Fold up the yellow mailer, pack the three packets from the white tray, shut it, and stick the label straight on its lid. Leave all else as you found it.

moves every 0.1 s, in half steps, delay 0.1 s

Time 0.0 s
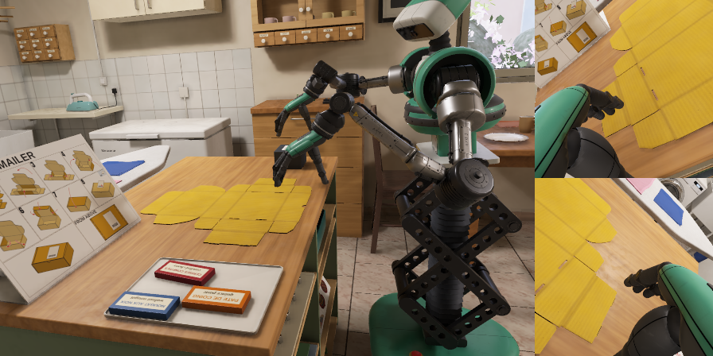C517 R519566589501600501402501519096t515488623i521606624m504606625r487607622l472604602e577536661 L516577496500600501598500481096t515512623i521394624m504394625r487393622l472396602e605576464

hold
R500506500e499524496 L500506500
R500522500e496570487 L500522500e500518498
R498542502e494606479 L500540500e499534496
R498552502500500498500e494616477 L498550500500500498500e498544498
R498550502e495610473 L498548502e498546500
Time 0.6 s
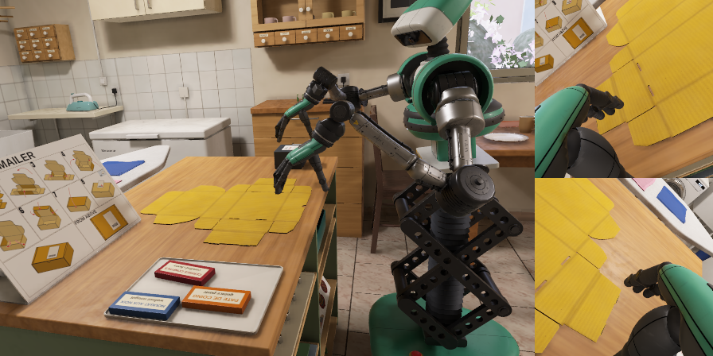C517 R519572590501600500402501519096t515488623i521606624m504606625r487607622l472604602e576549659 L516584496500600501598500481096t515512623i521394624m504394625r487393622l472396602e605580464

R500540500e495600471 L500538500e498542500
R504526499e493588468 L502526500500500502500e494538497
Re497562469 L502508500e494520497
R502498500502500502500
hold
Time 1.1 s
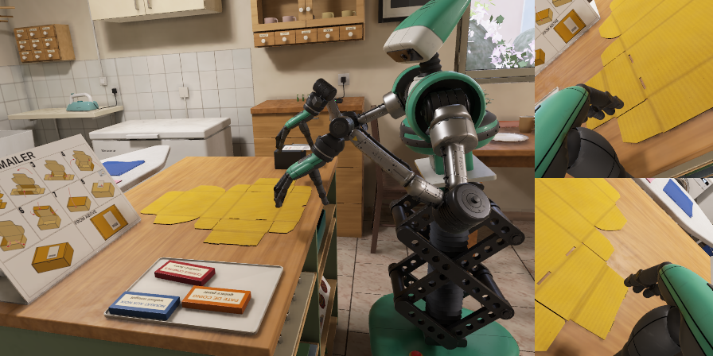C517 R519580589501600500402501519096t515488623i521606624m504606625r487607622l472604602e575574651 L516591496500600501598500481096t515512623i521394624m504394625r487393622l472396602e604590464

R502502500500500500500
L502502500
hold
B499504499
B498511498
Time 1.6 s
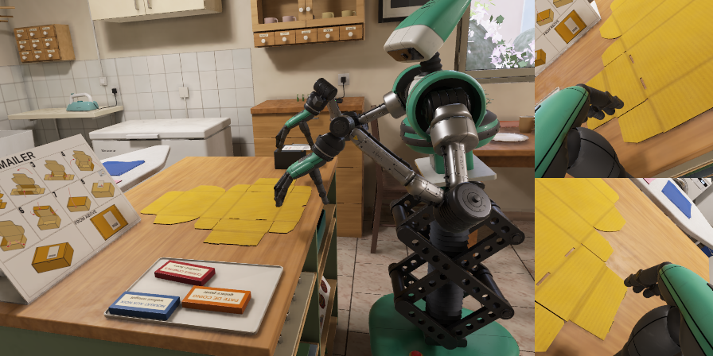C517 R519580589501600501402501519096t515488623i521606624m504606625r487607622l472604602e576574651 L516591496500600501598500481096t515512623i521394624m504394625r487393622l472396602e604590464

B496519497
B494526496
B493533495
B492538494
B491543493
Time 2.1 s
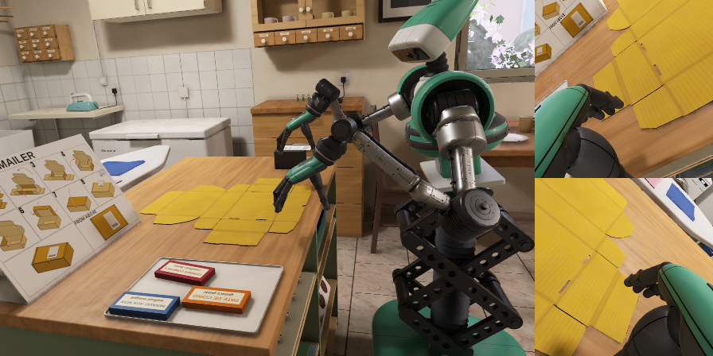C517 R520580578501600500402501520096t515488623i521606624m504606625r487607622l472604602e577574640 L515591484500600501598500480096t515512623i521394624m504394625r487393622l472396602e603590452

B490546492
B489549492
B489550492
B489550492
B490548493
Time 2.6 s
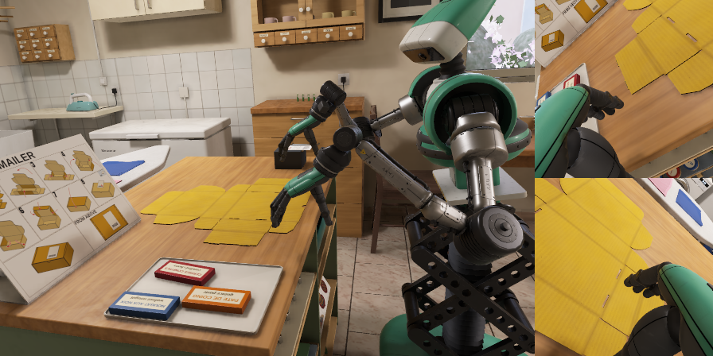C517 R520580555501600501403501523096t515488623i521606624m504606625r487607622l472604602e579574616 L513591461500600501597500477096t515512623i521394624m504394625r487393622l472396602e600590428

B490545493
L500498502 B491541493
B492535494
B494529496
B495522497
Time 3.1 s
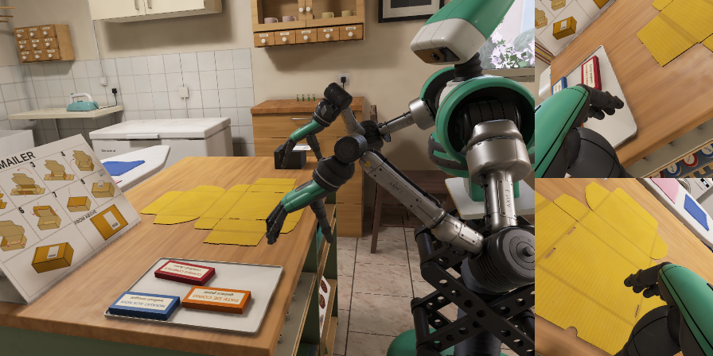C517 R521580535501600501403501525096t515488623i521606624m504606625r487607622l472604602e581574594 L511591442500600501597500474096t515512623i521394624m504394625r487393622l472396602e597590405

B497515497
B499507498
hold
hold
hold
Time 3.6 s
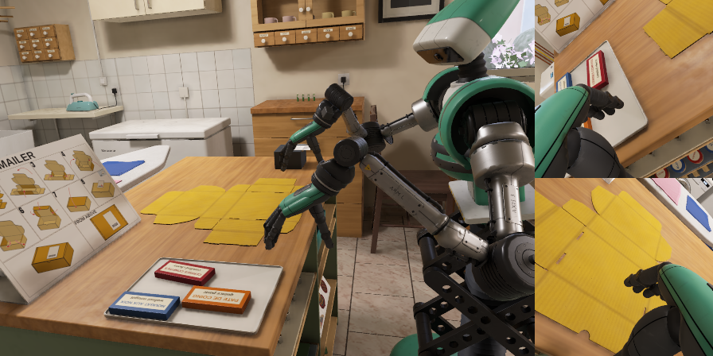C517 R520580531501600501403501526096t515488623i521606624m504606625r487607622l472604602e581574587 L510591438500600501596500474096t515512623i521394624m504394625r487393622l472396602e596590399

hold
hold
hold
hold
E499500
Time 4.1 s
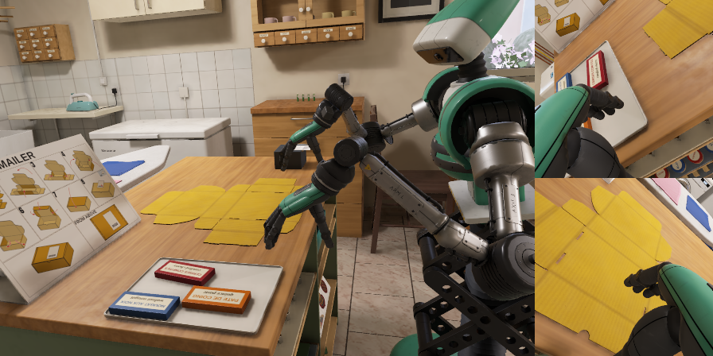C517 R520580530501600501403501526096t515488623i521606624m504606625r487607622l472604602e581574587 L510591438500600501596500474096t515512623i521394624m504394625r487393622l472396602e596590399

E486500
E460499
E433498
E421497
E433498
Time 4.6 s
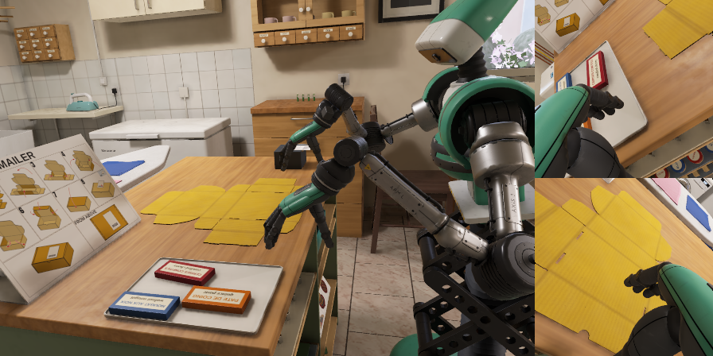C517 R520580531501600501403501526096t515488623i521606624m504606625r487607622l472604602e581574587 L510591438500600501596500474096t515512623i521394624m504394625r487393622l472396602e596590399

hold
hold
hold
hold
hold
hold
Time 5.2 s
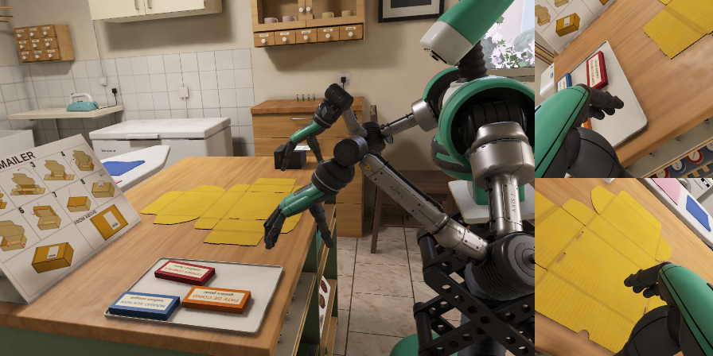C517 R520580531501600501403501526096t515488623i521606624m504606625r487607622l472604602e581574587 L510591438500600501596500474096t515512623i521394624m504394625r487393622l472396602e596590399

hold
Rt504502501i500502499
Rt531521502i501510496m500507499r500502499
Rt555551491i503526485m500518496r499512496l498504498
Rt553578471i505533477m500531489r497520491l494509493
Rt518587455i505527478m500536480r496532480l490515487
Rt488566461i503517483m501523485r496524483l491515485
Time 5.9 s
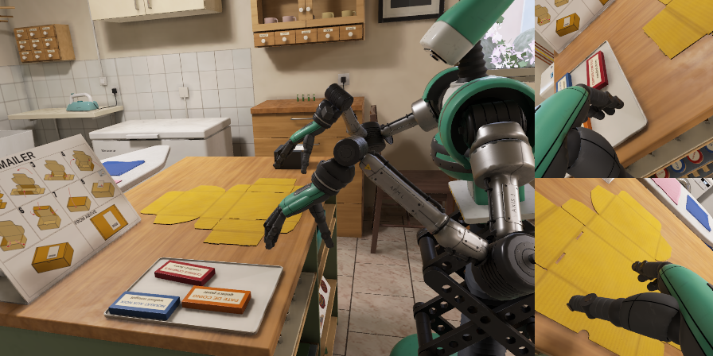C517 R520580531501600501403501526066t578551606i525632609m504633618r485623615l468609599e581574587 L510591438500600501596500474096t515512623i521394624m504394625r487393622l472396602e596590399

Ri501507492m501511490r498513488
Rt489511494i500502497m500505496r499501498l497503496
Rt493500504i501493507m500487510r500493506l499502498
Rt491491512i502485513m500429520r503450522l501481512
Rt485485515i503477516m501394487r506407500l510440510
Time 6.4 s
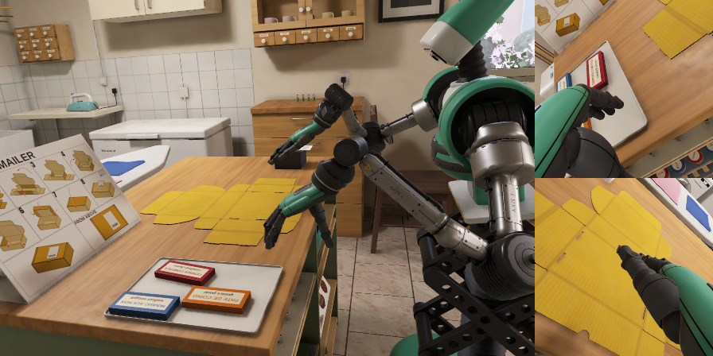C517 R520580531501600501403501526024t558599580i527635606m504641613r483636606l461619591e581574587 L510591438500600501596500474096t515512623i521394624m504394625r487393622l472396602e596590399

Rt478483513i502482511m501414449r507409453l516421479
Rt481487506i501490505m501463442r505451438l512444452
Rt488494502i500498500l508481457
Rt497497500i500499500l503500481
Rt500497501i500502499r500501497l501501495
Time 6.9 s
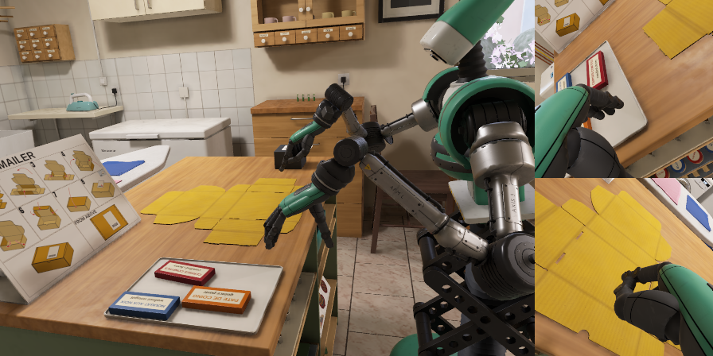C517 R520580531501600501403501526000t533580595i528609623m505540565r490537561l477537558e581574587 L510591438500600501596500474096t515512623i521394624m504394625r487393622l472396602e596590399

Rm500500499 Lt504498501i500498499
Rt500499500i501503498r500500499l500500499 Lt530479502i501490496m500493499r500498499
Ri501503498 Lt555449491i503474485m500482496r499488496l498497498
Lt554422471i505467477m500469489r497480491l494491493
Lt519413454i505473478m500464480r496469480l490483485
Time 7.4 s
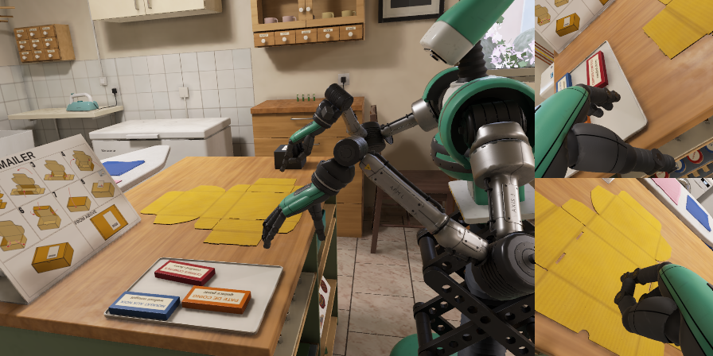C517 R520580531501600501403501526000t533578595i529607624m505540564r490538559l478537555e581574587 L510591438500600501596500474085t561479621i523378616m504380623r487385619l471395602e596590399

Lt488434461i503483483m500477485r496476483l491484485
Li501493492m501488490r498487489l494490489
Lt489489494i500498497m501496496l497498497
Lt495501505i501507507m500517512r500506506l498498498
Lt491509512i502515513m500574519r503549521l501519512
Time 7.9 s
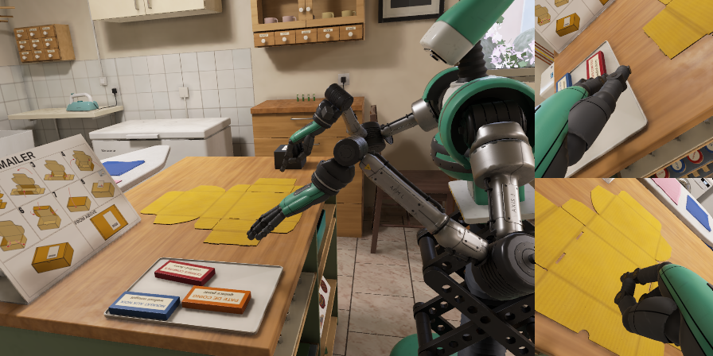C517 R520580531501600501403501526000t533578595i529607624m505540564r490538558l478537555e581574587 L510591438500600501596500474030t561400576i526360601m505350605r483358601l461381590e596590399

Lt484515515i503523516m501605483r506594501l510561511
Lt476517512i502518511m501582446r507592453l516580479
Li501509505m501535448r504550438l513556453
Lt490507502i500502500l509520458
Lt496503500i500501500m500500493l503501483
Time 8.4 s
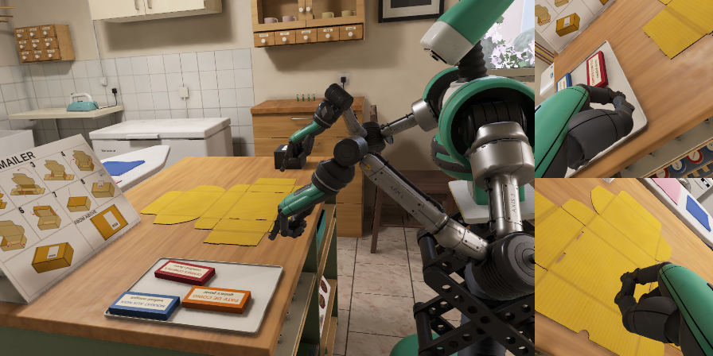C517 R520580531501600501403501526000t533578595i529607624m505540564r490538558l478537555e581574587 L510591438500600501596500474000t535419594i529389622m505460571r490464565l477464566e596590399

Lt498503501i500499499m500499494r500499497l501499495
R495504518501498502500 L489502511501500502500t500502501i500500499l500500498
R480512557502496506500 L463504533502502506500t500501500i501497498l500500498
R470520589500496508500 L445508550502504508500l500500498
R467524600501496510500 L439508558503506510500i501496498
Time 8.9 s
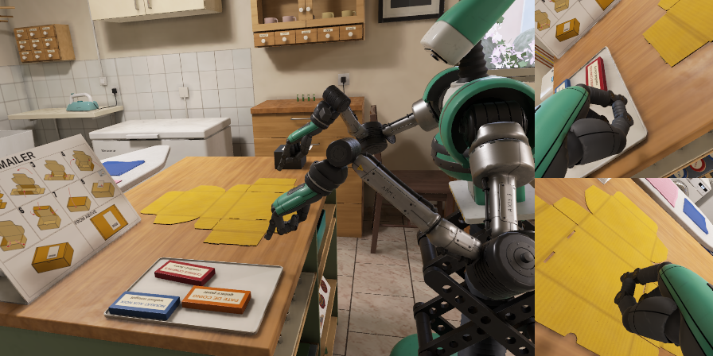C517 R517581538498600501403498524000t533578595i529607624m505540564r490538558l478537555e584575591 L505592442498600502596503473000t533422595i528394624m505460564r490462559l478464556e593589399

R467522600501496510500 L437508559503506510500l500499499
R468520596503494510500 L437508557505506509500
R468522596503494510500 L439508556505504511500
R468524598501496510500e550496547 L439510558503504512500
R467522598501496510500 L438510560503506512500
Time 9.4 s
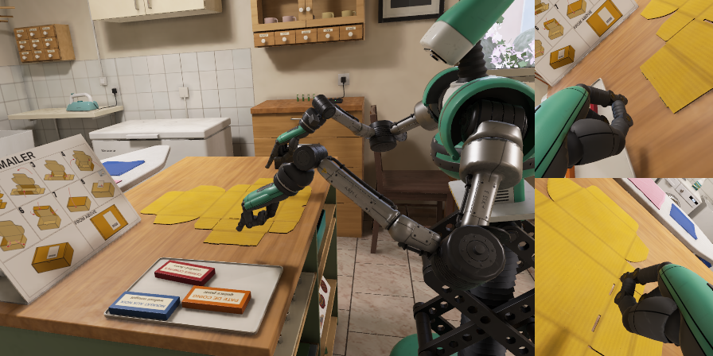C517 R508588565490599502402490519000t533578595i529607624m505540564r490538558l478537555e597577606 L488594457490599504594511468000t532422595i529394624m505460564r490462559l478463554e579588405

R467522598501494512500 L437510559503506510500
R466522596501494512500 L437510557505504509500
R468522596503496510500 L437508559505504511500
R466522596503496510500 L437508559503506512500
R467522598501496512500 L437510559503506512500
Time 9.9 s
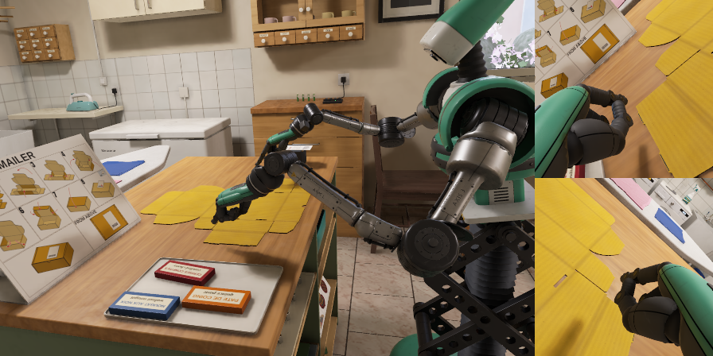C517 R499594591481598503403481514000t533578595i529607624m505540564r490538558l478537555e608575614 L471597473482598507591519464000t532422595i529394624m505460564r490462559l478463554e567589417

R474518580501496510500 L449508547503504510500
R488508541 L476504525
hold
R501498496 L502498499
hold
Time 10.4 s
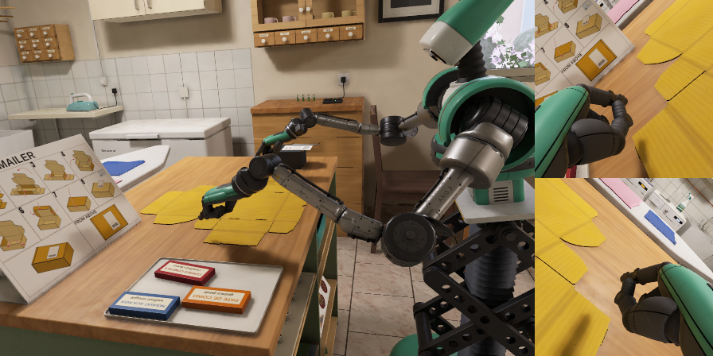C517 R494597604476597503404476512000t533578595i529607624m505540564r490538558l478537555e610575616 L462598481478597509589524462000t532422595i529394624m505460564r490462559l478463554e561589426

R499518498 L499512502
R498552499 L497542503
R497574497e508518492 L497562503
R497572497 L497562503
R499552498 L498544501
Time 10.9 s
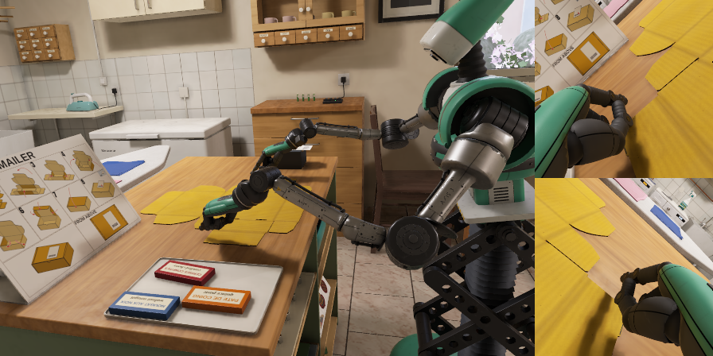C517 R493608604476597503404476512000t533578595i529607624m505540564r490538558l478537555e611577615 L461607482478597509589524462000t532422595i529394624m505460564r490462559l478463554e563591426

R502526499 L502522499
Ri500503498
Ri500503498 Li500497498
Ri500503498 Li500496497
R510502497i500503497 L510502497i500496497
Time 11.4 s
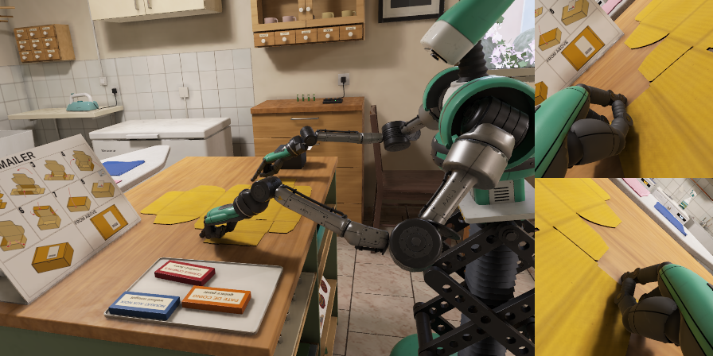C517 R494613603475597503404475512000t533578595i528607624m505540564r490538558l478537555e612579614 L461611482477597509589525462000t532422594i528393624m505460564r490462559l478463554e565592427

R531508492i501504497 L529506492i501496496
R552510486i501502497 L549506489
R568508482i501501497 L564502485i501498496
R575504480 L574500482i500499497
R579502479i499494500 L579500479i500497497
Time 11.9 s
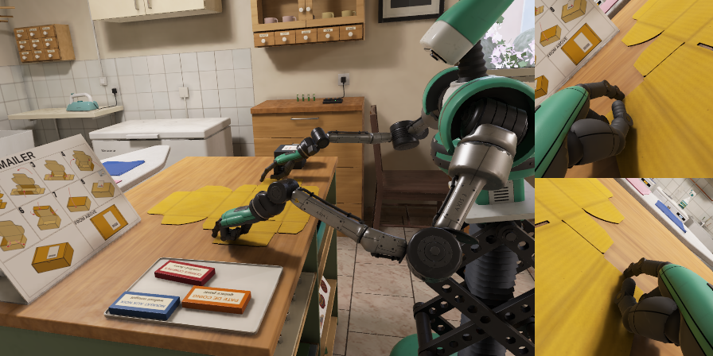C517 R505615600475597503404475512000t533578595i529614618m505540564r490538558l478537555e621580617 L473612479477597509589525463000t532422594i529387619m505460564r490462559l478463554e572595421

R581500478i499496501 L581500478i500499499
R582502480i500497502e566464528 L580498480i500502501
R580502480i500498502 L578498481i500504503
R575502480i500497503 L574500482i500504503e561500467
R556494485i500496503 L556492487
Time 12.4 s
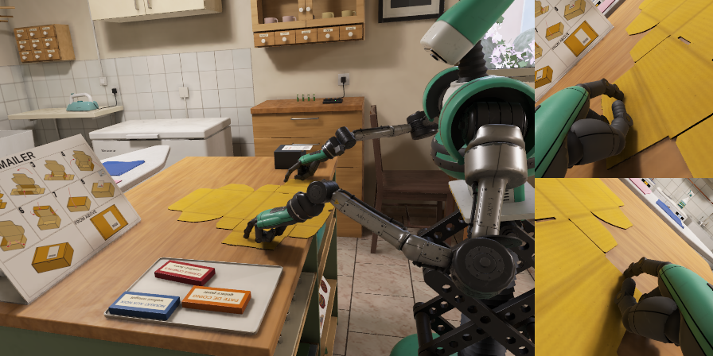C517 R525615595475597503404475512000t533578595i529613618m505540564r490538558l478537555e639573624 L492612474477597509589525463000t532422594i529387618m505460564r490462559l478463554e588596408

R523476494i500495503 L521474494i500503502
R498450501i500496501 L496450501i499504503
R490424503i500499500 L490424503i500501502
R496426499i500501500 L496424501i500500501
R500458500 L500458500
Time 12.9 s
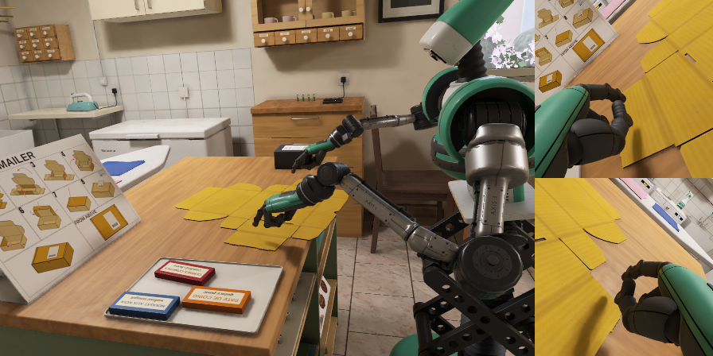C517 R531602593476597503404475512000t533578595i529608621m505540564r490538558l478537555e643565627 L498600472477597509589524462000t532422594i529390622m505460564r490462559l478463554e589594405

R502488499i500501500 L502488499
hold
hold
R495516504 L458518513
R493532504 L421534528
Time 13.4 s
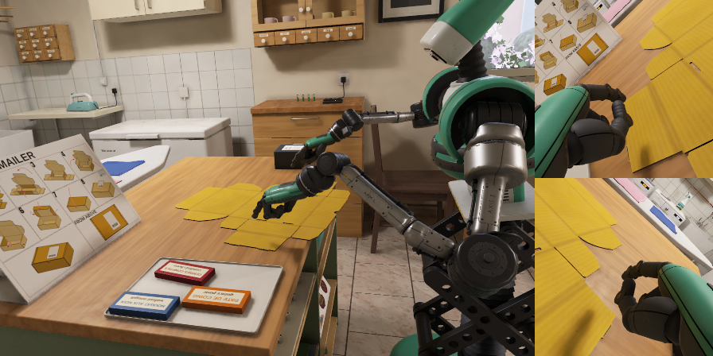C517 R531600593476597503404476512000t533578595i529610621m505540564r490538558l478537555e643563628 L497597473478597509589524462000t532422594i529390622m505460564r490462559l478463554e586592405

R491544505 L411544532
R493548504 L423548529
R496552501 L445554519
R502552499 L470552510
R501532498 L487534506
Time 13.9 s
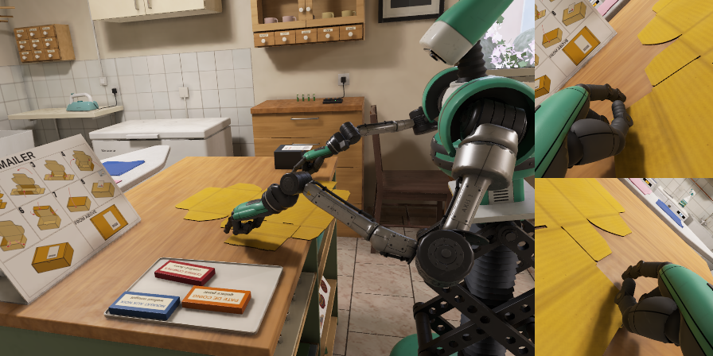C517 R529613594476597502404476512000t533578595i529610621m505540564r490538558l478537555e642569626 L478610479479597509590523462000t532422594i529390622m505460564r490462559l478463554e575594416

R502512499
L500508500
R498506501501500498500
hold
R500506500 L500506500i500502500
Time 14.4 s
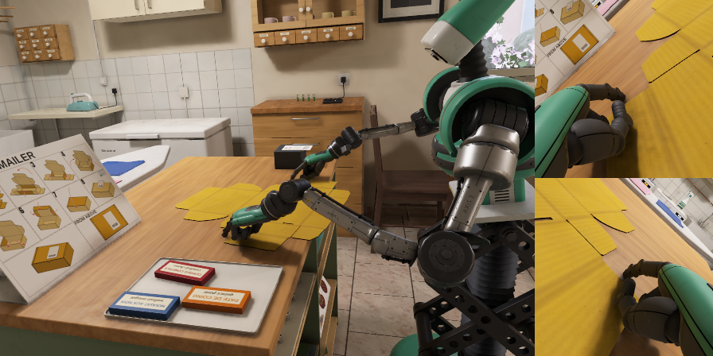C517 R530615594474597503404474512000t533578595i529613620m505540564r490538558l478537555e643570625 L477612480477597510589525462000t532422594i529388621m505460564r490462559l478463554e576596418

R508508498i499496502 L511508495i500503500
R515510494 L525508487
R514510492 L537508482i499504501
R511508493 L544506478i499506502
R509508494i501491504 L548506477i499507503
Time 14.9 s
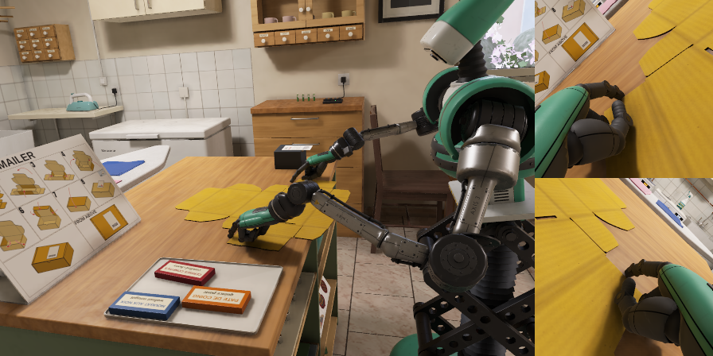C517 R532615593474597503404474512000t533578595i528616619m505540564r490538558l478537555e644570626 L483613477477597510589525463000t532422594i529386619m505460564r490462559l478463554e580596414

R504506493 L547506475i499508503
R502506491i501490504 L546504477
R504508491i501487505 L546506477i500505502
R504508491i501486505 L546506479i500506503
R506508492 L542506480
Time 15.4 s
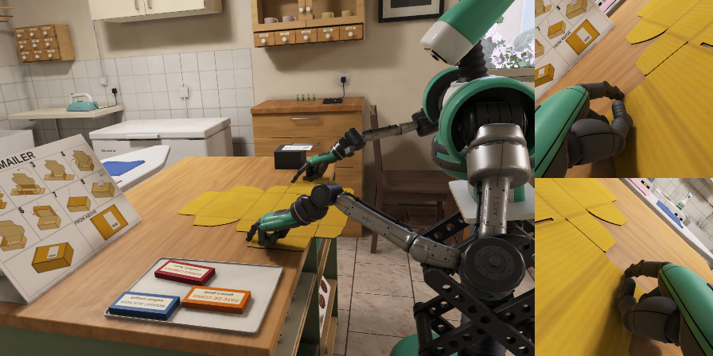C517 R532615592474596503404474512000t533578595i528616619m505540564r490538558l478537555e645570625 L495613471476597510589526463000t532422594i529387619m505460564r490462559l478463554e591594406

Ri502486505 L526504489
Ri501485505 Li499509504
R501510498i501484505 L502506499i499509504
Li499509503
R503506497i500483505 L500504500i499509503
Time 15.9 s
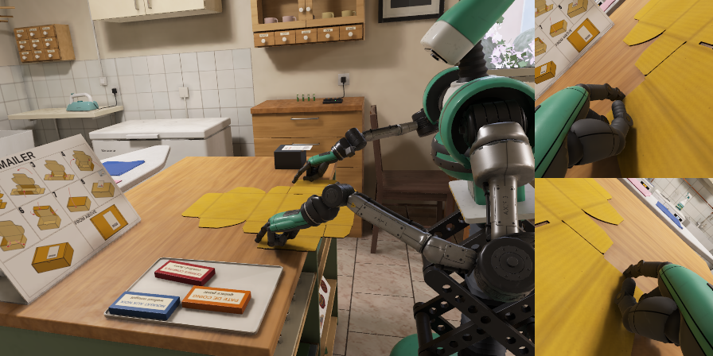C517 R532615591473596503404473512000t533578595i529613620m505540564r490538558l478537555e645570625 L499613469476597510589526463000t532422594i529388621m505460564r490462559l478463554e596593402

R498488501 L494490502i499509503
R493464506i500484505 L491470505
R493434506 L491438505i500506501
R497416503i500503500e487466514 L497418503i501497499
R500440500i500511497 L500442500i501494498
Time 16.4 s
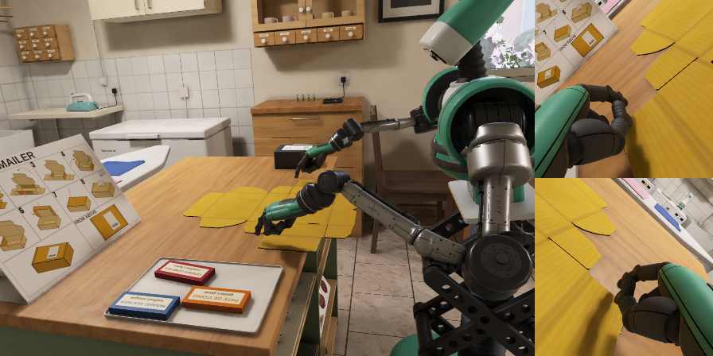C517 R531605592475597503404475512000t533578595i529596625m505540564r490538558l478537555e643568626 L498604470478597509589524463000t532422594i528398624m505460564r490462559l478463554e591592403

R502478499i499512496 L500480500i500494498
hold
hold
Li493499501
Li496484492
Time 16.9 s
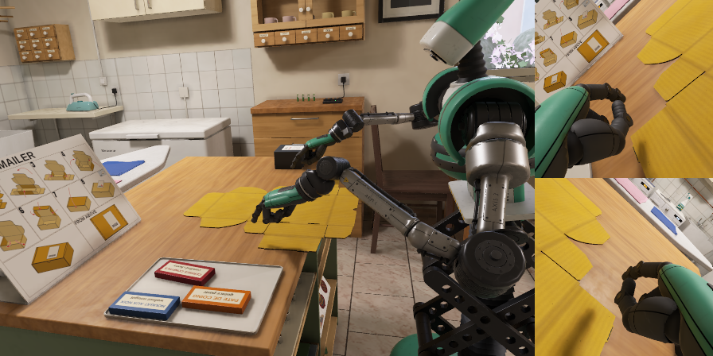C517 R531600592476597503404476512000t533578595i528609621m505540564r490538558l478537555e642565628 L498599470478597509590524462000t532422594i528390621m505460564r490462559l478463554e588590402

Li498487493
Li501493496
Li501493496
hold
Li501494496
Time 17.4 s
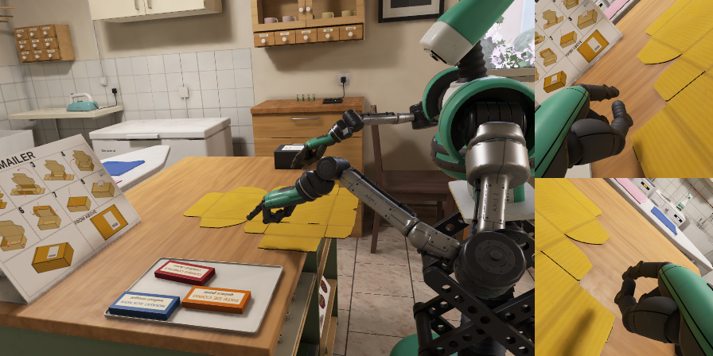C517 R531600592476597503404476512000t533578595i528609621m505540564r490538558l478537555e642565628 L498599470478597509590524462000t532422594i525376615m505460564r490462559l478463554e588590402

Li501494495
Li500494495
Li500494495
hold
Li501494495
R503500495500498500500 L500500500500502500500i501494495
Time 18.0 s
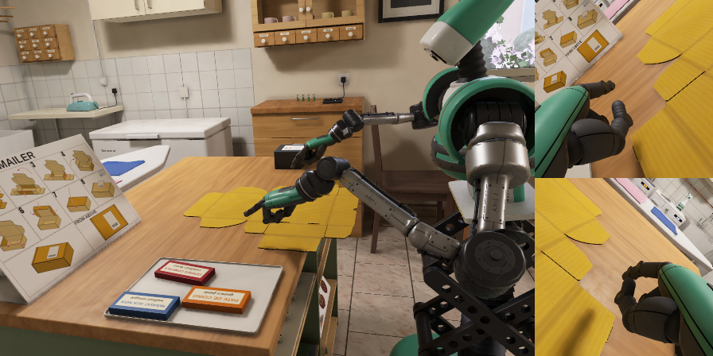C517 R531600592476597503404476512000t533578595i528609621m505540564r490538558l478537555e642565628 L498599470478597509590524462000t532422594i525368609m505460564r490462559l478463554e588590402

R514498467500490494500 L493504496503510503500i501494495
R527496439503482487500 L483510492504518505500i501495494
R533494425504478484500 L478512489506522507500i500495494
R533496425502476485500 L478512487506522507500i500494493
R533496425502476485500 L478514489506522507500i500496495
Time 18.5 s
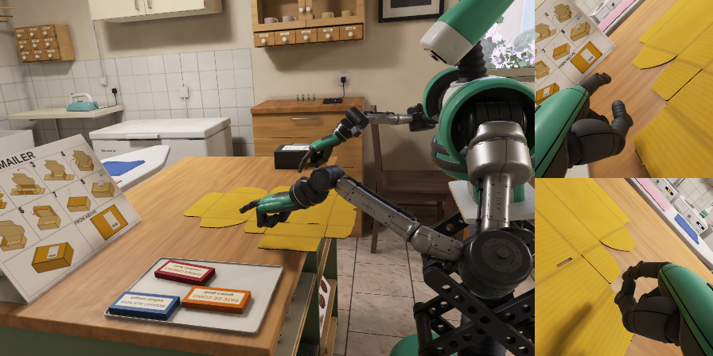C517 R537599579484599502401484498000t533578595i528609621m505540564r490538558l478537555e639566627 L494601469476596515583529452000t532422594i526360600m505460564r490462559l478463554e589589400

R531496425502476485500 L477512492506522507500
R531496423502476483500 L475512492506522507500
R528498422502476483500 L475512492506522507500
R528496422504476484500 L475512492506522507500
R529496424504476484500 L476512494506522507500
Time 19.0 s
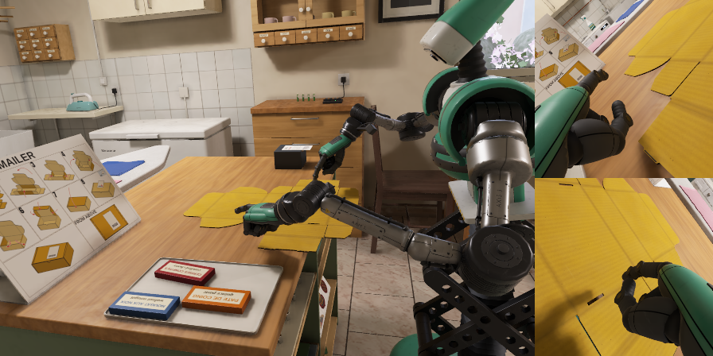C517 R546598558498600502403499476000t533578595i528609621m505540564r490538558l478537555e629573623 L488604467474593525569536437000t532422594i526357597m505460564r490462559l478463554e588586399

R527496424502478485500 L476512496506522507500
R527498424502478485500 L474512497506522507500
R526502435502480485500 L471514500508524506500
R525510448503482487500 L468516503508526508500
R524518467503486489500 L465516508510530508500
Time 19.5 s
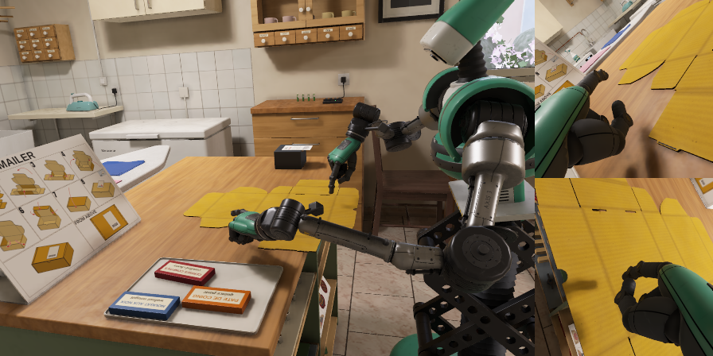C517 R553598541510599506410511459000t533578595i528609621m505540564r490538558l478537555e613580614 L481607466475590535554543428000t532422594i526357597m505460564r490462559l478463554e582588403

R524526481504490491500 L462518514510532508500
R518536491502494491500 L462518521510530506500
R512546497502496493500 L463518525509528504500
R502554501 L466514528507524504500
R500558500 L470512529503518503500
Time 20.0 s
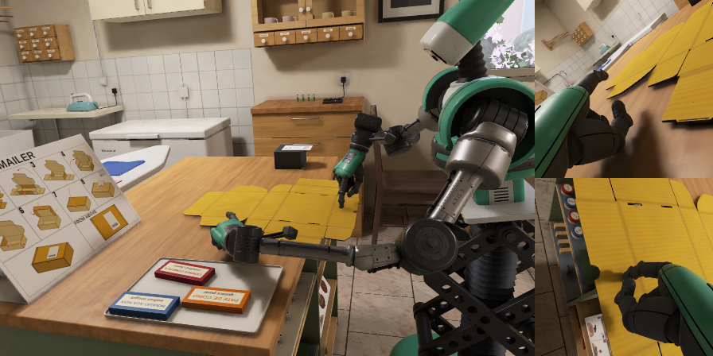C517 R559608536518598510415520451000t533578595i528610621m505540564r490538558l478537555e612583611 L470612472483584551528553420000t532422594i526357597m505460564r490462559l478463554e566589418

R500538500 L482506519501510502500
R501514502i501500500 L495502505500504500500
hold
hold
hold
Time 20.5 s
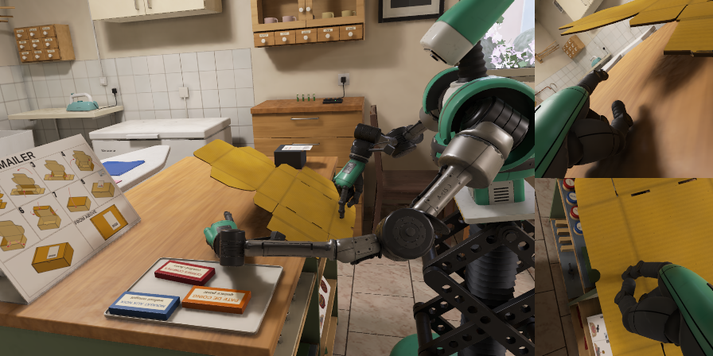C517 R559614536518598510415520451000t533578595i529610621m505540564r490538558l478537555e615585612 L467614475486584553522555419000t532422594i526357597m505460564r490462559l478463554e559585425

hold
L492500538500504500500
L484500577500508500500
Ri499501500 L480500595500508500500
L480498593500508500500
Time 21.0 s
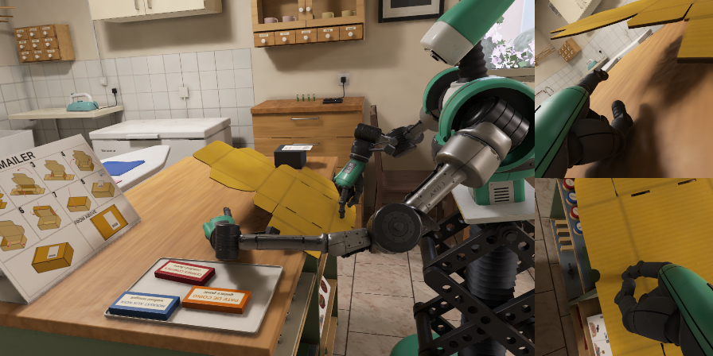C517 R559614536518598510415520451000t533578595i530610621m505540564r490538558l478537555e615585612 L465614486488584553519555418000t532422594i526357597m505460564r490462559l478463554e555584430

L479498591500510500500
L482498586500508500500
L490500555498504501500
hold
hold
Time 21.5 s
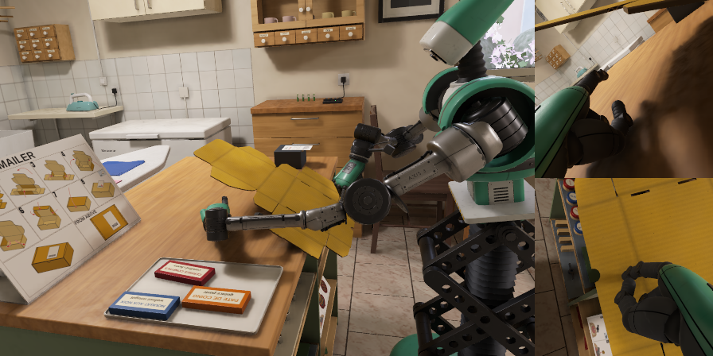C517 R559614536518598510415520451000t533578595i529610621m505540564r490538558l478537555e615585612 L461614505492584554513554417000t532422594i526357597m505460564r490462559l478463554e546576447

Ri499500500
hold
hold
R502480499
R502458499i499501500
R496448501499502502500
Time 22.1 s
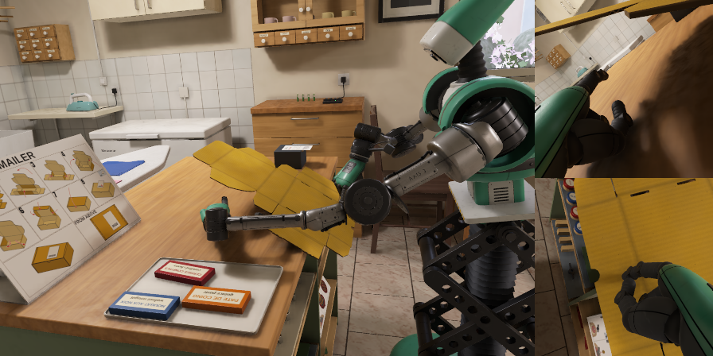C517 R559613536518598510415520451000t533578595i529610622m505540564r490538558l478537555e615585612 L461614505491584553514554417000t532422594i526357597m505460564r490462559l478463554e546576447

R488450503498504507500
R473458507495508512500i501499500 Li501500501
R455468510492512517500 Li501502503
R440484514491516519500
R434498516489518522500 Li500501502
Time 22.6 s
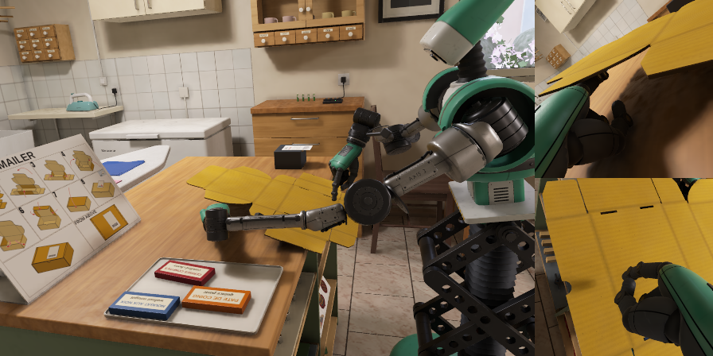C517 R553601537510599506411511456000t533578595i529610622m505540564r490538558l478537555e611582612 L461614505491584553514554417000t532422594i527357598m505460564r490462559l478463554e546576447

R438510515491518521500e511504503 Li499499499
R449520512493516519500 Li499497496
R466530505495510514500 Li499496494
R482542503498506507500 Li499496494
R494548500499504504500 Li500497495
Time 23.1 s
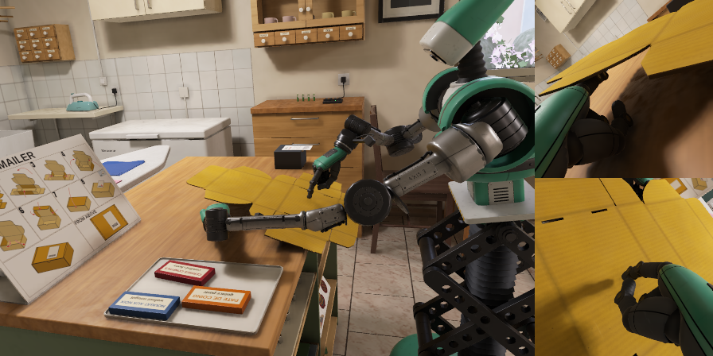C517 R538605540494600498405494469000t533578595i529610622m505540564r490538558l478537555e614584612 L461614505491584553514554417000t532422594i526356596m505460564r490462559l478463554e546576446

R500550500499504504500 Li500500499
R502538499500502500500 Li501503504
R500526500 Li502504506
Li503505506
Ri500495502 Li503505506
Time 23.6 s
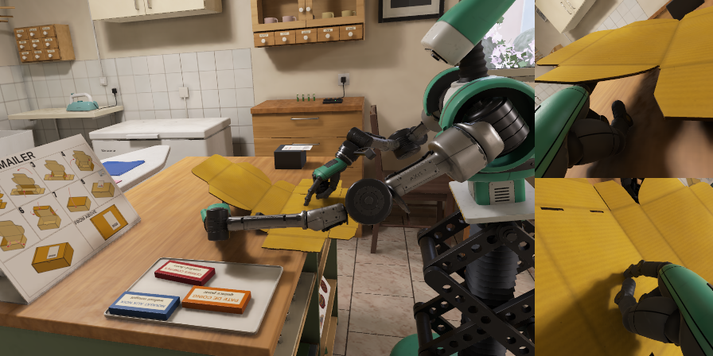C517 R537612540488599496405488471000t533578595i529614620m505540564r490538558l478537555e619587612 L462614505491584553514554417000t532422594i526357596m505460564r490462559l478463554e546576447

Ri500494502 L498498501
L502498499500502500500i499501502
R501520502 L517492495500506500500i496496496
R501522502i501494503 L536488488500510500500i495492491
L539488490500512500500i495493491
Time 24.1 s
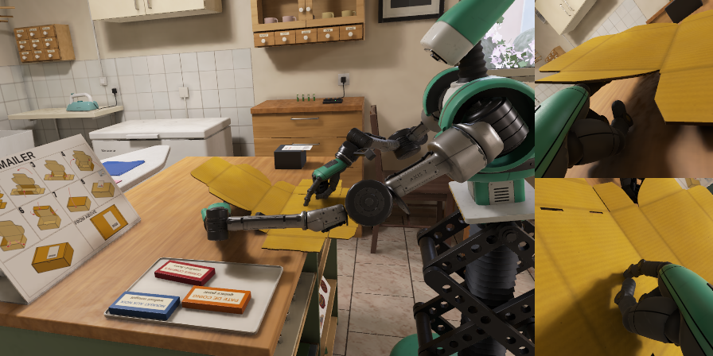C517 R536612539488599495405487471000t533578595i529613620m505540564r490538558l478537555e619587612 L463613504493584554512554417000t532422594i527360601m505460564r490462559l478463554e547577445

L519494495i498496494
Ri500491504 Li503496494
Li508496494
R498502501500500500500i500490504 L498502501500500500500i512496494
R498502501i500491503 Li513497494
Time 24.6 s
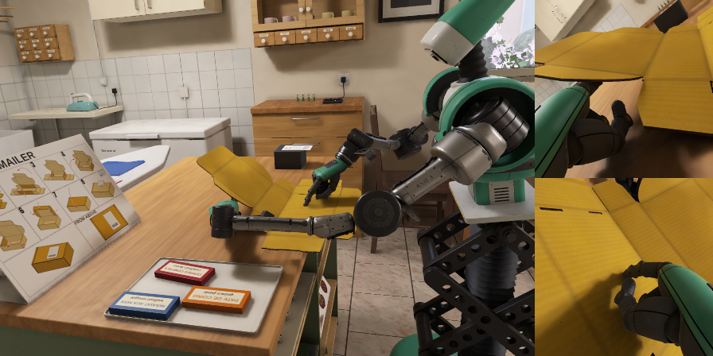C517 R536612540487599495405486471000t533578595i529613621m505540564r490538558l478537555e620587612 L468611503496584554508554416000t532422594i525353593m505460564r490462559l478463554e550581442

Li509497494
Li502497495
L500498500i493498498
R502514501504500491500i498495501 L498498501i487501502
R506528500508500483500 L492500502501498502500i487504506
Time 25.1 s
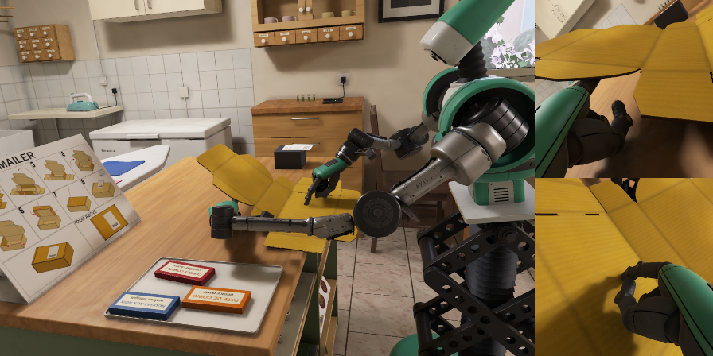C517 R536611539484599494406483471000t533578595i530609622m505540564r490538558l478537555e620587612 L468612503496584554508554416002t532422594i533350587m505460564r490462559l478463554e550581442

R509538502511500478500i498495502 L494498502i488507509
R507534502 L517492495501508502500i494511512
R502536501i499492503 L541486489499518502500i503509511
R501534502506502486500i499490504 L546484487494524502500i512504504
R501534502 L544480486488526501500i513497496
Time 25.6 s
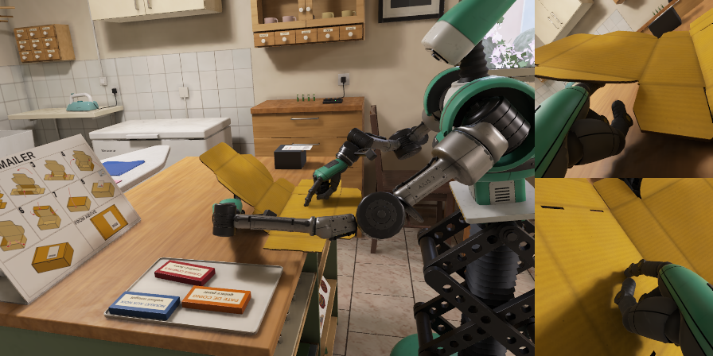C517 R537612539488599496405487470000t533578595i528615619m505540564r490538558l478537555e619587612 L472610502497584554503554416000t532422594i518362602m505460564r490462559l478463554e551582440

L538476488482528501500i513496495
Ri500488505 L532476487478530502500i512496494
L525474487474528505500i508496494
Ri500486505 L521474486472524505500i501495494
Ri500485506 L519474487471522506500i492495493
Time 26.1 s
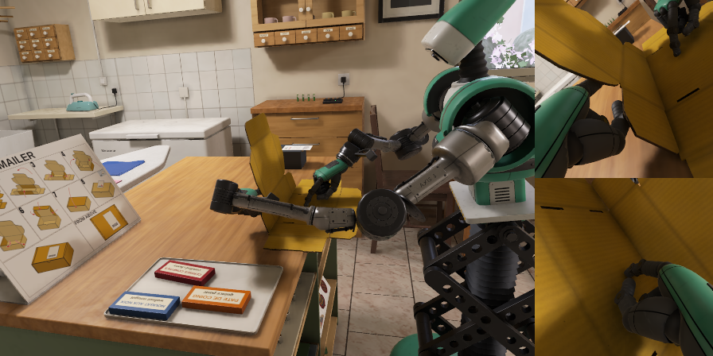C517 R537612539487599496405486471000t533578595i529615619m505540564r490538558l478537555e620587612 L483603498507592538480539410000t532422594i535360600m505460564r490462559l478463554e550579436

L523476485467520509500i488495493
Ri500484506 L531478483468514511500i488495493
Ri500482506 L541484483468510511500i492496493
Ri499481506 L551490482468506511500i502496494
Ri499480506 L541494485474502509500i513496494
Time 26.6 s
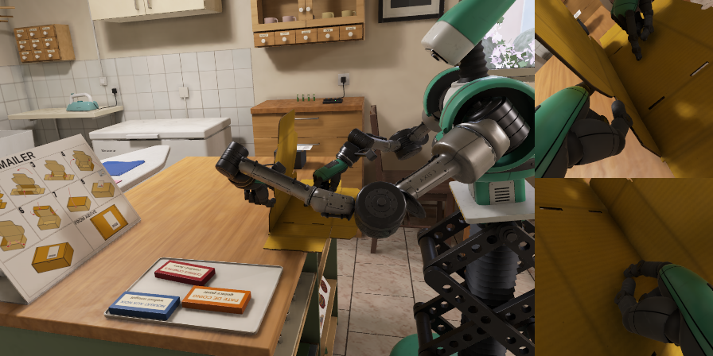C517 R537612539487599495405486471000t533578595i529614620m505540564r490538558l478537555e620587612 L492597493502600509465509407000t532422594i516354593m505460564r490462559l478463554e549575432

Ri499479506 L498500499496496499500i513496494
L453500511517488493500i513496494
Ri499478507 L436508515526484491500i513497494
Ri499478507 L439518510529480492500i513498494
Ri499477506 L445526505528476495500i508501499
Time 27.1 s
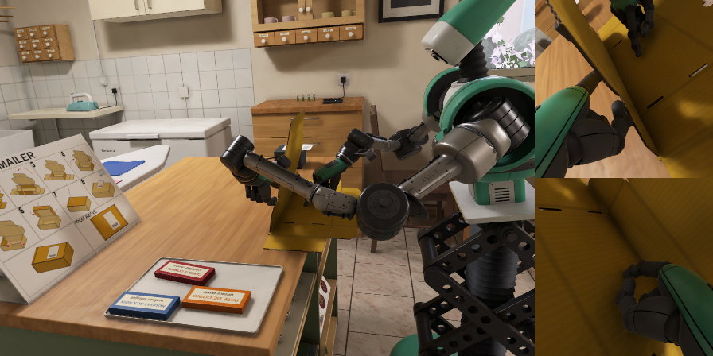C517 R537612539487599495405486471000t533578595i529613620m505540564r490538558l478537555e619587612 L490597492502600508472509404002t532422594i531350588m505460564r490462559l478463554e549575432

Ri499478506 L451532495524472498500i498502503
L453538480520472499500i488501503
Ri499477506 L457538462514474498500i487499500
L466526443506476500500i488498498
L478512427501476502500i496500500e522504451
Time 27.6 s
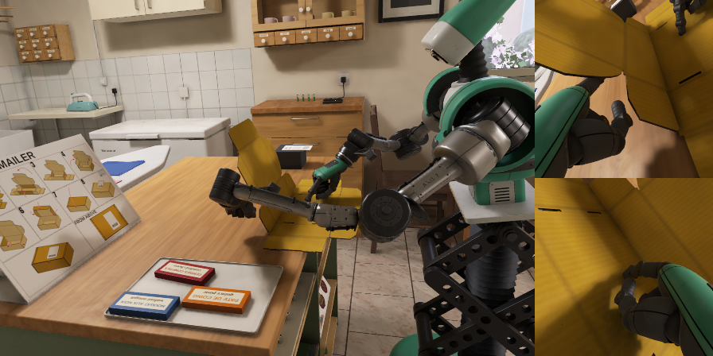C517 R536612539487599495405486471000t533578595i529612621m505540564r490538558l478537555e619587612 L478604490502596528495528404000t532422594i526353593m505460564r490462559l478463554e551578432

Ri498476506 L492496417498474501500i502503503
R505532503507498481500 L506486414494476500500i505504505
R509522504507494481500 L522484420491478498500i504503504
R514506505508490483500i499475506 L538484427491478498500
R519478503508482485500 L562488438493480498500
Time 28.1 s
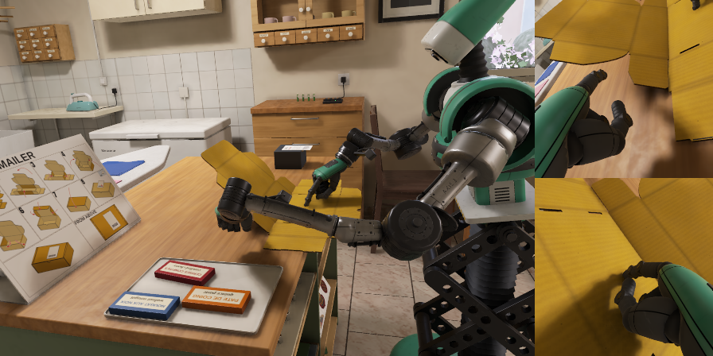C517 R537611539488599495406487470000t533578595i529612621m505540564r490538558l478537555e619587612 L478603468495597525517525405000t532422594i526356596m505460564r490462559l478463554e560580416

R522462504507480488500i499477504 L570490452493486498500
R515472502504486493500 L546494477
Ri500512498 L515498496499498498500
Ri501519497
Ri501518496
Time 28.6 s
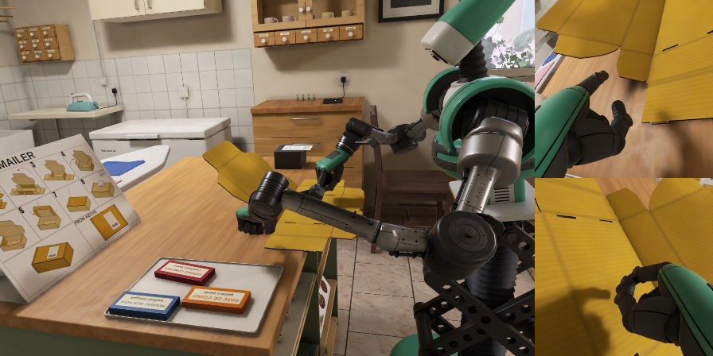C517 R540605540494600497409493459000t533578595i528591626m505540564r490538558l478537555e618583614 L490601458493598520527521406000t532422594i527356597m505460564r490462559l478463554e573580402

Ri501510497
hold
Ri500502499
R502500499 L500500500
hold
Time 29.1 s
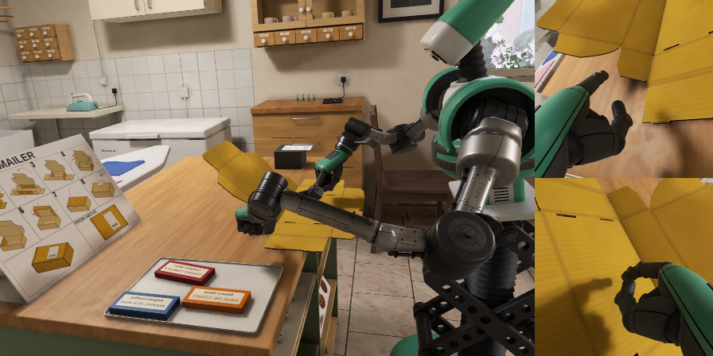C517 R540606540494600498409494459000t533578595i529610622m505540564r490538558l478537555e617583614 L490601458494598520528521406000t532422594i527356597m505460564r490462559l478463554e573580402

hold
R500500500
B494502500
B481505499
B466509498
B457511497
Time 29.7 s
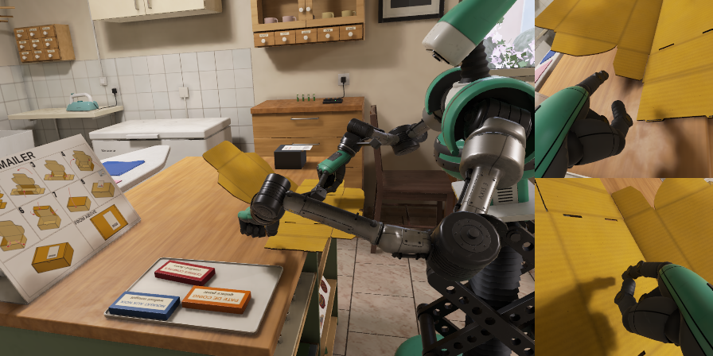C517 R544606538495600497409495459000t533578595i529610621m505540564r490538558l478537555e620583612 L493602456495598519527520406000t532422594i527356597m505460564r490462559l478463554e576580400

B458511497
B467508498
R491506505499500498500 B482504499
hold
R491504507
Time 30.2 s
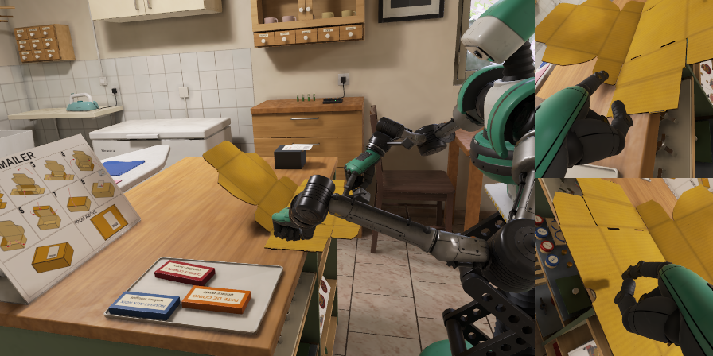C517 R561605529494600498409494460000t533578595i529610621m505540564r490538558l478537555e638583603 L509601448494598520527521406000t532422594i527356597m505460564r490462559l478463554e592580391

hold
hold
hold
hold
hold
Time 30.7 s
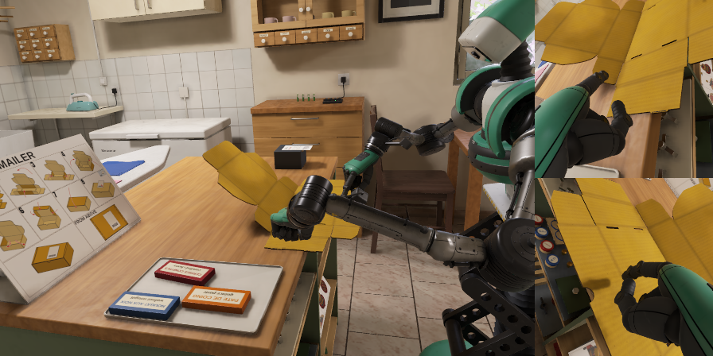C517 R560605530495600498409494460000t533578595i529610621m505540564r490538558l478537555e638583603 L509601448494598520527521406000t532422594i527356597m505460564r490462559l478463554e592580391

hold
hold
R477496515499484502500 L521502507500498500500
R451496533499468502500 L540506516498496501500
R439494540497464503500 L547508520498496499500
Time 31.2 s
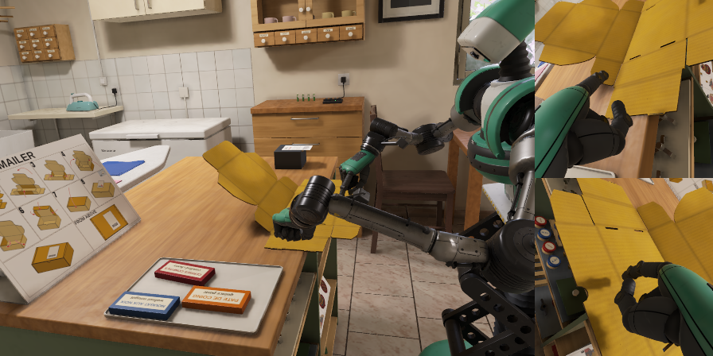C517 R557605532494600497412494452000t533578595i529610621m505540564r490538558l478537555e637582604 L511602449494598520528521406000t532422594i527356597m505460564r490462559l478463554e593580391

R438492538495464504500 L545508521498496499500
R437492536495462505500 L545508519498496499500
R437494536497462505500 L546508516
R437494534497464505500 L547508518500496500500
R438496532497464505500 L547510520499496498500
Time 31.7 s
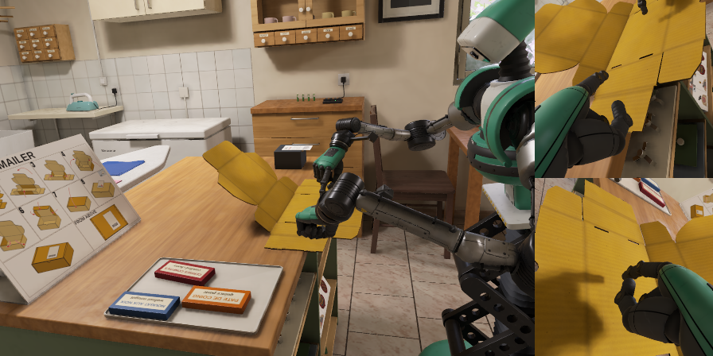C517 R540604542494599492434490426000t533578595i529610621m505540564r490538558l478537555e630578603 L524604454494598517531518407000t532422594i527356597m505460564r490462559l478463554e602581386

R445498526497466503500 L553510525499496498500
R454500521499472502500 L559512531500496500500
R470502513499480502500 L572516540500494500500
R483506507499486502500 L582518548
R490508503501490502500 L587518552502496499500
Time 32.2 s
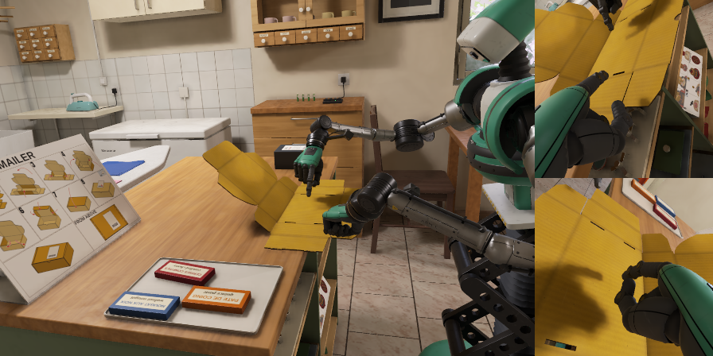C517 R528604547494599487455486412000t533578595i529610621m505540564r490538558l478537555e618576596 L540608463493598517536518408000t532422594i527356597m505460564r490462559l478463554e613582382

R495510504502492501500 L590520556502494501500
R494512502502492499500 L589524556504494501500
R494512502500494500500 L582530556505496503500
R496516501500496500500 L569544553509496504500
R498522501500496500500 L554556551514494504500
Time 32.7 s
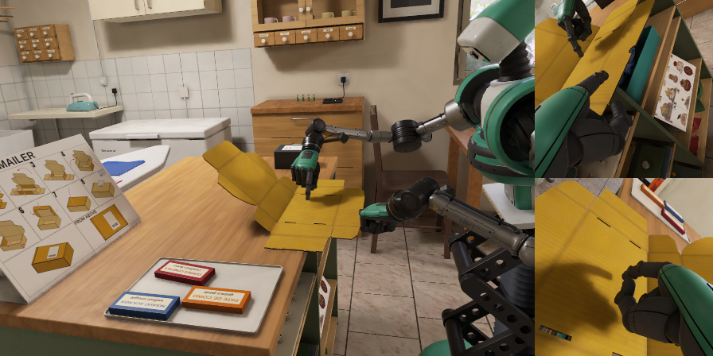C517 R526607548495599487462486408000t533578595i529610621m505540564r490538558l478537555e615575594 L563615478490598520540522411000t532422594i527356597m505460564r490462559l478463554e628587383

R500524500 L527560551514496506500
R500524500 L501556549514496506500
R498524501 L474538547510498506500
R500522500 L458520543505498503500e471544545
R500520500i499498501 L466506526502500501500
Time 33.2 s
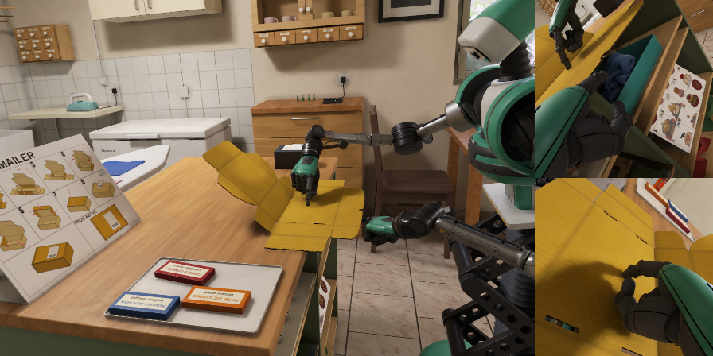C517 R526612548494599486464485408000t533578595i530612620m505540564r490538558l478537555e615577592 L565627492485594530542533415000t532422594i527356597m505460564r490462559l478463554e636595392

R499518498 L486502510
Ri499496502 Li500500499
hold
Ri500495502
Ri500494503
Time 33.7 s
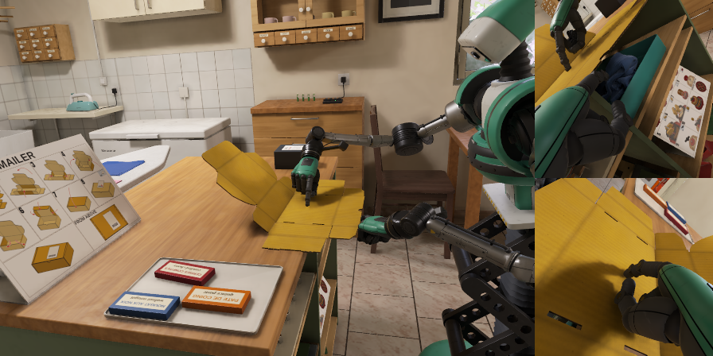C517 R526613548494599484464483408000t533578595i529614620m505540564r490538558l478537555e615578592 L562628494485594531541534416000t532422594i527357597m505460564r490462559l478463554e633599396

L497498497i500498499
Ri500493503 L495498497i500499500
Ri500492503 Li500499500
Li500501501
Ri500491503 Li500499499
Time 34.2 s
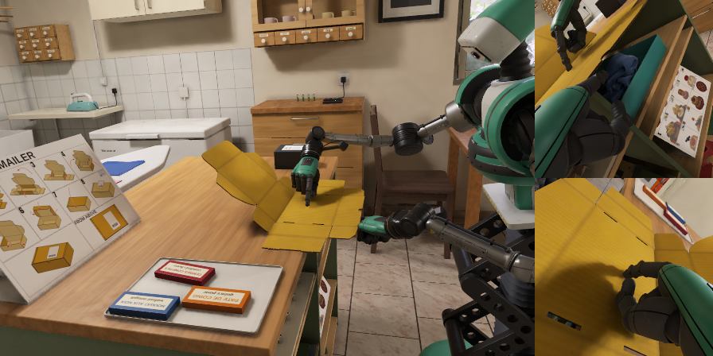C517 R525612548494598484464483409000t533578595i529612620m505540564r490538558l478537555e615578592 L562628494484594531541534416000t532422594i527356597m505460564r490462559l478463554e633599396

Li500498497
R502520499 L494482502499498498500i500497496
R502524499i499491503 L488450503499496498500
R502526499i500490504 L481428505495494497500
R500526500 L472426510488492493500i500495494
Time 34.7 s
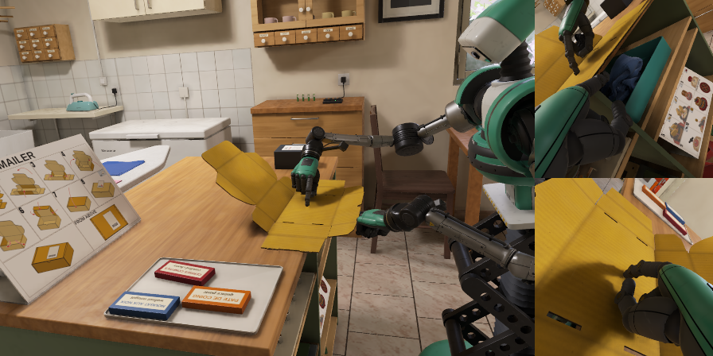C517 R525613548493598483463482409000t533578595i528613620m505540564r490538558l478537555e615578592 L561621494484594530543534416000t532422594i527358599m505460564r490462559l478463554e632599396

Ri500488504 L463432510482494488500i499495494
L455440511477496486500i496495494e389512550
Ri500487504 L451452510474498482500i493495493e381502558
L447464511472496483500i490495493
R502526501i500487505 L441476512470496481500i488495493
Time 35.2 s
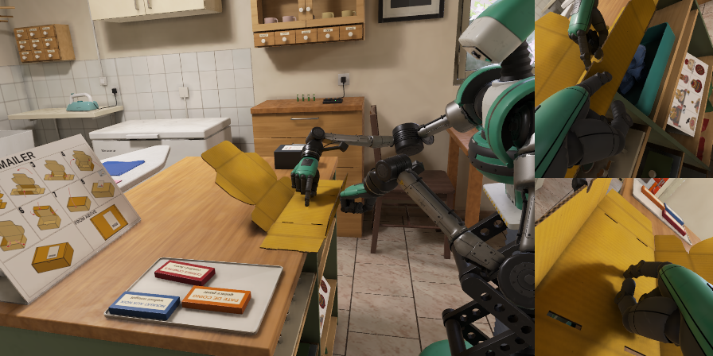C517 R525613548493598483463481409000t533578595i528612620m505540564r490538558l478537555e615578592 L552607495494599510547511413000t532422594i529359600m505460564r490462559l478463554e608602407

Ri500486505 L438488515470496481500i488494491
Ri501485505 L449496512477496486500i488493490
L473502506i493495493
Ri501484505 L503502495502498499500i497499499
Ri501483505 L531500485510498506500i501505507
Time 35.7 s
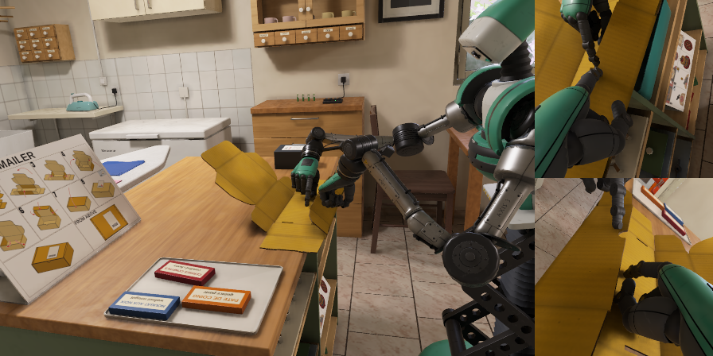C517 R525613548493598483463481409000t533578595i528613620m505540564r490538558l478537555e615578592 L543604497504600492547491412001t532422594i523351589m505460564r490462559l478463554e588598419

L549502474514502506500i506510512
Ri500482505 L549510461512510505500i510512513
L535514447507516504500i510512512
Ri499482505 L514516432502518501500i503502502
L494514421499518498500i496495495e541480445
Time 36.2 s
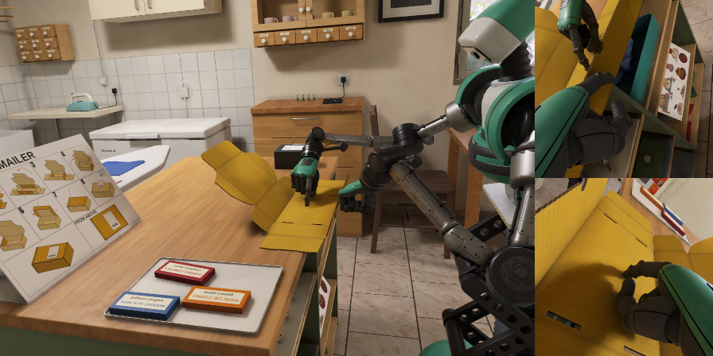C517 R525613548493598482463481409000t533578595i529611621m505540564r490538558l478537555e615578592 L553605487498600503539504408000t532422594i533365605m505460564r490462559l478463554e602599405

Ri499482505 L480512414497516497500i494492492
Ri500481505 L469508411495516497500
L464506410495514497500
L470504431497510497500i499499499
Ri499480506 L484502467
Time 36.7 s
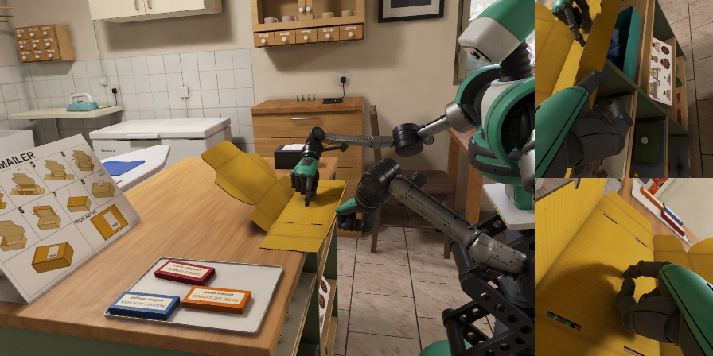C517 R525613548493598482463481409000t533578595i529611621m505540564r490538558l478537555e615578592 L547608464499600501526501403000t532422594i527357597m505460564r490462559l478463554e610593392

hold
L498500501498500501500
hold
L484500488500504500500
L459500466499512498500
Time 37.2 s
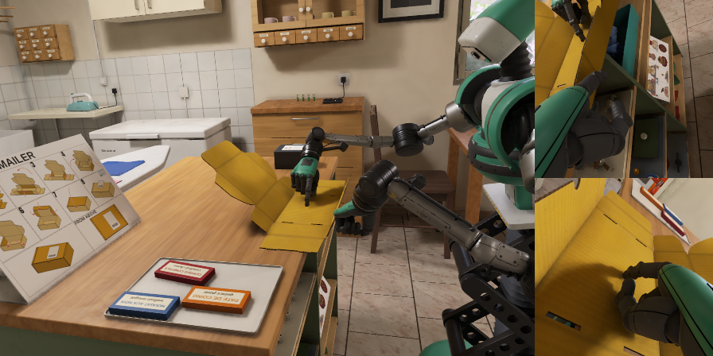C517 R525612548493598482463481409000t533578595i529611621m505540564r490538558l478537555e615578592 L546608461500600500525500403000t532422594i527357597m505460564r490462559l478463554e611591391

Ri500481505 L438496463499520498500
L427490485500526500500e432486523
L426484517500528500500e416488542
L425480544500526500500e408486557
L434480562500522500500e415488566
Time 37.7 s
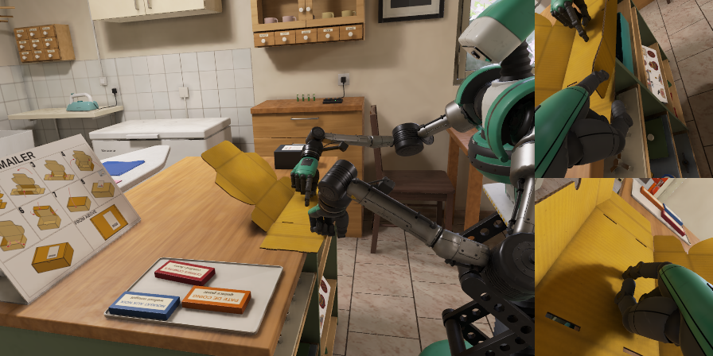C517 R525612547493598482463481409000t533578595i529611621m505540564r490538558l478537555e615578592 L529605459500600500503500400000t532422594i527357598m505460564r490462559l478463554e596588395

Ri500481504 L455484577500518500500i499498498
L480490585501518502500i498497496
Ri499480504 L502496587501518502500i498496495
Ri499480505 L505500546i499496494
L487500477500498500500i501497496
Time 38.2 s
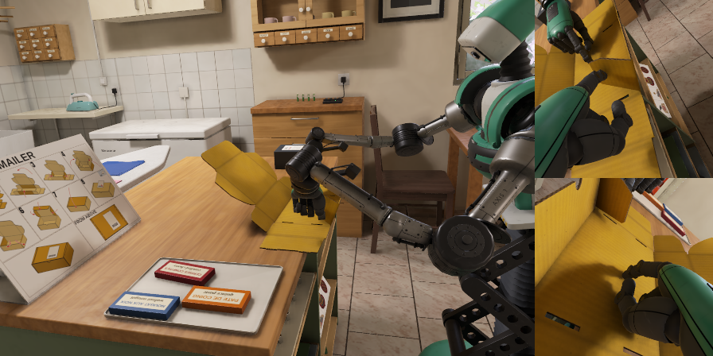C517 R525613547493598482463481409000t533578595i529611621m505540564r490538558l478537555e615578592 L523602479500600500485500401000t532422594i525355595m505460564r490462559l478463554e579586412

Ri499479505 L474498428498488501500i503500500
L471496419496484501500i504503504
L466494431494480500500i501503504
Ri499479505 L458490447491474498500
Ri499478506 L452488464487472499500
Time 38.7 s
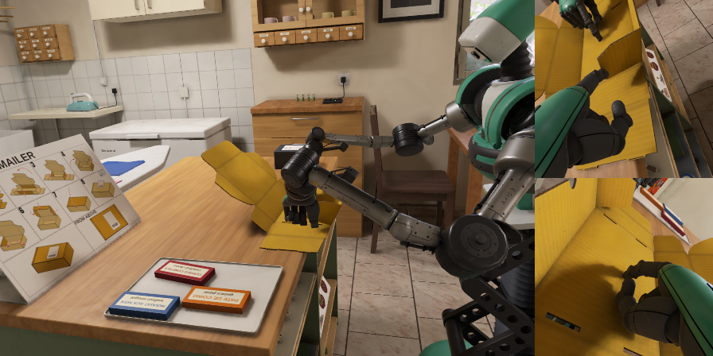C517 R525612547493598482463481409000t533578595i529610621m505540564r490538558l478537555e615578592 L515601462500600497499497400000t532422594i528356596m505460564r490462559l478463554e581583406

L448490477485472498500
L443496489482474497500
L439500498481474497500
L438506507483476499500
L433512515485480498500
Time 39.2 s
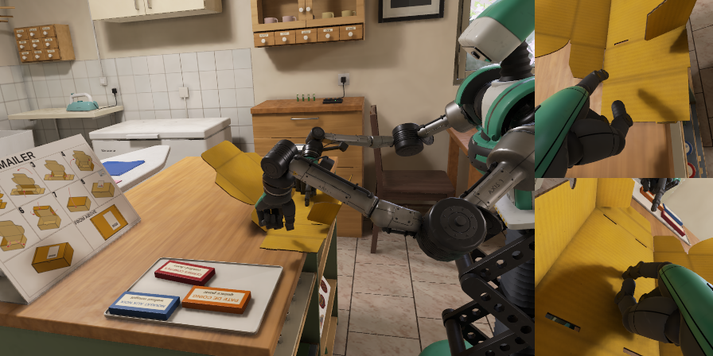C517 R525612547493598482463481409000t533578595i529610621m505540564r490538558l478537555e615578592 L501599457506598482524482405000t532422594i527356596m505460564r490462559l478463554e573577410

L429522520487484497500
L422534526489488499500
L437534534496496501500
L469524538505506505500
Ri499478505 L492516540510512507500
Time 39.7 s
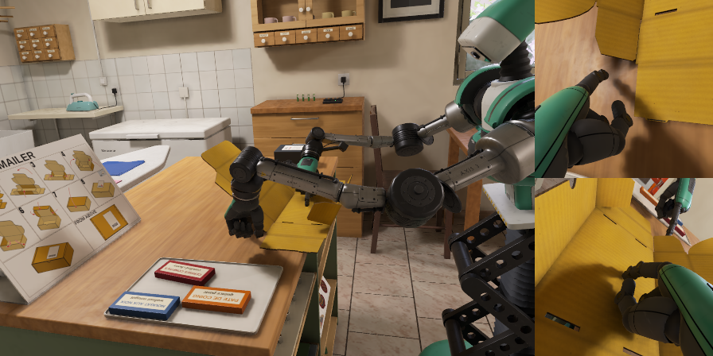C517 R525612547493598482463481409000t533578595i529610621m505540564r490538558l478537555e615578592 L484605463510597476533474409000t532422594i527356596m505460564r490462559l478463554e563568427

L501514539512514507500
L509502531512518505500
L523480514509520502500
L534462511506524500500
L538460518504526501500
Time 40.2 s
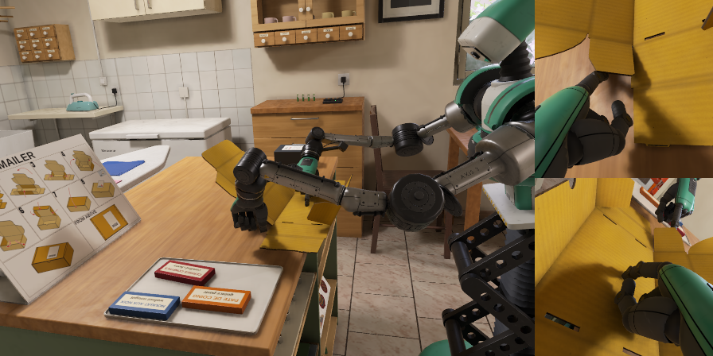C517 R525612547493598482463481409000t533578595i529610621m505540564r490538558l478537555e615578592 L488604470503599484519484403000t532422594i526357597m505460564r490462559l478463554e564570428

L533466534504526501500
L523476554504526499500
L512490571506524498500i502499499
L501508583510520497500i502498498
L493516550514512498500i502497497
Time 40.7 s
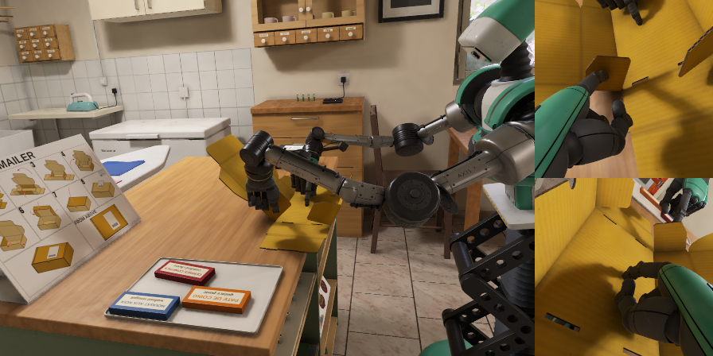C517 R525612547493598482463481409000t533578595i529610621m505540564r490538558l478537555e615578592 L494598483499599489496489401000t532422594i527357598m505460564r490462559l478463554e563570431

L491512482516500500500
L495508431513490501500i500499499
L499506415508484500500i498498497
L511502420504482499500i498499499
L529496427502482499500
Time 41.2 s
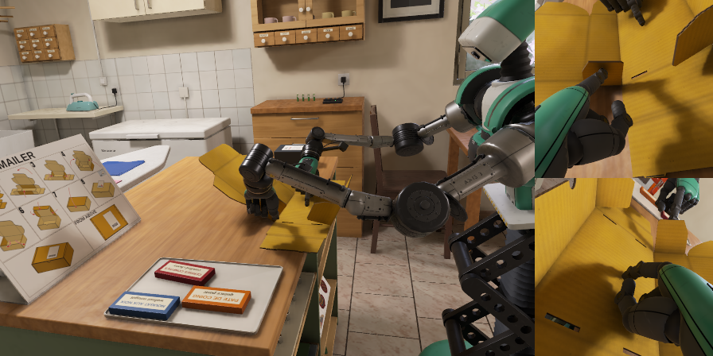C517 R525612547493598482463481409000t533578595i529610621m505540564r490538558l478537555e615578592 L494600474499600500501500400000t532422594i527354594m505460564r490462559l478463554e565574426

L549494432500482500500
L566496438501482498500i500501501
L579504449501480498500
Ri499478504 L587514461504480499500i500502502
L589522469506480500500i500502502
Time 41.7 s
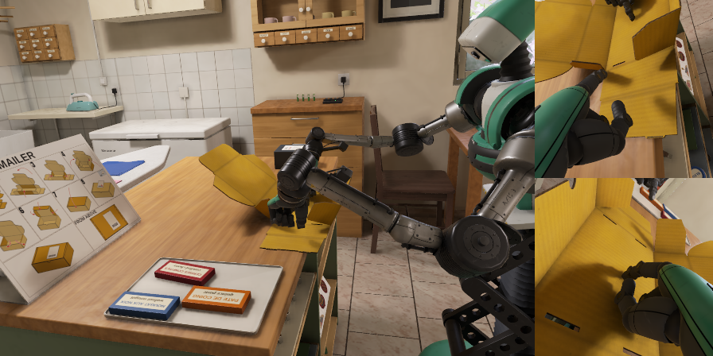C517 R525612547493598482463481409000t533578595i529610621m505540564r490538558l478537555e615578592 L511599458499600502519502402000t532422594i526355595m505460564r490462559l478463554e581583406

L589530471508482500500
L584540474511484501500
Ri498477505 L577552478513488503500
L564566484516490504500
L547578491518490503500
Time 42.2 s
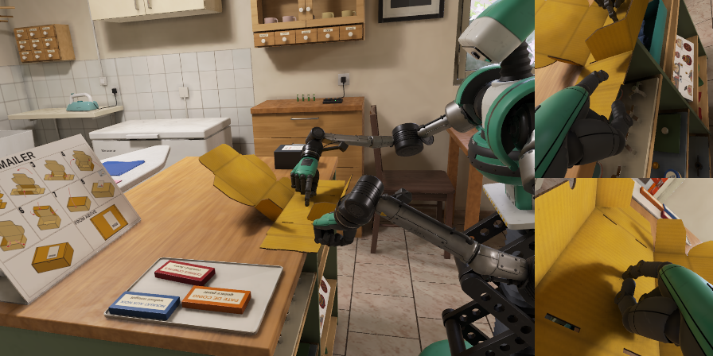C517 R525612547493598482463481409000t533578595i529610621m505540564r490538558l478537555e615578592 L534610451495599512532513406000t532422594i526357597m505460564r490462559l478463554e610592392

L523580506518492503500
L492572523516494504500
L463552539512496505500
L442530554507498504500
R504528505i499476506 L447512546505500503500
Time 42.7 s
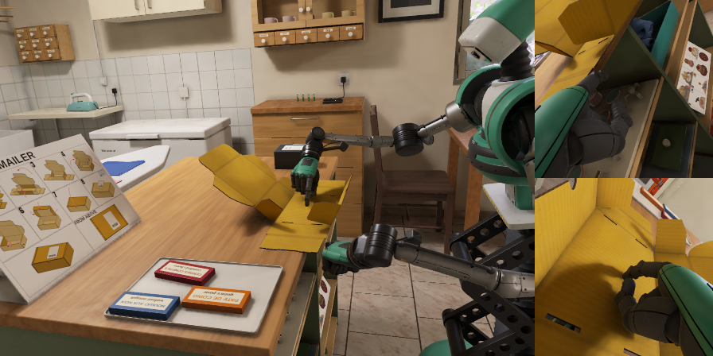C517 R525612547493598482463481409000t533578595i528610621m505540564r490538558l478537555e615578592 L533627457489596526537528411000t532422594i526357597m505460564r490462559l478463554e624601398

L472502525
Ri499477506
Ri500478505 Li501499499
Li501498498
Li501498498
Ri501479504 L496500501
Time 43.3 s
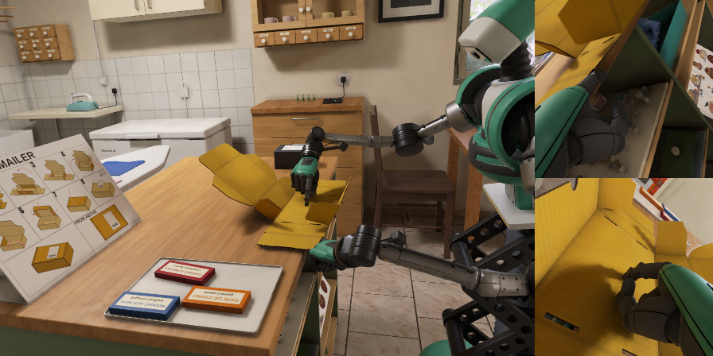C517 R525612547493598482463481409000t533578595i528609622m505540564r490538558l478537555e615578592 L528627461488595527537530412000t532422594i527356596m505460564r490462559l478463554e618602402

L490488503504502501500i500501500
L483472505509504502500i499501501
L486452508502506499500i498501500
Ri501479505 L489436511491508496500i497500499
Ri502480505 L485430521483512492500i496498498
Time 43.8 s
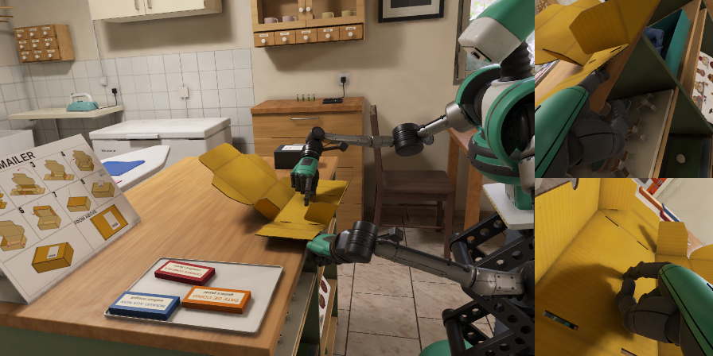C517 R525612547493598482463481409000t533578595i528609622m505540564r490538558l478537555e615578592 L526622462488595530534532412000t532422594i528358598m505460564r490462559l478463554e615602402

L480432531476516490500i497496496
L478440539473518491500i499497497
L480446547473520491500i503495494
Ri501480504 L488456553471520492500i507494493e411466544
L495466547473516493500i509493492
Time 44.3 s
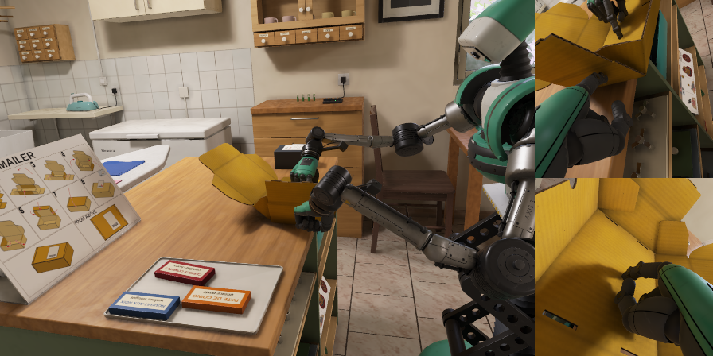C517 R525612548493598482463481409000t533578595i529609622m505540564r490538558l478537555e615578592 L523605470498600509521510403000t532422594i524359599m505460564r490462559l478463554e592592403

L498494509494504500500i510494491
L499522467518490503500i510495492
L508544446526482505500i506496494
L518550445523480506500i500496493
L538546452514482504500i492495493
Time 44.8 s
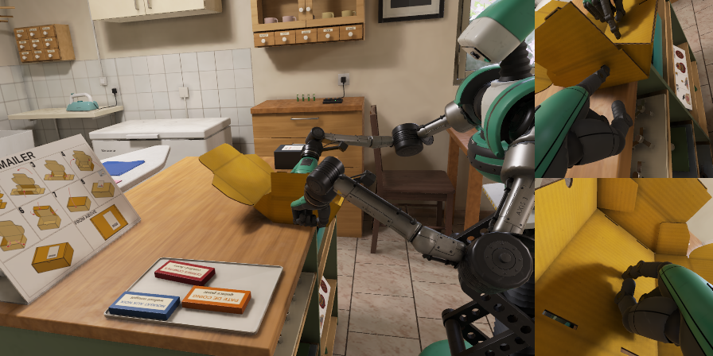C517 R525612548493598482463481409000t533578595i529609621m505540564r490538558l478537555e615578592 L522606468498600509523509403000t532422594i534353592m505460564r490462559l478463554e593592402

R507526502 L555536458507486504500i488499499
R507518502 L560514462i490506508
R506506500512500497500i501481505 L555490466499502498500i499506509
R506486498512502497500i501481505 L535462469497510497500i503505507
R506466500510504497500 L513440473495516497500i504502503
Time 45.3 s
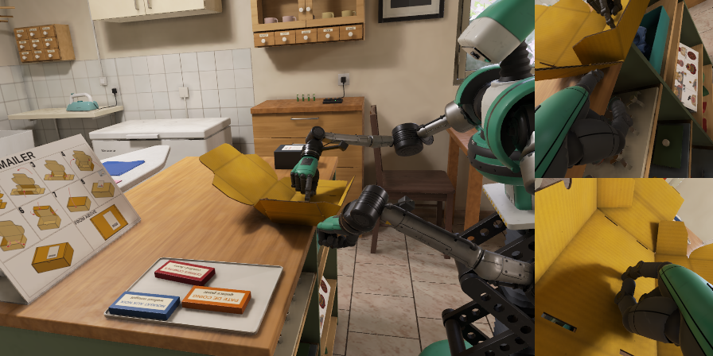C517 R525612547493598483462482409000t533578595i530606622m505540564r490538558l478537555e615578592 L536612457494599516531517407000t532422594i522354594m505460564r490462559l478463554e615595393

R511450509508506498500i500491502 L494428487495518497500
R520440519506508498500i499509498 L485428500495518497500
R538442537503512497500i501516496e533476543 L482436516495518497500e431470505
R551446550503514497500i499515496 L481444530493516498500e430474516
R559450560505516496500i499509497 L481450543494514500500
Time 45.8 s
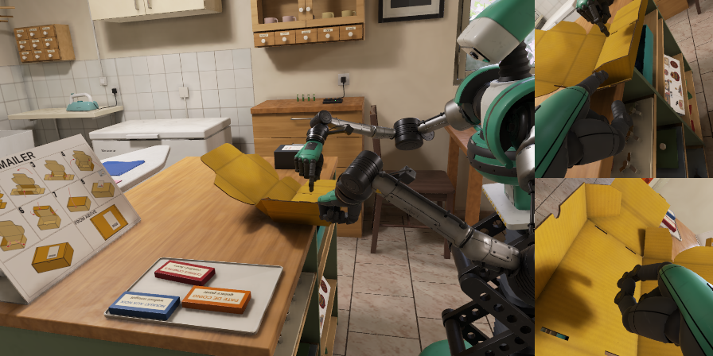C517 R530599552494599489455487412000t533578595i530600624m505540564r490538558l478537555e619574599 L535594455498599513517513402000t532422594i526356597m505460564r490462559l478463554e603587390

R561454562505516496500 L482452547496514499500
R562454564505516496500 L481454545496514499500
R558456558503516495500i500501500 L481458543496512499500
R537472535501510496500 L489474528
L496490509500502500500
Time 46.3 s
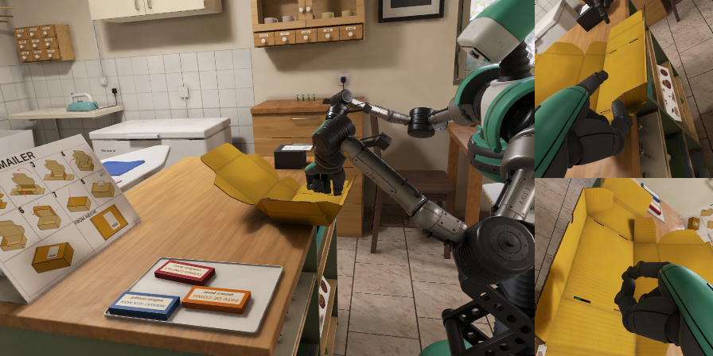C517 R546586568495600494442492419000t533578595i529610621m505540564r490538558l478537555e636567611 L530582466500600507504507400000t532422594i526356597m505460564r490462559l478463554e585580398

R502500499
R499500498
hold
hold
R499500502 L502500501
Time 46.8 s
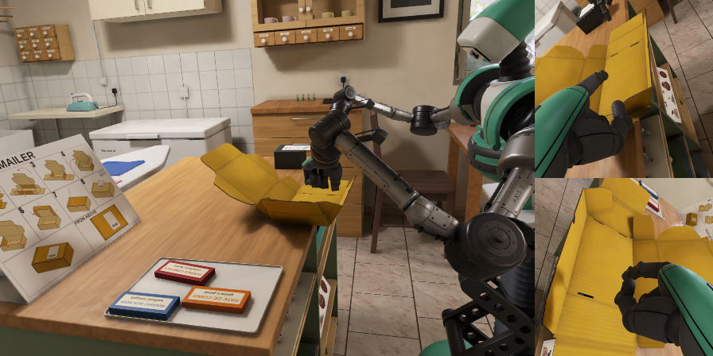C517 R547585569496600494441493420000t533578595i529610622m505540564r490538558l478537555e637566612 L529580467500600507503507400000t532422594i526356597m505460564r490462559l478463554e583580399

L502502501
hold
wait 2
Lt500502503i500502502m500500501
Lt499516515i500510510m500502512
Lt494547531i499518517m500490541r500500502l501500501
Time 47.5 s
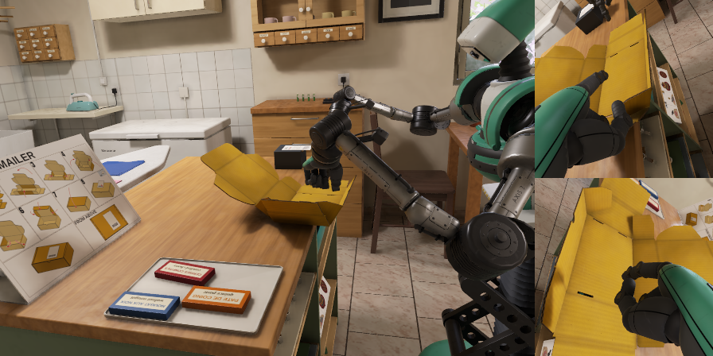C517 R547585570496600494441493420000t533578595i529610622m505540564r490538558l478537555e637566612 L530581468500600507503507400000t532422595i526357597m505460564r490462559l478463554e584580399

Lt488572527i498526520m500459556r500499505l501500502
Lt486570512i498526516m501435544l501499504
Lt488545499m501446519
Lt493522496i499510505m500471502
Lm500490499r500499501
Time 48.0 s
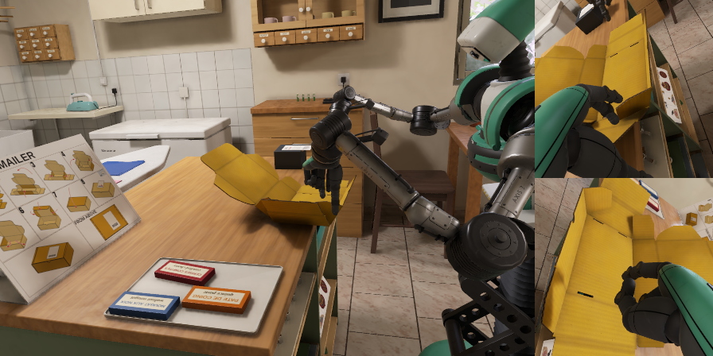C517 R547585570496600494441493420000t533578595i529610622m505540564r490538558l478537555e637566612 L530581468500600507503507400092t518503625i524390622m506403626r490461564l479462558e584580399

Lt499504499r500499501l500499501
Lr500499501
Ri494506498 Lr500499501
Ri495516492
Ri497513493 Lr500500501
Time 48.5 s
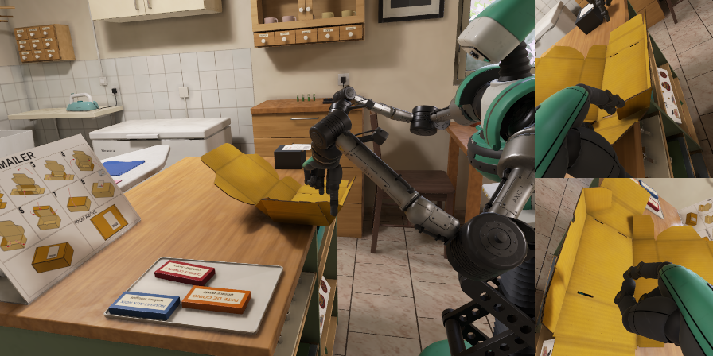C517 R547585570496600494441493420000t533578595i526614620m505540564r490538558l478537555e637566612 L530581468500600507503507400096t515512623i524394624m506394625r490460565l478461559e584580399

Ri501510494
Ri501509493
Ri501508494
Ri501506495
Ri501506495
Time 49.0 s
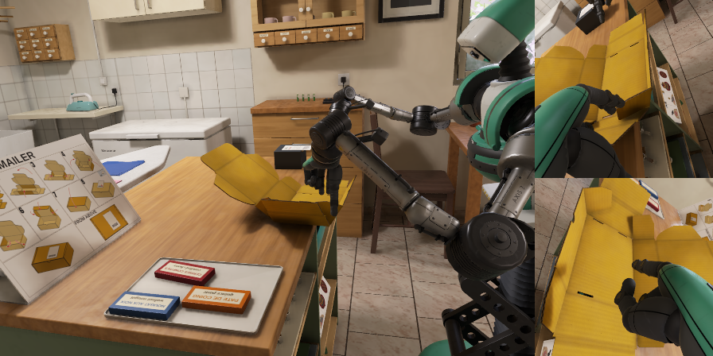C517 R547585570496600494441493420000t533578595i525630611m505540564r490538558l478537555e637566612 L530581468500600507503507400096t515512623i524394624m506394625r490460566l478461559e584580399

Ri501505495
Ri500505495
Ri500505494
hold
Ri501505494
R508502506i501505494 L500498515t500496501i500507501m500505500
R532510526502504499500i501505494 L492496554498504501500t500491501i500513501m500510500
R556518544503510497500i500505494 L484494592498508501500t500489501i500507500m500513500
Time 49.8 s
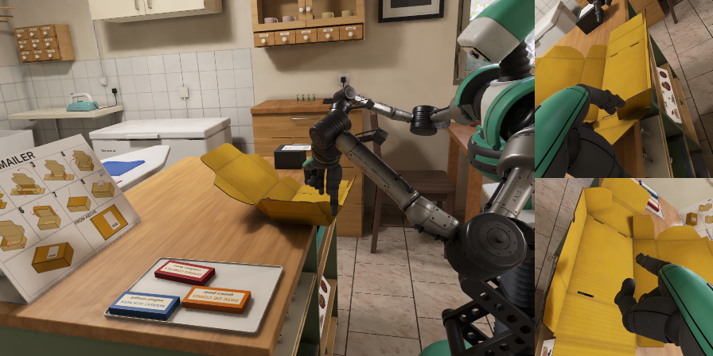C517 R548585570496600494441493420000t533578595i526639603m505540564r490538558l478537555e638566612 L530581469500600507503507400096t515511623i523396625m506395625r490460566l478461559e583580400

R567520552503512497500i500505494 L481494609498508501500t500494500i500505500m500506500
R567520552503510497500i500505494 L481494611498508501500t500495500i500503500m500505500
R564520551503510497500i501505494 L483494611498508501500t500494501i500505501
R563522547503510497500 L482498607499506502500t500498500i500501500m500501500
R563528540503508497500 L483506600499506502500m500501500
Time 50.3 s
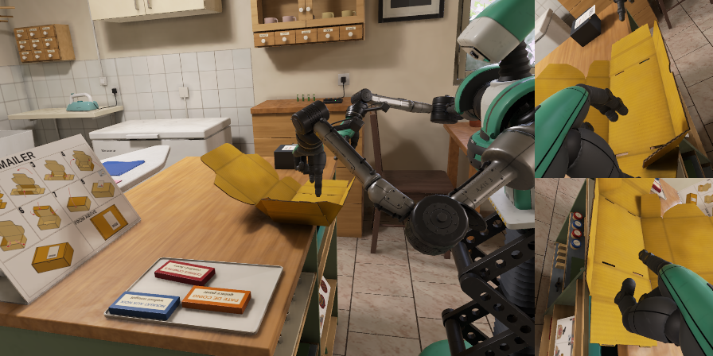C517 R564590583498600498433497426000t533578595i526644597m505540564r490538558l478537555e660557619 L525579496501600504495504400076t515499624i523408625m506408625r490460566l478461559e570577420

R563538530503508497500i500500499 L486520591498506501500
R561556516501508498500i500499501e552402492 L490542576498506501500
R554566501501506498500i500498502e532428489 L493564556499506502500
R542562488500504500500 L494582539497504503500
R533554476499504498500 L497594526
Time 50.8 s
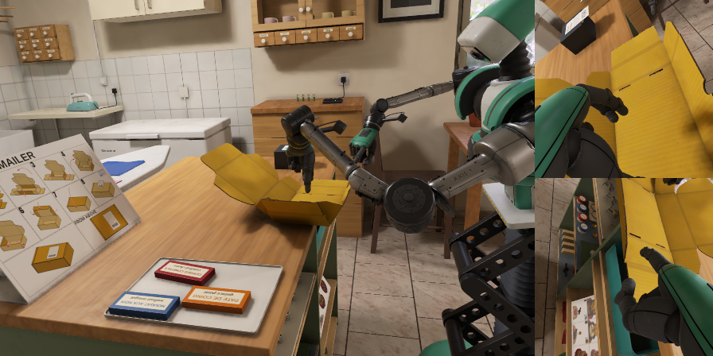C517 R581603590499600500428500431000t533578595i527645595m505540564r490538558l478537555e676533618 L522587518501600501489501401076t515499624i523408625m506408625r490460566l478461559e565576437

R517534472 L498598515500502500500
R506518471500500500500 L500588506
R501506481 L500550500
R500500494 L501526496m500499501
Lt500498500
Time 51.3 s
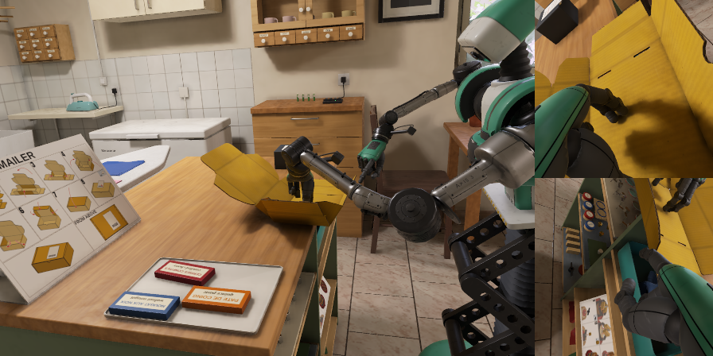C517 R586611584500600500427500432000t533578595i527644596m505540564r490538558l478537555e677531618 L521606522500600501488501401077t515500624i523407625m506409624r490460566l478461559e569582439

L499526496498500499500t500497500i501501500m501498501
Lt500497501
Lt500496501m501498502
L501526496
Lt500496501
R494500500 Lm501497502
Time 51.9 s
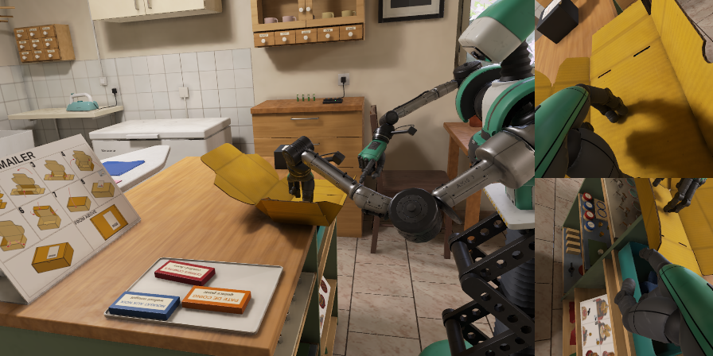C517 R586611583500600500427500432000t533578595i527644596m505540564r490538558l478537555e677531618 L521606522499600501488501401077t515500624i524407625m506409624r490460566l478461559e569582439

Lt500495501
hold
hold
R470492490500492500500 Lt500495500m501497502
R440484479500482500500
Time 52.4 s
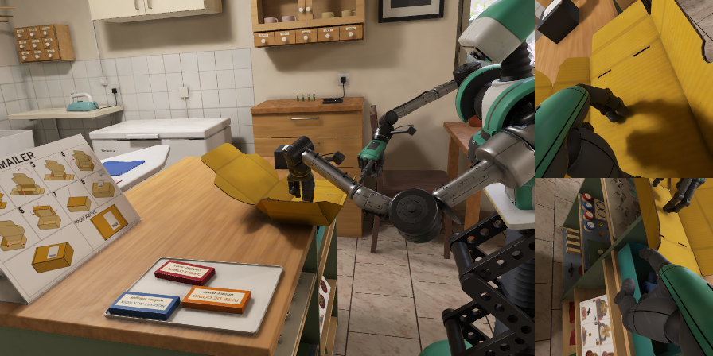C517 R585611583500600500427500432000t533578595i527644596m505540564r490538558l478537555e677532618 L521606522498600501488501401076t515499625i524408625m506408625r490460566l478461559e569582439

R423476486500478500500
R416472497500476500500
R416472488500478500500i499500500
R420474473500482500500i498501499
R433482454502484499500i498503497 Lt500494500
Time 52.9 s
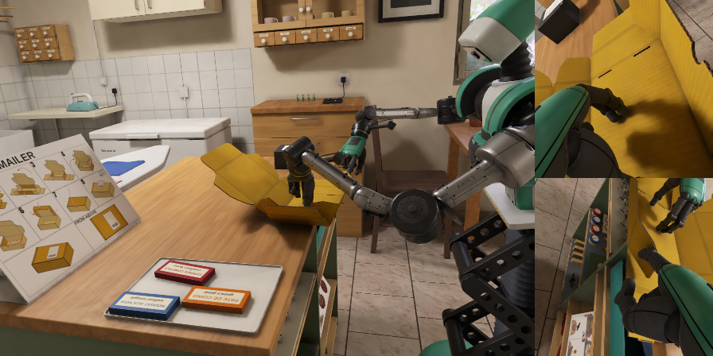C517 R567605580500600500441500419000t533578595i527642598m505540564r490538558l478537555e659563617 L521606522498600501488501401076t515500624i524408625m506408625r490460566l478461559e569582439

R448492440502484499500i498504495
R468504430500486500500i499505494 Lt500494501m501496502
R483508438500488500500i500504494 Lt500494501
R496504495500496500500i503502497 Lt500494501
R505496555498504501500i505499500e525480516 Lt500494501m500497501
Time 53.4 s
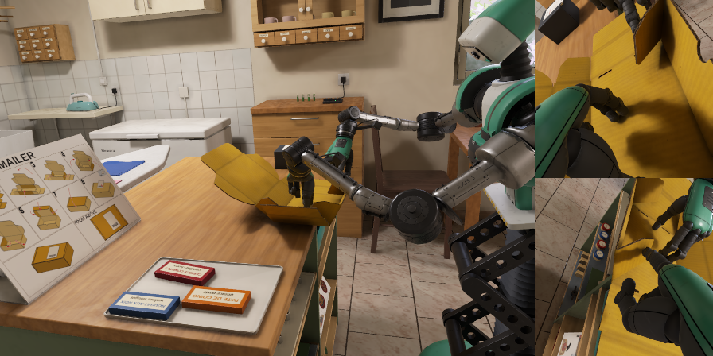C517 R556603564500600501453501412000t533578595i525647593m505540564r490538558l478537555e641573611 L521606522498600502488501401076t515499624i524408625m507408625r490460566l478461559e569582438

R511494582500510500500i506494506
R513496582502514499500i503494507
R508498573503518497500i498498503
R498496565505522495500
R483494559507522494500
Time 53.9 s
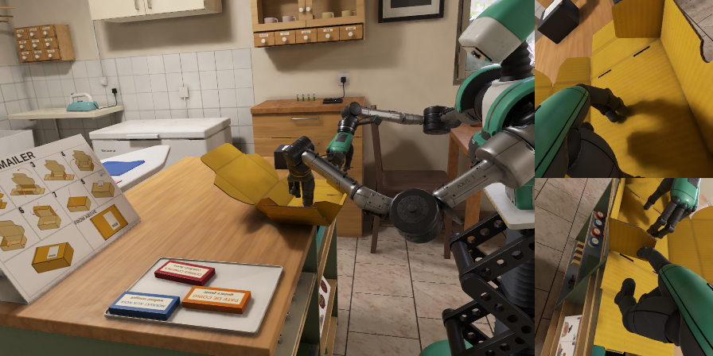C517 R559602582501600502445502417000t533578595i530642598m505540564r490538558l478537555e649567615 L521606522498600501488501401076t515499625i524408625m506408625r490460566l478461559e569582439

R471492554510524491500i499501499
R465496545511524489500
R459498539511524489500
R453502534511524489500 Lt501494500
R449504531511524489500
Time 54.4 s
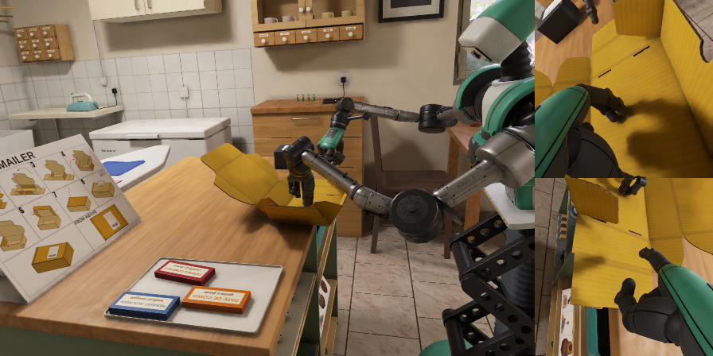C517 R552600595510599509429513431000t533578595i527643597m505540564r490538558l478537555e643566614 L521606522498600501488501401076t515499625i524408625m506408625r490460566l478461559e569582439

R441512527511520489500
R434520525509516489500
R428530524506512492500 Lt501493501
R426536519505506496500 Lm501498502
R444530499501498502500
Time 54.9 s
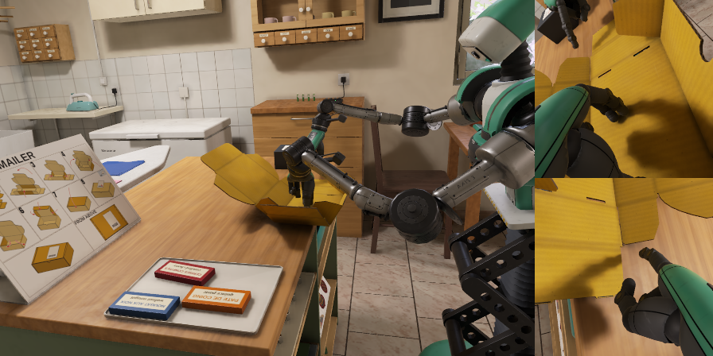C517 R537604603522597514420526446000t533578595i527643597m505540564r490538558l478537555e625566607 L521606522498600501488501401076t515499624i524408625m506408625r490460566l478461559e569582439

R465520481496490509500
R475514472493486512500
R481510468493484512500
R499492473493482510500
R516470475494478508500
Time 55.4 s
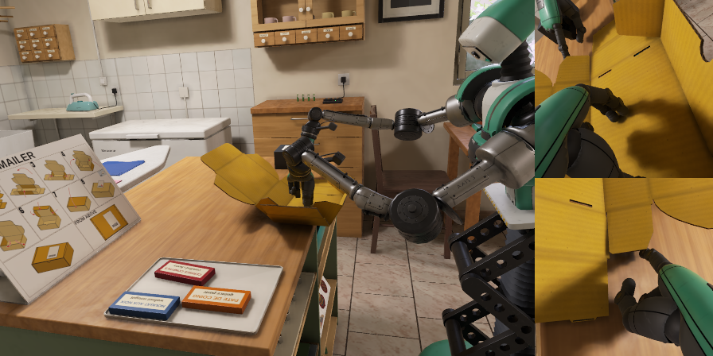C517 R528608599515598512423519439000t533578595i526643597m505540564r490538558l478537555e619567602 L521606522498600501488501401076t515499624i524408625m506408625r490460566l478461559e569582439

R520460469497476503500 Lt500493500
R513462459498474501500i502501500
R496470447496474501500i502500501e484488494
R477482440496474501500
R459500437493476504500i502501499 Lt500492501
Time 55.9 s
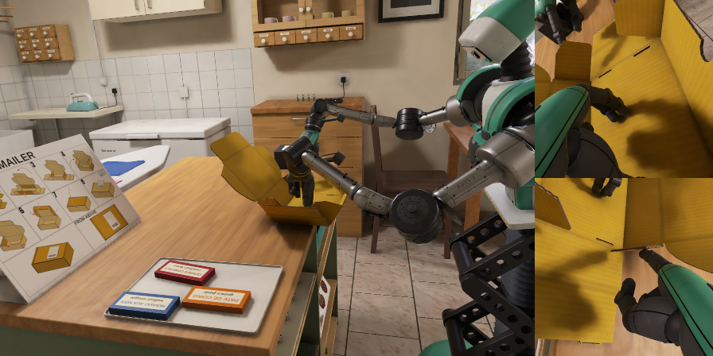C517 R531599588508599511438513423000t533578595i526643598m505540564r490538558l478537555e620566603 L521606522498600502488501401076t515499624i524408625m506408625r490460566l478461559e569582438

R453514443490482507500i503504494
R483516492488494508500i501504494
R521510546488506508500i499505494 Lm500498501
R545508571491514507500i497505494
R551508564495518504500i498505493
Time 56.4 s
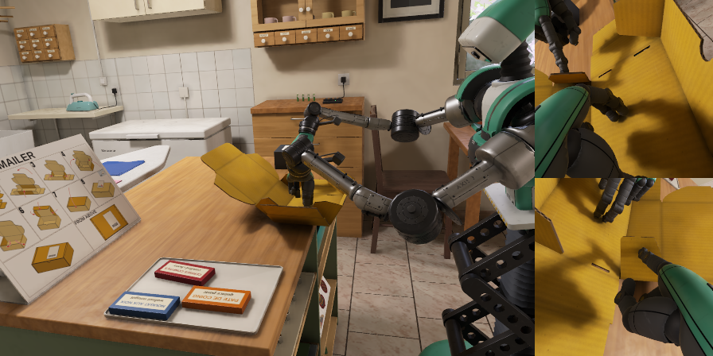C517 R526600582501600503445503416000t533578595i528644596m505540564r490538558l478537555e617568600 L521606522499600501488501401075t515498624i524408625m507407625r490460566l478461559e569582439

R562502549496518501500i499500499
R574496535498518499500i500496504
R585496520498518501500i500495506
R591500506498518501500e618476542
R595510490498520501500
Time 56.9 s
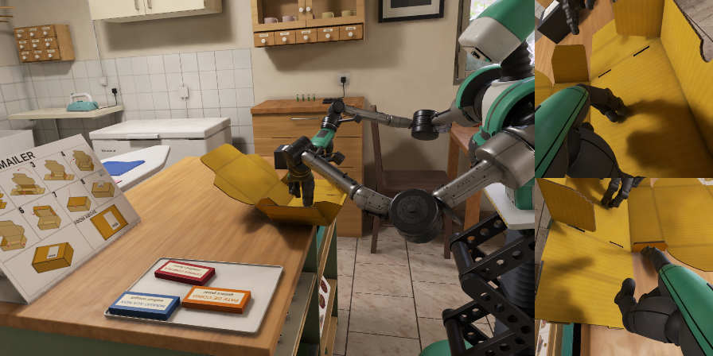C517 R545600593499600500432499427000t533578595i526644595m505540564r490538558l478537555e641570612 L521606522499600501488501401076t515499624i524408625m506408625r490460566l478461559e569582439

R593518478496520501500
R588526473495518504500
R579532471493516506500
R572544469490512507500e556330501
R567556471488510510500e530364489
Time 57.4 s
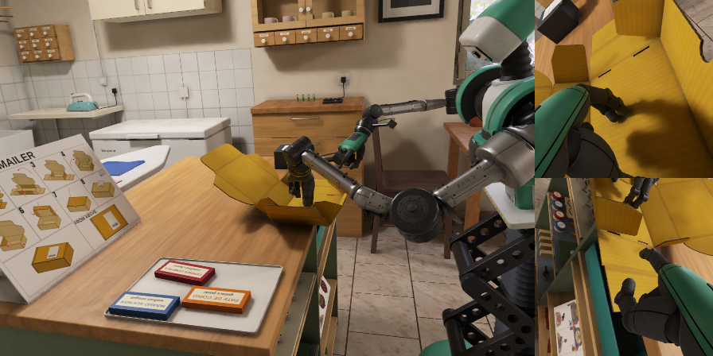C517 R570605587494600498421494440000t533578595i526643597m505540564r490538558l478537555e672546619 L521606522499600501488501401076t515499624i524408625m506408625r490460566l478461559e569582439

R551570483487512514500
R534580488488512518500 Lm501499502
R503578489490508515500
R470568490491504513500
R440546492493504510500
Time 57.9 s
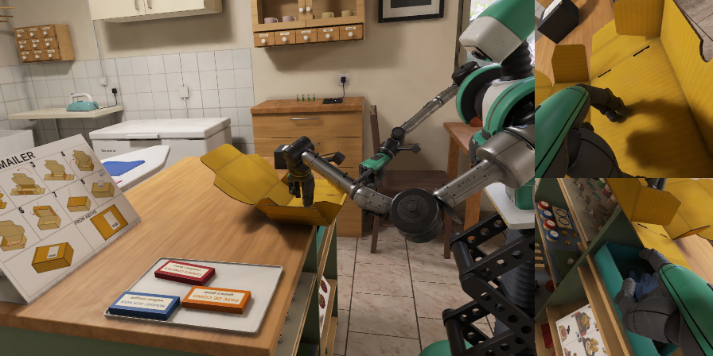C517 R582622581481597488417477449000t533578595i526643597m505540564r490538558l478537555e676534618 L521606522498600501488501401075t515498624i524408625m506407625r490460566l478461559e569582439

R419522494496502507500
R439508496 Lm501499501
R471502500i501501500
R492500502500502500500i501501499
hold
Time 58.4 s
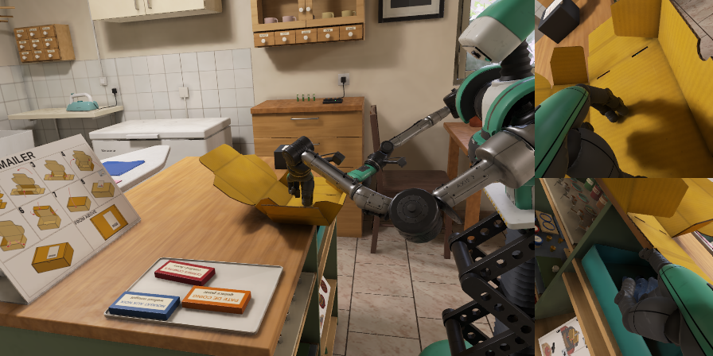C517 R568629579475596485418471451000t533578595i526643597m505540564r490538558l478537555e671553619 L521606522498600501488501401075t516498624i524408625m505408625r490460566l478461559e569582439

R497500503i500501499
R491490507497498503500i500504495 Lm503500501
R485476513494496508500
R484456509499494502500
R487438497504492493500i499504494
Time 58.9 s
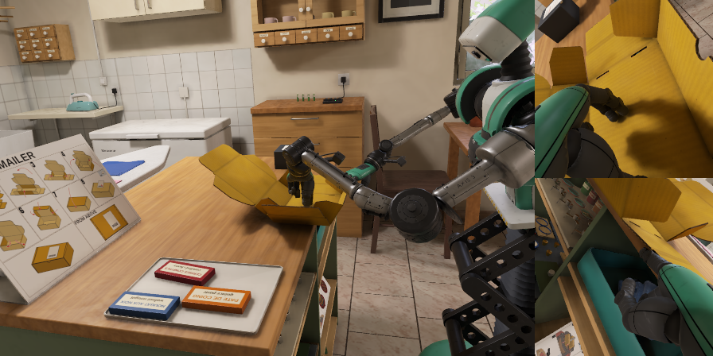C517 R567626579471594483420467451000t533578595i528645596m505540564r490538558l478537555e671552619 L521606522498600501489501401075t515497624i524408625m506407625r490460566l478461559e569582439

R479430491508488483500i498504494 Lt500494501m502501502
R468432488513484480500 Lt499494501
R460438482516482477500
R456444477518480476500i501504494 Lt499495500
R457452466520480476500i503504494
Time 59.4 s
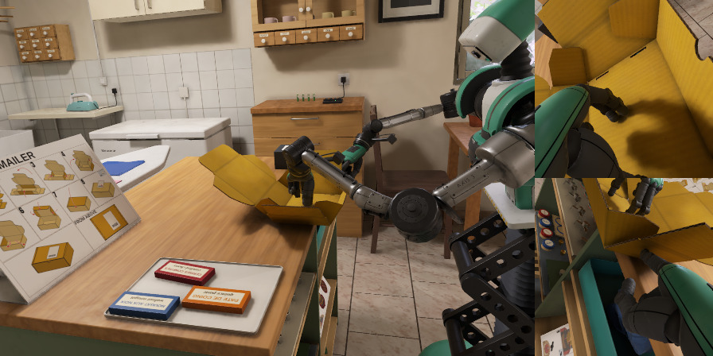C517 R561610578487599490423483438000t533578595i525644596m505540564r490538558l478537555e665555619 L521606522498600501488501401075t515498625i524408625m506408625r490460566l478461559e569582439

R464462460520482476500i505504494
R488490487508494492500i506504494
R515520525491508511500i507504494e551476513
R541544541482516518500i506504494e593452520
R550552536484520517500i502504494
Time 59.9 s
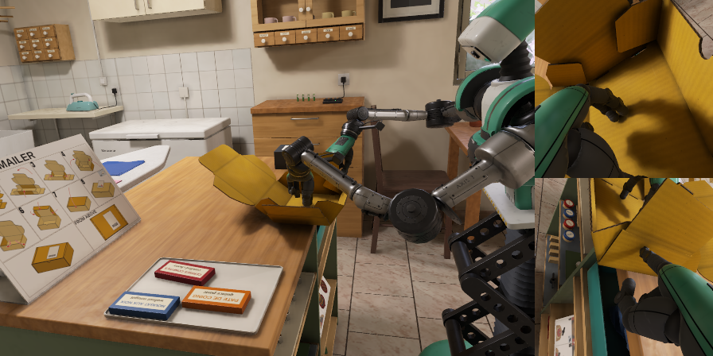C517 R557604575497600498427496432000t533578595i529646594m505540564r490538558l478537555e654561617 L521606522499600501488501401075t516498624i524408625m507407625r490460566l478461559e569582439

R559546519489520513500i497504493 Lm502501501
R569534501494516508500i494503496
R571508493498508501500i496499502
R564480492501500496500i499497504 Lt499495500
R540444501504496493500i500496506
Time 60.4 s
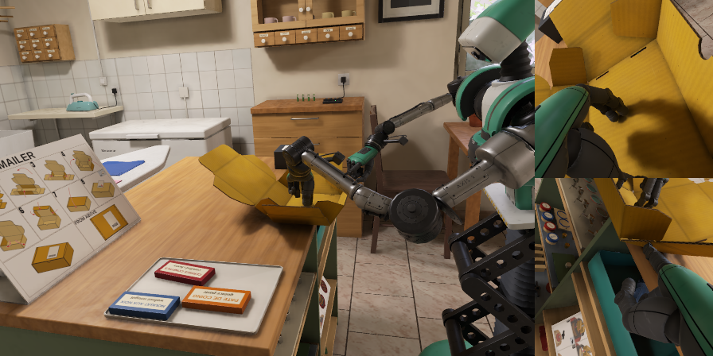C517 R574613579486599491418483445001t533578595i527649589m505540564r490538558l478537555e674540619 L521606522498600501489501401075t515498624i524408625m506407625r490460566l478461559e569582439

R513418511507494490500i500496505
R486408518507490488500i500497504 Lt499496501
R464410520506486490500i500498502 Lm502502501
R442416523504484493500
R427424523503482495500
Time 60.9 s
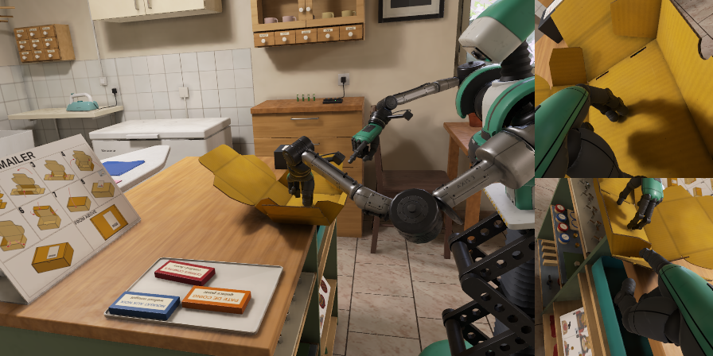C517 R577593581494600496422492438000t533578595i527644597m505540564r490538558l478537555e677533618 L521606522498600501489501401075t515498624i524408625m506407625r490460566l478461559e569582439

R419428523501480496500e382628502
R421430520503480497500
R444452509503486497500
R473482501
Lm501501502
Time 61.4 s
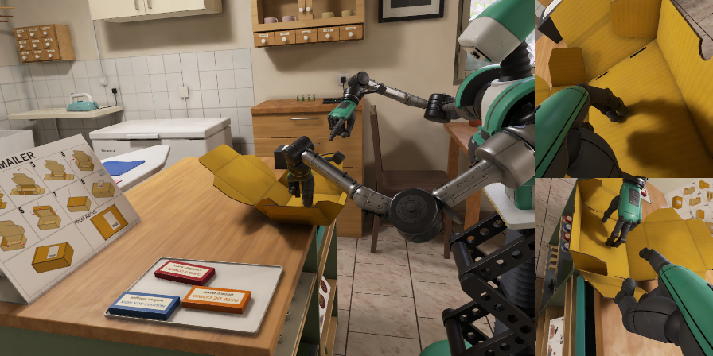C517 R559575586497600497433496426000t533578595i527643597m505540564r490538558l478537555e651558618 L521606522498600501488501401075t515499625i524408625m507408625r490460566l478461559e569582439

hold
Lt499496500m501501502
Rt500496505i500497504m500500502
Rt498476521i499488512m500500520r500500501
Rt492449531i498474522m500519549r500501503l501500501
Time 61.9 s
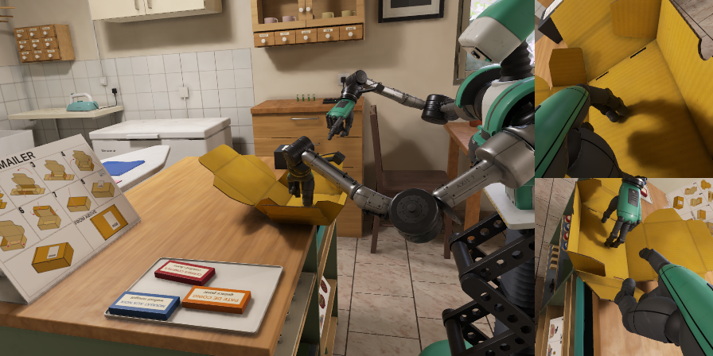C517 R559574586498600497433496426000t533578596i527643598m505540564r490538558l478537555e650558618 L521606522498600501488501401075t515498624i524408625m507408625r490460566l478461559e569582439

Rt488427524i498472521m500549556l501500502 Lm501501501
Rt485435508i499481512m501559538r500502505l501501504
Rt489458497i499486507m501543512r500501504
Rm501524500r500501503 Lm500501501
Rt498493498
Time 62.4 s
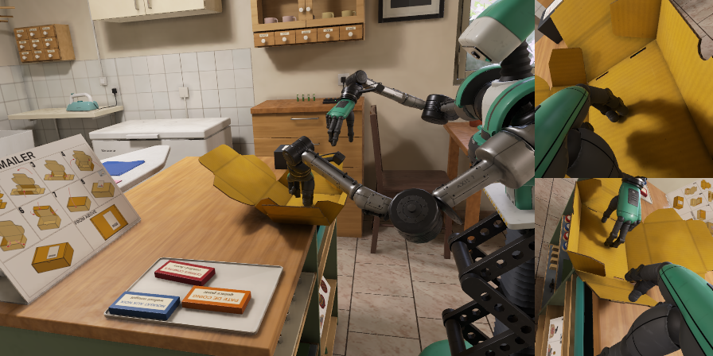C517 R559574586498600497433496426093t518495625i524611622m506595626r490539564l479538558e650558618 L521606522498600501488501401075t515498624i524408625m507408625r490460566l478461559e569582439

Rr500501501l500501501 Lt500496500
R494502500500498500500t499501500i500495501m500498500r500501501
R467498486499488504500t499507501i500490501m500492500
R432494471496474507500t500512501i500486501m500488500
R413492462496466509500t500514501i500488500m500488500 Lm501500502
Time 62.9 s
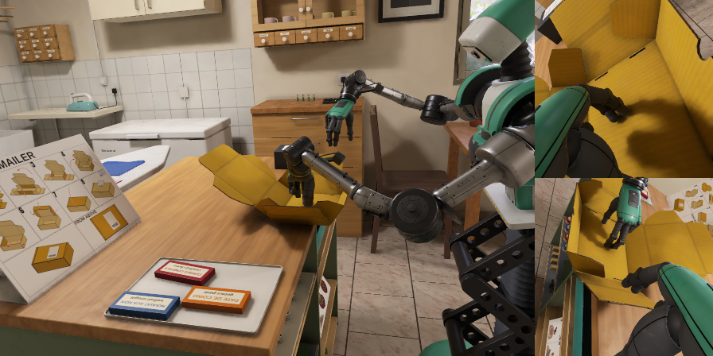C517 R556574585496600497436495424095t515491624i524600625m506602625r490540566l479539560e647559617 L521606522498600501488501401075t514499624i524408625m506408625r490460566l478461559e569582439

R408492460497464511500t500512500i500488500m500488500
R410492459497466511500t500511500i500489500m500488500 Lm501500502
R409492459497466511500t500512500i500488500m500488500
R410494461497466511500t500511500i500490500m500488500 Lt501496501
R413498462497468511500t500509500i500495500m500495500
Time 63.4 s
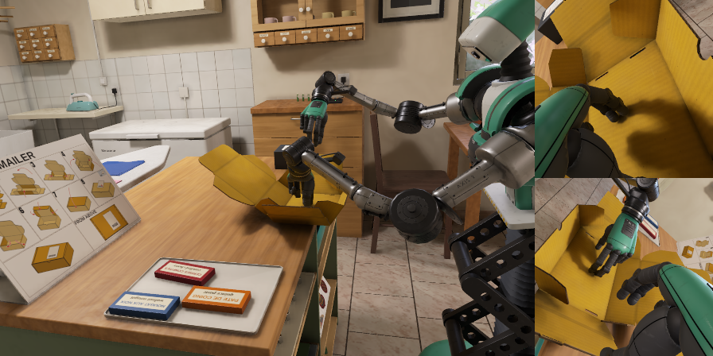C517 R533571574489599491464487408055t515511625i524580626m506582625r490540566l479539560e618561604 L521606522498600502488501401075t515498624i524408625m506408625r490460566l478461559e569582439

R425514469496474509500t500502500i500497500m500495500
R442536477498480509500t500503500
R463562487500488506500t500504499i500496499m500496499l500500499
R481580497t500501500i500499500m500499500l501500500
R492584502500498500500i500501500
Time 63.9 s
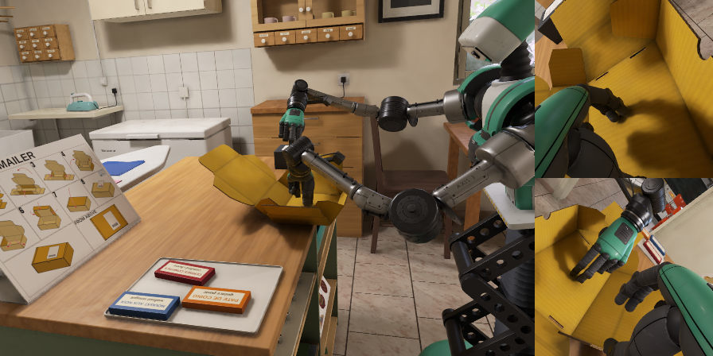C517 R516577566484598485487483402038t515520624i524573625m506573625r490540566l479539559e601555589 L521606522498600501488501401075t515498624i524408625m506408625r490460566l478461559e569582439

R496578501t500499500
R496552501i500501500m500501500
R496522501 Lm501500501
hold
R496502501
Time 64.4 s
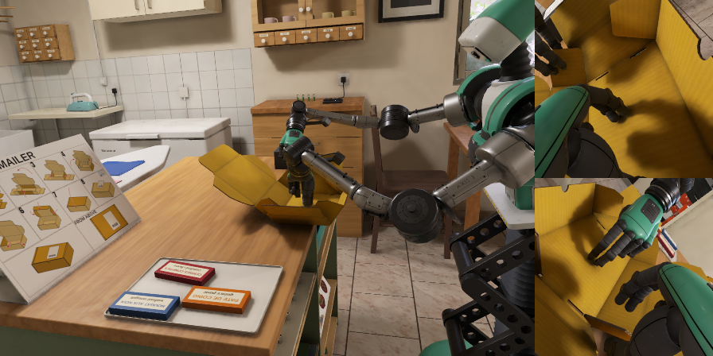C517 R515593566484598485488483402039t515520624i524574625m506574625r490541566l479539560e602562588 L521606522498600501488501401075t515498624i524408625m506408625r490460566l478461559e569582439

Rt500501500i500499500m500498500
Rt500505500i500495500m500495500
Rm500495500
Rt500504500i500495500m500495500
Rt500504500i500495500m500495500
Ri500495500m500495500
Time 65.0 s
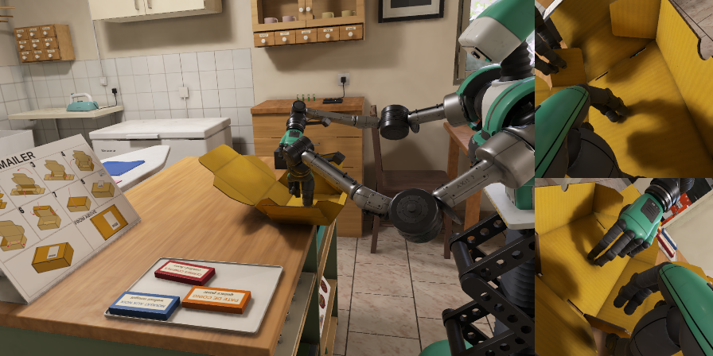C517 R515593566484598485488483402029t515525624i524569625m506569625r490541566l479539560e602562588 L521606522498600501488501401075t515498624i524408625m506408625r490460566l478461559e569582439

Rt500504500i500495500m500495500
Rt500504500i500495500m500495500
Rt500504500i500495500m500495500
Rt500504500i500495500m500495500
Rt500504500i500495500m500495500 Lt501497501
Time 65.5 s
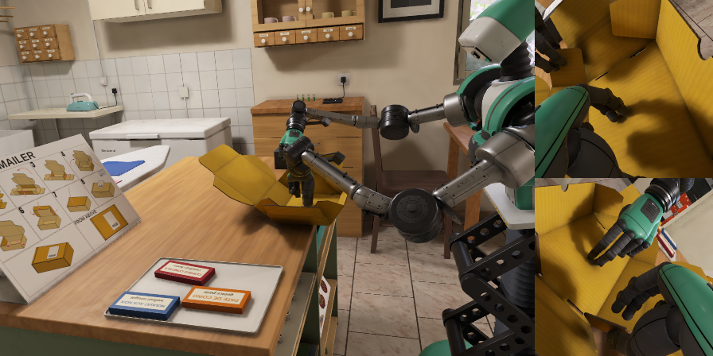C517 R515593566484598485488483402016t515530624i524561625m506561625r490541566l479539560e602562588 L521606522498600501488501401075t515498624i524408625m506408625r490460566l478461559e569582439

Rt500504500i500495500m500495500
Rt500505500i500494500m500495500
Rt500505500i500494500m500495500
Rt499505500m500496500 Lm501499501
Rt500503499i499497499m500498499 Lt501497500
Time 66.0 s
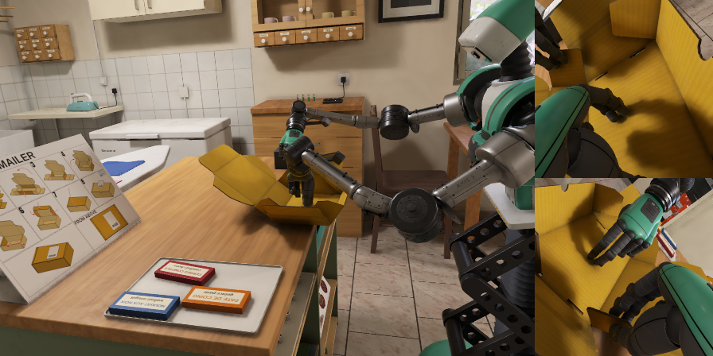C517 R515593566484598485488483402002t516536625i524553626m506553626r490541566l479539560e602562588 L521606522498600501488501401075t515498625i524408625m506408625r490460566l478461559e569582439

Rt502519493i497491496m499492495r500500498l500500498
Rt504532484i495485493m498485491r500500497
Rt505538478i495481490m498482488l500500497
Rt505536480r500500497
Rt505536480i499479490m497482489r500500497l501500498
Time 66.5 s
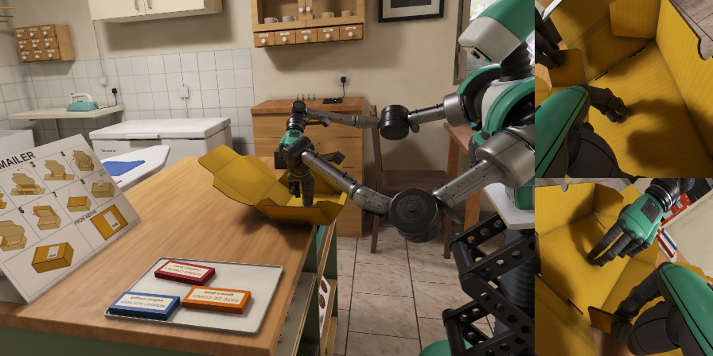C517 R515593566484598485488483402000t515539624i518551625m507551625r491540563l479539557e602562588 L521606522498600501488501401075t515498624i524408625m506408625r490460566l478461559e569582439

Ri497480490l501501498
Rr499500497l500501498
Lm500500502
Ri495481490r500501497l500500498
hold
Rr500501498l500501498
R499502502 Lt502498500
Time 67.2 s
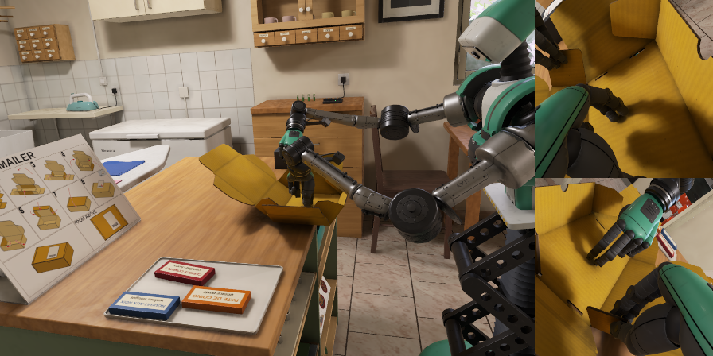C517 R515593566484598485488483402000t516539624i524550625m507551625r490541558l479540553e602562588 L521606522498600501488501401075t515498624i524408625m506408625r490460566l478461559e569582439

R499504502500500500500
Rt504537479i495482491r500501499l500501499
hold
hold
R504508493502504501500 Lm501499501
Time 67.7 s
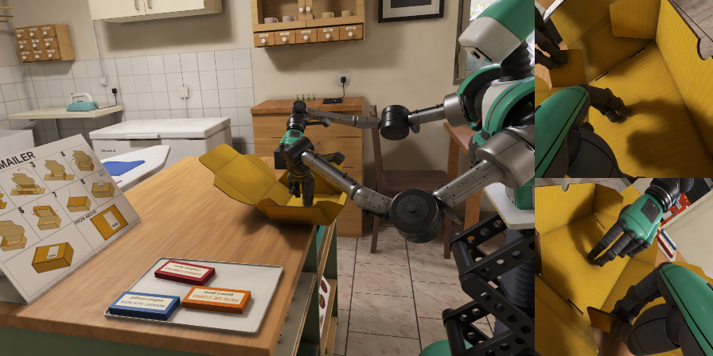C517 R515593566484597484488482402000t516539624i522550625m507551625r490542556l478542551e603562588 L521606522498600502488501401075t515498624i524408625m506408625r490460566l478461559e569582439

R512512482505506503500e530524527
R518516476509508504500
R518520476512510505500 L501520496
R510520485507508504500 L499486496497498497500
L498446494497496497500t502498501
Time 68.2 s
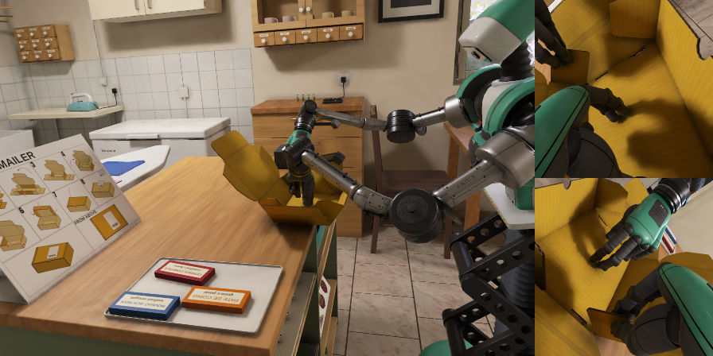C517 R519593562477597493483489402000t515539624i522551625m506551624r490542556l478542551e610567594 L521606522499600501488501401075t515497624i524408625m506407625r490460566l478461559e569582439

R500518500 L496412485499494498500t500501500
Rt504536480i496480490r499501500 L497410468502496499500t499502500m499501499
L499418451504498499500
L500426440504500499500t499501500
L495440431506502498500
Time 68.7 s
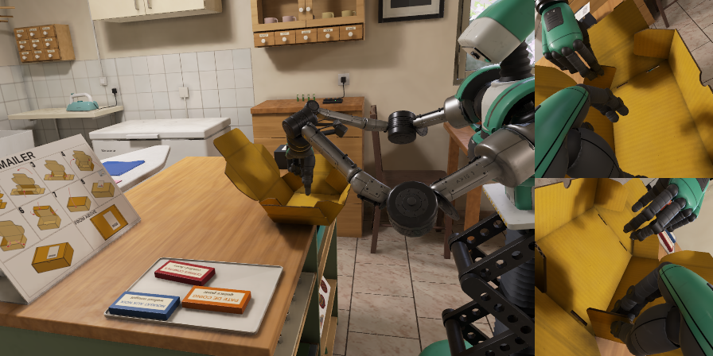C517 R519593562477597493482488402000t515539624i523551626m506551624r490543556l478542551e611568595 L522585513500600502491502400075t516498625i524408625m506408625r490460566l478461559e566577435

L490454422508502498500
L486474415510502497500
L480490408513502496500
L477500405513502496500
L477502405514502498500
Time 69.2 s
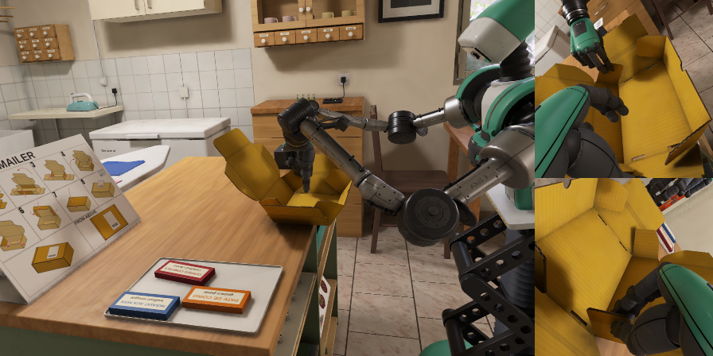C517 R519593562477597493482488402000t515539624i523551626m506551624r490543556l478542551e611568595 L519576491501599513490513401075t515498625i524408625m506408625r490460566l478461559e568576422

L478506407516504498500
L478510408518504497500
L482518416522502496500
L486526421526500495500
L488534429530500496500
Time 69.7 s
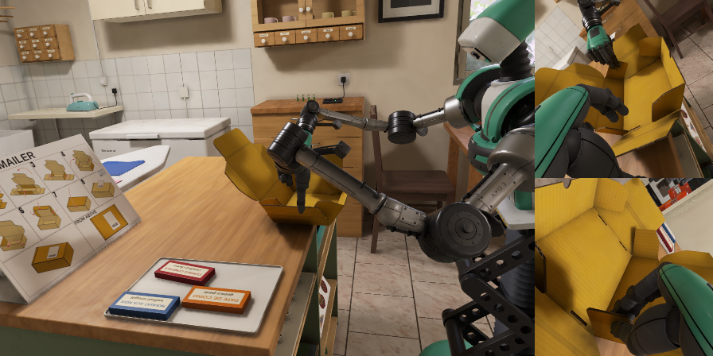C517 R519593562477597493482488402000t515539624i523551626m506551624r490543556l478542551e611568595 L514578467503595531488531406075t515498625i524408625m506408625r490460566l478461559e575578409

L489542439532500495500
L493554454528500496500
L496564470524500495500
L498570494516500498500
L501570512510502499500
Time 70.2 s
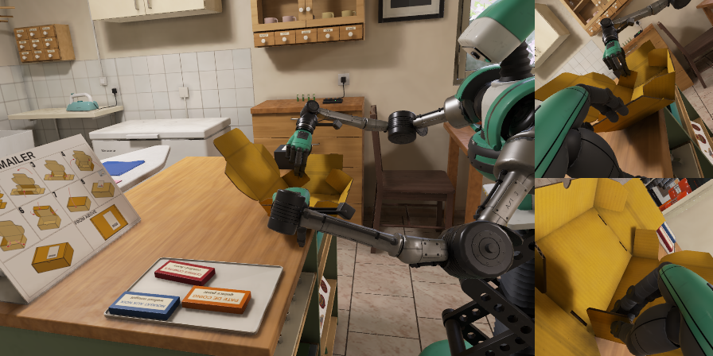C517 R519593562477597493482488402000t515539624i523551626m506551624r490543556l478542551e611568595 L512591455506584555490555417075t515498625i524408625m506408625r490460566l478461559e582585406

L502546514
L500518506
hold
Rt503536480i495481490m498483490
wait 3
Ri495482491m498484491 L496500501
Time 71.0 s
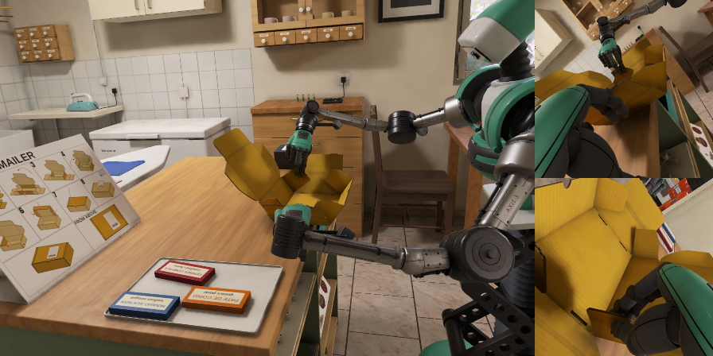C517 R519593562477597493482488402000t515539624i524551625m506551624r490543556l478542551e611568595 L513599457507582557489557419075t515498625i524408625m506408625r490460566l478461559e584588408

hold
L496502501
Rt503535480i495481490
hold
L501494510502498499500
R499520498501502498500t503536480i494483492 L507482525504496499500
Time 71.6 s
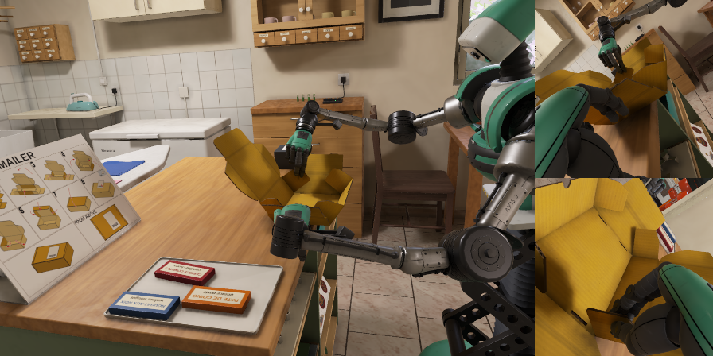C517 R519593562477597493482488402000t515539624i524550625m507550624r490543556l478542551e611568595 L513599457507582557490557419075t515498625i524408625m506408625r490460566l478461559e584588408

R501520496504504499500 L512474534504492499500
R504522493506504498500 L513468538502488499500
R504524493506504500500 L515464539502484499500
R502526493504504501500 L518462543500482500500
R502526493504502499500 L514470534500484500500
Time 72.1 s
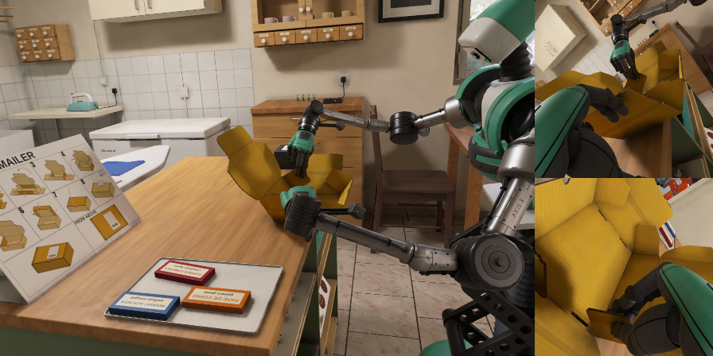C517 R520594561474596498478492403000t515539624i526550626m507550624r490543556l478542551e613569597 L517590467501581559498559419075t515498625i524408625m506408625r490460566l478461559e588592408

Rt505536480i492481491m497483490 L505486517
hold
hold
R497522503
hold
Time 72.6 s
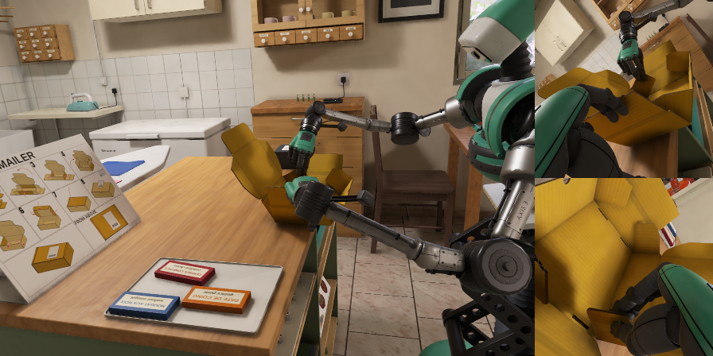C517 R520594560473596499478493403000t516539623i525551626m507550624r490543556l478542551e614569597 L518587470498581559502559419075t515498625i524408625m506408625r490460566l478461559e591594407

hold
L494504502
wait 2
L497502503
hold
L499500504498498499500t500503500i500497500m500497500
R500524500504504499500 L509494518493484498500t500508500i500492500m500490500
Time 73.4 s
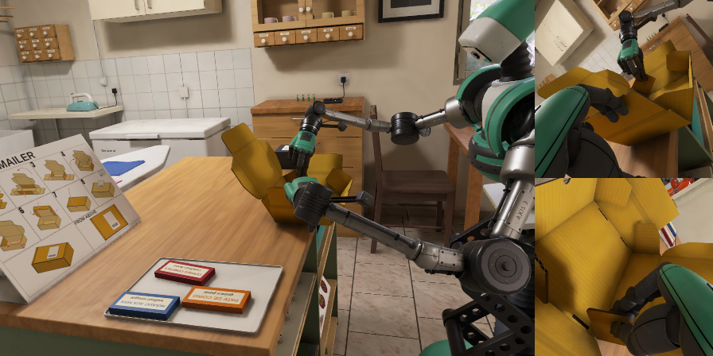C517 R520594560473596499478493403000t516539623i524551626m507550624r490543556l478542551e614569597 L518587470498581559502559419075t515498625i524408625m506408625r490460566l478461559e591594407

R503526497506506500500 L520490534491470498500t500511499i499492501m501484500
R508528498509506502500 L526488540489466499500m501485499
R510530497509506504500 L526488540489464499500i500496499m500496499e539506477
R511534495508508506500 L526492540491464496500i500495498m500502500
R511536495508506508500 L526494540493464496500i501494498
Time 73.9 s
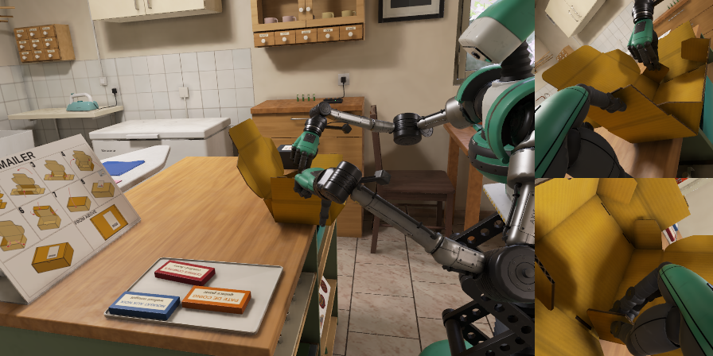C517 R522595559469595506474497404000t516539623i524551626m507550624r490543556l478542551e617571599 L523585477485585550523552418096t515510624i523400626m507392625r490460566l478461559e599596403

R512536497507504509500 L525496545493464496500i501493498m500502501
R508536498504502507500 L524498547493464496500i501493498m500501500
R502532499503500503500 L522500548493464496500i501495498
R501522498502500501500i493480489 L522500548495464497500
L524504547498462499500
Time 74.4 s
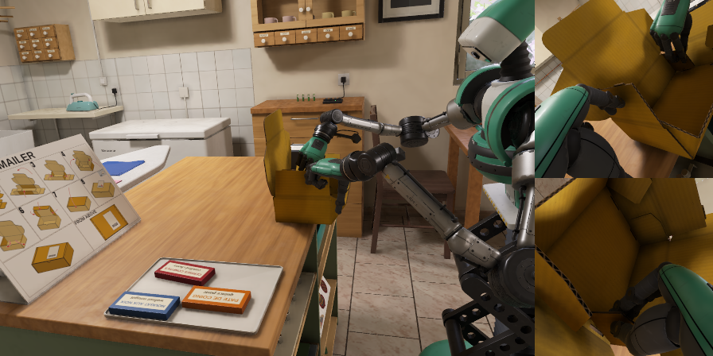C517 R525599557461592511471499404000t516539623i525551626m507550624r490543556l478542551e623574602 L530584487475589538549546426096t515510624i524395624m507395625r490460566l478461559e604598403

R502516499 L524512547500462500500
L522520548501462502500
L517526547501464504500
L512530544501464504500
L509530539501466502500i503496499
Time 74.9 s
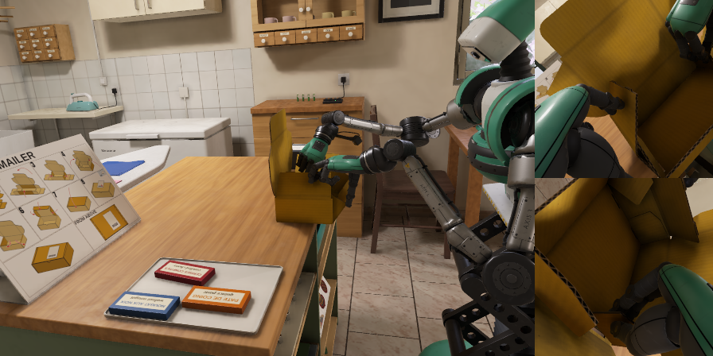C517 R525600557460591512470500405000t516539624i525551626m507550624r490543556l478542551e624574602 L536587500462589526573546450096t515510624i523396625m507396625r490460566l478461559e607606417

L505522526500478500500
hold
Li503501500
Li502502501
Li502503501
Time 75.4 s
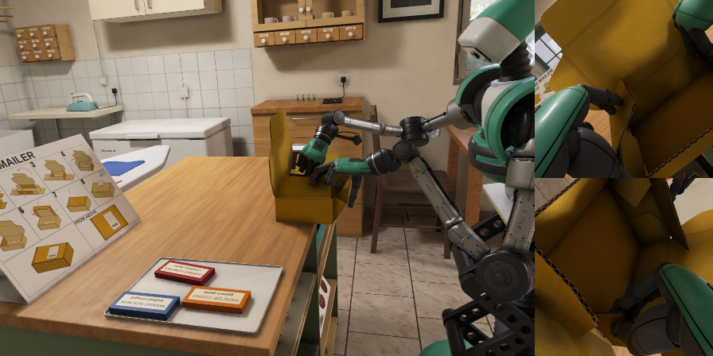C517 R525600557460591512470500404000t516539624i525551626m507550624r490543556l478542551e624574602 L537589505456587521580549464096t515510623i524392623m507396625r490460566l478461559e611610425

L497508505498502501500i502504502
L496512509500496508500i502505502
L497514513505492517500
L498514515507490523500i502504501
L498514515506490521500
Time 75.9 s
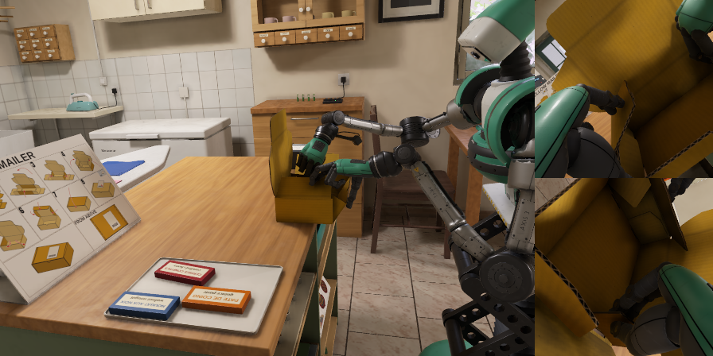C517 R525600557460591512470500404000t516539624i525551626m507550624r490543556l478542551e624574602 L537590506449583522577555469096t515510623i524395625m507396625r490460566l478461559e614611425

L499512511504494513500
Li501502501
hold
hold
hold
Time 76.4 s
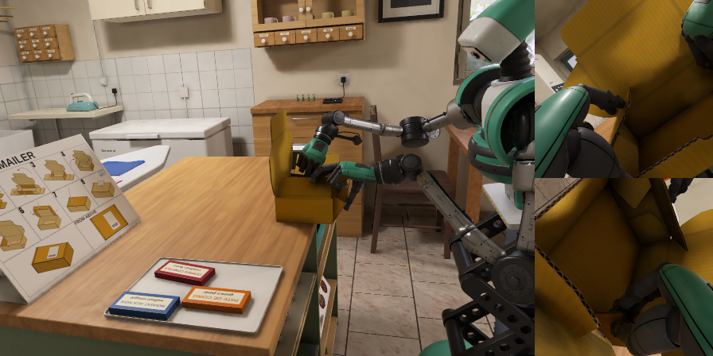C517 R525600557460591512470500404000t516539624i525551626m507550624r490543556l478542551e624574602 L537591508439576522572565475096t515511623i524396625m507396625r490460566l478461559e620612425

hold
Lt502491501i500506502
Lt503479502
Lt504465502
Lt504462499
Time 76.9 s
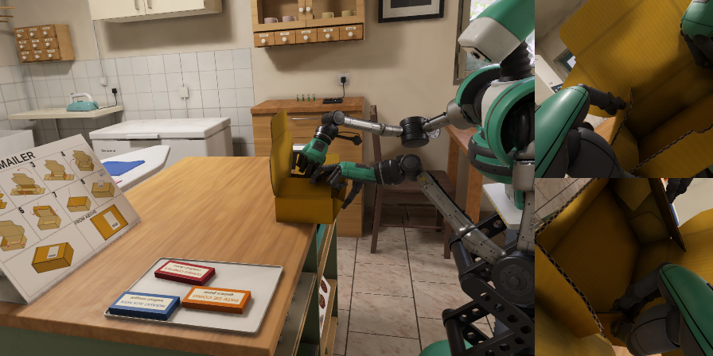C517 R525600557460591512470500404000t516539624i525551626m507550624r490543556l478542551e624574602 L537591508439576522572565475086t517498625i524398626m507396625r490460566l478461559e620612425

Lt504463495
Rt505537479m498485491 Lt505464490
Lt505467487
Lt503479491
Lt500498499
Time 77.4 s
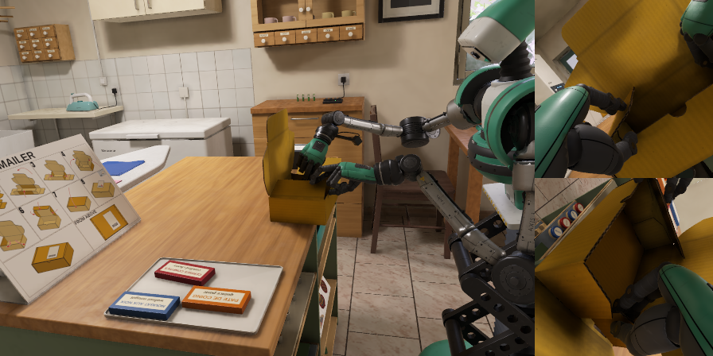C517 R525600557460591512470500405000t516539624i525551626m506550623r490543556l478542551e624574602 L537591508439576522572565474034t523446617i524400626m507396625r490460566l478461559e620612425

Lt495526510
hold
Lt494529508
Lt493531507
Lt493533506
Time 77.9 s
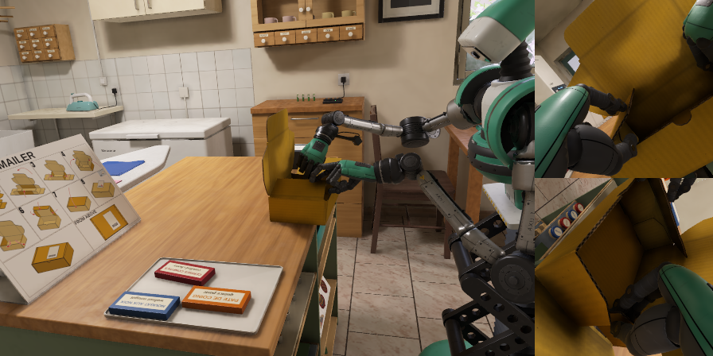C517 R525600557460591512470500404000t516539624i525551626m506550623r490543556l478542551e624574602 L536590508439576522571565475041t521454620i524401626m507396625r490460566l478461559e619612426

Lt492534505
Lt491535505
Lt491536504
hold
L494520493497504488500
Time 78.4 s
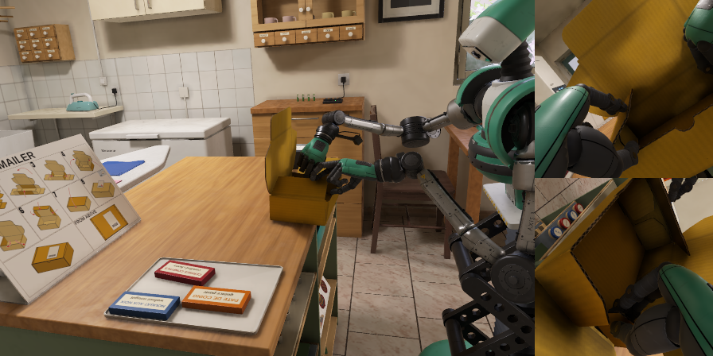C517 R525600557460591512470500404000t516539624i525551626m506550623r490543556l478542551e624574602 L537589508438575523571566475048t519461621i524401627m507396625r490460566l478461559e619612426

L494518485495510476500
L492516479495514466500
L492514479495516462500
L491496484498514463500t502484499
L494492485496508464500
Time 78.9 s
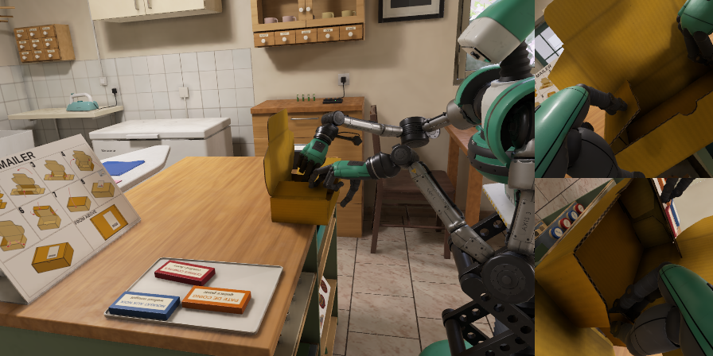C517 R525600557460591512471500404000t516539624i525551626m506550624r490543556l478542551e624574602 L537591505461588527582547466080t511492625i525400626m507395625r490460566l478461559e613611424

L495494489496504470500
L496498495498502484500
hold
L498502501499500498500
hold
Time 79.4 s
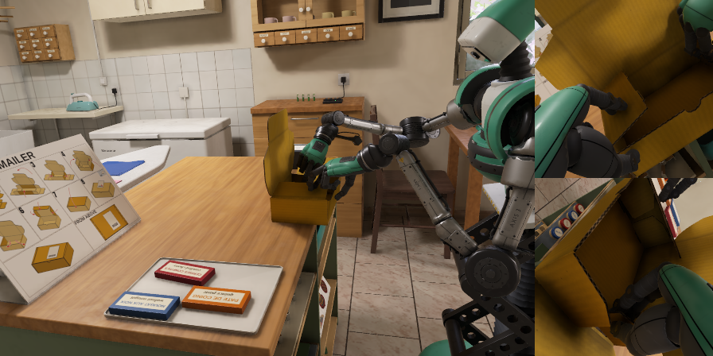C517 R525600557460591512471500404000t516539624i525551626m506550624r490543556l478542551e624574602 L537590503477594526587532462056t515469624i525399626m507395625r490460566l478461559e605609428

hold
R498500501500500500500 L498500501
hold
hold
Rt504537479i493479489m499485492 L500502500
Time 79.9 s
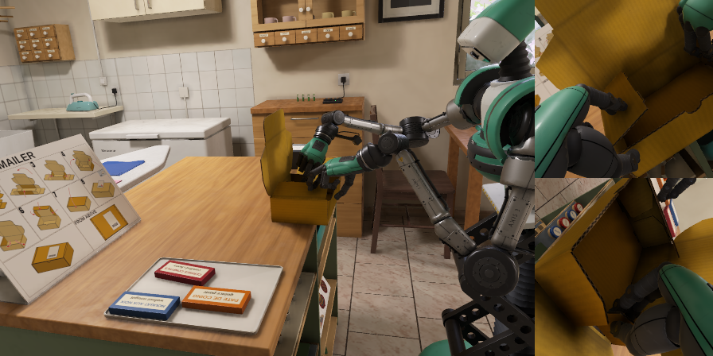C517 R525600557460591512470500404000t516539624i525551626m506550624r490543556l478542551e624574602 L537589503477594526587532462056t515468624i525400626m507395625r490460566l478461559e605609428

hold
R500508500
R501514498499500496500 L500504500
R503520497498498494500 L499504498498500494500
L496500495498500480500
L494498493496502472500
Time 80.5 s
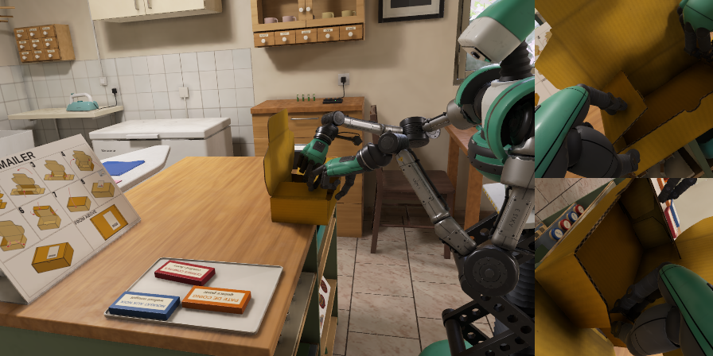C517 R525600556460591512471499404000t515539623i523552626m506550624r490543556l478542551e624574602 L537589503478594526587531462056t515468624i525399626m507395625r490460566l478461559e604609428

L495498497497502482500
hold
hold
L499512498507500510500
L499518496514500521500
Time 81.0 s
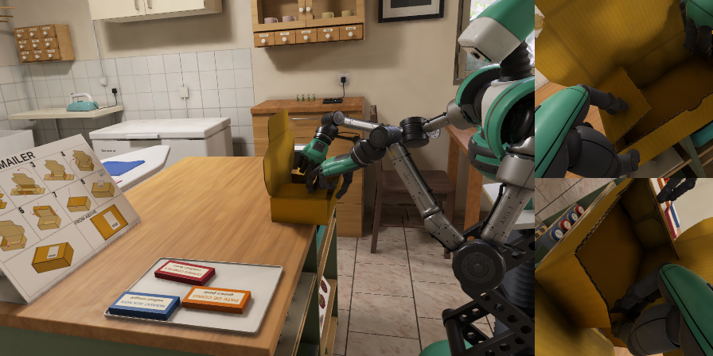C517 R525600556460591511471499404000t515539623i523552626m506550624r490543556l478542551e624574602 L537589502489596526590521461056t515468624i525400626m507395625r490460566l478461559e600607432

L497520497517500522500
L490516501514500519500
L481512505505498511500
L476510509497498503500
L479508514488498495500
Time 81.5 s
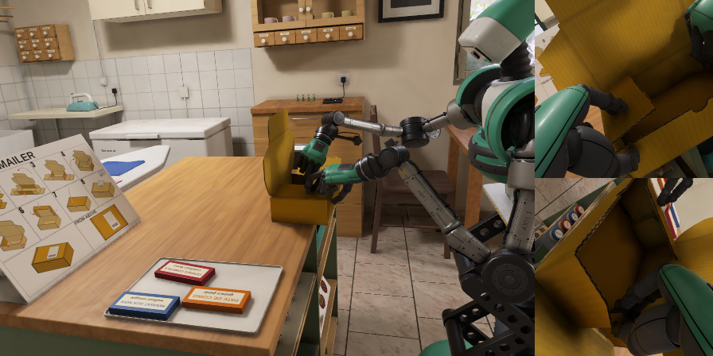C517 R525600556460591512471499404000t515539623i523552626m506550624r490543556l478542551e624574602 L534592502474590536585538465056t515469624i525401626m507395625r490460566l478461559e612610425

L484506517480498489500
L490506517475496484500
L492508515470496483500t501497500i500499500
Rt504537479m499485491 L493512512468496484500i500501500m500503501
L494512510468494484500t502497499
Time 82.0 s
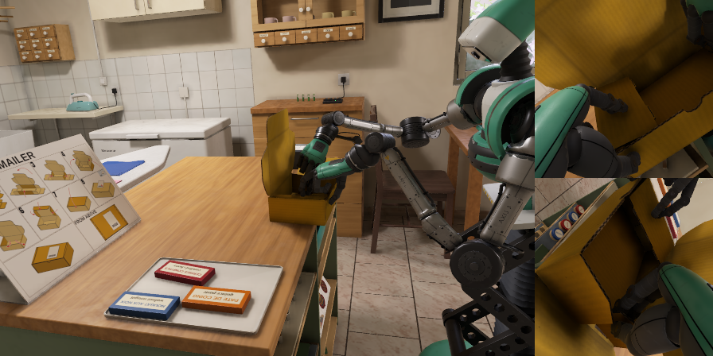C517 R525600556460591512471500404000t515539623i523552626m506550624r490543556l478542551e624574602 L532593505483597516589522461058t515471625i524402627m507394624r490460566l478461559e599607433

L494512508468494484500i500499500
L493512504469494486500e451470524
L494512502479496491500e465478510
hold
hold
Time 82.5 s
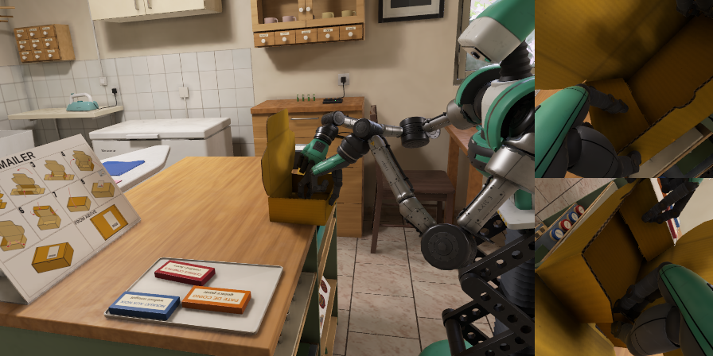C517 R525600557460591511471499404000t515539623i523552626m506550624r490543556l478542551e624574602 L532595505492599492592505462057t516470624i524403627m508394624r490460566l478461559e588601440

hold
L496504495501508496500t500499500m499502501
L495506491503516495500t499500500i500501500m499500500
L492506488503518497500t500501500i500499500m500499500
L492506486503520497500t500502500i500497499
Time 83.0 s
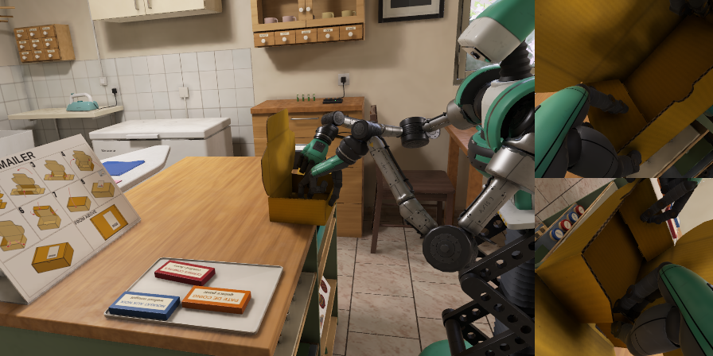C517 R525600557460591511471499404000t515539623i523552626m506550624r490543556l478542551e624575602 L532595504493600494589504455057t516471624i524405627m508393624r490460566l478461559e588601438

L490504488505524495500t500503500m499499500
L489504489505528495500t500503500m499499500
L484504488505532496500t500504500
L482504488505534496500
L482504486505534495500i500497500m498501501
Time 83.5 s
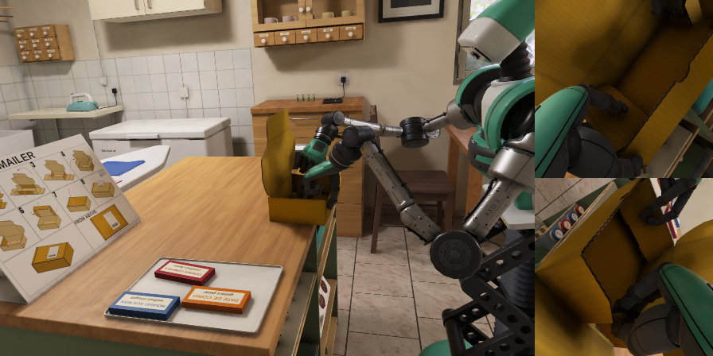C517 R525600556460591511471499404000t515539623i523552626m506550624r490543556l478542551e624575602 L529596501495600500575504433063t517476625i524404627m509391624r490460566l478461559e588601433

L482504488505532495500i500499500
L488502493503520497500t499499500i500501500
L493502498t499498500i500503501m499503501
Li500504500
Lt499497500i500504500
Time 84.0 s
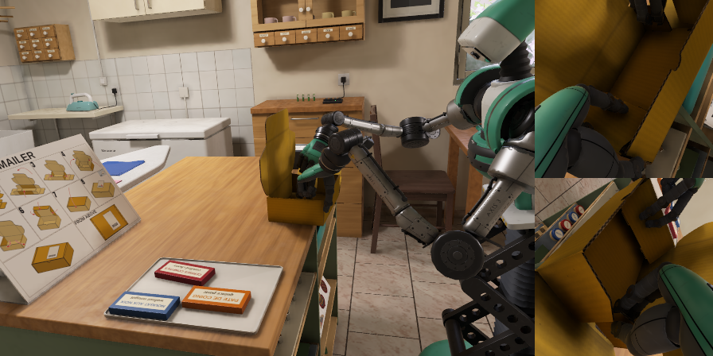C517 R525600556460591511471499404000t515539623i523552626m506550624r490543556l478542551e624575602 L527596500498600503561504421065t516478625i524404627m508390624r490460566l478461559e587600430

L494502500500502500500t498503500i500494498m498507501
Rt503537479i495479490 L482504497500514500500i500497498m498508501
L469506494500528500500
L469506492500536500500t500503499i500503499m499506500
L476504494502536499500i500504500m499506501
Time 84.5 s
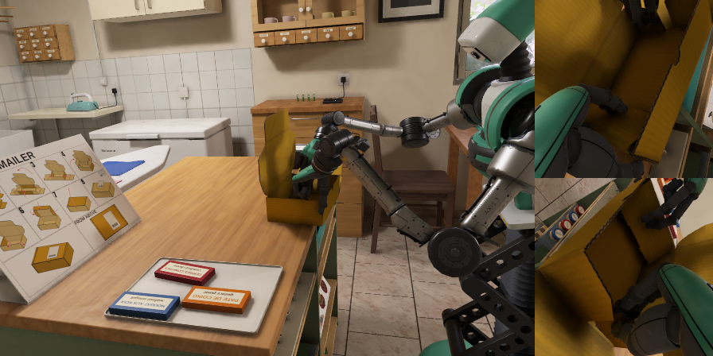C517 R525600557460591511471499404000t515539623i523552626m506550624r490543556l478542551e624575602 L523596499498600504549504413065t515481625i524404625m508396625r490460566l478461559e585598429

L479504498502536499500t500504499i500505500m499501500
L481506499502538499500t500504500i500506500
L481506499502538499500i500505500m499499500
L482506501502536499500t500496500i500503500m499504501
L482506503502536501500t500493500i499503501m499505501r500500498l501500499
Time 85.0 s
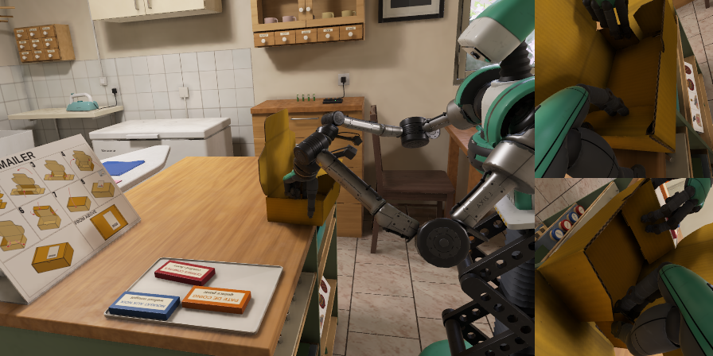C517 R525600556461591511471499404000t515539623i523552626m506550624r490543556l478542551e624574602 L519597499500600506519506402067t515486624i524410625m507398625r490460566l478461559e579593430

L484504502502536501500i499503501r500499498l501500498
L484504502500536500500t500496500i499504501m500504500r500499498
L485506504500534500500t500497500i499505500
L490506507502524499500m500502500r500500499l500500499
L493506506t500498500i499505500m500502500r500500499
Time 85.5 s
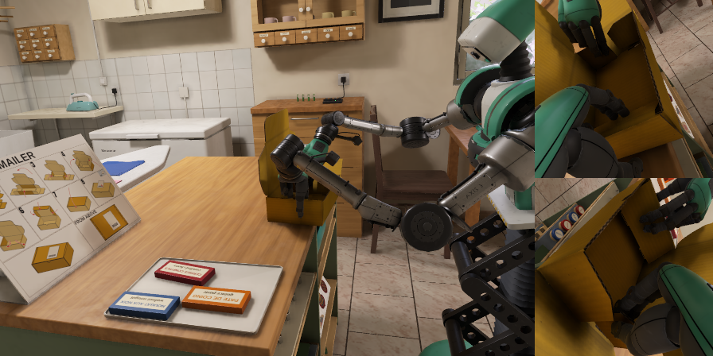C517 R525600556461591511471499404000t515539623i523552626m506550624r490543556l478542551e624574602 L515598500501600508483508402055t515478624i524412626m506404626r490459564l479461557e572586434

L495506505500502500500t500497499i500505500m500503500
L495506505i500505500
L496506507500500500500t500497500i500505500m500503500
L496506507502500499500t500498500i499505500
L496506507t500498500m500502500
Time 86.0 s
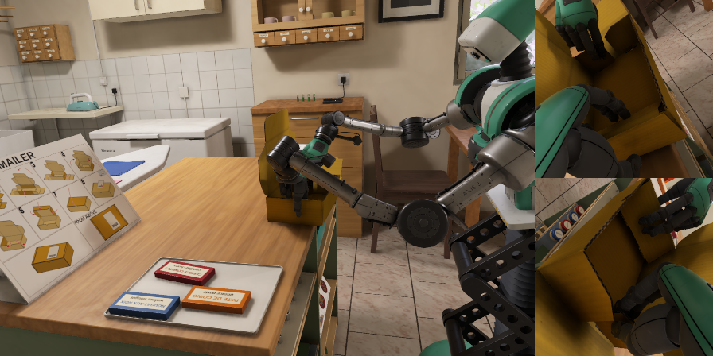C517 R525600556461591511471499404000t515539623i523552626m506550624r490543556l478542551e624574602 L514599502502600509480509402047t515474624i524416625m506408626r490459563l479461557e571585436

L495504505t500498500i499505500m500502500
L495504504500498500500t500498500m500502500
L495506504502498499500t500498500i500504500m500502500
Lt500498500i500505500m500502500
Lt500498500m500502500
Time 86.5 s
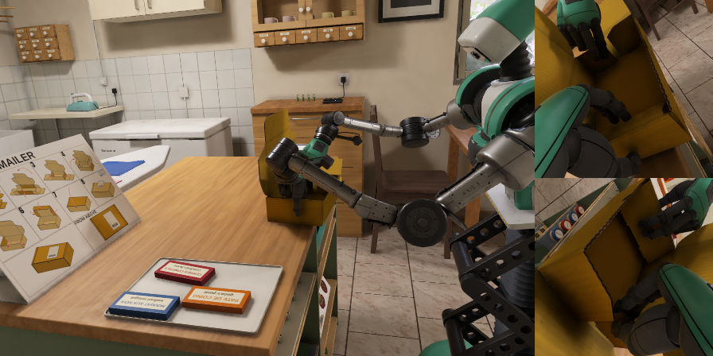C517 R525600556461591511471499404000t515539623i523552626m506550624r490543556l478542551e624574602 L514599503502599510481510402042t515472624i524418626m506411626r490459563l479461557e571585437

Lt500498499i499505499m500502499
Lt500498499m500502499
Lt500498500i499505500m500502500
hold
hold
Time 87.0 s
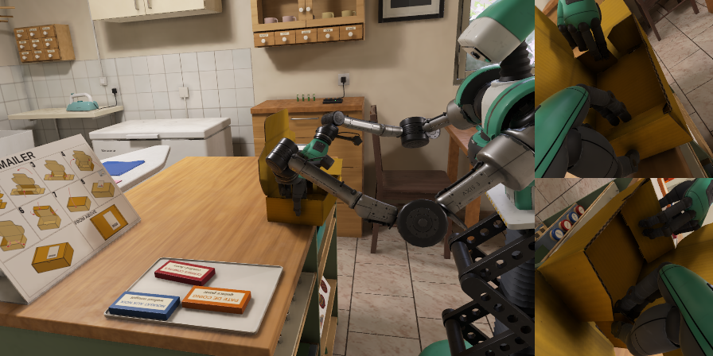C517 R525600556460591511471499404000t515539623i523552626m506550624r490543556l478542551e624575602 L514599503502599511481511402037t515469623i524420625m506414625r490459563l479461557e571585437

Lt500498500i499506500m500501500
Lt500497499
Lm500502499
Lt500497499m500502500
hold
Rt502537479m499485492
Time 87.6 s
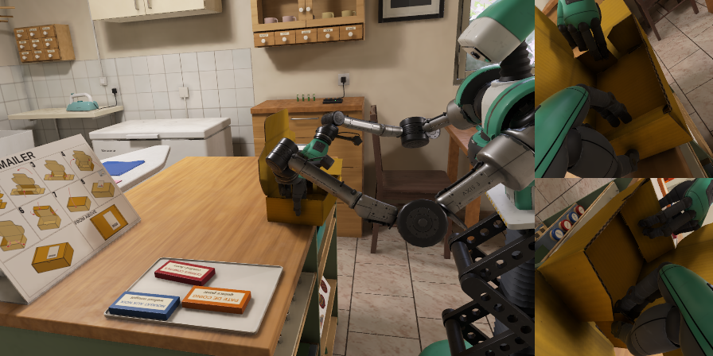C517 R525600556460591511471499404000t515539623i523552626m506550624r490543556l478542551e624575602 L514599503502599511481511402034t515468623i524421626m506417625r490459563l479461557e571585437

Li500506499
hold
hold
Lt500496500
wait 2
Lt501496499m500501500
R496512501 L494504500
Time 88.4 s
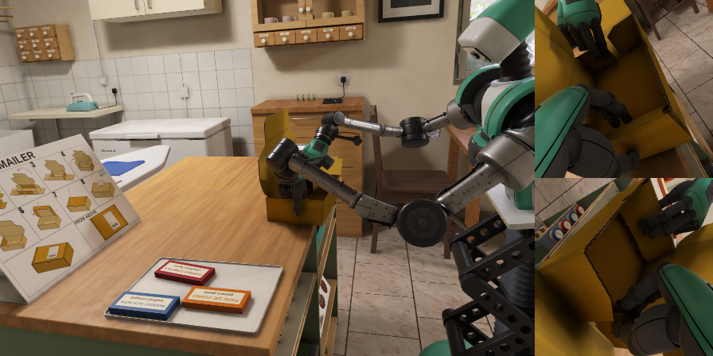C517 R525600556460591511471499404000t514539623i523552626m505550624r490543556l478542551e624575602 L514599503502599511481511402033t515468624i524423626m506417625r490459563l479461557e571585437

R478510504501498498500 L480504503499498498500
R457508510501496498500 L465504510499496498500t500496499i499506500
R446508513499494496500 L456504512500494500500
R442508514499494498500 L454504513500494500500t500494498i499506499m500501499
R442508514499494498500 L456504512500494500500t500492498i499507499m500502500
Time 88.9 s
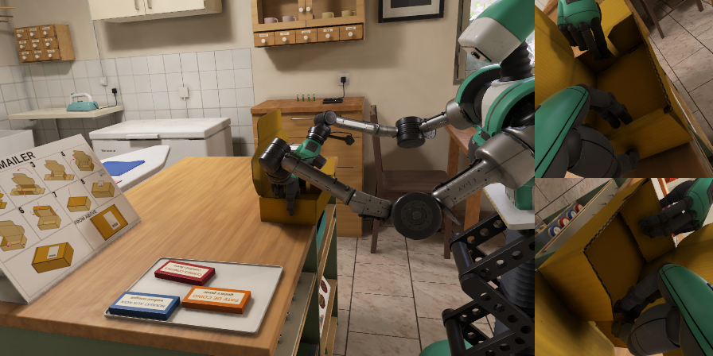C517 R518600558461591511473500404000t515540623i523552626m505550624r490543556l478542551e618573599 L508599504502599510483511402032t516468624i524423626m506418625r490459562l479461557e568581440

R444508514499494498500 L456504514500494500500t500491498m500503500r500500499l500499499
R444508514500494500500 L454504515500494500500t501490497i499507499
R447510513502494499500 L456504512500494500500t501489497i499508499m500503500
R467514507 L471504508t501487496i499508499m500503499r500500499l500500499
R486520502 Lt501486496i499508499m500503499
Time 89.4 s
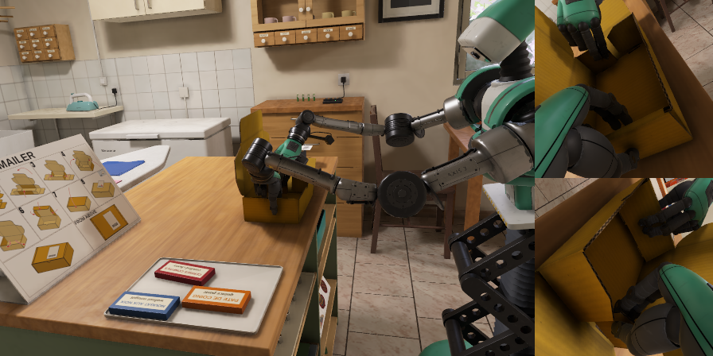C517 R504600562460591508479500402000t515540623i523552626m505550624r490543556l478542551e606568589 L497599507502599510488511401028t516467624i524425626m506421625r490459562l478460556e563572446

Lt501485495i499508498m500503499r500500499
Lt501484494i499509498m500503499
Lt501483494i500509498m500504499r500500499l501500499
Lt501482494
Lt502481493i499508499m500503500r500500499
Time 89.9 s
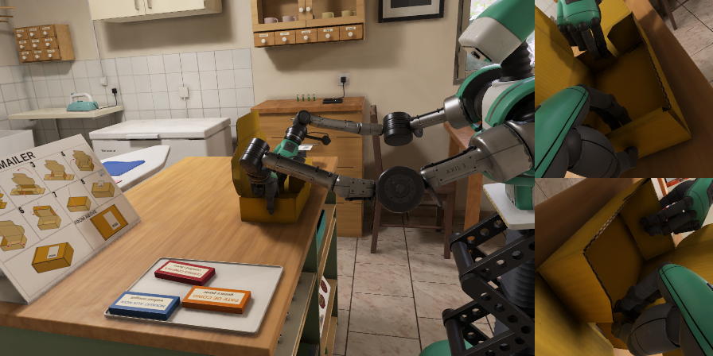C517 R502600562460591509479500402000t515539623i523552626m505550624r490543556l478542551e605568588 L495599507501599510489510401022t515465623i523429625m506426623r490459561l478460555e563570447

R498520501499498496500 Lt502479492i499508499m500503500r500500498
Lt502478491i499509498m500503499l500499499
Lt502477491i499509498m500504499
Lt502476490r500500499
Lt502475489i499509498m500504500r500500499l500500499
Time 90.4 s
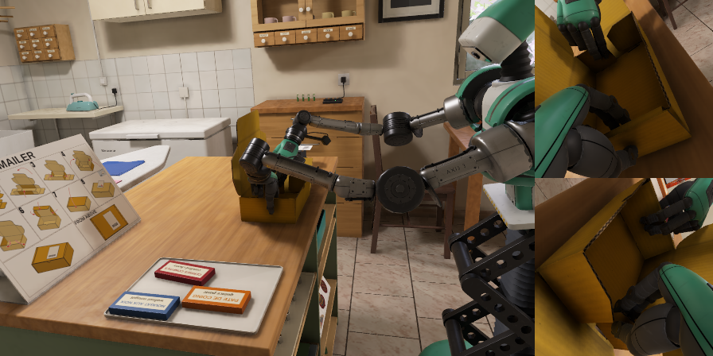C517 R502600562460591508479500402000t514539623i523552626m505550624r490543556l478542551e605568588 L495599507501599510489510401017t516463623i524433625m506429623r490458559l479459554e563571447

L499502504510500497500t502474488i499510497m500504499
L498502501524500495500t502473488r500500498
L497502497534502495500t503472487i499511497m500505498
L496500495538502494500t503471486l500500499
R499520502 L496500495538502494500i498512497m500506498
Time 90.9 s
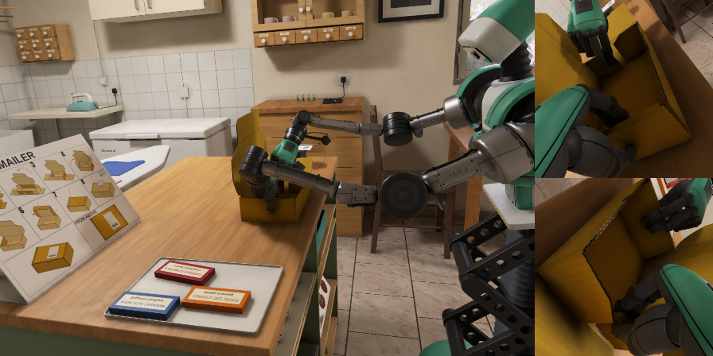C517 R502600562460591508479500402000t515539623i523552626m505550624r490543556l478542551e605568588 L495599507503597524488524404015t515462623i524433625m506430623r490458558l478459553e564573445

L496498495540504493500t503472486i498514496m500508498r500499498l500499499
L497498497532502495500t504472486i498515495m500509497
L498498501i498517494m500511495
hold
hold
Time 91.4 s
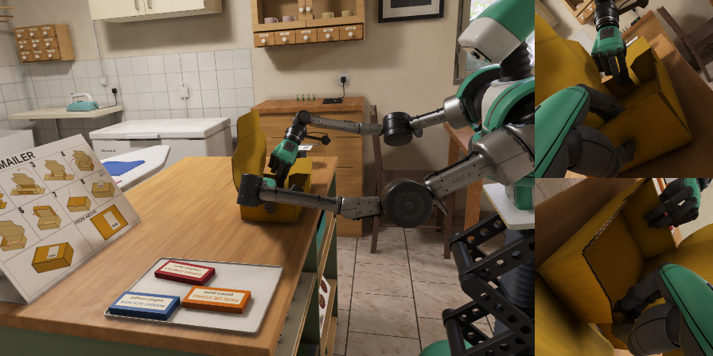C517 R502600562460591508479499402000t515539623i523552626m505550624r490543556l478542551e605568588 L495599506507587548488549414014t515458622i524430626m506427625r490457556l478458551e565576444

hold
hold
L497498505498500501500
L498498507486502502500t503475487i498518494m499512495
Rt501536479i495479489 L499496511476502503500
L499496513472500504500
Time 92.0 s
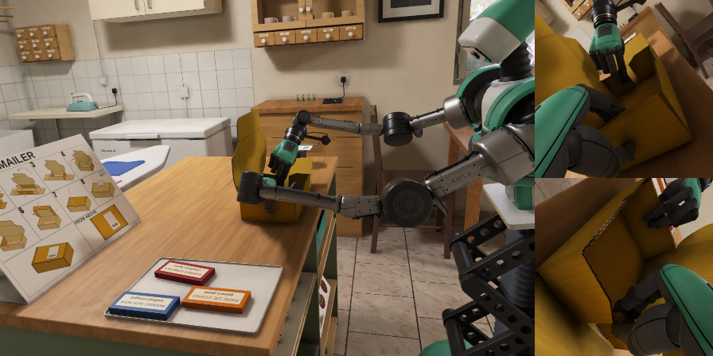C517 R502600562460591508479499402000t515539623i523552626m505550624r490543556l478542551e605568588 L495599506507590544487544411014t515458622i524430626m506428624r490457556l478458551e565575444

L501500512472500504500
L501502512470502504500
Ri494481490 L499502511476502503500t504472486i498517495
hold
hold
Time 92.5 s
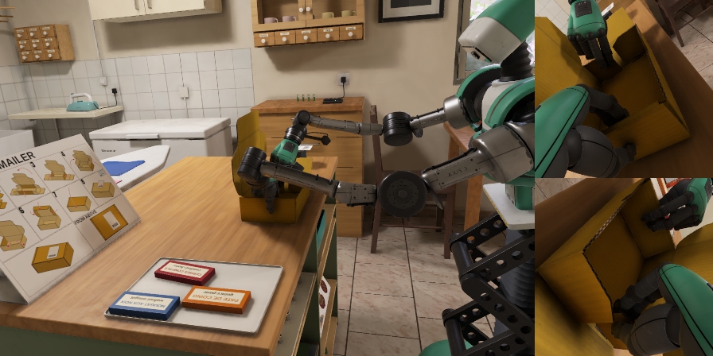C517 R502601562460591508479500402000t514539623i524551626m505549624r490543556l478542551e605568588 L495599506503598521486521403014t515460623i524432625m506430622r490457556l478458551e563572446

Lt505470485i498515496m500508499
hold
L499504502506500498500
L498504501520500497500
L497504497532500495500
L497504497536500494500
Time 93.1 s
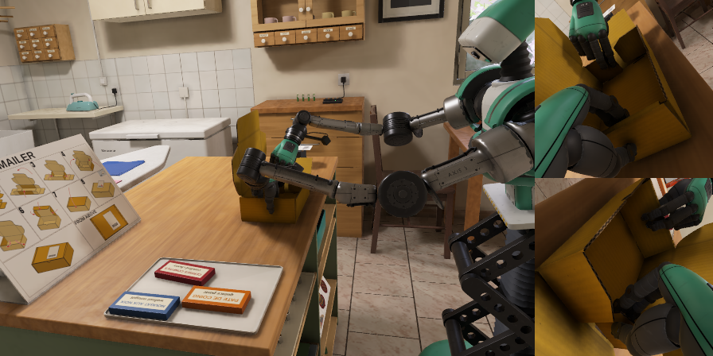C517 R502601562459591508479499402000t514539623i525551625m505549624r490543556l478542551e605568588 L495599506504597526487526404014t515460623i524433625m506430623r490457556l478458551e564572445

L497502497536500496500t504471485i498516495m499510496
L497502497536500496500
L498500499530500496500t504473486i497518494m499512495
hold
L499496502
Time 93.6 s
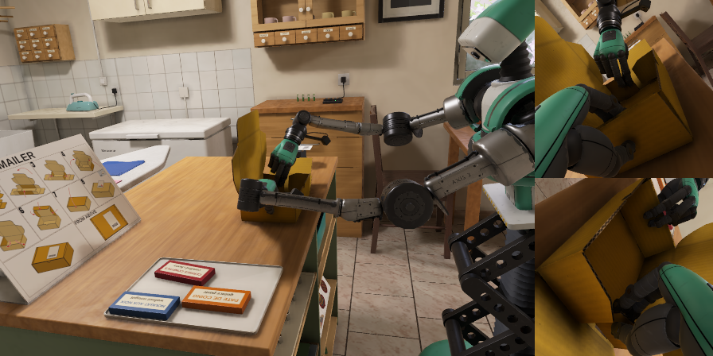C517 R502601562459591508479499402000t515539623i525551625m505549624r490543556l478542551e605568588 L495599505508584553488554416014t515457622i524430626m506427625r490457556l478458551e565576444

Lt504476488i498520494m500515494
hold
hold
Rt502537479i493481490 L497496505496500501500
L498496509482500503500
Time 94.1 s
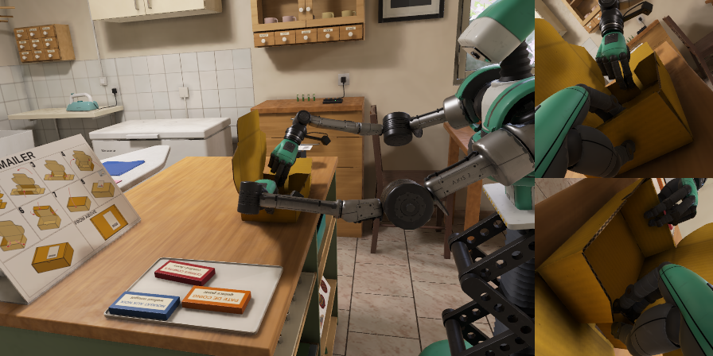C517 R502601562459591508479499402000t515539623i525551625m505549624r490543556l478542551e605568588 L495599505508584554488554417013t515457622i525430626m506427625r490457556l478458551e566577444

L499496511472500504500
L499498513468500505500
L499498513466500505500
L499500513464500504500t505473486i497517494m499511495
L499502511471502502500
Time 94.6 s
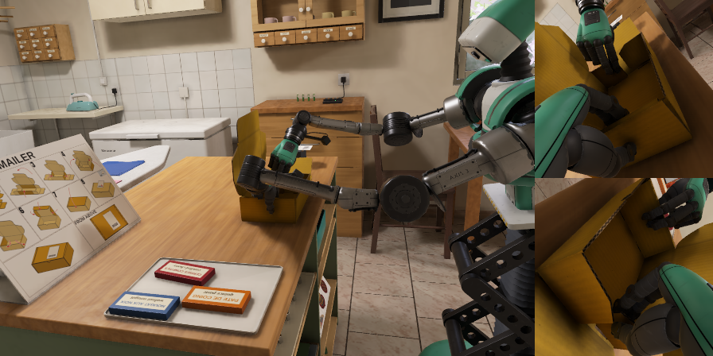C517 R502601562459591508479500402000t514539623i524551626m505549624r490543556l478542551e605568588 L495599506504596528487528405013t515460623i525433625m506430623r490457556l478458551e564574445

Lt505471485i497515495m500509497
L499506504496500501500
L499506502
hold
hold
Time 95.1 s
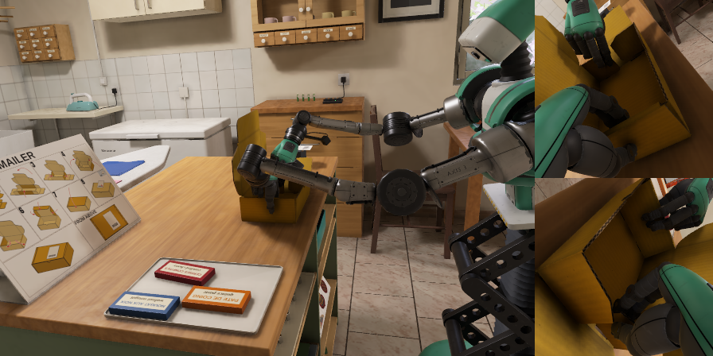C517 R502601562459591508479500402000t514539623i524551626m505549624r490543556l478542551e605568588 L495599507503598519486519403013t515461624i523434625m506431622r490457556l478458551e563571446

L498506501512500497500
L497506497526500495500t505469484m499507498
L497506497530500496500
L497506497530500496500
L497504497532500495500
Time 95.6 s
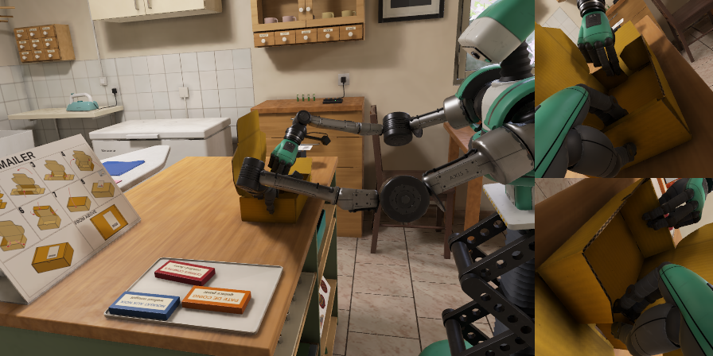C517 R502601562459591508479500402000t514539623i524551626m505549624r490543556l478542551e605568588 L495599506505593536486536408013t515460623i523432625m505430623r490457556l478458551e564574445

L497504497534498495500t505472486i498517495m500511496
Rt503537479i494479490 L497504497534498495500
L497502497530500496500
L498500501520500498500t505475488i498520494m500514494
L499498502508500500500
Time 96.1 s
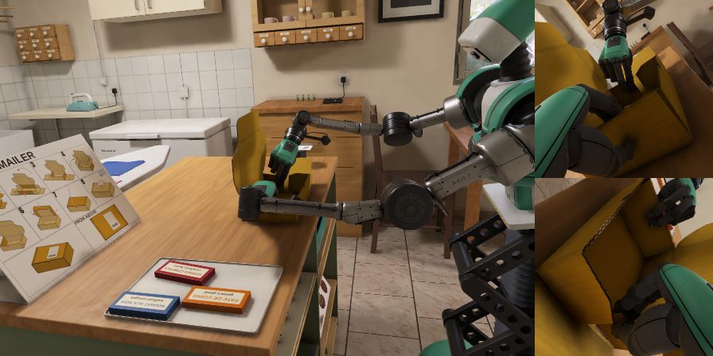C517 R502601562460591508479500402000t514539623i523551626m505549624r490543556l478542551e605568588 L495600505509580559489559420014t515457622i524430626m506427625r490457556l478458551e566577444

L497496505492500500500
L498494509478500502500
L498496509472500504500
L498498509472500504500
L499500511472500504500
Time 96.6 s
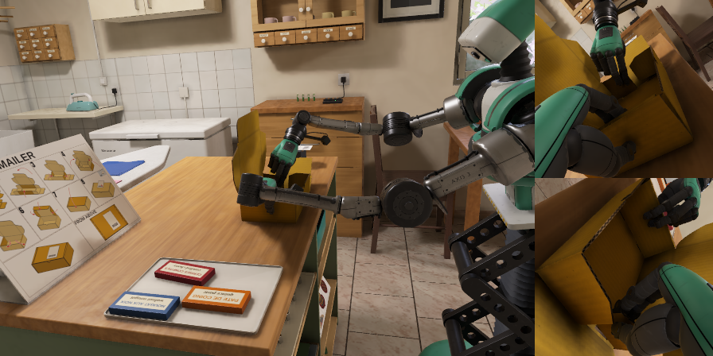C517 R502601562460591508479500402000t514539623i523551626m505549624r490543556l478542551e605567588 L495599506507589545488546412013t515458623i524432626m506429624r490457556l478458551e565576444

L499500511470500504500
L498502509468500505500t505472486i497516495m499511496
L498504509470500504500
L500506506480500502500t505470485i498515495m499509497
hold
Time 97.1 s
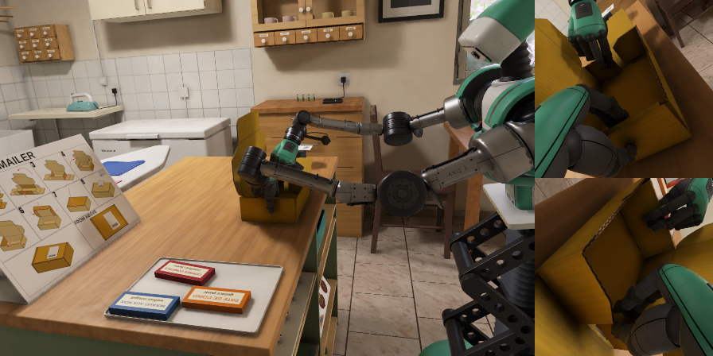C517 R502601562460591508479500402000t514539623i523551626m505549624r490543556l478542551e605567588 L495598507503598521486521403013t515461624i523434625m506432622r490457556l478458551e563572446

hold
L499506504497498505500t504476489i498510497m500505499
L500506508497496511500t501492497i499504499m500502499
L503504512496496514500t500501500i500499500m500499500
L503504512496496516500i500498500m500498500
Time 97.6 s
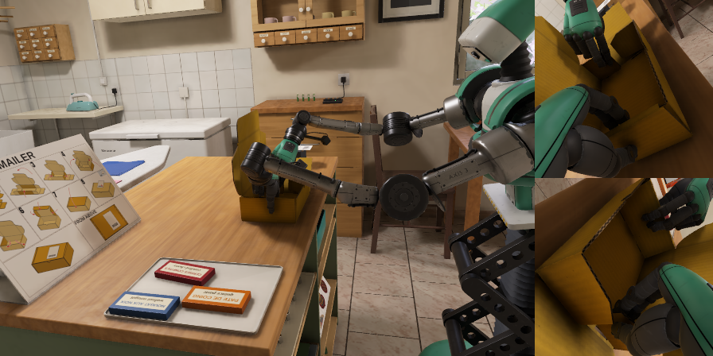C517 R502601562460591508479500402000t514539623i523551626m505549624r490543556l478542551e605567588 L496598507497598518487518403015t515463624i523435625m505432622r490457556l478458551e564574445

L503506512495496520500t500499499i500497500m500497500
L505510509494498524500t500498499i500498500m500497500
L506514507494498529500t500498499i500497501m500497501
L504514505493496527500i500497500m500499500
L502512506496498516500t501496498m500501500
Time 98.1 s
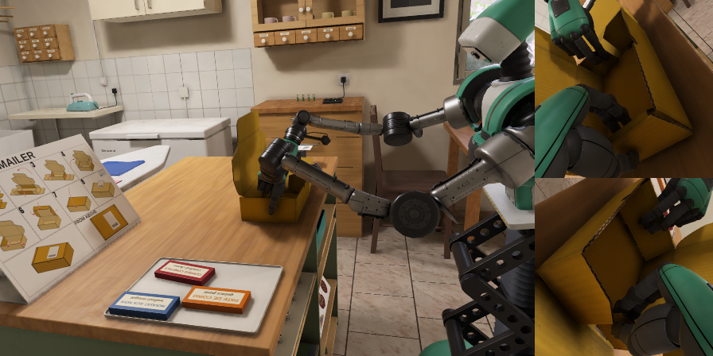C517 R502601562460591508479500402000t514539623i523551626m505549624r490543556l478542551e605567588 L496599509475596513486510401026t514470625i524429625m505428622r490457556l478458551e569582441

Lt502495498m500503500
L499506502t502494498m500504500
L499506502500500500500t502493498i500501500
Lt503492498
Lt503491498i500501500m500503499
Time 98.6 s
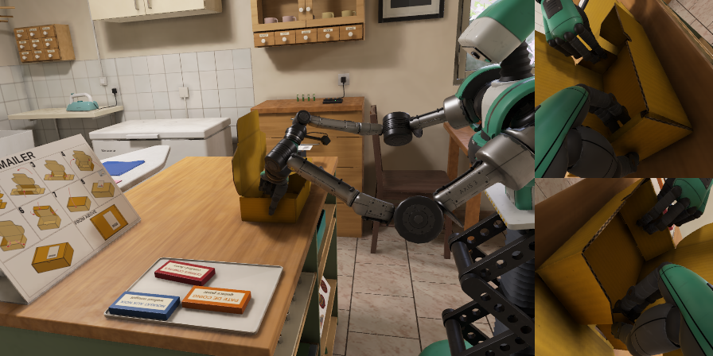C517 R502601562460591508479500402000t514539623i523551626m505549624r490543556l478542551e605567588 L496600509471595513486509401026t514470624i524428625m505430623r490457556l478458551e571584440

hold
L498506501t502500500i500503501m501496503r500503510l501503508
L499506496t501502500m501495503
L499506496t501500500i500499500m501497502
L496506495t502485495i499505498m500506498r500500501l500500501
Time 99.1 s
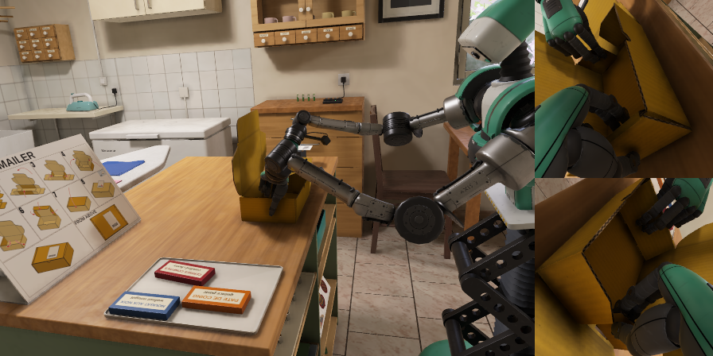C517 R502601562460591508479499402000t514539623i523551626m505549624r490543556l478542551e605567588 L497600509471595513486509401028t515471624i524429626m506427625r490460565l479461559e571585439

Lt503471489i498514496m499514495r500500497l500500498
L496502495t505464483i498520494m499518493l501500497
Lt504468484i499515495m499513495r500500497l501499497
Lt504469484i498517495m500514495r500500497
Lt504469484i498517495m500515495r500500497l500500498
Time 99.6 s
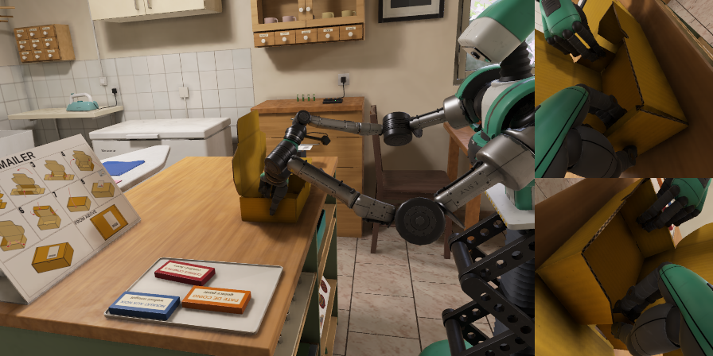C517 R502601562460591508479500402000t514539623i523551626m505549624r490543556l478542551e605567588 L496601508471595513486509401015t515463622i523433624m506432623r490460562l479460556e571585439

Lr500500497l500500498
Ll500500498
Lr500499497l500499498
hold
hold
Lr499499499l500499499
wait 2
L499500498512500499500r500498499l500499499
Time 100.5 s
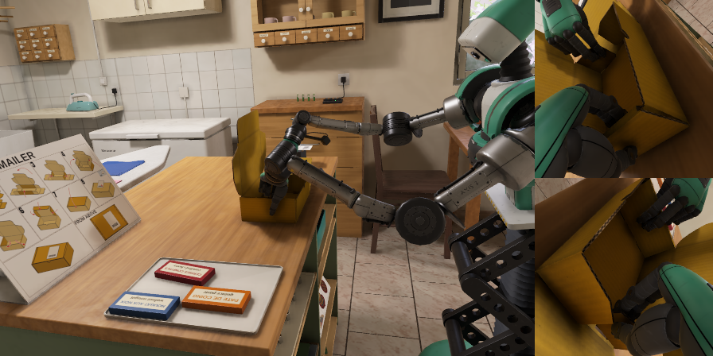C517 R502601562460591508479500402000t514539623i523551626m505549624r490543556l478542551e605567588 L496600508471595513486509401015t515463623i523433625m507433624r490458557l478459552e571585439

L499500496526500497500
L498502494530500496500
L496500495530500496500
L496498495532500495500t504471485m498516493
L498500494532500495500
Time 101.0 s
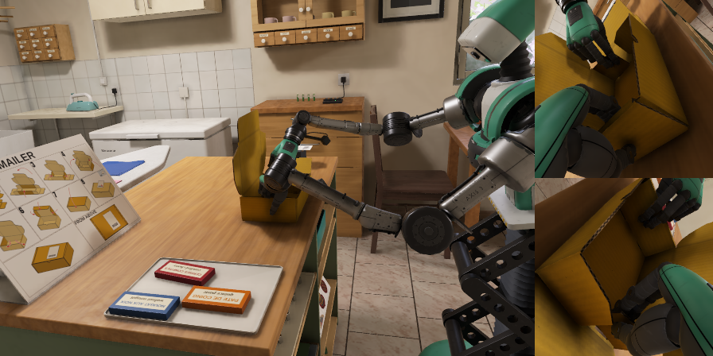C517 R502601562460591508479500402000t514539623i523551626m505549624r490543556l478542551e605567588 L496600507473591532487529405013t515461622i523434625m507432625r490456556l478458551e574589437

L496502495532498495500
L496502495530498496500t505474487m500517492
L497500497520500497500
Lt506477489m499519491
hold
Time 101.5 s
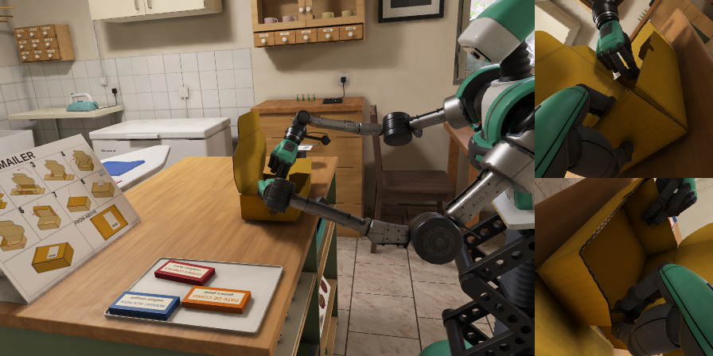C517 R502600562460591508479499402000t514539623i523552626m505549624r490543556l478542551e605567588 L496600506476581553489552415009t513458620i523435625m507431625r490456556l478458551e578593437

hold
L498500501
hold
hold
L499500502490500503500
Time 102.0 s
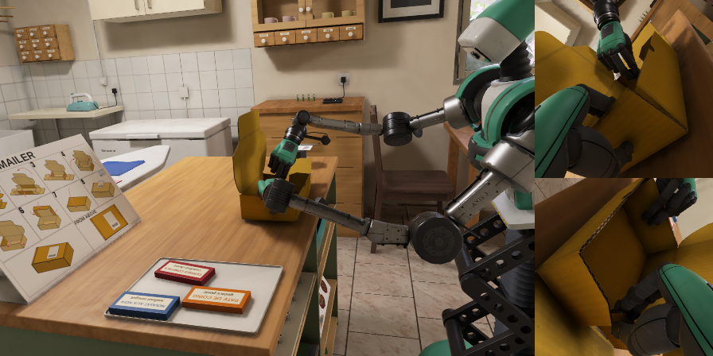C517 R502600562460591508479499402000t514539623i523552626m505549624r490543556l478542551e605567588 L496600506477581553489552415008t513458620i523436624m506432625r490456556l478458551e578593437

L499500504480500503500
L500500506474500503500
L500500508474500503500
L498502507476500503500t505474488i498515495m500519491
L498504507478500502500
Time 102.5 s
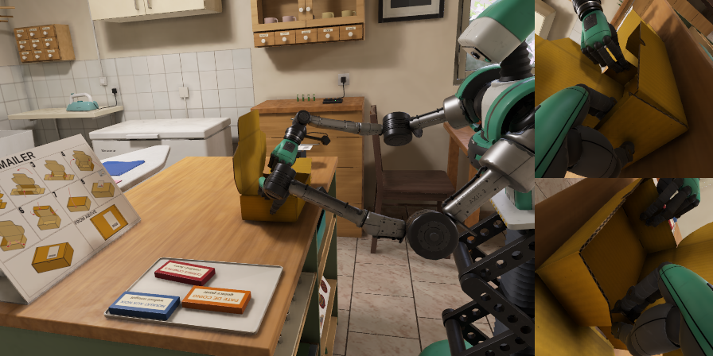C517 R502601562460591508479499402000t514539623i523552626m505549624r490543556l478542551e605567588 L497600506474589538487536407008t514459621i523438624m505434624r490457555l478458551e576590436

L500504506478500502500t505472487i499515495
L500504508478500502500t504471485m499517492
L501506510478500502500
L501506510480500502500t503470484i497514494m498517492
L500506508485502500500
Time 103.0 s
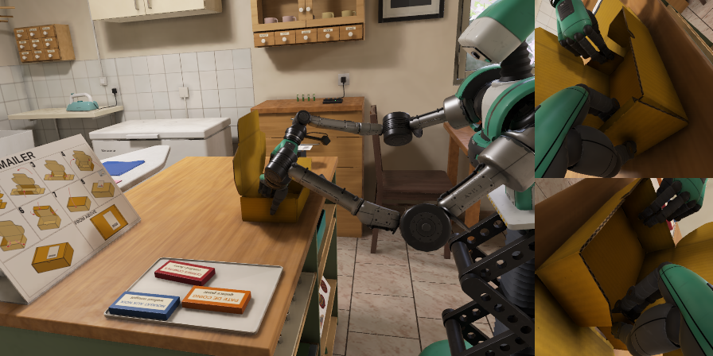C517 R502601562460591508479500402000t514539623i523551626m505549624r490543556l478542551e605567588 L496600506471594520487517402004t517458622i524440624m508438623r490457554l478458550e572587437

hold
hold
Lt502468483i499515495m498517492
L499510504t502470484i499513495m498515493
L499528504499500498500t502473487i499510496m498513494
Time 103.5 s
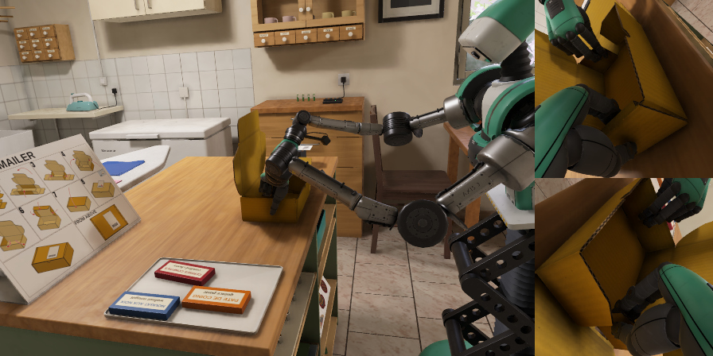C517 R502601562460591508479500402000t514539623i523551626m505549624r490543556l478542551e605567588 L496600507470594515486511402004t516459623i523442624m507439623r490457555l478458551e571586437

L499544504501500498500t501475489i498508497m499511495
L499546502501500496500t503475488m499508497
L499546502t503476489i499507498
Lt502477490
Lt502478490i499506498m500507497
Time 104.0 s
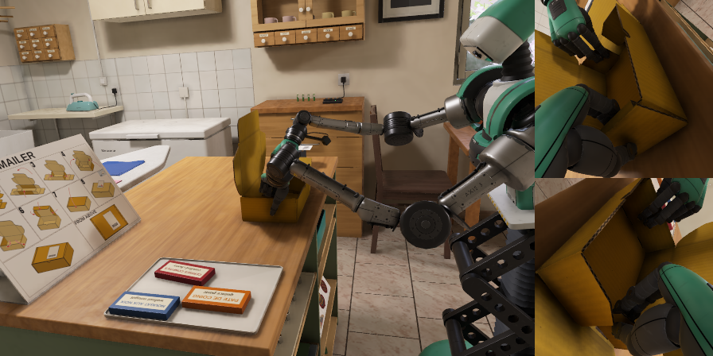C517 R502601562459591508479500402000t514539623i523551626m505549624r490543556l478542551e604567588 L497600507469593517486514402004t516460623i523442624m506439623r490456555l478458551e572586437

Lt502478491
Lt502479491
Lt502480492i499505498m500506498
L499548502t502481492
Lt502482493i499504499m499505499
L497550505t501483493
Li500504499
Lt501484494m500504498
Li500503499
L499550502
Lt501484494
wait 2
L499552502
L499556502
L499558502
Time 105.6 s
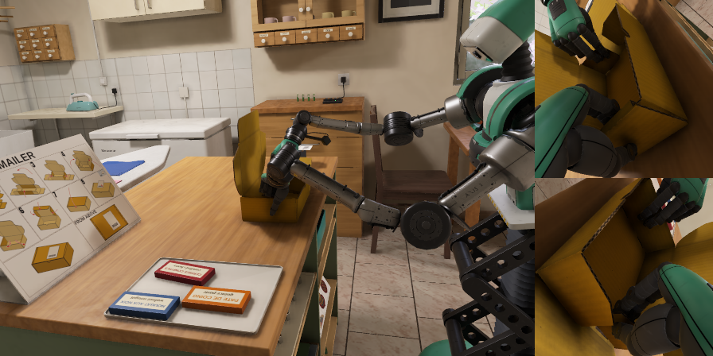C517 R502601562459591508479500402000t514539623i523551626m505549624r490543556l478542551e604567588 L496600507468593518486514402005t516461624i523442624m506439624r490456555l478458551e572587437

L499560502
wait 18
Rt501520492i498489496m500492496
Rt499500500i500499500m500499500
Rt500499500i500501500m500501500
Rt501499500i500504501m500502500
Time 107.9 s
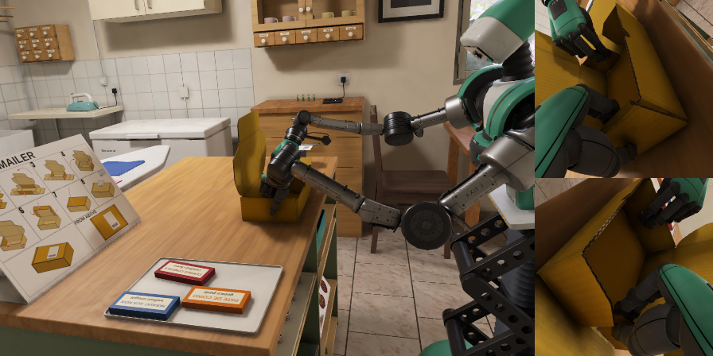C517 R503601562460591508479500402000t512536624i523551626m506550625r490543556l478542551e604568588 L496600507468593518486514402005t516461624i523442624m506439623r490456555l478458551e572587437

Rt502500499i500503500m500503500
Rt501500499i500507501m499503500 L499560502
Rt501493500i501514500m500510501r500498503l501498502
Rt502486500i501521498m500515500r501497504l500499503
Rt502485501i501516499m501516501r500498506l501498506
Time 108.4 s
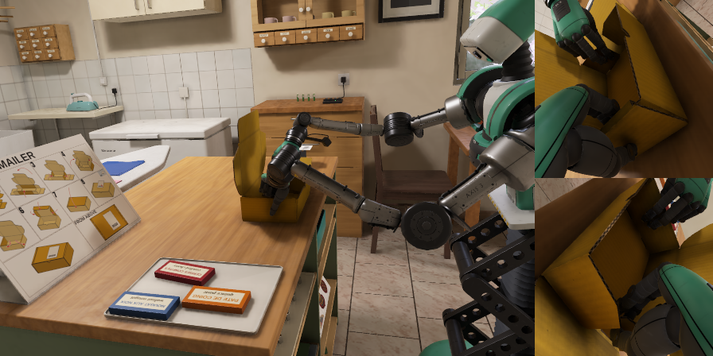C517 R503602562461592508480500402013t514531624i523560627m505558625r490542558l478541552e605568587 L496600507468593518486514402005t516461624i523442624m506439623r490456555l478458551e573587437

Rt501491500i500509499r500500504l500499504
Rt500498500i500502500r500500503l500500502
Rt500502500m500502500r500500502l500500502
Rr500500502
Rr500500502
R492484502r500500502l501500501
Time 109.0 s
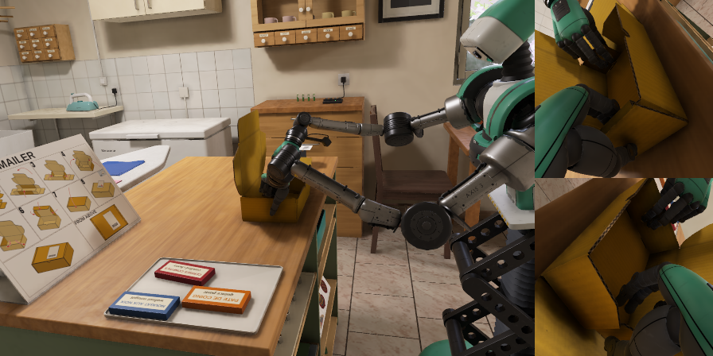C517 R503602562461592508480500402035t515521624i523572625m506571625r490540564l478540558e605568587 L496600507468593518486514402005t516461624i523442624m506439623r490456555l478458551e572587437

R495444504499502498500
R499426502495506497500
R504436499490512494500l500499501
R510460493485520490500
R516476489482524488500e519502524
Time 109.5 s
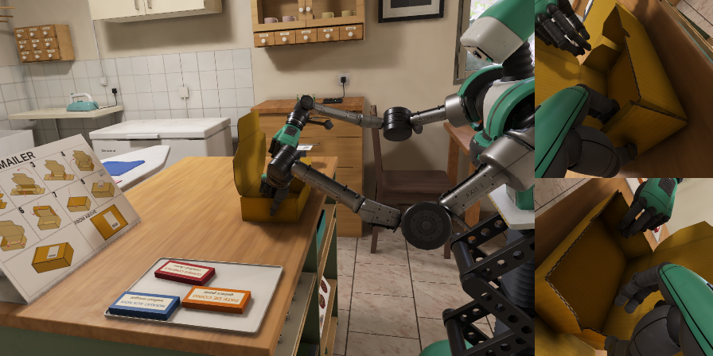C517 R505587561463593506473496404035t515522624i523572625m506572625r490540566l479539559e604564590 L496600507467593518486514402005t516461624i523442624m506439623r490456555l478458551e572587437

R518488484480528487500
R518492484478528488500
R518492484476528488500
R518492484478528488500
R518490482478528488500
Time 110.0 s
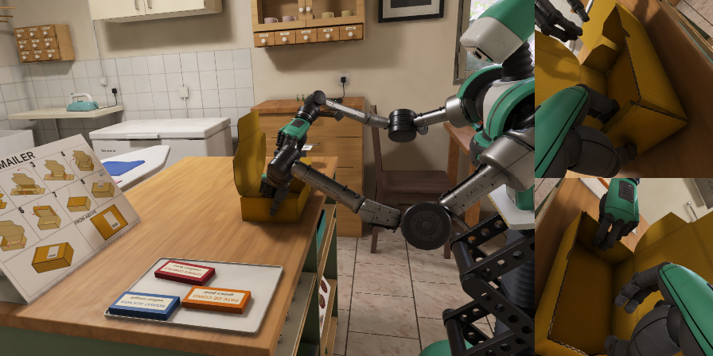C517 R513582556473596496448482416035t515522624i523572625m506572625r490540566l479539560e611567595 L496600507468593518486514402005t516461624i523442624m506439623r490456555l478458551e572587437

R520490482478530488500
R519494480478530489500
R520500476481530493500
R520506467485530498500
R521512457487532506500
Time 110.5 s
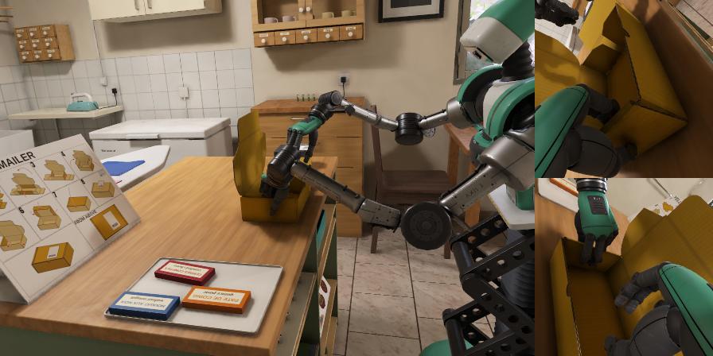C517 R521579549477596485426473438035t515522624i523572625m506572625r490540566l479539560e618571600 L496600507468593518486514402005t516461624i523442624m506439623r490456555l478458551e572587437

R523518450490534509500
R524522445493534512500
R522524446493534512500
R522524444493534512500
R518526445493532512500
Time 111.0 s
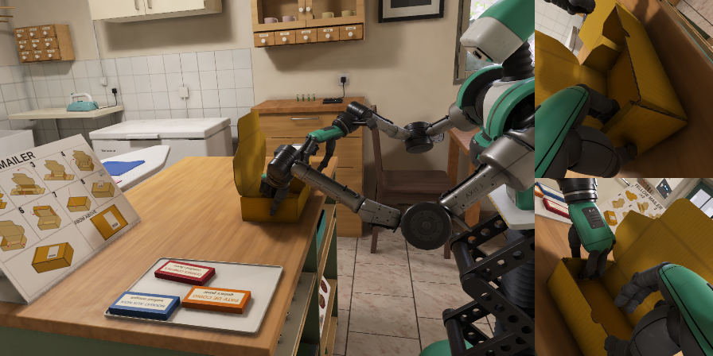C517 R529582535462592487415460466035t515522624i523572625m506572625r490540566l479539560e626579600 L496600507468593518486514402005t516461624i523442624m506439623r490456555l478458551e572587437

R514530446493530512500
R505542453494526510500
R492558458498518507500
R477564471499510504500
R463560486
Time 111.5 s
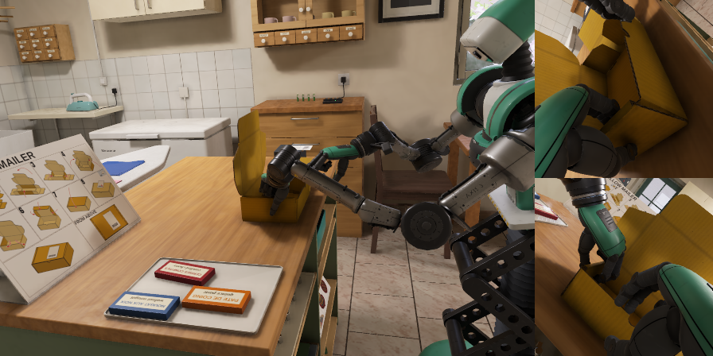C517 R532592521451587493414451488035t515522624i523572625m506572625r490540566l479539560e628593589 L496600507468593518486514402005t516461624i523442624m506439623r490456555l478458551e572587437

R454544498
R452524507
R461512511499502498500
R474514510m500505501
Rm500509503
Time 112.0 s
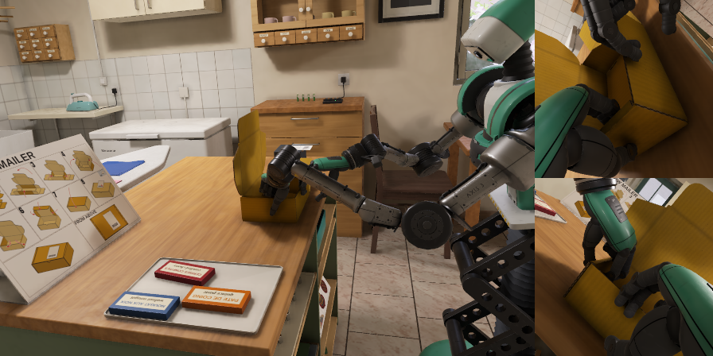C517 R524597520449586493415449489031t515522624i523572625m506564623r490540566l479539560e626595584 L496600507468593518486514402005t516460624i523442624m506439624r490456556l478458551e572587437

Rm500512504
Rm500514505
R484516509m500516505
R488516508m500517505 L499562502
R490514507m500519505 L499564502
R489512505m500519504
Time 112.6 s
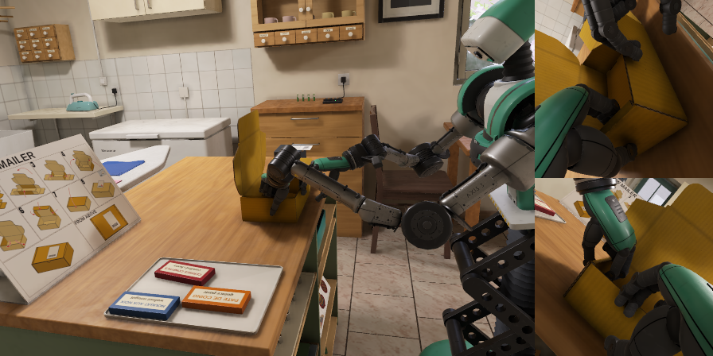C517 R525597520449586493415449489032t515522624i523572625m506565623r490540566l479539560e626595584 L496600507468593518486514402005t516460624i523442624m506439623r490456555l478458551e572587437

R489510505m500518504 L499566502
Rm500518503
hold
hold
Rm500517502
R483508505
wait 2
R487508504 L499564502t503475489i499508497m500509497r499501501l501501501
R490508503m500517502 Lt505465480i498513494m499514493
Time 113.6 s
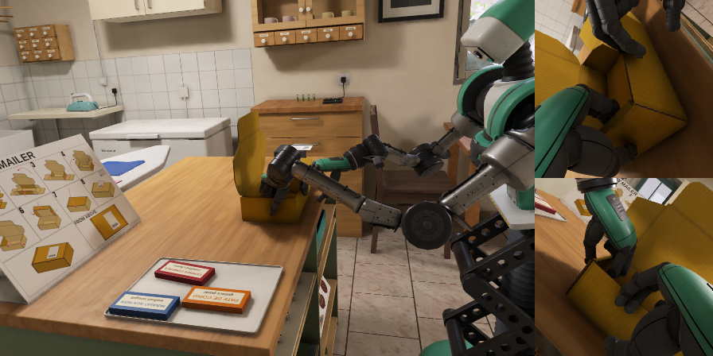C517 R526598520450586493414449489034t515522624i523572625m506571625r490540566l479539560e627596584 L496600507467593518486514402005t516460624i523442624m506439623r490456556l478458551e572587437

R494508502 Lt505464480i498514494
R496506501 L499562502m499514493
Rm500511502 Lr500501500
Rm500507501 Ll500500499
R489506505m500505501
Rm500503501
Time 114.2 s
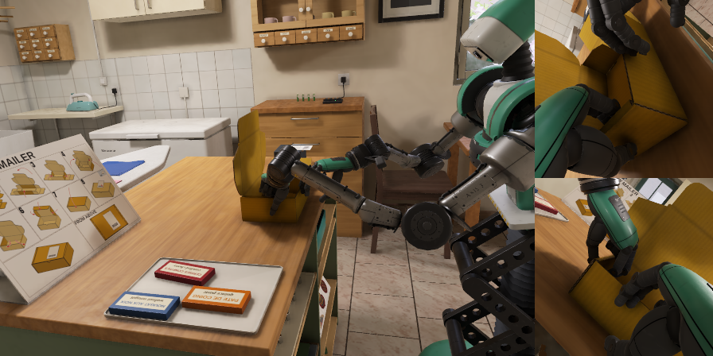C517 R527598519450586493414450489039t515522624i523572625m506579627r490540566l479539560e628596584 L496600507467593518486514402003t516460623i524443624m507440623r490456555l478459551e573587437

Rm500501500
Rm500500501
Rm500499500
Rm500498500
Rm500497499
Rm500496499
hold
Rm500497499
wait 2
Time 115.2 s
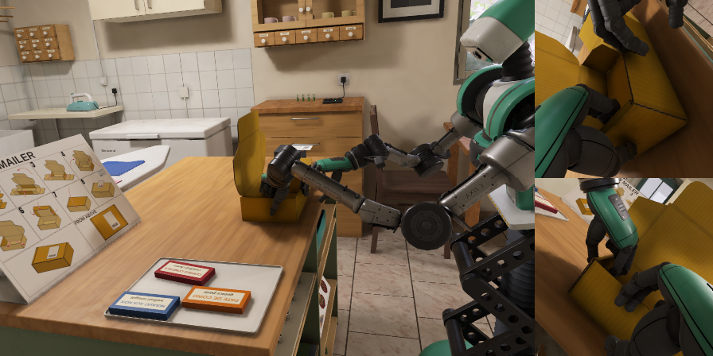C517 R527598520450587493414450489035t515522624i523572625m506572625r490540566l479539560e627596584 L496600507467593518486514402003t516460623i524443624m507440623r490456555l478459551e573587437

R490506503m500499500
R488508503
R488508503
R490508503
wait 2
L498562501487500491500
L498562501481500491500
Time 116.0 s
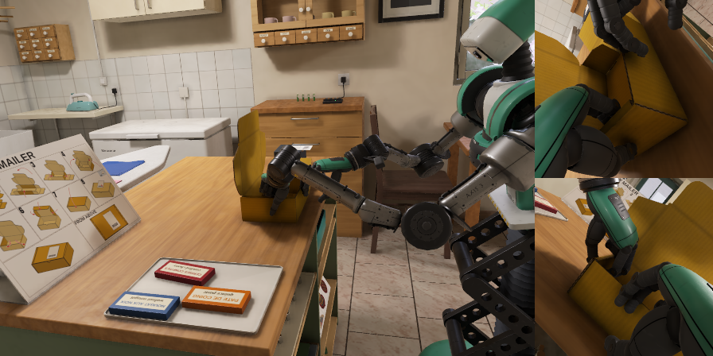C517 R527598520450586493414450489035t515522624i523572625m506571625r490540566l479539560e627596584 L496600507467593518486514402003t516460623i524443624m507440623r490456555l478459551e572587437

L498562499479500491500
Rm500501500 L499562496479500493500
L498562494477500494500
L498560494477500492500
Rm499500500
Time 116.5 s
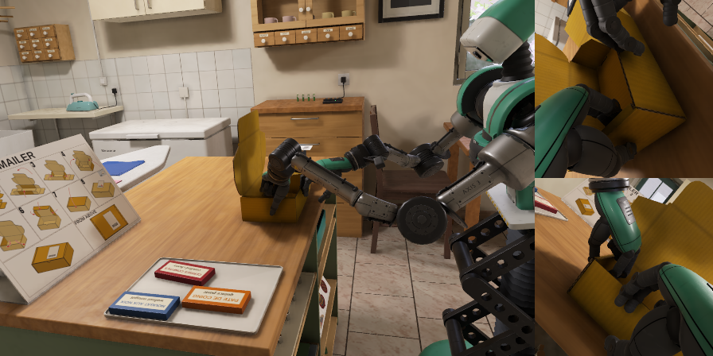C517 R527598520450586493414450489035t515522624i523572625m507572625r490540566l479539560e627596584 L496601507465594506486501401003t515459623i524442624m506440623r490457554l478459550e570584438

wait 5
Rm499500501
hold
hold
L495552491499500490500t504470485i498510496m499510496
R492508502 L496544493506500490500t503477490i498507498m499507498
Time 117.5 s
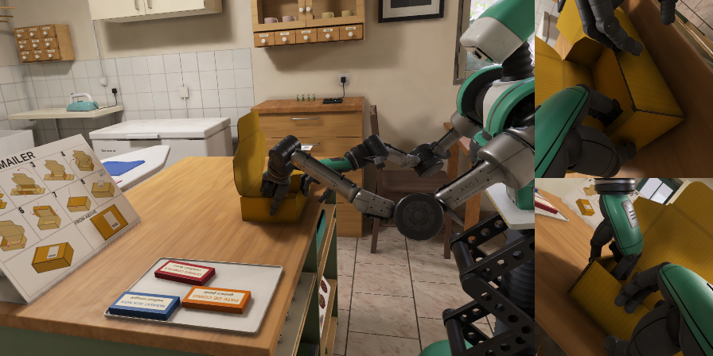C517 R527598520450586493414450489035t515522624i523572625m506572626r490540566l479539560e627596584 L497601507466594502486498401003t515459623i524442624m506441622r490457554l478459550e570583439

R494508502 L496536493508498492500t502481493i499505499m500505499
R496508501e499494504 L496528495510498491500t502484494i499503499m500503499
L495520497510500491500t502486495i500502499m500502499
R496504501m500501499 L495514497510500493500t502488496m500502500
R498502499 L496512499509500493500t502490497i500502500m500502500
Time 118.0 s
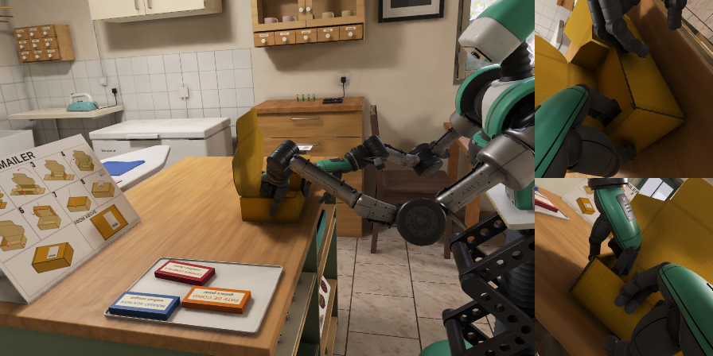C517 R527599520451587494414450489035t515522624i523572625m506571626r490540566l479539560e628595585 L497601507468594511486507401005t514460624i523441624m506439623r490456555l478459550e571585438

Rm501501500 Lt501491497i499502500m500502500
Rm501500500 Li499501500
Lt501491497m500501499
Lt501492497
hold
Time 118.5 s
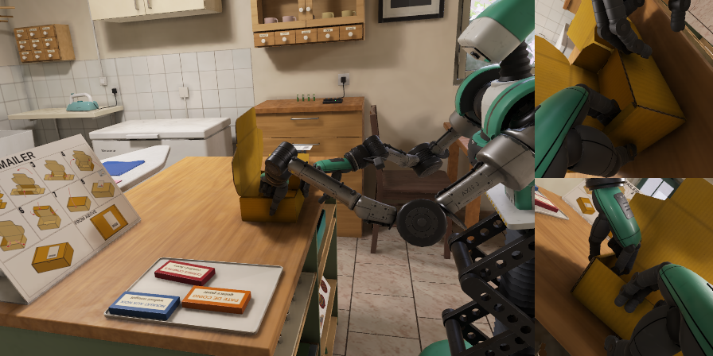C517 R527599520451587493414450489035t515522624i523572625m507572625r490540566l479539560e627595585 L496600507470594514486511402006t515461624i523440625m506439624r490457556l478459550e571585438

hold
hold
Lt500492498i500501499m500501500
R502500499
R504500499
R504500499
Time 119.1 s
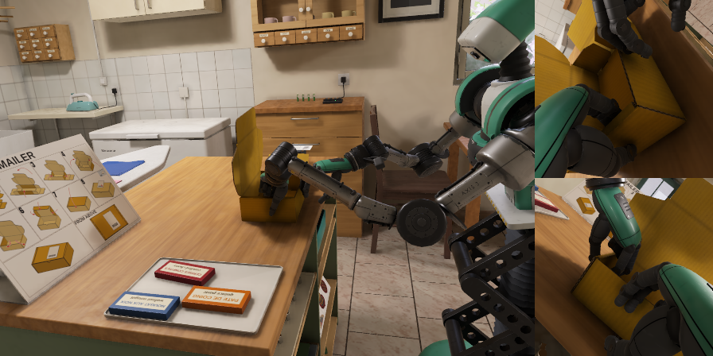C517 R527599520451587493414450489035t515522624i523572625m507572625r490540566l479539560e628595585 L496600507470594514486511402007t514461624i523440624m506438624r490457556l478459550e571585438

hold
hold
L500514500499498498500
L500522500499496498500t501488495i500504499m500504498r500500501l500500501
R498502501 L500532500499496498500t502482492i499507498m500507497
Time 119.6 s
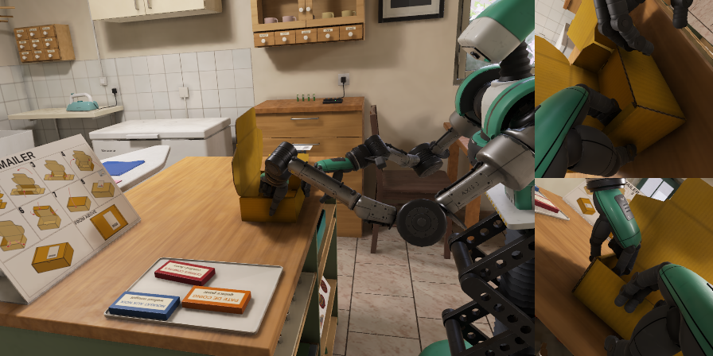C517 R527598520451587493414450489035t515522624i523572625m507572625r490540566l479539560e628595585 L496600507470594514486511401007t514461624i523440624m506438624r490457556l478459550e571585438

L500542500499494496500
L500550500498494494500t503481492m500506498r500501500
L499552498t503481493
hold
hold
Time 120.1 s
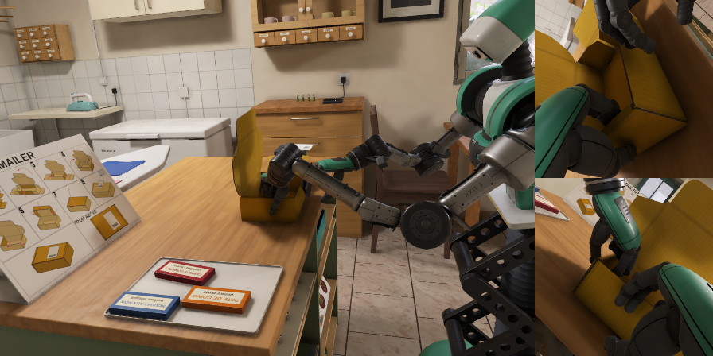C517 R528598519451587493414450489035t515522624i523572625m507572625r490540566l479539560e628595585 L496601508467593514490512401005t514461624i523442624m506440623r490456556l478459551e573587437

hold
hold
L499552498494500493500t504471486i499509496m499509496l501500500
L499554496492500492500t506463480i498513495m499513494
L499556496492500492500t506463479i498513494m499514493
L501556496492498492500i498514494
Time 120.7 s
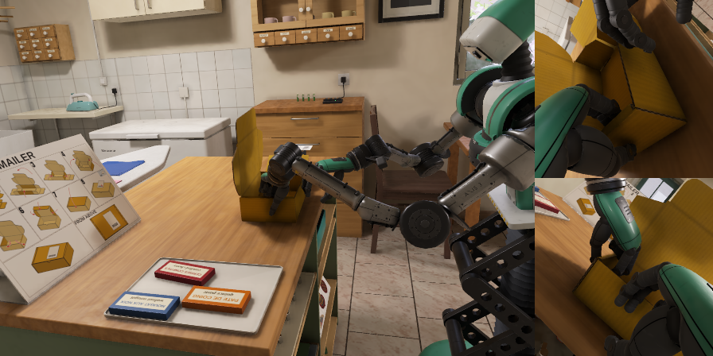C517 R528598519451587493414450489035t515522624i523572625m507572625r490540566l479539560e628596585 L496601507467594513490510401003t515460624i523443624m506440623r490456556l478459551e572586437

hold
hold
hold
hold
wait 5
R505470511500494500500
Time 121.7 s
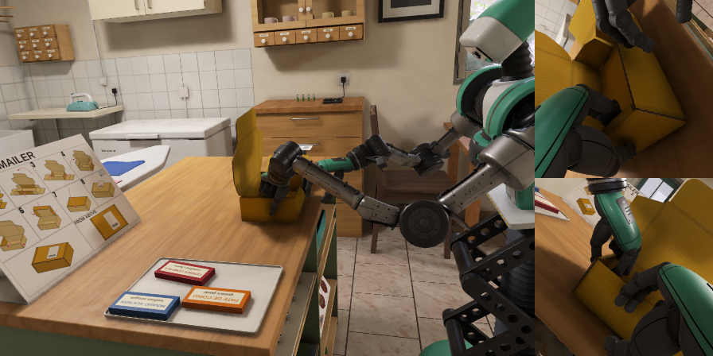C517 R528598520451587493414450489035t515522624i523572625m507572625r490540566l479539560e628596585 L496601507467594511491509401003t514460624i523443624m506440623r490456556l478459551e572586437

R513440523501490498500
R503436532501488496500
R486450533503484495500
R475468530504478493500
R469484530506472490500
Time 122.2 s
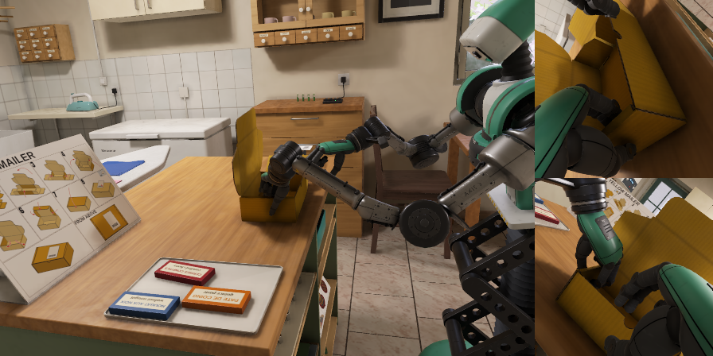C517 R530586525453588490415452481035t515522624i523572625m507572625r490540566l479539560e626589592 L496601507467594511491508401003t514460624i523443624m506440623r490456556l478459551e572586437

R466494528505468488500
R466496526505468488500
R465498524505468488500
R465500522505466488500
R463500523505466488500
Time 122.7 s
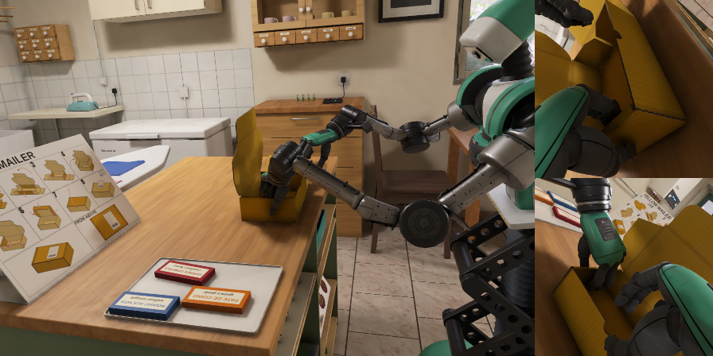C517 R523583532465592484420462455035t515522624i523572625m507572625r490540566l479539560e622577598 L496601507467594511491508401003t514460624i523443624m506440623r490456556l478459551e572586437

R463500523503468489500
R465504522503468489500
R464508520506466490500
R463516517505466495500
R463524515503466497500
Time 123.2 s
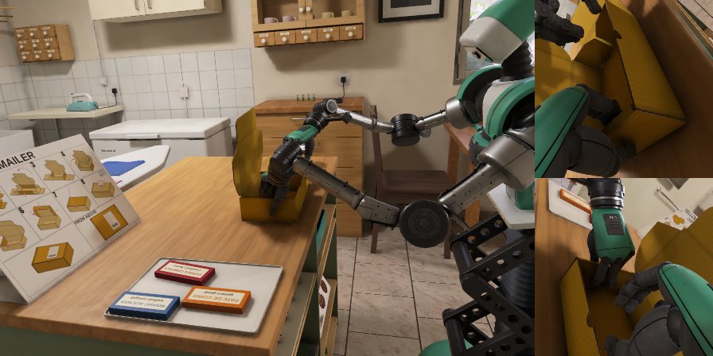C517 R516583538481596479434472430035t515522624i523572625m507572625r490540566l479539560e612570595 L496601507467594511491508401003t514460624i523443624m506440623r490456556l478459551e572586437

R463530515503466497500
R463532515503464497500
R462534513503464497500
R466534512504468499500
R477524507502480499500
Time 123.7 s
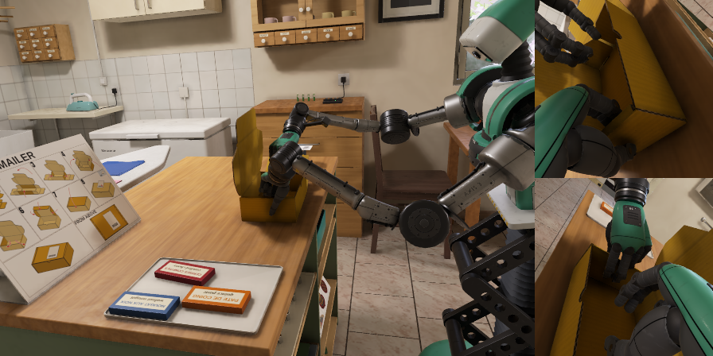C517 R508589542490597477460475412035t515522624i523572625m507572625r490540566l479539560e599563582 L496601507467594511491508401003t514460624i523443624m506440623r490456556l478459551e572586437

hold
hold
hold
hold
hold
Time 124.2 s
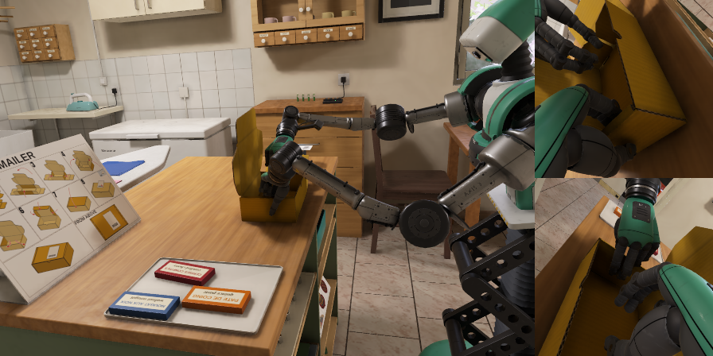C517 R506592542492597477468476408035t515522624i523572625m507572625r490540566l479539560e595559576 L496601507467594511491508401003t515460624i523443624m506440623r490456556l478459551e572586437

R490506501
R488508501
hold
hold
hold
R493504506507512496500
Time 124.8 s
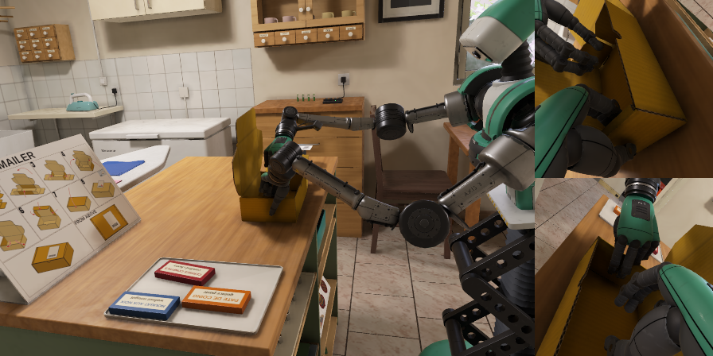C517 R505592542492597477468476408035t515522624i523572625m507572625r490540566l479539560e594559575 L496601507467594511491508401003t515460624i523443624m506440623r490456556l478459551e572586437

R494506508512522492500
R496506507514526490500
R496508507514526490500
R496508507514528492500e514498527
R496508507514528492500
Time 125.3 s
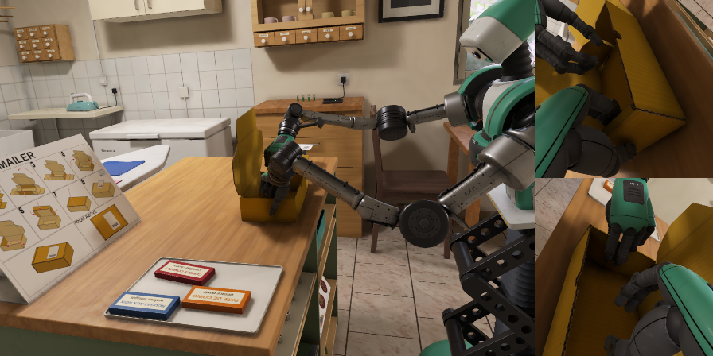C517 R505592544495599488451487414035t515522624i523572625m507572625r490540566l479539560e597561580 L496601507467594511491508401003t515460624i523443624m506440623r490456556l478459551e572586437

R494506508512526490500
R493506506512524490500
R493504504509514495500
R494504502
hold
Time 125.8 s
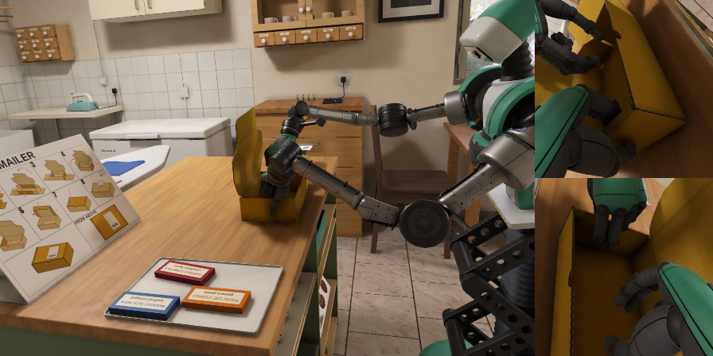C517 R506593546500600500433500426035t515522624i523572625m507572625r490540566l479539560e599559584 L496601507467594511491508401003t515460624i523443624m506440623r490456556l478459551e572586437

R494506502499500498500
hold
Lt505466482i498512495m499513494
L499546496t504472487i498509497m500510496
L498534499498500492500t504476489i499507497m500508497
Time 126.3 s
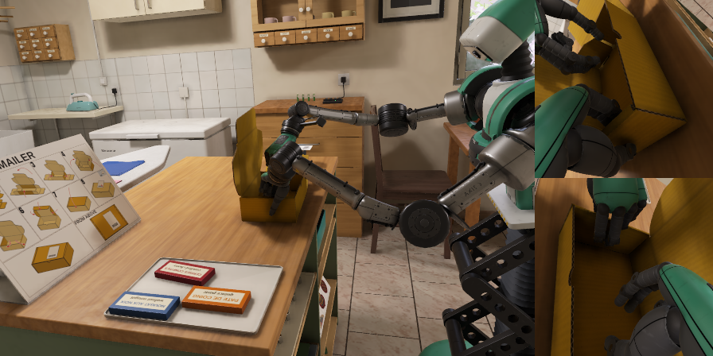C517 R506593547500600500433500426035t515522624i523572625m507572625r490540566l479539560e599559584 L496601507467594511491508401003t514460624i523443624m506440623r490456556l478459551e572586437

R494504500 L498522501t503479491i499506498m500506498
L496510501500500492500t503481492i499505498m499505498
L494506502500500485500t503482493i499504499
L494504502502502479500t502484494m500504498
L494504502502502477500t502485494
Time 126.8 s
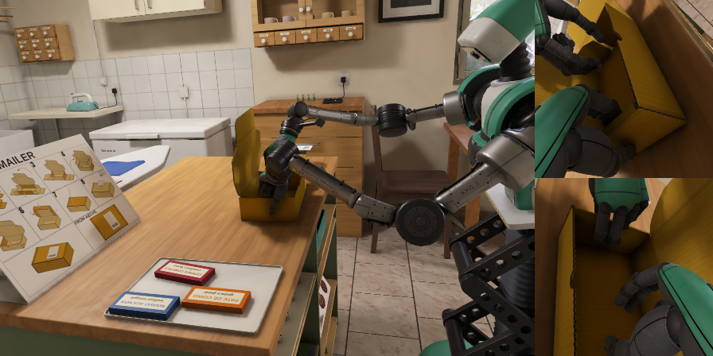C517 R505593546501600500433500426035t515522624i523572625m507572625r490540566l479539560e599559584 L496600508472595511490509401005t514460624i523441624m506439624r490457556l478459551e571585439

L494504502499502475500
L494504502499502475500t502486495i499505498m500503499
L496506501501502475500
L496508499501502475500
L494508500500500477500t501487495i500505498
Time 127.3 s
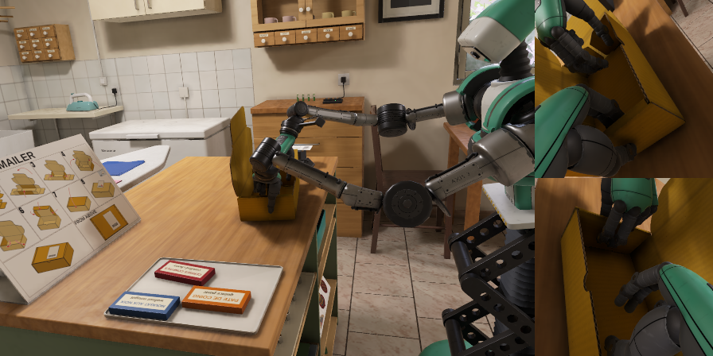C517 R505593547501600500433500426035t515522624i523572625m507572625r490540566l479539560e599559584 L495599509490599512490511401005t515460624i523441625m506440624r490457555l478459551e566577444

L496508501500500484500
hold
hold
L501520498
L501530498
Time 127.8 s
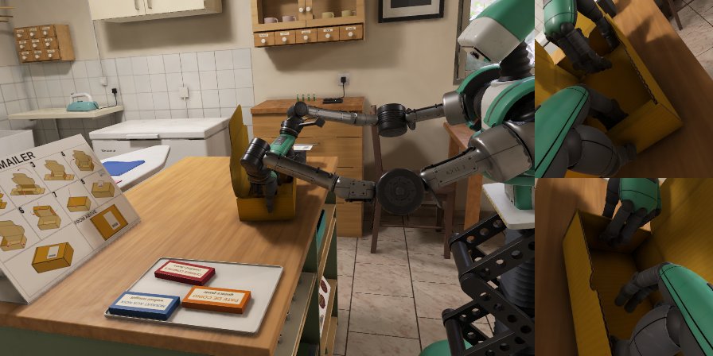C517 R505593547501600500433500426035t515522624i523572625m507572625r490540566l479539560e599559584 L495599509500599512490512401005t514460624i523440624m506440624r490457555l478459551e563572447

L499536498
L499544498
Lt502486495i499503499
L501544498
hold
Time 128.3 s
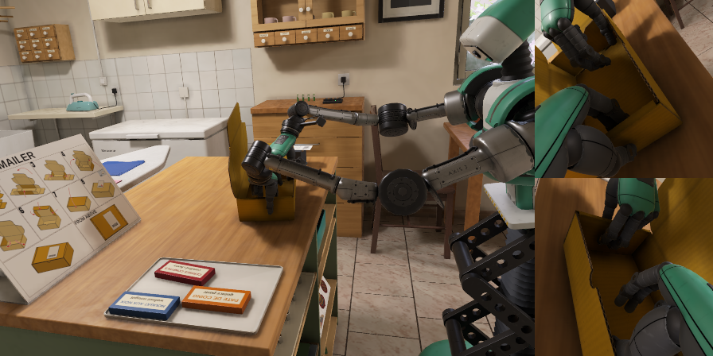C517 R506593546500600500433500426035t515522624i523572625m507572625r490540566l479539560e599559584 L495600508498599513490513401005t515460624i523440624m506440624r490457554l478459551e564572447

hold
hold
L501534502
L501530502t502488496m500502499
L501524502i500503499
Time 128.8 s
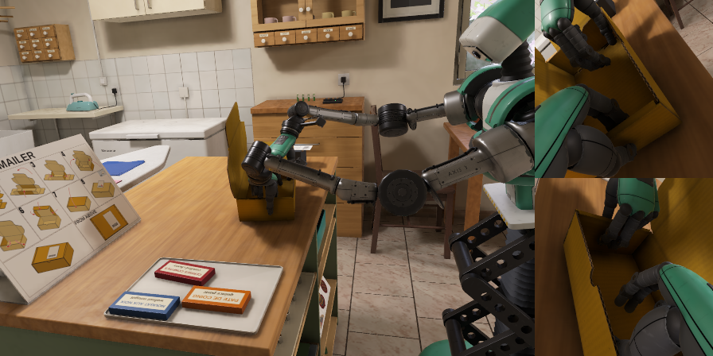C517 R506593546500600500433500426035t515522624i523572625m507572625r490540566l479539560e599559584 L495600509498599513490513401005t515460624i523440624m506440624r490457554l478459551e564572447

L501520502t502489496
L501516502
L502512501
L501510504m500501500
L501506504
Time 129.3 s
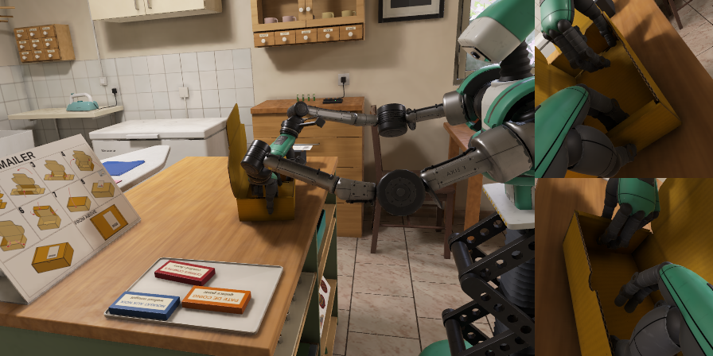C517 R505593547501600500433500426035t515522624i523572625m507572625r490540566l479539560e599559584 L495600509499599512490512401006t514461624i523440624m506440624r490457555l478459551e564572447

L502504501
L502502501
L502498501
L502496501
L501496504
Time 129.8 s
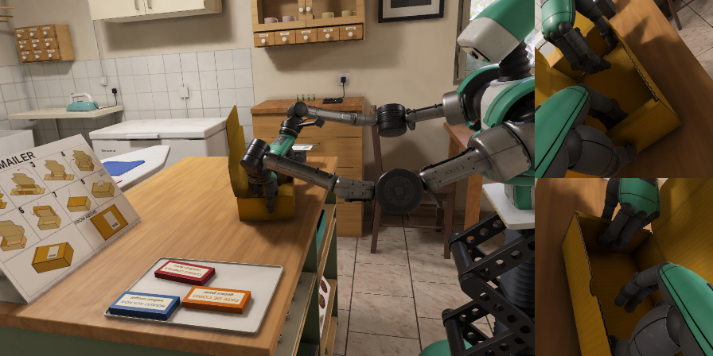C517 R505593547501600500433500426035t515522624i523572625m507572625r490540566l479539560e599559584 L495599510501599512491512401006t515461624i524440624m506439624r490457556l478459551e563572448

L501494504
Lt501490497
hold
Lm499502499
hold
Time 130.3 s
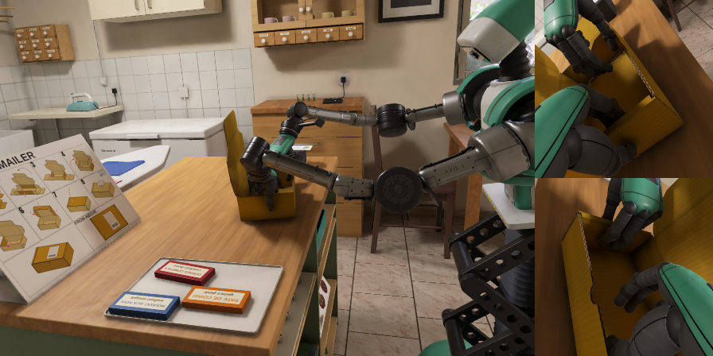C517 R505593547501600500433500426035t515522624i523572625m507572625r490540566l479539560e599559584 L495598510501599512491512401006t515460624i524439625m506439624r490457556l478459551e563571448

hold
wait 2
L501500498
L503500497
hold
hold
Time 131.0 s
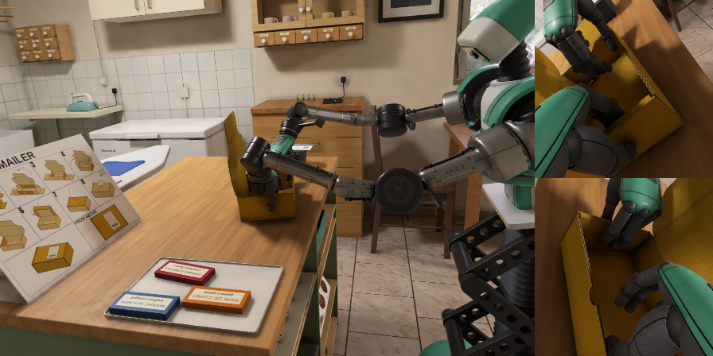C517 R505594547501600500433500426035t515522624i523572625m507572625r490540566l479539560e599559584 L496598510501599512491512401006t515460624i524439625m506439624r490457556l478459551e563571448

L500500500
Lt501492497i499504499
L500500500496500499500t500493498i499503499
L500500500492500500500t500494498m501501499
L501500502492500500500t500495498
L501500502492500500500
L501500502492500500500t500496499i500503500r500500501
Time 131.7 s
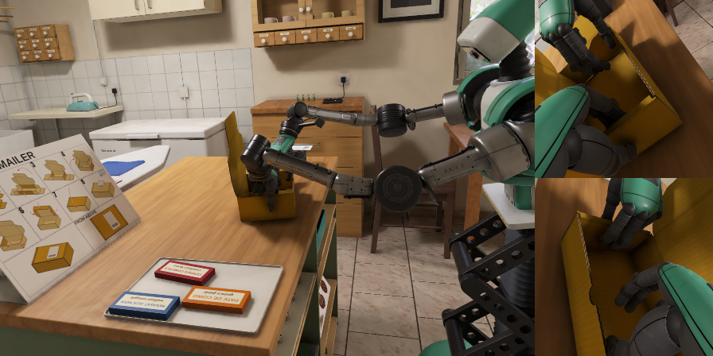C517 R505594546501600500433500426035t515522624i523572625m507572625r490540566l479539560e599559584 L495598510501600507491507401006t515460624i523439625m506439624r490457556l478459551e563570449

L501500502492500500500i500502500m500501500l500500501
L502500501494500500500r500501501
Li499503499r500501501
hold
hold
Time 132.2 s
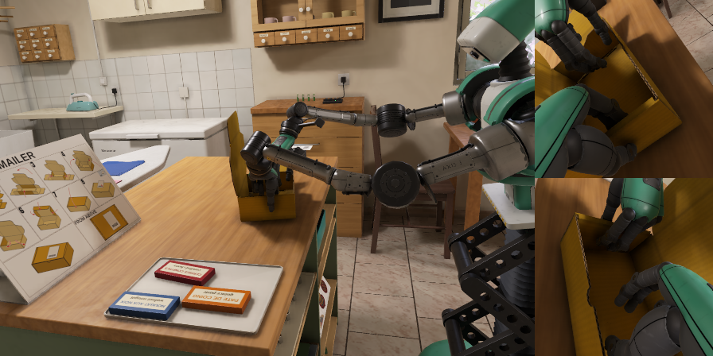C517 R505594547501600500433500426035t515522624i523572625m507572625r490540566l479539560e599559584 L496599510501600501491502400007t515461624i523439625m507439624r490458557l478459552e562569450

Lr499500501l501501501
L500498500
Lr500500501
hold
hold
L500498500502500499500t500498500i500501500
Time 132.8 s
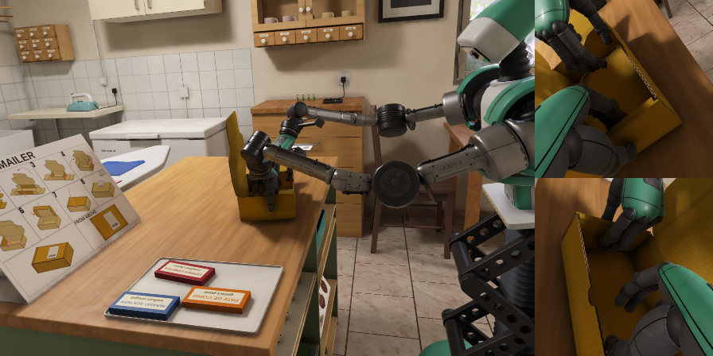C517 R505594547501600500433500426035t515522624i523572625m507572625r490540566l479539560e599559584 L496599510501600502491502400007t515461624i523439625m507439624r490458558l479460553e562568450

Lt501500500i500500501m500501500
L502496499502500501500t500501500i500499500m500499500
L502496501504500501500t500502500i500498500m500498500
L500498500504500499500t500502500i500497500m500497500
Lt500503500i500497500m500496500
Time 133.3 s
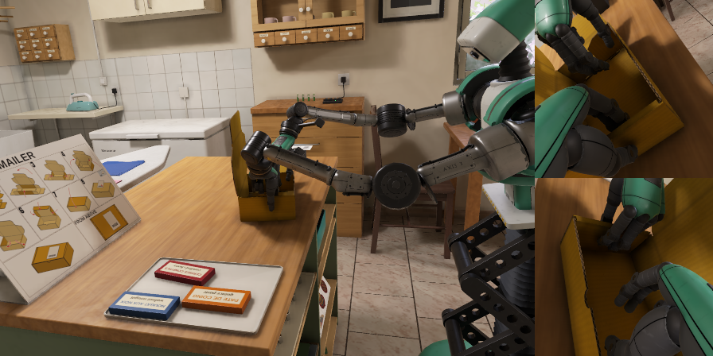C517 R505594546501600500433500426035t515522624i523572625m507572625r490540566l479539560e599559584 L496598510500600504491504401010t515463625i523437625m507438624r490458559l479460553e563569449

L500500500502500499500t500508500i500496500m500495501r500500502l500500502
Lt500508500i500498500m500497501r500502503l500500503
Li501500500m500500501r500502504l500500503
Lr500502503l500500503
Lt500495500i500503500m500503500r500500504l501501504
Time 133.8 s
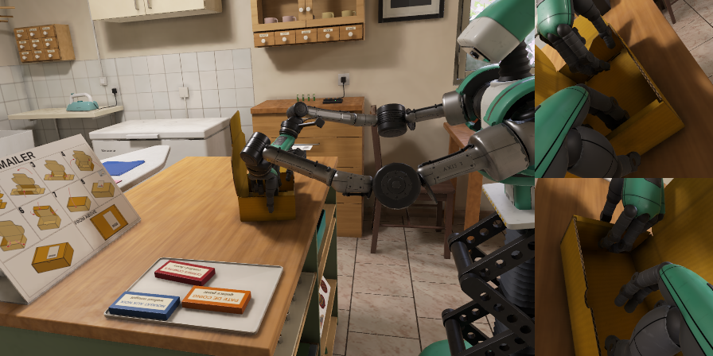C517 R505594547501600500433500426035t515522624i523572625m507572625r490540566l479539560e599559584 L496598510501600505491506401023t515471625i523434626m507433625r490460562l478460556e563569449

L501498502502494499500t500493500i500506500m500505500
L499498502504486499500m500505500
L497498503504484501500t500494500i500506500m500505500
L497498503504486501500t500495500i500506500m500506500
Lt500498500i500506500m500506500
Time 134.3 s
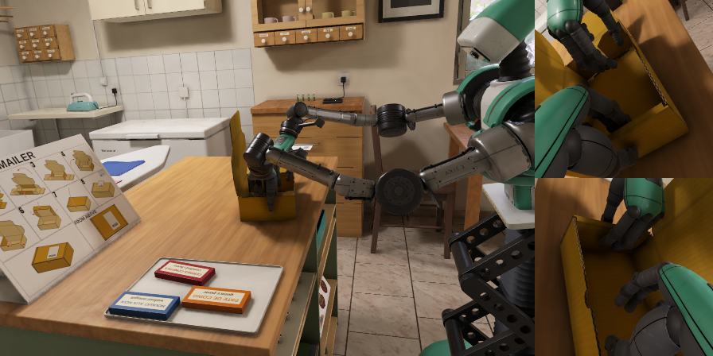C517 R505594546501600500433500426035t515522624i523572625m507572625r490540566l479539560e599559584 L495598511500600508500508400008t515464625i524441626m507440626r490460566l479461560e564572448

L501498502500496500500t500497499i500502499m500501499
L501500502500498500500t501489496i499504498m499503497r500500499l500500499
Lt502480493i498506497m499506496r500500497l500500497
L502498499500502500500t503478491i498510496m499510496
R510500493 L502498499500506500500m499510496r500500497l501500497
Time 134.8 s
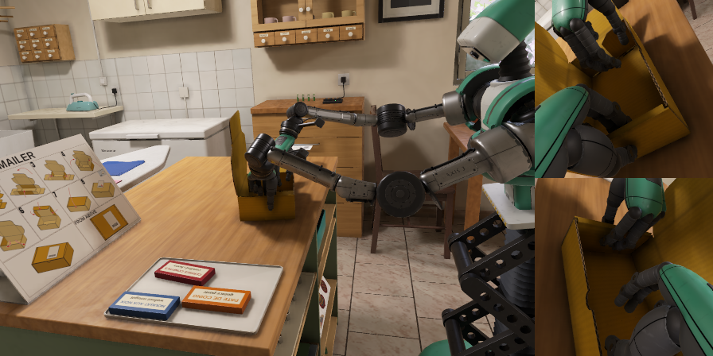C517 R505594547501600500433500426035t515522624i523572625m507572625r490540566l479539560e599559584 L495598511500600509503509400005t514462624i524443626m506441625r490460564l479461559e564573448

R520502488 L500500500500512500500t503480492r500500497l501499498
R523506487500502500500 L500500500500514500500l501499498
R525506487 L499498498500514500500r500500497l500500498
R525504485 L501498498500514500500
R523504485 L501498498501514502500r500499497l500500498
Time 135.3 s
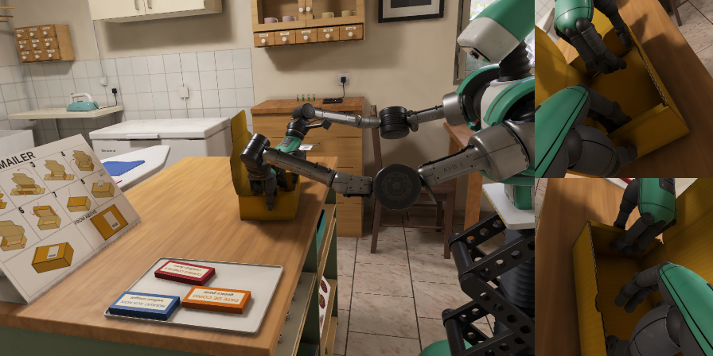C517 R510595543500600500432500426034t515522624i523572625m507572625r490540566l479539560e602562587 L495598511501600508492509401004t515462624i524443625m506442625r491460560l479460554e563570449

R525504485 L500500500500514500500
R523504487 L500498500500514500500
R514502492 L500498500r499499499l500499498
R506502498 L499498498500502500500
hold
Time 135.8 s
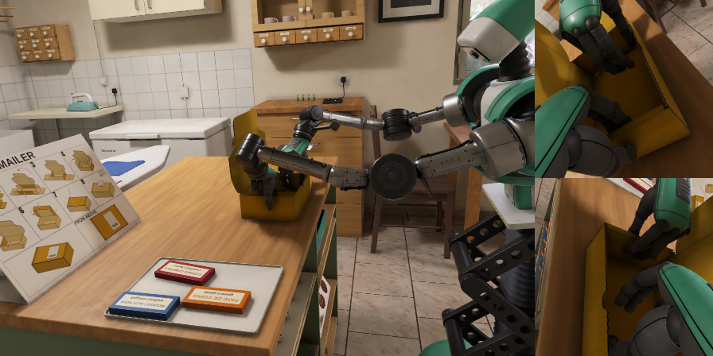C517 R515596540501600500432500426034t515522624i523572625m507572625r490540566l479539560e605564590 L495598511502600508481509402004t514462624i524443625m506442625r490459557l479459552e561565452

Li497510496r500499499l500499499
Rt500500501 L500500500500500500500
hold
R502498499
R504494499
R506494500
hold
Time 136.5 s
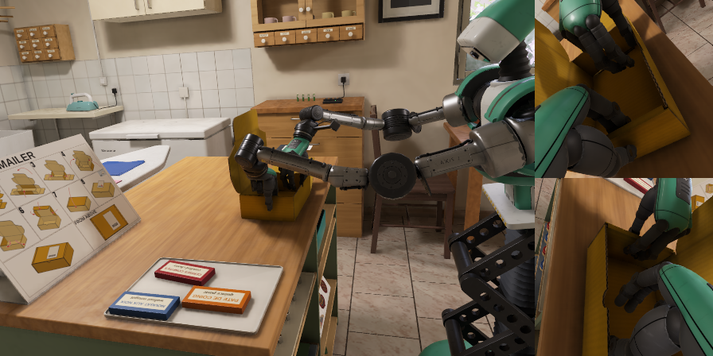C517 R516595540501600500432500426034t515522625i523572625m507572625r490540566l479539560e605564591 L495598511502600509481509402004t514462624i523443625m506442625r490458556l478458551e561564452

R502498499t501499499
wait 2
L501502502
L501506502
L503510503
R500494500t501499500 L503514503
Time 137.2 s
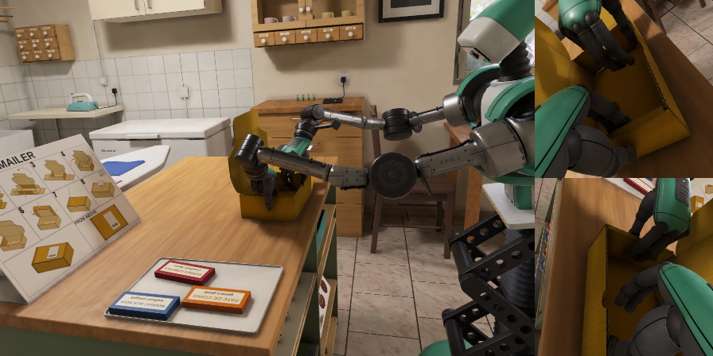C517 R516595540501600500432500426035t515522624i523572625m507572625r490540566l479539560e605564591 L495598511502600509481509402004t514462624i523444625m506442625r490458556l478458551e561564452

R500462506
R500428516498498501500 L501514502
R500430537497492503500
R498454559495486504500t499501500
R496480580493482504500
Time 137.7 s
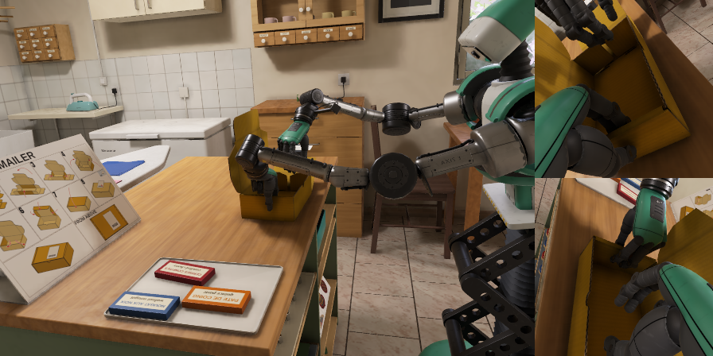C517 R517582545499600498436498424036t516521624i523572625m507572625r490540566l479539560e605560592 L495598511501600509481509402004t513462624i523444625m506442625r490458556l478458551e561565452

R496496595491478505500
R498506602490478507500
R502508603488482508500e511490516
R508508602488490508500e519492522
R516506600488500510500
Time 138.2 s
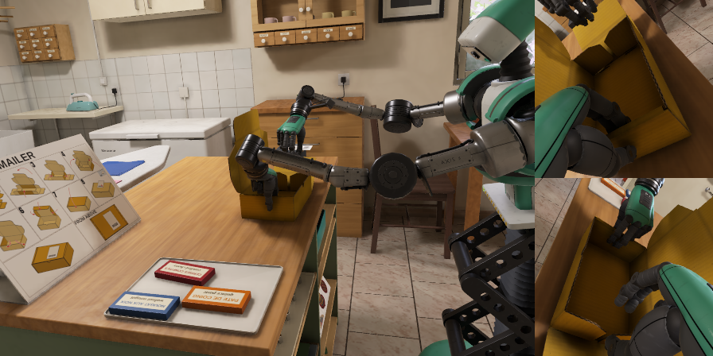C517 R516581571494599488450486414035t515522624i523572625m507572625r490540566l479539560e608558596 L495598511501600509481509402004t513462624i523444625m506442625r490458556l478458551e561565452

R523508597488510510500
R529506596486518510500
R531512589484520511500
R529518581482520511500
R523530566479518514500
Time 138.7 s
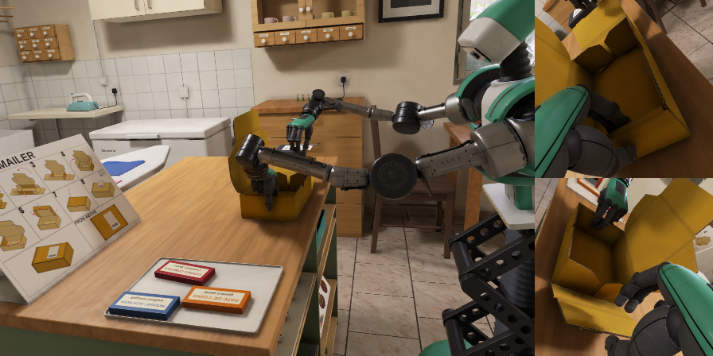C517 R523584595482595476442470424035t515522624i523572625m507572625r490540566l479539560e619562605 L495598511501600509481509402004t513462624i523444625m506442625r490458556l478458551e561565452

R519542553478516517500
R514560535478514519500
R508568523482512518500e535540498
R503548512488506510500
R499516504495502504500
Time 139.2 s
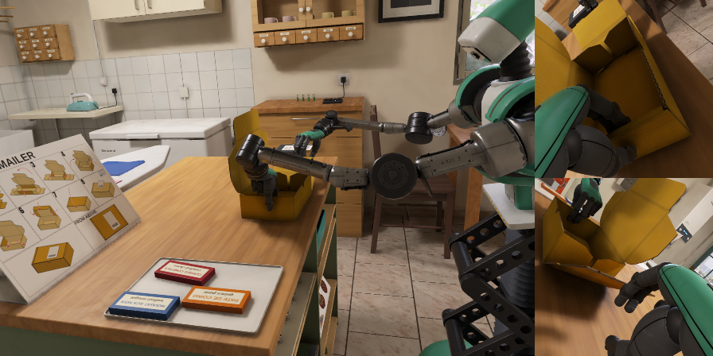C517 R527597606464586463440448439035t515522624i523572625m507572625r490540566l479539560e631572607 L495598511501600509481509402004t513462624i523444625m506442625r490458556l478458551e561565452

R498502499
hold
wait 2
R496502501
R496504499
hold
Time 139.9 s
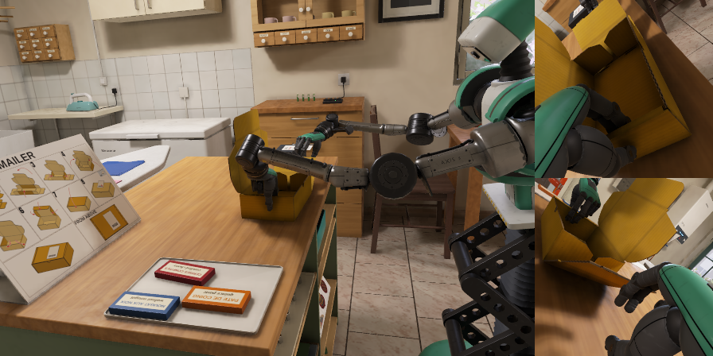C517 R527597606463585462440447440035t515522624i523572625m507572625r490540566l479539560e632573607 L495598511501600509481509402004t513462624i523444625m506442625r490458556l478458551e561565452

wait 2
L501518502
L501522502
hold
L501522502
hold
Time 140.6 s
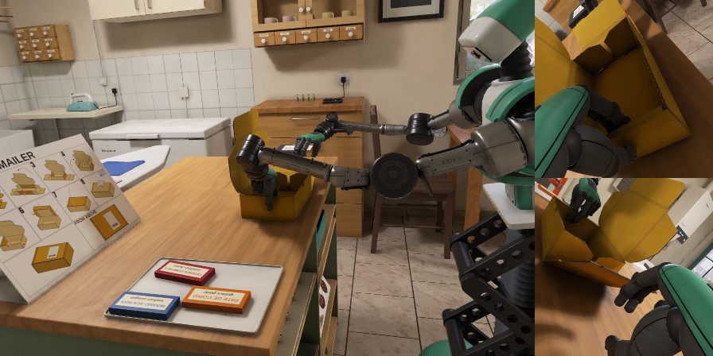C517 R527597605463585462440447440035t515522624i523572625m507572625r490540566l479539560e632573607 L495598511501600509481509402004t513462624i523444625m506442625r490458556l478458551e561565452

hold
R492498477498498501500
R486494452497494503500
R482486445493490506500
R482476449490488507500
R480468452490486509500
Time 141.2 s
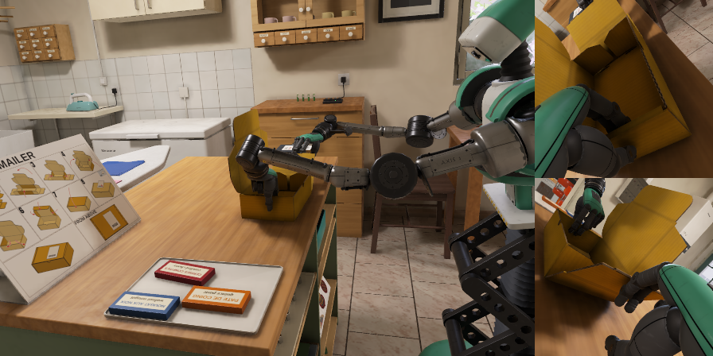C517 R525595596462582457445443439034t515522624i523572625m507572625r490540566l479539560e631575606 L495598511501600509481509402004t513462624i523444625m506442625r490458556l478458551e561565452

R478466450490484509500
R475468449493482504500
R474474445496482501500
R473480441502480499500
R472488439507478496500
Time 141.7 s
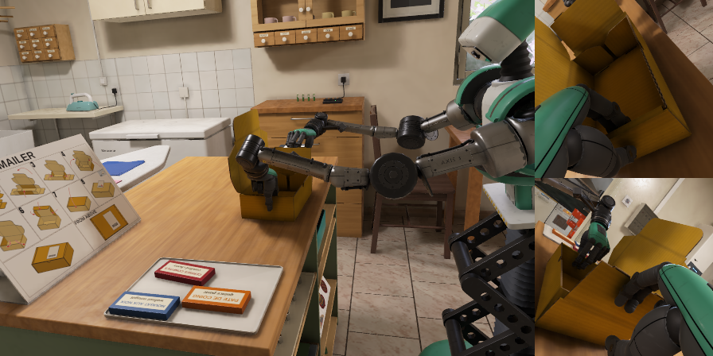C517 R519586581466578447458437435034t515522624i523572625m507571625r490540566l479539560e622574601 L495598511501600509481509402004t513462624i523444625m506442625r490458556l478458551e561565452

R471498442512480492500
R474512445518484491500m499501501
R479524454524490489500e471476485
R483532463529496486500
R488538472531498485500i501502501m500499500
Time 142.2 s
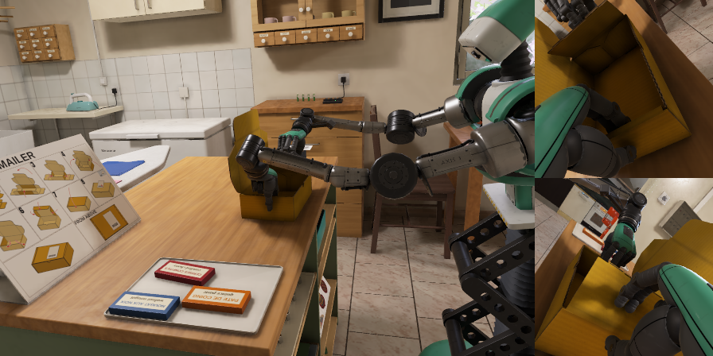C517 R514588567480587456464452420035t515522624i523571625m506572626r490540566l479539560e609567594 L495598511501600509481509402004t513462624i523444625m506442625r490458556l478458551e561565452

R491536482533500484500 L501522502
R495534491535500484500m501500500
R498530499535500484500
R497530505533500484500
R499532511531500485500
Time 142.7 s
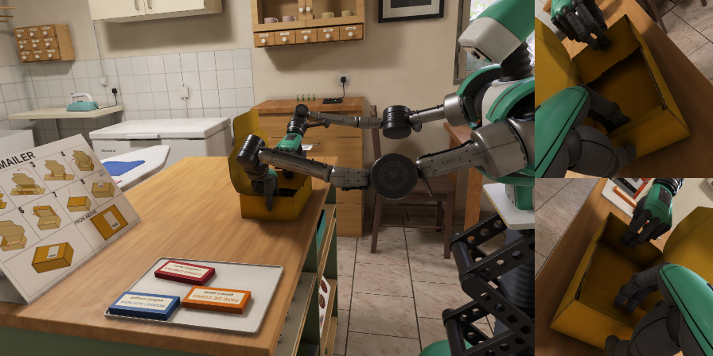C517 R513596564493599484460483410035t515522624i524572626m506573625r490540566l479539560e605562591 L495598511501600509481509402004t513462624i523444625m506442625r490458556l478458551e561565452

R499522511520500490500
R498512507509502495500i500499499
Rm500497500
hold
Rt500502500i499500500m500499500
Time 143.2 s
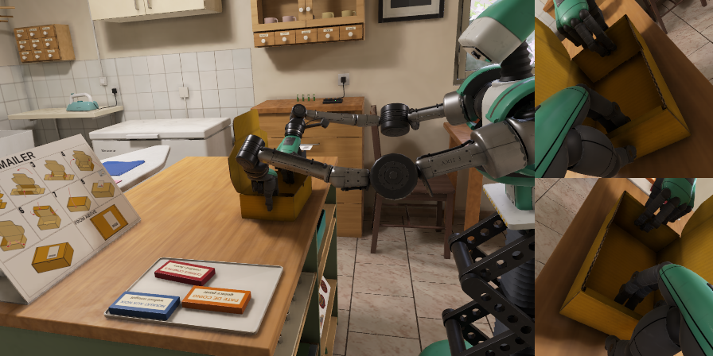C517 R514599566499600497459497409036t515522624i524572625m507574625r490540566l479539560e603560590 L495598511501600509481509402004t513462624i523444625m506442625r490458556l478458551e561565452

R497508503498500501500t500504500
R494510502496500501500
R494510502494500502500t500503500i500501500m500499500
R494510502494500502500t500503500
R497510503
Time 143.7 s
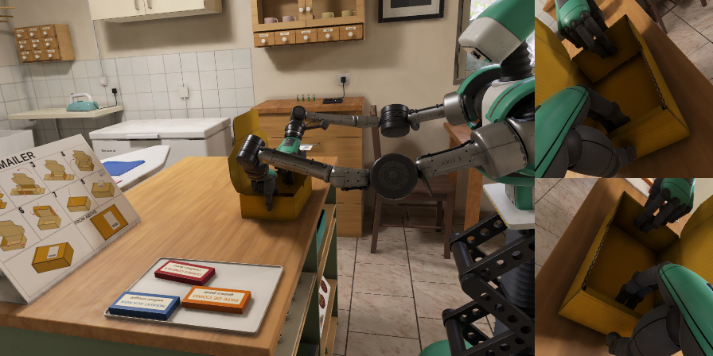C517 R513600565498600494459494409032t515526624i523573625m507574625r490540566l479539560e603561589 L495598511501600509481509402004t513462624i523444625m506442625r490458556l478458551e561565452

R496508501496500501500t500503500
R496510501494500502500
Rt500502500
R497510503t500502500
R497510503498502499500t500502500
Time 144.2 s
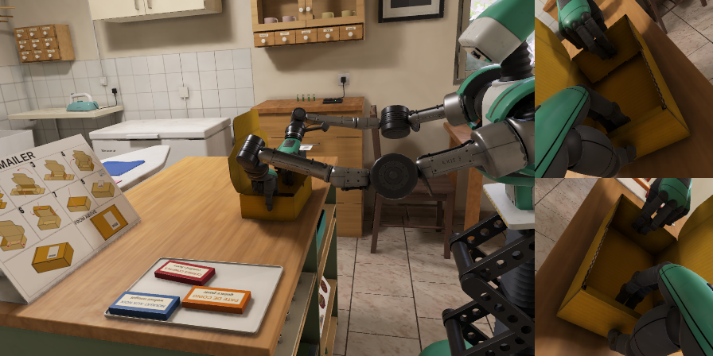C517 R513600565496600491460490409029t515530624i523574625m507574626r490540565l479539560e603562589 L495598511501600509481509402004t513462624i523444625m506442625r490458556l478458551e561565452

Rt500502500
hold
Rt500498500
Rt501513496i500493499m499492498r500500499l500501499
R499510504500500500500t503527489i499485497m499485495r500501498l501500497
R499510502504500507500t502524491i499488498m499487496r500500497l501500497
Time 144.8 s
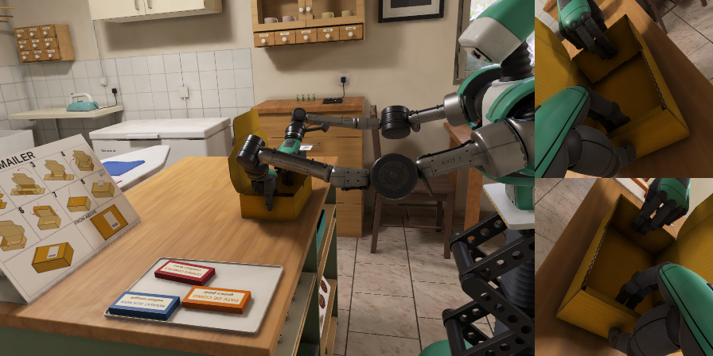C517 R513601565496599491459490409023t515533624i524571625m507572625r490541564l478539559e603562589 L495598511501600509481509402004t513462624i523444625m506442625r490458556l478458551e561565452

R500508500506502513500t503524490i499491498m499489496r500500497l501500497
R501506498507504517500t503524490i499493498r500500497
R501504498507502519500t503525490i499491498m500490497r500500497l500501498
R501506498507502519500t503526489m500489497r500501498l500501498
R499508498507502519500t504527488i499489497m500487496r500501498l500501498
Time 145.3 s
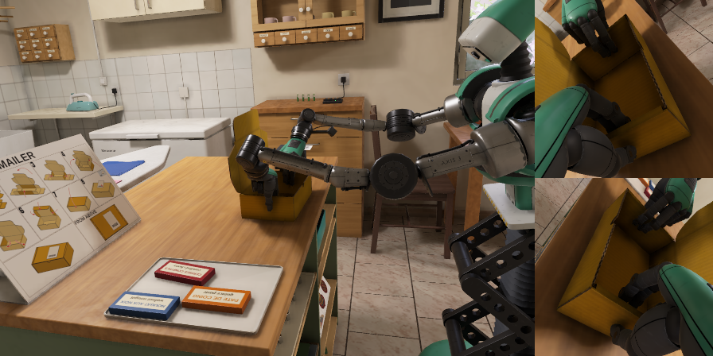C517 R513601565482598498459491409016t515536623i523566624m506568624r490541560l479540555e609566595 L495599511501600509481509402004t513462624i523444625m506442625r490458556l478458551e561565452

R499512498509502518500t504528487i499488497l500501498e529508521
R499512498511502516500t504529486m499486494r500501498
R499514498507502510500
R498514501t504531485i498487496m499485494l500501499
Rt505532484i498486496
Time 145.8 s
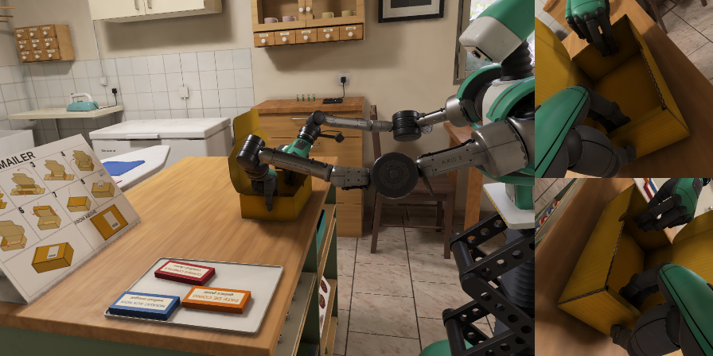C517 R514601565469595505459491409015t514536623i524566624m506567624r490543557l478541552e616568599 L495598511501600509481509402004t513462624i523444625m506442625r490458556l478458551e561565452

Rt505533483
hold
Rt506534482i498485495m499484493r499500499l500500499
R496512501
hold
R497512503498500501500
R497510505488500503500
R499508504479500508500
R500506506474500511500
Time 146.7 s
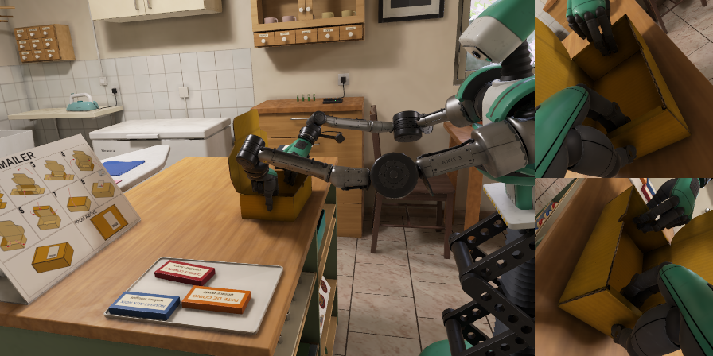C517 R514601565468595501459487409014t514537623i522566624m505567625r489543556l478542551e617569600 L495598511501600509481509402004t513462624i523444625m506442625r490458556l478458551e561565452

R500504506473500514500
R500502506470500513500
R502500506470502513500t507531484i499484495m500482492
R501498504471502514500
R501496504473500514500t507528486i498484495m500480491
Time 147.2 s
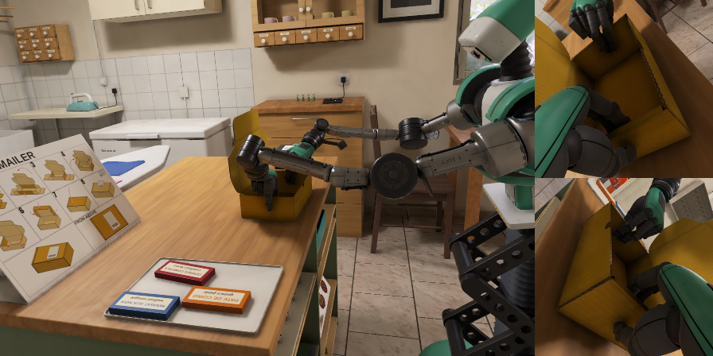C517 R514601566458588479462462416012t513541621i523566624m505569625r489543556l478542551e623576600 L495599511501600509481509402004t513462624i523444625m506442625r490458556l478458551e561565452

R499498502482500509500
hold
Rt507526486i499487495m499481491
hold
R496498495507500496500
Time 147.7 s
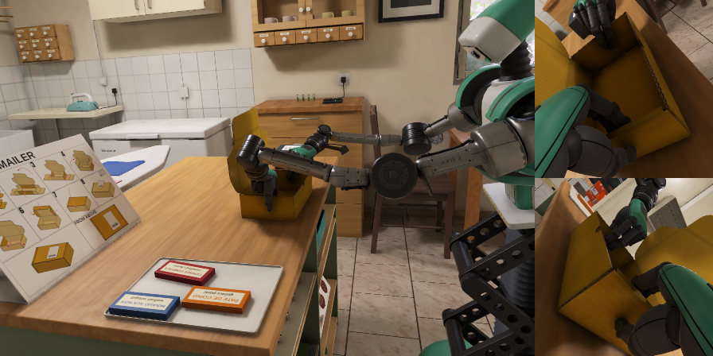C517 R515601566453582469464450421004t513544621i522561623m507565625r489543556l478542551e625580599 L495599511501600509481509402004t513462624i523444625m506442625r490458556l478458551e561565452

R494498493517500493500
R493498491520500490500
R495498491522500490500
R495498489522500490500
R493500490520498490500
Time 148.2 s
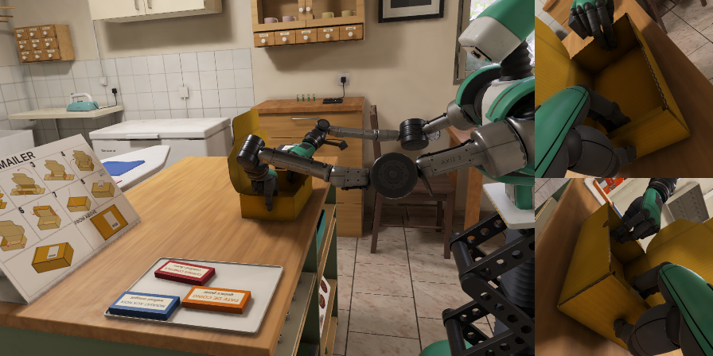C517 R515601566459589482461465415004t514543621i523560623m507563624r489543556l478542551e623575601 L495599511501600509481509402004t513462624i523444625m506442625r490458556l478458551e561565452

R495500489520498490500t507529484i499489496m498484492
R495500489519500493500
R495502491511500495500e490484503
hold
hold
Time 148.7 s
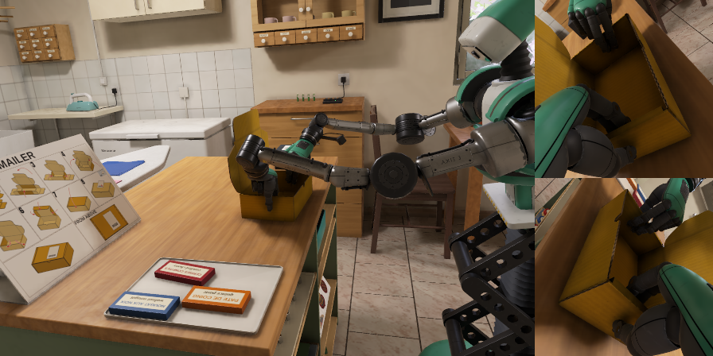C517 R515601566465594497460483410004t515542622i523559623m506562623r489543556l478542551e619570601 L495599511501600509481509402004t513462624i523444625m506442625r490458556l478458551e561565452

R496502493500500500500
Rt507531483m500486493
hold
R494502493499500498500t506527486i498492497m500488494
R492504494497498490500t505522490i499495499m499491496
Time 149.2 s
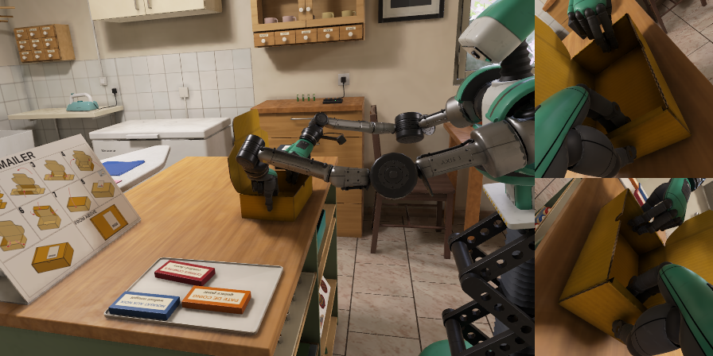C517 R514601566465594498459483410004t515541622i523559623m506561623r489543556l478542551e619570601 L495599511501600509481509402004t513462624i523444625m506442625r490458556l478458551e561565452

R488506495497496482500t504518492i499498499m499493497
R487508497496496478500t504515494i500499500m499495498
R485510498495498476500t504513495m500496498
R487508497496498478500t503511496i500499500m500497499
R489508497494498479500t502511496i500501500
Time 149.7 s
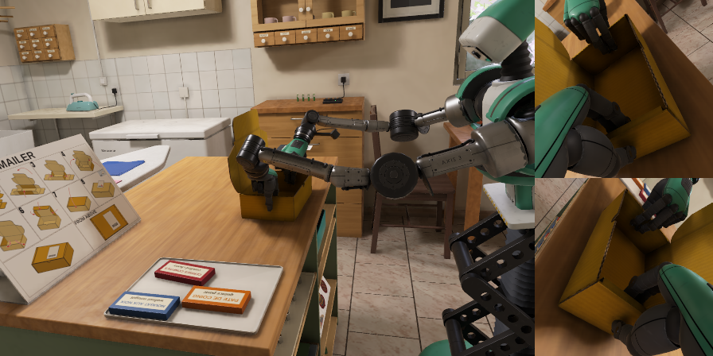C517 R514601566479598495459487410005t516540623i523560624m506562623r489543556l478542551e612566596 L495599511501600509481509402004t513462624i523444625m506442625r490458556l478458551e561565452

R489510499492498477500t502511496m500498499
R491510498490498480500t502511496i500501500m500499500
R493512498494498485500t503512496
R496512499m500500501
hold
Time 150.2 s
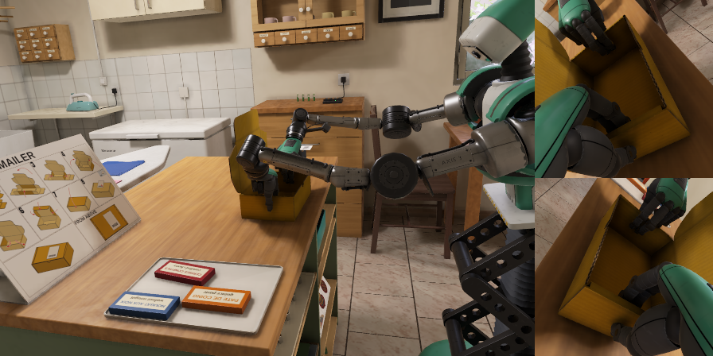C517 R513600566494599489460488409008t514538624i523561624m506561623r489543556l478542551e604562590 L495599511501600509481509402004t513462624i523444625m506442625r490458556l478458551e561565452

hold
R496522499t502511496m500499499
R496532499
R498540499
R498546499
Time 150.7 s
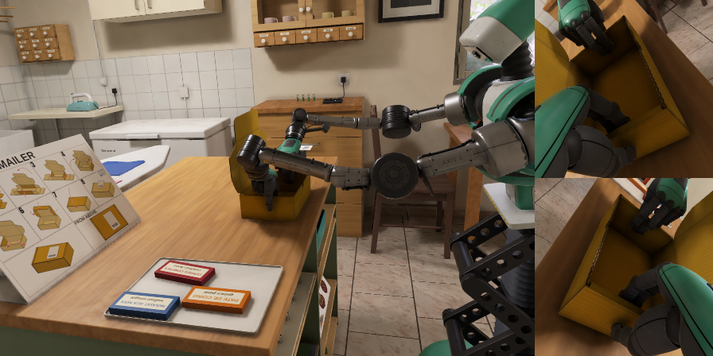C517 R513601566493599489460487409008t514538623i523561624m506561623r489543556l478542551e604562590 L495599511501600509481509402004t513462624i523444625m506442625r490458556l478458551e561565452

R498548501
hold
hold
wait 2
R500542500t502509497i500501500m500501500r500500501l500500501 L497530503t502489496i500505498m500504498
R500540500t501499499i501505501m500505501r500500502 L497538503t501500500i500501500m500501500
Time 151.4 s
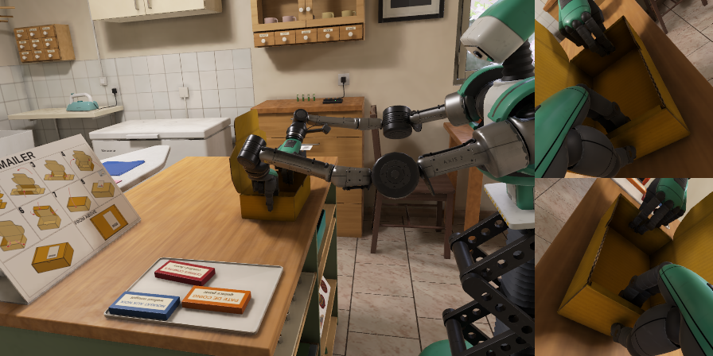C517 R512601566491599489461487409008t514538623i523561624m506561623r489543556l478542551e604562590 L495599511501600509481509402004t513462624i523444625m506442625r490458556l478458551e561565452

R498538501t501488501i501509502m500509502r501498505l501498504 L497536503t500501500i500499500m500499500
Rt501485501i501509502m500509502r501497509l501498507 Lt500501500i499498500m500498500
R498538501t500486501r500498510l501498506 Li500497500m500497500
R499530502t500493500r500500510 L498524499498500494500t500501499i500496500m500496500
R499492502494500493500t500498500r499501508l501500502 L495484497506500492500t501508499i500491500m500491500r500501505l500501501
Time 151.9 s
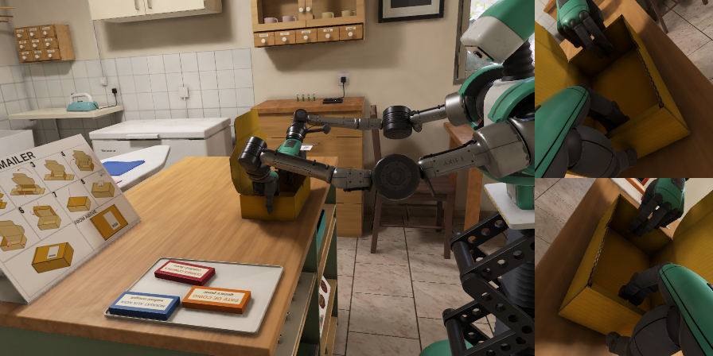C517 R513601566491599489460486409032t515524624i524571626m506571625r491539560l478539557e604563590 L495600512499600510481510402010t513467625i523443625m506441625r490457554l478458550e562566452

R497448503488500495500r499501508 L492438494514500492500t502514499i500487500m500488500r500502510l501502505
R496402501484500500500r500501505 L492396494519498495500t502511500i501490501m500492501r500502507l500502504
R504390501487500504500r500500499e497460511 L500390494519498495500t501505501r500500502l501501506
R509432502492500502500r500500498 L505430496r500500502
R505478503496500501500 L502478499504500499500l501500504
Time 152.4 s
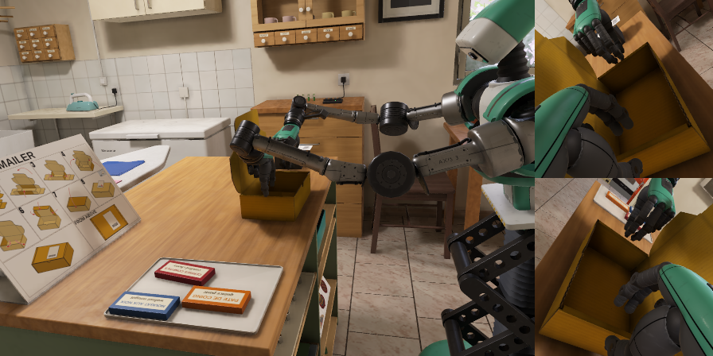C517 R512585566491597479460478411034t515522624i524571626m506571625r490540569l479539559e604558592 L494582511504597522483523404035t514479624i524429626m506429625r490460563l478460555e560561450

Rr500500498 Ll500500502
Lr500500502
Rr500500499
hold
R504500499
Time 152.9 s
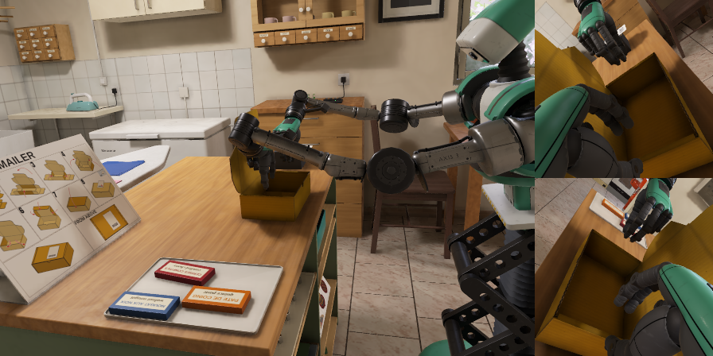C517 R512582567491597478460476412034t515522624i524571626m506571625r490540566l479539559e604557593 L494579511505597524483524405035t514479625i524429626m506429626r490460566l479461559e559560450

R504500499 L502504499
hold
hold
hold
hold
Lt500502500i500496501m500498500
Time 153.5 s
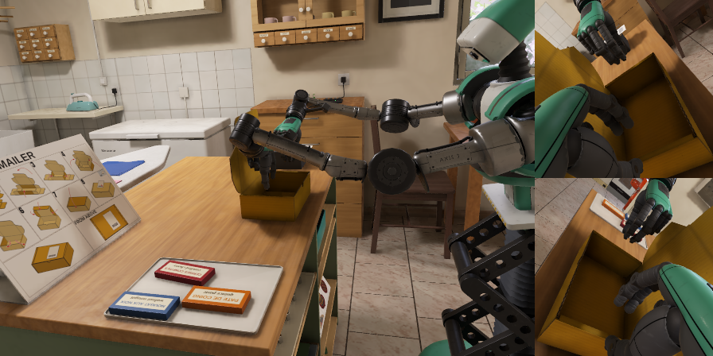C517 R513581566490597478460476412034t515522624i524571626m506571625r490540566l479539559e605557593 L494579511505597524483524405035t514479625i524429626m506429626r490460566l479461559e560561450

Lt500511501i500486502m500491501r500502510l500500502
Lt500523501i498475501m500479502r498493535l502503519
Lt501528498i497474498m499476501r497462553l498483544
Lt501522497i498481496m498477499r494435541l493448543
Li499491497m498484498r499444518l490438522
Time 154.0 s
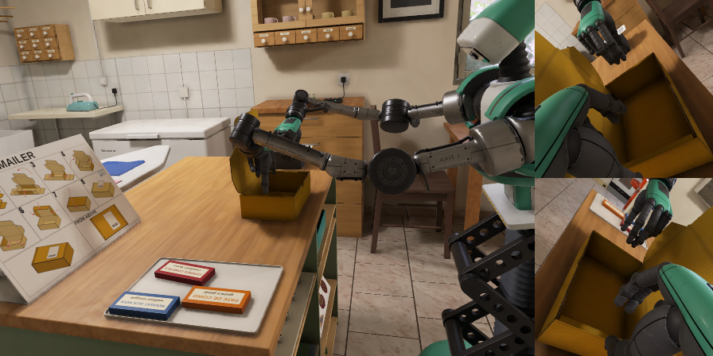C517 R513582566491597478460476412034t515522624i524571626m506571625r490540566l479539559e605557593 L494579511505597524483524405086t515504625i522401626m505406627r487439615l478455595e560561450

Ll494455499
Lm500497499r502490498l500481493
R502500501 L501498498t500495501i500499499m500501499r501499499l502499499
R517494516500512500500 L503496468494496500500t500492502i500503500m500505500r500503499e502508464
R537486537500528500500 L507496429484490502500t500494501i500502500m500505500r500505500e502522435
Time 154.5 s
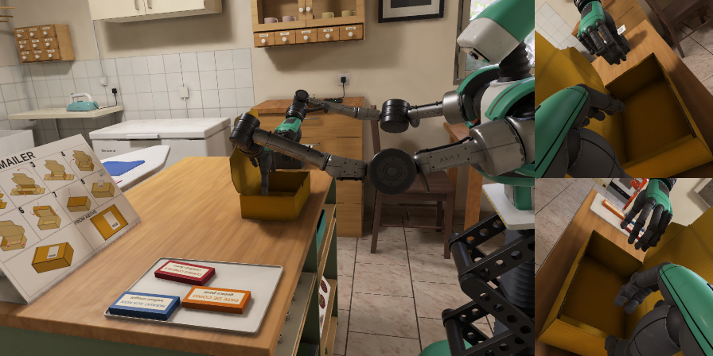C517 R513581567490597478459476412034t515522624i524571626m506571625r490540566l479539559e605557593 L495579510505597523483524404096t515509624i521400626m504395625r488395622l473402606e560561450

R551482550500536500500 L513496405482486503500i500499499m500505500r500505500
R558482552500538500500 L514496403484488500500m500504500
R566482556500538500500 L514496403485490500500i500496498
R572484563498536501500 L515500404490492501500t500499500i500492498m500501500
R577484568498534501500 L517502404t500492501i500495499m500501500
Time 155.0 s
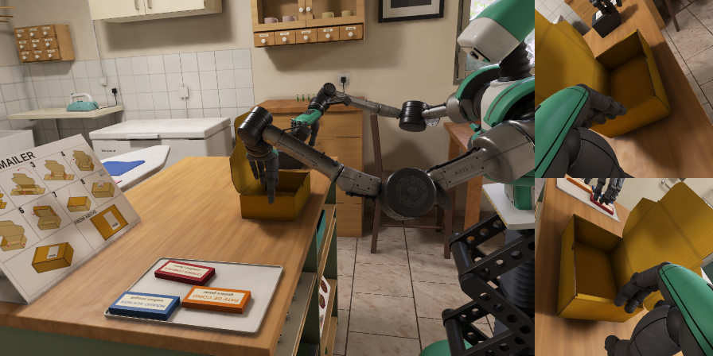C517 R526577579484597482434476428034t515522624i524571626m506571625r490540566l479539559e626561609 L497579487501599510492510401086t515505624i521405627m504401625r488401622l473405607e562567433

R582484570500534500500 L518502403498496499500t499500500
R584484570499534498500e622452534 L518502403t500502500i500501500e525504426
R586484569498532499500 L518504403499498498500i500501499e528496423
R584484570498532501500 L518504401500496500500i500502499e530490423
R584484570500534500500 L519504403498496501500t500493501i500500501m500502500e532490429
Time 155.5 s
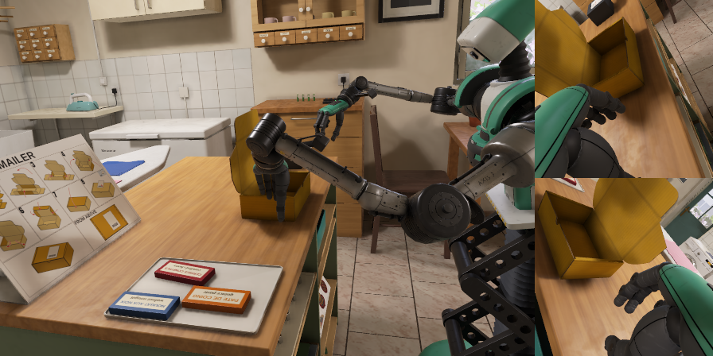C517 R550573600478597488414475456034t515522624i524571626m506571625r490540566l479539559e659551620 L502580459500600508497508400087t515504625i521402626m504402625r488401622l473405607e568570414

R582484568500532500500 L518504403t500500499i500498500m500499500e533486434
R577484566500530500500 L519504403499498498500t500501500i500501500m500499500e534480436
R561488554499524498500 L520504401498498499500t500504499m500499500e536480442
R544492538499518498500 L521506398496498499500i500501500e534484451
R522496521500510500500 L523506398e536482452
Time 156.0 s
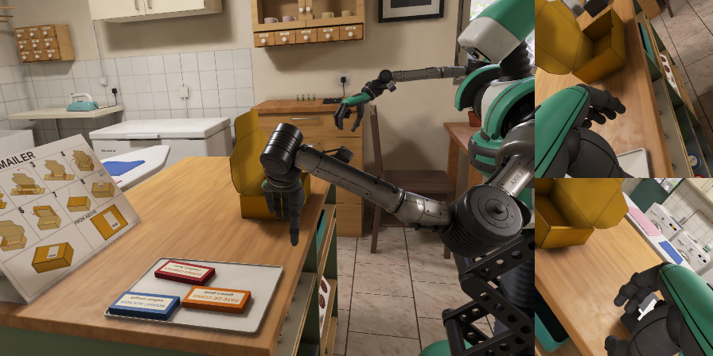C517 R569569616475597494405475480034t515522624i524571626m506571625r490540566l479539559e685526614 L507581432500600506499506400087t515504624i521403626m504402625r488401622l473405607e578567396

R508498508 L525506395496500499500e538470450
L524506394496500499500e535466455
L524506392496500499500
L526506393496500499500
L526506393496500499500
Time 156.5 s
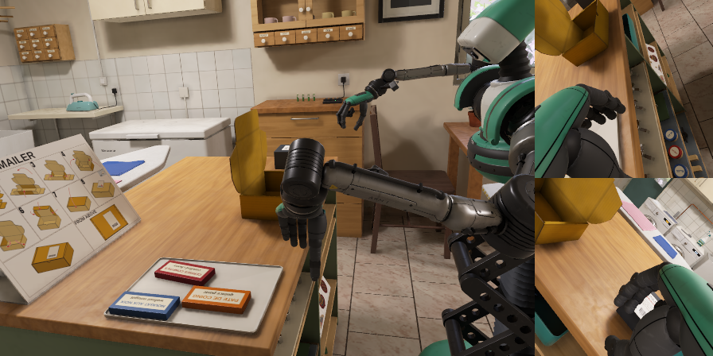C517 R571569618475597495405474483034t515522624i524571626m506571625r490540566l479539559e688523612 L514583403500600504500504400087t515505624i521402626m504402625r488401622l473405607e587560384

L524506393494500500500
L525506395e510468485
L518504431e506474490
L507502473498500499500
hold
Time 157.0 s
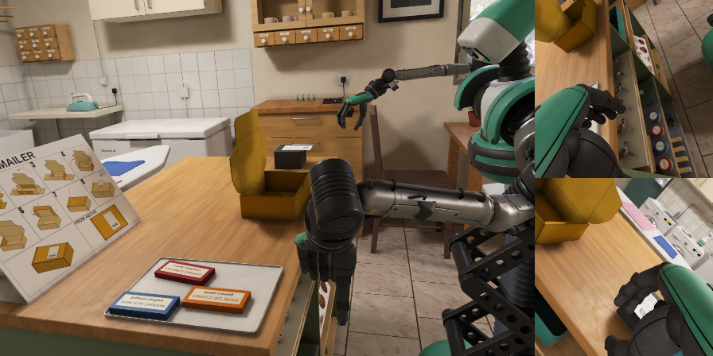C517 R571568618475597495405474483034t515522624i524571626m506571625r490540566l479539559e688523612 L519584379500600501500501400087t515505624i521402626m504402625r488401622l473405607e591553379

hold
hold
hold
hold
L498498499
R498500501
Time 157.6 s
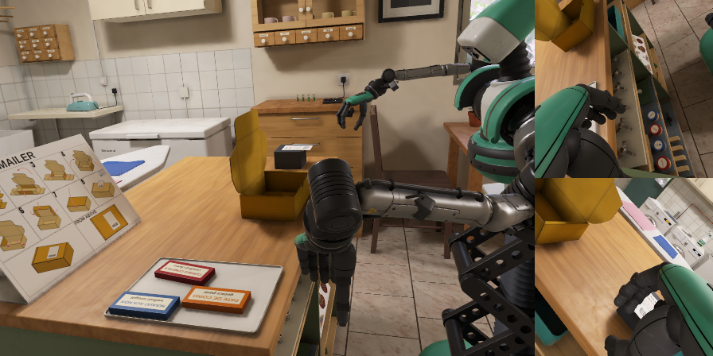C517 R571569618475597495405474483034t515522624i524571626m506571625r490540566l479539559e688523612 L519584379501600500500500400087t515505624i521402626m504402625r488401622l473405607e591553380

hold
hold
hold
B501501497
B507505485
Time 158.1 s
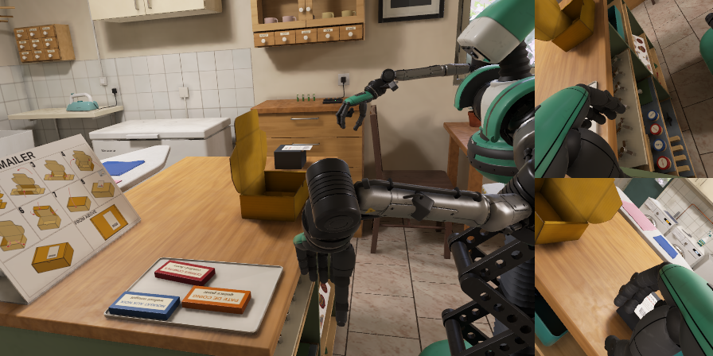C517 R571569618475597495405474483034t515522624i524571626m506571625r490540566l479539559e688523613 L519584379501600500500500400087t515505624i521402626m504402625r488401622l473405607e591553380

B516510468
B523514453
B528517443
B529518440
L501498502 B527516445
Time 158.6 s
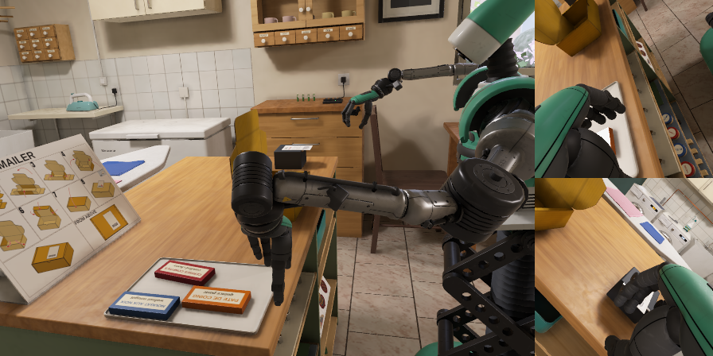C517 R578569626475597499403474496034t515522624i524571626m506571625r490540566l479539559e693523605 L495584395501600500486500401087t515505624i521402626m504402625r488401622l473405607e566553387

B521513457
R505498502500500500500 B512508474
hold
hold
hold
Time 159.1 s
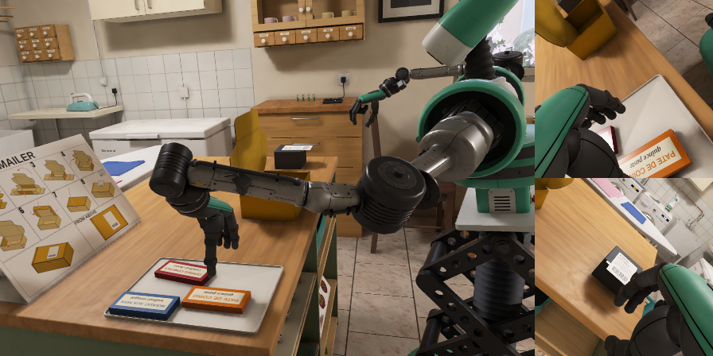C517 R585569632475597502404475508034t515522624i524571626m506571625r490540566l479539559e698523596 L473585415501600500474500404087t515505624i521402626m504402625r488401622l473405607e543553397

hold
hold
hold
hold
hold
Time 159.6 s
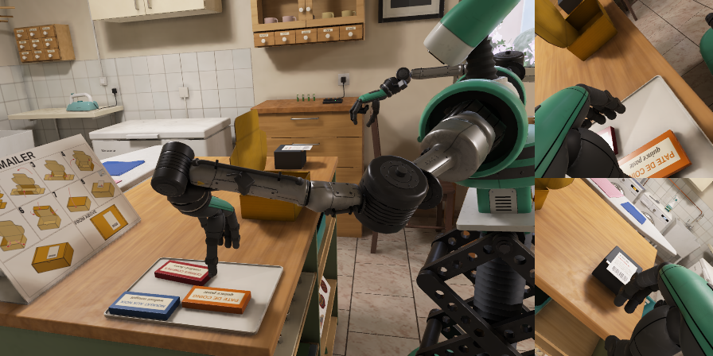C517 R586569632475597502404475508034t515522624i524571626m506571625r490540566l479539559e697523596 L473584415501600500474500404087t515505624i521402626m504402625r488401622l473405607e543553397

E507500
E529500
E561500
E588500
E598500
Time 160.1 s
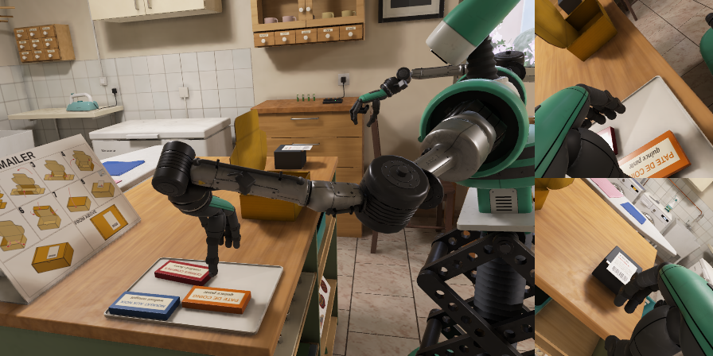C517 R586569632475597502404475508034t515522624i524571626m506571625r490540566l479539559e698523596 L474584415501600500474500404087t515505624i521402626m504402625r488401622l473405607e543553397

E585500
E556500
hold
hold
hold
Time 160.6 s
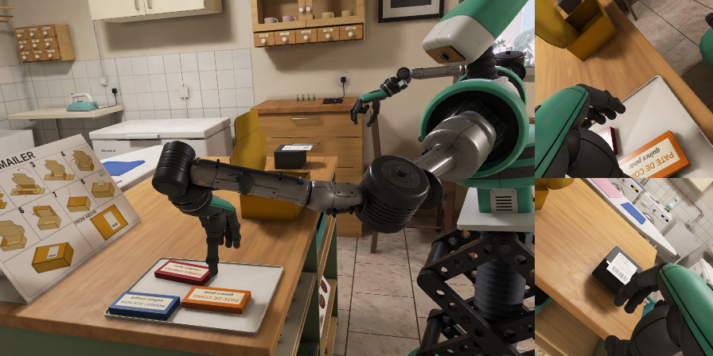C517 R586569632475597502404475508034t515522624i524571626m506571625r490540566l479539559e698523596 L474584415501600500474500404087t515505624i521402626m504402625r488401622l473405607e543553397

hold
hold
hold
L500540498
L500574498500500502500
L500558498
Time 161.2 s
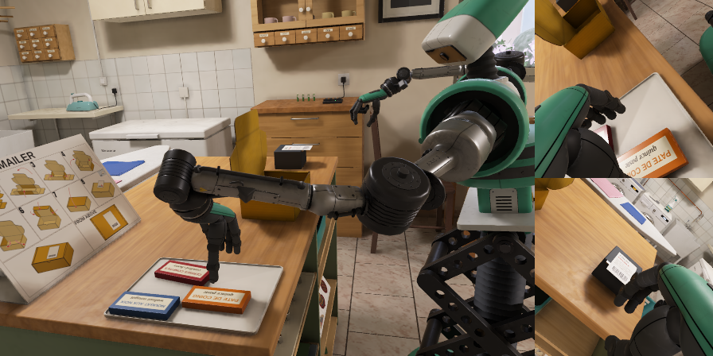C517 R586569632475597502404475508034t515522624i524571626m506571625r490540566l479539559e698523596 L474590415501600500474500404087t515505624i521402626m504402625r488401622l473405607e544554397

L500520498
hold
hold
hold
hold
L498524498t500494500i500504500m500505500r500505500l499502501
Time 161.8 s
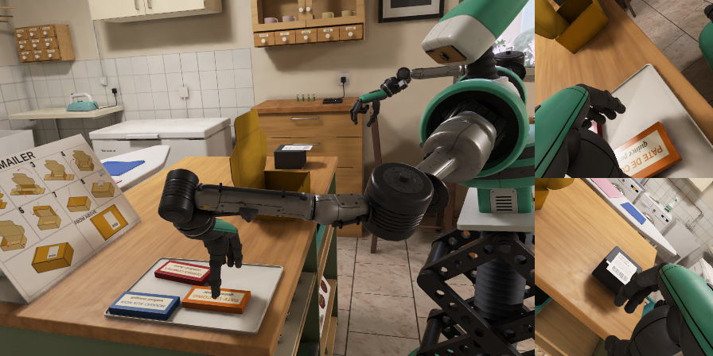C517 R586569632475597502404475508034t515522624i524571626m506571625r490540566l479539559e698523596 L474595414500600500474500404087t515505624i521402626m504402625r488401622l473405607e545556396

L498548498
L500548498t500494500m500505500r500505500
L500534498i500503500m500503500r500503500
L500522500t500495501i500501500m500501500
L500514500t500489500i500504500m500503500
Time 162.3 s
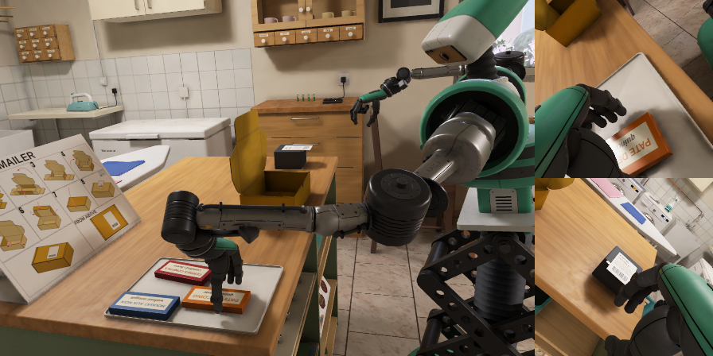C517 R586569632475597502404475508034t515522624i524571626m506571625r490540566l479539559e698523596 L473604414500600500474500404075t515498624i521407626m504408625r488407621l472407608e545559396

L500506500t499500500i500499500m500501500
Lt500504500i500501500
Lt500506500
hold
L500500500
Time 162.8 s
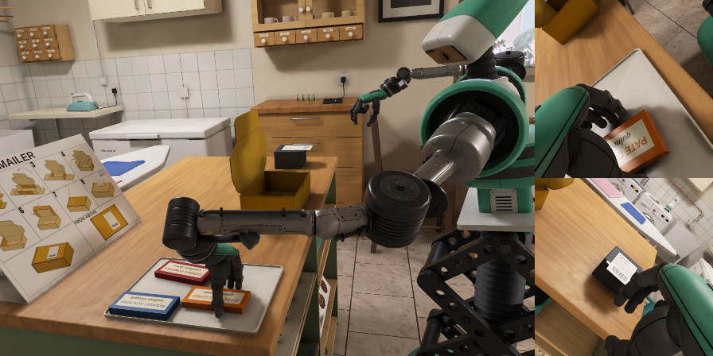C517 R586569632475597502404475508034t515522624i524571626m506571625r490540566l479539559e698523596 L473606414500600500474500404073t515497625i521409626m504409625r488408621l472407608e545559397

L500502500
L500504500
L500504500
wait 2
L500500500t500496500i500503500m500505501r500505500l500505501
L500496500
Lt500496500i500503500m500505500r500505500l500505501
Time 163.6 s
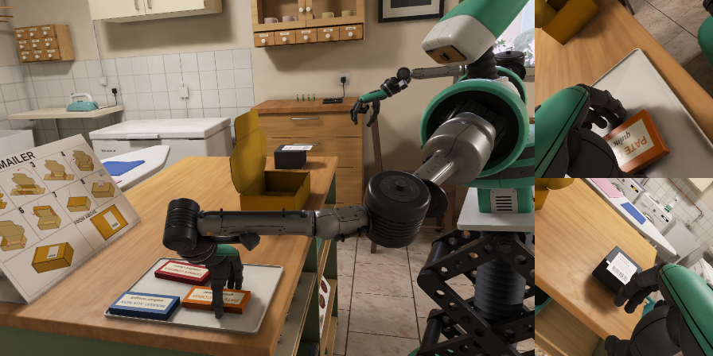C517 R586569632475597502404475508034t515522624i524571626m506571625r490540566l479539559e698523596 L473606414500600500474500404071t515496625i521410626m504410625r488409622l472409609e545559397

Lt500496500i500503500m500505500r500505500l500501499
Lt500496500i501503500m500505500r500505500l499499499
Lt500496500i501503500m500505500r500505500l499497498
Lt500496500i500504500m500506500r500505500l499496498
Lt500496500i500504500m500506500r500505500l499496498
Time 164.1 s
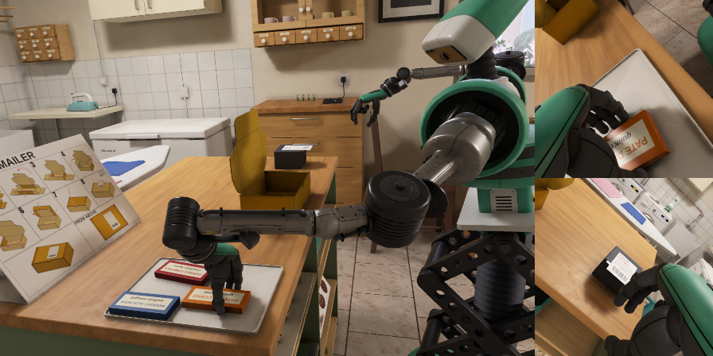C517 R586569632475597502404475508034t515522624i524571626m506571625r490540566l479539559e698523596 L473606414500600500474500404058t515490625i521415626m504419626r488418621l473418611e545559397

Lt500501500i500504500m500502500r500505500l499492498
Li500504500m500500499r500505500
Li500505500r499500500
Li500505500r500499500
Li500506500
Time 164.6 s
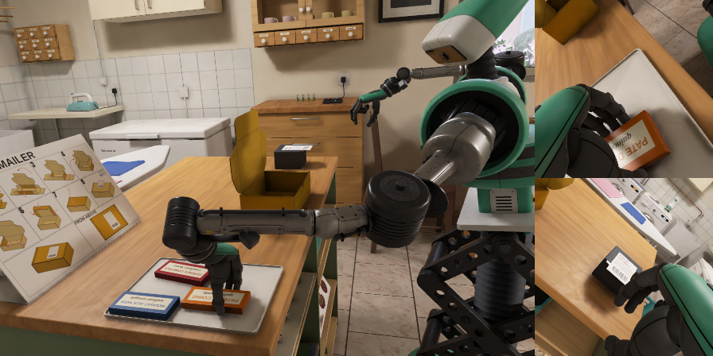C517 R586569632475597502404475508034t515522624i524571626m506571625r490540566l479539559e698523596 L473606414500600500474500404054t515491625i521421626m504422625r488423622l472411609e545559397

Lt500494499i500503499m500501500r500501500
Lt501483499i500507499m500504500r500502500
Lt501474496i499511498m500506499r500503500l500501500
Lt501473496i499514498m500506499r500504499
Lt501473495i499517497m500508498l500501500
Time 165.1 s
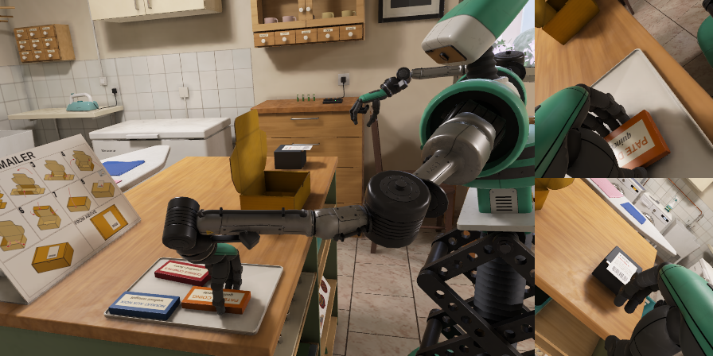C517 R586569632475597502404475508034t515522624i524571626m506571625r490540566l479539559e698523596 L473606414500600500474500404050t516488624i521423626m504422625r487423622l472410609e545559397

Lm500509498l500502501e502488494
Le502478492
Le502478492
Lm501507499l500499500e500480494
Le500482494
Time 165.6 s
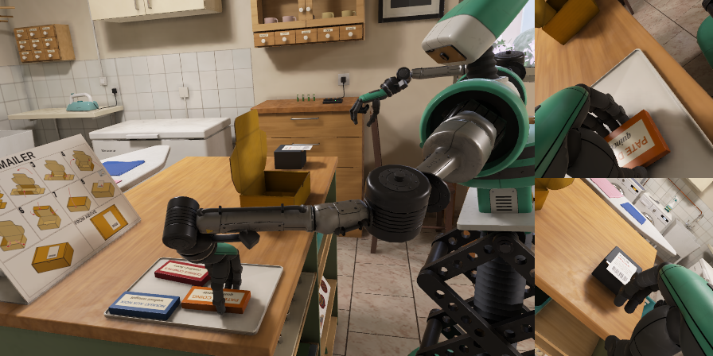C517 R586568632475597502404475508034t515522624i524571626m506571625r490540566l479539559e698523596 L473606414500600500474500404049t516488625i520423626m504423625r487424621l472413610e545556396

hold
L502474502500498500500e502480492
L502434508e506472490
L505416520500492502500e513466482
L511430540500482500500
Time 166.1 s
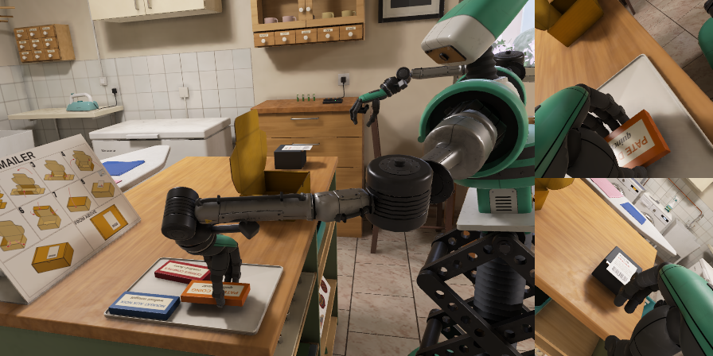C517 R586568632475597502404475508034t515522624i524571626m506571625r490540566l479539559e698523596 L473599415500600500475500403049t516488625i521423626m504423625r487424621l472412610e546550394

L516452562500474500500
L519472579500468500500
L521482589502464500500
L523484591502462500500
L523484591502462502500
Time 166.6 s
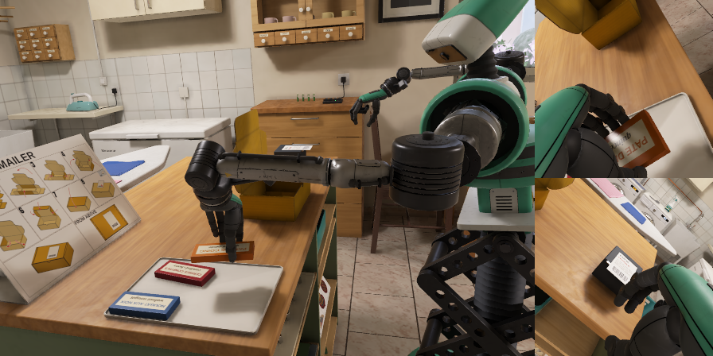C517 R586569632475597502404475508034t515522624i524571626m506571625r490540566l479539559e697523596 L478588432500600499499499400049t516488625i521423626m504423625r487424621l472412610e554540386

L521484591502462502500
L521484591502462500500t499473495i500516497m500508498
L521484591502462500500
L519484589502462502500
L519484589502462502500
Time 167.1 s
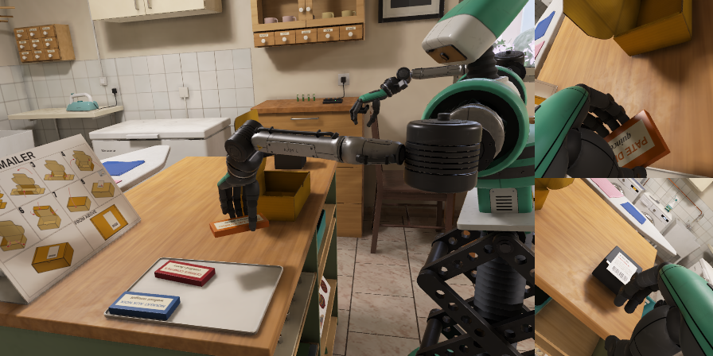C517 R586569632475597502404475508034t515522624i524571626m506571625r490540566l479539559e698523596 L484584456501600499534499406049t515488625i521423626m504423625r487423621l472412610e557535384

L521486591500462502500
L523488593500462502500
L525490595502462500500e451568546
L527494597502462500500e446568560
L529498599500464502500
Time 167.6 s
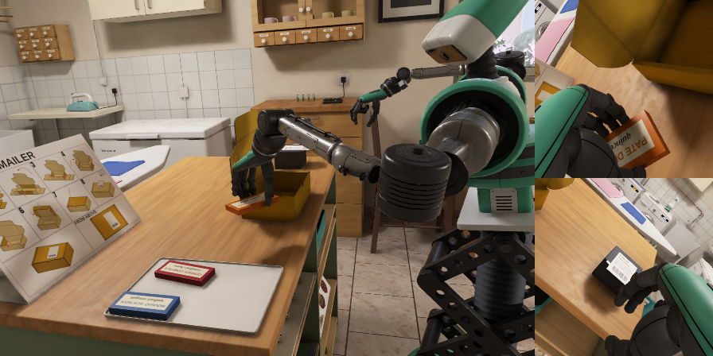C517 R586569632475597502404475508034t515522624i524571626m506571625r490540566l479539559e698523596 L490581481501600500564499423049t515488624i521423626m504423625r487423621l472412610e548548391

L531500601500464502500
L531500605500466500500
L529502605500470500500
L525502605500472500500
L521502605500474500500
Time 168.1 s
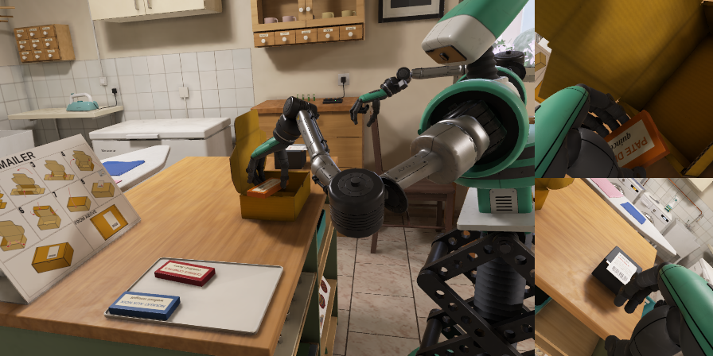C517 R586569632475597502404475508034t515522624i524571626m506571625r490540566l479539559e698523596 L498581509500600500585500447049t515488624i521423626m504423625r487423621l472412610e533564417

L519506605500476500500
L517514604500478502500e488504612
L513530592500482502500e499504594
L506550576500484500500e508512572
L502568552502490500500
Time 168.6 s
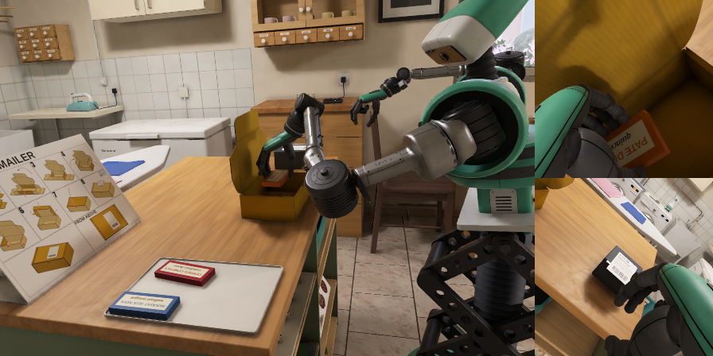C517 R586569632475597502404475508034t515522624i524571626m506571625r490540566l479539559e697523596 L503584536500600499594500467049t515488624i521423626m504423625r487423621l472412610e528567448

L499582528500494500500
L498582510t501473495r501503500
L500572500
L500548498
L500520498
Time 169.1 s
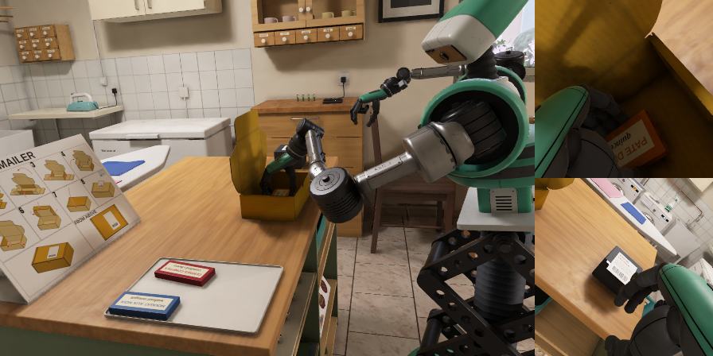C517 R586569632475597502404475508034t515522624i524571626m506571625r490540566l479539559e698523596 L503604544500600499596499472049t515488624i521423626m504423625r488423622l472412610e532574454

L500504498502500502500
hold
L500500500
hold
hold
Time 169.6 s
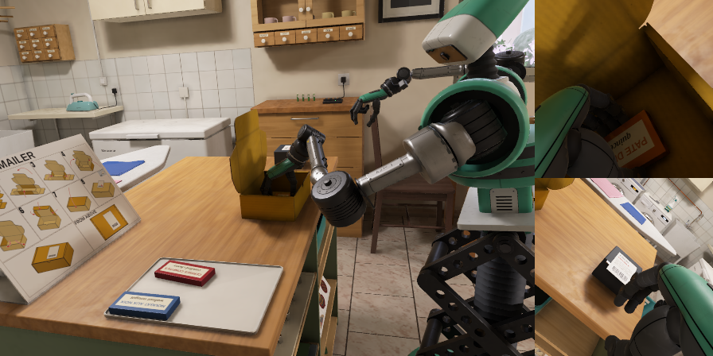C517 R586569632475597502404475508034t515522624i524571626m506571625r490540566l479539559e698523596 L503606544499600500596501472049t515488624i521423626m504423625r488423622l472412610e533575453

hold
hold
L500498500
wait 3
L500500500t501482498i500510499m500505499r500502500
Lt500496500i500502500m500501500r500501500l500499500
Lt500501500i500499500m500499500r500499500
Lt500501500i500499500m500499500r500498500l500499500
Lt500501500i500498500m500498500r500498500l500498499
Lt500502500i500498500m500497500r500497500l500497499
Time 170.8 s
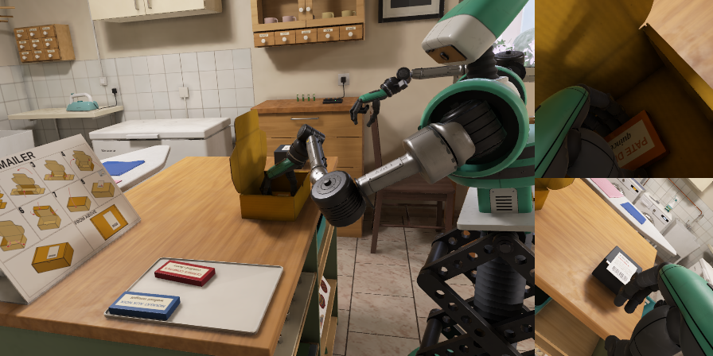C517 R586569632475597502404475508034t515522624i524571626m506571625r490540566l479539559e698523596 L503606544500600500596500472054t515490625i521421626m504422625r488422622l472411609e533575453

Lt500506500i500492500m500493500r500492500l500493497
Lt500510500i500488500m500488500r500487500l500490496
Lt500512500i500486500m500486500r500485500l499487494
Lt500507500l499490495
hold
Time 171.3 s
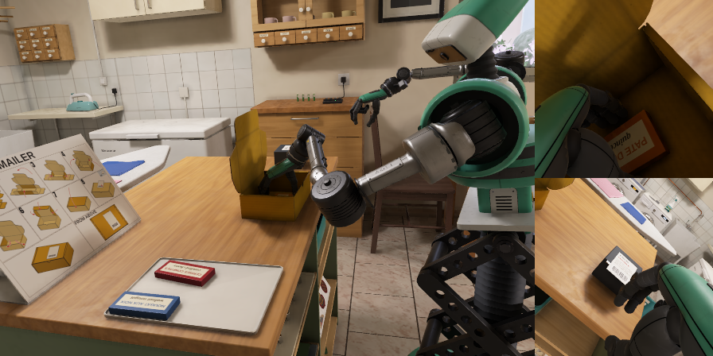C517 R586569632475597502404475508034t515522624i524571626m506571625r490540566l479539559e698523596 L503606544500600500596500472076t515500625i521409626m504409626r488408622l472403606e533575453

Ll500499500
Ll499500500
Ll500501501
L502486498l500503501
L504446498l501503502
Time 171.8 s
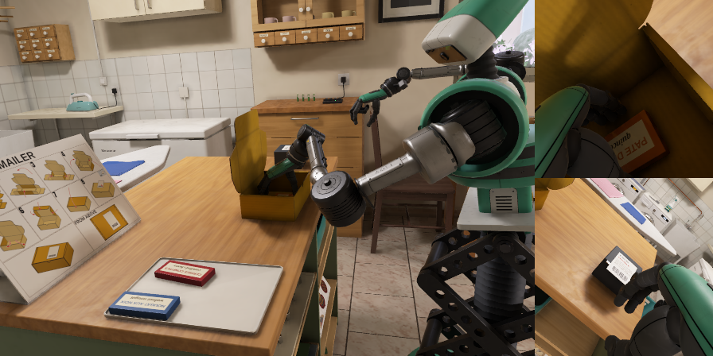C517 R586569632475597502404475508034t515522624i524571626m506571625r490540566l479539559e698523596 L503606544500600500596500472083t515503625i521405626m504404625r488403622l472400605e533575453

L506412494
L505406484500496500500
L501420466498492500500
L492444440498486498500e487478468
L485466416500482498500e490486444
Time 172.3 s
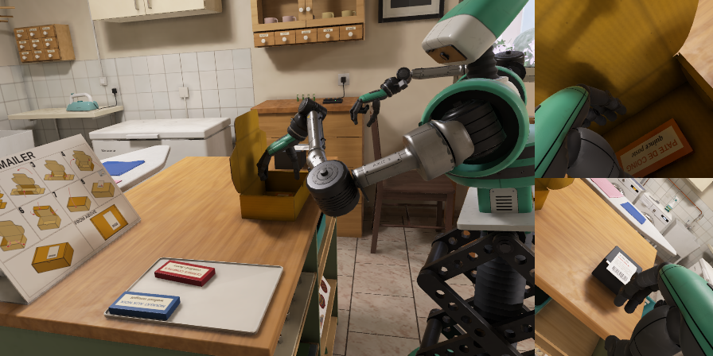C517 R586569632475597502404475508034t515522624i524571626m506571625r490540566l479539559e698523596 L504585539499600500597501476083t515503625i521405626m504404625r488403622l473403606e530569454

L481482403500478500500
L479488397500474500500
L477492399498472500500
L475496405498468498500e506488434
L473498413498464498500e500464434
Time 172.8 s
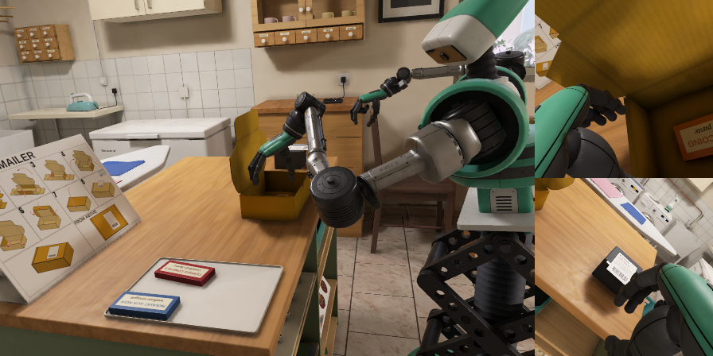C517 R586569632475597502404475508034t515522624i524571626m506571625r490540566l479539559e698523596 L498581513499600500600501499083t515503625i521405626m504404625r488403622l472403606e529568436

L471496417500464500500e500452436
L471496417500462500500e502452444
L471496419498462500500e506462450
L469498419498462500500e511466454
L465498419500462500500e513474458
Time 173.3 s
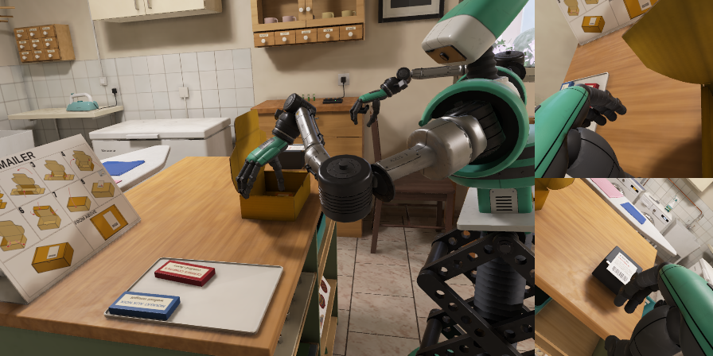C517 R586569632475597502404475508034t515522624i524571626m506571625r490540566l479539559e698523596 L490580490499600500594500534083t515503625i521405626m504404625r488403622l472403606e530557419

L459498415500464500500e515484462
L453502413498466498500e515490466
L445504414498466500500
L439506412500468500500
L437508410500468500500
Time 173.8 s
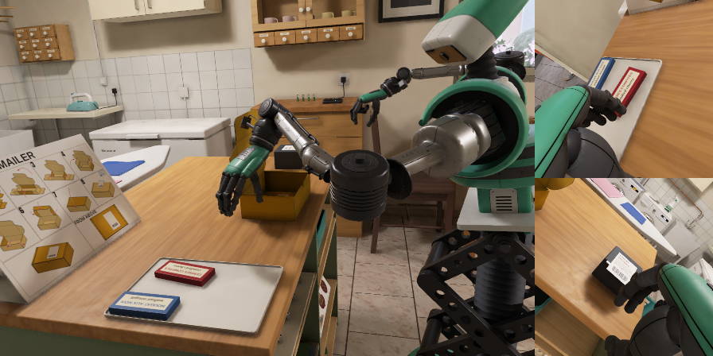C517 R586569632475597502404475508034t515522624i524571626m506571625r490540566l479539559e698523596 L477581467500600500578500563083t515503625i521405626m504404625r488403622l472403606e534553409

L437506410500468500500
L437506410498468502500
L437508410498468502500
L437508412500468502500e496492504
L435506412500468502500
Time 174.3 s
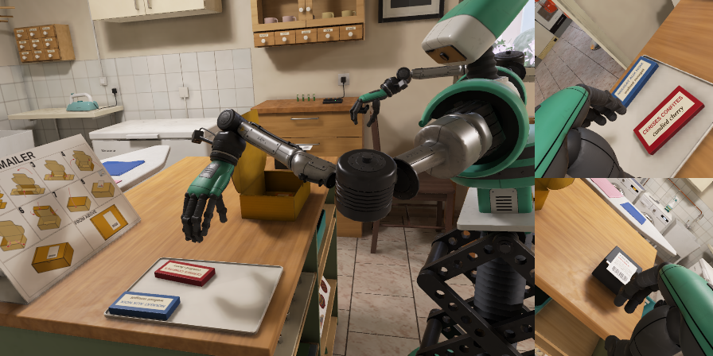C517 R586569632475597502404475508034t515522624i524571626m506571625r490540566l479539559e698523596 L460583443501600500556499583083t515503625i521405626m504404625r488403622l472403606e536552406

L435506410498468500500
L437510412498470500500
L441516420498472502500
L450528430498474502500
L462550449498480502500
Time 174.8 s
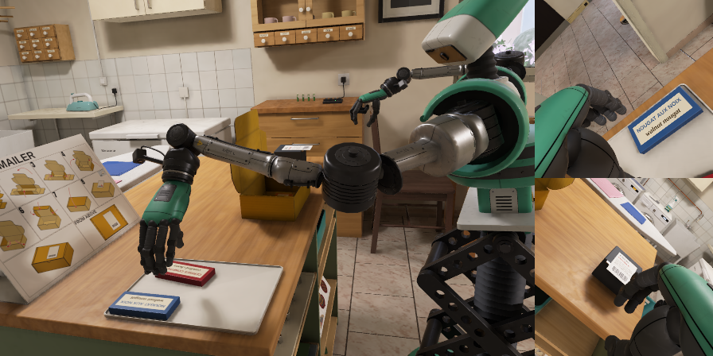C517 R586569632475597502404475508034t515522624i524571626m506571625r490540566l479539559e698523596 L443586419501600500530499595083t515503625i521405626m504404625r488403622l472403606e532551414

L477560469498488502500
L490538488
L496512498
hold
hold
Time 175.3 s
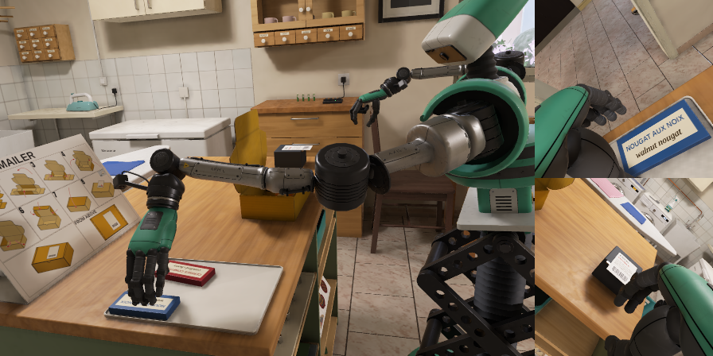C517 R586569632475597502404475508034t515522624i524571626m506571625r490540566l479539559e698523596 L439595413500600500522500597083t515503625i521405626m504404625r488403622l472403606e529552420

hold
L500522498494502502500i500499500m500501500l500498499
L498544494488504504500t500496500i500503500m500505500r500504500l500502501
L498544494l500507503
L500532498m500505500r500504500
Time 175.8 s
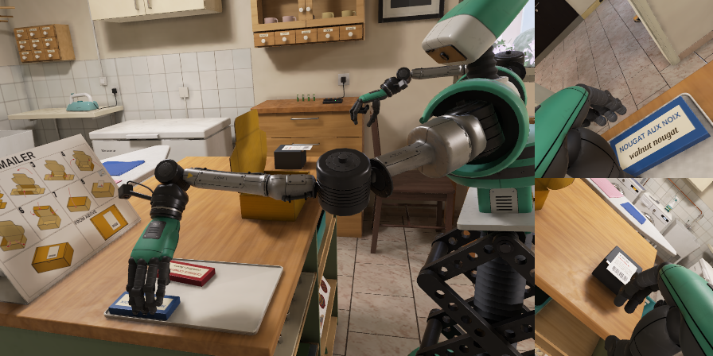C517 R586569632475597502404475508034t515522624i524571626m506571625r490540566l479539559e698523596 L439601412498600495524506597079t515501625i521406626m504407625r488405622l472403606e530555420

L502520500498500500500t500497500i500503500m500503500r500504500l500503501
L500512502t500497500r500504500l500501501
L500506500500500500500t500497500
Lt500501500i500498500
Lt500494500i500501500m500502500
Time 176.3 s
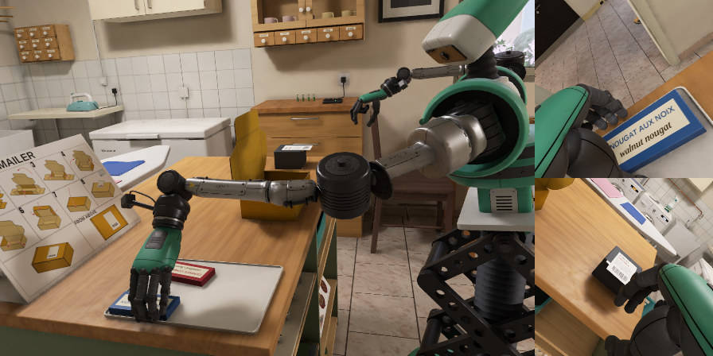C517 R586569632475597502404475508034t515522624i524571626m506571625r490540566l479539559e698523596 L439605412498600494524506597072t515497625i521410626m504411625r488411622l473410609e530557420

Lt500484500i500507500m500505499
L500502500t501474499i500513500m500507499
Lt501478498i500511499m500507499r500506500l500504500
L500500498t501483497i500510499m500508500r500509500l500508500
L500498498500500500500t501483496i499511499m500509499
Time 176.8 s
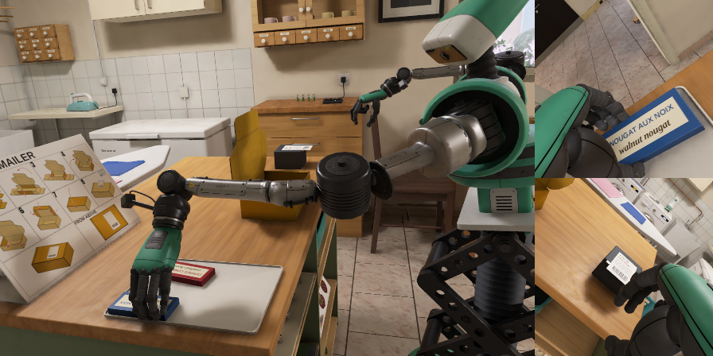C517 R586569632475597502404475508034t515522624i524571626m506571625r490540566l479539559e698523596 L439605413498600494524506597051t515482625i521417626m504416625r488414622l473414610e530557420

L500498498502500500500t501478495i499516498m500514499r500503499l499504499
L500498500t501477495r500503499l499505499
hold
L500500502502500498500t501476494i500514498r500502500
L500500500m501511498
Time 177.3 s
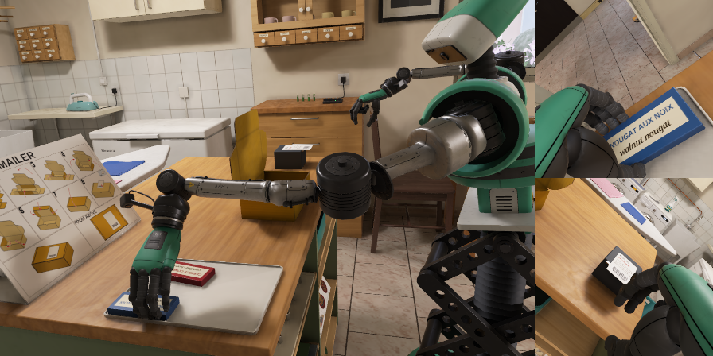C517 R586569632475597502404475508034t515522624i524571626m506571625r490540566l479539559e698523596 L439605412499600495524505597049t516484625i520419625m504419626r488418621l472424609e530556420

L500500500502500500500
hold
hold
L502460504504502500500
L508422512506506500500e503472474
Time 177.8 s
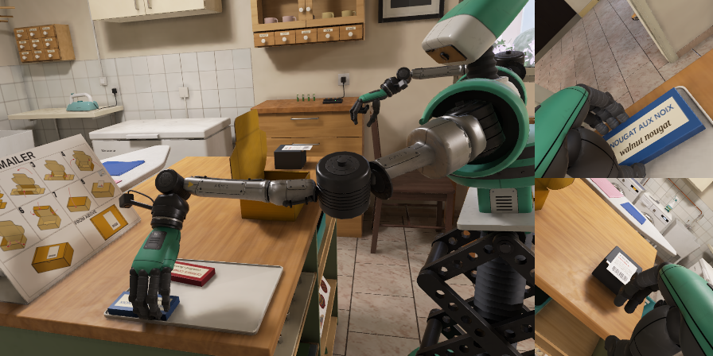C517 R586569632475597502404475508034t515522624i524571626m506571625r490540566l479539559e698523596 L439605413499600497525503597049t516484624i521419625m504419626r488419621l472424609e530556421

L521418527504512500500e511472462
L536440549502520498500t500475495e519486457
L550462568502528498500e524496451
L559478582502534498500e528498451
L563486590500538498500
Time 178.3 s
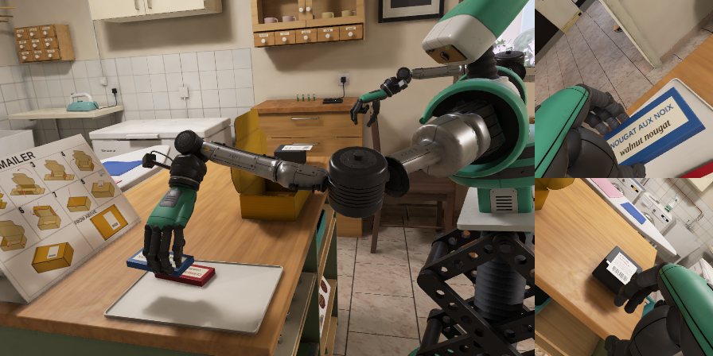C517 R586569632475597502404475508034t515522624i524571626m506571625r490540566l479539559e698523596 L448588425499600499541501591049t516484624i521420625m504419626r488419621l472424609e533552410

L563486592500538500500
L565486592502538498500
L565484590502538498500
L563484590502538498500
L563486590502536498500
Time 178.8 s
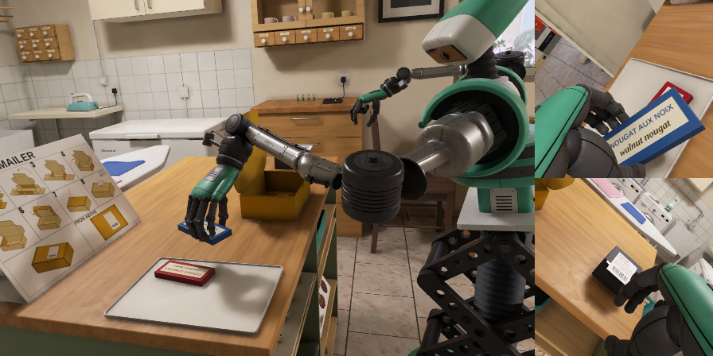C517 R586569632475597502404475508034t515522624i524571626m506571625r490540566l479539559e698523596 L465585449499600499570501571049t515484624i521420625m504419626r488419621l472424609e538551403

L565486592502538498500e494498508
L563486592500538500500e490498512
L561486592500538500500t499475494m500511497
L561488592502538498500
L555490594502538498500
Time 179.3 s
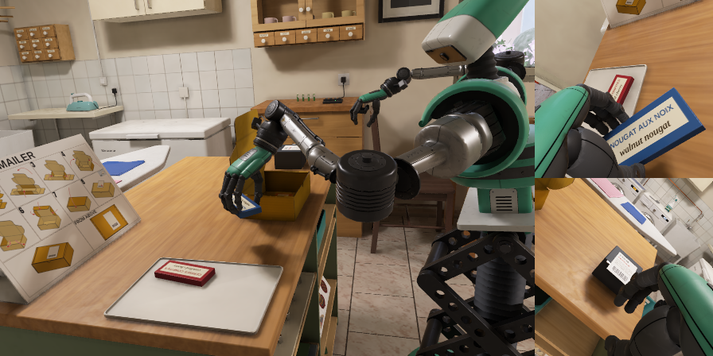C517 R586569632475597502404475508034t515522624i524571626m506571625r490540566l479539559e697523596 L482581474499600499590501543049t515484624i521420625m504419625r488419621l472424609e536552406

L547494597500538498500
L541498601500538500500
L537500603502538500500
L535502603502538500500e480510561
L529504601500536500500e480504563
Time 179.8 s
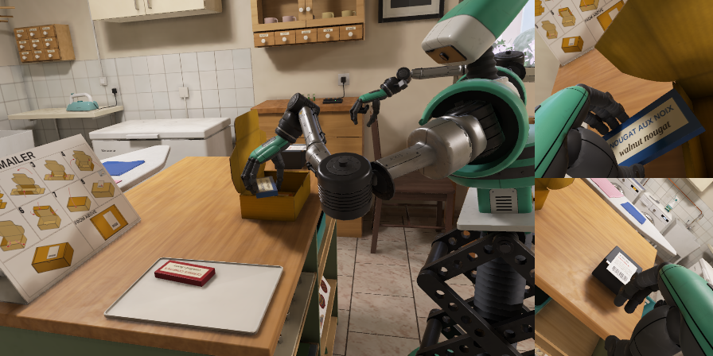C517 R586569632475597502404475508034t515522624i524571626m506571625r490540566l479539559e698523596 L494580500500600500600500508049t514484624i521420625m504419625r488419621l472424609e530556419

L523504601502536500500
L519512601502534498500
L515524596502528500500
L511538586502524500500
L506558562502516500500
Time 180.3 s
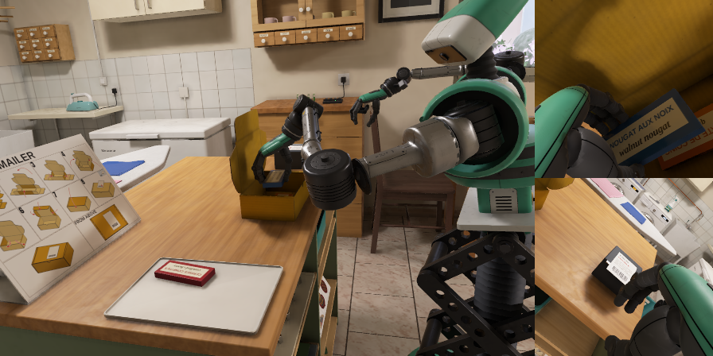C517 R586569632475597502404475508034t515522624i524571626m506571625r490540566l479539559e698523596 L500585527500600499598500478049t514484624i521420625m504419625r488419621l472424609e526559437

L501572538502508500500
L499572518e508522504
L498562504
L500536498
L502514498500500500500
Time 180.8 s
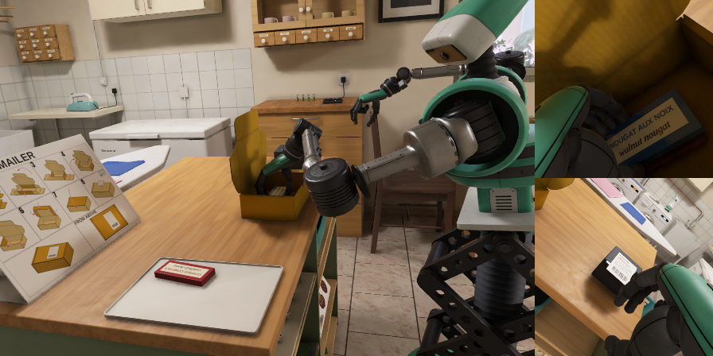C517 R586569632475597502404475508034t515522624i524571626m506571625r490540566l479539559e698523596 L500602535500600500596500472049t514484624i521420625m504419625r488419621l472424609e528565443

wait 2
Lt500487498i500506500m500506499r500501500
Lt501500500i500501500m500501500r500501500
Lt500501500i500499500m500499500r500499500l500499500
L500502498t500501500i500498500m500498500r500498500l500498500
Lt500501500i500498500m500498500r500497500l500497500
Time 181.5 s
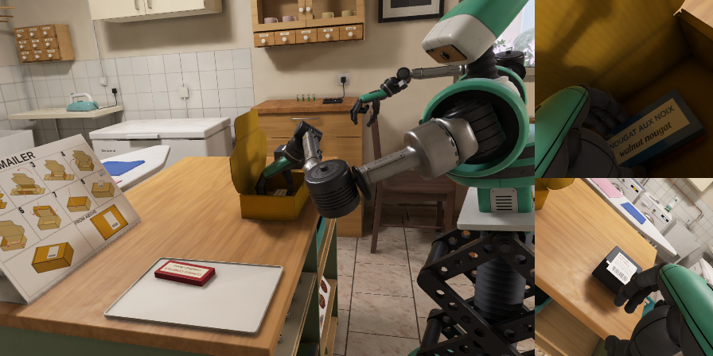C517 R586569632475597502404475508034t515522624i524571626m506571625r490540566l479539559e698523596 L500602535500600500596500472053t515487624i521419625m504418625r487418621l472424609e528565442

Lt500502500i500497500m500497500r500496500l500496500
L500498500t500510500i500492500m500492500r500492500l500488500
Lt500514500i500487500m500487500r500487500l500484498
Lt500515500i500487500m500486500r500486500l500485496
Lm500492500r500492500
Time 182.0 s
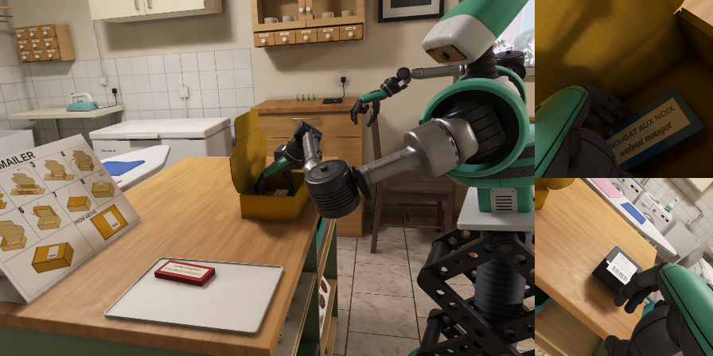C517 R586569632475597502404475508034t515522624i524571626m506571625r490540566l479539559e698523596 L500602535500600500596500472076t515498625i521407626m503407625r487406622l472407608e528566442

Lt500504500i500498500m501498500r500498500
Lr500501500
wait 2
L502476498
L506434496
L507412484500496500500
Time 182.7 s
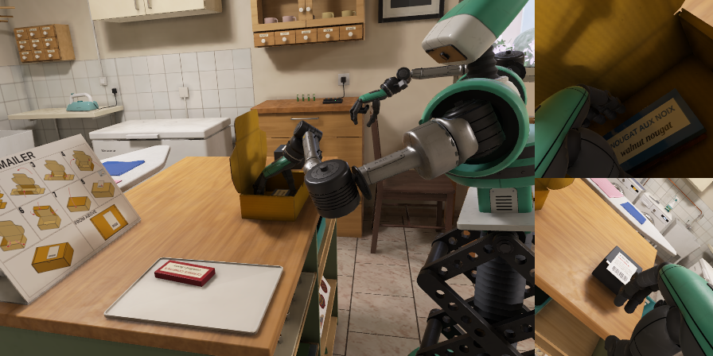C517 R586569632475597502404475508034t515522624i524571626m506571625r490540566l479539559e698523596 L500600535500600500596500472088t514505625i521402626m504402625r487401621l472402606e528565442

L505418466500490500500
L496440442500484500500e495474466
L489464420500476500500e500482448
L483480406500470500500e506488438
L479490403498466498500e510492438
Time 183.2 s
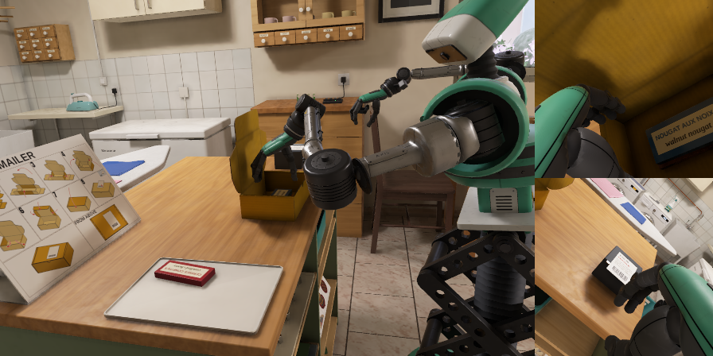C517 R586569632475597502404475508034t515522624i524571626m506571625r490540566l479539559e698523596 L500582523499600501599501484087t515505625i521402626m504402625r487401621l472402606e526559436

L473492405498464500500e512490442
L471496409498464500500e512490446
L469498409500462500500e514490448
L467498409500462498500e516490451
L465496411498462500500e517488455
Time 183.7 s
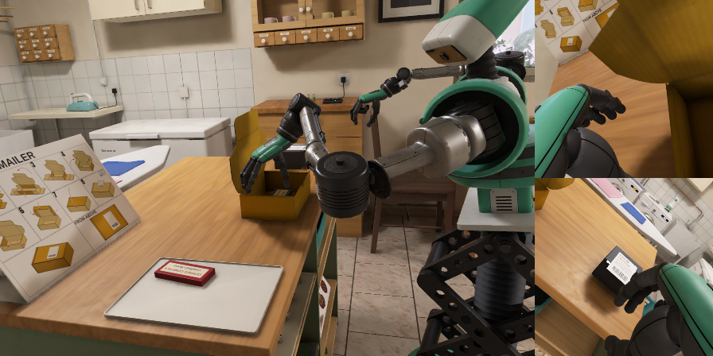C517 R586569632475597502404475508034t515522624i524571626m506571625r490540566l479539559e697523596 L493581498499600501599500517087t515505625i521402626m504402625r487401621l472402606e530556420

L465500413498462500500
L459502419498462500500
L452504423500464500500
L446506426500464500500
L444508428500462500500
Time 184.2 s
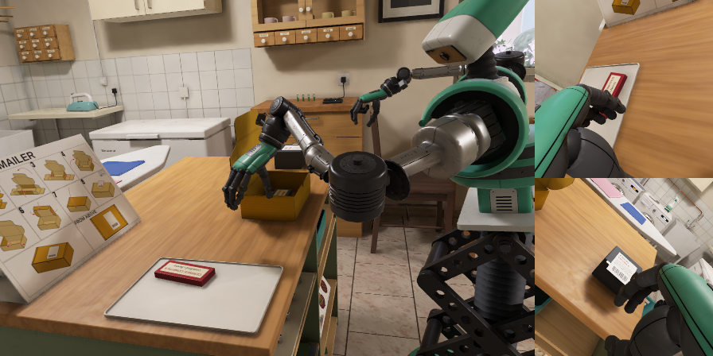C517 R586569632475597502404475508034t515522624i524571626m506571625r490540566l479539559e698523596 L482581475500600500587500550087t515505625i521402626m504402625r487401621l472402606e534554410

L442508430498462500500
L440510432498464500500
L440510432500464500500e496494506
L442510430500462502500e494494508
L444512432498464502500e492498514
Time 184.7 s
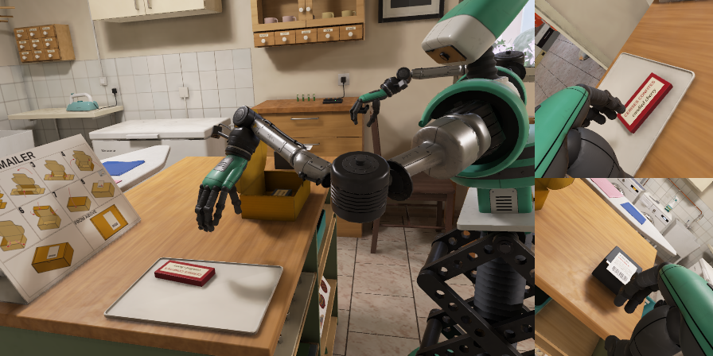C517 R586569632475597502404475508034t515522624i524571626m506571625r490540566l479539559e698523596 L466583456501600501564499576087t515505625i521402626m504402625r487401621l472402606e534553409

L448520438498466502500
L456534451500472502500
L469558467500482502500
L483556481498490500500
L494530492
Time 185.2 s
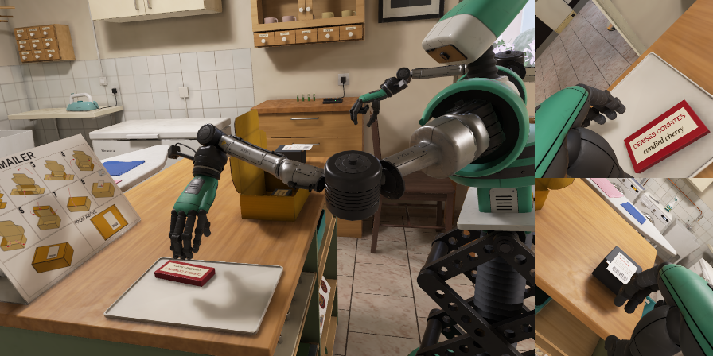C517 R586569632475597502404475508034t515522624i524571626m506571625r490540566l479539559e698523596 L453592441500600501541499591087t515505625i521402626m504402625r487401621l472402606e532555414

hold
hold
hold
hold
L498524494500502500500t500498500i500502500m500503500r500503500l501502501
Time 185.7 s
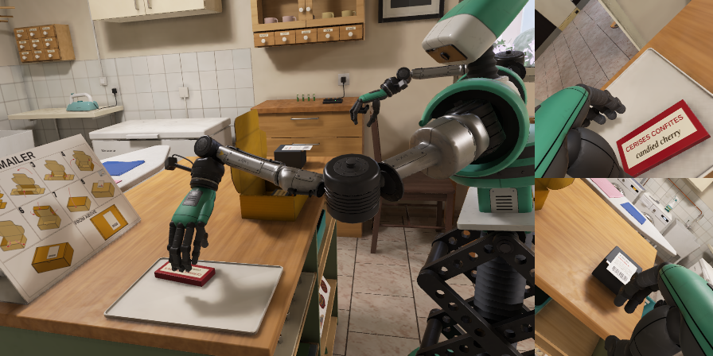C517 R586569632475597502404475508034t515522624i524571626m506571625r490540566l479539559e698523596 L453596440500600500539500592087t515505625i521402626m504402625r487401621l472402606e532556414

L496546490t500496500i500504500m500505500r500505500l501504502
L496548492t500496500i500504500m500505500r500505500
L498534498t500496500i500504500m500504500r500505500l500503501
L500522498t500496500i500503500r500503500
L500512500t500494500m500502500
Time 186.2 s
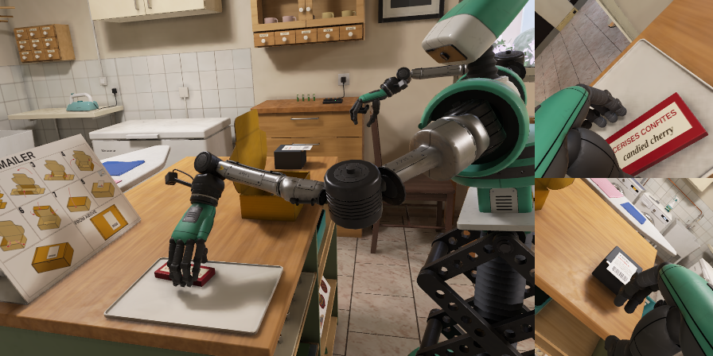C517 R586569632475597502404475508034t515522624i524571626m506571625r490540566l479539559e698523596 L452605439501600500540500592078t515500625i521407626m504408625r487407621l473406607e533559414

L502506500t500499500
Lt500495500i500503500m500502500
Lt500501500i500501500m499501500l500502501
Lt500502500
Lt500499500i500501500m500503501r500503500l500507501
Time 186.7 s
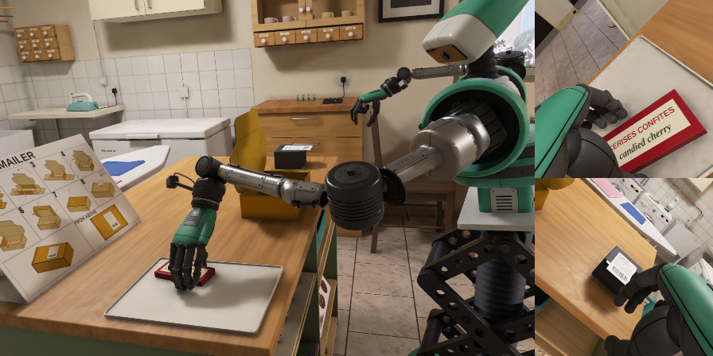C517 R586569632475597502404475508034t515522624i524571626m506571625r490540566l479539559e698523596 L452606439500600500540500592071t515495625i521411626m504409625r487409621l472407608e533559414

L500500500t500497500i500504500m500505501r500505500l500507501
L500498500m500505500r500505500l500506500
L500498500t500496500i500504500m500505500r500505500l500505500
Lt500497500i500504500m500505500r500505500l500505500
Lt500496500i500504500m500505500r500505500l500506500
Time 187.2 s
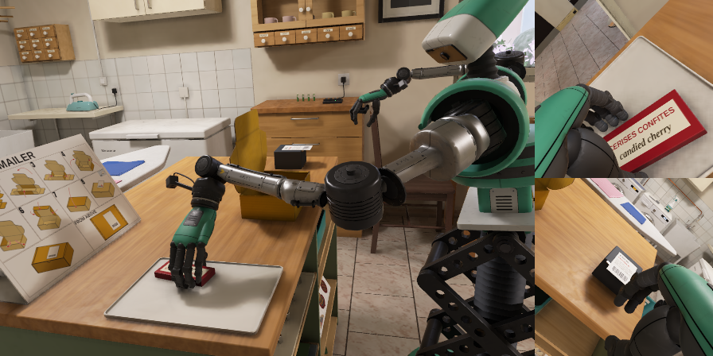C517 R586569632475597502404475508034t515522624i524571626m506571625r490540566l479539559e698523596 L452606439500600500540500592064t515493625i521414626m504414625r488414621l473417609e533559414

Lt500496500i500504500m500505500r500505500l500505500
Lt500496500i500505500m500505500r500505500l500505500
Lt500496500i500505500m500505500r500505500l500505500
Lt500501500i500505500m500505500r500501500l500505500
Lt500500499i501500500m500501500l500501500
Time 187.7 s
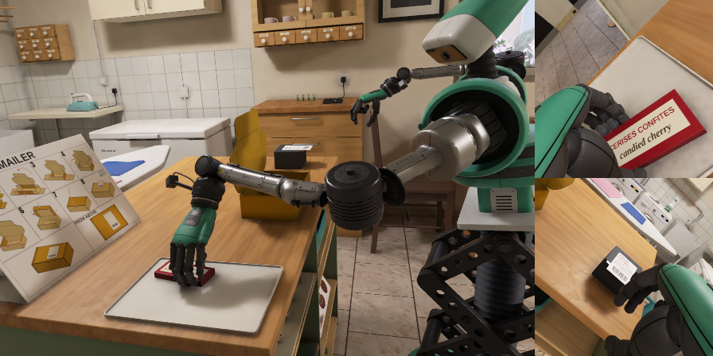C517 R586569632475597502404475508034t515522624i524571626m506571625r490540566l479539559e698523596 L452606439500600500540500592053t515489625i521421626m504421626r488422622l472426609e533559414

Lt500489499i500504499m500502499r500501500l500498500
Lt501478497i500508498m500503498r500502500
Lt502472495i500513497m500507498r500503500
Lt501474496i500514498r500504499
Lt501474495i500516497m500510498l500502500
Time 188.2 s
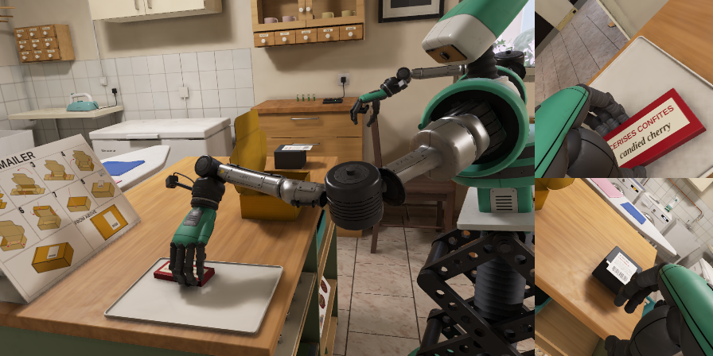C517 R586569632475597502404475508034t515522624i524571626m506571625r490540566l479539559e698523596 L452606439500600500540500592050t516487624i521422625m504422625r487422622l472425609e533559414

hold
Li499516498
L500492500500502502500t501473495m501509499
L502458504
L508424508500504500500e496472492
L519420521500512500500
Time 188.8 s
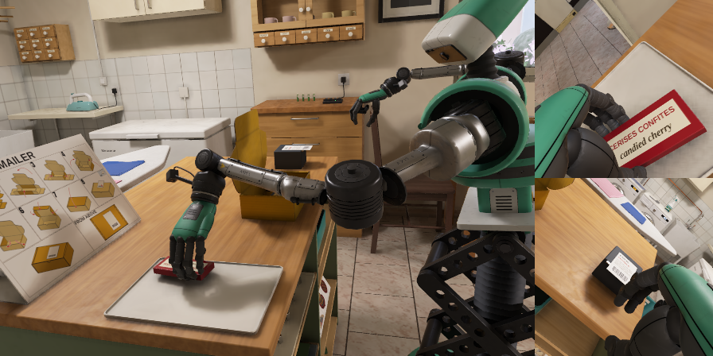C517 R586569632475597502404475508034t515522624i524571626m506571625r490540566l479539559e698523596 L452600439499600500541500591049t516487624i520423626m504423626r487423621l472427609e533558413

L529438533500522500500
L539460547500530500500
L548476555500534498500
L552484560500536498500
L552482562500538500500
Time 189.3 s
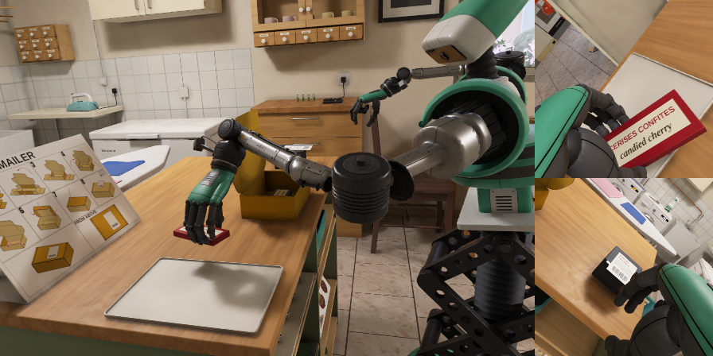C517 R586569632475597502404475508034t515522624i524571626m506571625r490540566l479539559e698523596 L462588451500600500562501578049t516487624i520423626m504423626r487423621l472427609e535554409

L552482562502538500500t500473495i500515497
L552482562502538498500
L552484562500538498500
L552484560500538498500e500492498
L550484560500536500500
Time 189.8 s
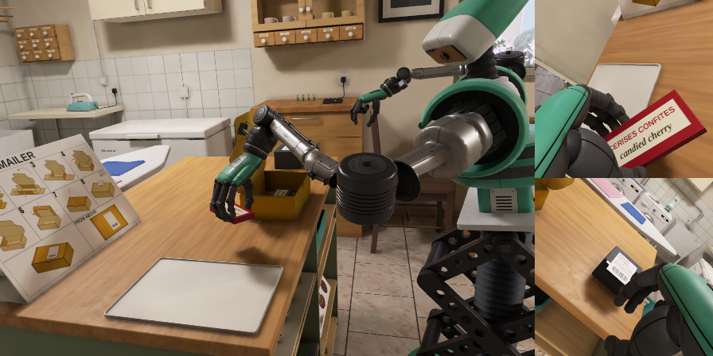C517 R586569632475597502404475508034t515522624i524571626m506571625r490540566l479539559e698523596 L476583467500600499586501552049t516487624i521423626m504423626r487423621l472427609e536553406

L550484564502536500500
L548488573502536498500
L545492581500536498500
L541496591500534500500
L537500599502534500500e476512555
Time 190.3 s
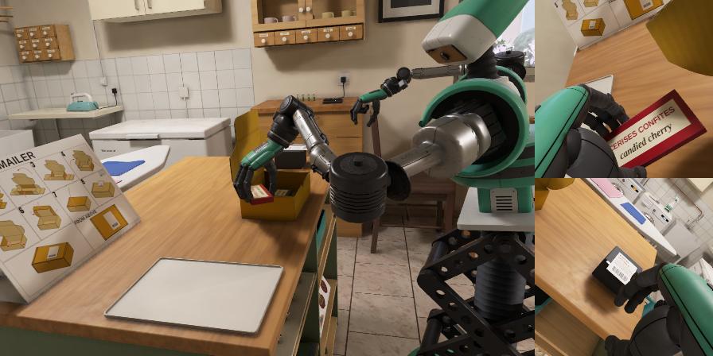C517 R586569632475597502404475508034t515522624i524571626m506571625r490540566l479539559e698523596 L489580487500600499598500520049t516487624i521423626m504423626r487423621l472427609e534554410

L533502601502534500500e476510561
L531502601500534500500e478510567
L527504603500534500500t499473495e480512571
L521506603502532500500e484510571
L517518600502528500500e490512568
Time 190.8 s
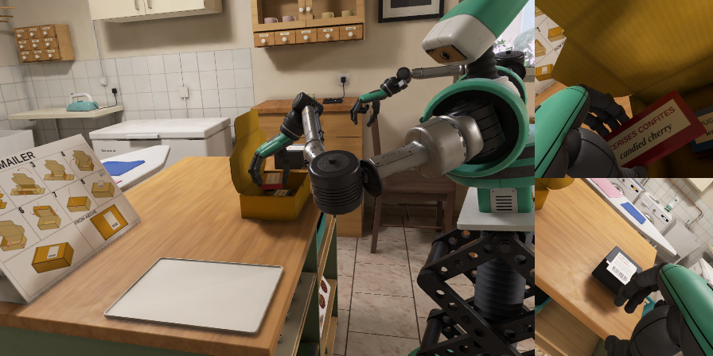C517 R586569632475597502404475508034t515522624i524571626m506571625r490540566l479539559e698523596 L498581515500600499599500489049t515487624i521423626m504423626r487423621l472427609e528557428

L511528592502524500500e494514564
L506548572502516500500e500520548
L504564548502510500500e505524530
L501566524
L498558506
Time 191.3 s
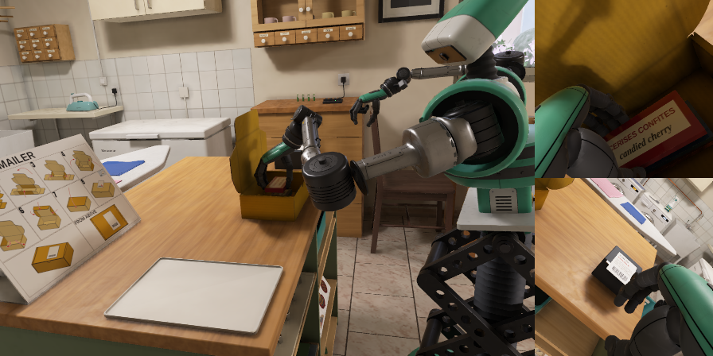C517 R586568632475597502404475508034t515522624i524571626m506571625r490540566l479539559e698523596 L500593534500600499596500472049t514487624i521423626m504423626r487422621l472427609e527562443

L500536500
hold
L500500498500500500500
hold
L500502500
L500504500
L500508500
hold
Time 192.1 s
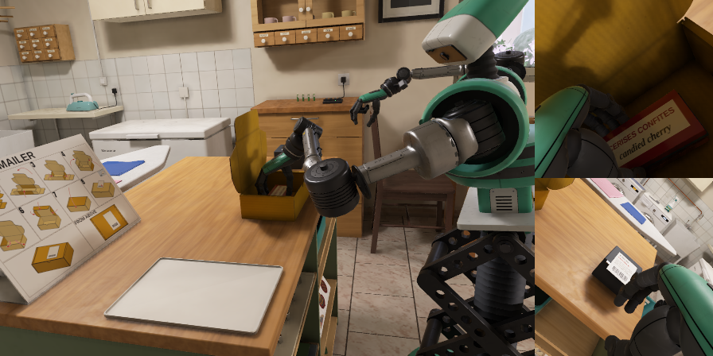C517 R586569632475597502404475508034t515522624i524571626m506571625r490540566l479539559e698523596 L500599535500600500596500472049t514487624i521423625m504423626r487422621l472427609e528565443

hold
Lt502473495m500509498r501503500
hold
L498500500500500500500
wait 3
L500498500
hold
hold
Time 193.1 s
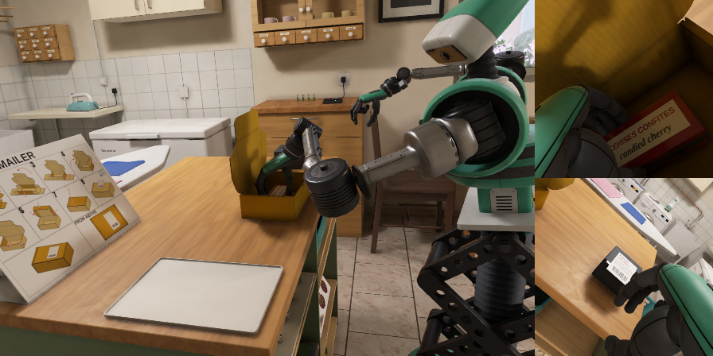C517 R586569632475597502404475508034t515522624i524571626m506571625r490540566l479539559e698523596 L500599535500600500596500472049t515487624i521423625m504423626r488422621l472427609e528565443

hold
Lt502474495i500514497
L500500500t501487499i500507499m500504499r500502500
Lt499500500i499500500m500500501r500499500
Lt499501500i500499500m500499500l500499500
Lt500501500i500498500m500498500r500498500l500498500
Lt500501500i500498500m500498500r500497500l500497500
Lt500503500i500497500m500497500r500496500l500496500
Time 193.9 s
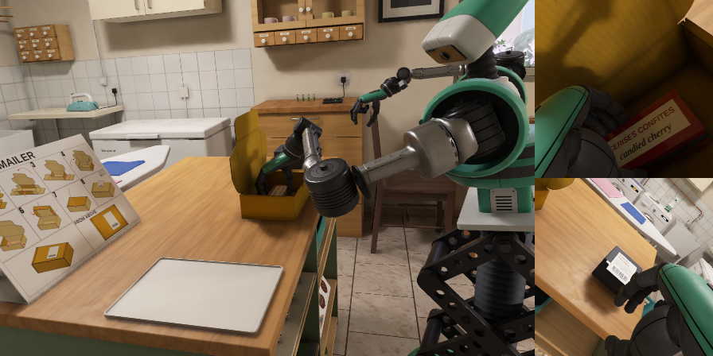C517 R586569632475597502404475508034t515522624i524571626m506571625r490540566l479539559e698523596 L500599535500600500596501472054t515490624i521421625m504421626r488421622l472426609e528565443

Lt500508500i500491500m500491500r500491500l500486500
Lt500511500i500487500m500487499r500487500l501483499
Lt500511500i500486500m500485499r500486500l501485497
hold
Ll500495498
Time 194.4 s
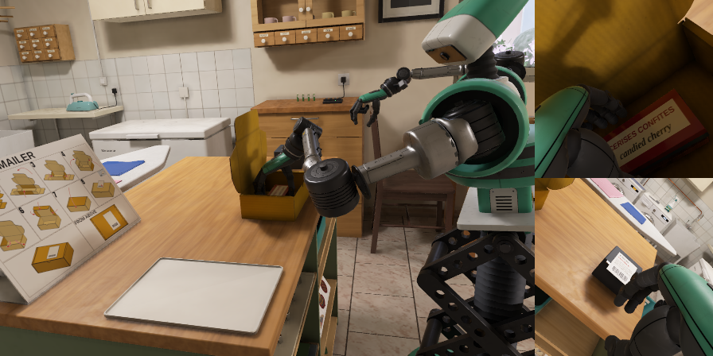C517 R586569632475597502404475508034t515522624i524571626m506571625r490540566l479539559e698523596 L500599535500600500596501472079t515501625i521407626m504407625r488406622l473407608e528565443

Lm500499500
Ll499495498
Lt500499500
L504478498
L510444496500502500500
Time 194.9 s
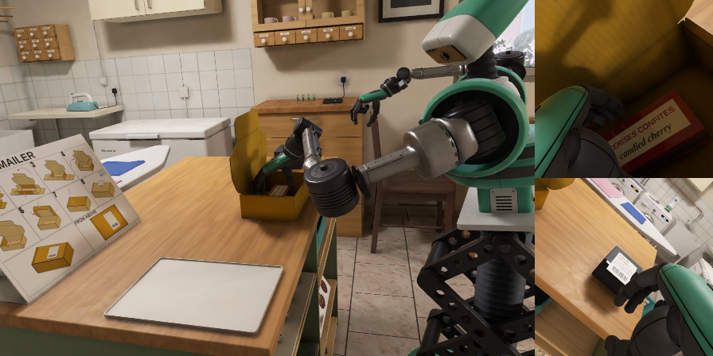C517 R586569632475597502404475508034t515522624i524571626m506571625r490540566l479539559e698523596 L500599535500600500596501472086t515504625i521403626m504403625r488403622l472402606e528565443

L514426494500506502500
L516430489502510504500
L518444485504516508500
L517462481506524510500
L517472479506528512500
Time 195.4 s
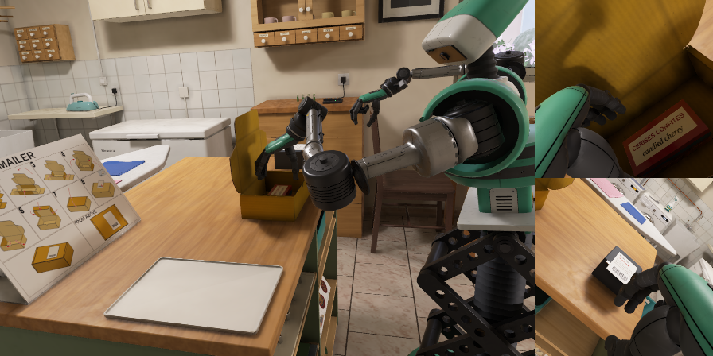C517 R586569632475597502404475508034t515522624i524571626m506571625r490540566l479539559e698523596 L503583533496600502594504465085t515503625i521403626m504403625r488402622l472402606e526560440

L517478479506530512500
L517480479508530514500e510488440
L517480479508530514500
L517480481508532512500
L517480481508532512500
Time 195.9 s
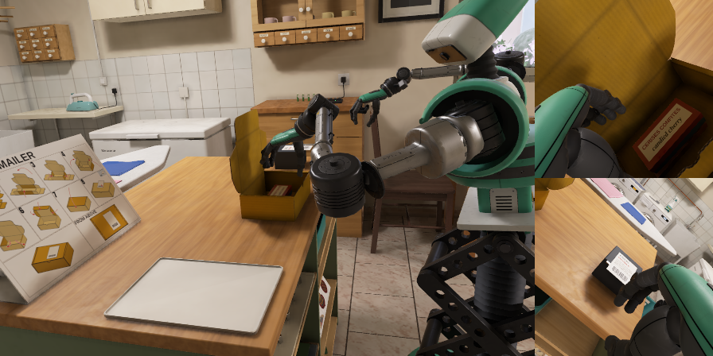C517 R586569632475597502404475508034t515522624i524571626m506571625r490540566l479539559e698523596 L507577528486598512579519442085t515503625i521403626m504403625r488402622l472402606e529558425

L512484486506522510500
hold
hold
hold
L502500500
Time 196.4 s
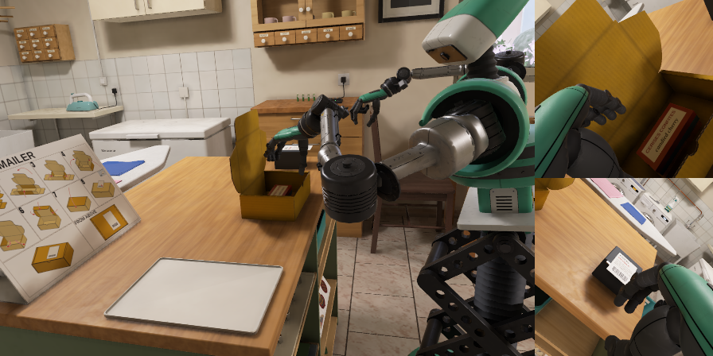C517 R586569632475597502404475508034t515522624i524571626m506571625r490540566l479539559e698523596 L510574525481596518568526431085t515503625i521403626m504403625r488402622l472402606e531556416

B499498506
B497492520
B494485537
B493479551
B492476558
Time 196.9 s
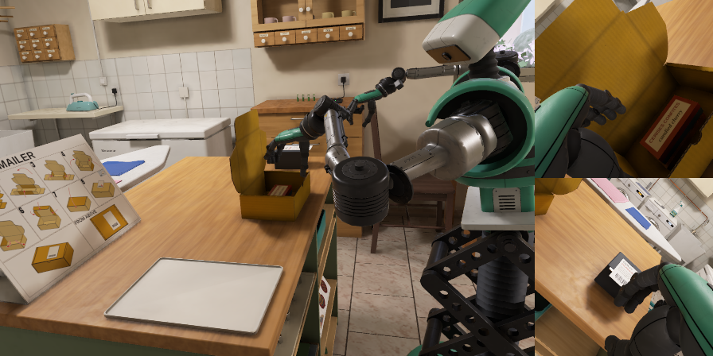C517 R580568631475597501403475503034t515522624i524571626m506571625r490540566l479539559e694523602 L510574519481597517572526435085t515503625i521403626m504403625r488402622l472402606e539557412

B492477558
B493480550
B495486535
B497494517
hold
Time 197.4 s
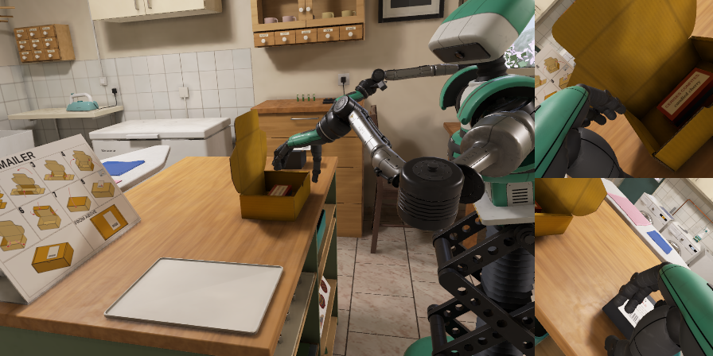C517 R564569627475597496404475486034t515522624i524571626m506571625r490540566l479539559e680523619 L515574505478597513582526449085t515503625i521403626m504403625r488402622l472402606e562557403

hold
L498500498
hold
hold
hold
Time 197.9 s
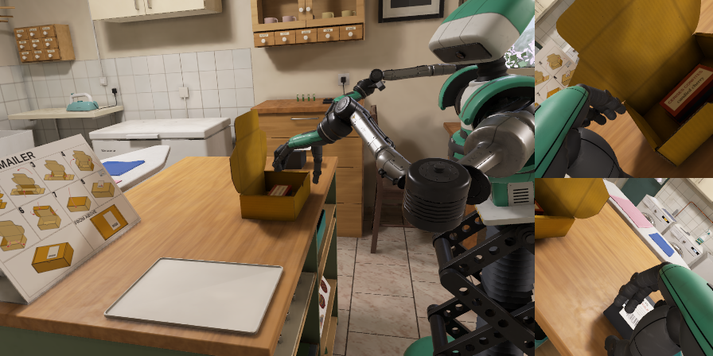C517 R562569625475597496405475484034t515522624i524571626m506571625r490540566l479539559e679523619 L515574503478597513583526450085t515503625i521403626m504403625r488402622l472402606e564557403

hold
E498500
E483500
E455500
E424500
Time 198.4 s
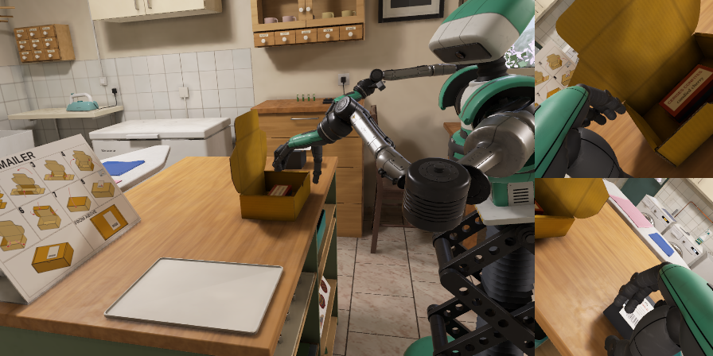C517 R562569625475597496405475484034t515522624i524571626m506571625r490540566l479539559e679523619 L515574503478597513583526450085t515503625i521403626m504403625r488402622l472402606e563557403

E404500
E405500
E428500
hold
hold
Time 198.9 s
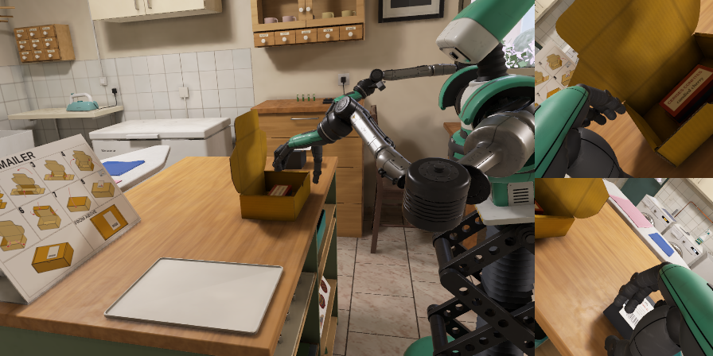C517 R562569625475597496405475484034t515522624i524571626m506571625r490540566l479539559e679523619 L515574503478597513583526450085t515503625i521403626m504403625r488402622l472402606e563557403

hold
hold
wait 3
Rt500499500i500502500m500501500
Rt500492502i500510502m500506501r500499505l500499501
Rt500480502i499522501m499517502r499501524l501497514
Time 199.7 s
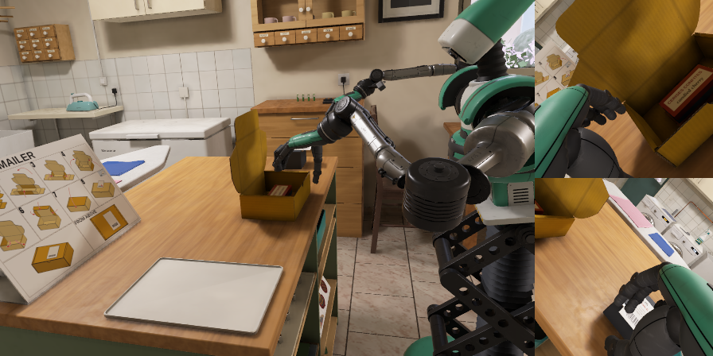C517 R562569626475597496405475484036t515521624i524573626m506572625r490540566l479539559e679523619 L515574503478597513583526450085t515503625i521403626m504403625r488402622l472402606e563557403

Rt500472499i497525499m498527501r497527549l499509538
Rt500475497i497522497m498527499r498558548l493542546
Ri498513497r499558528l491562528
Rm499508498r500534507l495550505
Rr500515498l499526493
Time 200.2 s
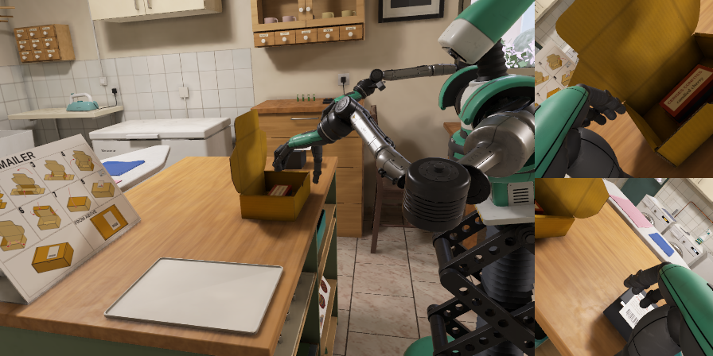C517 R562569626475597496405475484096t515489623i521604625m504605626r488595624l472588609e679523619 L515574503478597513583526450085t515503625i521403626m504403625r488402622l472402606e563557403

Rr500509498l501510495
R484504488500498506500t500505501i500496500m500494500r500499498l501490504 L498504501t500495500i500505500m500506500r500505500l500504502
R455510467496496516500t500510501i500491500m500489500r500490499l500490505 L495512504501502502500t500489500i500510500m500511500r500511500l500509504
R432516453495496524500t500514501i500492499m500487500r500489500 L493518506503506503500t500496500i500501500m500501500r500505500l500505502
R425518449493494527500t500513500i500494498m500488500r500488500 L492520507504506505500t500488500i500505500m500503500r500505500l500505502
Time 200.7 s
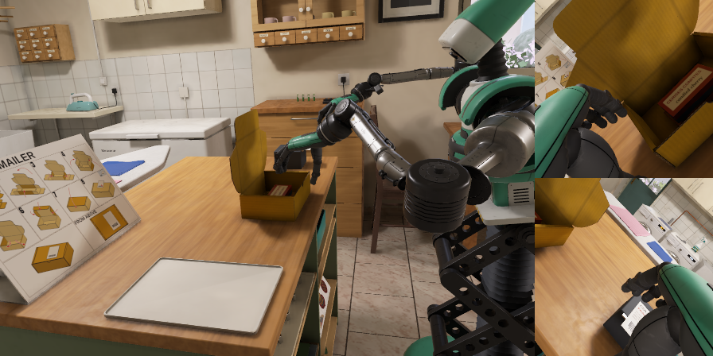C517 R556570621468594493407467483085t515496624i521594627m504598625r488596621l472592608e677525620 L515576503477596514582527450071t515496625i521410626m504410625r488410622l472408608e564557403

R424518447493494527500t500506500i500493499m500495500r500495500l500498500 L492520507503504503500t500498500m500504500r500503500
R425518449494496529500t500505500m500495500r500495500 L493520506503504503500t500498500i500503500m500505500
R425518449494496529500t500504500i500498500m500499500 L493518506503504503500t500498500m500501500
R425518449494494529500t500509500i500497500m500497500 L491518505503504503500t501487499i500505500m500502500
R423516450495494526500t500501500i500499500m500499500 L491518505501504504500t500501500i500499500m500501500
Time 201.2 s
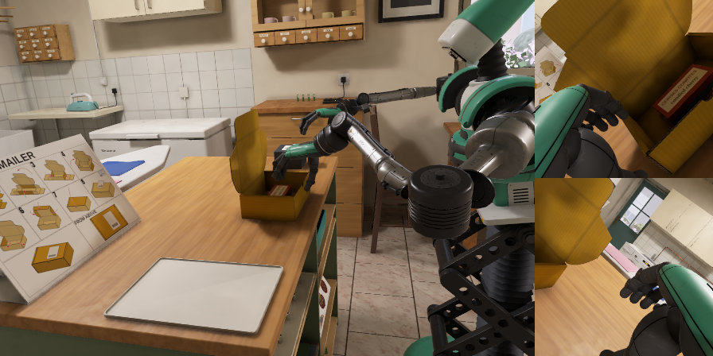C517 R534575607446583486419444481065t515508624i521587625m504588625r488587622l473585610e664541626 L512581505475595518579531447063t515490625i521412626m504413625r488413622l472411609e565559402

R424516454495496524500m500498500l500501500 L493520504501504504500i500501500
R426512461494496523500 L495522506503504503500
R428512473497496520500 L497522503
R429508485498496515500l499502499 L498522501501502502500
R431504493497496511500 L500524500
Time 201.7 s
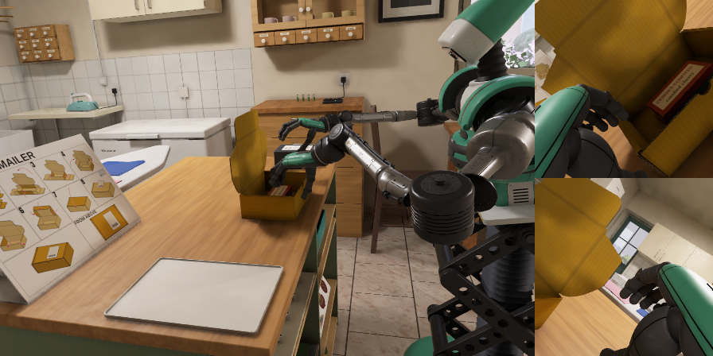C517 R513578596432570479433429480063t515508624i521585625m504586625r488587622l473586610e647562624 L511586507473594520576534445063t515492625i521414626m504414625r488413622l472411609e566562402

R431502499496496509500 L500526500
R431502499498496509500l500501500 L500526500
R448502499498496507500l500501500 L500520500
R477500499
Rl500502499
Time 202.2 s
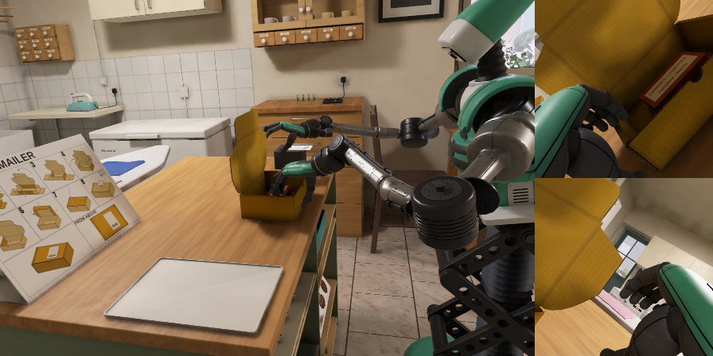C517 R497579595428564474439423479063t515508624i521585625m504586625r488587622l473585611e628577613 L510592507472594520576535445063t515492625i521414626m504414625r488413622l472411609e567564401

hold
R500500500
Rl500501500
hold
R498500501 Lm500501501
R498502501l499502499
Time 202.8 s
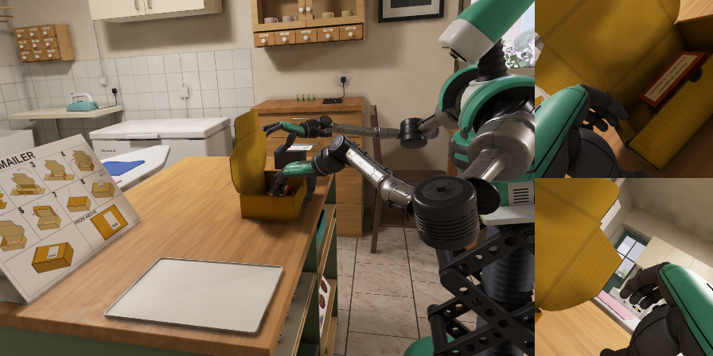C517 R497579595428564475439423479063t515508624i521585625m504586625r488587622l474584611e628578613 L511592507472594520576535445063t515492625i521414626m504413625r488413622l472411609e568564401

hold
hold
Rl500502499
R499498496l499505499 Lm500501500
R501498477500502500500l499505499e505484511 L500508500
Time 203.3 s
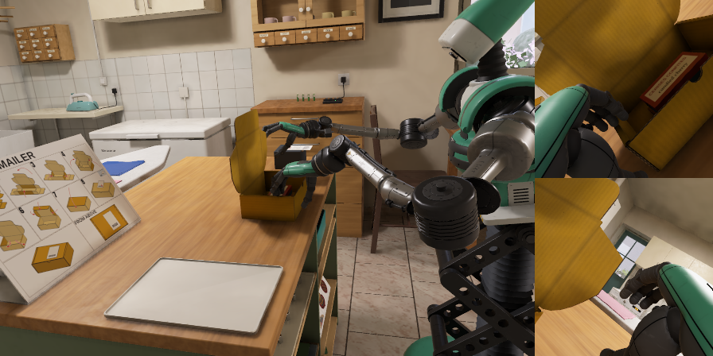C517 R496579595428564475439423479063t515508624i521585625m504586625r488587622l474582611e628578613 L511592507472594520576535445063t515492625i521414626m504414625r488413622l472411609e568564401

R507500458 L500510500
R512500461502504499500l499504499 L500510500
R516502470501506498500l499504499 L500510500m501502501
R518502476499506498500i501501500e517462524 L500510500
R520500469e517492509
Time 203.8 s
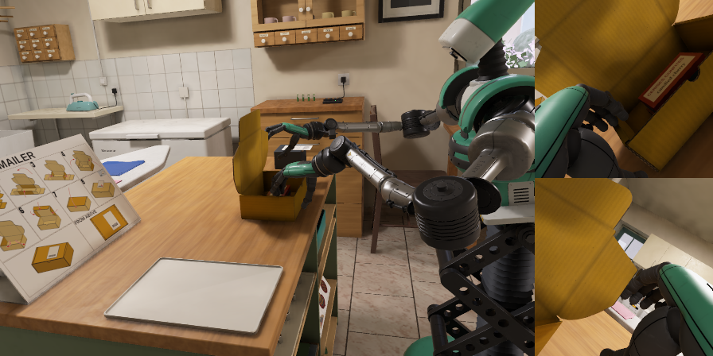C517 R500579588427565478438424481063t515508624i520585625m504586625r488587622l472590609e631570618 L511592507471593520575536445063t515492625i521414626m504413625r488413622l472411609e568564401

R526500461500502500500i502501500e521540487
R531502464500504500500e527568471
R532504468501502498500i503501501
R529500464503496497500
R523496456505486494500
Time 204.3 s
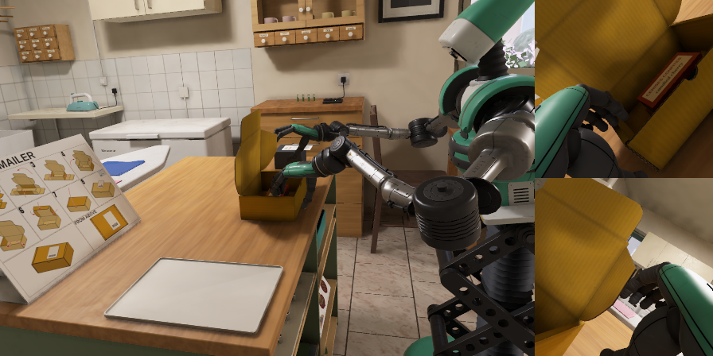C517 R507579579427565480437424483063t515508624i521586626m504586625r488587622l472590609e637578615 L510592507471593521575536445064t515492625i521414626m504413625r488413622l472411609e568564401

R514494454504474491500 L500512500
R507494469504476491500 Lm500503501
hold
Ri501501499 Lm500504501
hold
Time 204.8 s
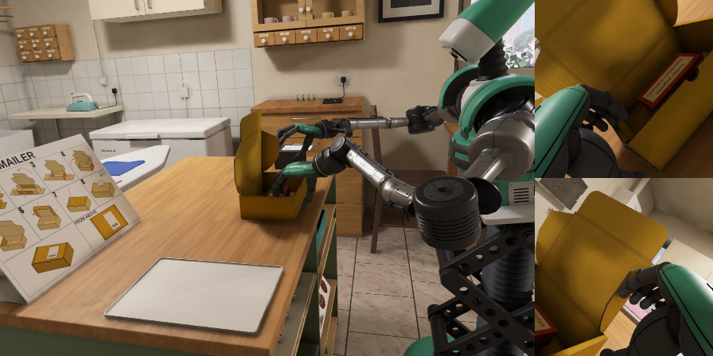C517 R511578571434569471437428472063t515508624i522586626m504586625r488587622l472590609e636567620 L511592507471593521575536445064t515492625i521414626m504413625r488413622l472411609e568564401

hold
hold
R513508509503506489500 L495484491501498498500
R528514517506516477500 L489458482504496501500
R533514505509520472500i500500501 L479450471509500508500m500501500
R531512487509520472500 L476466461510506514500m500498500
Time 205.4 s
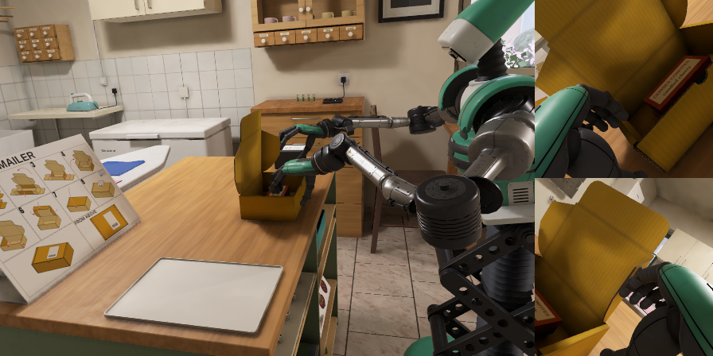C517 R514580573439575476429434474064t515508624i522586625m504586625r488587622l472590609e639568621 L509588505470593522576537446062t515492625i521414626m504417626r488413622l472411609e568563400

R529512471509520472500i499499500 L472478454513510517500m500497499
R527514463507520473500 L465482452514510519500
R524514462507518473500e468510489 L459486452516510518500
R523514464507516475500 L455488455516510518500
R519518472505512480500 L446486458516512518500
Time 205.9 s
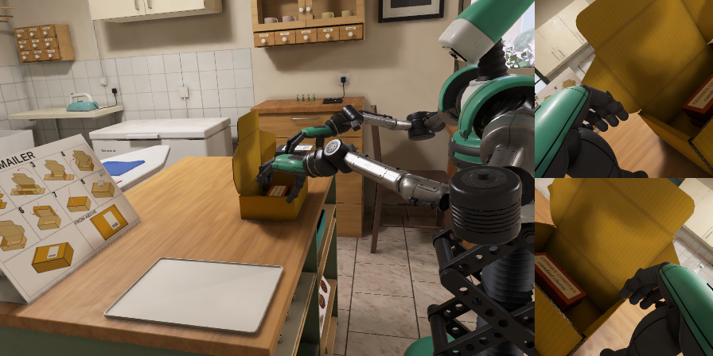C517 R522584567457590491412456485063t515508624i521586625m504586625r488587622l472590609e635572618 L500582494459584535565555447063t515492625i521414626m504414625r488414622l472411609e578556389

R511520482502508487500 L435488463516512518500
R506522492502504493500 L425488472516510518500
R501522498 L422490483515510516500
R500522500 L425490501512510513500
R500520500 L432492516509508510500
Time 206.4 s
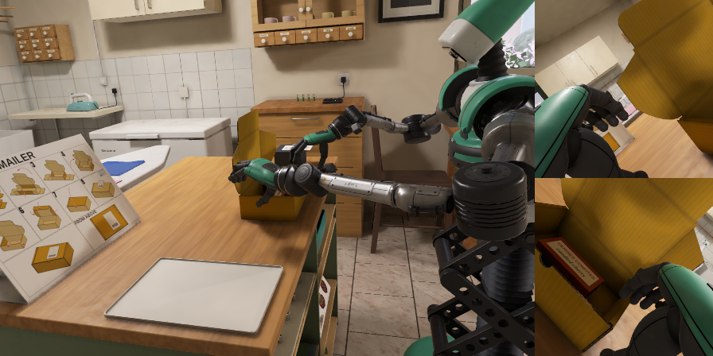C517 R525590563466594497407466490063t515508624i521586625m504586625r488587622l472590609e631575616 L482578486451570551549571450063t515492625i521414626m504414625r488414622l472411609e577554390

R500518500 L441498532506506505500
R500516500 L449502538505504503500
R500510500 L469500528
hold
hold
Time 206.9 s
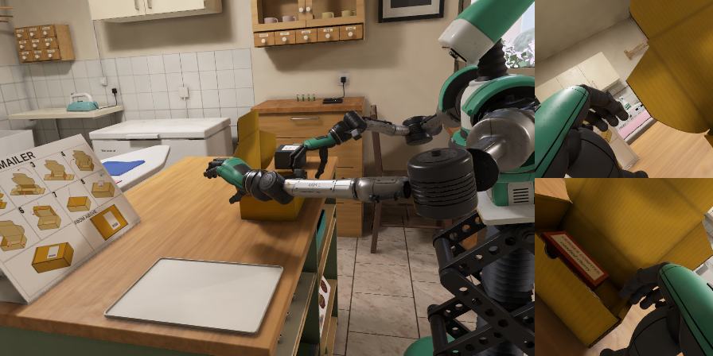C517 R525593562465594497407465490063t515508624i521586625m504586625r488587622l472590609e632576615 L468577493450564558542577452063t515492625i521414626m504414625r488414622l472411609e564551400

Rm500499501
L501500504
R501510502 L514500519
R501512502 L529502535500498500500
R500514500 L542502536500494500500
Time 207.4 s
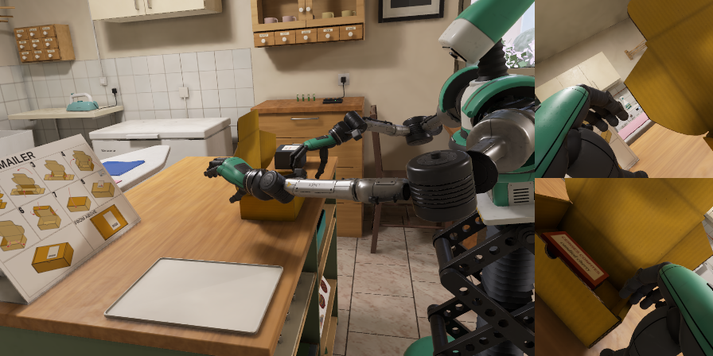C517 R525593562465593497407464490063t515508624i521586625m504587625r488587622l472590609e632576615 L469577495450564558543577452063t515492625i521414626m504414625r488414622l472411609e565553400

R500514500m500498501 L549502525500492500500
Rm501498502 L555502515498492501500e541576496
L556500515498492501500e537560498
Rm501497502 L554498520498500499500i502499499e524530495
L548498528495510497500e505492490
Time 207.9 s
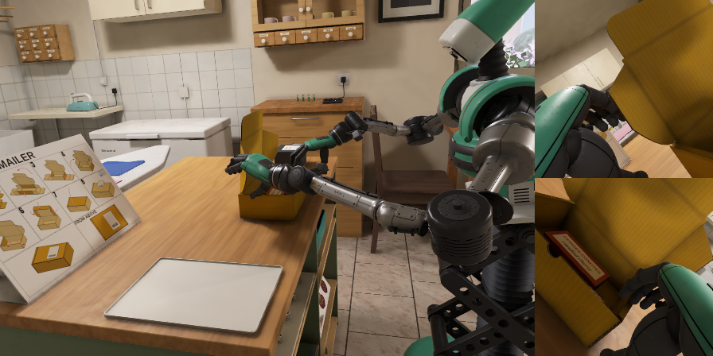C517 R525594563464593497407464490063t515508624i521586625m504587625r488587622l472590609e633576615 L482577500446565554546576455063t515492625i520415626m504414625r488414622l472411609e573571399

Rm501497501 L539494534493520496500
Rm501497501 L527496529492526494500i502499500
R500502500m501497501 L501498504497514497500
R500486500 L474500476505494503500
R498472501 L466506468507486504500i501498500
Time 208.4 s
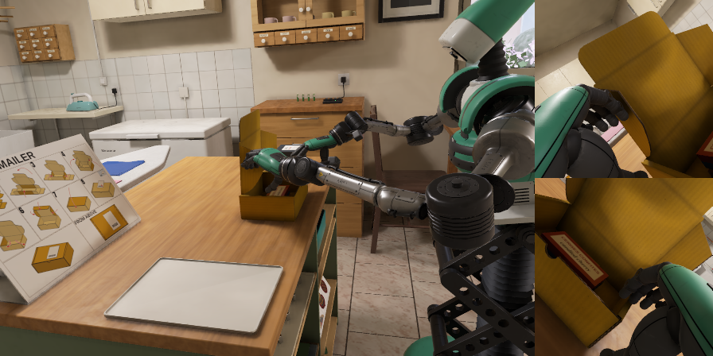C517 R526593562464593497407464490064t515508624i521586625m504587626r488587622l472590609e633576615 L490576506455569558542573445063t515492625i522415625m504414625r488414622l472411609e571561397

R499462498m500499499 L465504465506484505500
R502474499m499501499 L476500476504490505500
Rm499502499 Li499500500
R501498502 L498500499500498500500
Rm500501500 Li499501500
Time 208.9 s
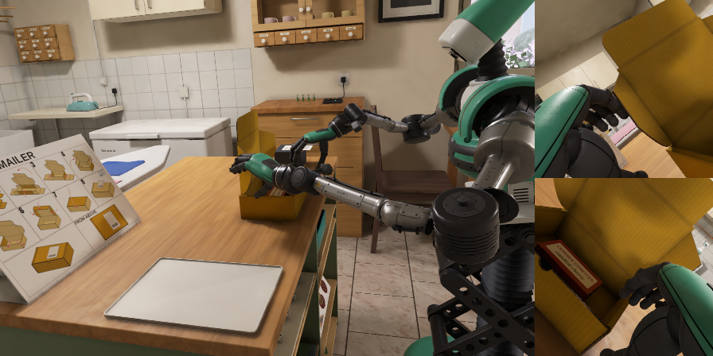C517 R525588562466594497407466490062t515508624i521586625m504585625r488587622l472590609e631574616 L483577499448564556544577453064t515492625i522413625m504414625r488414622l472411609e574568397

hold
R499498502t500498500i500502500m500502500r500502500l501500500 L501500498t500503499i500498500m500497500r500497500l500498499
R494486529499496511500t500494500i500506500m500506500r500506500l501503499 L510494485497498497500t500506499i500494500m500494500r500494500l500495498
R491472561497492524500 L518490470494496493500t500505500
R491464578494490529500l500503499 L522486462492494494500
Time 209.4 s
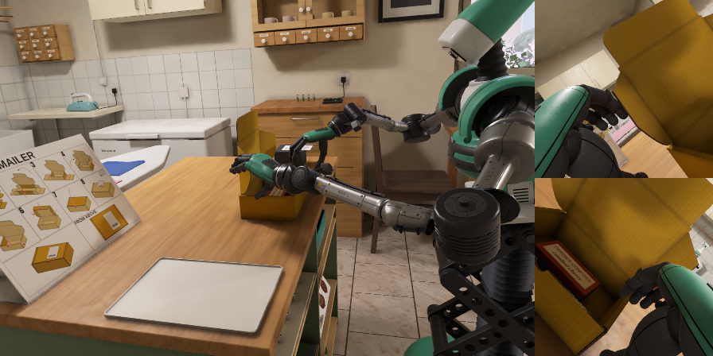C517 R524586565463593496408463489067t515506624i521588625m504588625r488589622l473591609e632573617 L484577498448565555545576453069t515495624i521411625m504411625r488411622l473411609e575568396

R490464578494488529500 L524484460494494493500
R485464575494488529500 L520486461493494492500
R481466570493490527500 L514486463493496490500
R480466558489488520500 L507482473499502490500
R478466546486488515500 L497478482505506488500
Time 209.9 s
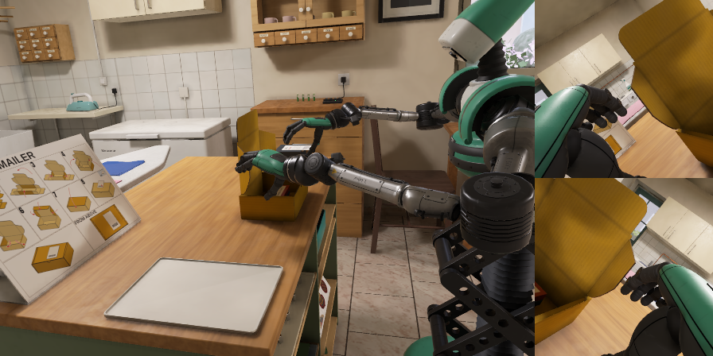C517 R520576585442580486422440483074t515502624i521592625m504592625r488593622l473594607e646564623 L489573487450572548553569451075t515498625i521408625m504408625r488408622l473409608e581558388

R477466534486490508500 L488476489507508488500e493474498
R478472519484488501500 L482474497509510489500
R480474510483486499500 L480476502512512490500
R478470509482486497500 L476472503516514489500
R471468508478484496500 L472466504518516484500
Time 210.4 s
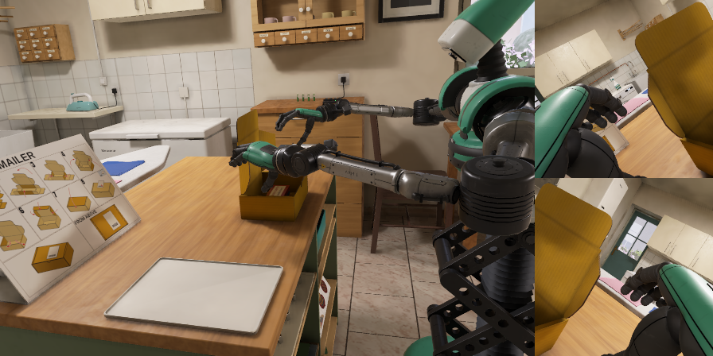C517 R514568592439573468428433484075t515502624i521592625m504592625r488593622l473594607e642562624 L486567485462573556556567451075t515498625i521408625m504408625r488408622l473409608e579552388

R466462506476482497500 L467462510521520486500
R462464497479482500500 L467464522520518490500
R455470482485486505500 L467470537515514495500
R448476465490492509500 L470474555512508505500e457518552
R442482450497496511500 L473482571509504510500
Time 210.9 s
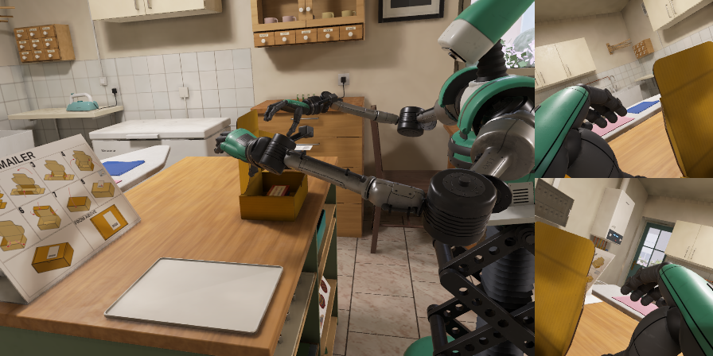C517 R504559591447566447429431485075t515502624i521592625m504592625r488593622l473594607e626568617 L478558490479566572556569453075t515498625i521408625m504408625r488408622l473409608e569561398

R436486439501498512500 L472486583505500511500
R442492446503500510500 L474492576503500510500
R468496470 L486496544
R491498492
hold
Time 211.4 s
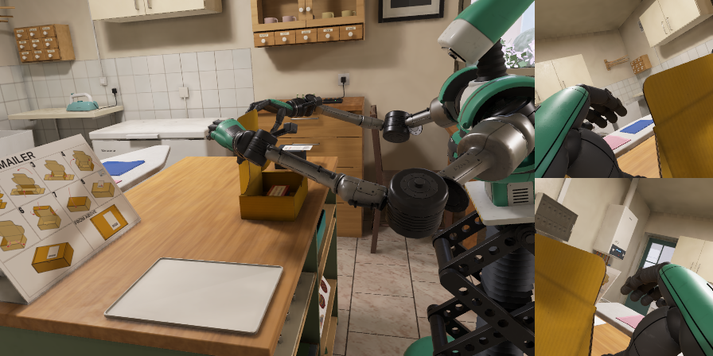C517 R490556578443561445435425484075t515502624i521592625m504592625r488593622l473594607e611570609 L472555508477561576549575455075t515498625i521408625m504408625r488408622l473409608e559564412

hold
hold
hold
hold
R502500501 L499500498
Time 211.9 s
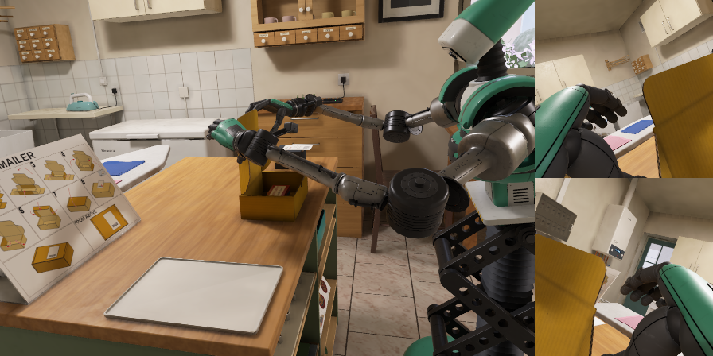C517 R490556578443561445436425484075t515502624i521592625m504592625r488593622l473594607e612570609 L472555508476561576549575455075t515498625i521408625m504408625r488408622l473409608e559564412

hold
hold
hold
R502498479 L514500519
R504498457e506498505 L525498536
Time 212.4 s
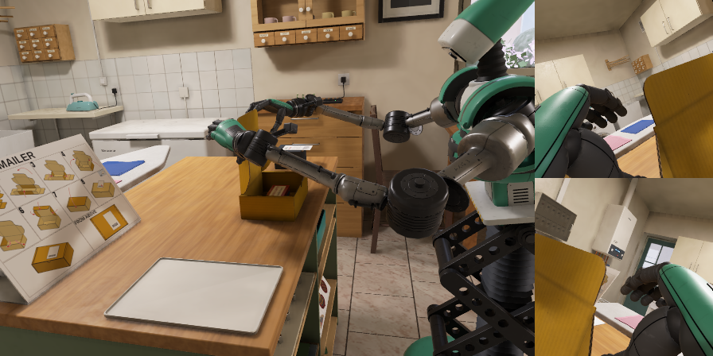C517 R490556578443561445436425484075t515502624i521592625m504592625r488593622l473594607e612570609 L472555508476561576549575456075t515498625i521408625m504408625r488408622l473409608e559564412

R510500449501500502500e510498507 L533498540501500502500
R515500452499500504500 L537500535501500504500
R522506456500500508500 L541506527502500508500t501500500
R527514465504500513500 L541512517504500513500t502500500
R532522474506500519500t503501500 L542522507506500519500t503500500
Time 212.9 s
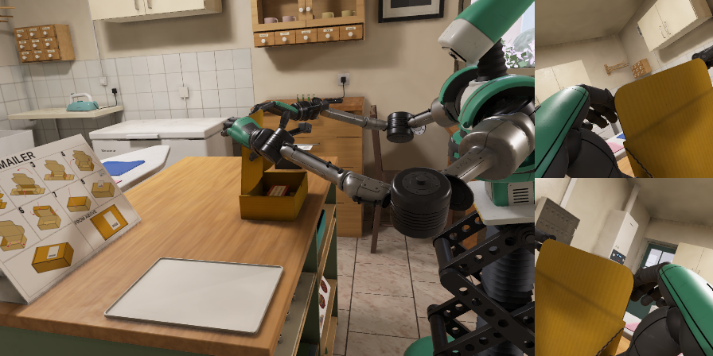C517 R494556566440559446439422483076t513501624i521592625m504592625r488593622l473594607e615571610 L481555517473559576546578456076t513499624i521408625m504408625r488408622l473409608e560563410

R536528481505500526500t504501500 L542528500507500525500
R537534485506500527500 L539532497508500527500t504500500
R536536487506500527500t504500501 L538534495508502527500
R536536489505498526500 L538534493507500525500t504499500
R535536490505498524500 L536536489507500523500
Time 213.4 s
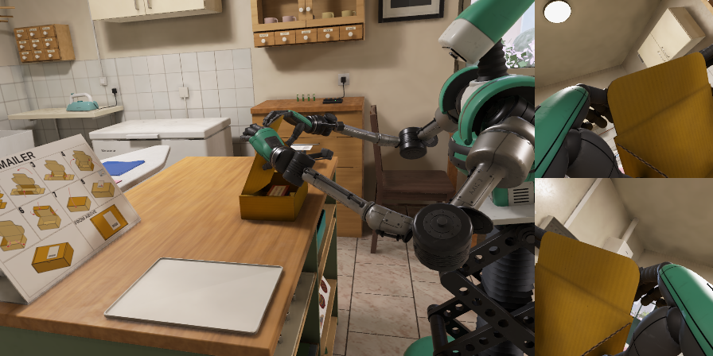C517 R504563562428547449458412478075t515501624i521592625m504592625r488593622l473594607e625585606 L491562516461547579526588461076t514499624i521408625m504408625r488408622l473408608e570580410

R535534492507500517500 L536536487503500518500i500500501e555562517
R536536494507500510500 L533536486498502513500t504500501
R537534498510496499500e538506508 L533532484491504505500
R535534500511494488500t503501500i499500501e535480535 L532532482486506494500i500501500
R534532503510494478500e532460551 L528532483481506485500
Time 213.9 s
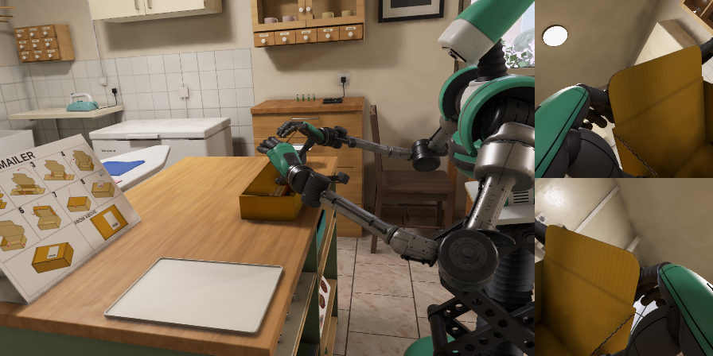C517 R513572561425544451466411470076t515501625i521592625m504592625r488593622l473594607e635596600 L500571512457544579516590458076t516499625i521407626m504408625r488408622l473408608e583592411

R532532503508494471500 L527532484477506480500t499496500m500501500r500504500l500502501
R528530504507492467500t499503500i500498500m500499500r500495500l500496501 L522530483478508475500t498491500i500503500m500503500
R524530503504492465500t498508500i501495500m500497500r500494500l500495502 L520530484481508470500t498501500i500501500m499500500r500499500l500497499
R522530504502494464500t498513500i501492500m500496500 L518530484480506468500i500502500m500499500
R520528505501496466500t499496500i501500500m500501500r500504500l500503499 L515528487481504472500
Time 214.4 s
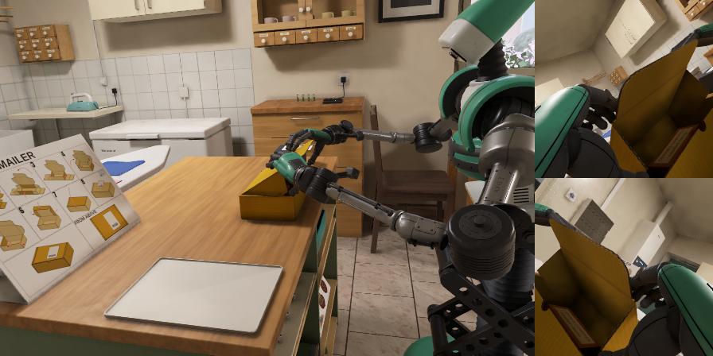C517 R522581561444566451445425463068t516507625i521591626m504590625r488588622l472590609e641583613 L508580508475566571531575441072t516495625i521407625m504409625r488409622l473408608e580576396

R513518502502496479500m500503500 L510516491489502482500
R505506503
Ri499500499
L500500500i499502500
Ri499498500
Li500503500
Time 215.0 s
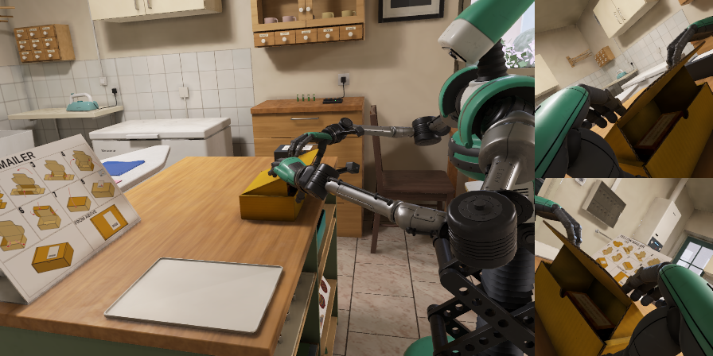C517 R525585562454573450436433461076t515501625i521593625m504592625r488592622l473592608e641577617 L510584506483573566538567436076t515499625i521407625m504408625r488408622l473406607e579569393

R499496498
Ri500498500 L502498499
Li500503501
hold
Ri501500501
hold
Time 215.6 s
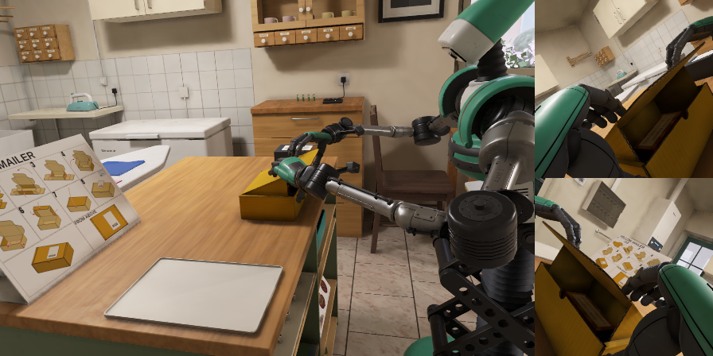C517 R524584562454573450437433461075t515501625i521592625m504592625r488593622l473592608e641577617 L510583506483573566538567436075t515499625i521408626m504408625r488408622l473406607e579569393

R500502500499500498500 L498492501498496492500e491476496
R500508500500498494500 L492478500495486483500e481446491
R499512502502498491500i500500499 L486466496493478477500i500501500e479436492
R497516503502496491500 L486462494493476475500i500499499
R496516501502496491500i499498500 L489462497493476475500i500498499
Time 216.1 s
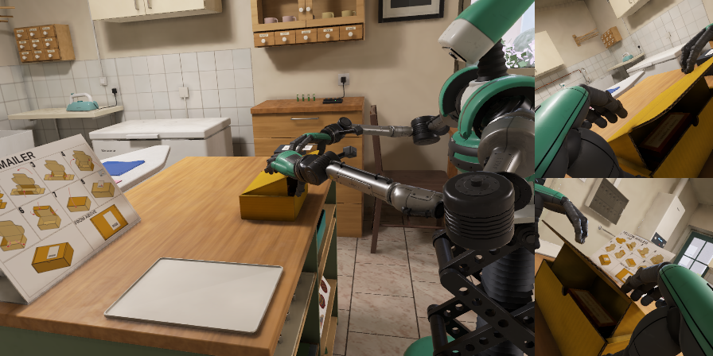C517 R524586562458575450434436460077t515501625i522594625m504592625r488593622l473592608e640576617 L508579506485578561553559438074t515499625i521410626m504408625r488408622l473406607e576560392

R496514501502498491500i499497500 L490466501489476478500i500498500
R496510501502498493500 L494472508485476484500
R498508501i499496500 L501480516483474491500
R499508502501500496500 L507484523478474496500
R499508502501500496500i500497501m500499500 L508486527474476497500
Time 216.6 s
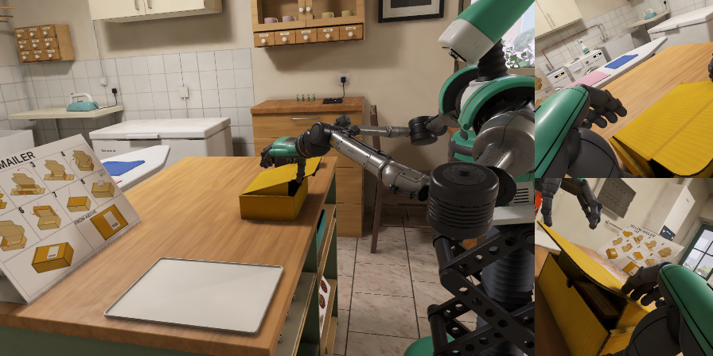C517 R524589562463578450432440458076t515501625i521593625m504593625r488593622l473592608e637577616 L507572507485587548574542447076t515499625i521408626m504408625r488408622l473406607e570556395

R496506501 L511488530474476497500
R496506501499498498500 L511490532473476500500
R498506501 L511492532473476500500
R498504501501500496500m500499500 L512494534474478497500
R498504501 L514498542478478496500e455484582
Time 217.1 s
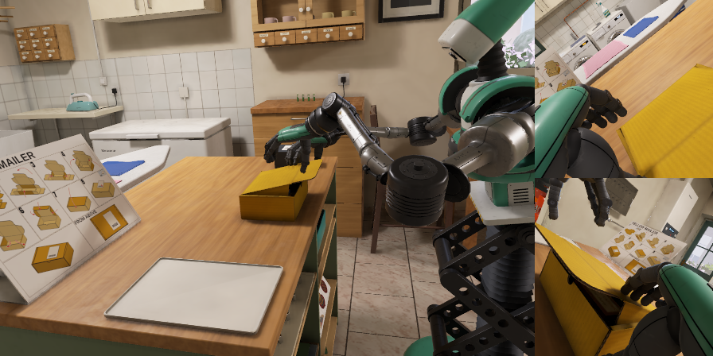C517 R523590563465579449431442457075t515501625i521591625m504592625r488593622l473592608e636577616 L509570514479595521585529456076t516499625i521408626m504408625r488408622l473406607e558557410

L515504552482476495500
R500504500m500499500 L516516560488476493500
L516530568493478492500
Ri499499500 L511546566496484493500
R498500501 L504564557499490496500
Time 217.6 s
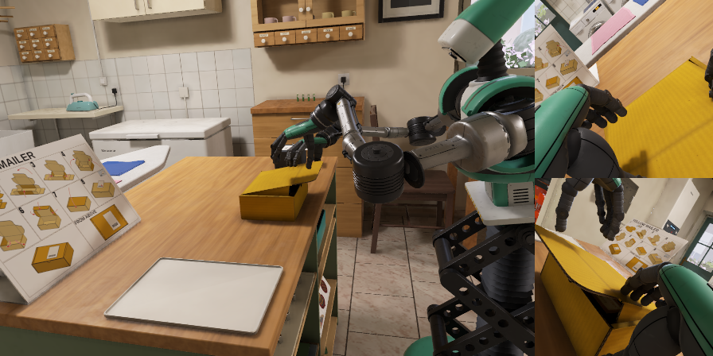C517 R523591563466579450430443457075t515501625i521591626m504592625r488593622l473592608e636577616 L513574529482598506594519472076t516499625i521408626m504408625r488408622l473406607e549556434

L501558537499494498500
Ri500501500 L501530516
Lt500499499
R502498499i501501500m500501500
hold
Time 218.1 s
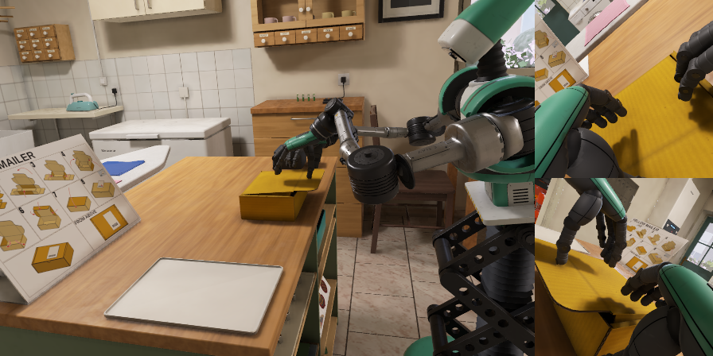C517 R523591563466579450430443457075t515501625i520591626m504591625r488593622l473592608e636577616 L514583535484599504596517476075t515498624i521408626m504408625r488408622l473406607e549560444

hold
R470468513496500495500t500501500i500498500m500497500r500497500l500497501 L500502500
R442438523492498488500t500503500i500496500m500495500r500495500l500495501 L500504500t500500501
R432432524496498487500i500496500m500495500r500495500l500495501
R435446519503498489500t500503500i500496500m500495500r500495500l499498500e420464484 L498506499
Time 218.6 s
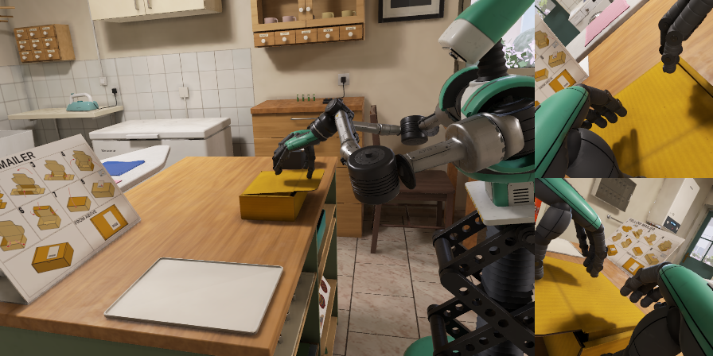C517 R515583566471579447427445458070t515503625i521589626m504588625r488589622l473586610e629575615 L514584536484599504595517476075t515498624i521408626m504408625r488408622l473406607e549560443

R439462512515496494500t500503500i500496500m500495500r500495500l499501499e423458481 Lt500501500
R442476502524494497500t500503500i500495500m500495500r500495500l499503498
R444488495530492497500t500503500i500495500m500495500r500495500l499503498 L502500499
R448494492533492499500t500503500i500495500m500495500r500495500l499503498
R447496489534492501500t500503500i500495500m500495500r500495500l499507498 L502502499501500502500
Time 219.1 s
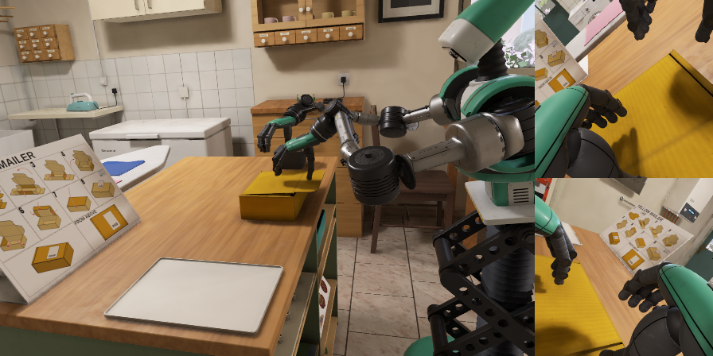C517 R499576568479590461427459445059t515507625i521582626m504581625r488581622l473582611e608565608 L514584535484599504595517476075t515498625i521408626m504408625r488408622l473406607e549560443

R444500485532494501500t500504500i500495500m500495500r500495500l499508498
R438508474525496501500i500495500m500495500r500495500 L506504498501500504500
R435518463516496499500t500504500i500495500m500495500r500495500 L508506498502500506500
R437532448508498500500t500505500i500495500m500495500r500495500 L508508498502500506500
R444544437i500494500m500495500r500495500 L508508498502500506500
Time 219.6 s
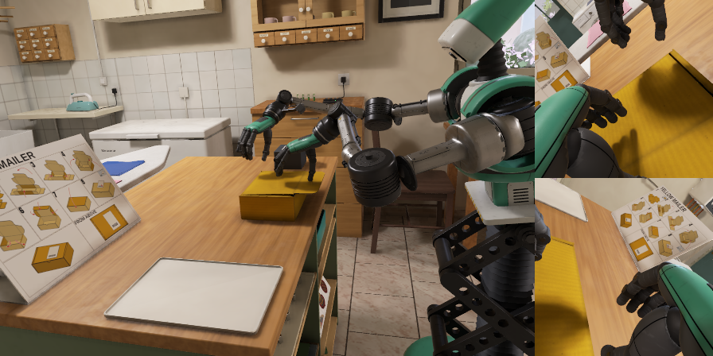C517 R483579562481596480431473433046t515512625i521574626m504573625r488573622l472590609e590555594 L515585535480598505595520476075t515498625i521408626m504408625r488408622l473406607e549561442

R465556437t500505500i500494500m500495500r500495500 L506506498e500498494
R486560444t500505500i500494500m500495500r500495500
R505554459t500505500i500494500m500495500r500495500 L502500501
R516540470t500506500i500494500m500495500r500495500
R516524485t502505500i500494500m500495500r500495500
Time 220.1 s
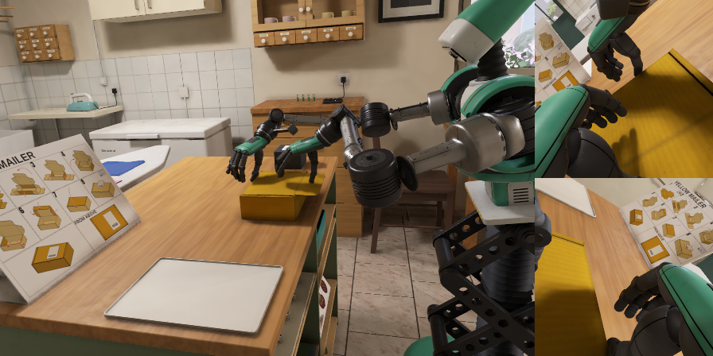C517 R478592549480596481431473433027t512522624i521564626m504565625r488565622l472590609e584557581 L516586535479598505595522476076t514500624i521408626m504408625r488408622l473406607e549561441

Rt503504500i500494500m500495500r500495500 Lt501498500
Rt504504500i500494500m500495500r500495500
Rt504504501i500494500m500495500r500495500
Rt504504501i500494500m500495500r500495500 Lt501498500
Rt504504501i500494500m500495500r500495500
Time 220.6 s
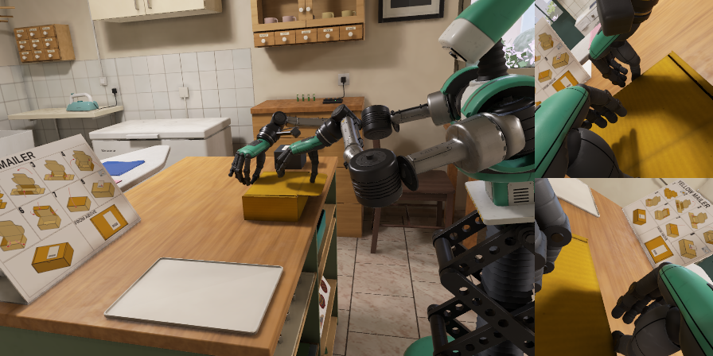C517 R479594548480596481431473433011t511530624i521555626m504557625r488557622l472590609e586560583 L516586535479598505595522476077t515500624i521408626m504408625r488408622l473406607e549561442

Rt504505500m500495500r500495500 L504506499502500508500t501497500
Rt503505500m500496500r500496500 L512518497504500520500
Rt503505500 L515530494507500529500
Rt502504500 L507538496508500535500
Rt502504500 L502538499507500529500
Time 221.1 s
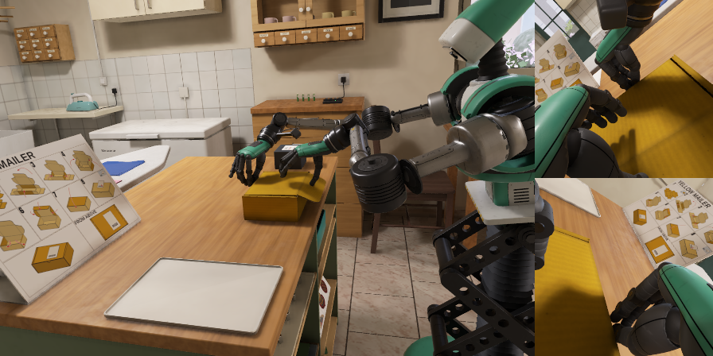C517 R480594547480596481431473433000t514538624i521550626m504551626r488551622l472590609e586560583 L517588534464593509590537477071t516494624i521408626m504408625r488408622l473406607e550563439

Rt501504500 L498526501505500517500t500504500
Rt501502500 L505512496501500502500
Rt501505498i500497498m500498499 L524502491497498488500t501501501e498494499
R498502501 L536486489494498481500
Rt501504499i500497499 L537470491494500479500
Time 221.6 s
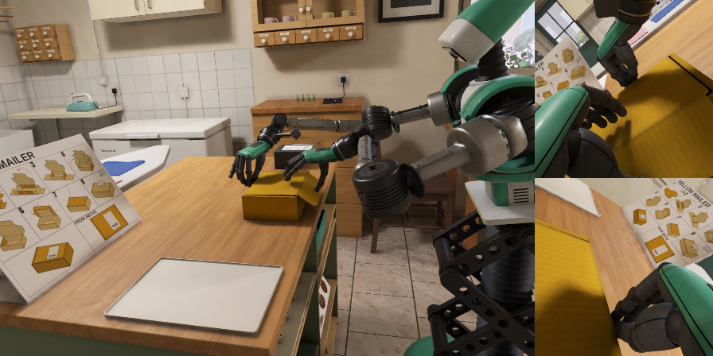C517 R479594547480596481431473433000t514541624i521551626m504551625r488551622l472590609e586560583 L520591534460591511588542478075t515498624i521408626m504408625r488408622l473406607e551565438

Rt501503499 L529458493494500479500
Ri499497499 L518446497494500479500
L508452500495502483500
L502474499
L499492498499500498500
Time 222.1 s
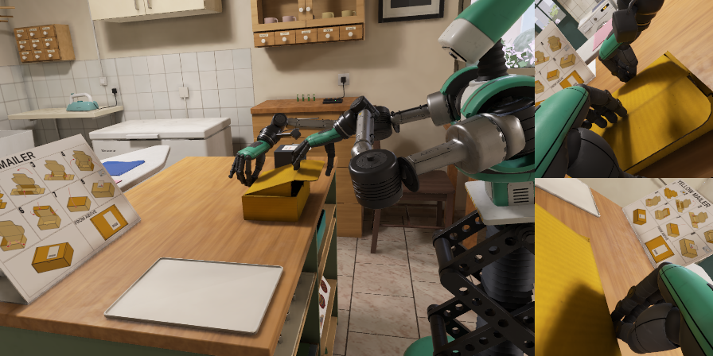C517 R479595547480596481431473433000t514541624i521551625m504550625r488551622l472590609e586560583 L527580532478597505594523475076t515499625i521408626m504408625r488408622l473406607e549561441

hold
hold
L488508501
R502498499500502500500 L471514502
L462512505501500504500e500496492
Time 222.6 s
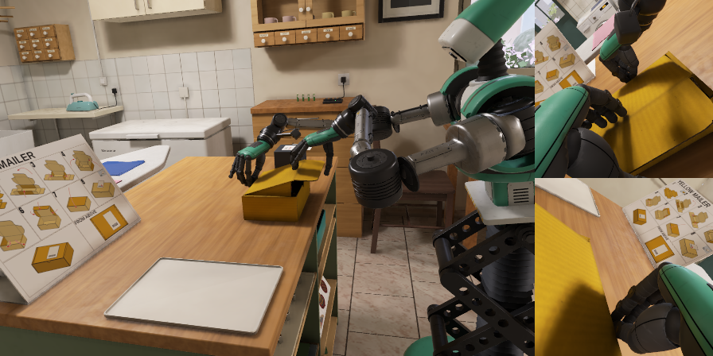C517 R479595547480596481431473433000t514541624i521551625m504550625r488551622l472590609e586560583 L526580532478597505594522476076t515499625i521408626m504408625r488408622l473406607e549561441

L457506509503500510500
L453502512504500513500
L450504513504500513500t500494501
Rt505506498i500495498m500497498 L441504513503500512500t501489501
Rt506510496i499492497m500495497 L437506514502498506500t501486502
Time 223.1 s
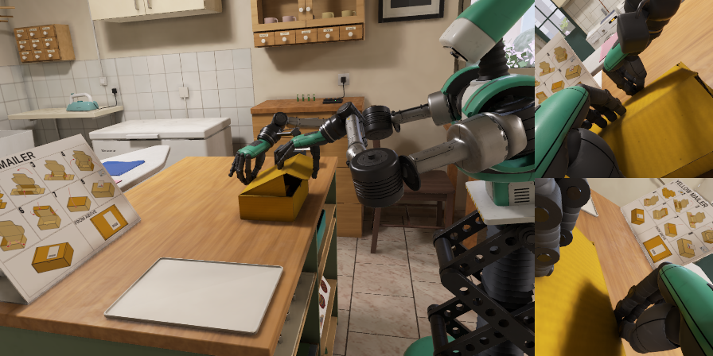C517 R479594547480596481430472434000t510544623i521551625m504552626r488551622l472590609e586560583 L514581535469595508591532475088t514509623i521405625m504405625r488407622l473406607e549560440

L455510509500498500500t501484501i500504500m500504501
Lt501485501i500506500
Rt505509497 Lt501486501i500506501m500506501
Lt501488501i500507501r499502500
Lm500507501r499503500
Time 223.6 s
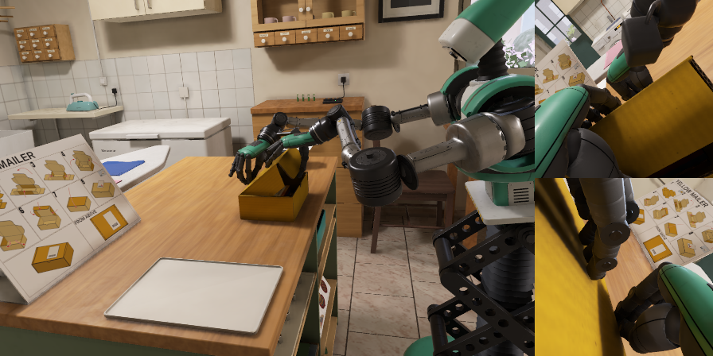C517 R479594548480596481430472434000t511545622i520550625m503552625r488551622l472590609e586560583 L507580537465593509590536476080t515500624i521405625m504404625r488406621l473406607e549560441

Ri500491497m501493498r500496500 Lt501488501i500508501m499508501
L496504499499500488500
L494498500495500474500i500509501m500509500
Ri499491496 L492492500490500465500r500503501
L492492500489500462500m500510501e491474528
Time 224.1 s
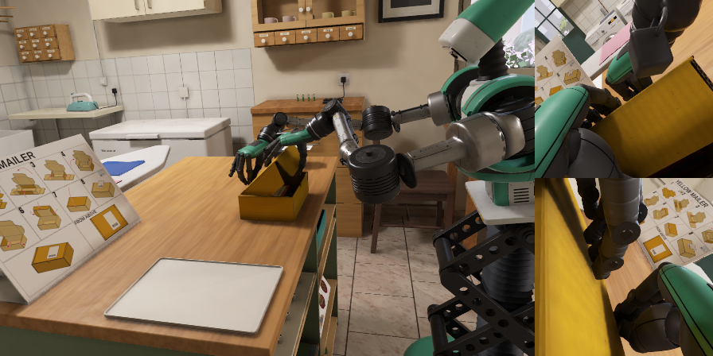C517 R479594547480596481430472434000t512544623i522548625m503551626r488547622l472590609e586560583 L506578537473596507593528475080t515500624i521405625m504405625r487406621l473406607e549559442

L492496500490500459500t500487502i500511502r500504501
Ri498492497 L494496500490500459500t500485502m500512501
L498502499492502467500i500513502
Lt500486501m500508500r500501500
R502504499t504510496 L500508500499500496500t500490500r500498499
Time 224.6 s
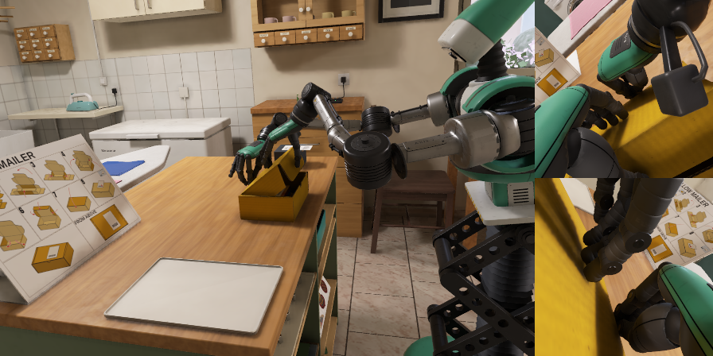C517 R479594547480596481430472434000t512544623i521548625m503551626r488547622l472590609e586561583 L506576537500600500596501473068t516495625i521413626m504412626r487410622l473406607e547554449

L500524500501500502500i500503499m500503499
L498538501502500506500t499492499i500501499m500502499
L496546499502498508500i500499499m500499500r500499500
L496540499502498506500t500491500i500497500m500498501
Lt500491500i500496500m500498501
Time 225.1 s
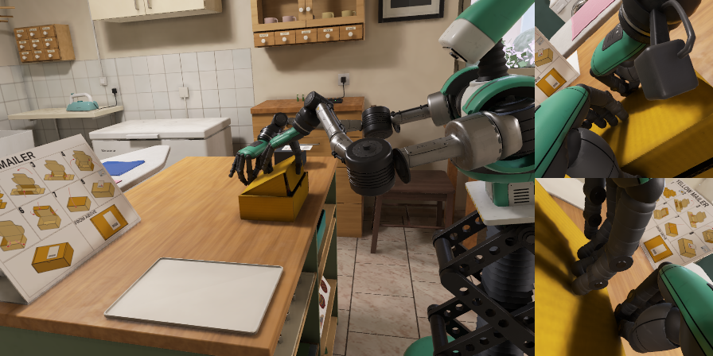C517 R479594547480596481430472434000t512544623i521548625m503551626r488547622l472590609e586561583 L506582537494600502596506473069t515498624i521414625m504413624r487407621l473406607e548557448

Li500496500m500497501
Li500496500m500497502
Lt500489500i500498500r500502500l500501501
L504514499501500504500t500492501i500495500m500496502r500498500l500498499
L513522496504500513500t500493501i500495500m500496501
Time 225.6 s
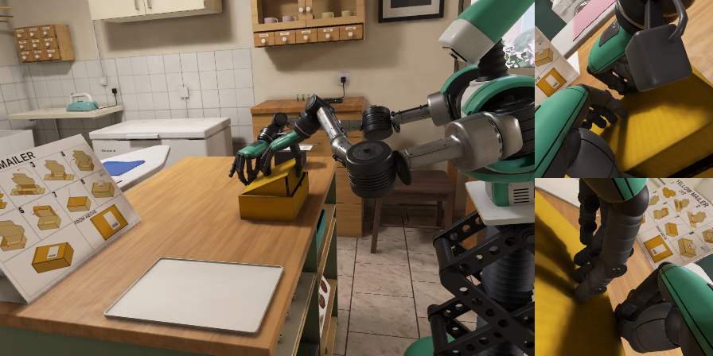C517 R479594547480596481430472434000t512544623i521548625m503551626r488547622l472590609e586561583 L505583537493600502596507473074t515498624i521409626m504409625r487408621l473406608e548558447

L522512498t500494501i500497500
L528486502499500496500t500495501i500501500e497490503
Re502496506 L533470505497500490500i500502500e495480510
L542470500498500492500t500503500m500502500
L550478492t500507499
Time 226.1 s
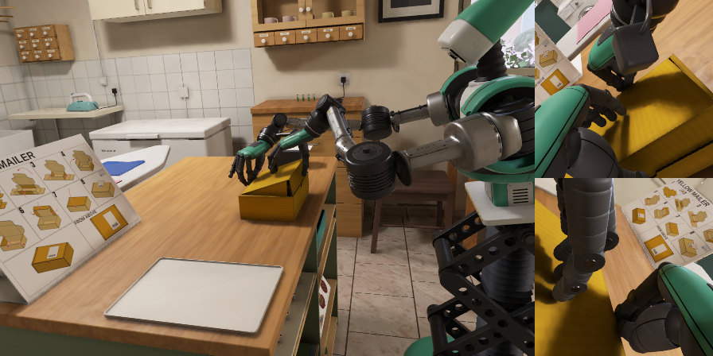C517 R479594547480596481430473434000t512544623i521547625m503551626r488547622l472590609e586560584 L512582537490599503596510473073t515493625i521406625m504404626r487405621l473404606e548558445

L554488486499500498500m500501499
L546506486
L527524494
L514536498
Ri499494497r500502500 L508540498
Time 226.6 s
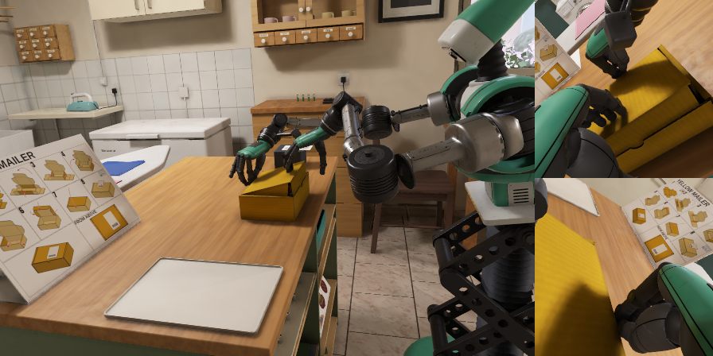C517 R480594547480596481430473434000t512544623i521547625m503551626r488547622l472590609e586560584 L523582534491600503596509474080t515500624i521406625m504404625r487405621l473404606e549559443

Rt504508498i499497499m501497498r500504500 L506538498m501502501
Rt505511496i499493497m501494497r500499500 L504538499
L504530499e503506495
Rt504509497i499496498m500496498r500501500 Lm500503500
Rt504508497 Lt500501500
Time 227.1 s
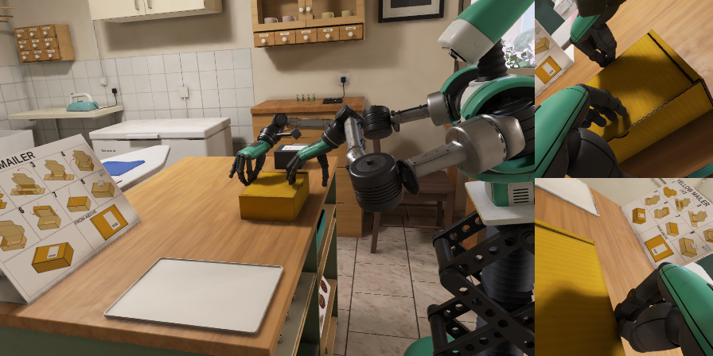C517 R480594547480596481430473434000t512544623i521547625m504551626r488547622l472590609e586560584 L524591534491600503596510474080t515500624i521406625m504404625r487405621l473404606e550563442

Rt504504499i499498499m501497498 Lm500504500
Rt504506498i500496498
Rt504507498i500495498m501496498 L500506500
Rt504509497i499494498 L502510499m500505501
Rt504510496m500495497 L502512499
Ri499493497
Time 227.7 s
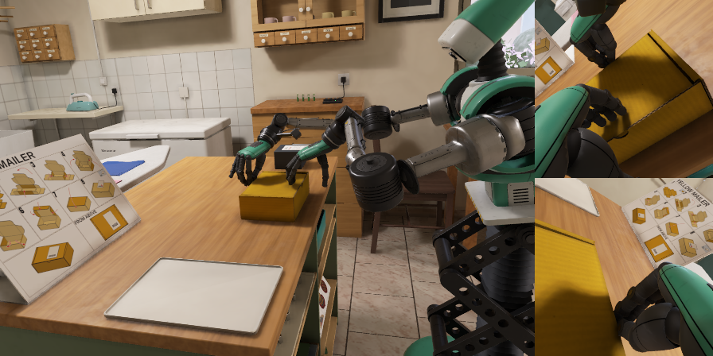C517 R480594547480596481430473434000t512545623i521549625m504552626r488550622l472590609e586560584 L524591534490599503596510474081t515501624i521406625m504405625r487405621l473404606e550563442

Rt504506498i500496498m500496498 Lm501505501
Rt503499500i500500499m500498499 Lm501506501
hold
R493474506t503499500i500499500 L501492498
R486436515500502500500 L505462494499502496500
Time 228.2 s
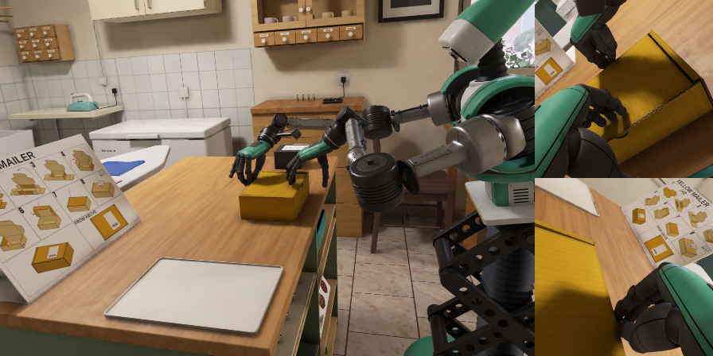C517 R480594547480596481430473434000t512544622i521550625m504552626r488550622l472590609e586560584 L524591534490599503596511474080t515501624i521406625m504405625r487405621l473404606e550563441

R489416526500504500500i500499500 L501442481500506500500
R504426534 L496444459502508506500m500497500
R522448546 L490460436505512511500
R535466554 L482474416506516515500e524488391
R542478558t502500500 L476482405507518517500e541488371
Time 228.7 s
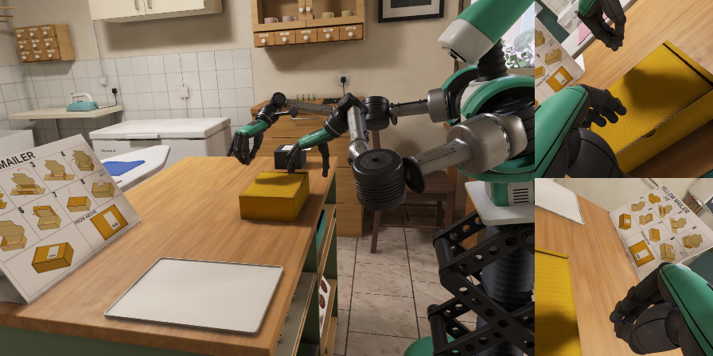C517 R479578555480596481429473435000t512543623i521550625m504551626r488550622l472590609e586552587 L523580526486599505594515468079t515501624i521406625m505407626r487405621l473404606e550560432

R547482559500500500500 L477486400507520517500e559486368
R549484561 L476486399507520517500m499499500e574478370
R549484561500500500500 L476486399507518517500e587468377
R536488546m500498499 L482490426506514513500
L492496467
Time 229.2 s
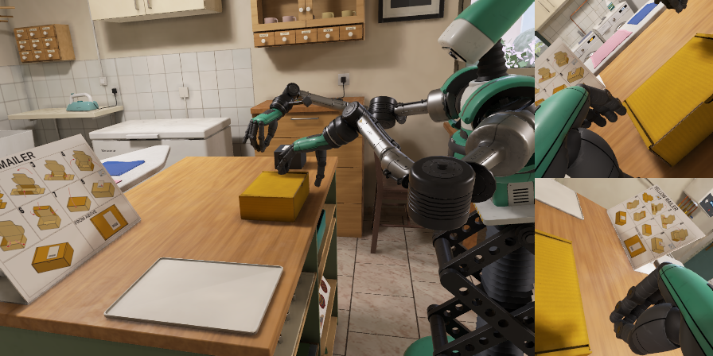C517 R492573571479596482429473435000t512542623i521550625m504551625r488550622l472590609e597555602 L516576500473595515583531454080t515501624i521406625m504406626r487405621l473404606e567554398

R501500504
L496500501500500500500
hold
hold
Rt502498500i501504501m501497499
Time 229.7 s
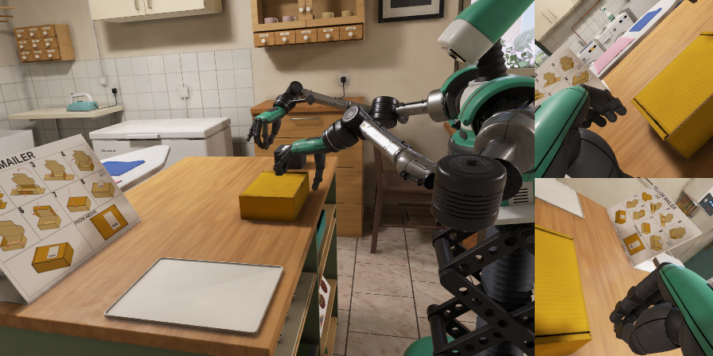C517 R493572574480596482429473435000t512542623i521550625m503551625r488550622l472590609e598555603 L515575496471594518581534452080t515501624i521406625m504406626r487405621l473404606e572552393

Rt501486503i502518504m501491491r500498497l500499500
Rt499470504i499537503m502486473r502486480l503482501
Rt497454501i496541500m503492458r503484460l507455488
Rt501461498i495532497m501502462r501494458l507451462
Rt503476496i495522494r500504471l503471454
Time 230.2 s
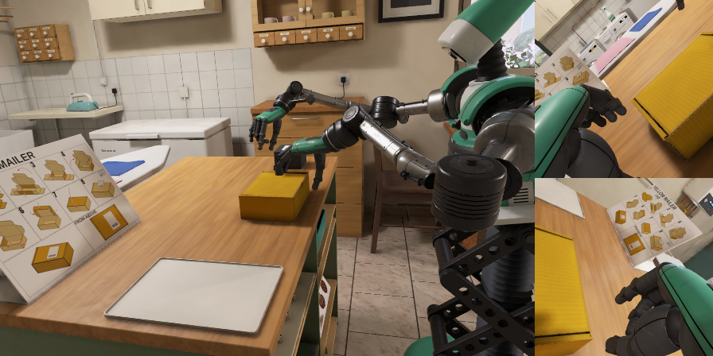C517 R494572574480596482429473435021t512521627i522577629m506538605r490539608l474577610e598555603 L515575495471594518581534452080t515501624i521406625m504406626r487405621l473404606e572552393

Rt503489497r500505487l500495467
Ri498506498m500502498r500501495
Rm500501499r500501496l500501495
Ri499503499l501500497
hold
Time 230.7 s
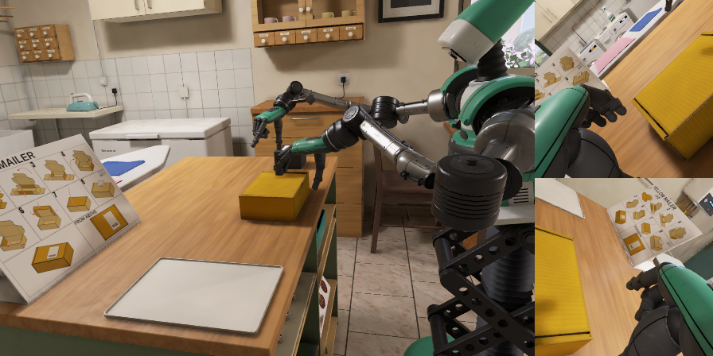C517 R494572574480596482429473435071t515488623i516604624m506544574r490539568l478539562e598555603 L515575495471594518581534452080t515501624i521406625m504406626r487405621l473404606e572552393

hold
R534500532498514509500t500510502i500496501e553514545 L496498493496504495500t500504500i500496500m500495500r500495500l499497499
R566500562496528516500t500515502i500491502e607526581 L489496484493506490500t501509499i500490499m500490499r500492500l499493497
R585502575495532518500t500516501i500488501 L489492484490508488500t501510499i500490499m500489500r500489500l499492496
R586502573495532518500t500512500i500487500 L489492484490508488500l500495497
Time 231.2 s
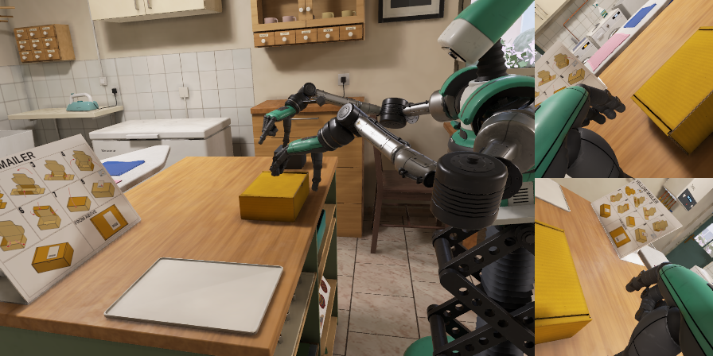C517 R502572582470594484423466446057t515499625i515598625m506544574r490540566l479539560e610558612 L513575493476596515581528448094t515507624i521398625m504399625r487399622l472399604e572551393

R583500569495532518500t500511500i500489500 L486490481490508488500
R580502568495532518500t500513500i500488500 L486492479490508488500t500501500
R579504569495532518500t500507500i500488500 L486492481490508488500
R579504569495532518500t500504500i500496500 L487494483490508488500
R573504564495530518500t500502500i500496500 L487494485492508488500
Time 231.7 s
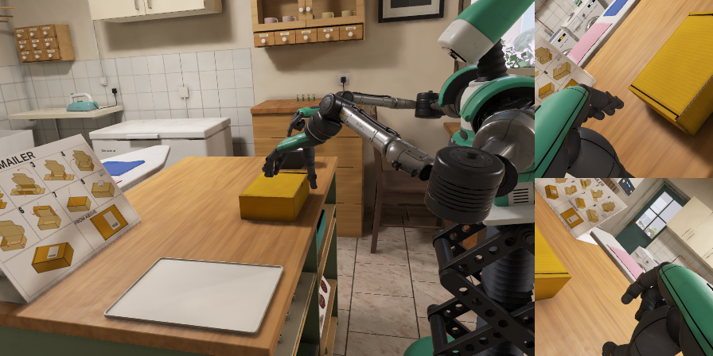C517 R523573601450586492418450472031t515515624i515578625m506544574r490540566l479539560e646555625 L510573488488599508578514440096t515512623i521395624m504394626r487393622l472396602e570550394

R567502559496526516500 L487494485493508490500
R558502548498522513500t500501500i500497500 L488494487493506492500
R546500536497518511500t501506499i501492499m500500498r500501498l500500499 L489496491494504493500
R538502531496516507500t500502500i500497500m500500499r500500499l500500499 L491496492494504495500
R536502531496516507500t500499500i499501500m500500501l500500501 L494496493494504495500
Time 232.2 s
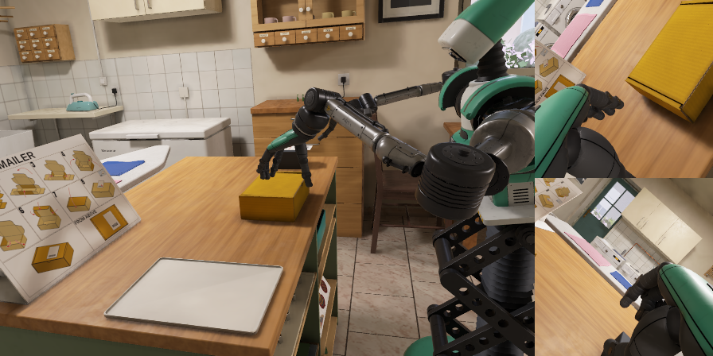C517 R539573615438579502422439491023t515519624i516572625m506544573r490540565l479539559e669536624 L507572485496600502576504435096t515512623i521395624m504394626r487393622l472396602e567549396

R542502536498516509500t500498500m500500501r500500501l500500501 L494496493496504493500
R550504544497520511500 L491496490495506491500
R556504550496524514500i500501500 L488494487493506492500
R557510552496524516500e562548469 L488494489493506492500
R556520555497524518500e556560465 L488494489493506492500e492498509
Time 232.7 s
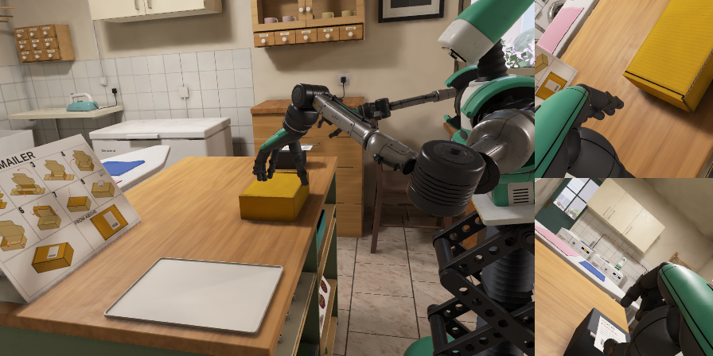C517 R552573627431572512429430508026t515518624i515575625m506544574r490540566l479539560e683541619 L505571482503600497572495431096t515512623i521395624m504394626r487393622l472396602e565548399

R535536548499520519500e534582467 L491496490494506493500e492494509
R507550531502512520500e507604473 L494498495
R485556521503506518500e485606477 L496500499498502499500
R472552517504504513500e468546505 L498500499
R462542513503502512500e446448549
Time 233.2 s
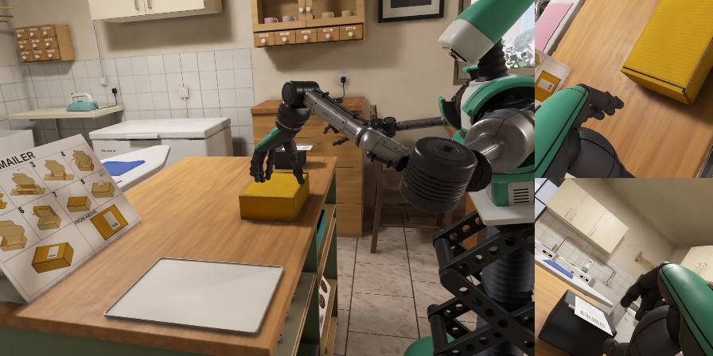C517 R555584637422559521443419516026t515518624i515576625m506544574r490540566l479539560e690564611 L504570480507599493569490428096t515512623i521395624m504394626r487393622l472396602e563548401

R458536506503498512500e424398568
R465526500503496510500e425426549
R481512499e463466521
hold
hold
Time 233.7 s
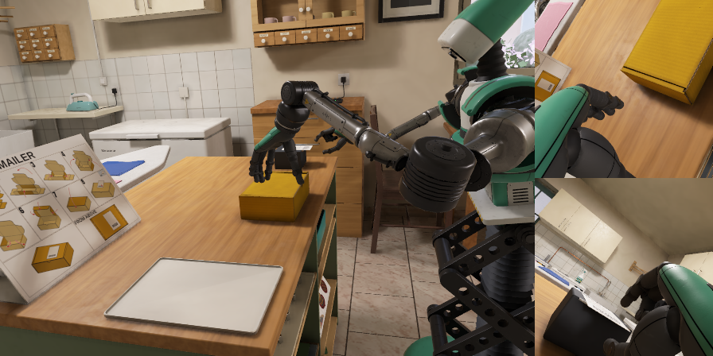C517 R547591639418553522449415514026t515518624i515576625m506544574r490540566l479539560e675550622 L503570480507599492569490428096t515512623i521395624m504394626r487393622l472396602e563547401

hold
hold
R485502505t500502500i500497500
R469504509t500508500i500492500
R463504509t500502500i500498500
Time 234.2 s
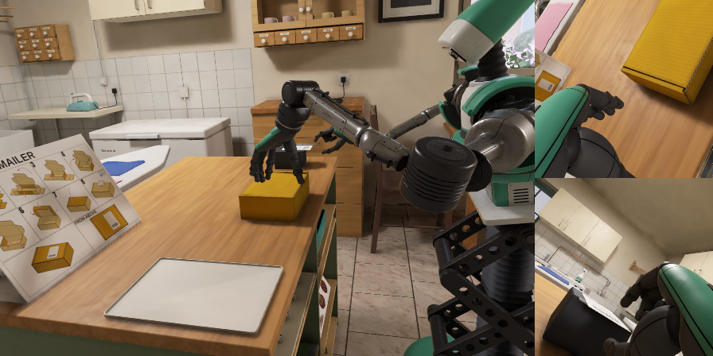C517 R545591639418553522449415514024t515519624i515574625m506544574r490540566l479539560e673549623 L504570480507599493569490429096t515512623i521395624m504394626r487393622l472396602e563547401

R465504508t500506499i500494499m500500499r500500499l500500499
R469500507t500502500i500496500m500500501r499500500
R473500506t500503500e464488504
R484500503t500502501i500497501m500500501r500500501e480496502
R494500502t500503501i500498500l501500500e496500499
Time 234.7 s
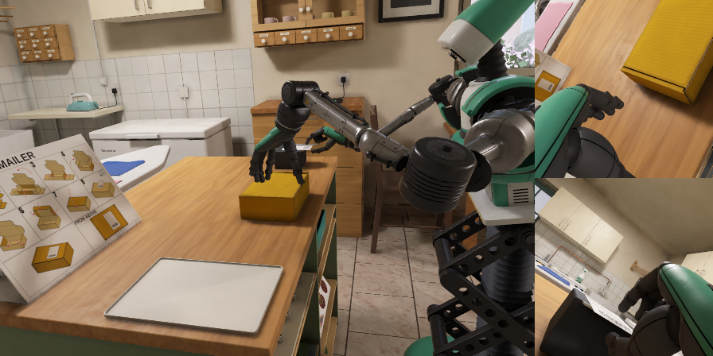C517 R537592641418553522449415514015t515525624i515567626m506543575r490540566l478539559e660543626 L504570480507599492569490429096t515512623i521395624m504394626r487393622l472396602e563548401

Rt500504499i501494498m500500499r500500499e502502499
Rt500502500i500499500r500500499
Rr500501500
Rt499501501i499500501r500500501
Rt499504500i500494500m500500501
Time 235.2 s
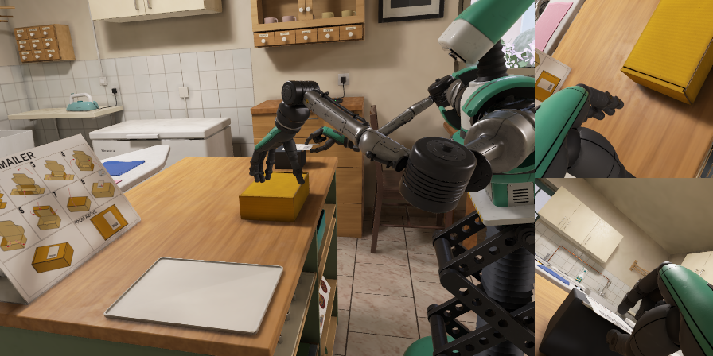C517 R536591642418553523449415514010t515529624i516565626m506543574r490540566l479539559e660543626 L504570480507599493569490428096t515512623i521395624m504394626r487393622l472396602e563548401

Rt500505500
Rt500506500i501493500
Rt500505500i501494500
Rt500505500i501494500
Rt500505500i501494500
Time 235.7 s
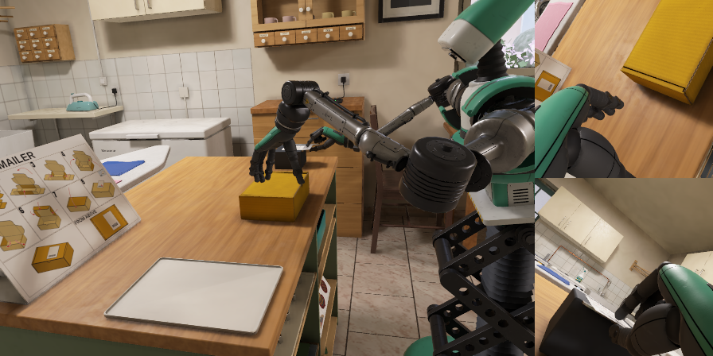C517 R536591642418553523449415514000t515535625i516557626m506543575r490540566l479539559e660543626 L504570480507599493569490428096t515512623i521395624m504394626r487393622l472396602e563548401

Rt500505500
Rt500503499i500497499
Rt501509496i501490496m500500498r500500499
Rt502518493i503482493m500500497r500500497l500500498
Rt503524490i504478490m500500497
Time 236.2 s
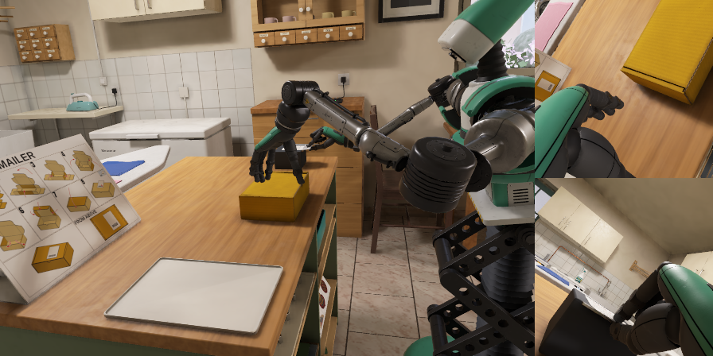C517 R536591642418553523449415513000t515538624i517551625m506543574r490540566l479539559e660543626 L504570480507599493569490428096t515512623i521395624m504394626r487393622l472396602e563548401

Rt503524490m500500497r500500497l501500497
Rm500500497r500500497
Rt502521491i504478489m500500497r500500497l501501498
Rm500500497r500500497l500500498
hold
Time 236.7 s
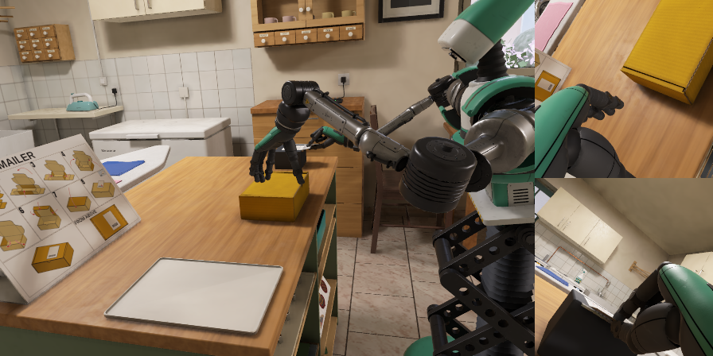C517 R536591642418553523449415513000t515541624i517551626m506543569r490540561l479540555e660543626 L504570480507599493569490428096t515512623i521395624m504394626r487393622l472396602e563548401

R502504499m500500497r500500497l500500498
hold
R502502499m500500497r500501498l500501498
R500490500
R500476500
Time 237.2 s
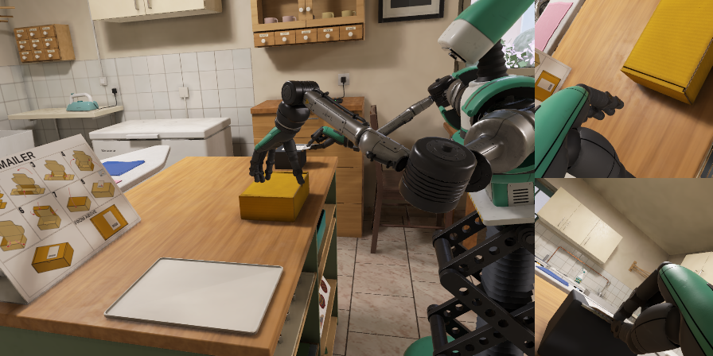C517 R536591642418553523449415513000t515541624i517551625m507544564r490540558l479540552e660543626 L504570480507599493569490428096t515512623i521395624m504394626r487393622l472396602e563548401

R498464501m500501499r500501499l500501499
R498452501
R500442500
R500434500t503519492m500501499r499501499l500501499
R512430497e536500494
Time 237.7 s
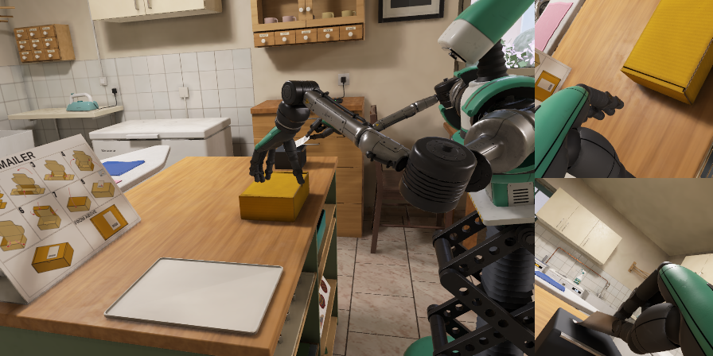C517 R536579642418553523449415514000t514542623i517551625m506545563r490541557l478541551e665544626 L504570480507599493569490428096t515512623i521395624m504394626r487393622l472396602e563548401

R525430493e547498488 Le501494498
R542442479
R548460465
R528468446
R503488426
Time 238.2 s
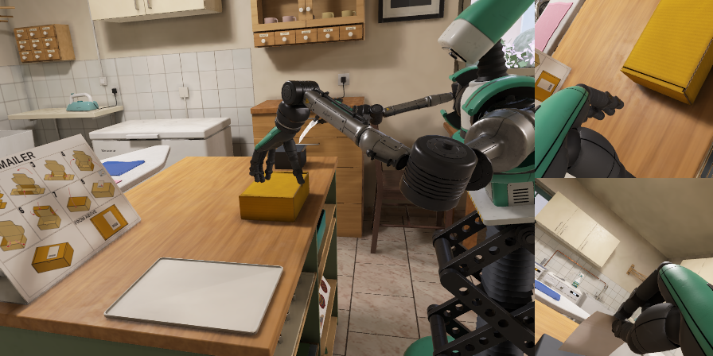C517 R543565638418553523449415514000t514542623i517551625m506545562r490542556l478542550e678545622 L504570480507599493569490428096t515512623i521395624m504394626r487393622l472396602e563547401

R476496411
R457500404
R450502400
R452502400
R454502399t504519492r500501500
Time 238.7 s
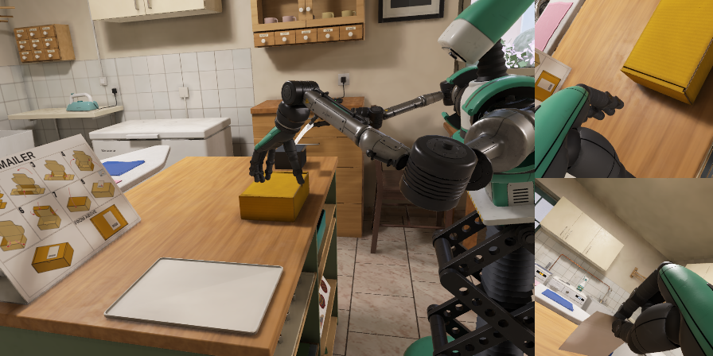C517 R535564612418553523449415514000t514542623i517551625m506545562r490542556l478542550e669543625 L503570480507599492569490429096t515512623i521395624m504394626r487393622l472396602e563547401

R454500399e395488510
R452500400
R452500400500502500500
R454502399
R454500399e383494472
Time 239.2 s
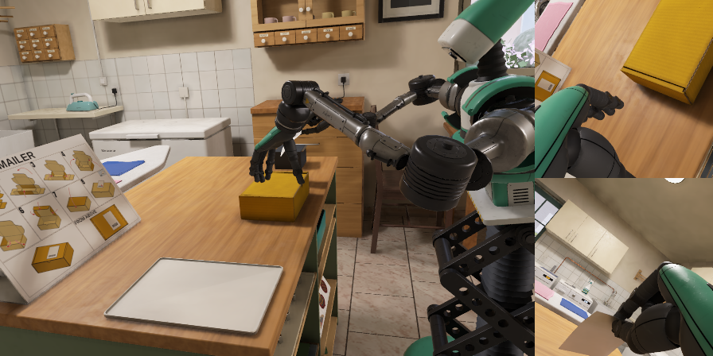C517 R523564584419553523449415514000t515542623i517551625m506545562r490543556l478542550e640540626 L504570480507599492569490429096t515512623i521395624m504394626r487393622l472396602e563547401

R452500401e386494460
R452500401e389496449
R454500399e398500444
R454502399498500501500e404508434
R454500399e413508430
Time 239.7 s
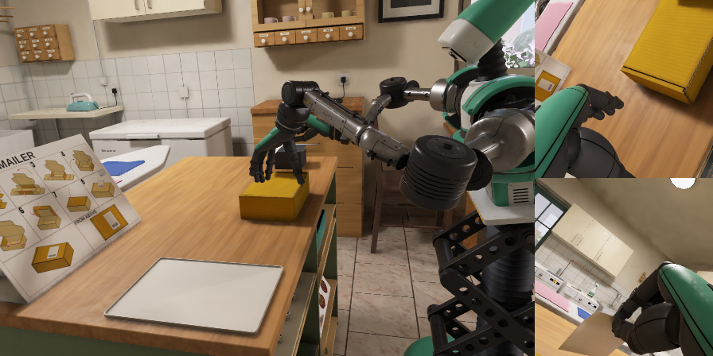C517 R510564558419553523449415514000t515542623i517551625m506545562r490543556l478542550e610540615 L504570480507599492569490429096t515512623i521395624m504394626r487393622l472396602e563547401

R458500406e425508428
R474500441
hold
hold
R503498503
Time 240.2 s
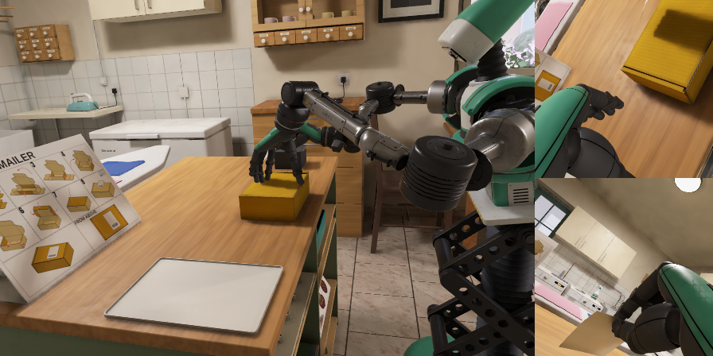C517 R502565542419553523449415515000t515542623i517551625m506545562r490543556l478542550e594542601 L503570480507599493569490428096t515512623i521395624m504394626r487393622l472396602e563547401

Rt505519492
hold
R502512499500502500500 L498494494500504500500
R506536498500508500500 L499484488500510500500
R511546495500510500500 L496484493500512500500
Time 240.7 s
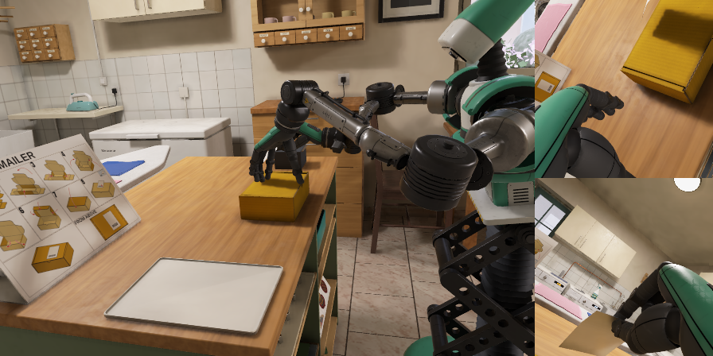C517 R503566542419553524449415515000t515542623i517551625m506545562r490543556l478542550e594542601 L503570480507599492568490428096t515512623i521395624m504394626r487393622l472396602e563547401

R515538494500508500500e489516484 L491494511500510500500
R515526495 L484504530
R517520495 L483508541
R518520497 L481510543
R518520497 L481510543
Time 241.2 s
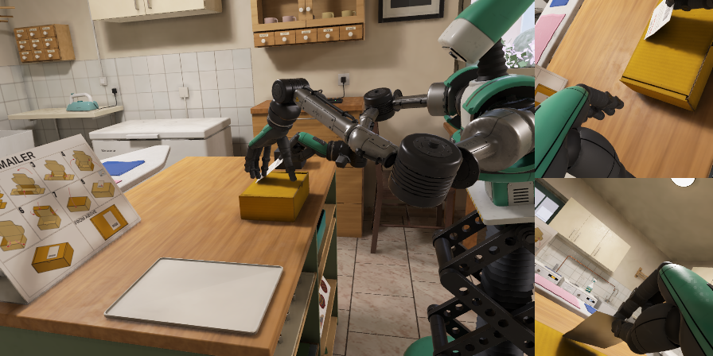C517 R507575541420553528450415518000t515542623i517551625m506545562r490543556l478542550e592547598 L500569485507599492563489423096t515512623i521395624m504394626r487393622l472396602e560547406

R517522495 L481510543500500500500
R517526495 L481512543
R517532495 L482514545
R517540495e496516493 L482516545
R513534496 L487512535
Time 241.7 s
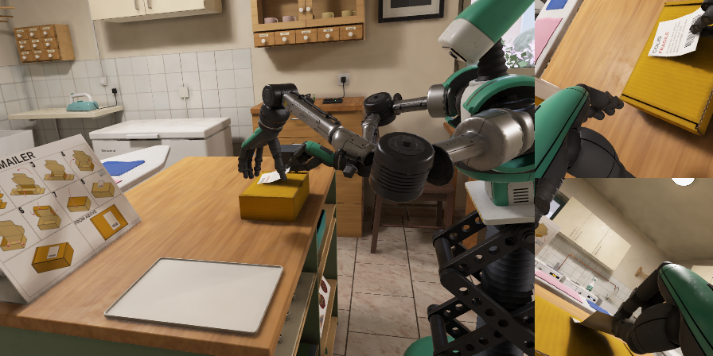C517 R512583539420553528450415517000t515542623i517551625m506545562r490543556l478542550e593551597 L495572497507599492563489423096t515512623i521395624m504394626r487393622l472396602e554548416

R506516498 L494506516
hold
hold
hold
hold
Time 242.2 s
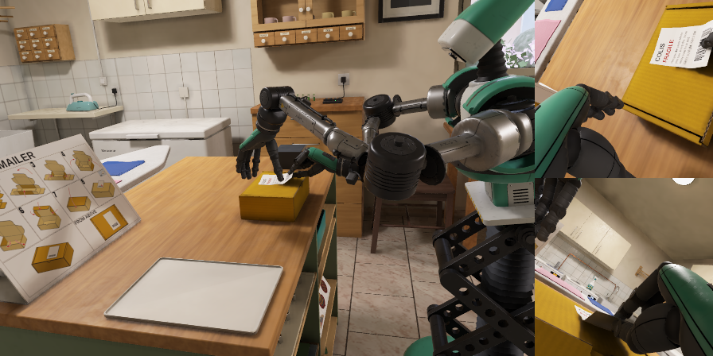C517 R513586539420553528450415517000t515542623i517551625m506545562r490543556l478542550e592553597 L493574500507599492563489423096t515512623i521395624m504394626r487393622l472396602e552549420

R500498500500502500500 L511508538
R499498498 L523516577
R499500498500502500500 L529520593i500499500
R500500500500502500500 L527520592
R499500498500502500500 L528524590e488502558
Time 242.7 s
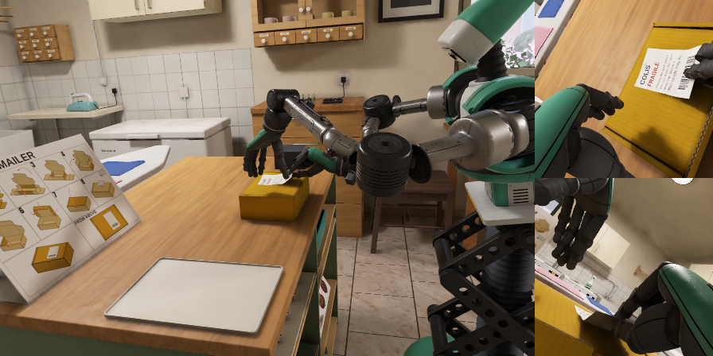C517 R513586539420553529450415518000t515542623i517551625m506545562r490543556l478542550e592553596 L498577516507599492563489423096t515512623i521395624m504394626r487393622l472396602e549550428

R499500498500502500500 L527528584
R501500498 L521532571
Rt506519492 L516538556
L511538536
L508534519
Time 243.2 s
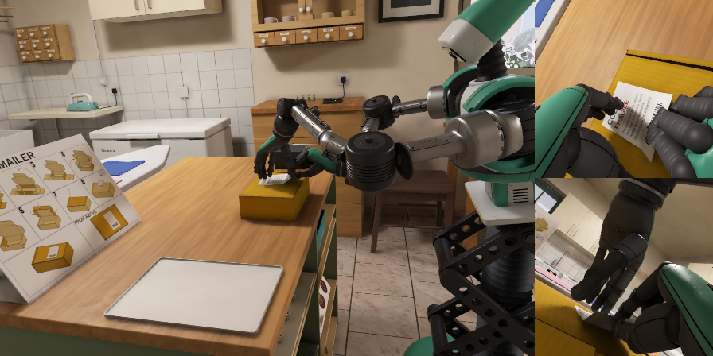C517 R513586538421553530451415519000t515541624i517551625m506545562r490543556l478542550e591553595 L503586535507599491563489423096t515512623i521395625m504394626r487393622l472396602e547552442

R499498498 L504522505
Lm502497500
hold
Lm503497500
Rt504515494i503483493 Lm503496500
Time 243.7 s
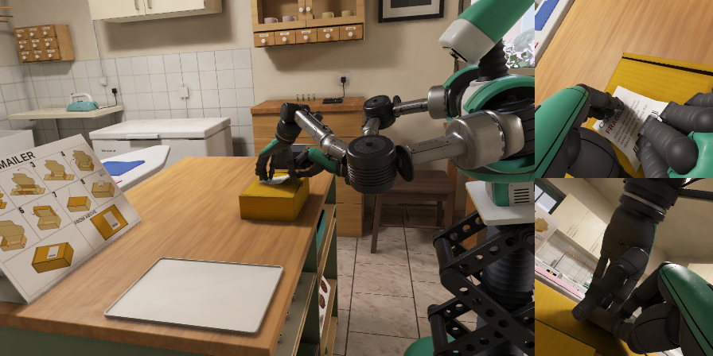C517 R513586538421553530451415519000t516541624i517551625m506545562r490543556l478542550e591553595 L504588536504600494564492423096t515512623i521395625m503396625r487393622l472396602e547554443

Rt501505498i501494498
Rt500499500i500501500 Lm503495501
Rt500499500i500501500 Lm503495501
Rt500498500i500502500 Lm503494501
Rt501498500i500502500
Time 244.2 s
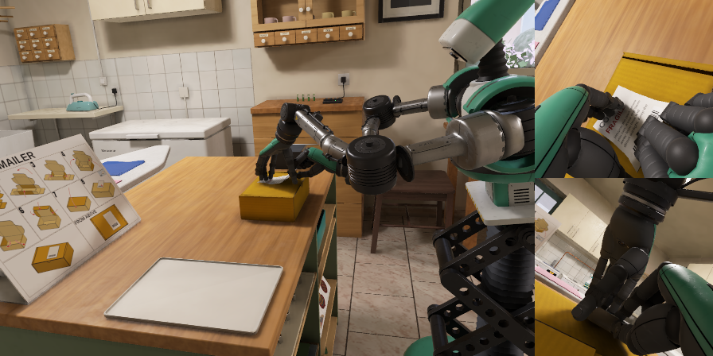C517 R513586538421553530451415519000t515540624i517553626m506545562r490543556l478542550e591553595 L504588536504600494564493424096t515512623i521395625m503396625r487393622l472396602e548554443

Rt500494500i499507500m500500502r500499501l500499501 Lm504494500
Rt501488500i499511500r500498504l501497503 Lm504493500
Rt501487500i499509500m500498507r500499503l500499504
Rt500489500i499506500m500498508r500499507l501498504 Lm503493500
Rt500493500r500499505l501499505
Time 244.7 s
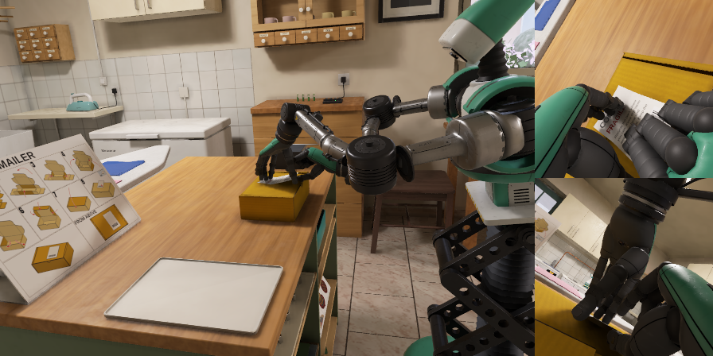C517 R513586538421553530451415519011t515527624i516563625m507544567r490541560l478540554e591553595 L504588536504600494564493424096t515512623i521395625m504395625r487393622l472396602e548554443

Rm500501503r500499505
Rt500498500m500500502r500500502l500501503 Lm502493500
Rt500500501m500500502r500500502l500500502
Rt500502501r500500501
Rt500503500m500500501
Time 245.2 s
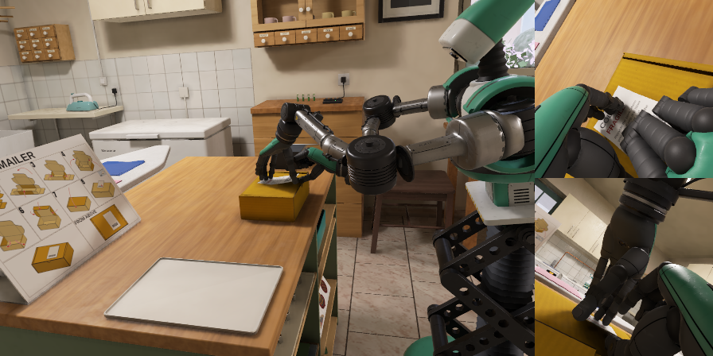C517 R513586538420553530451415519017t515522624i515565625m507543573r490540566l479539559e591553595 L504587536504600494564493424096t515512623i521395625m505394626r487393622l472396602e547554443

Rt500506500
hold
Lm502494499
hold
hold
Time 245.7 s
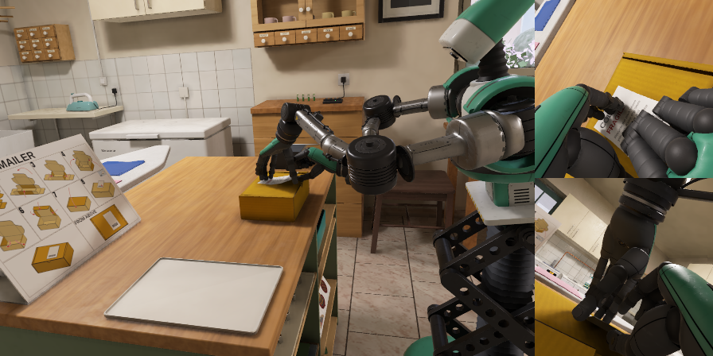C517 R513586538421553530451415519010t515528625i515565625m507543574r490540566l479539560e591553595 L504588536504600494564493424096t515512623i521395625m505393625r487393622l472396602e548554443

R497502505
R495504506 Lm501495500
hold
Lm501496500
hold
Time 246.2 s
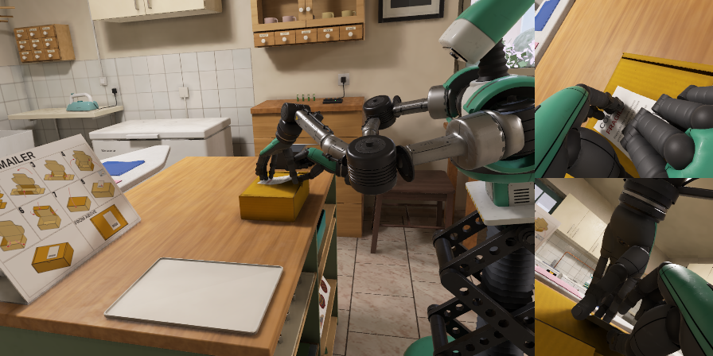C517 R513586538421553530451415519010t515529625i515565625m507543574r490540566l479539560e591554595 L504588536504600494564493423096t515512623i521395625m504392625r487393622l472396602e547554443

hold
R516498497
R533496492 Lm501497500
R539496491
R540496488e499498498
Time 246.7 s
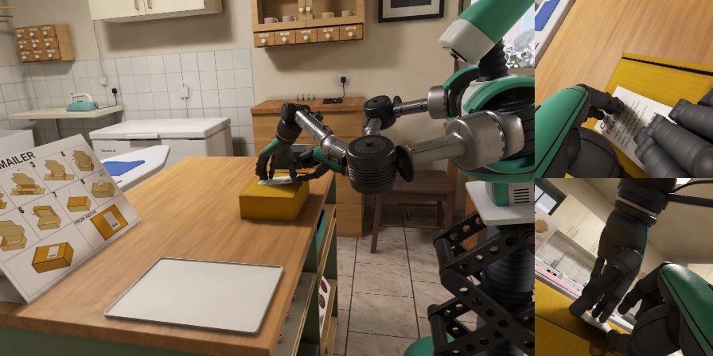C517 R518585537421553530451415519010t515529625i515565625m507543574r490540566l479539560e592554596 L504588536504600494564493423096t515512623i521395625m504393625r487393622l472396602e547554443

R542496488e497498497 Lm501497501
R546496486e499504496
R549500488e499508496 Lm501497501
R547500488e503518495
R529500493 L500516500m501498501
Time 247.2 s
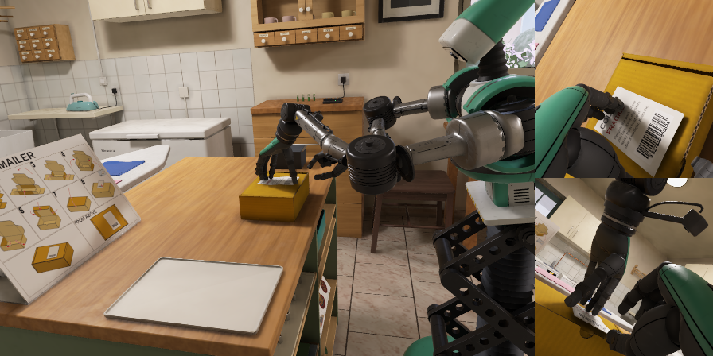C517 R530584533420553530451415519010t515529625i515565625m507543574r490540566l479539560e592554595 L504588536504600494564493423096t515512623i521395625m504393625r487393622l472396602e548554443

R508500500
R497502503500502500500
R496502501 Lm501498500
hold
hold
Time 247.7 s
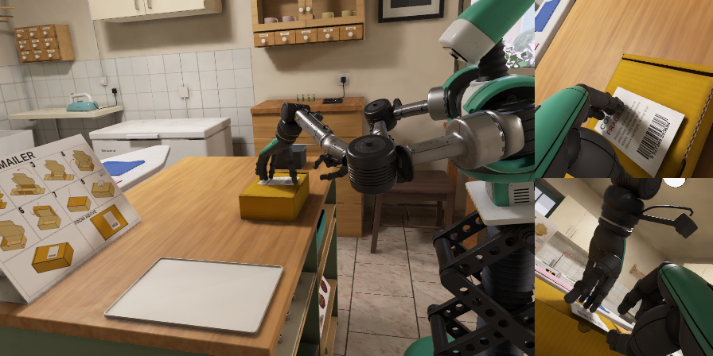C517 R533584533421553531451415519010t515529625i515565625m507543574r490540566l479539560e592557595 L504587536504600494564493423096t515512623i521395625m504393625r487393622l472396602e548554443

hold
hold
R498500499
Lm502498500
hold
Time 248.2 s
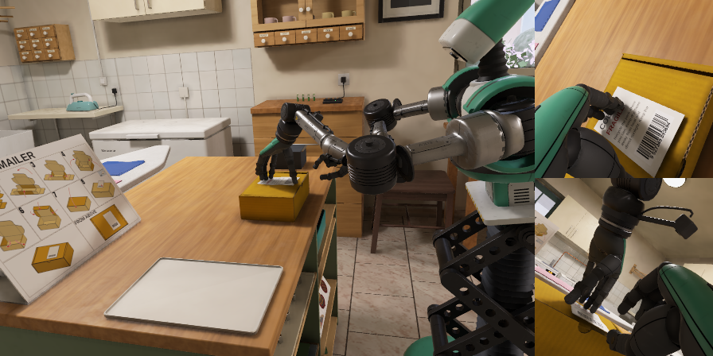C517 R533584532421553531451415519010t515529625i515565625m507543574r490540566l479539560e592557595 L504588536504600494564493423096t515512623i521395625m504393625r487393622l472396602e548554443

hold
R492530507495494485500
R486556508492488471500
R482560511490488472500e522504525 Lm501499501
R479552513491490478500e516500518
R474540510496494487500e510500512
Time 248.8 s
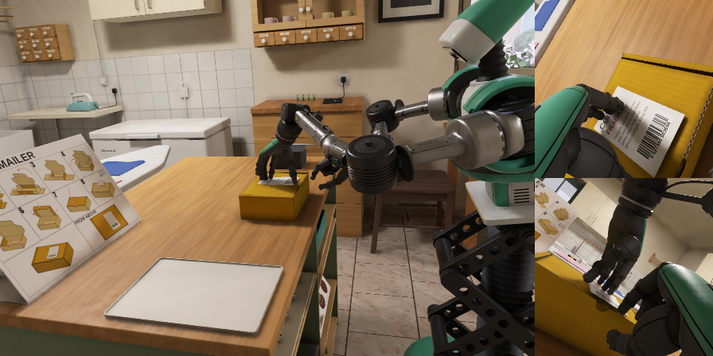C517 R531594533428565523438424519010t515529625i515565625m507543574r490540566l479539560e595558599 L504588536504600494564493423096t515512623i521395625m504393625r487393622l472396602e548554443

R474528510498496492500e506502507 Lm502499502
R481514506
hold
hold
hold
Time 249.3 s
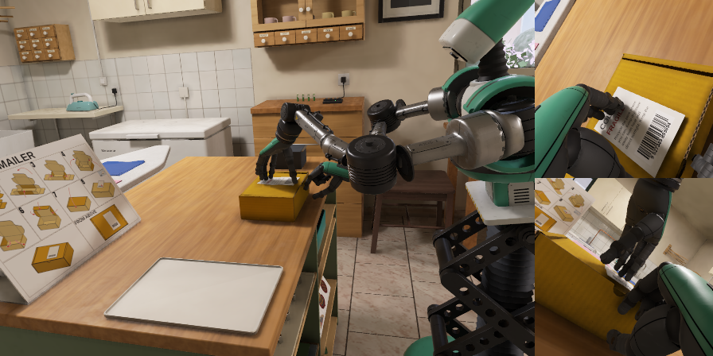C517 R526600535432571519432429519010t515529625i515565625m507543574r490540566l479539560e597558600 L504587536504600494564493423096t515512623i521395625m504394626r487393622l472396602e548554443

L509516495
L524514491m501499500
L536514489
L543510490
L542508488m503508502
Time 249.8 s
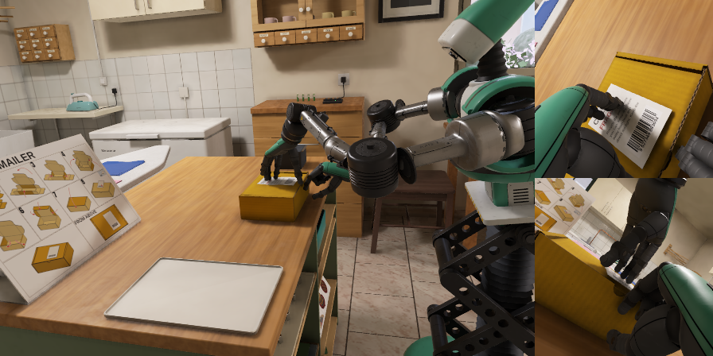C517 R526600535432571519432429519010t515529625i515565625m507543574r490540566l479539560e597558600 L509588535504600494564493423096t515512623i521395625m503386624r487393622l472396602e548555440

L542508486m503510502
L541508484m502511502
L542508486m501512502
L540508486m500510502
L540508486
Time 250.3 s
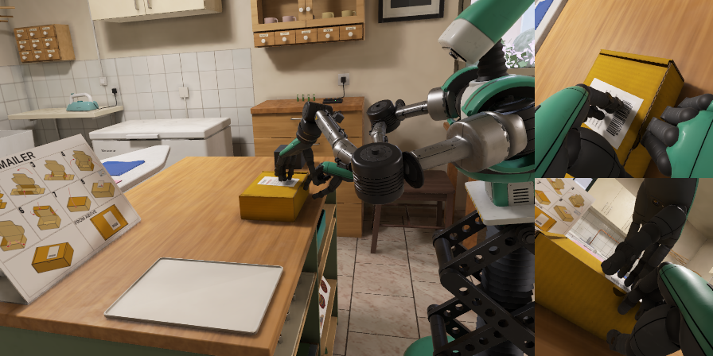C517 R526600535432571519432429519010t515529625i515565625m507543574r490540566l479539560e597558600 L519588532505600493564492423096t515512623i521395625m505393625r487393622l472396602e549556435

L532506489m500507502
L519506492
hold
Lm500504501
hold
R511490501t500495500i500506500 L499490490m500503501
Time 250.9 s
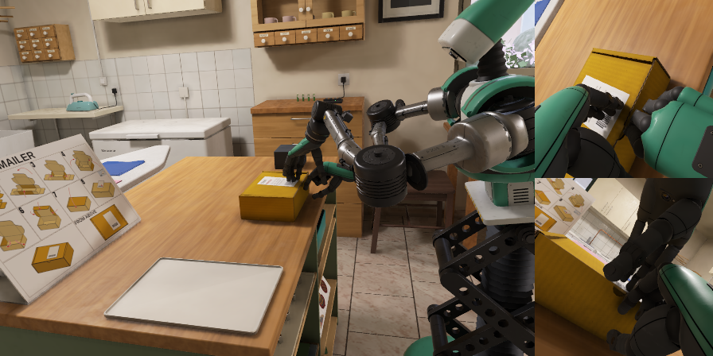C517 R526600535432571519432429519010t515529625i515565625m507543574r490540566l479539560e597558600 L524588531505600493563491423096t515512623i521395625m504396626r487393622l472396602e550557433

R532474503499500498500t500489500i500511500 L493458475499498496500
R541460519499498496500t500484500i500516500 L484438459500496500500m500499500
R533456542498496492500t500482500i500517500e542462552 L479444444501494504500m500496499
R521458565499494488500t500482500i500517500e563450567 L474464433503492503500m500496499
R512460582498494486500t500487500i500513500e585448571 L469478422506490505500
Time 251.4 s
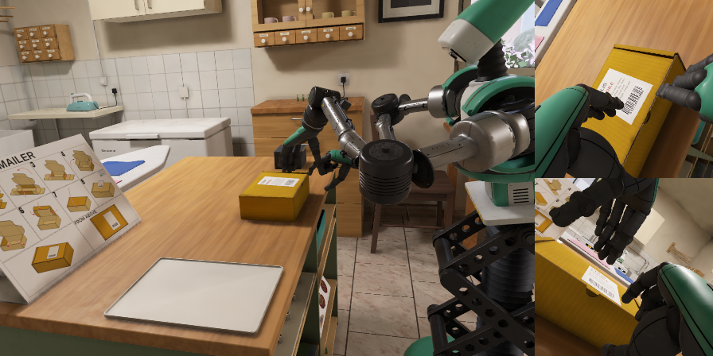C517 R534592541435574517428433518039t515510625i515584626m507543574r490540566l479539560e602554607 L521577521505600494566492425096t515512623i521395625m504396626r487393622l472396602e550553427

R506460592497492484500e605450567 L465486416506490505500
R507460594497492484500e616456560 L465488415504490505500
R507460594497492484500e618466547 L466488414504488505500m500499500
R507460594497492484500e616472533 L466488414504488505500
R507460594497494484500 L465488415504488505500
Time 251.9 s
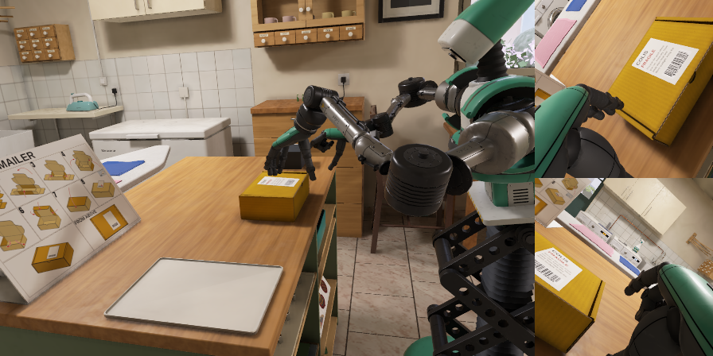C517 R536582566445583511418444514054t515500625i515594626m507543574r490540566l479539560e630542624 L511573498500600499574499432096t515512623i521395625m504394626r487393622l472396602e558552409

R507460594497494484500 L465488415504490505500
R506460592495492485500 L467490416506490505500
R505458594496492487500 L465488416506488505500
R505468574497494488500 L473490435504490505500
R502484535 L489496468
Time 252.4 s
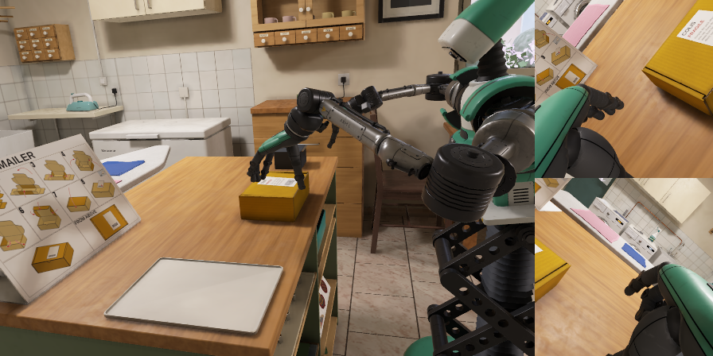C517 R538571590457590505411456510054t515500625i515594626m507543574r490540566l479539560e654539627 L501570476495600504580506441096t515512623i521395625m504394626r487393622l472396602e570549394

L498500492
hold
hold
hold
R502500499
R504500499
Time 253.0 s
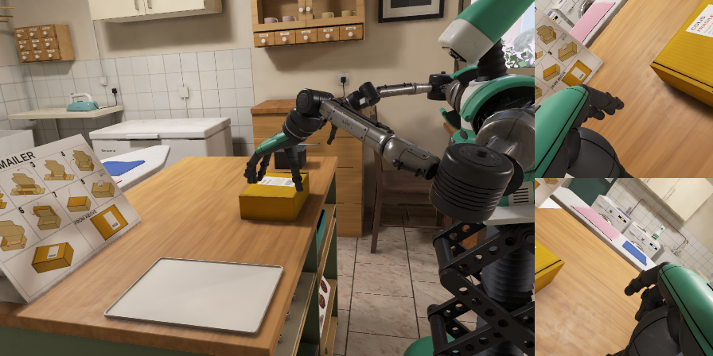C517 R538570593458591504410458510054t515500625i515594626m507543574r490540566l479539560e657539627 L501570474494600504581507441096t515512623i521395625m504394626r487393622l472396602e572548392

hold
hold
hold
hold
hold
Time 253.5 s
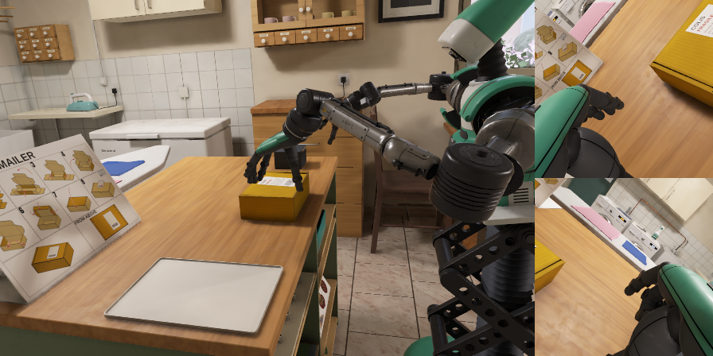C517 R538571592458591504410458510054t515500625i515594626m507543574r490540566l479539560e657539627 L501570474494600504581507441096t515512623i521395625m504394626r487393622l472396602e572548392

hold
hold
hold
hold
hold
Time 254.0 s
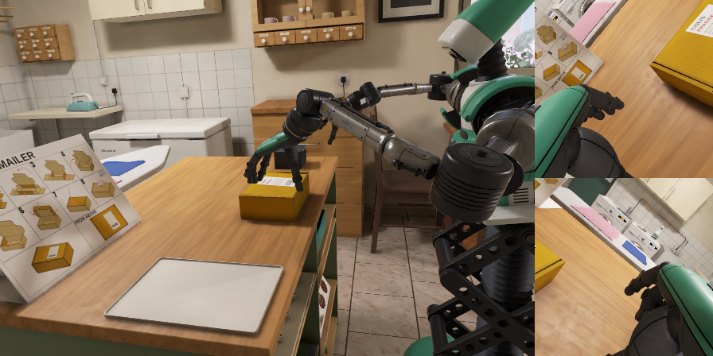C517 R538571592458591504410458510054t515500625i515594626m507543574r490540566l479539560e657539627 L501570474494600504581507441096t515512623i521395625m504394626r487393622l472396602e572548392

done
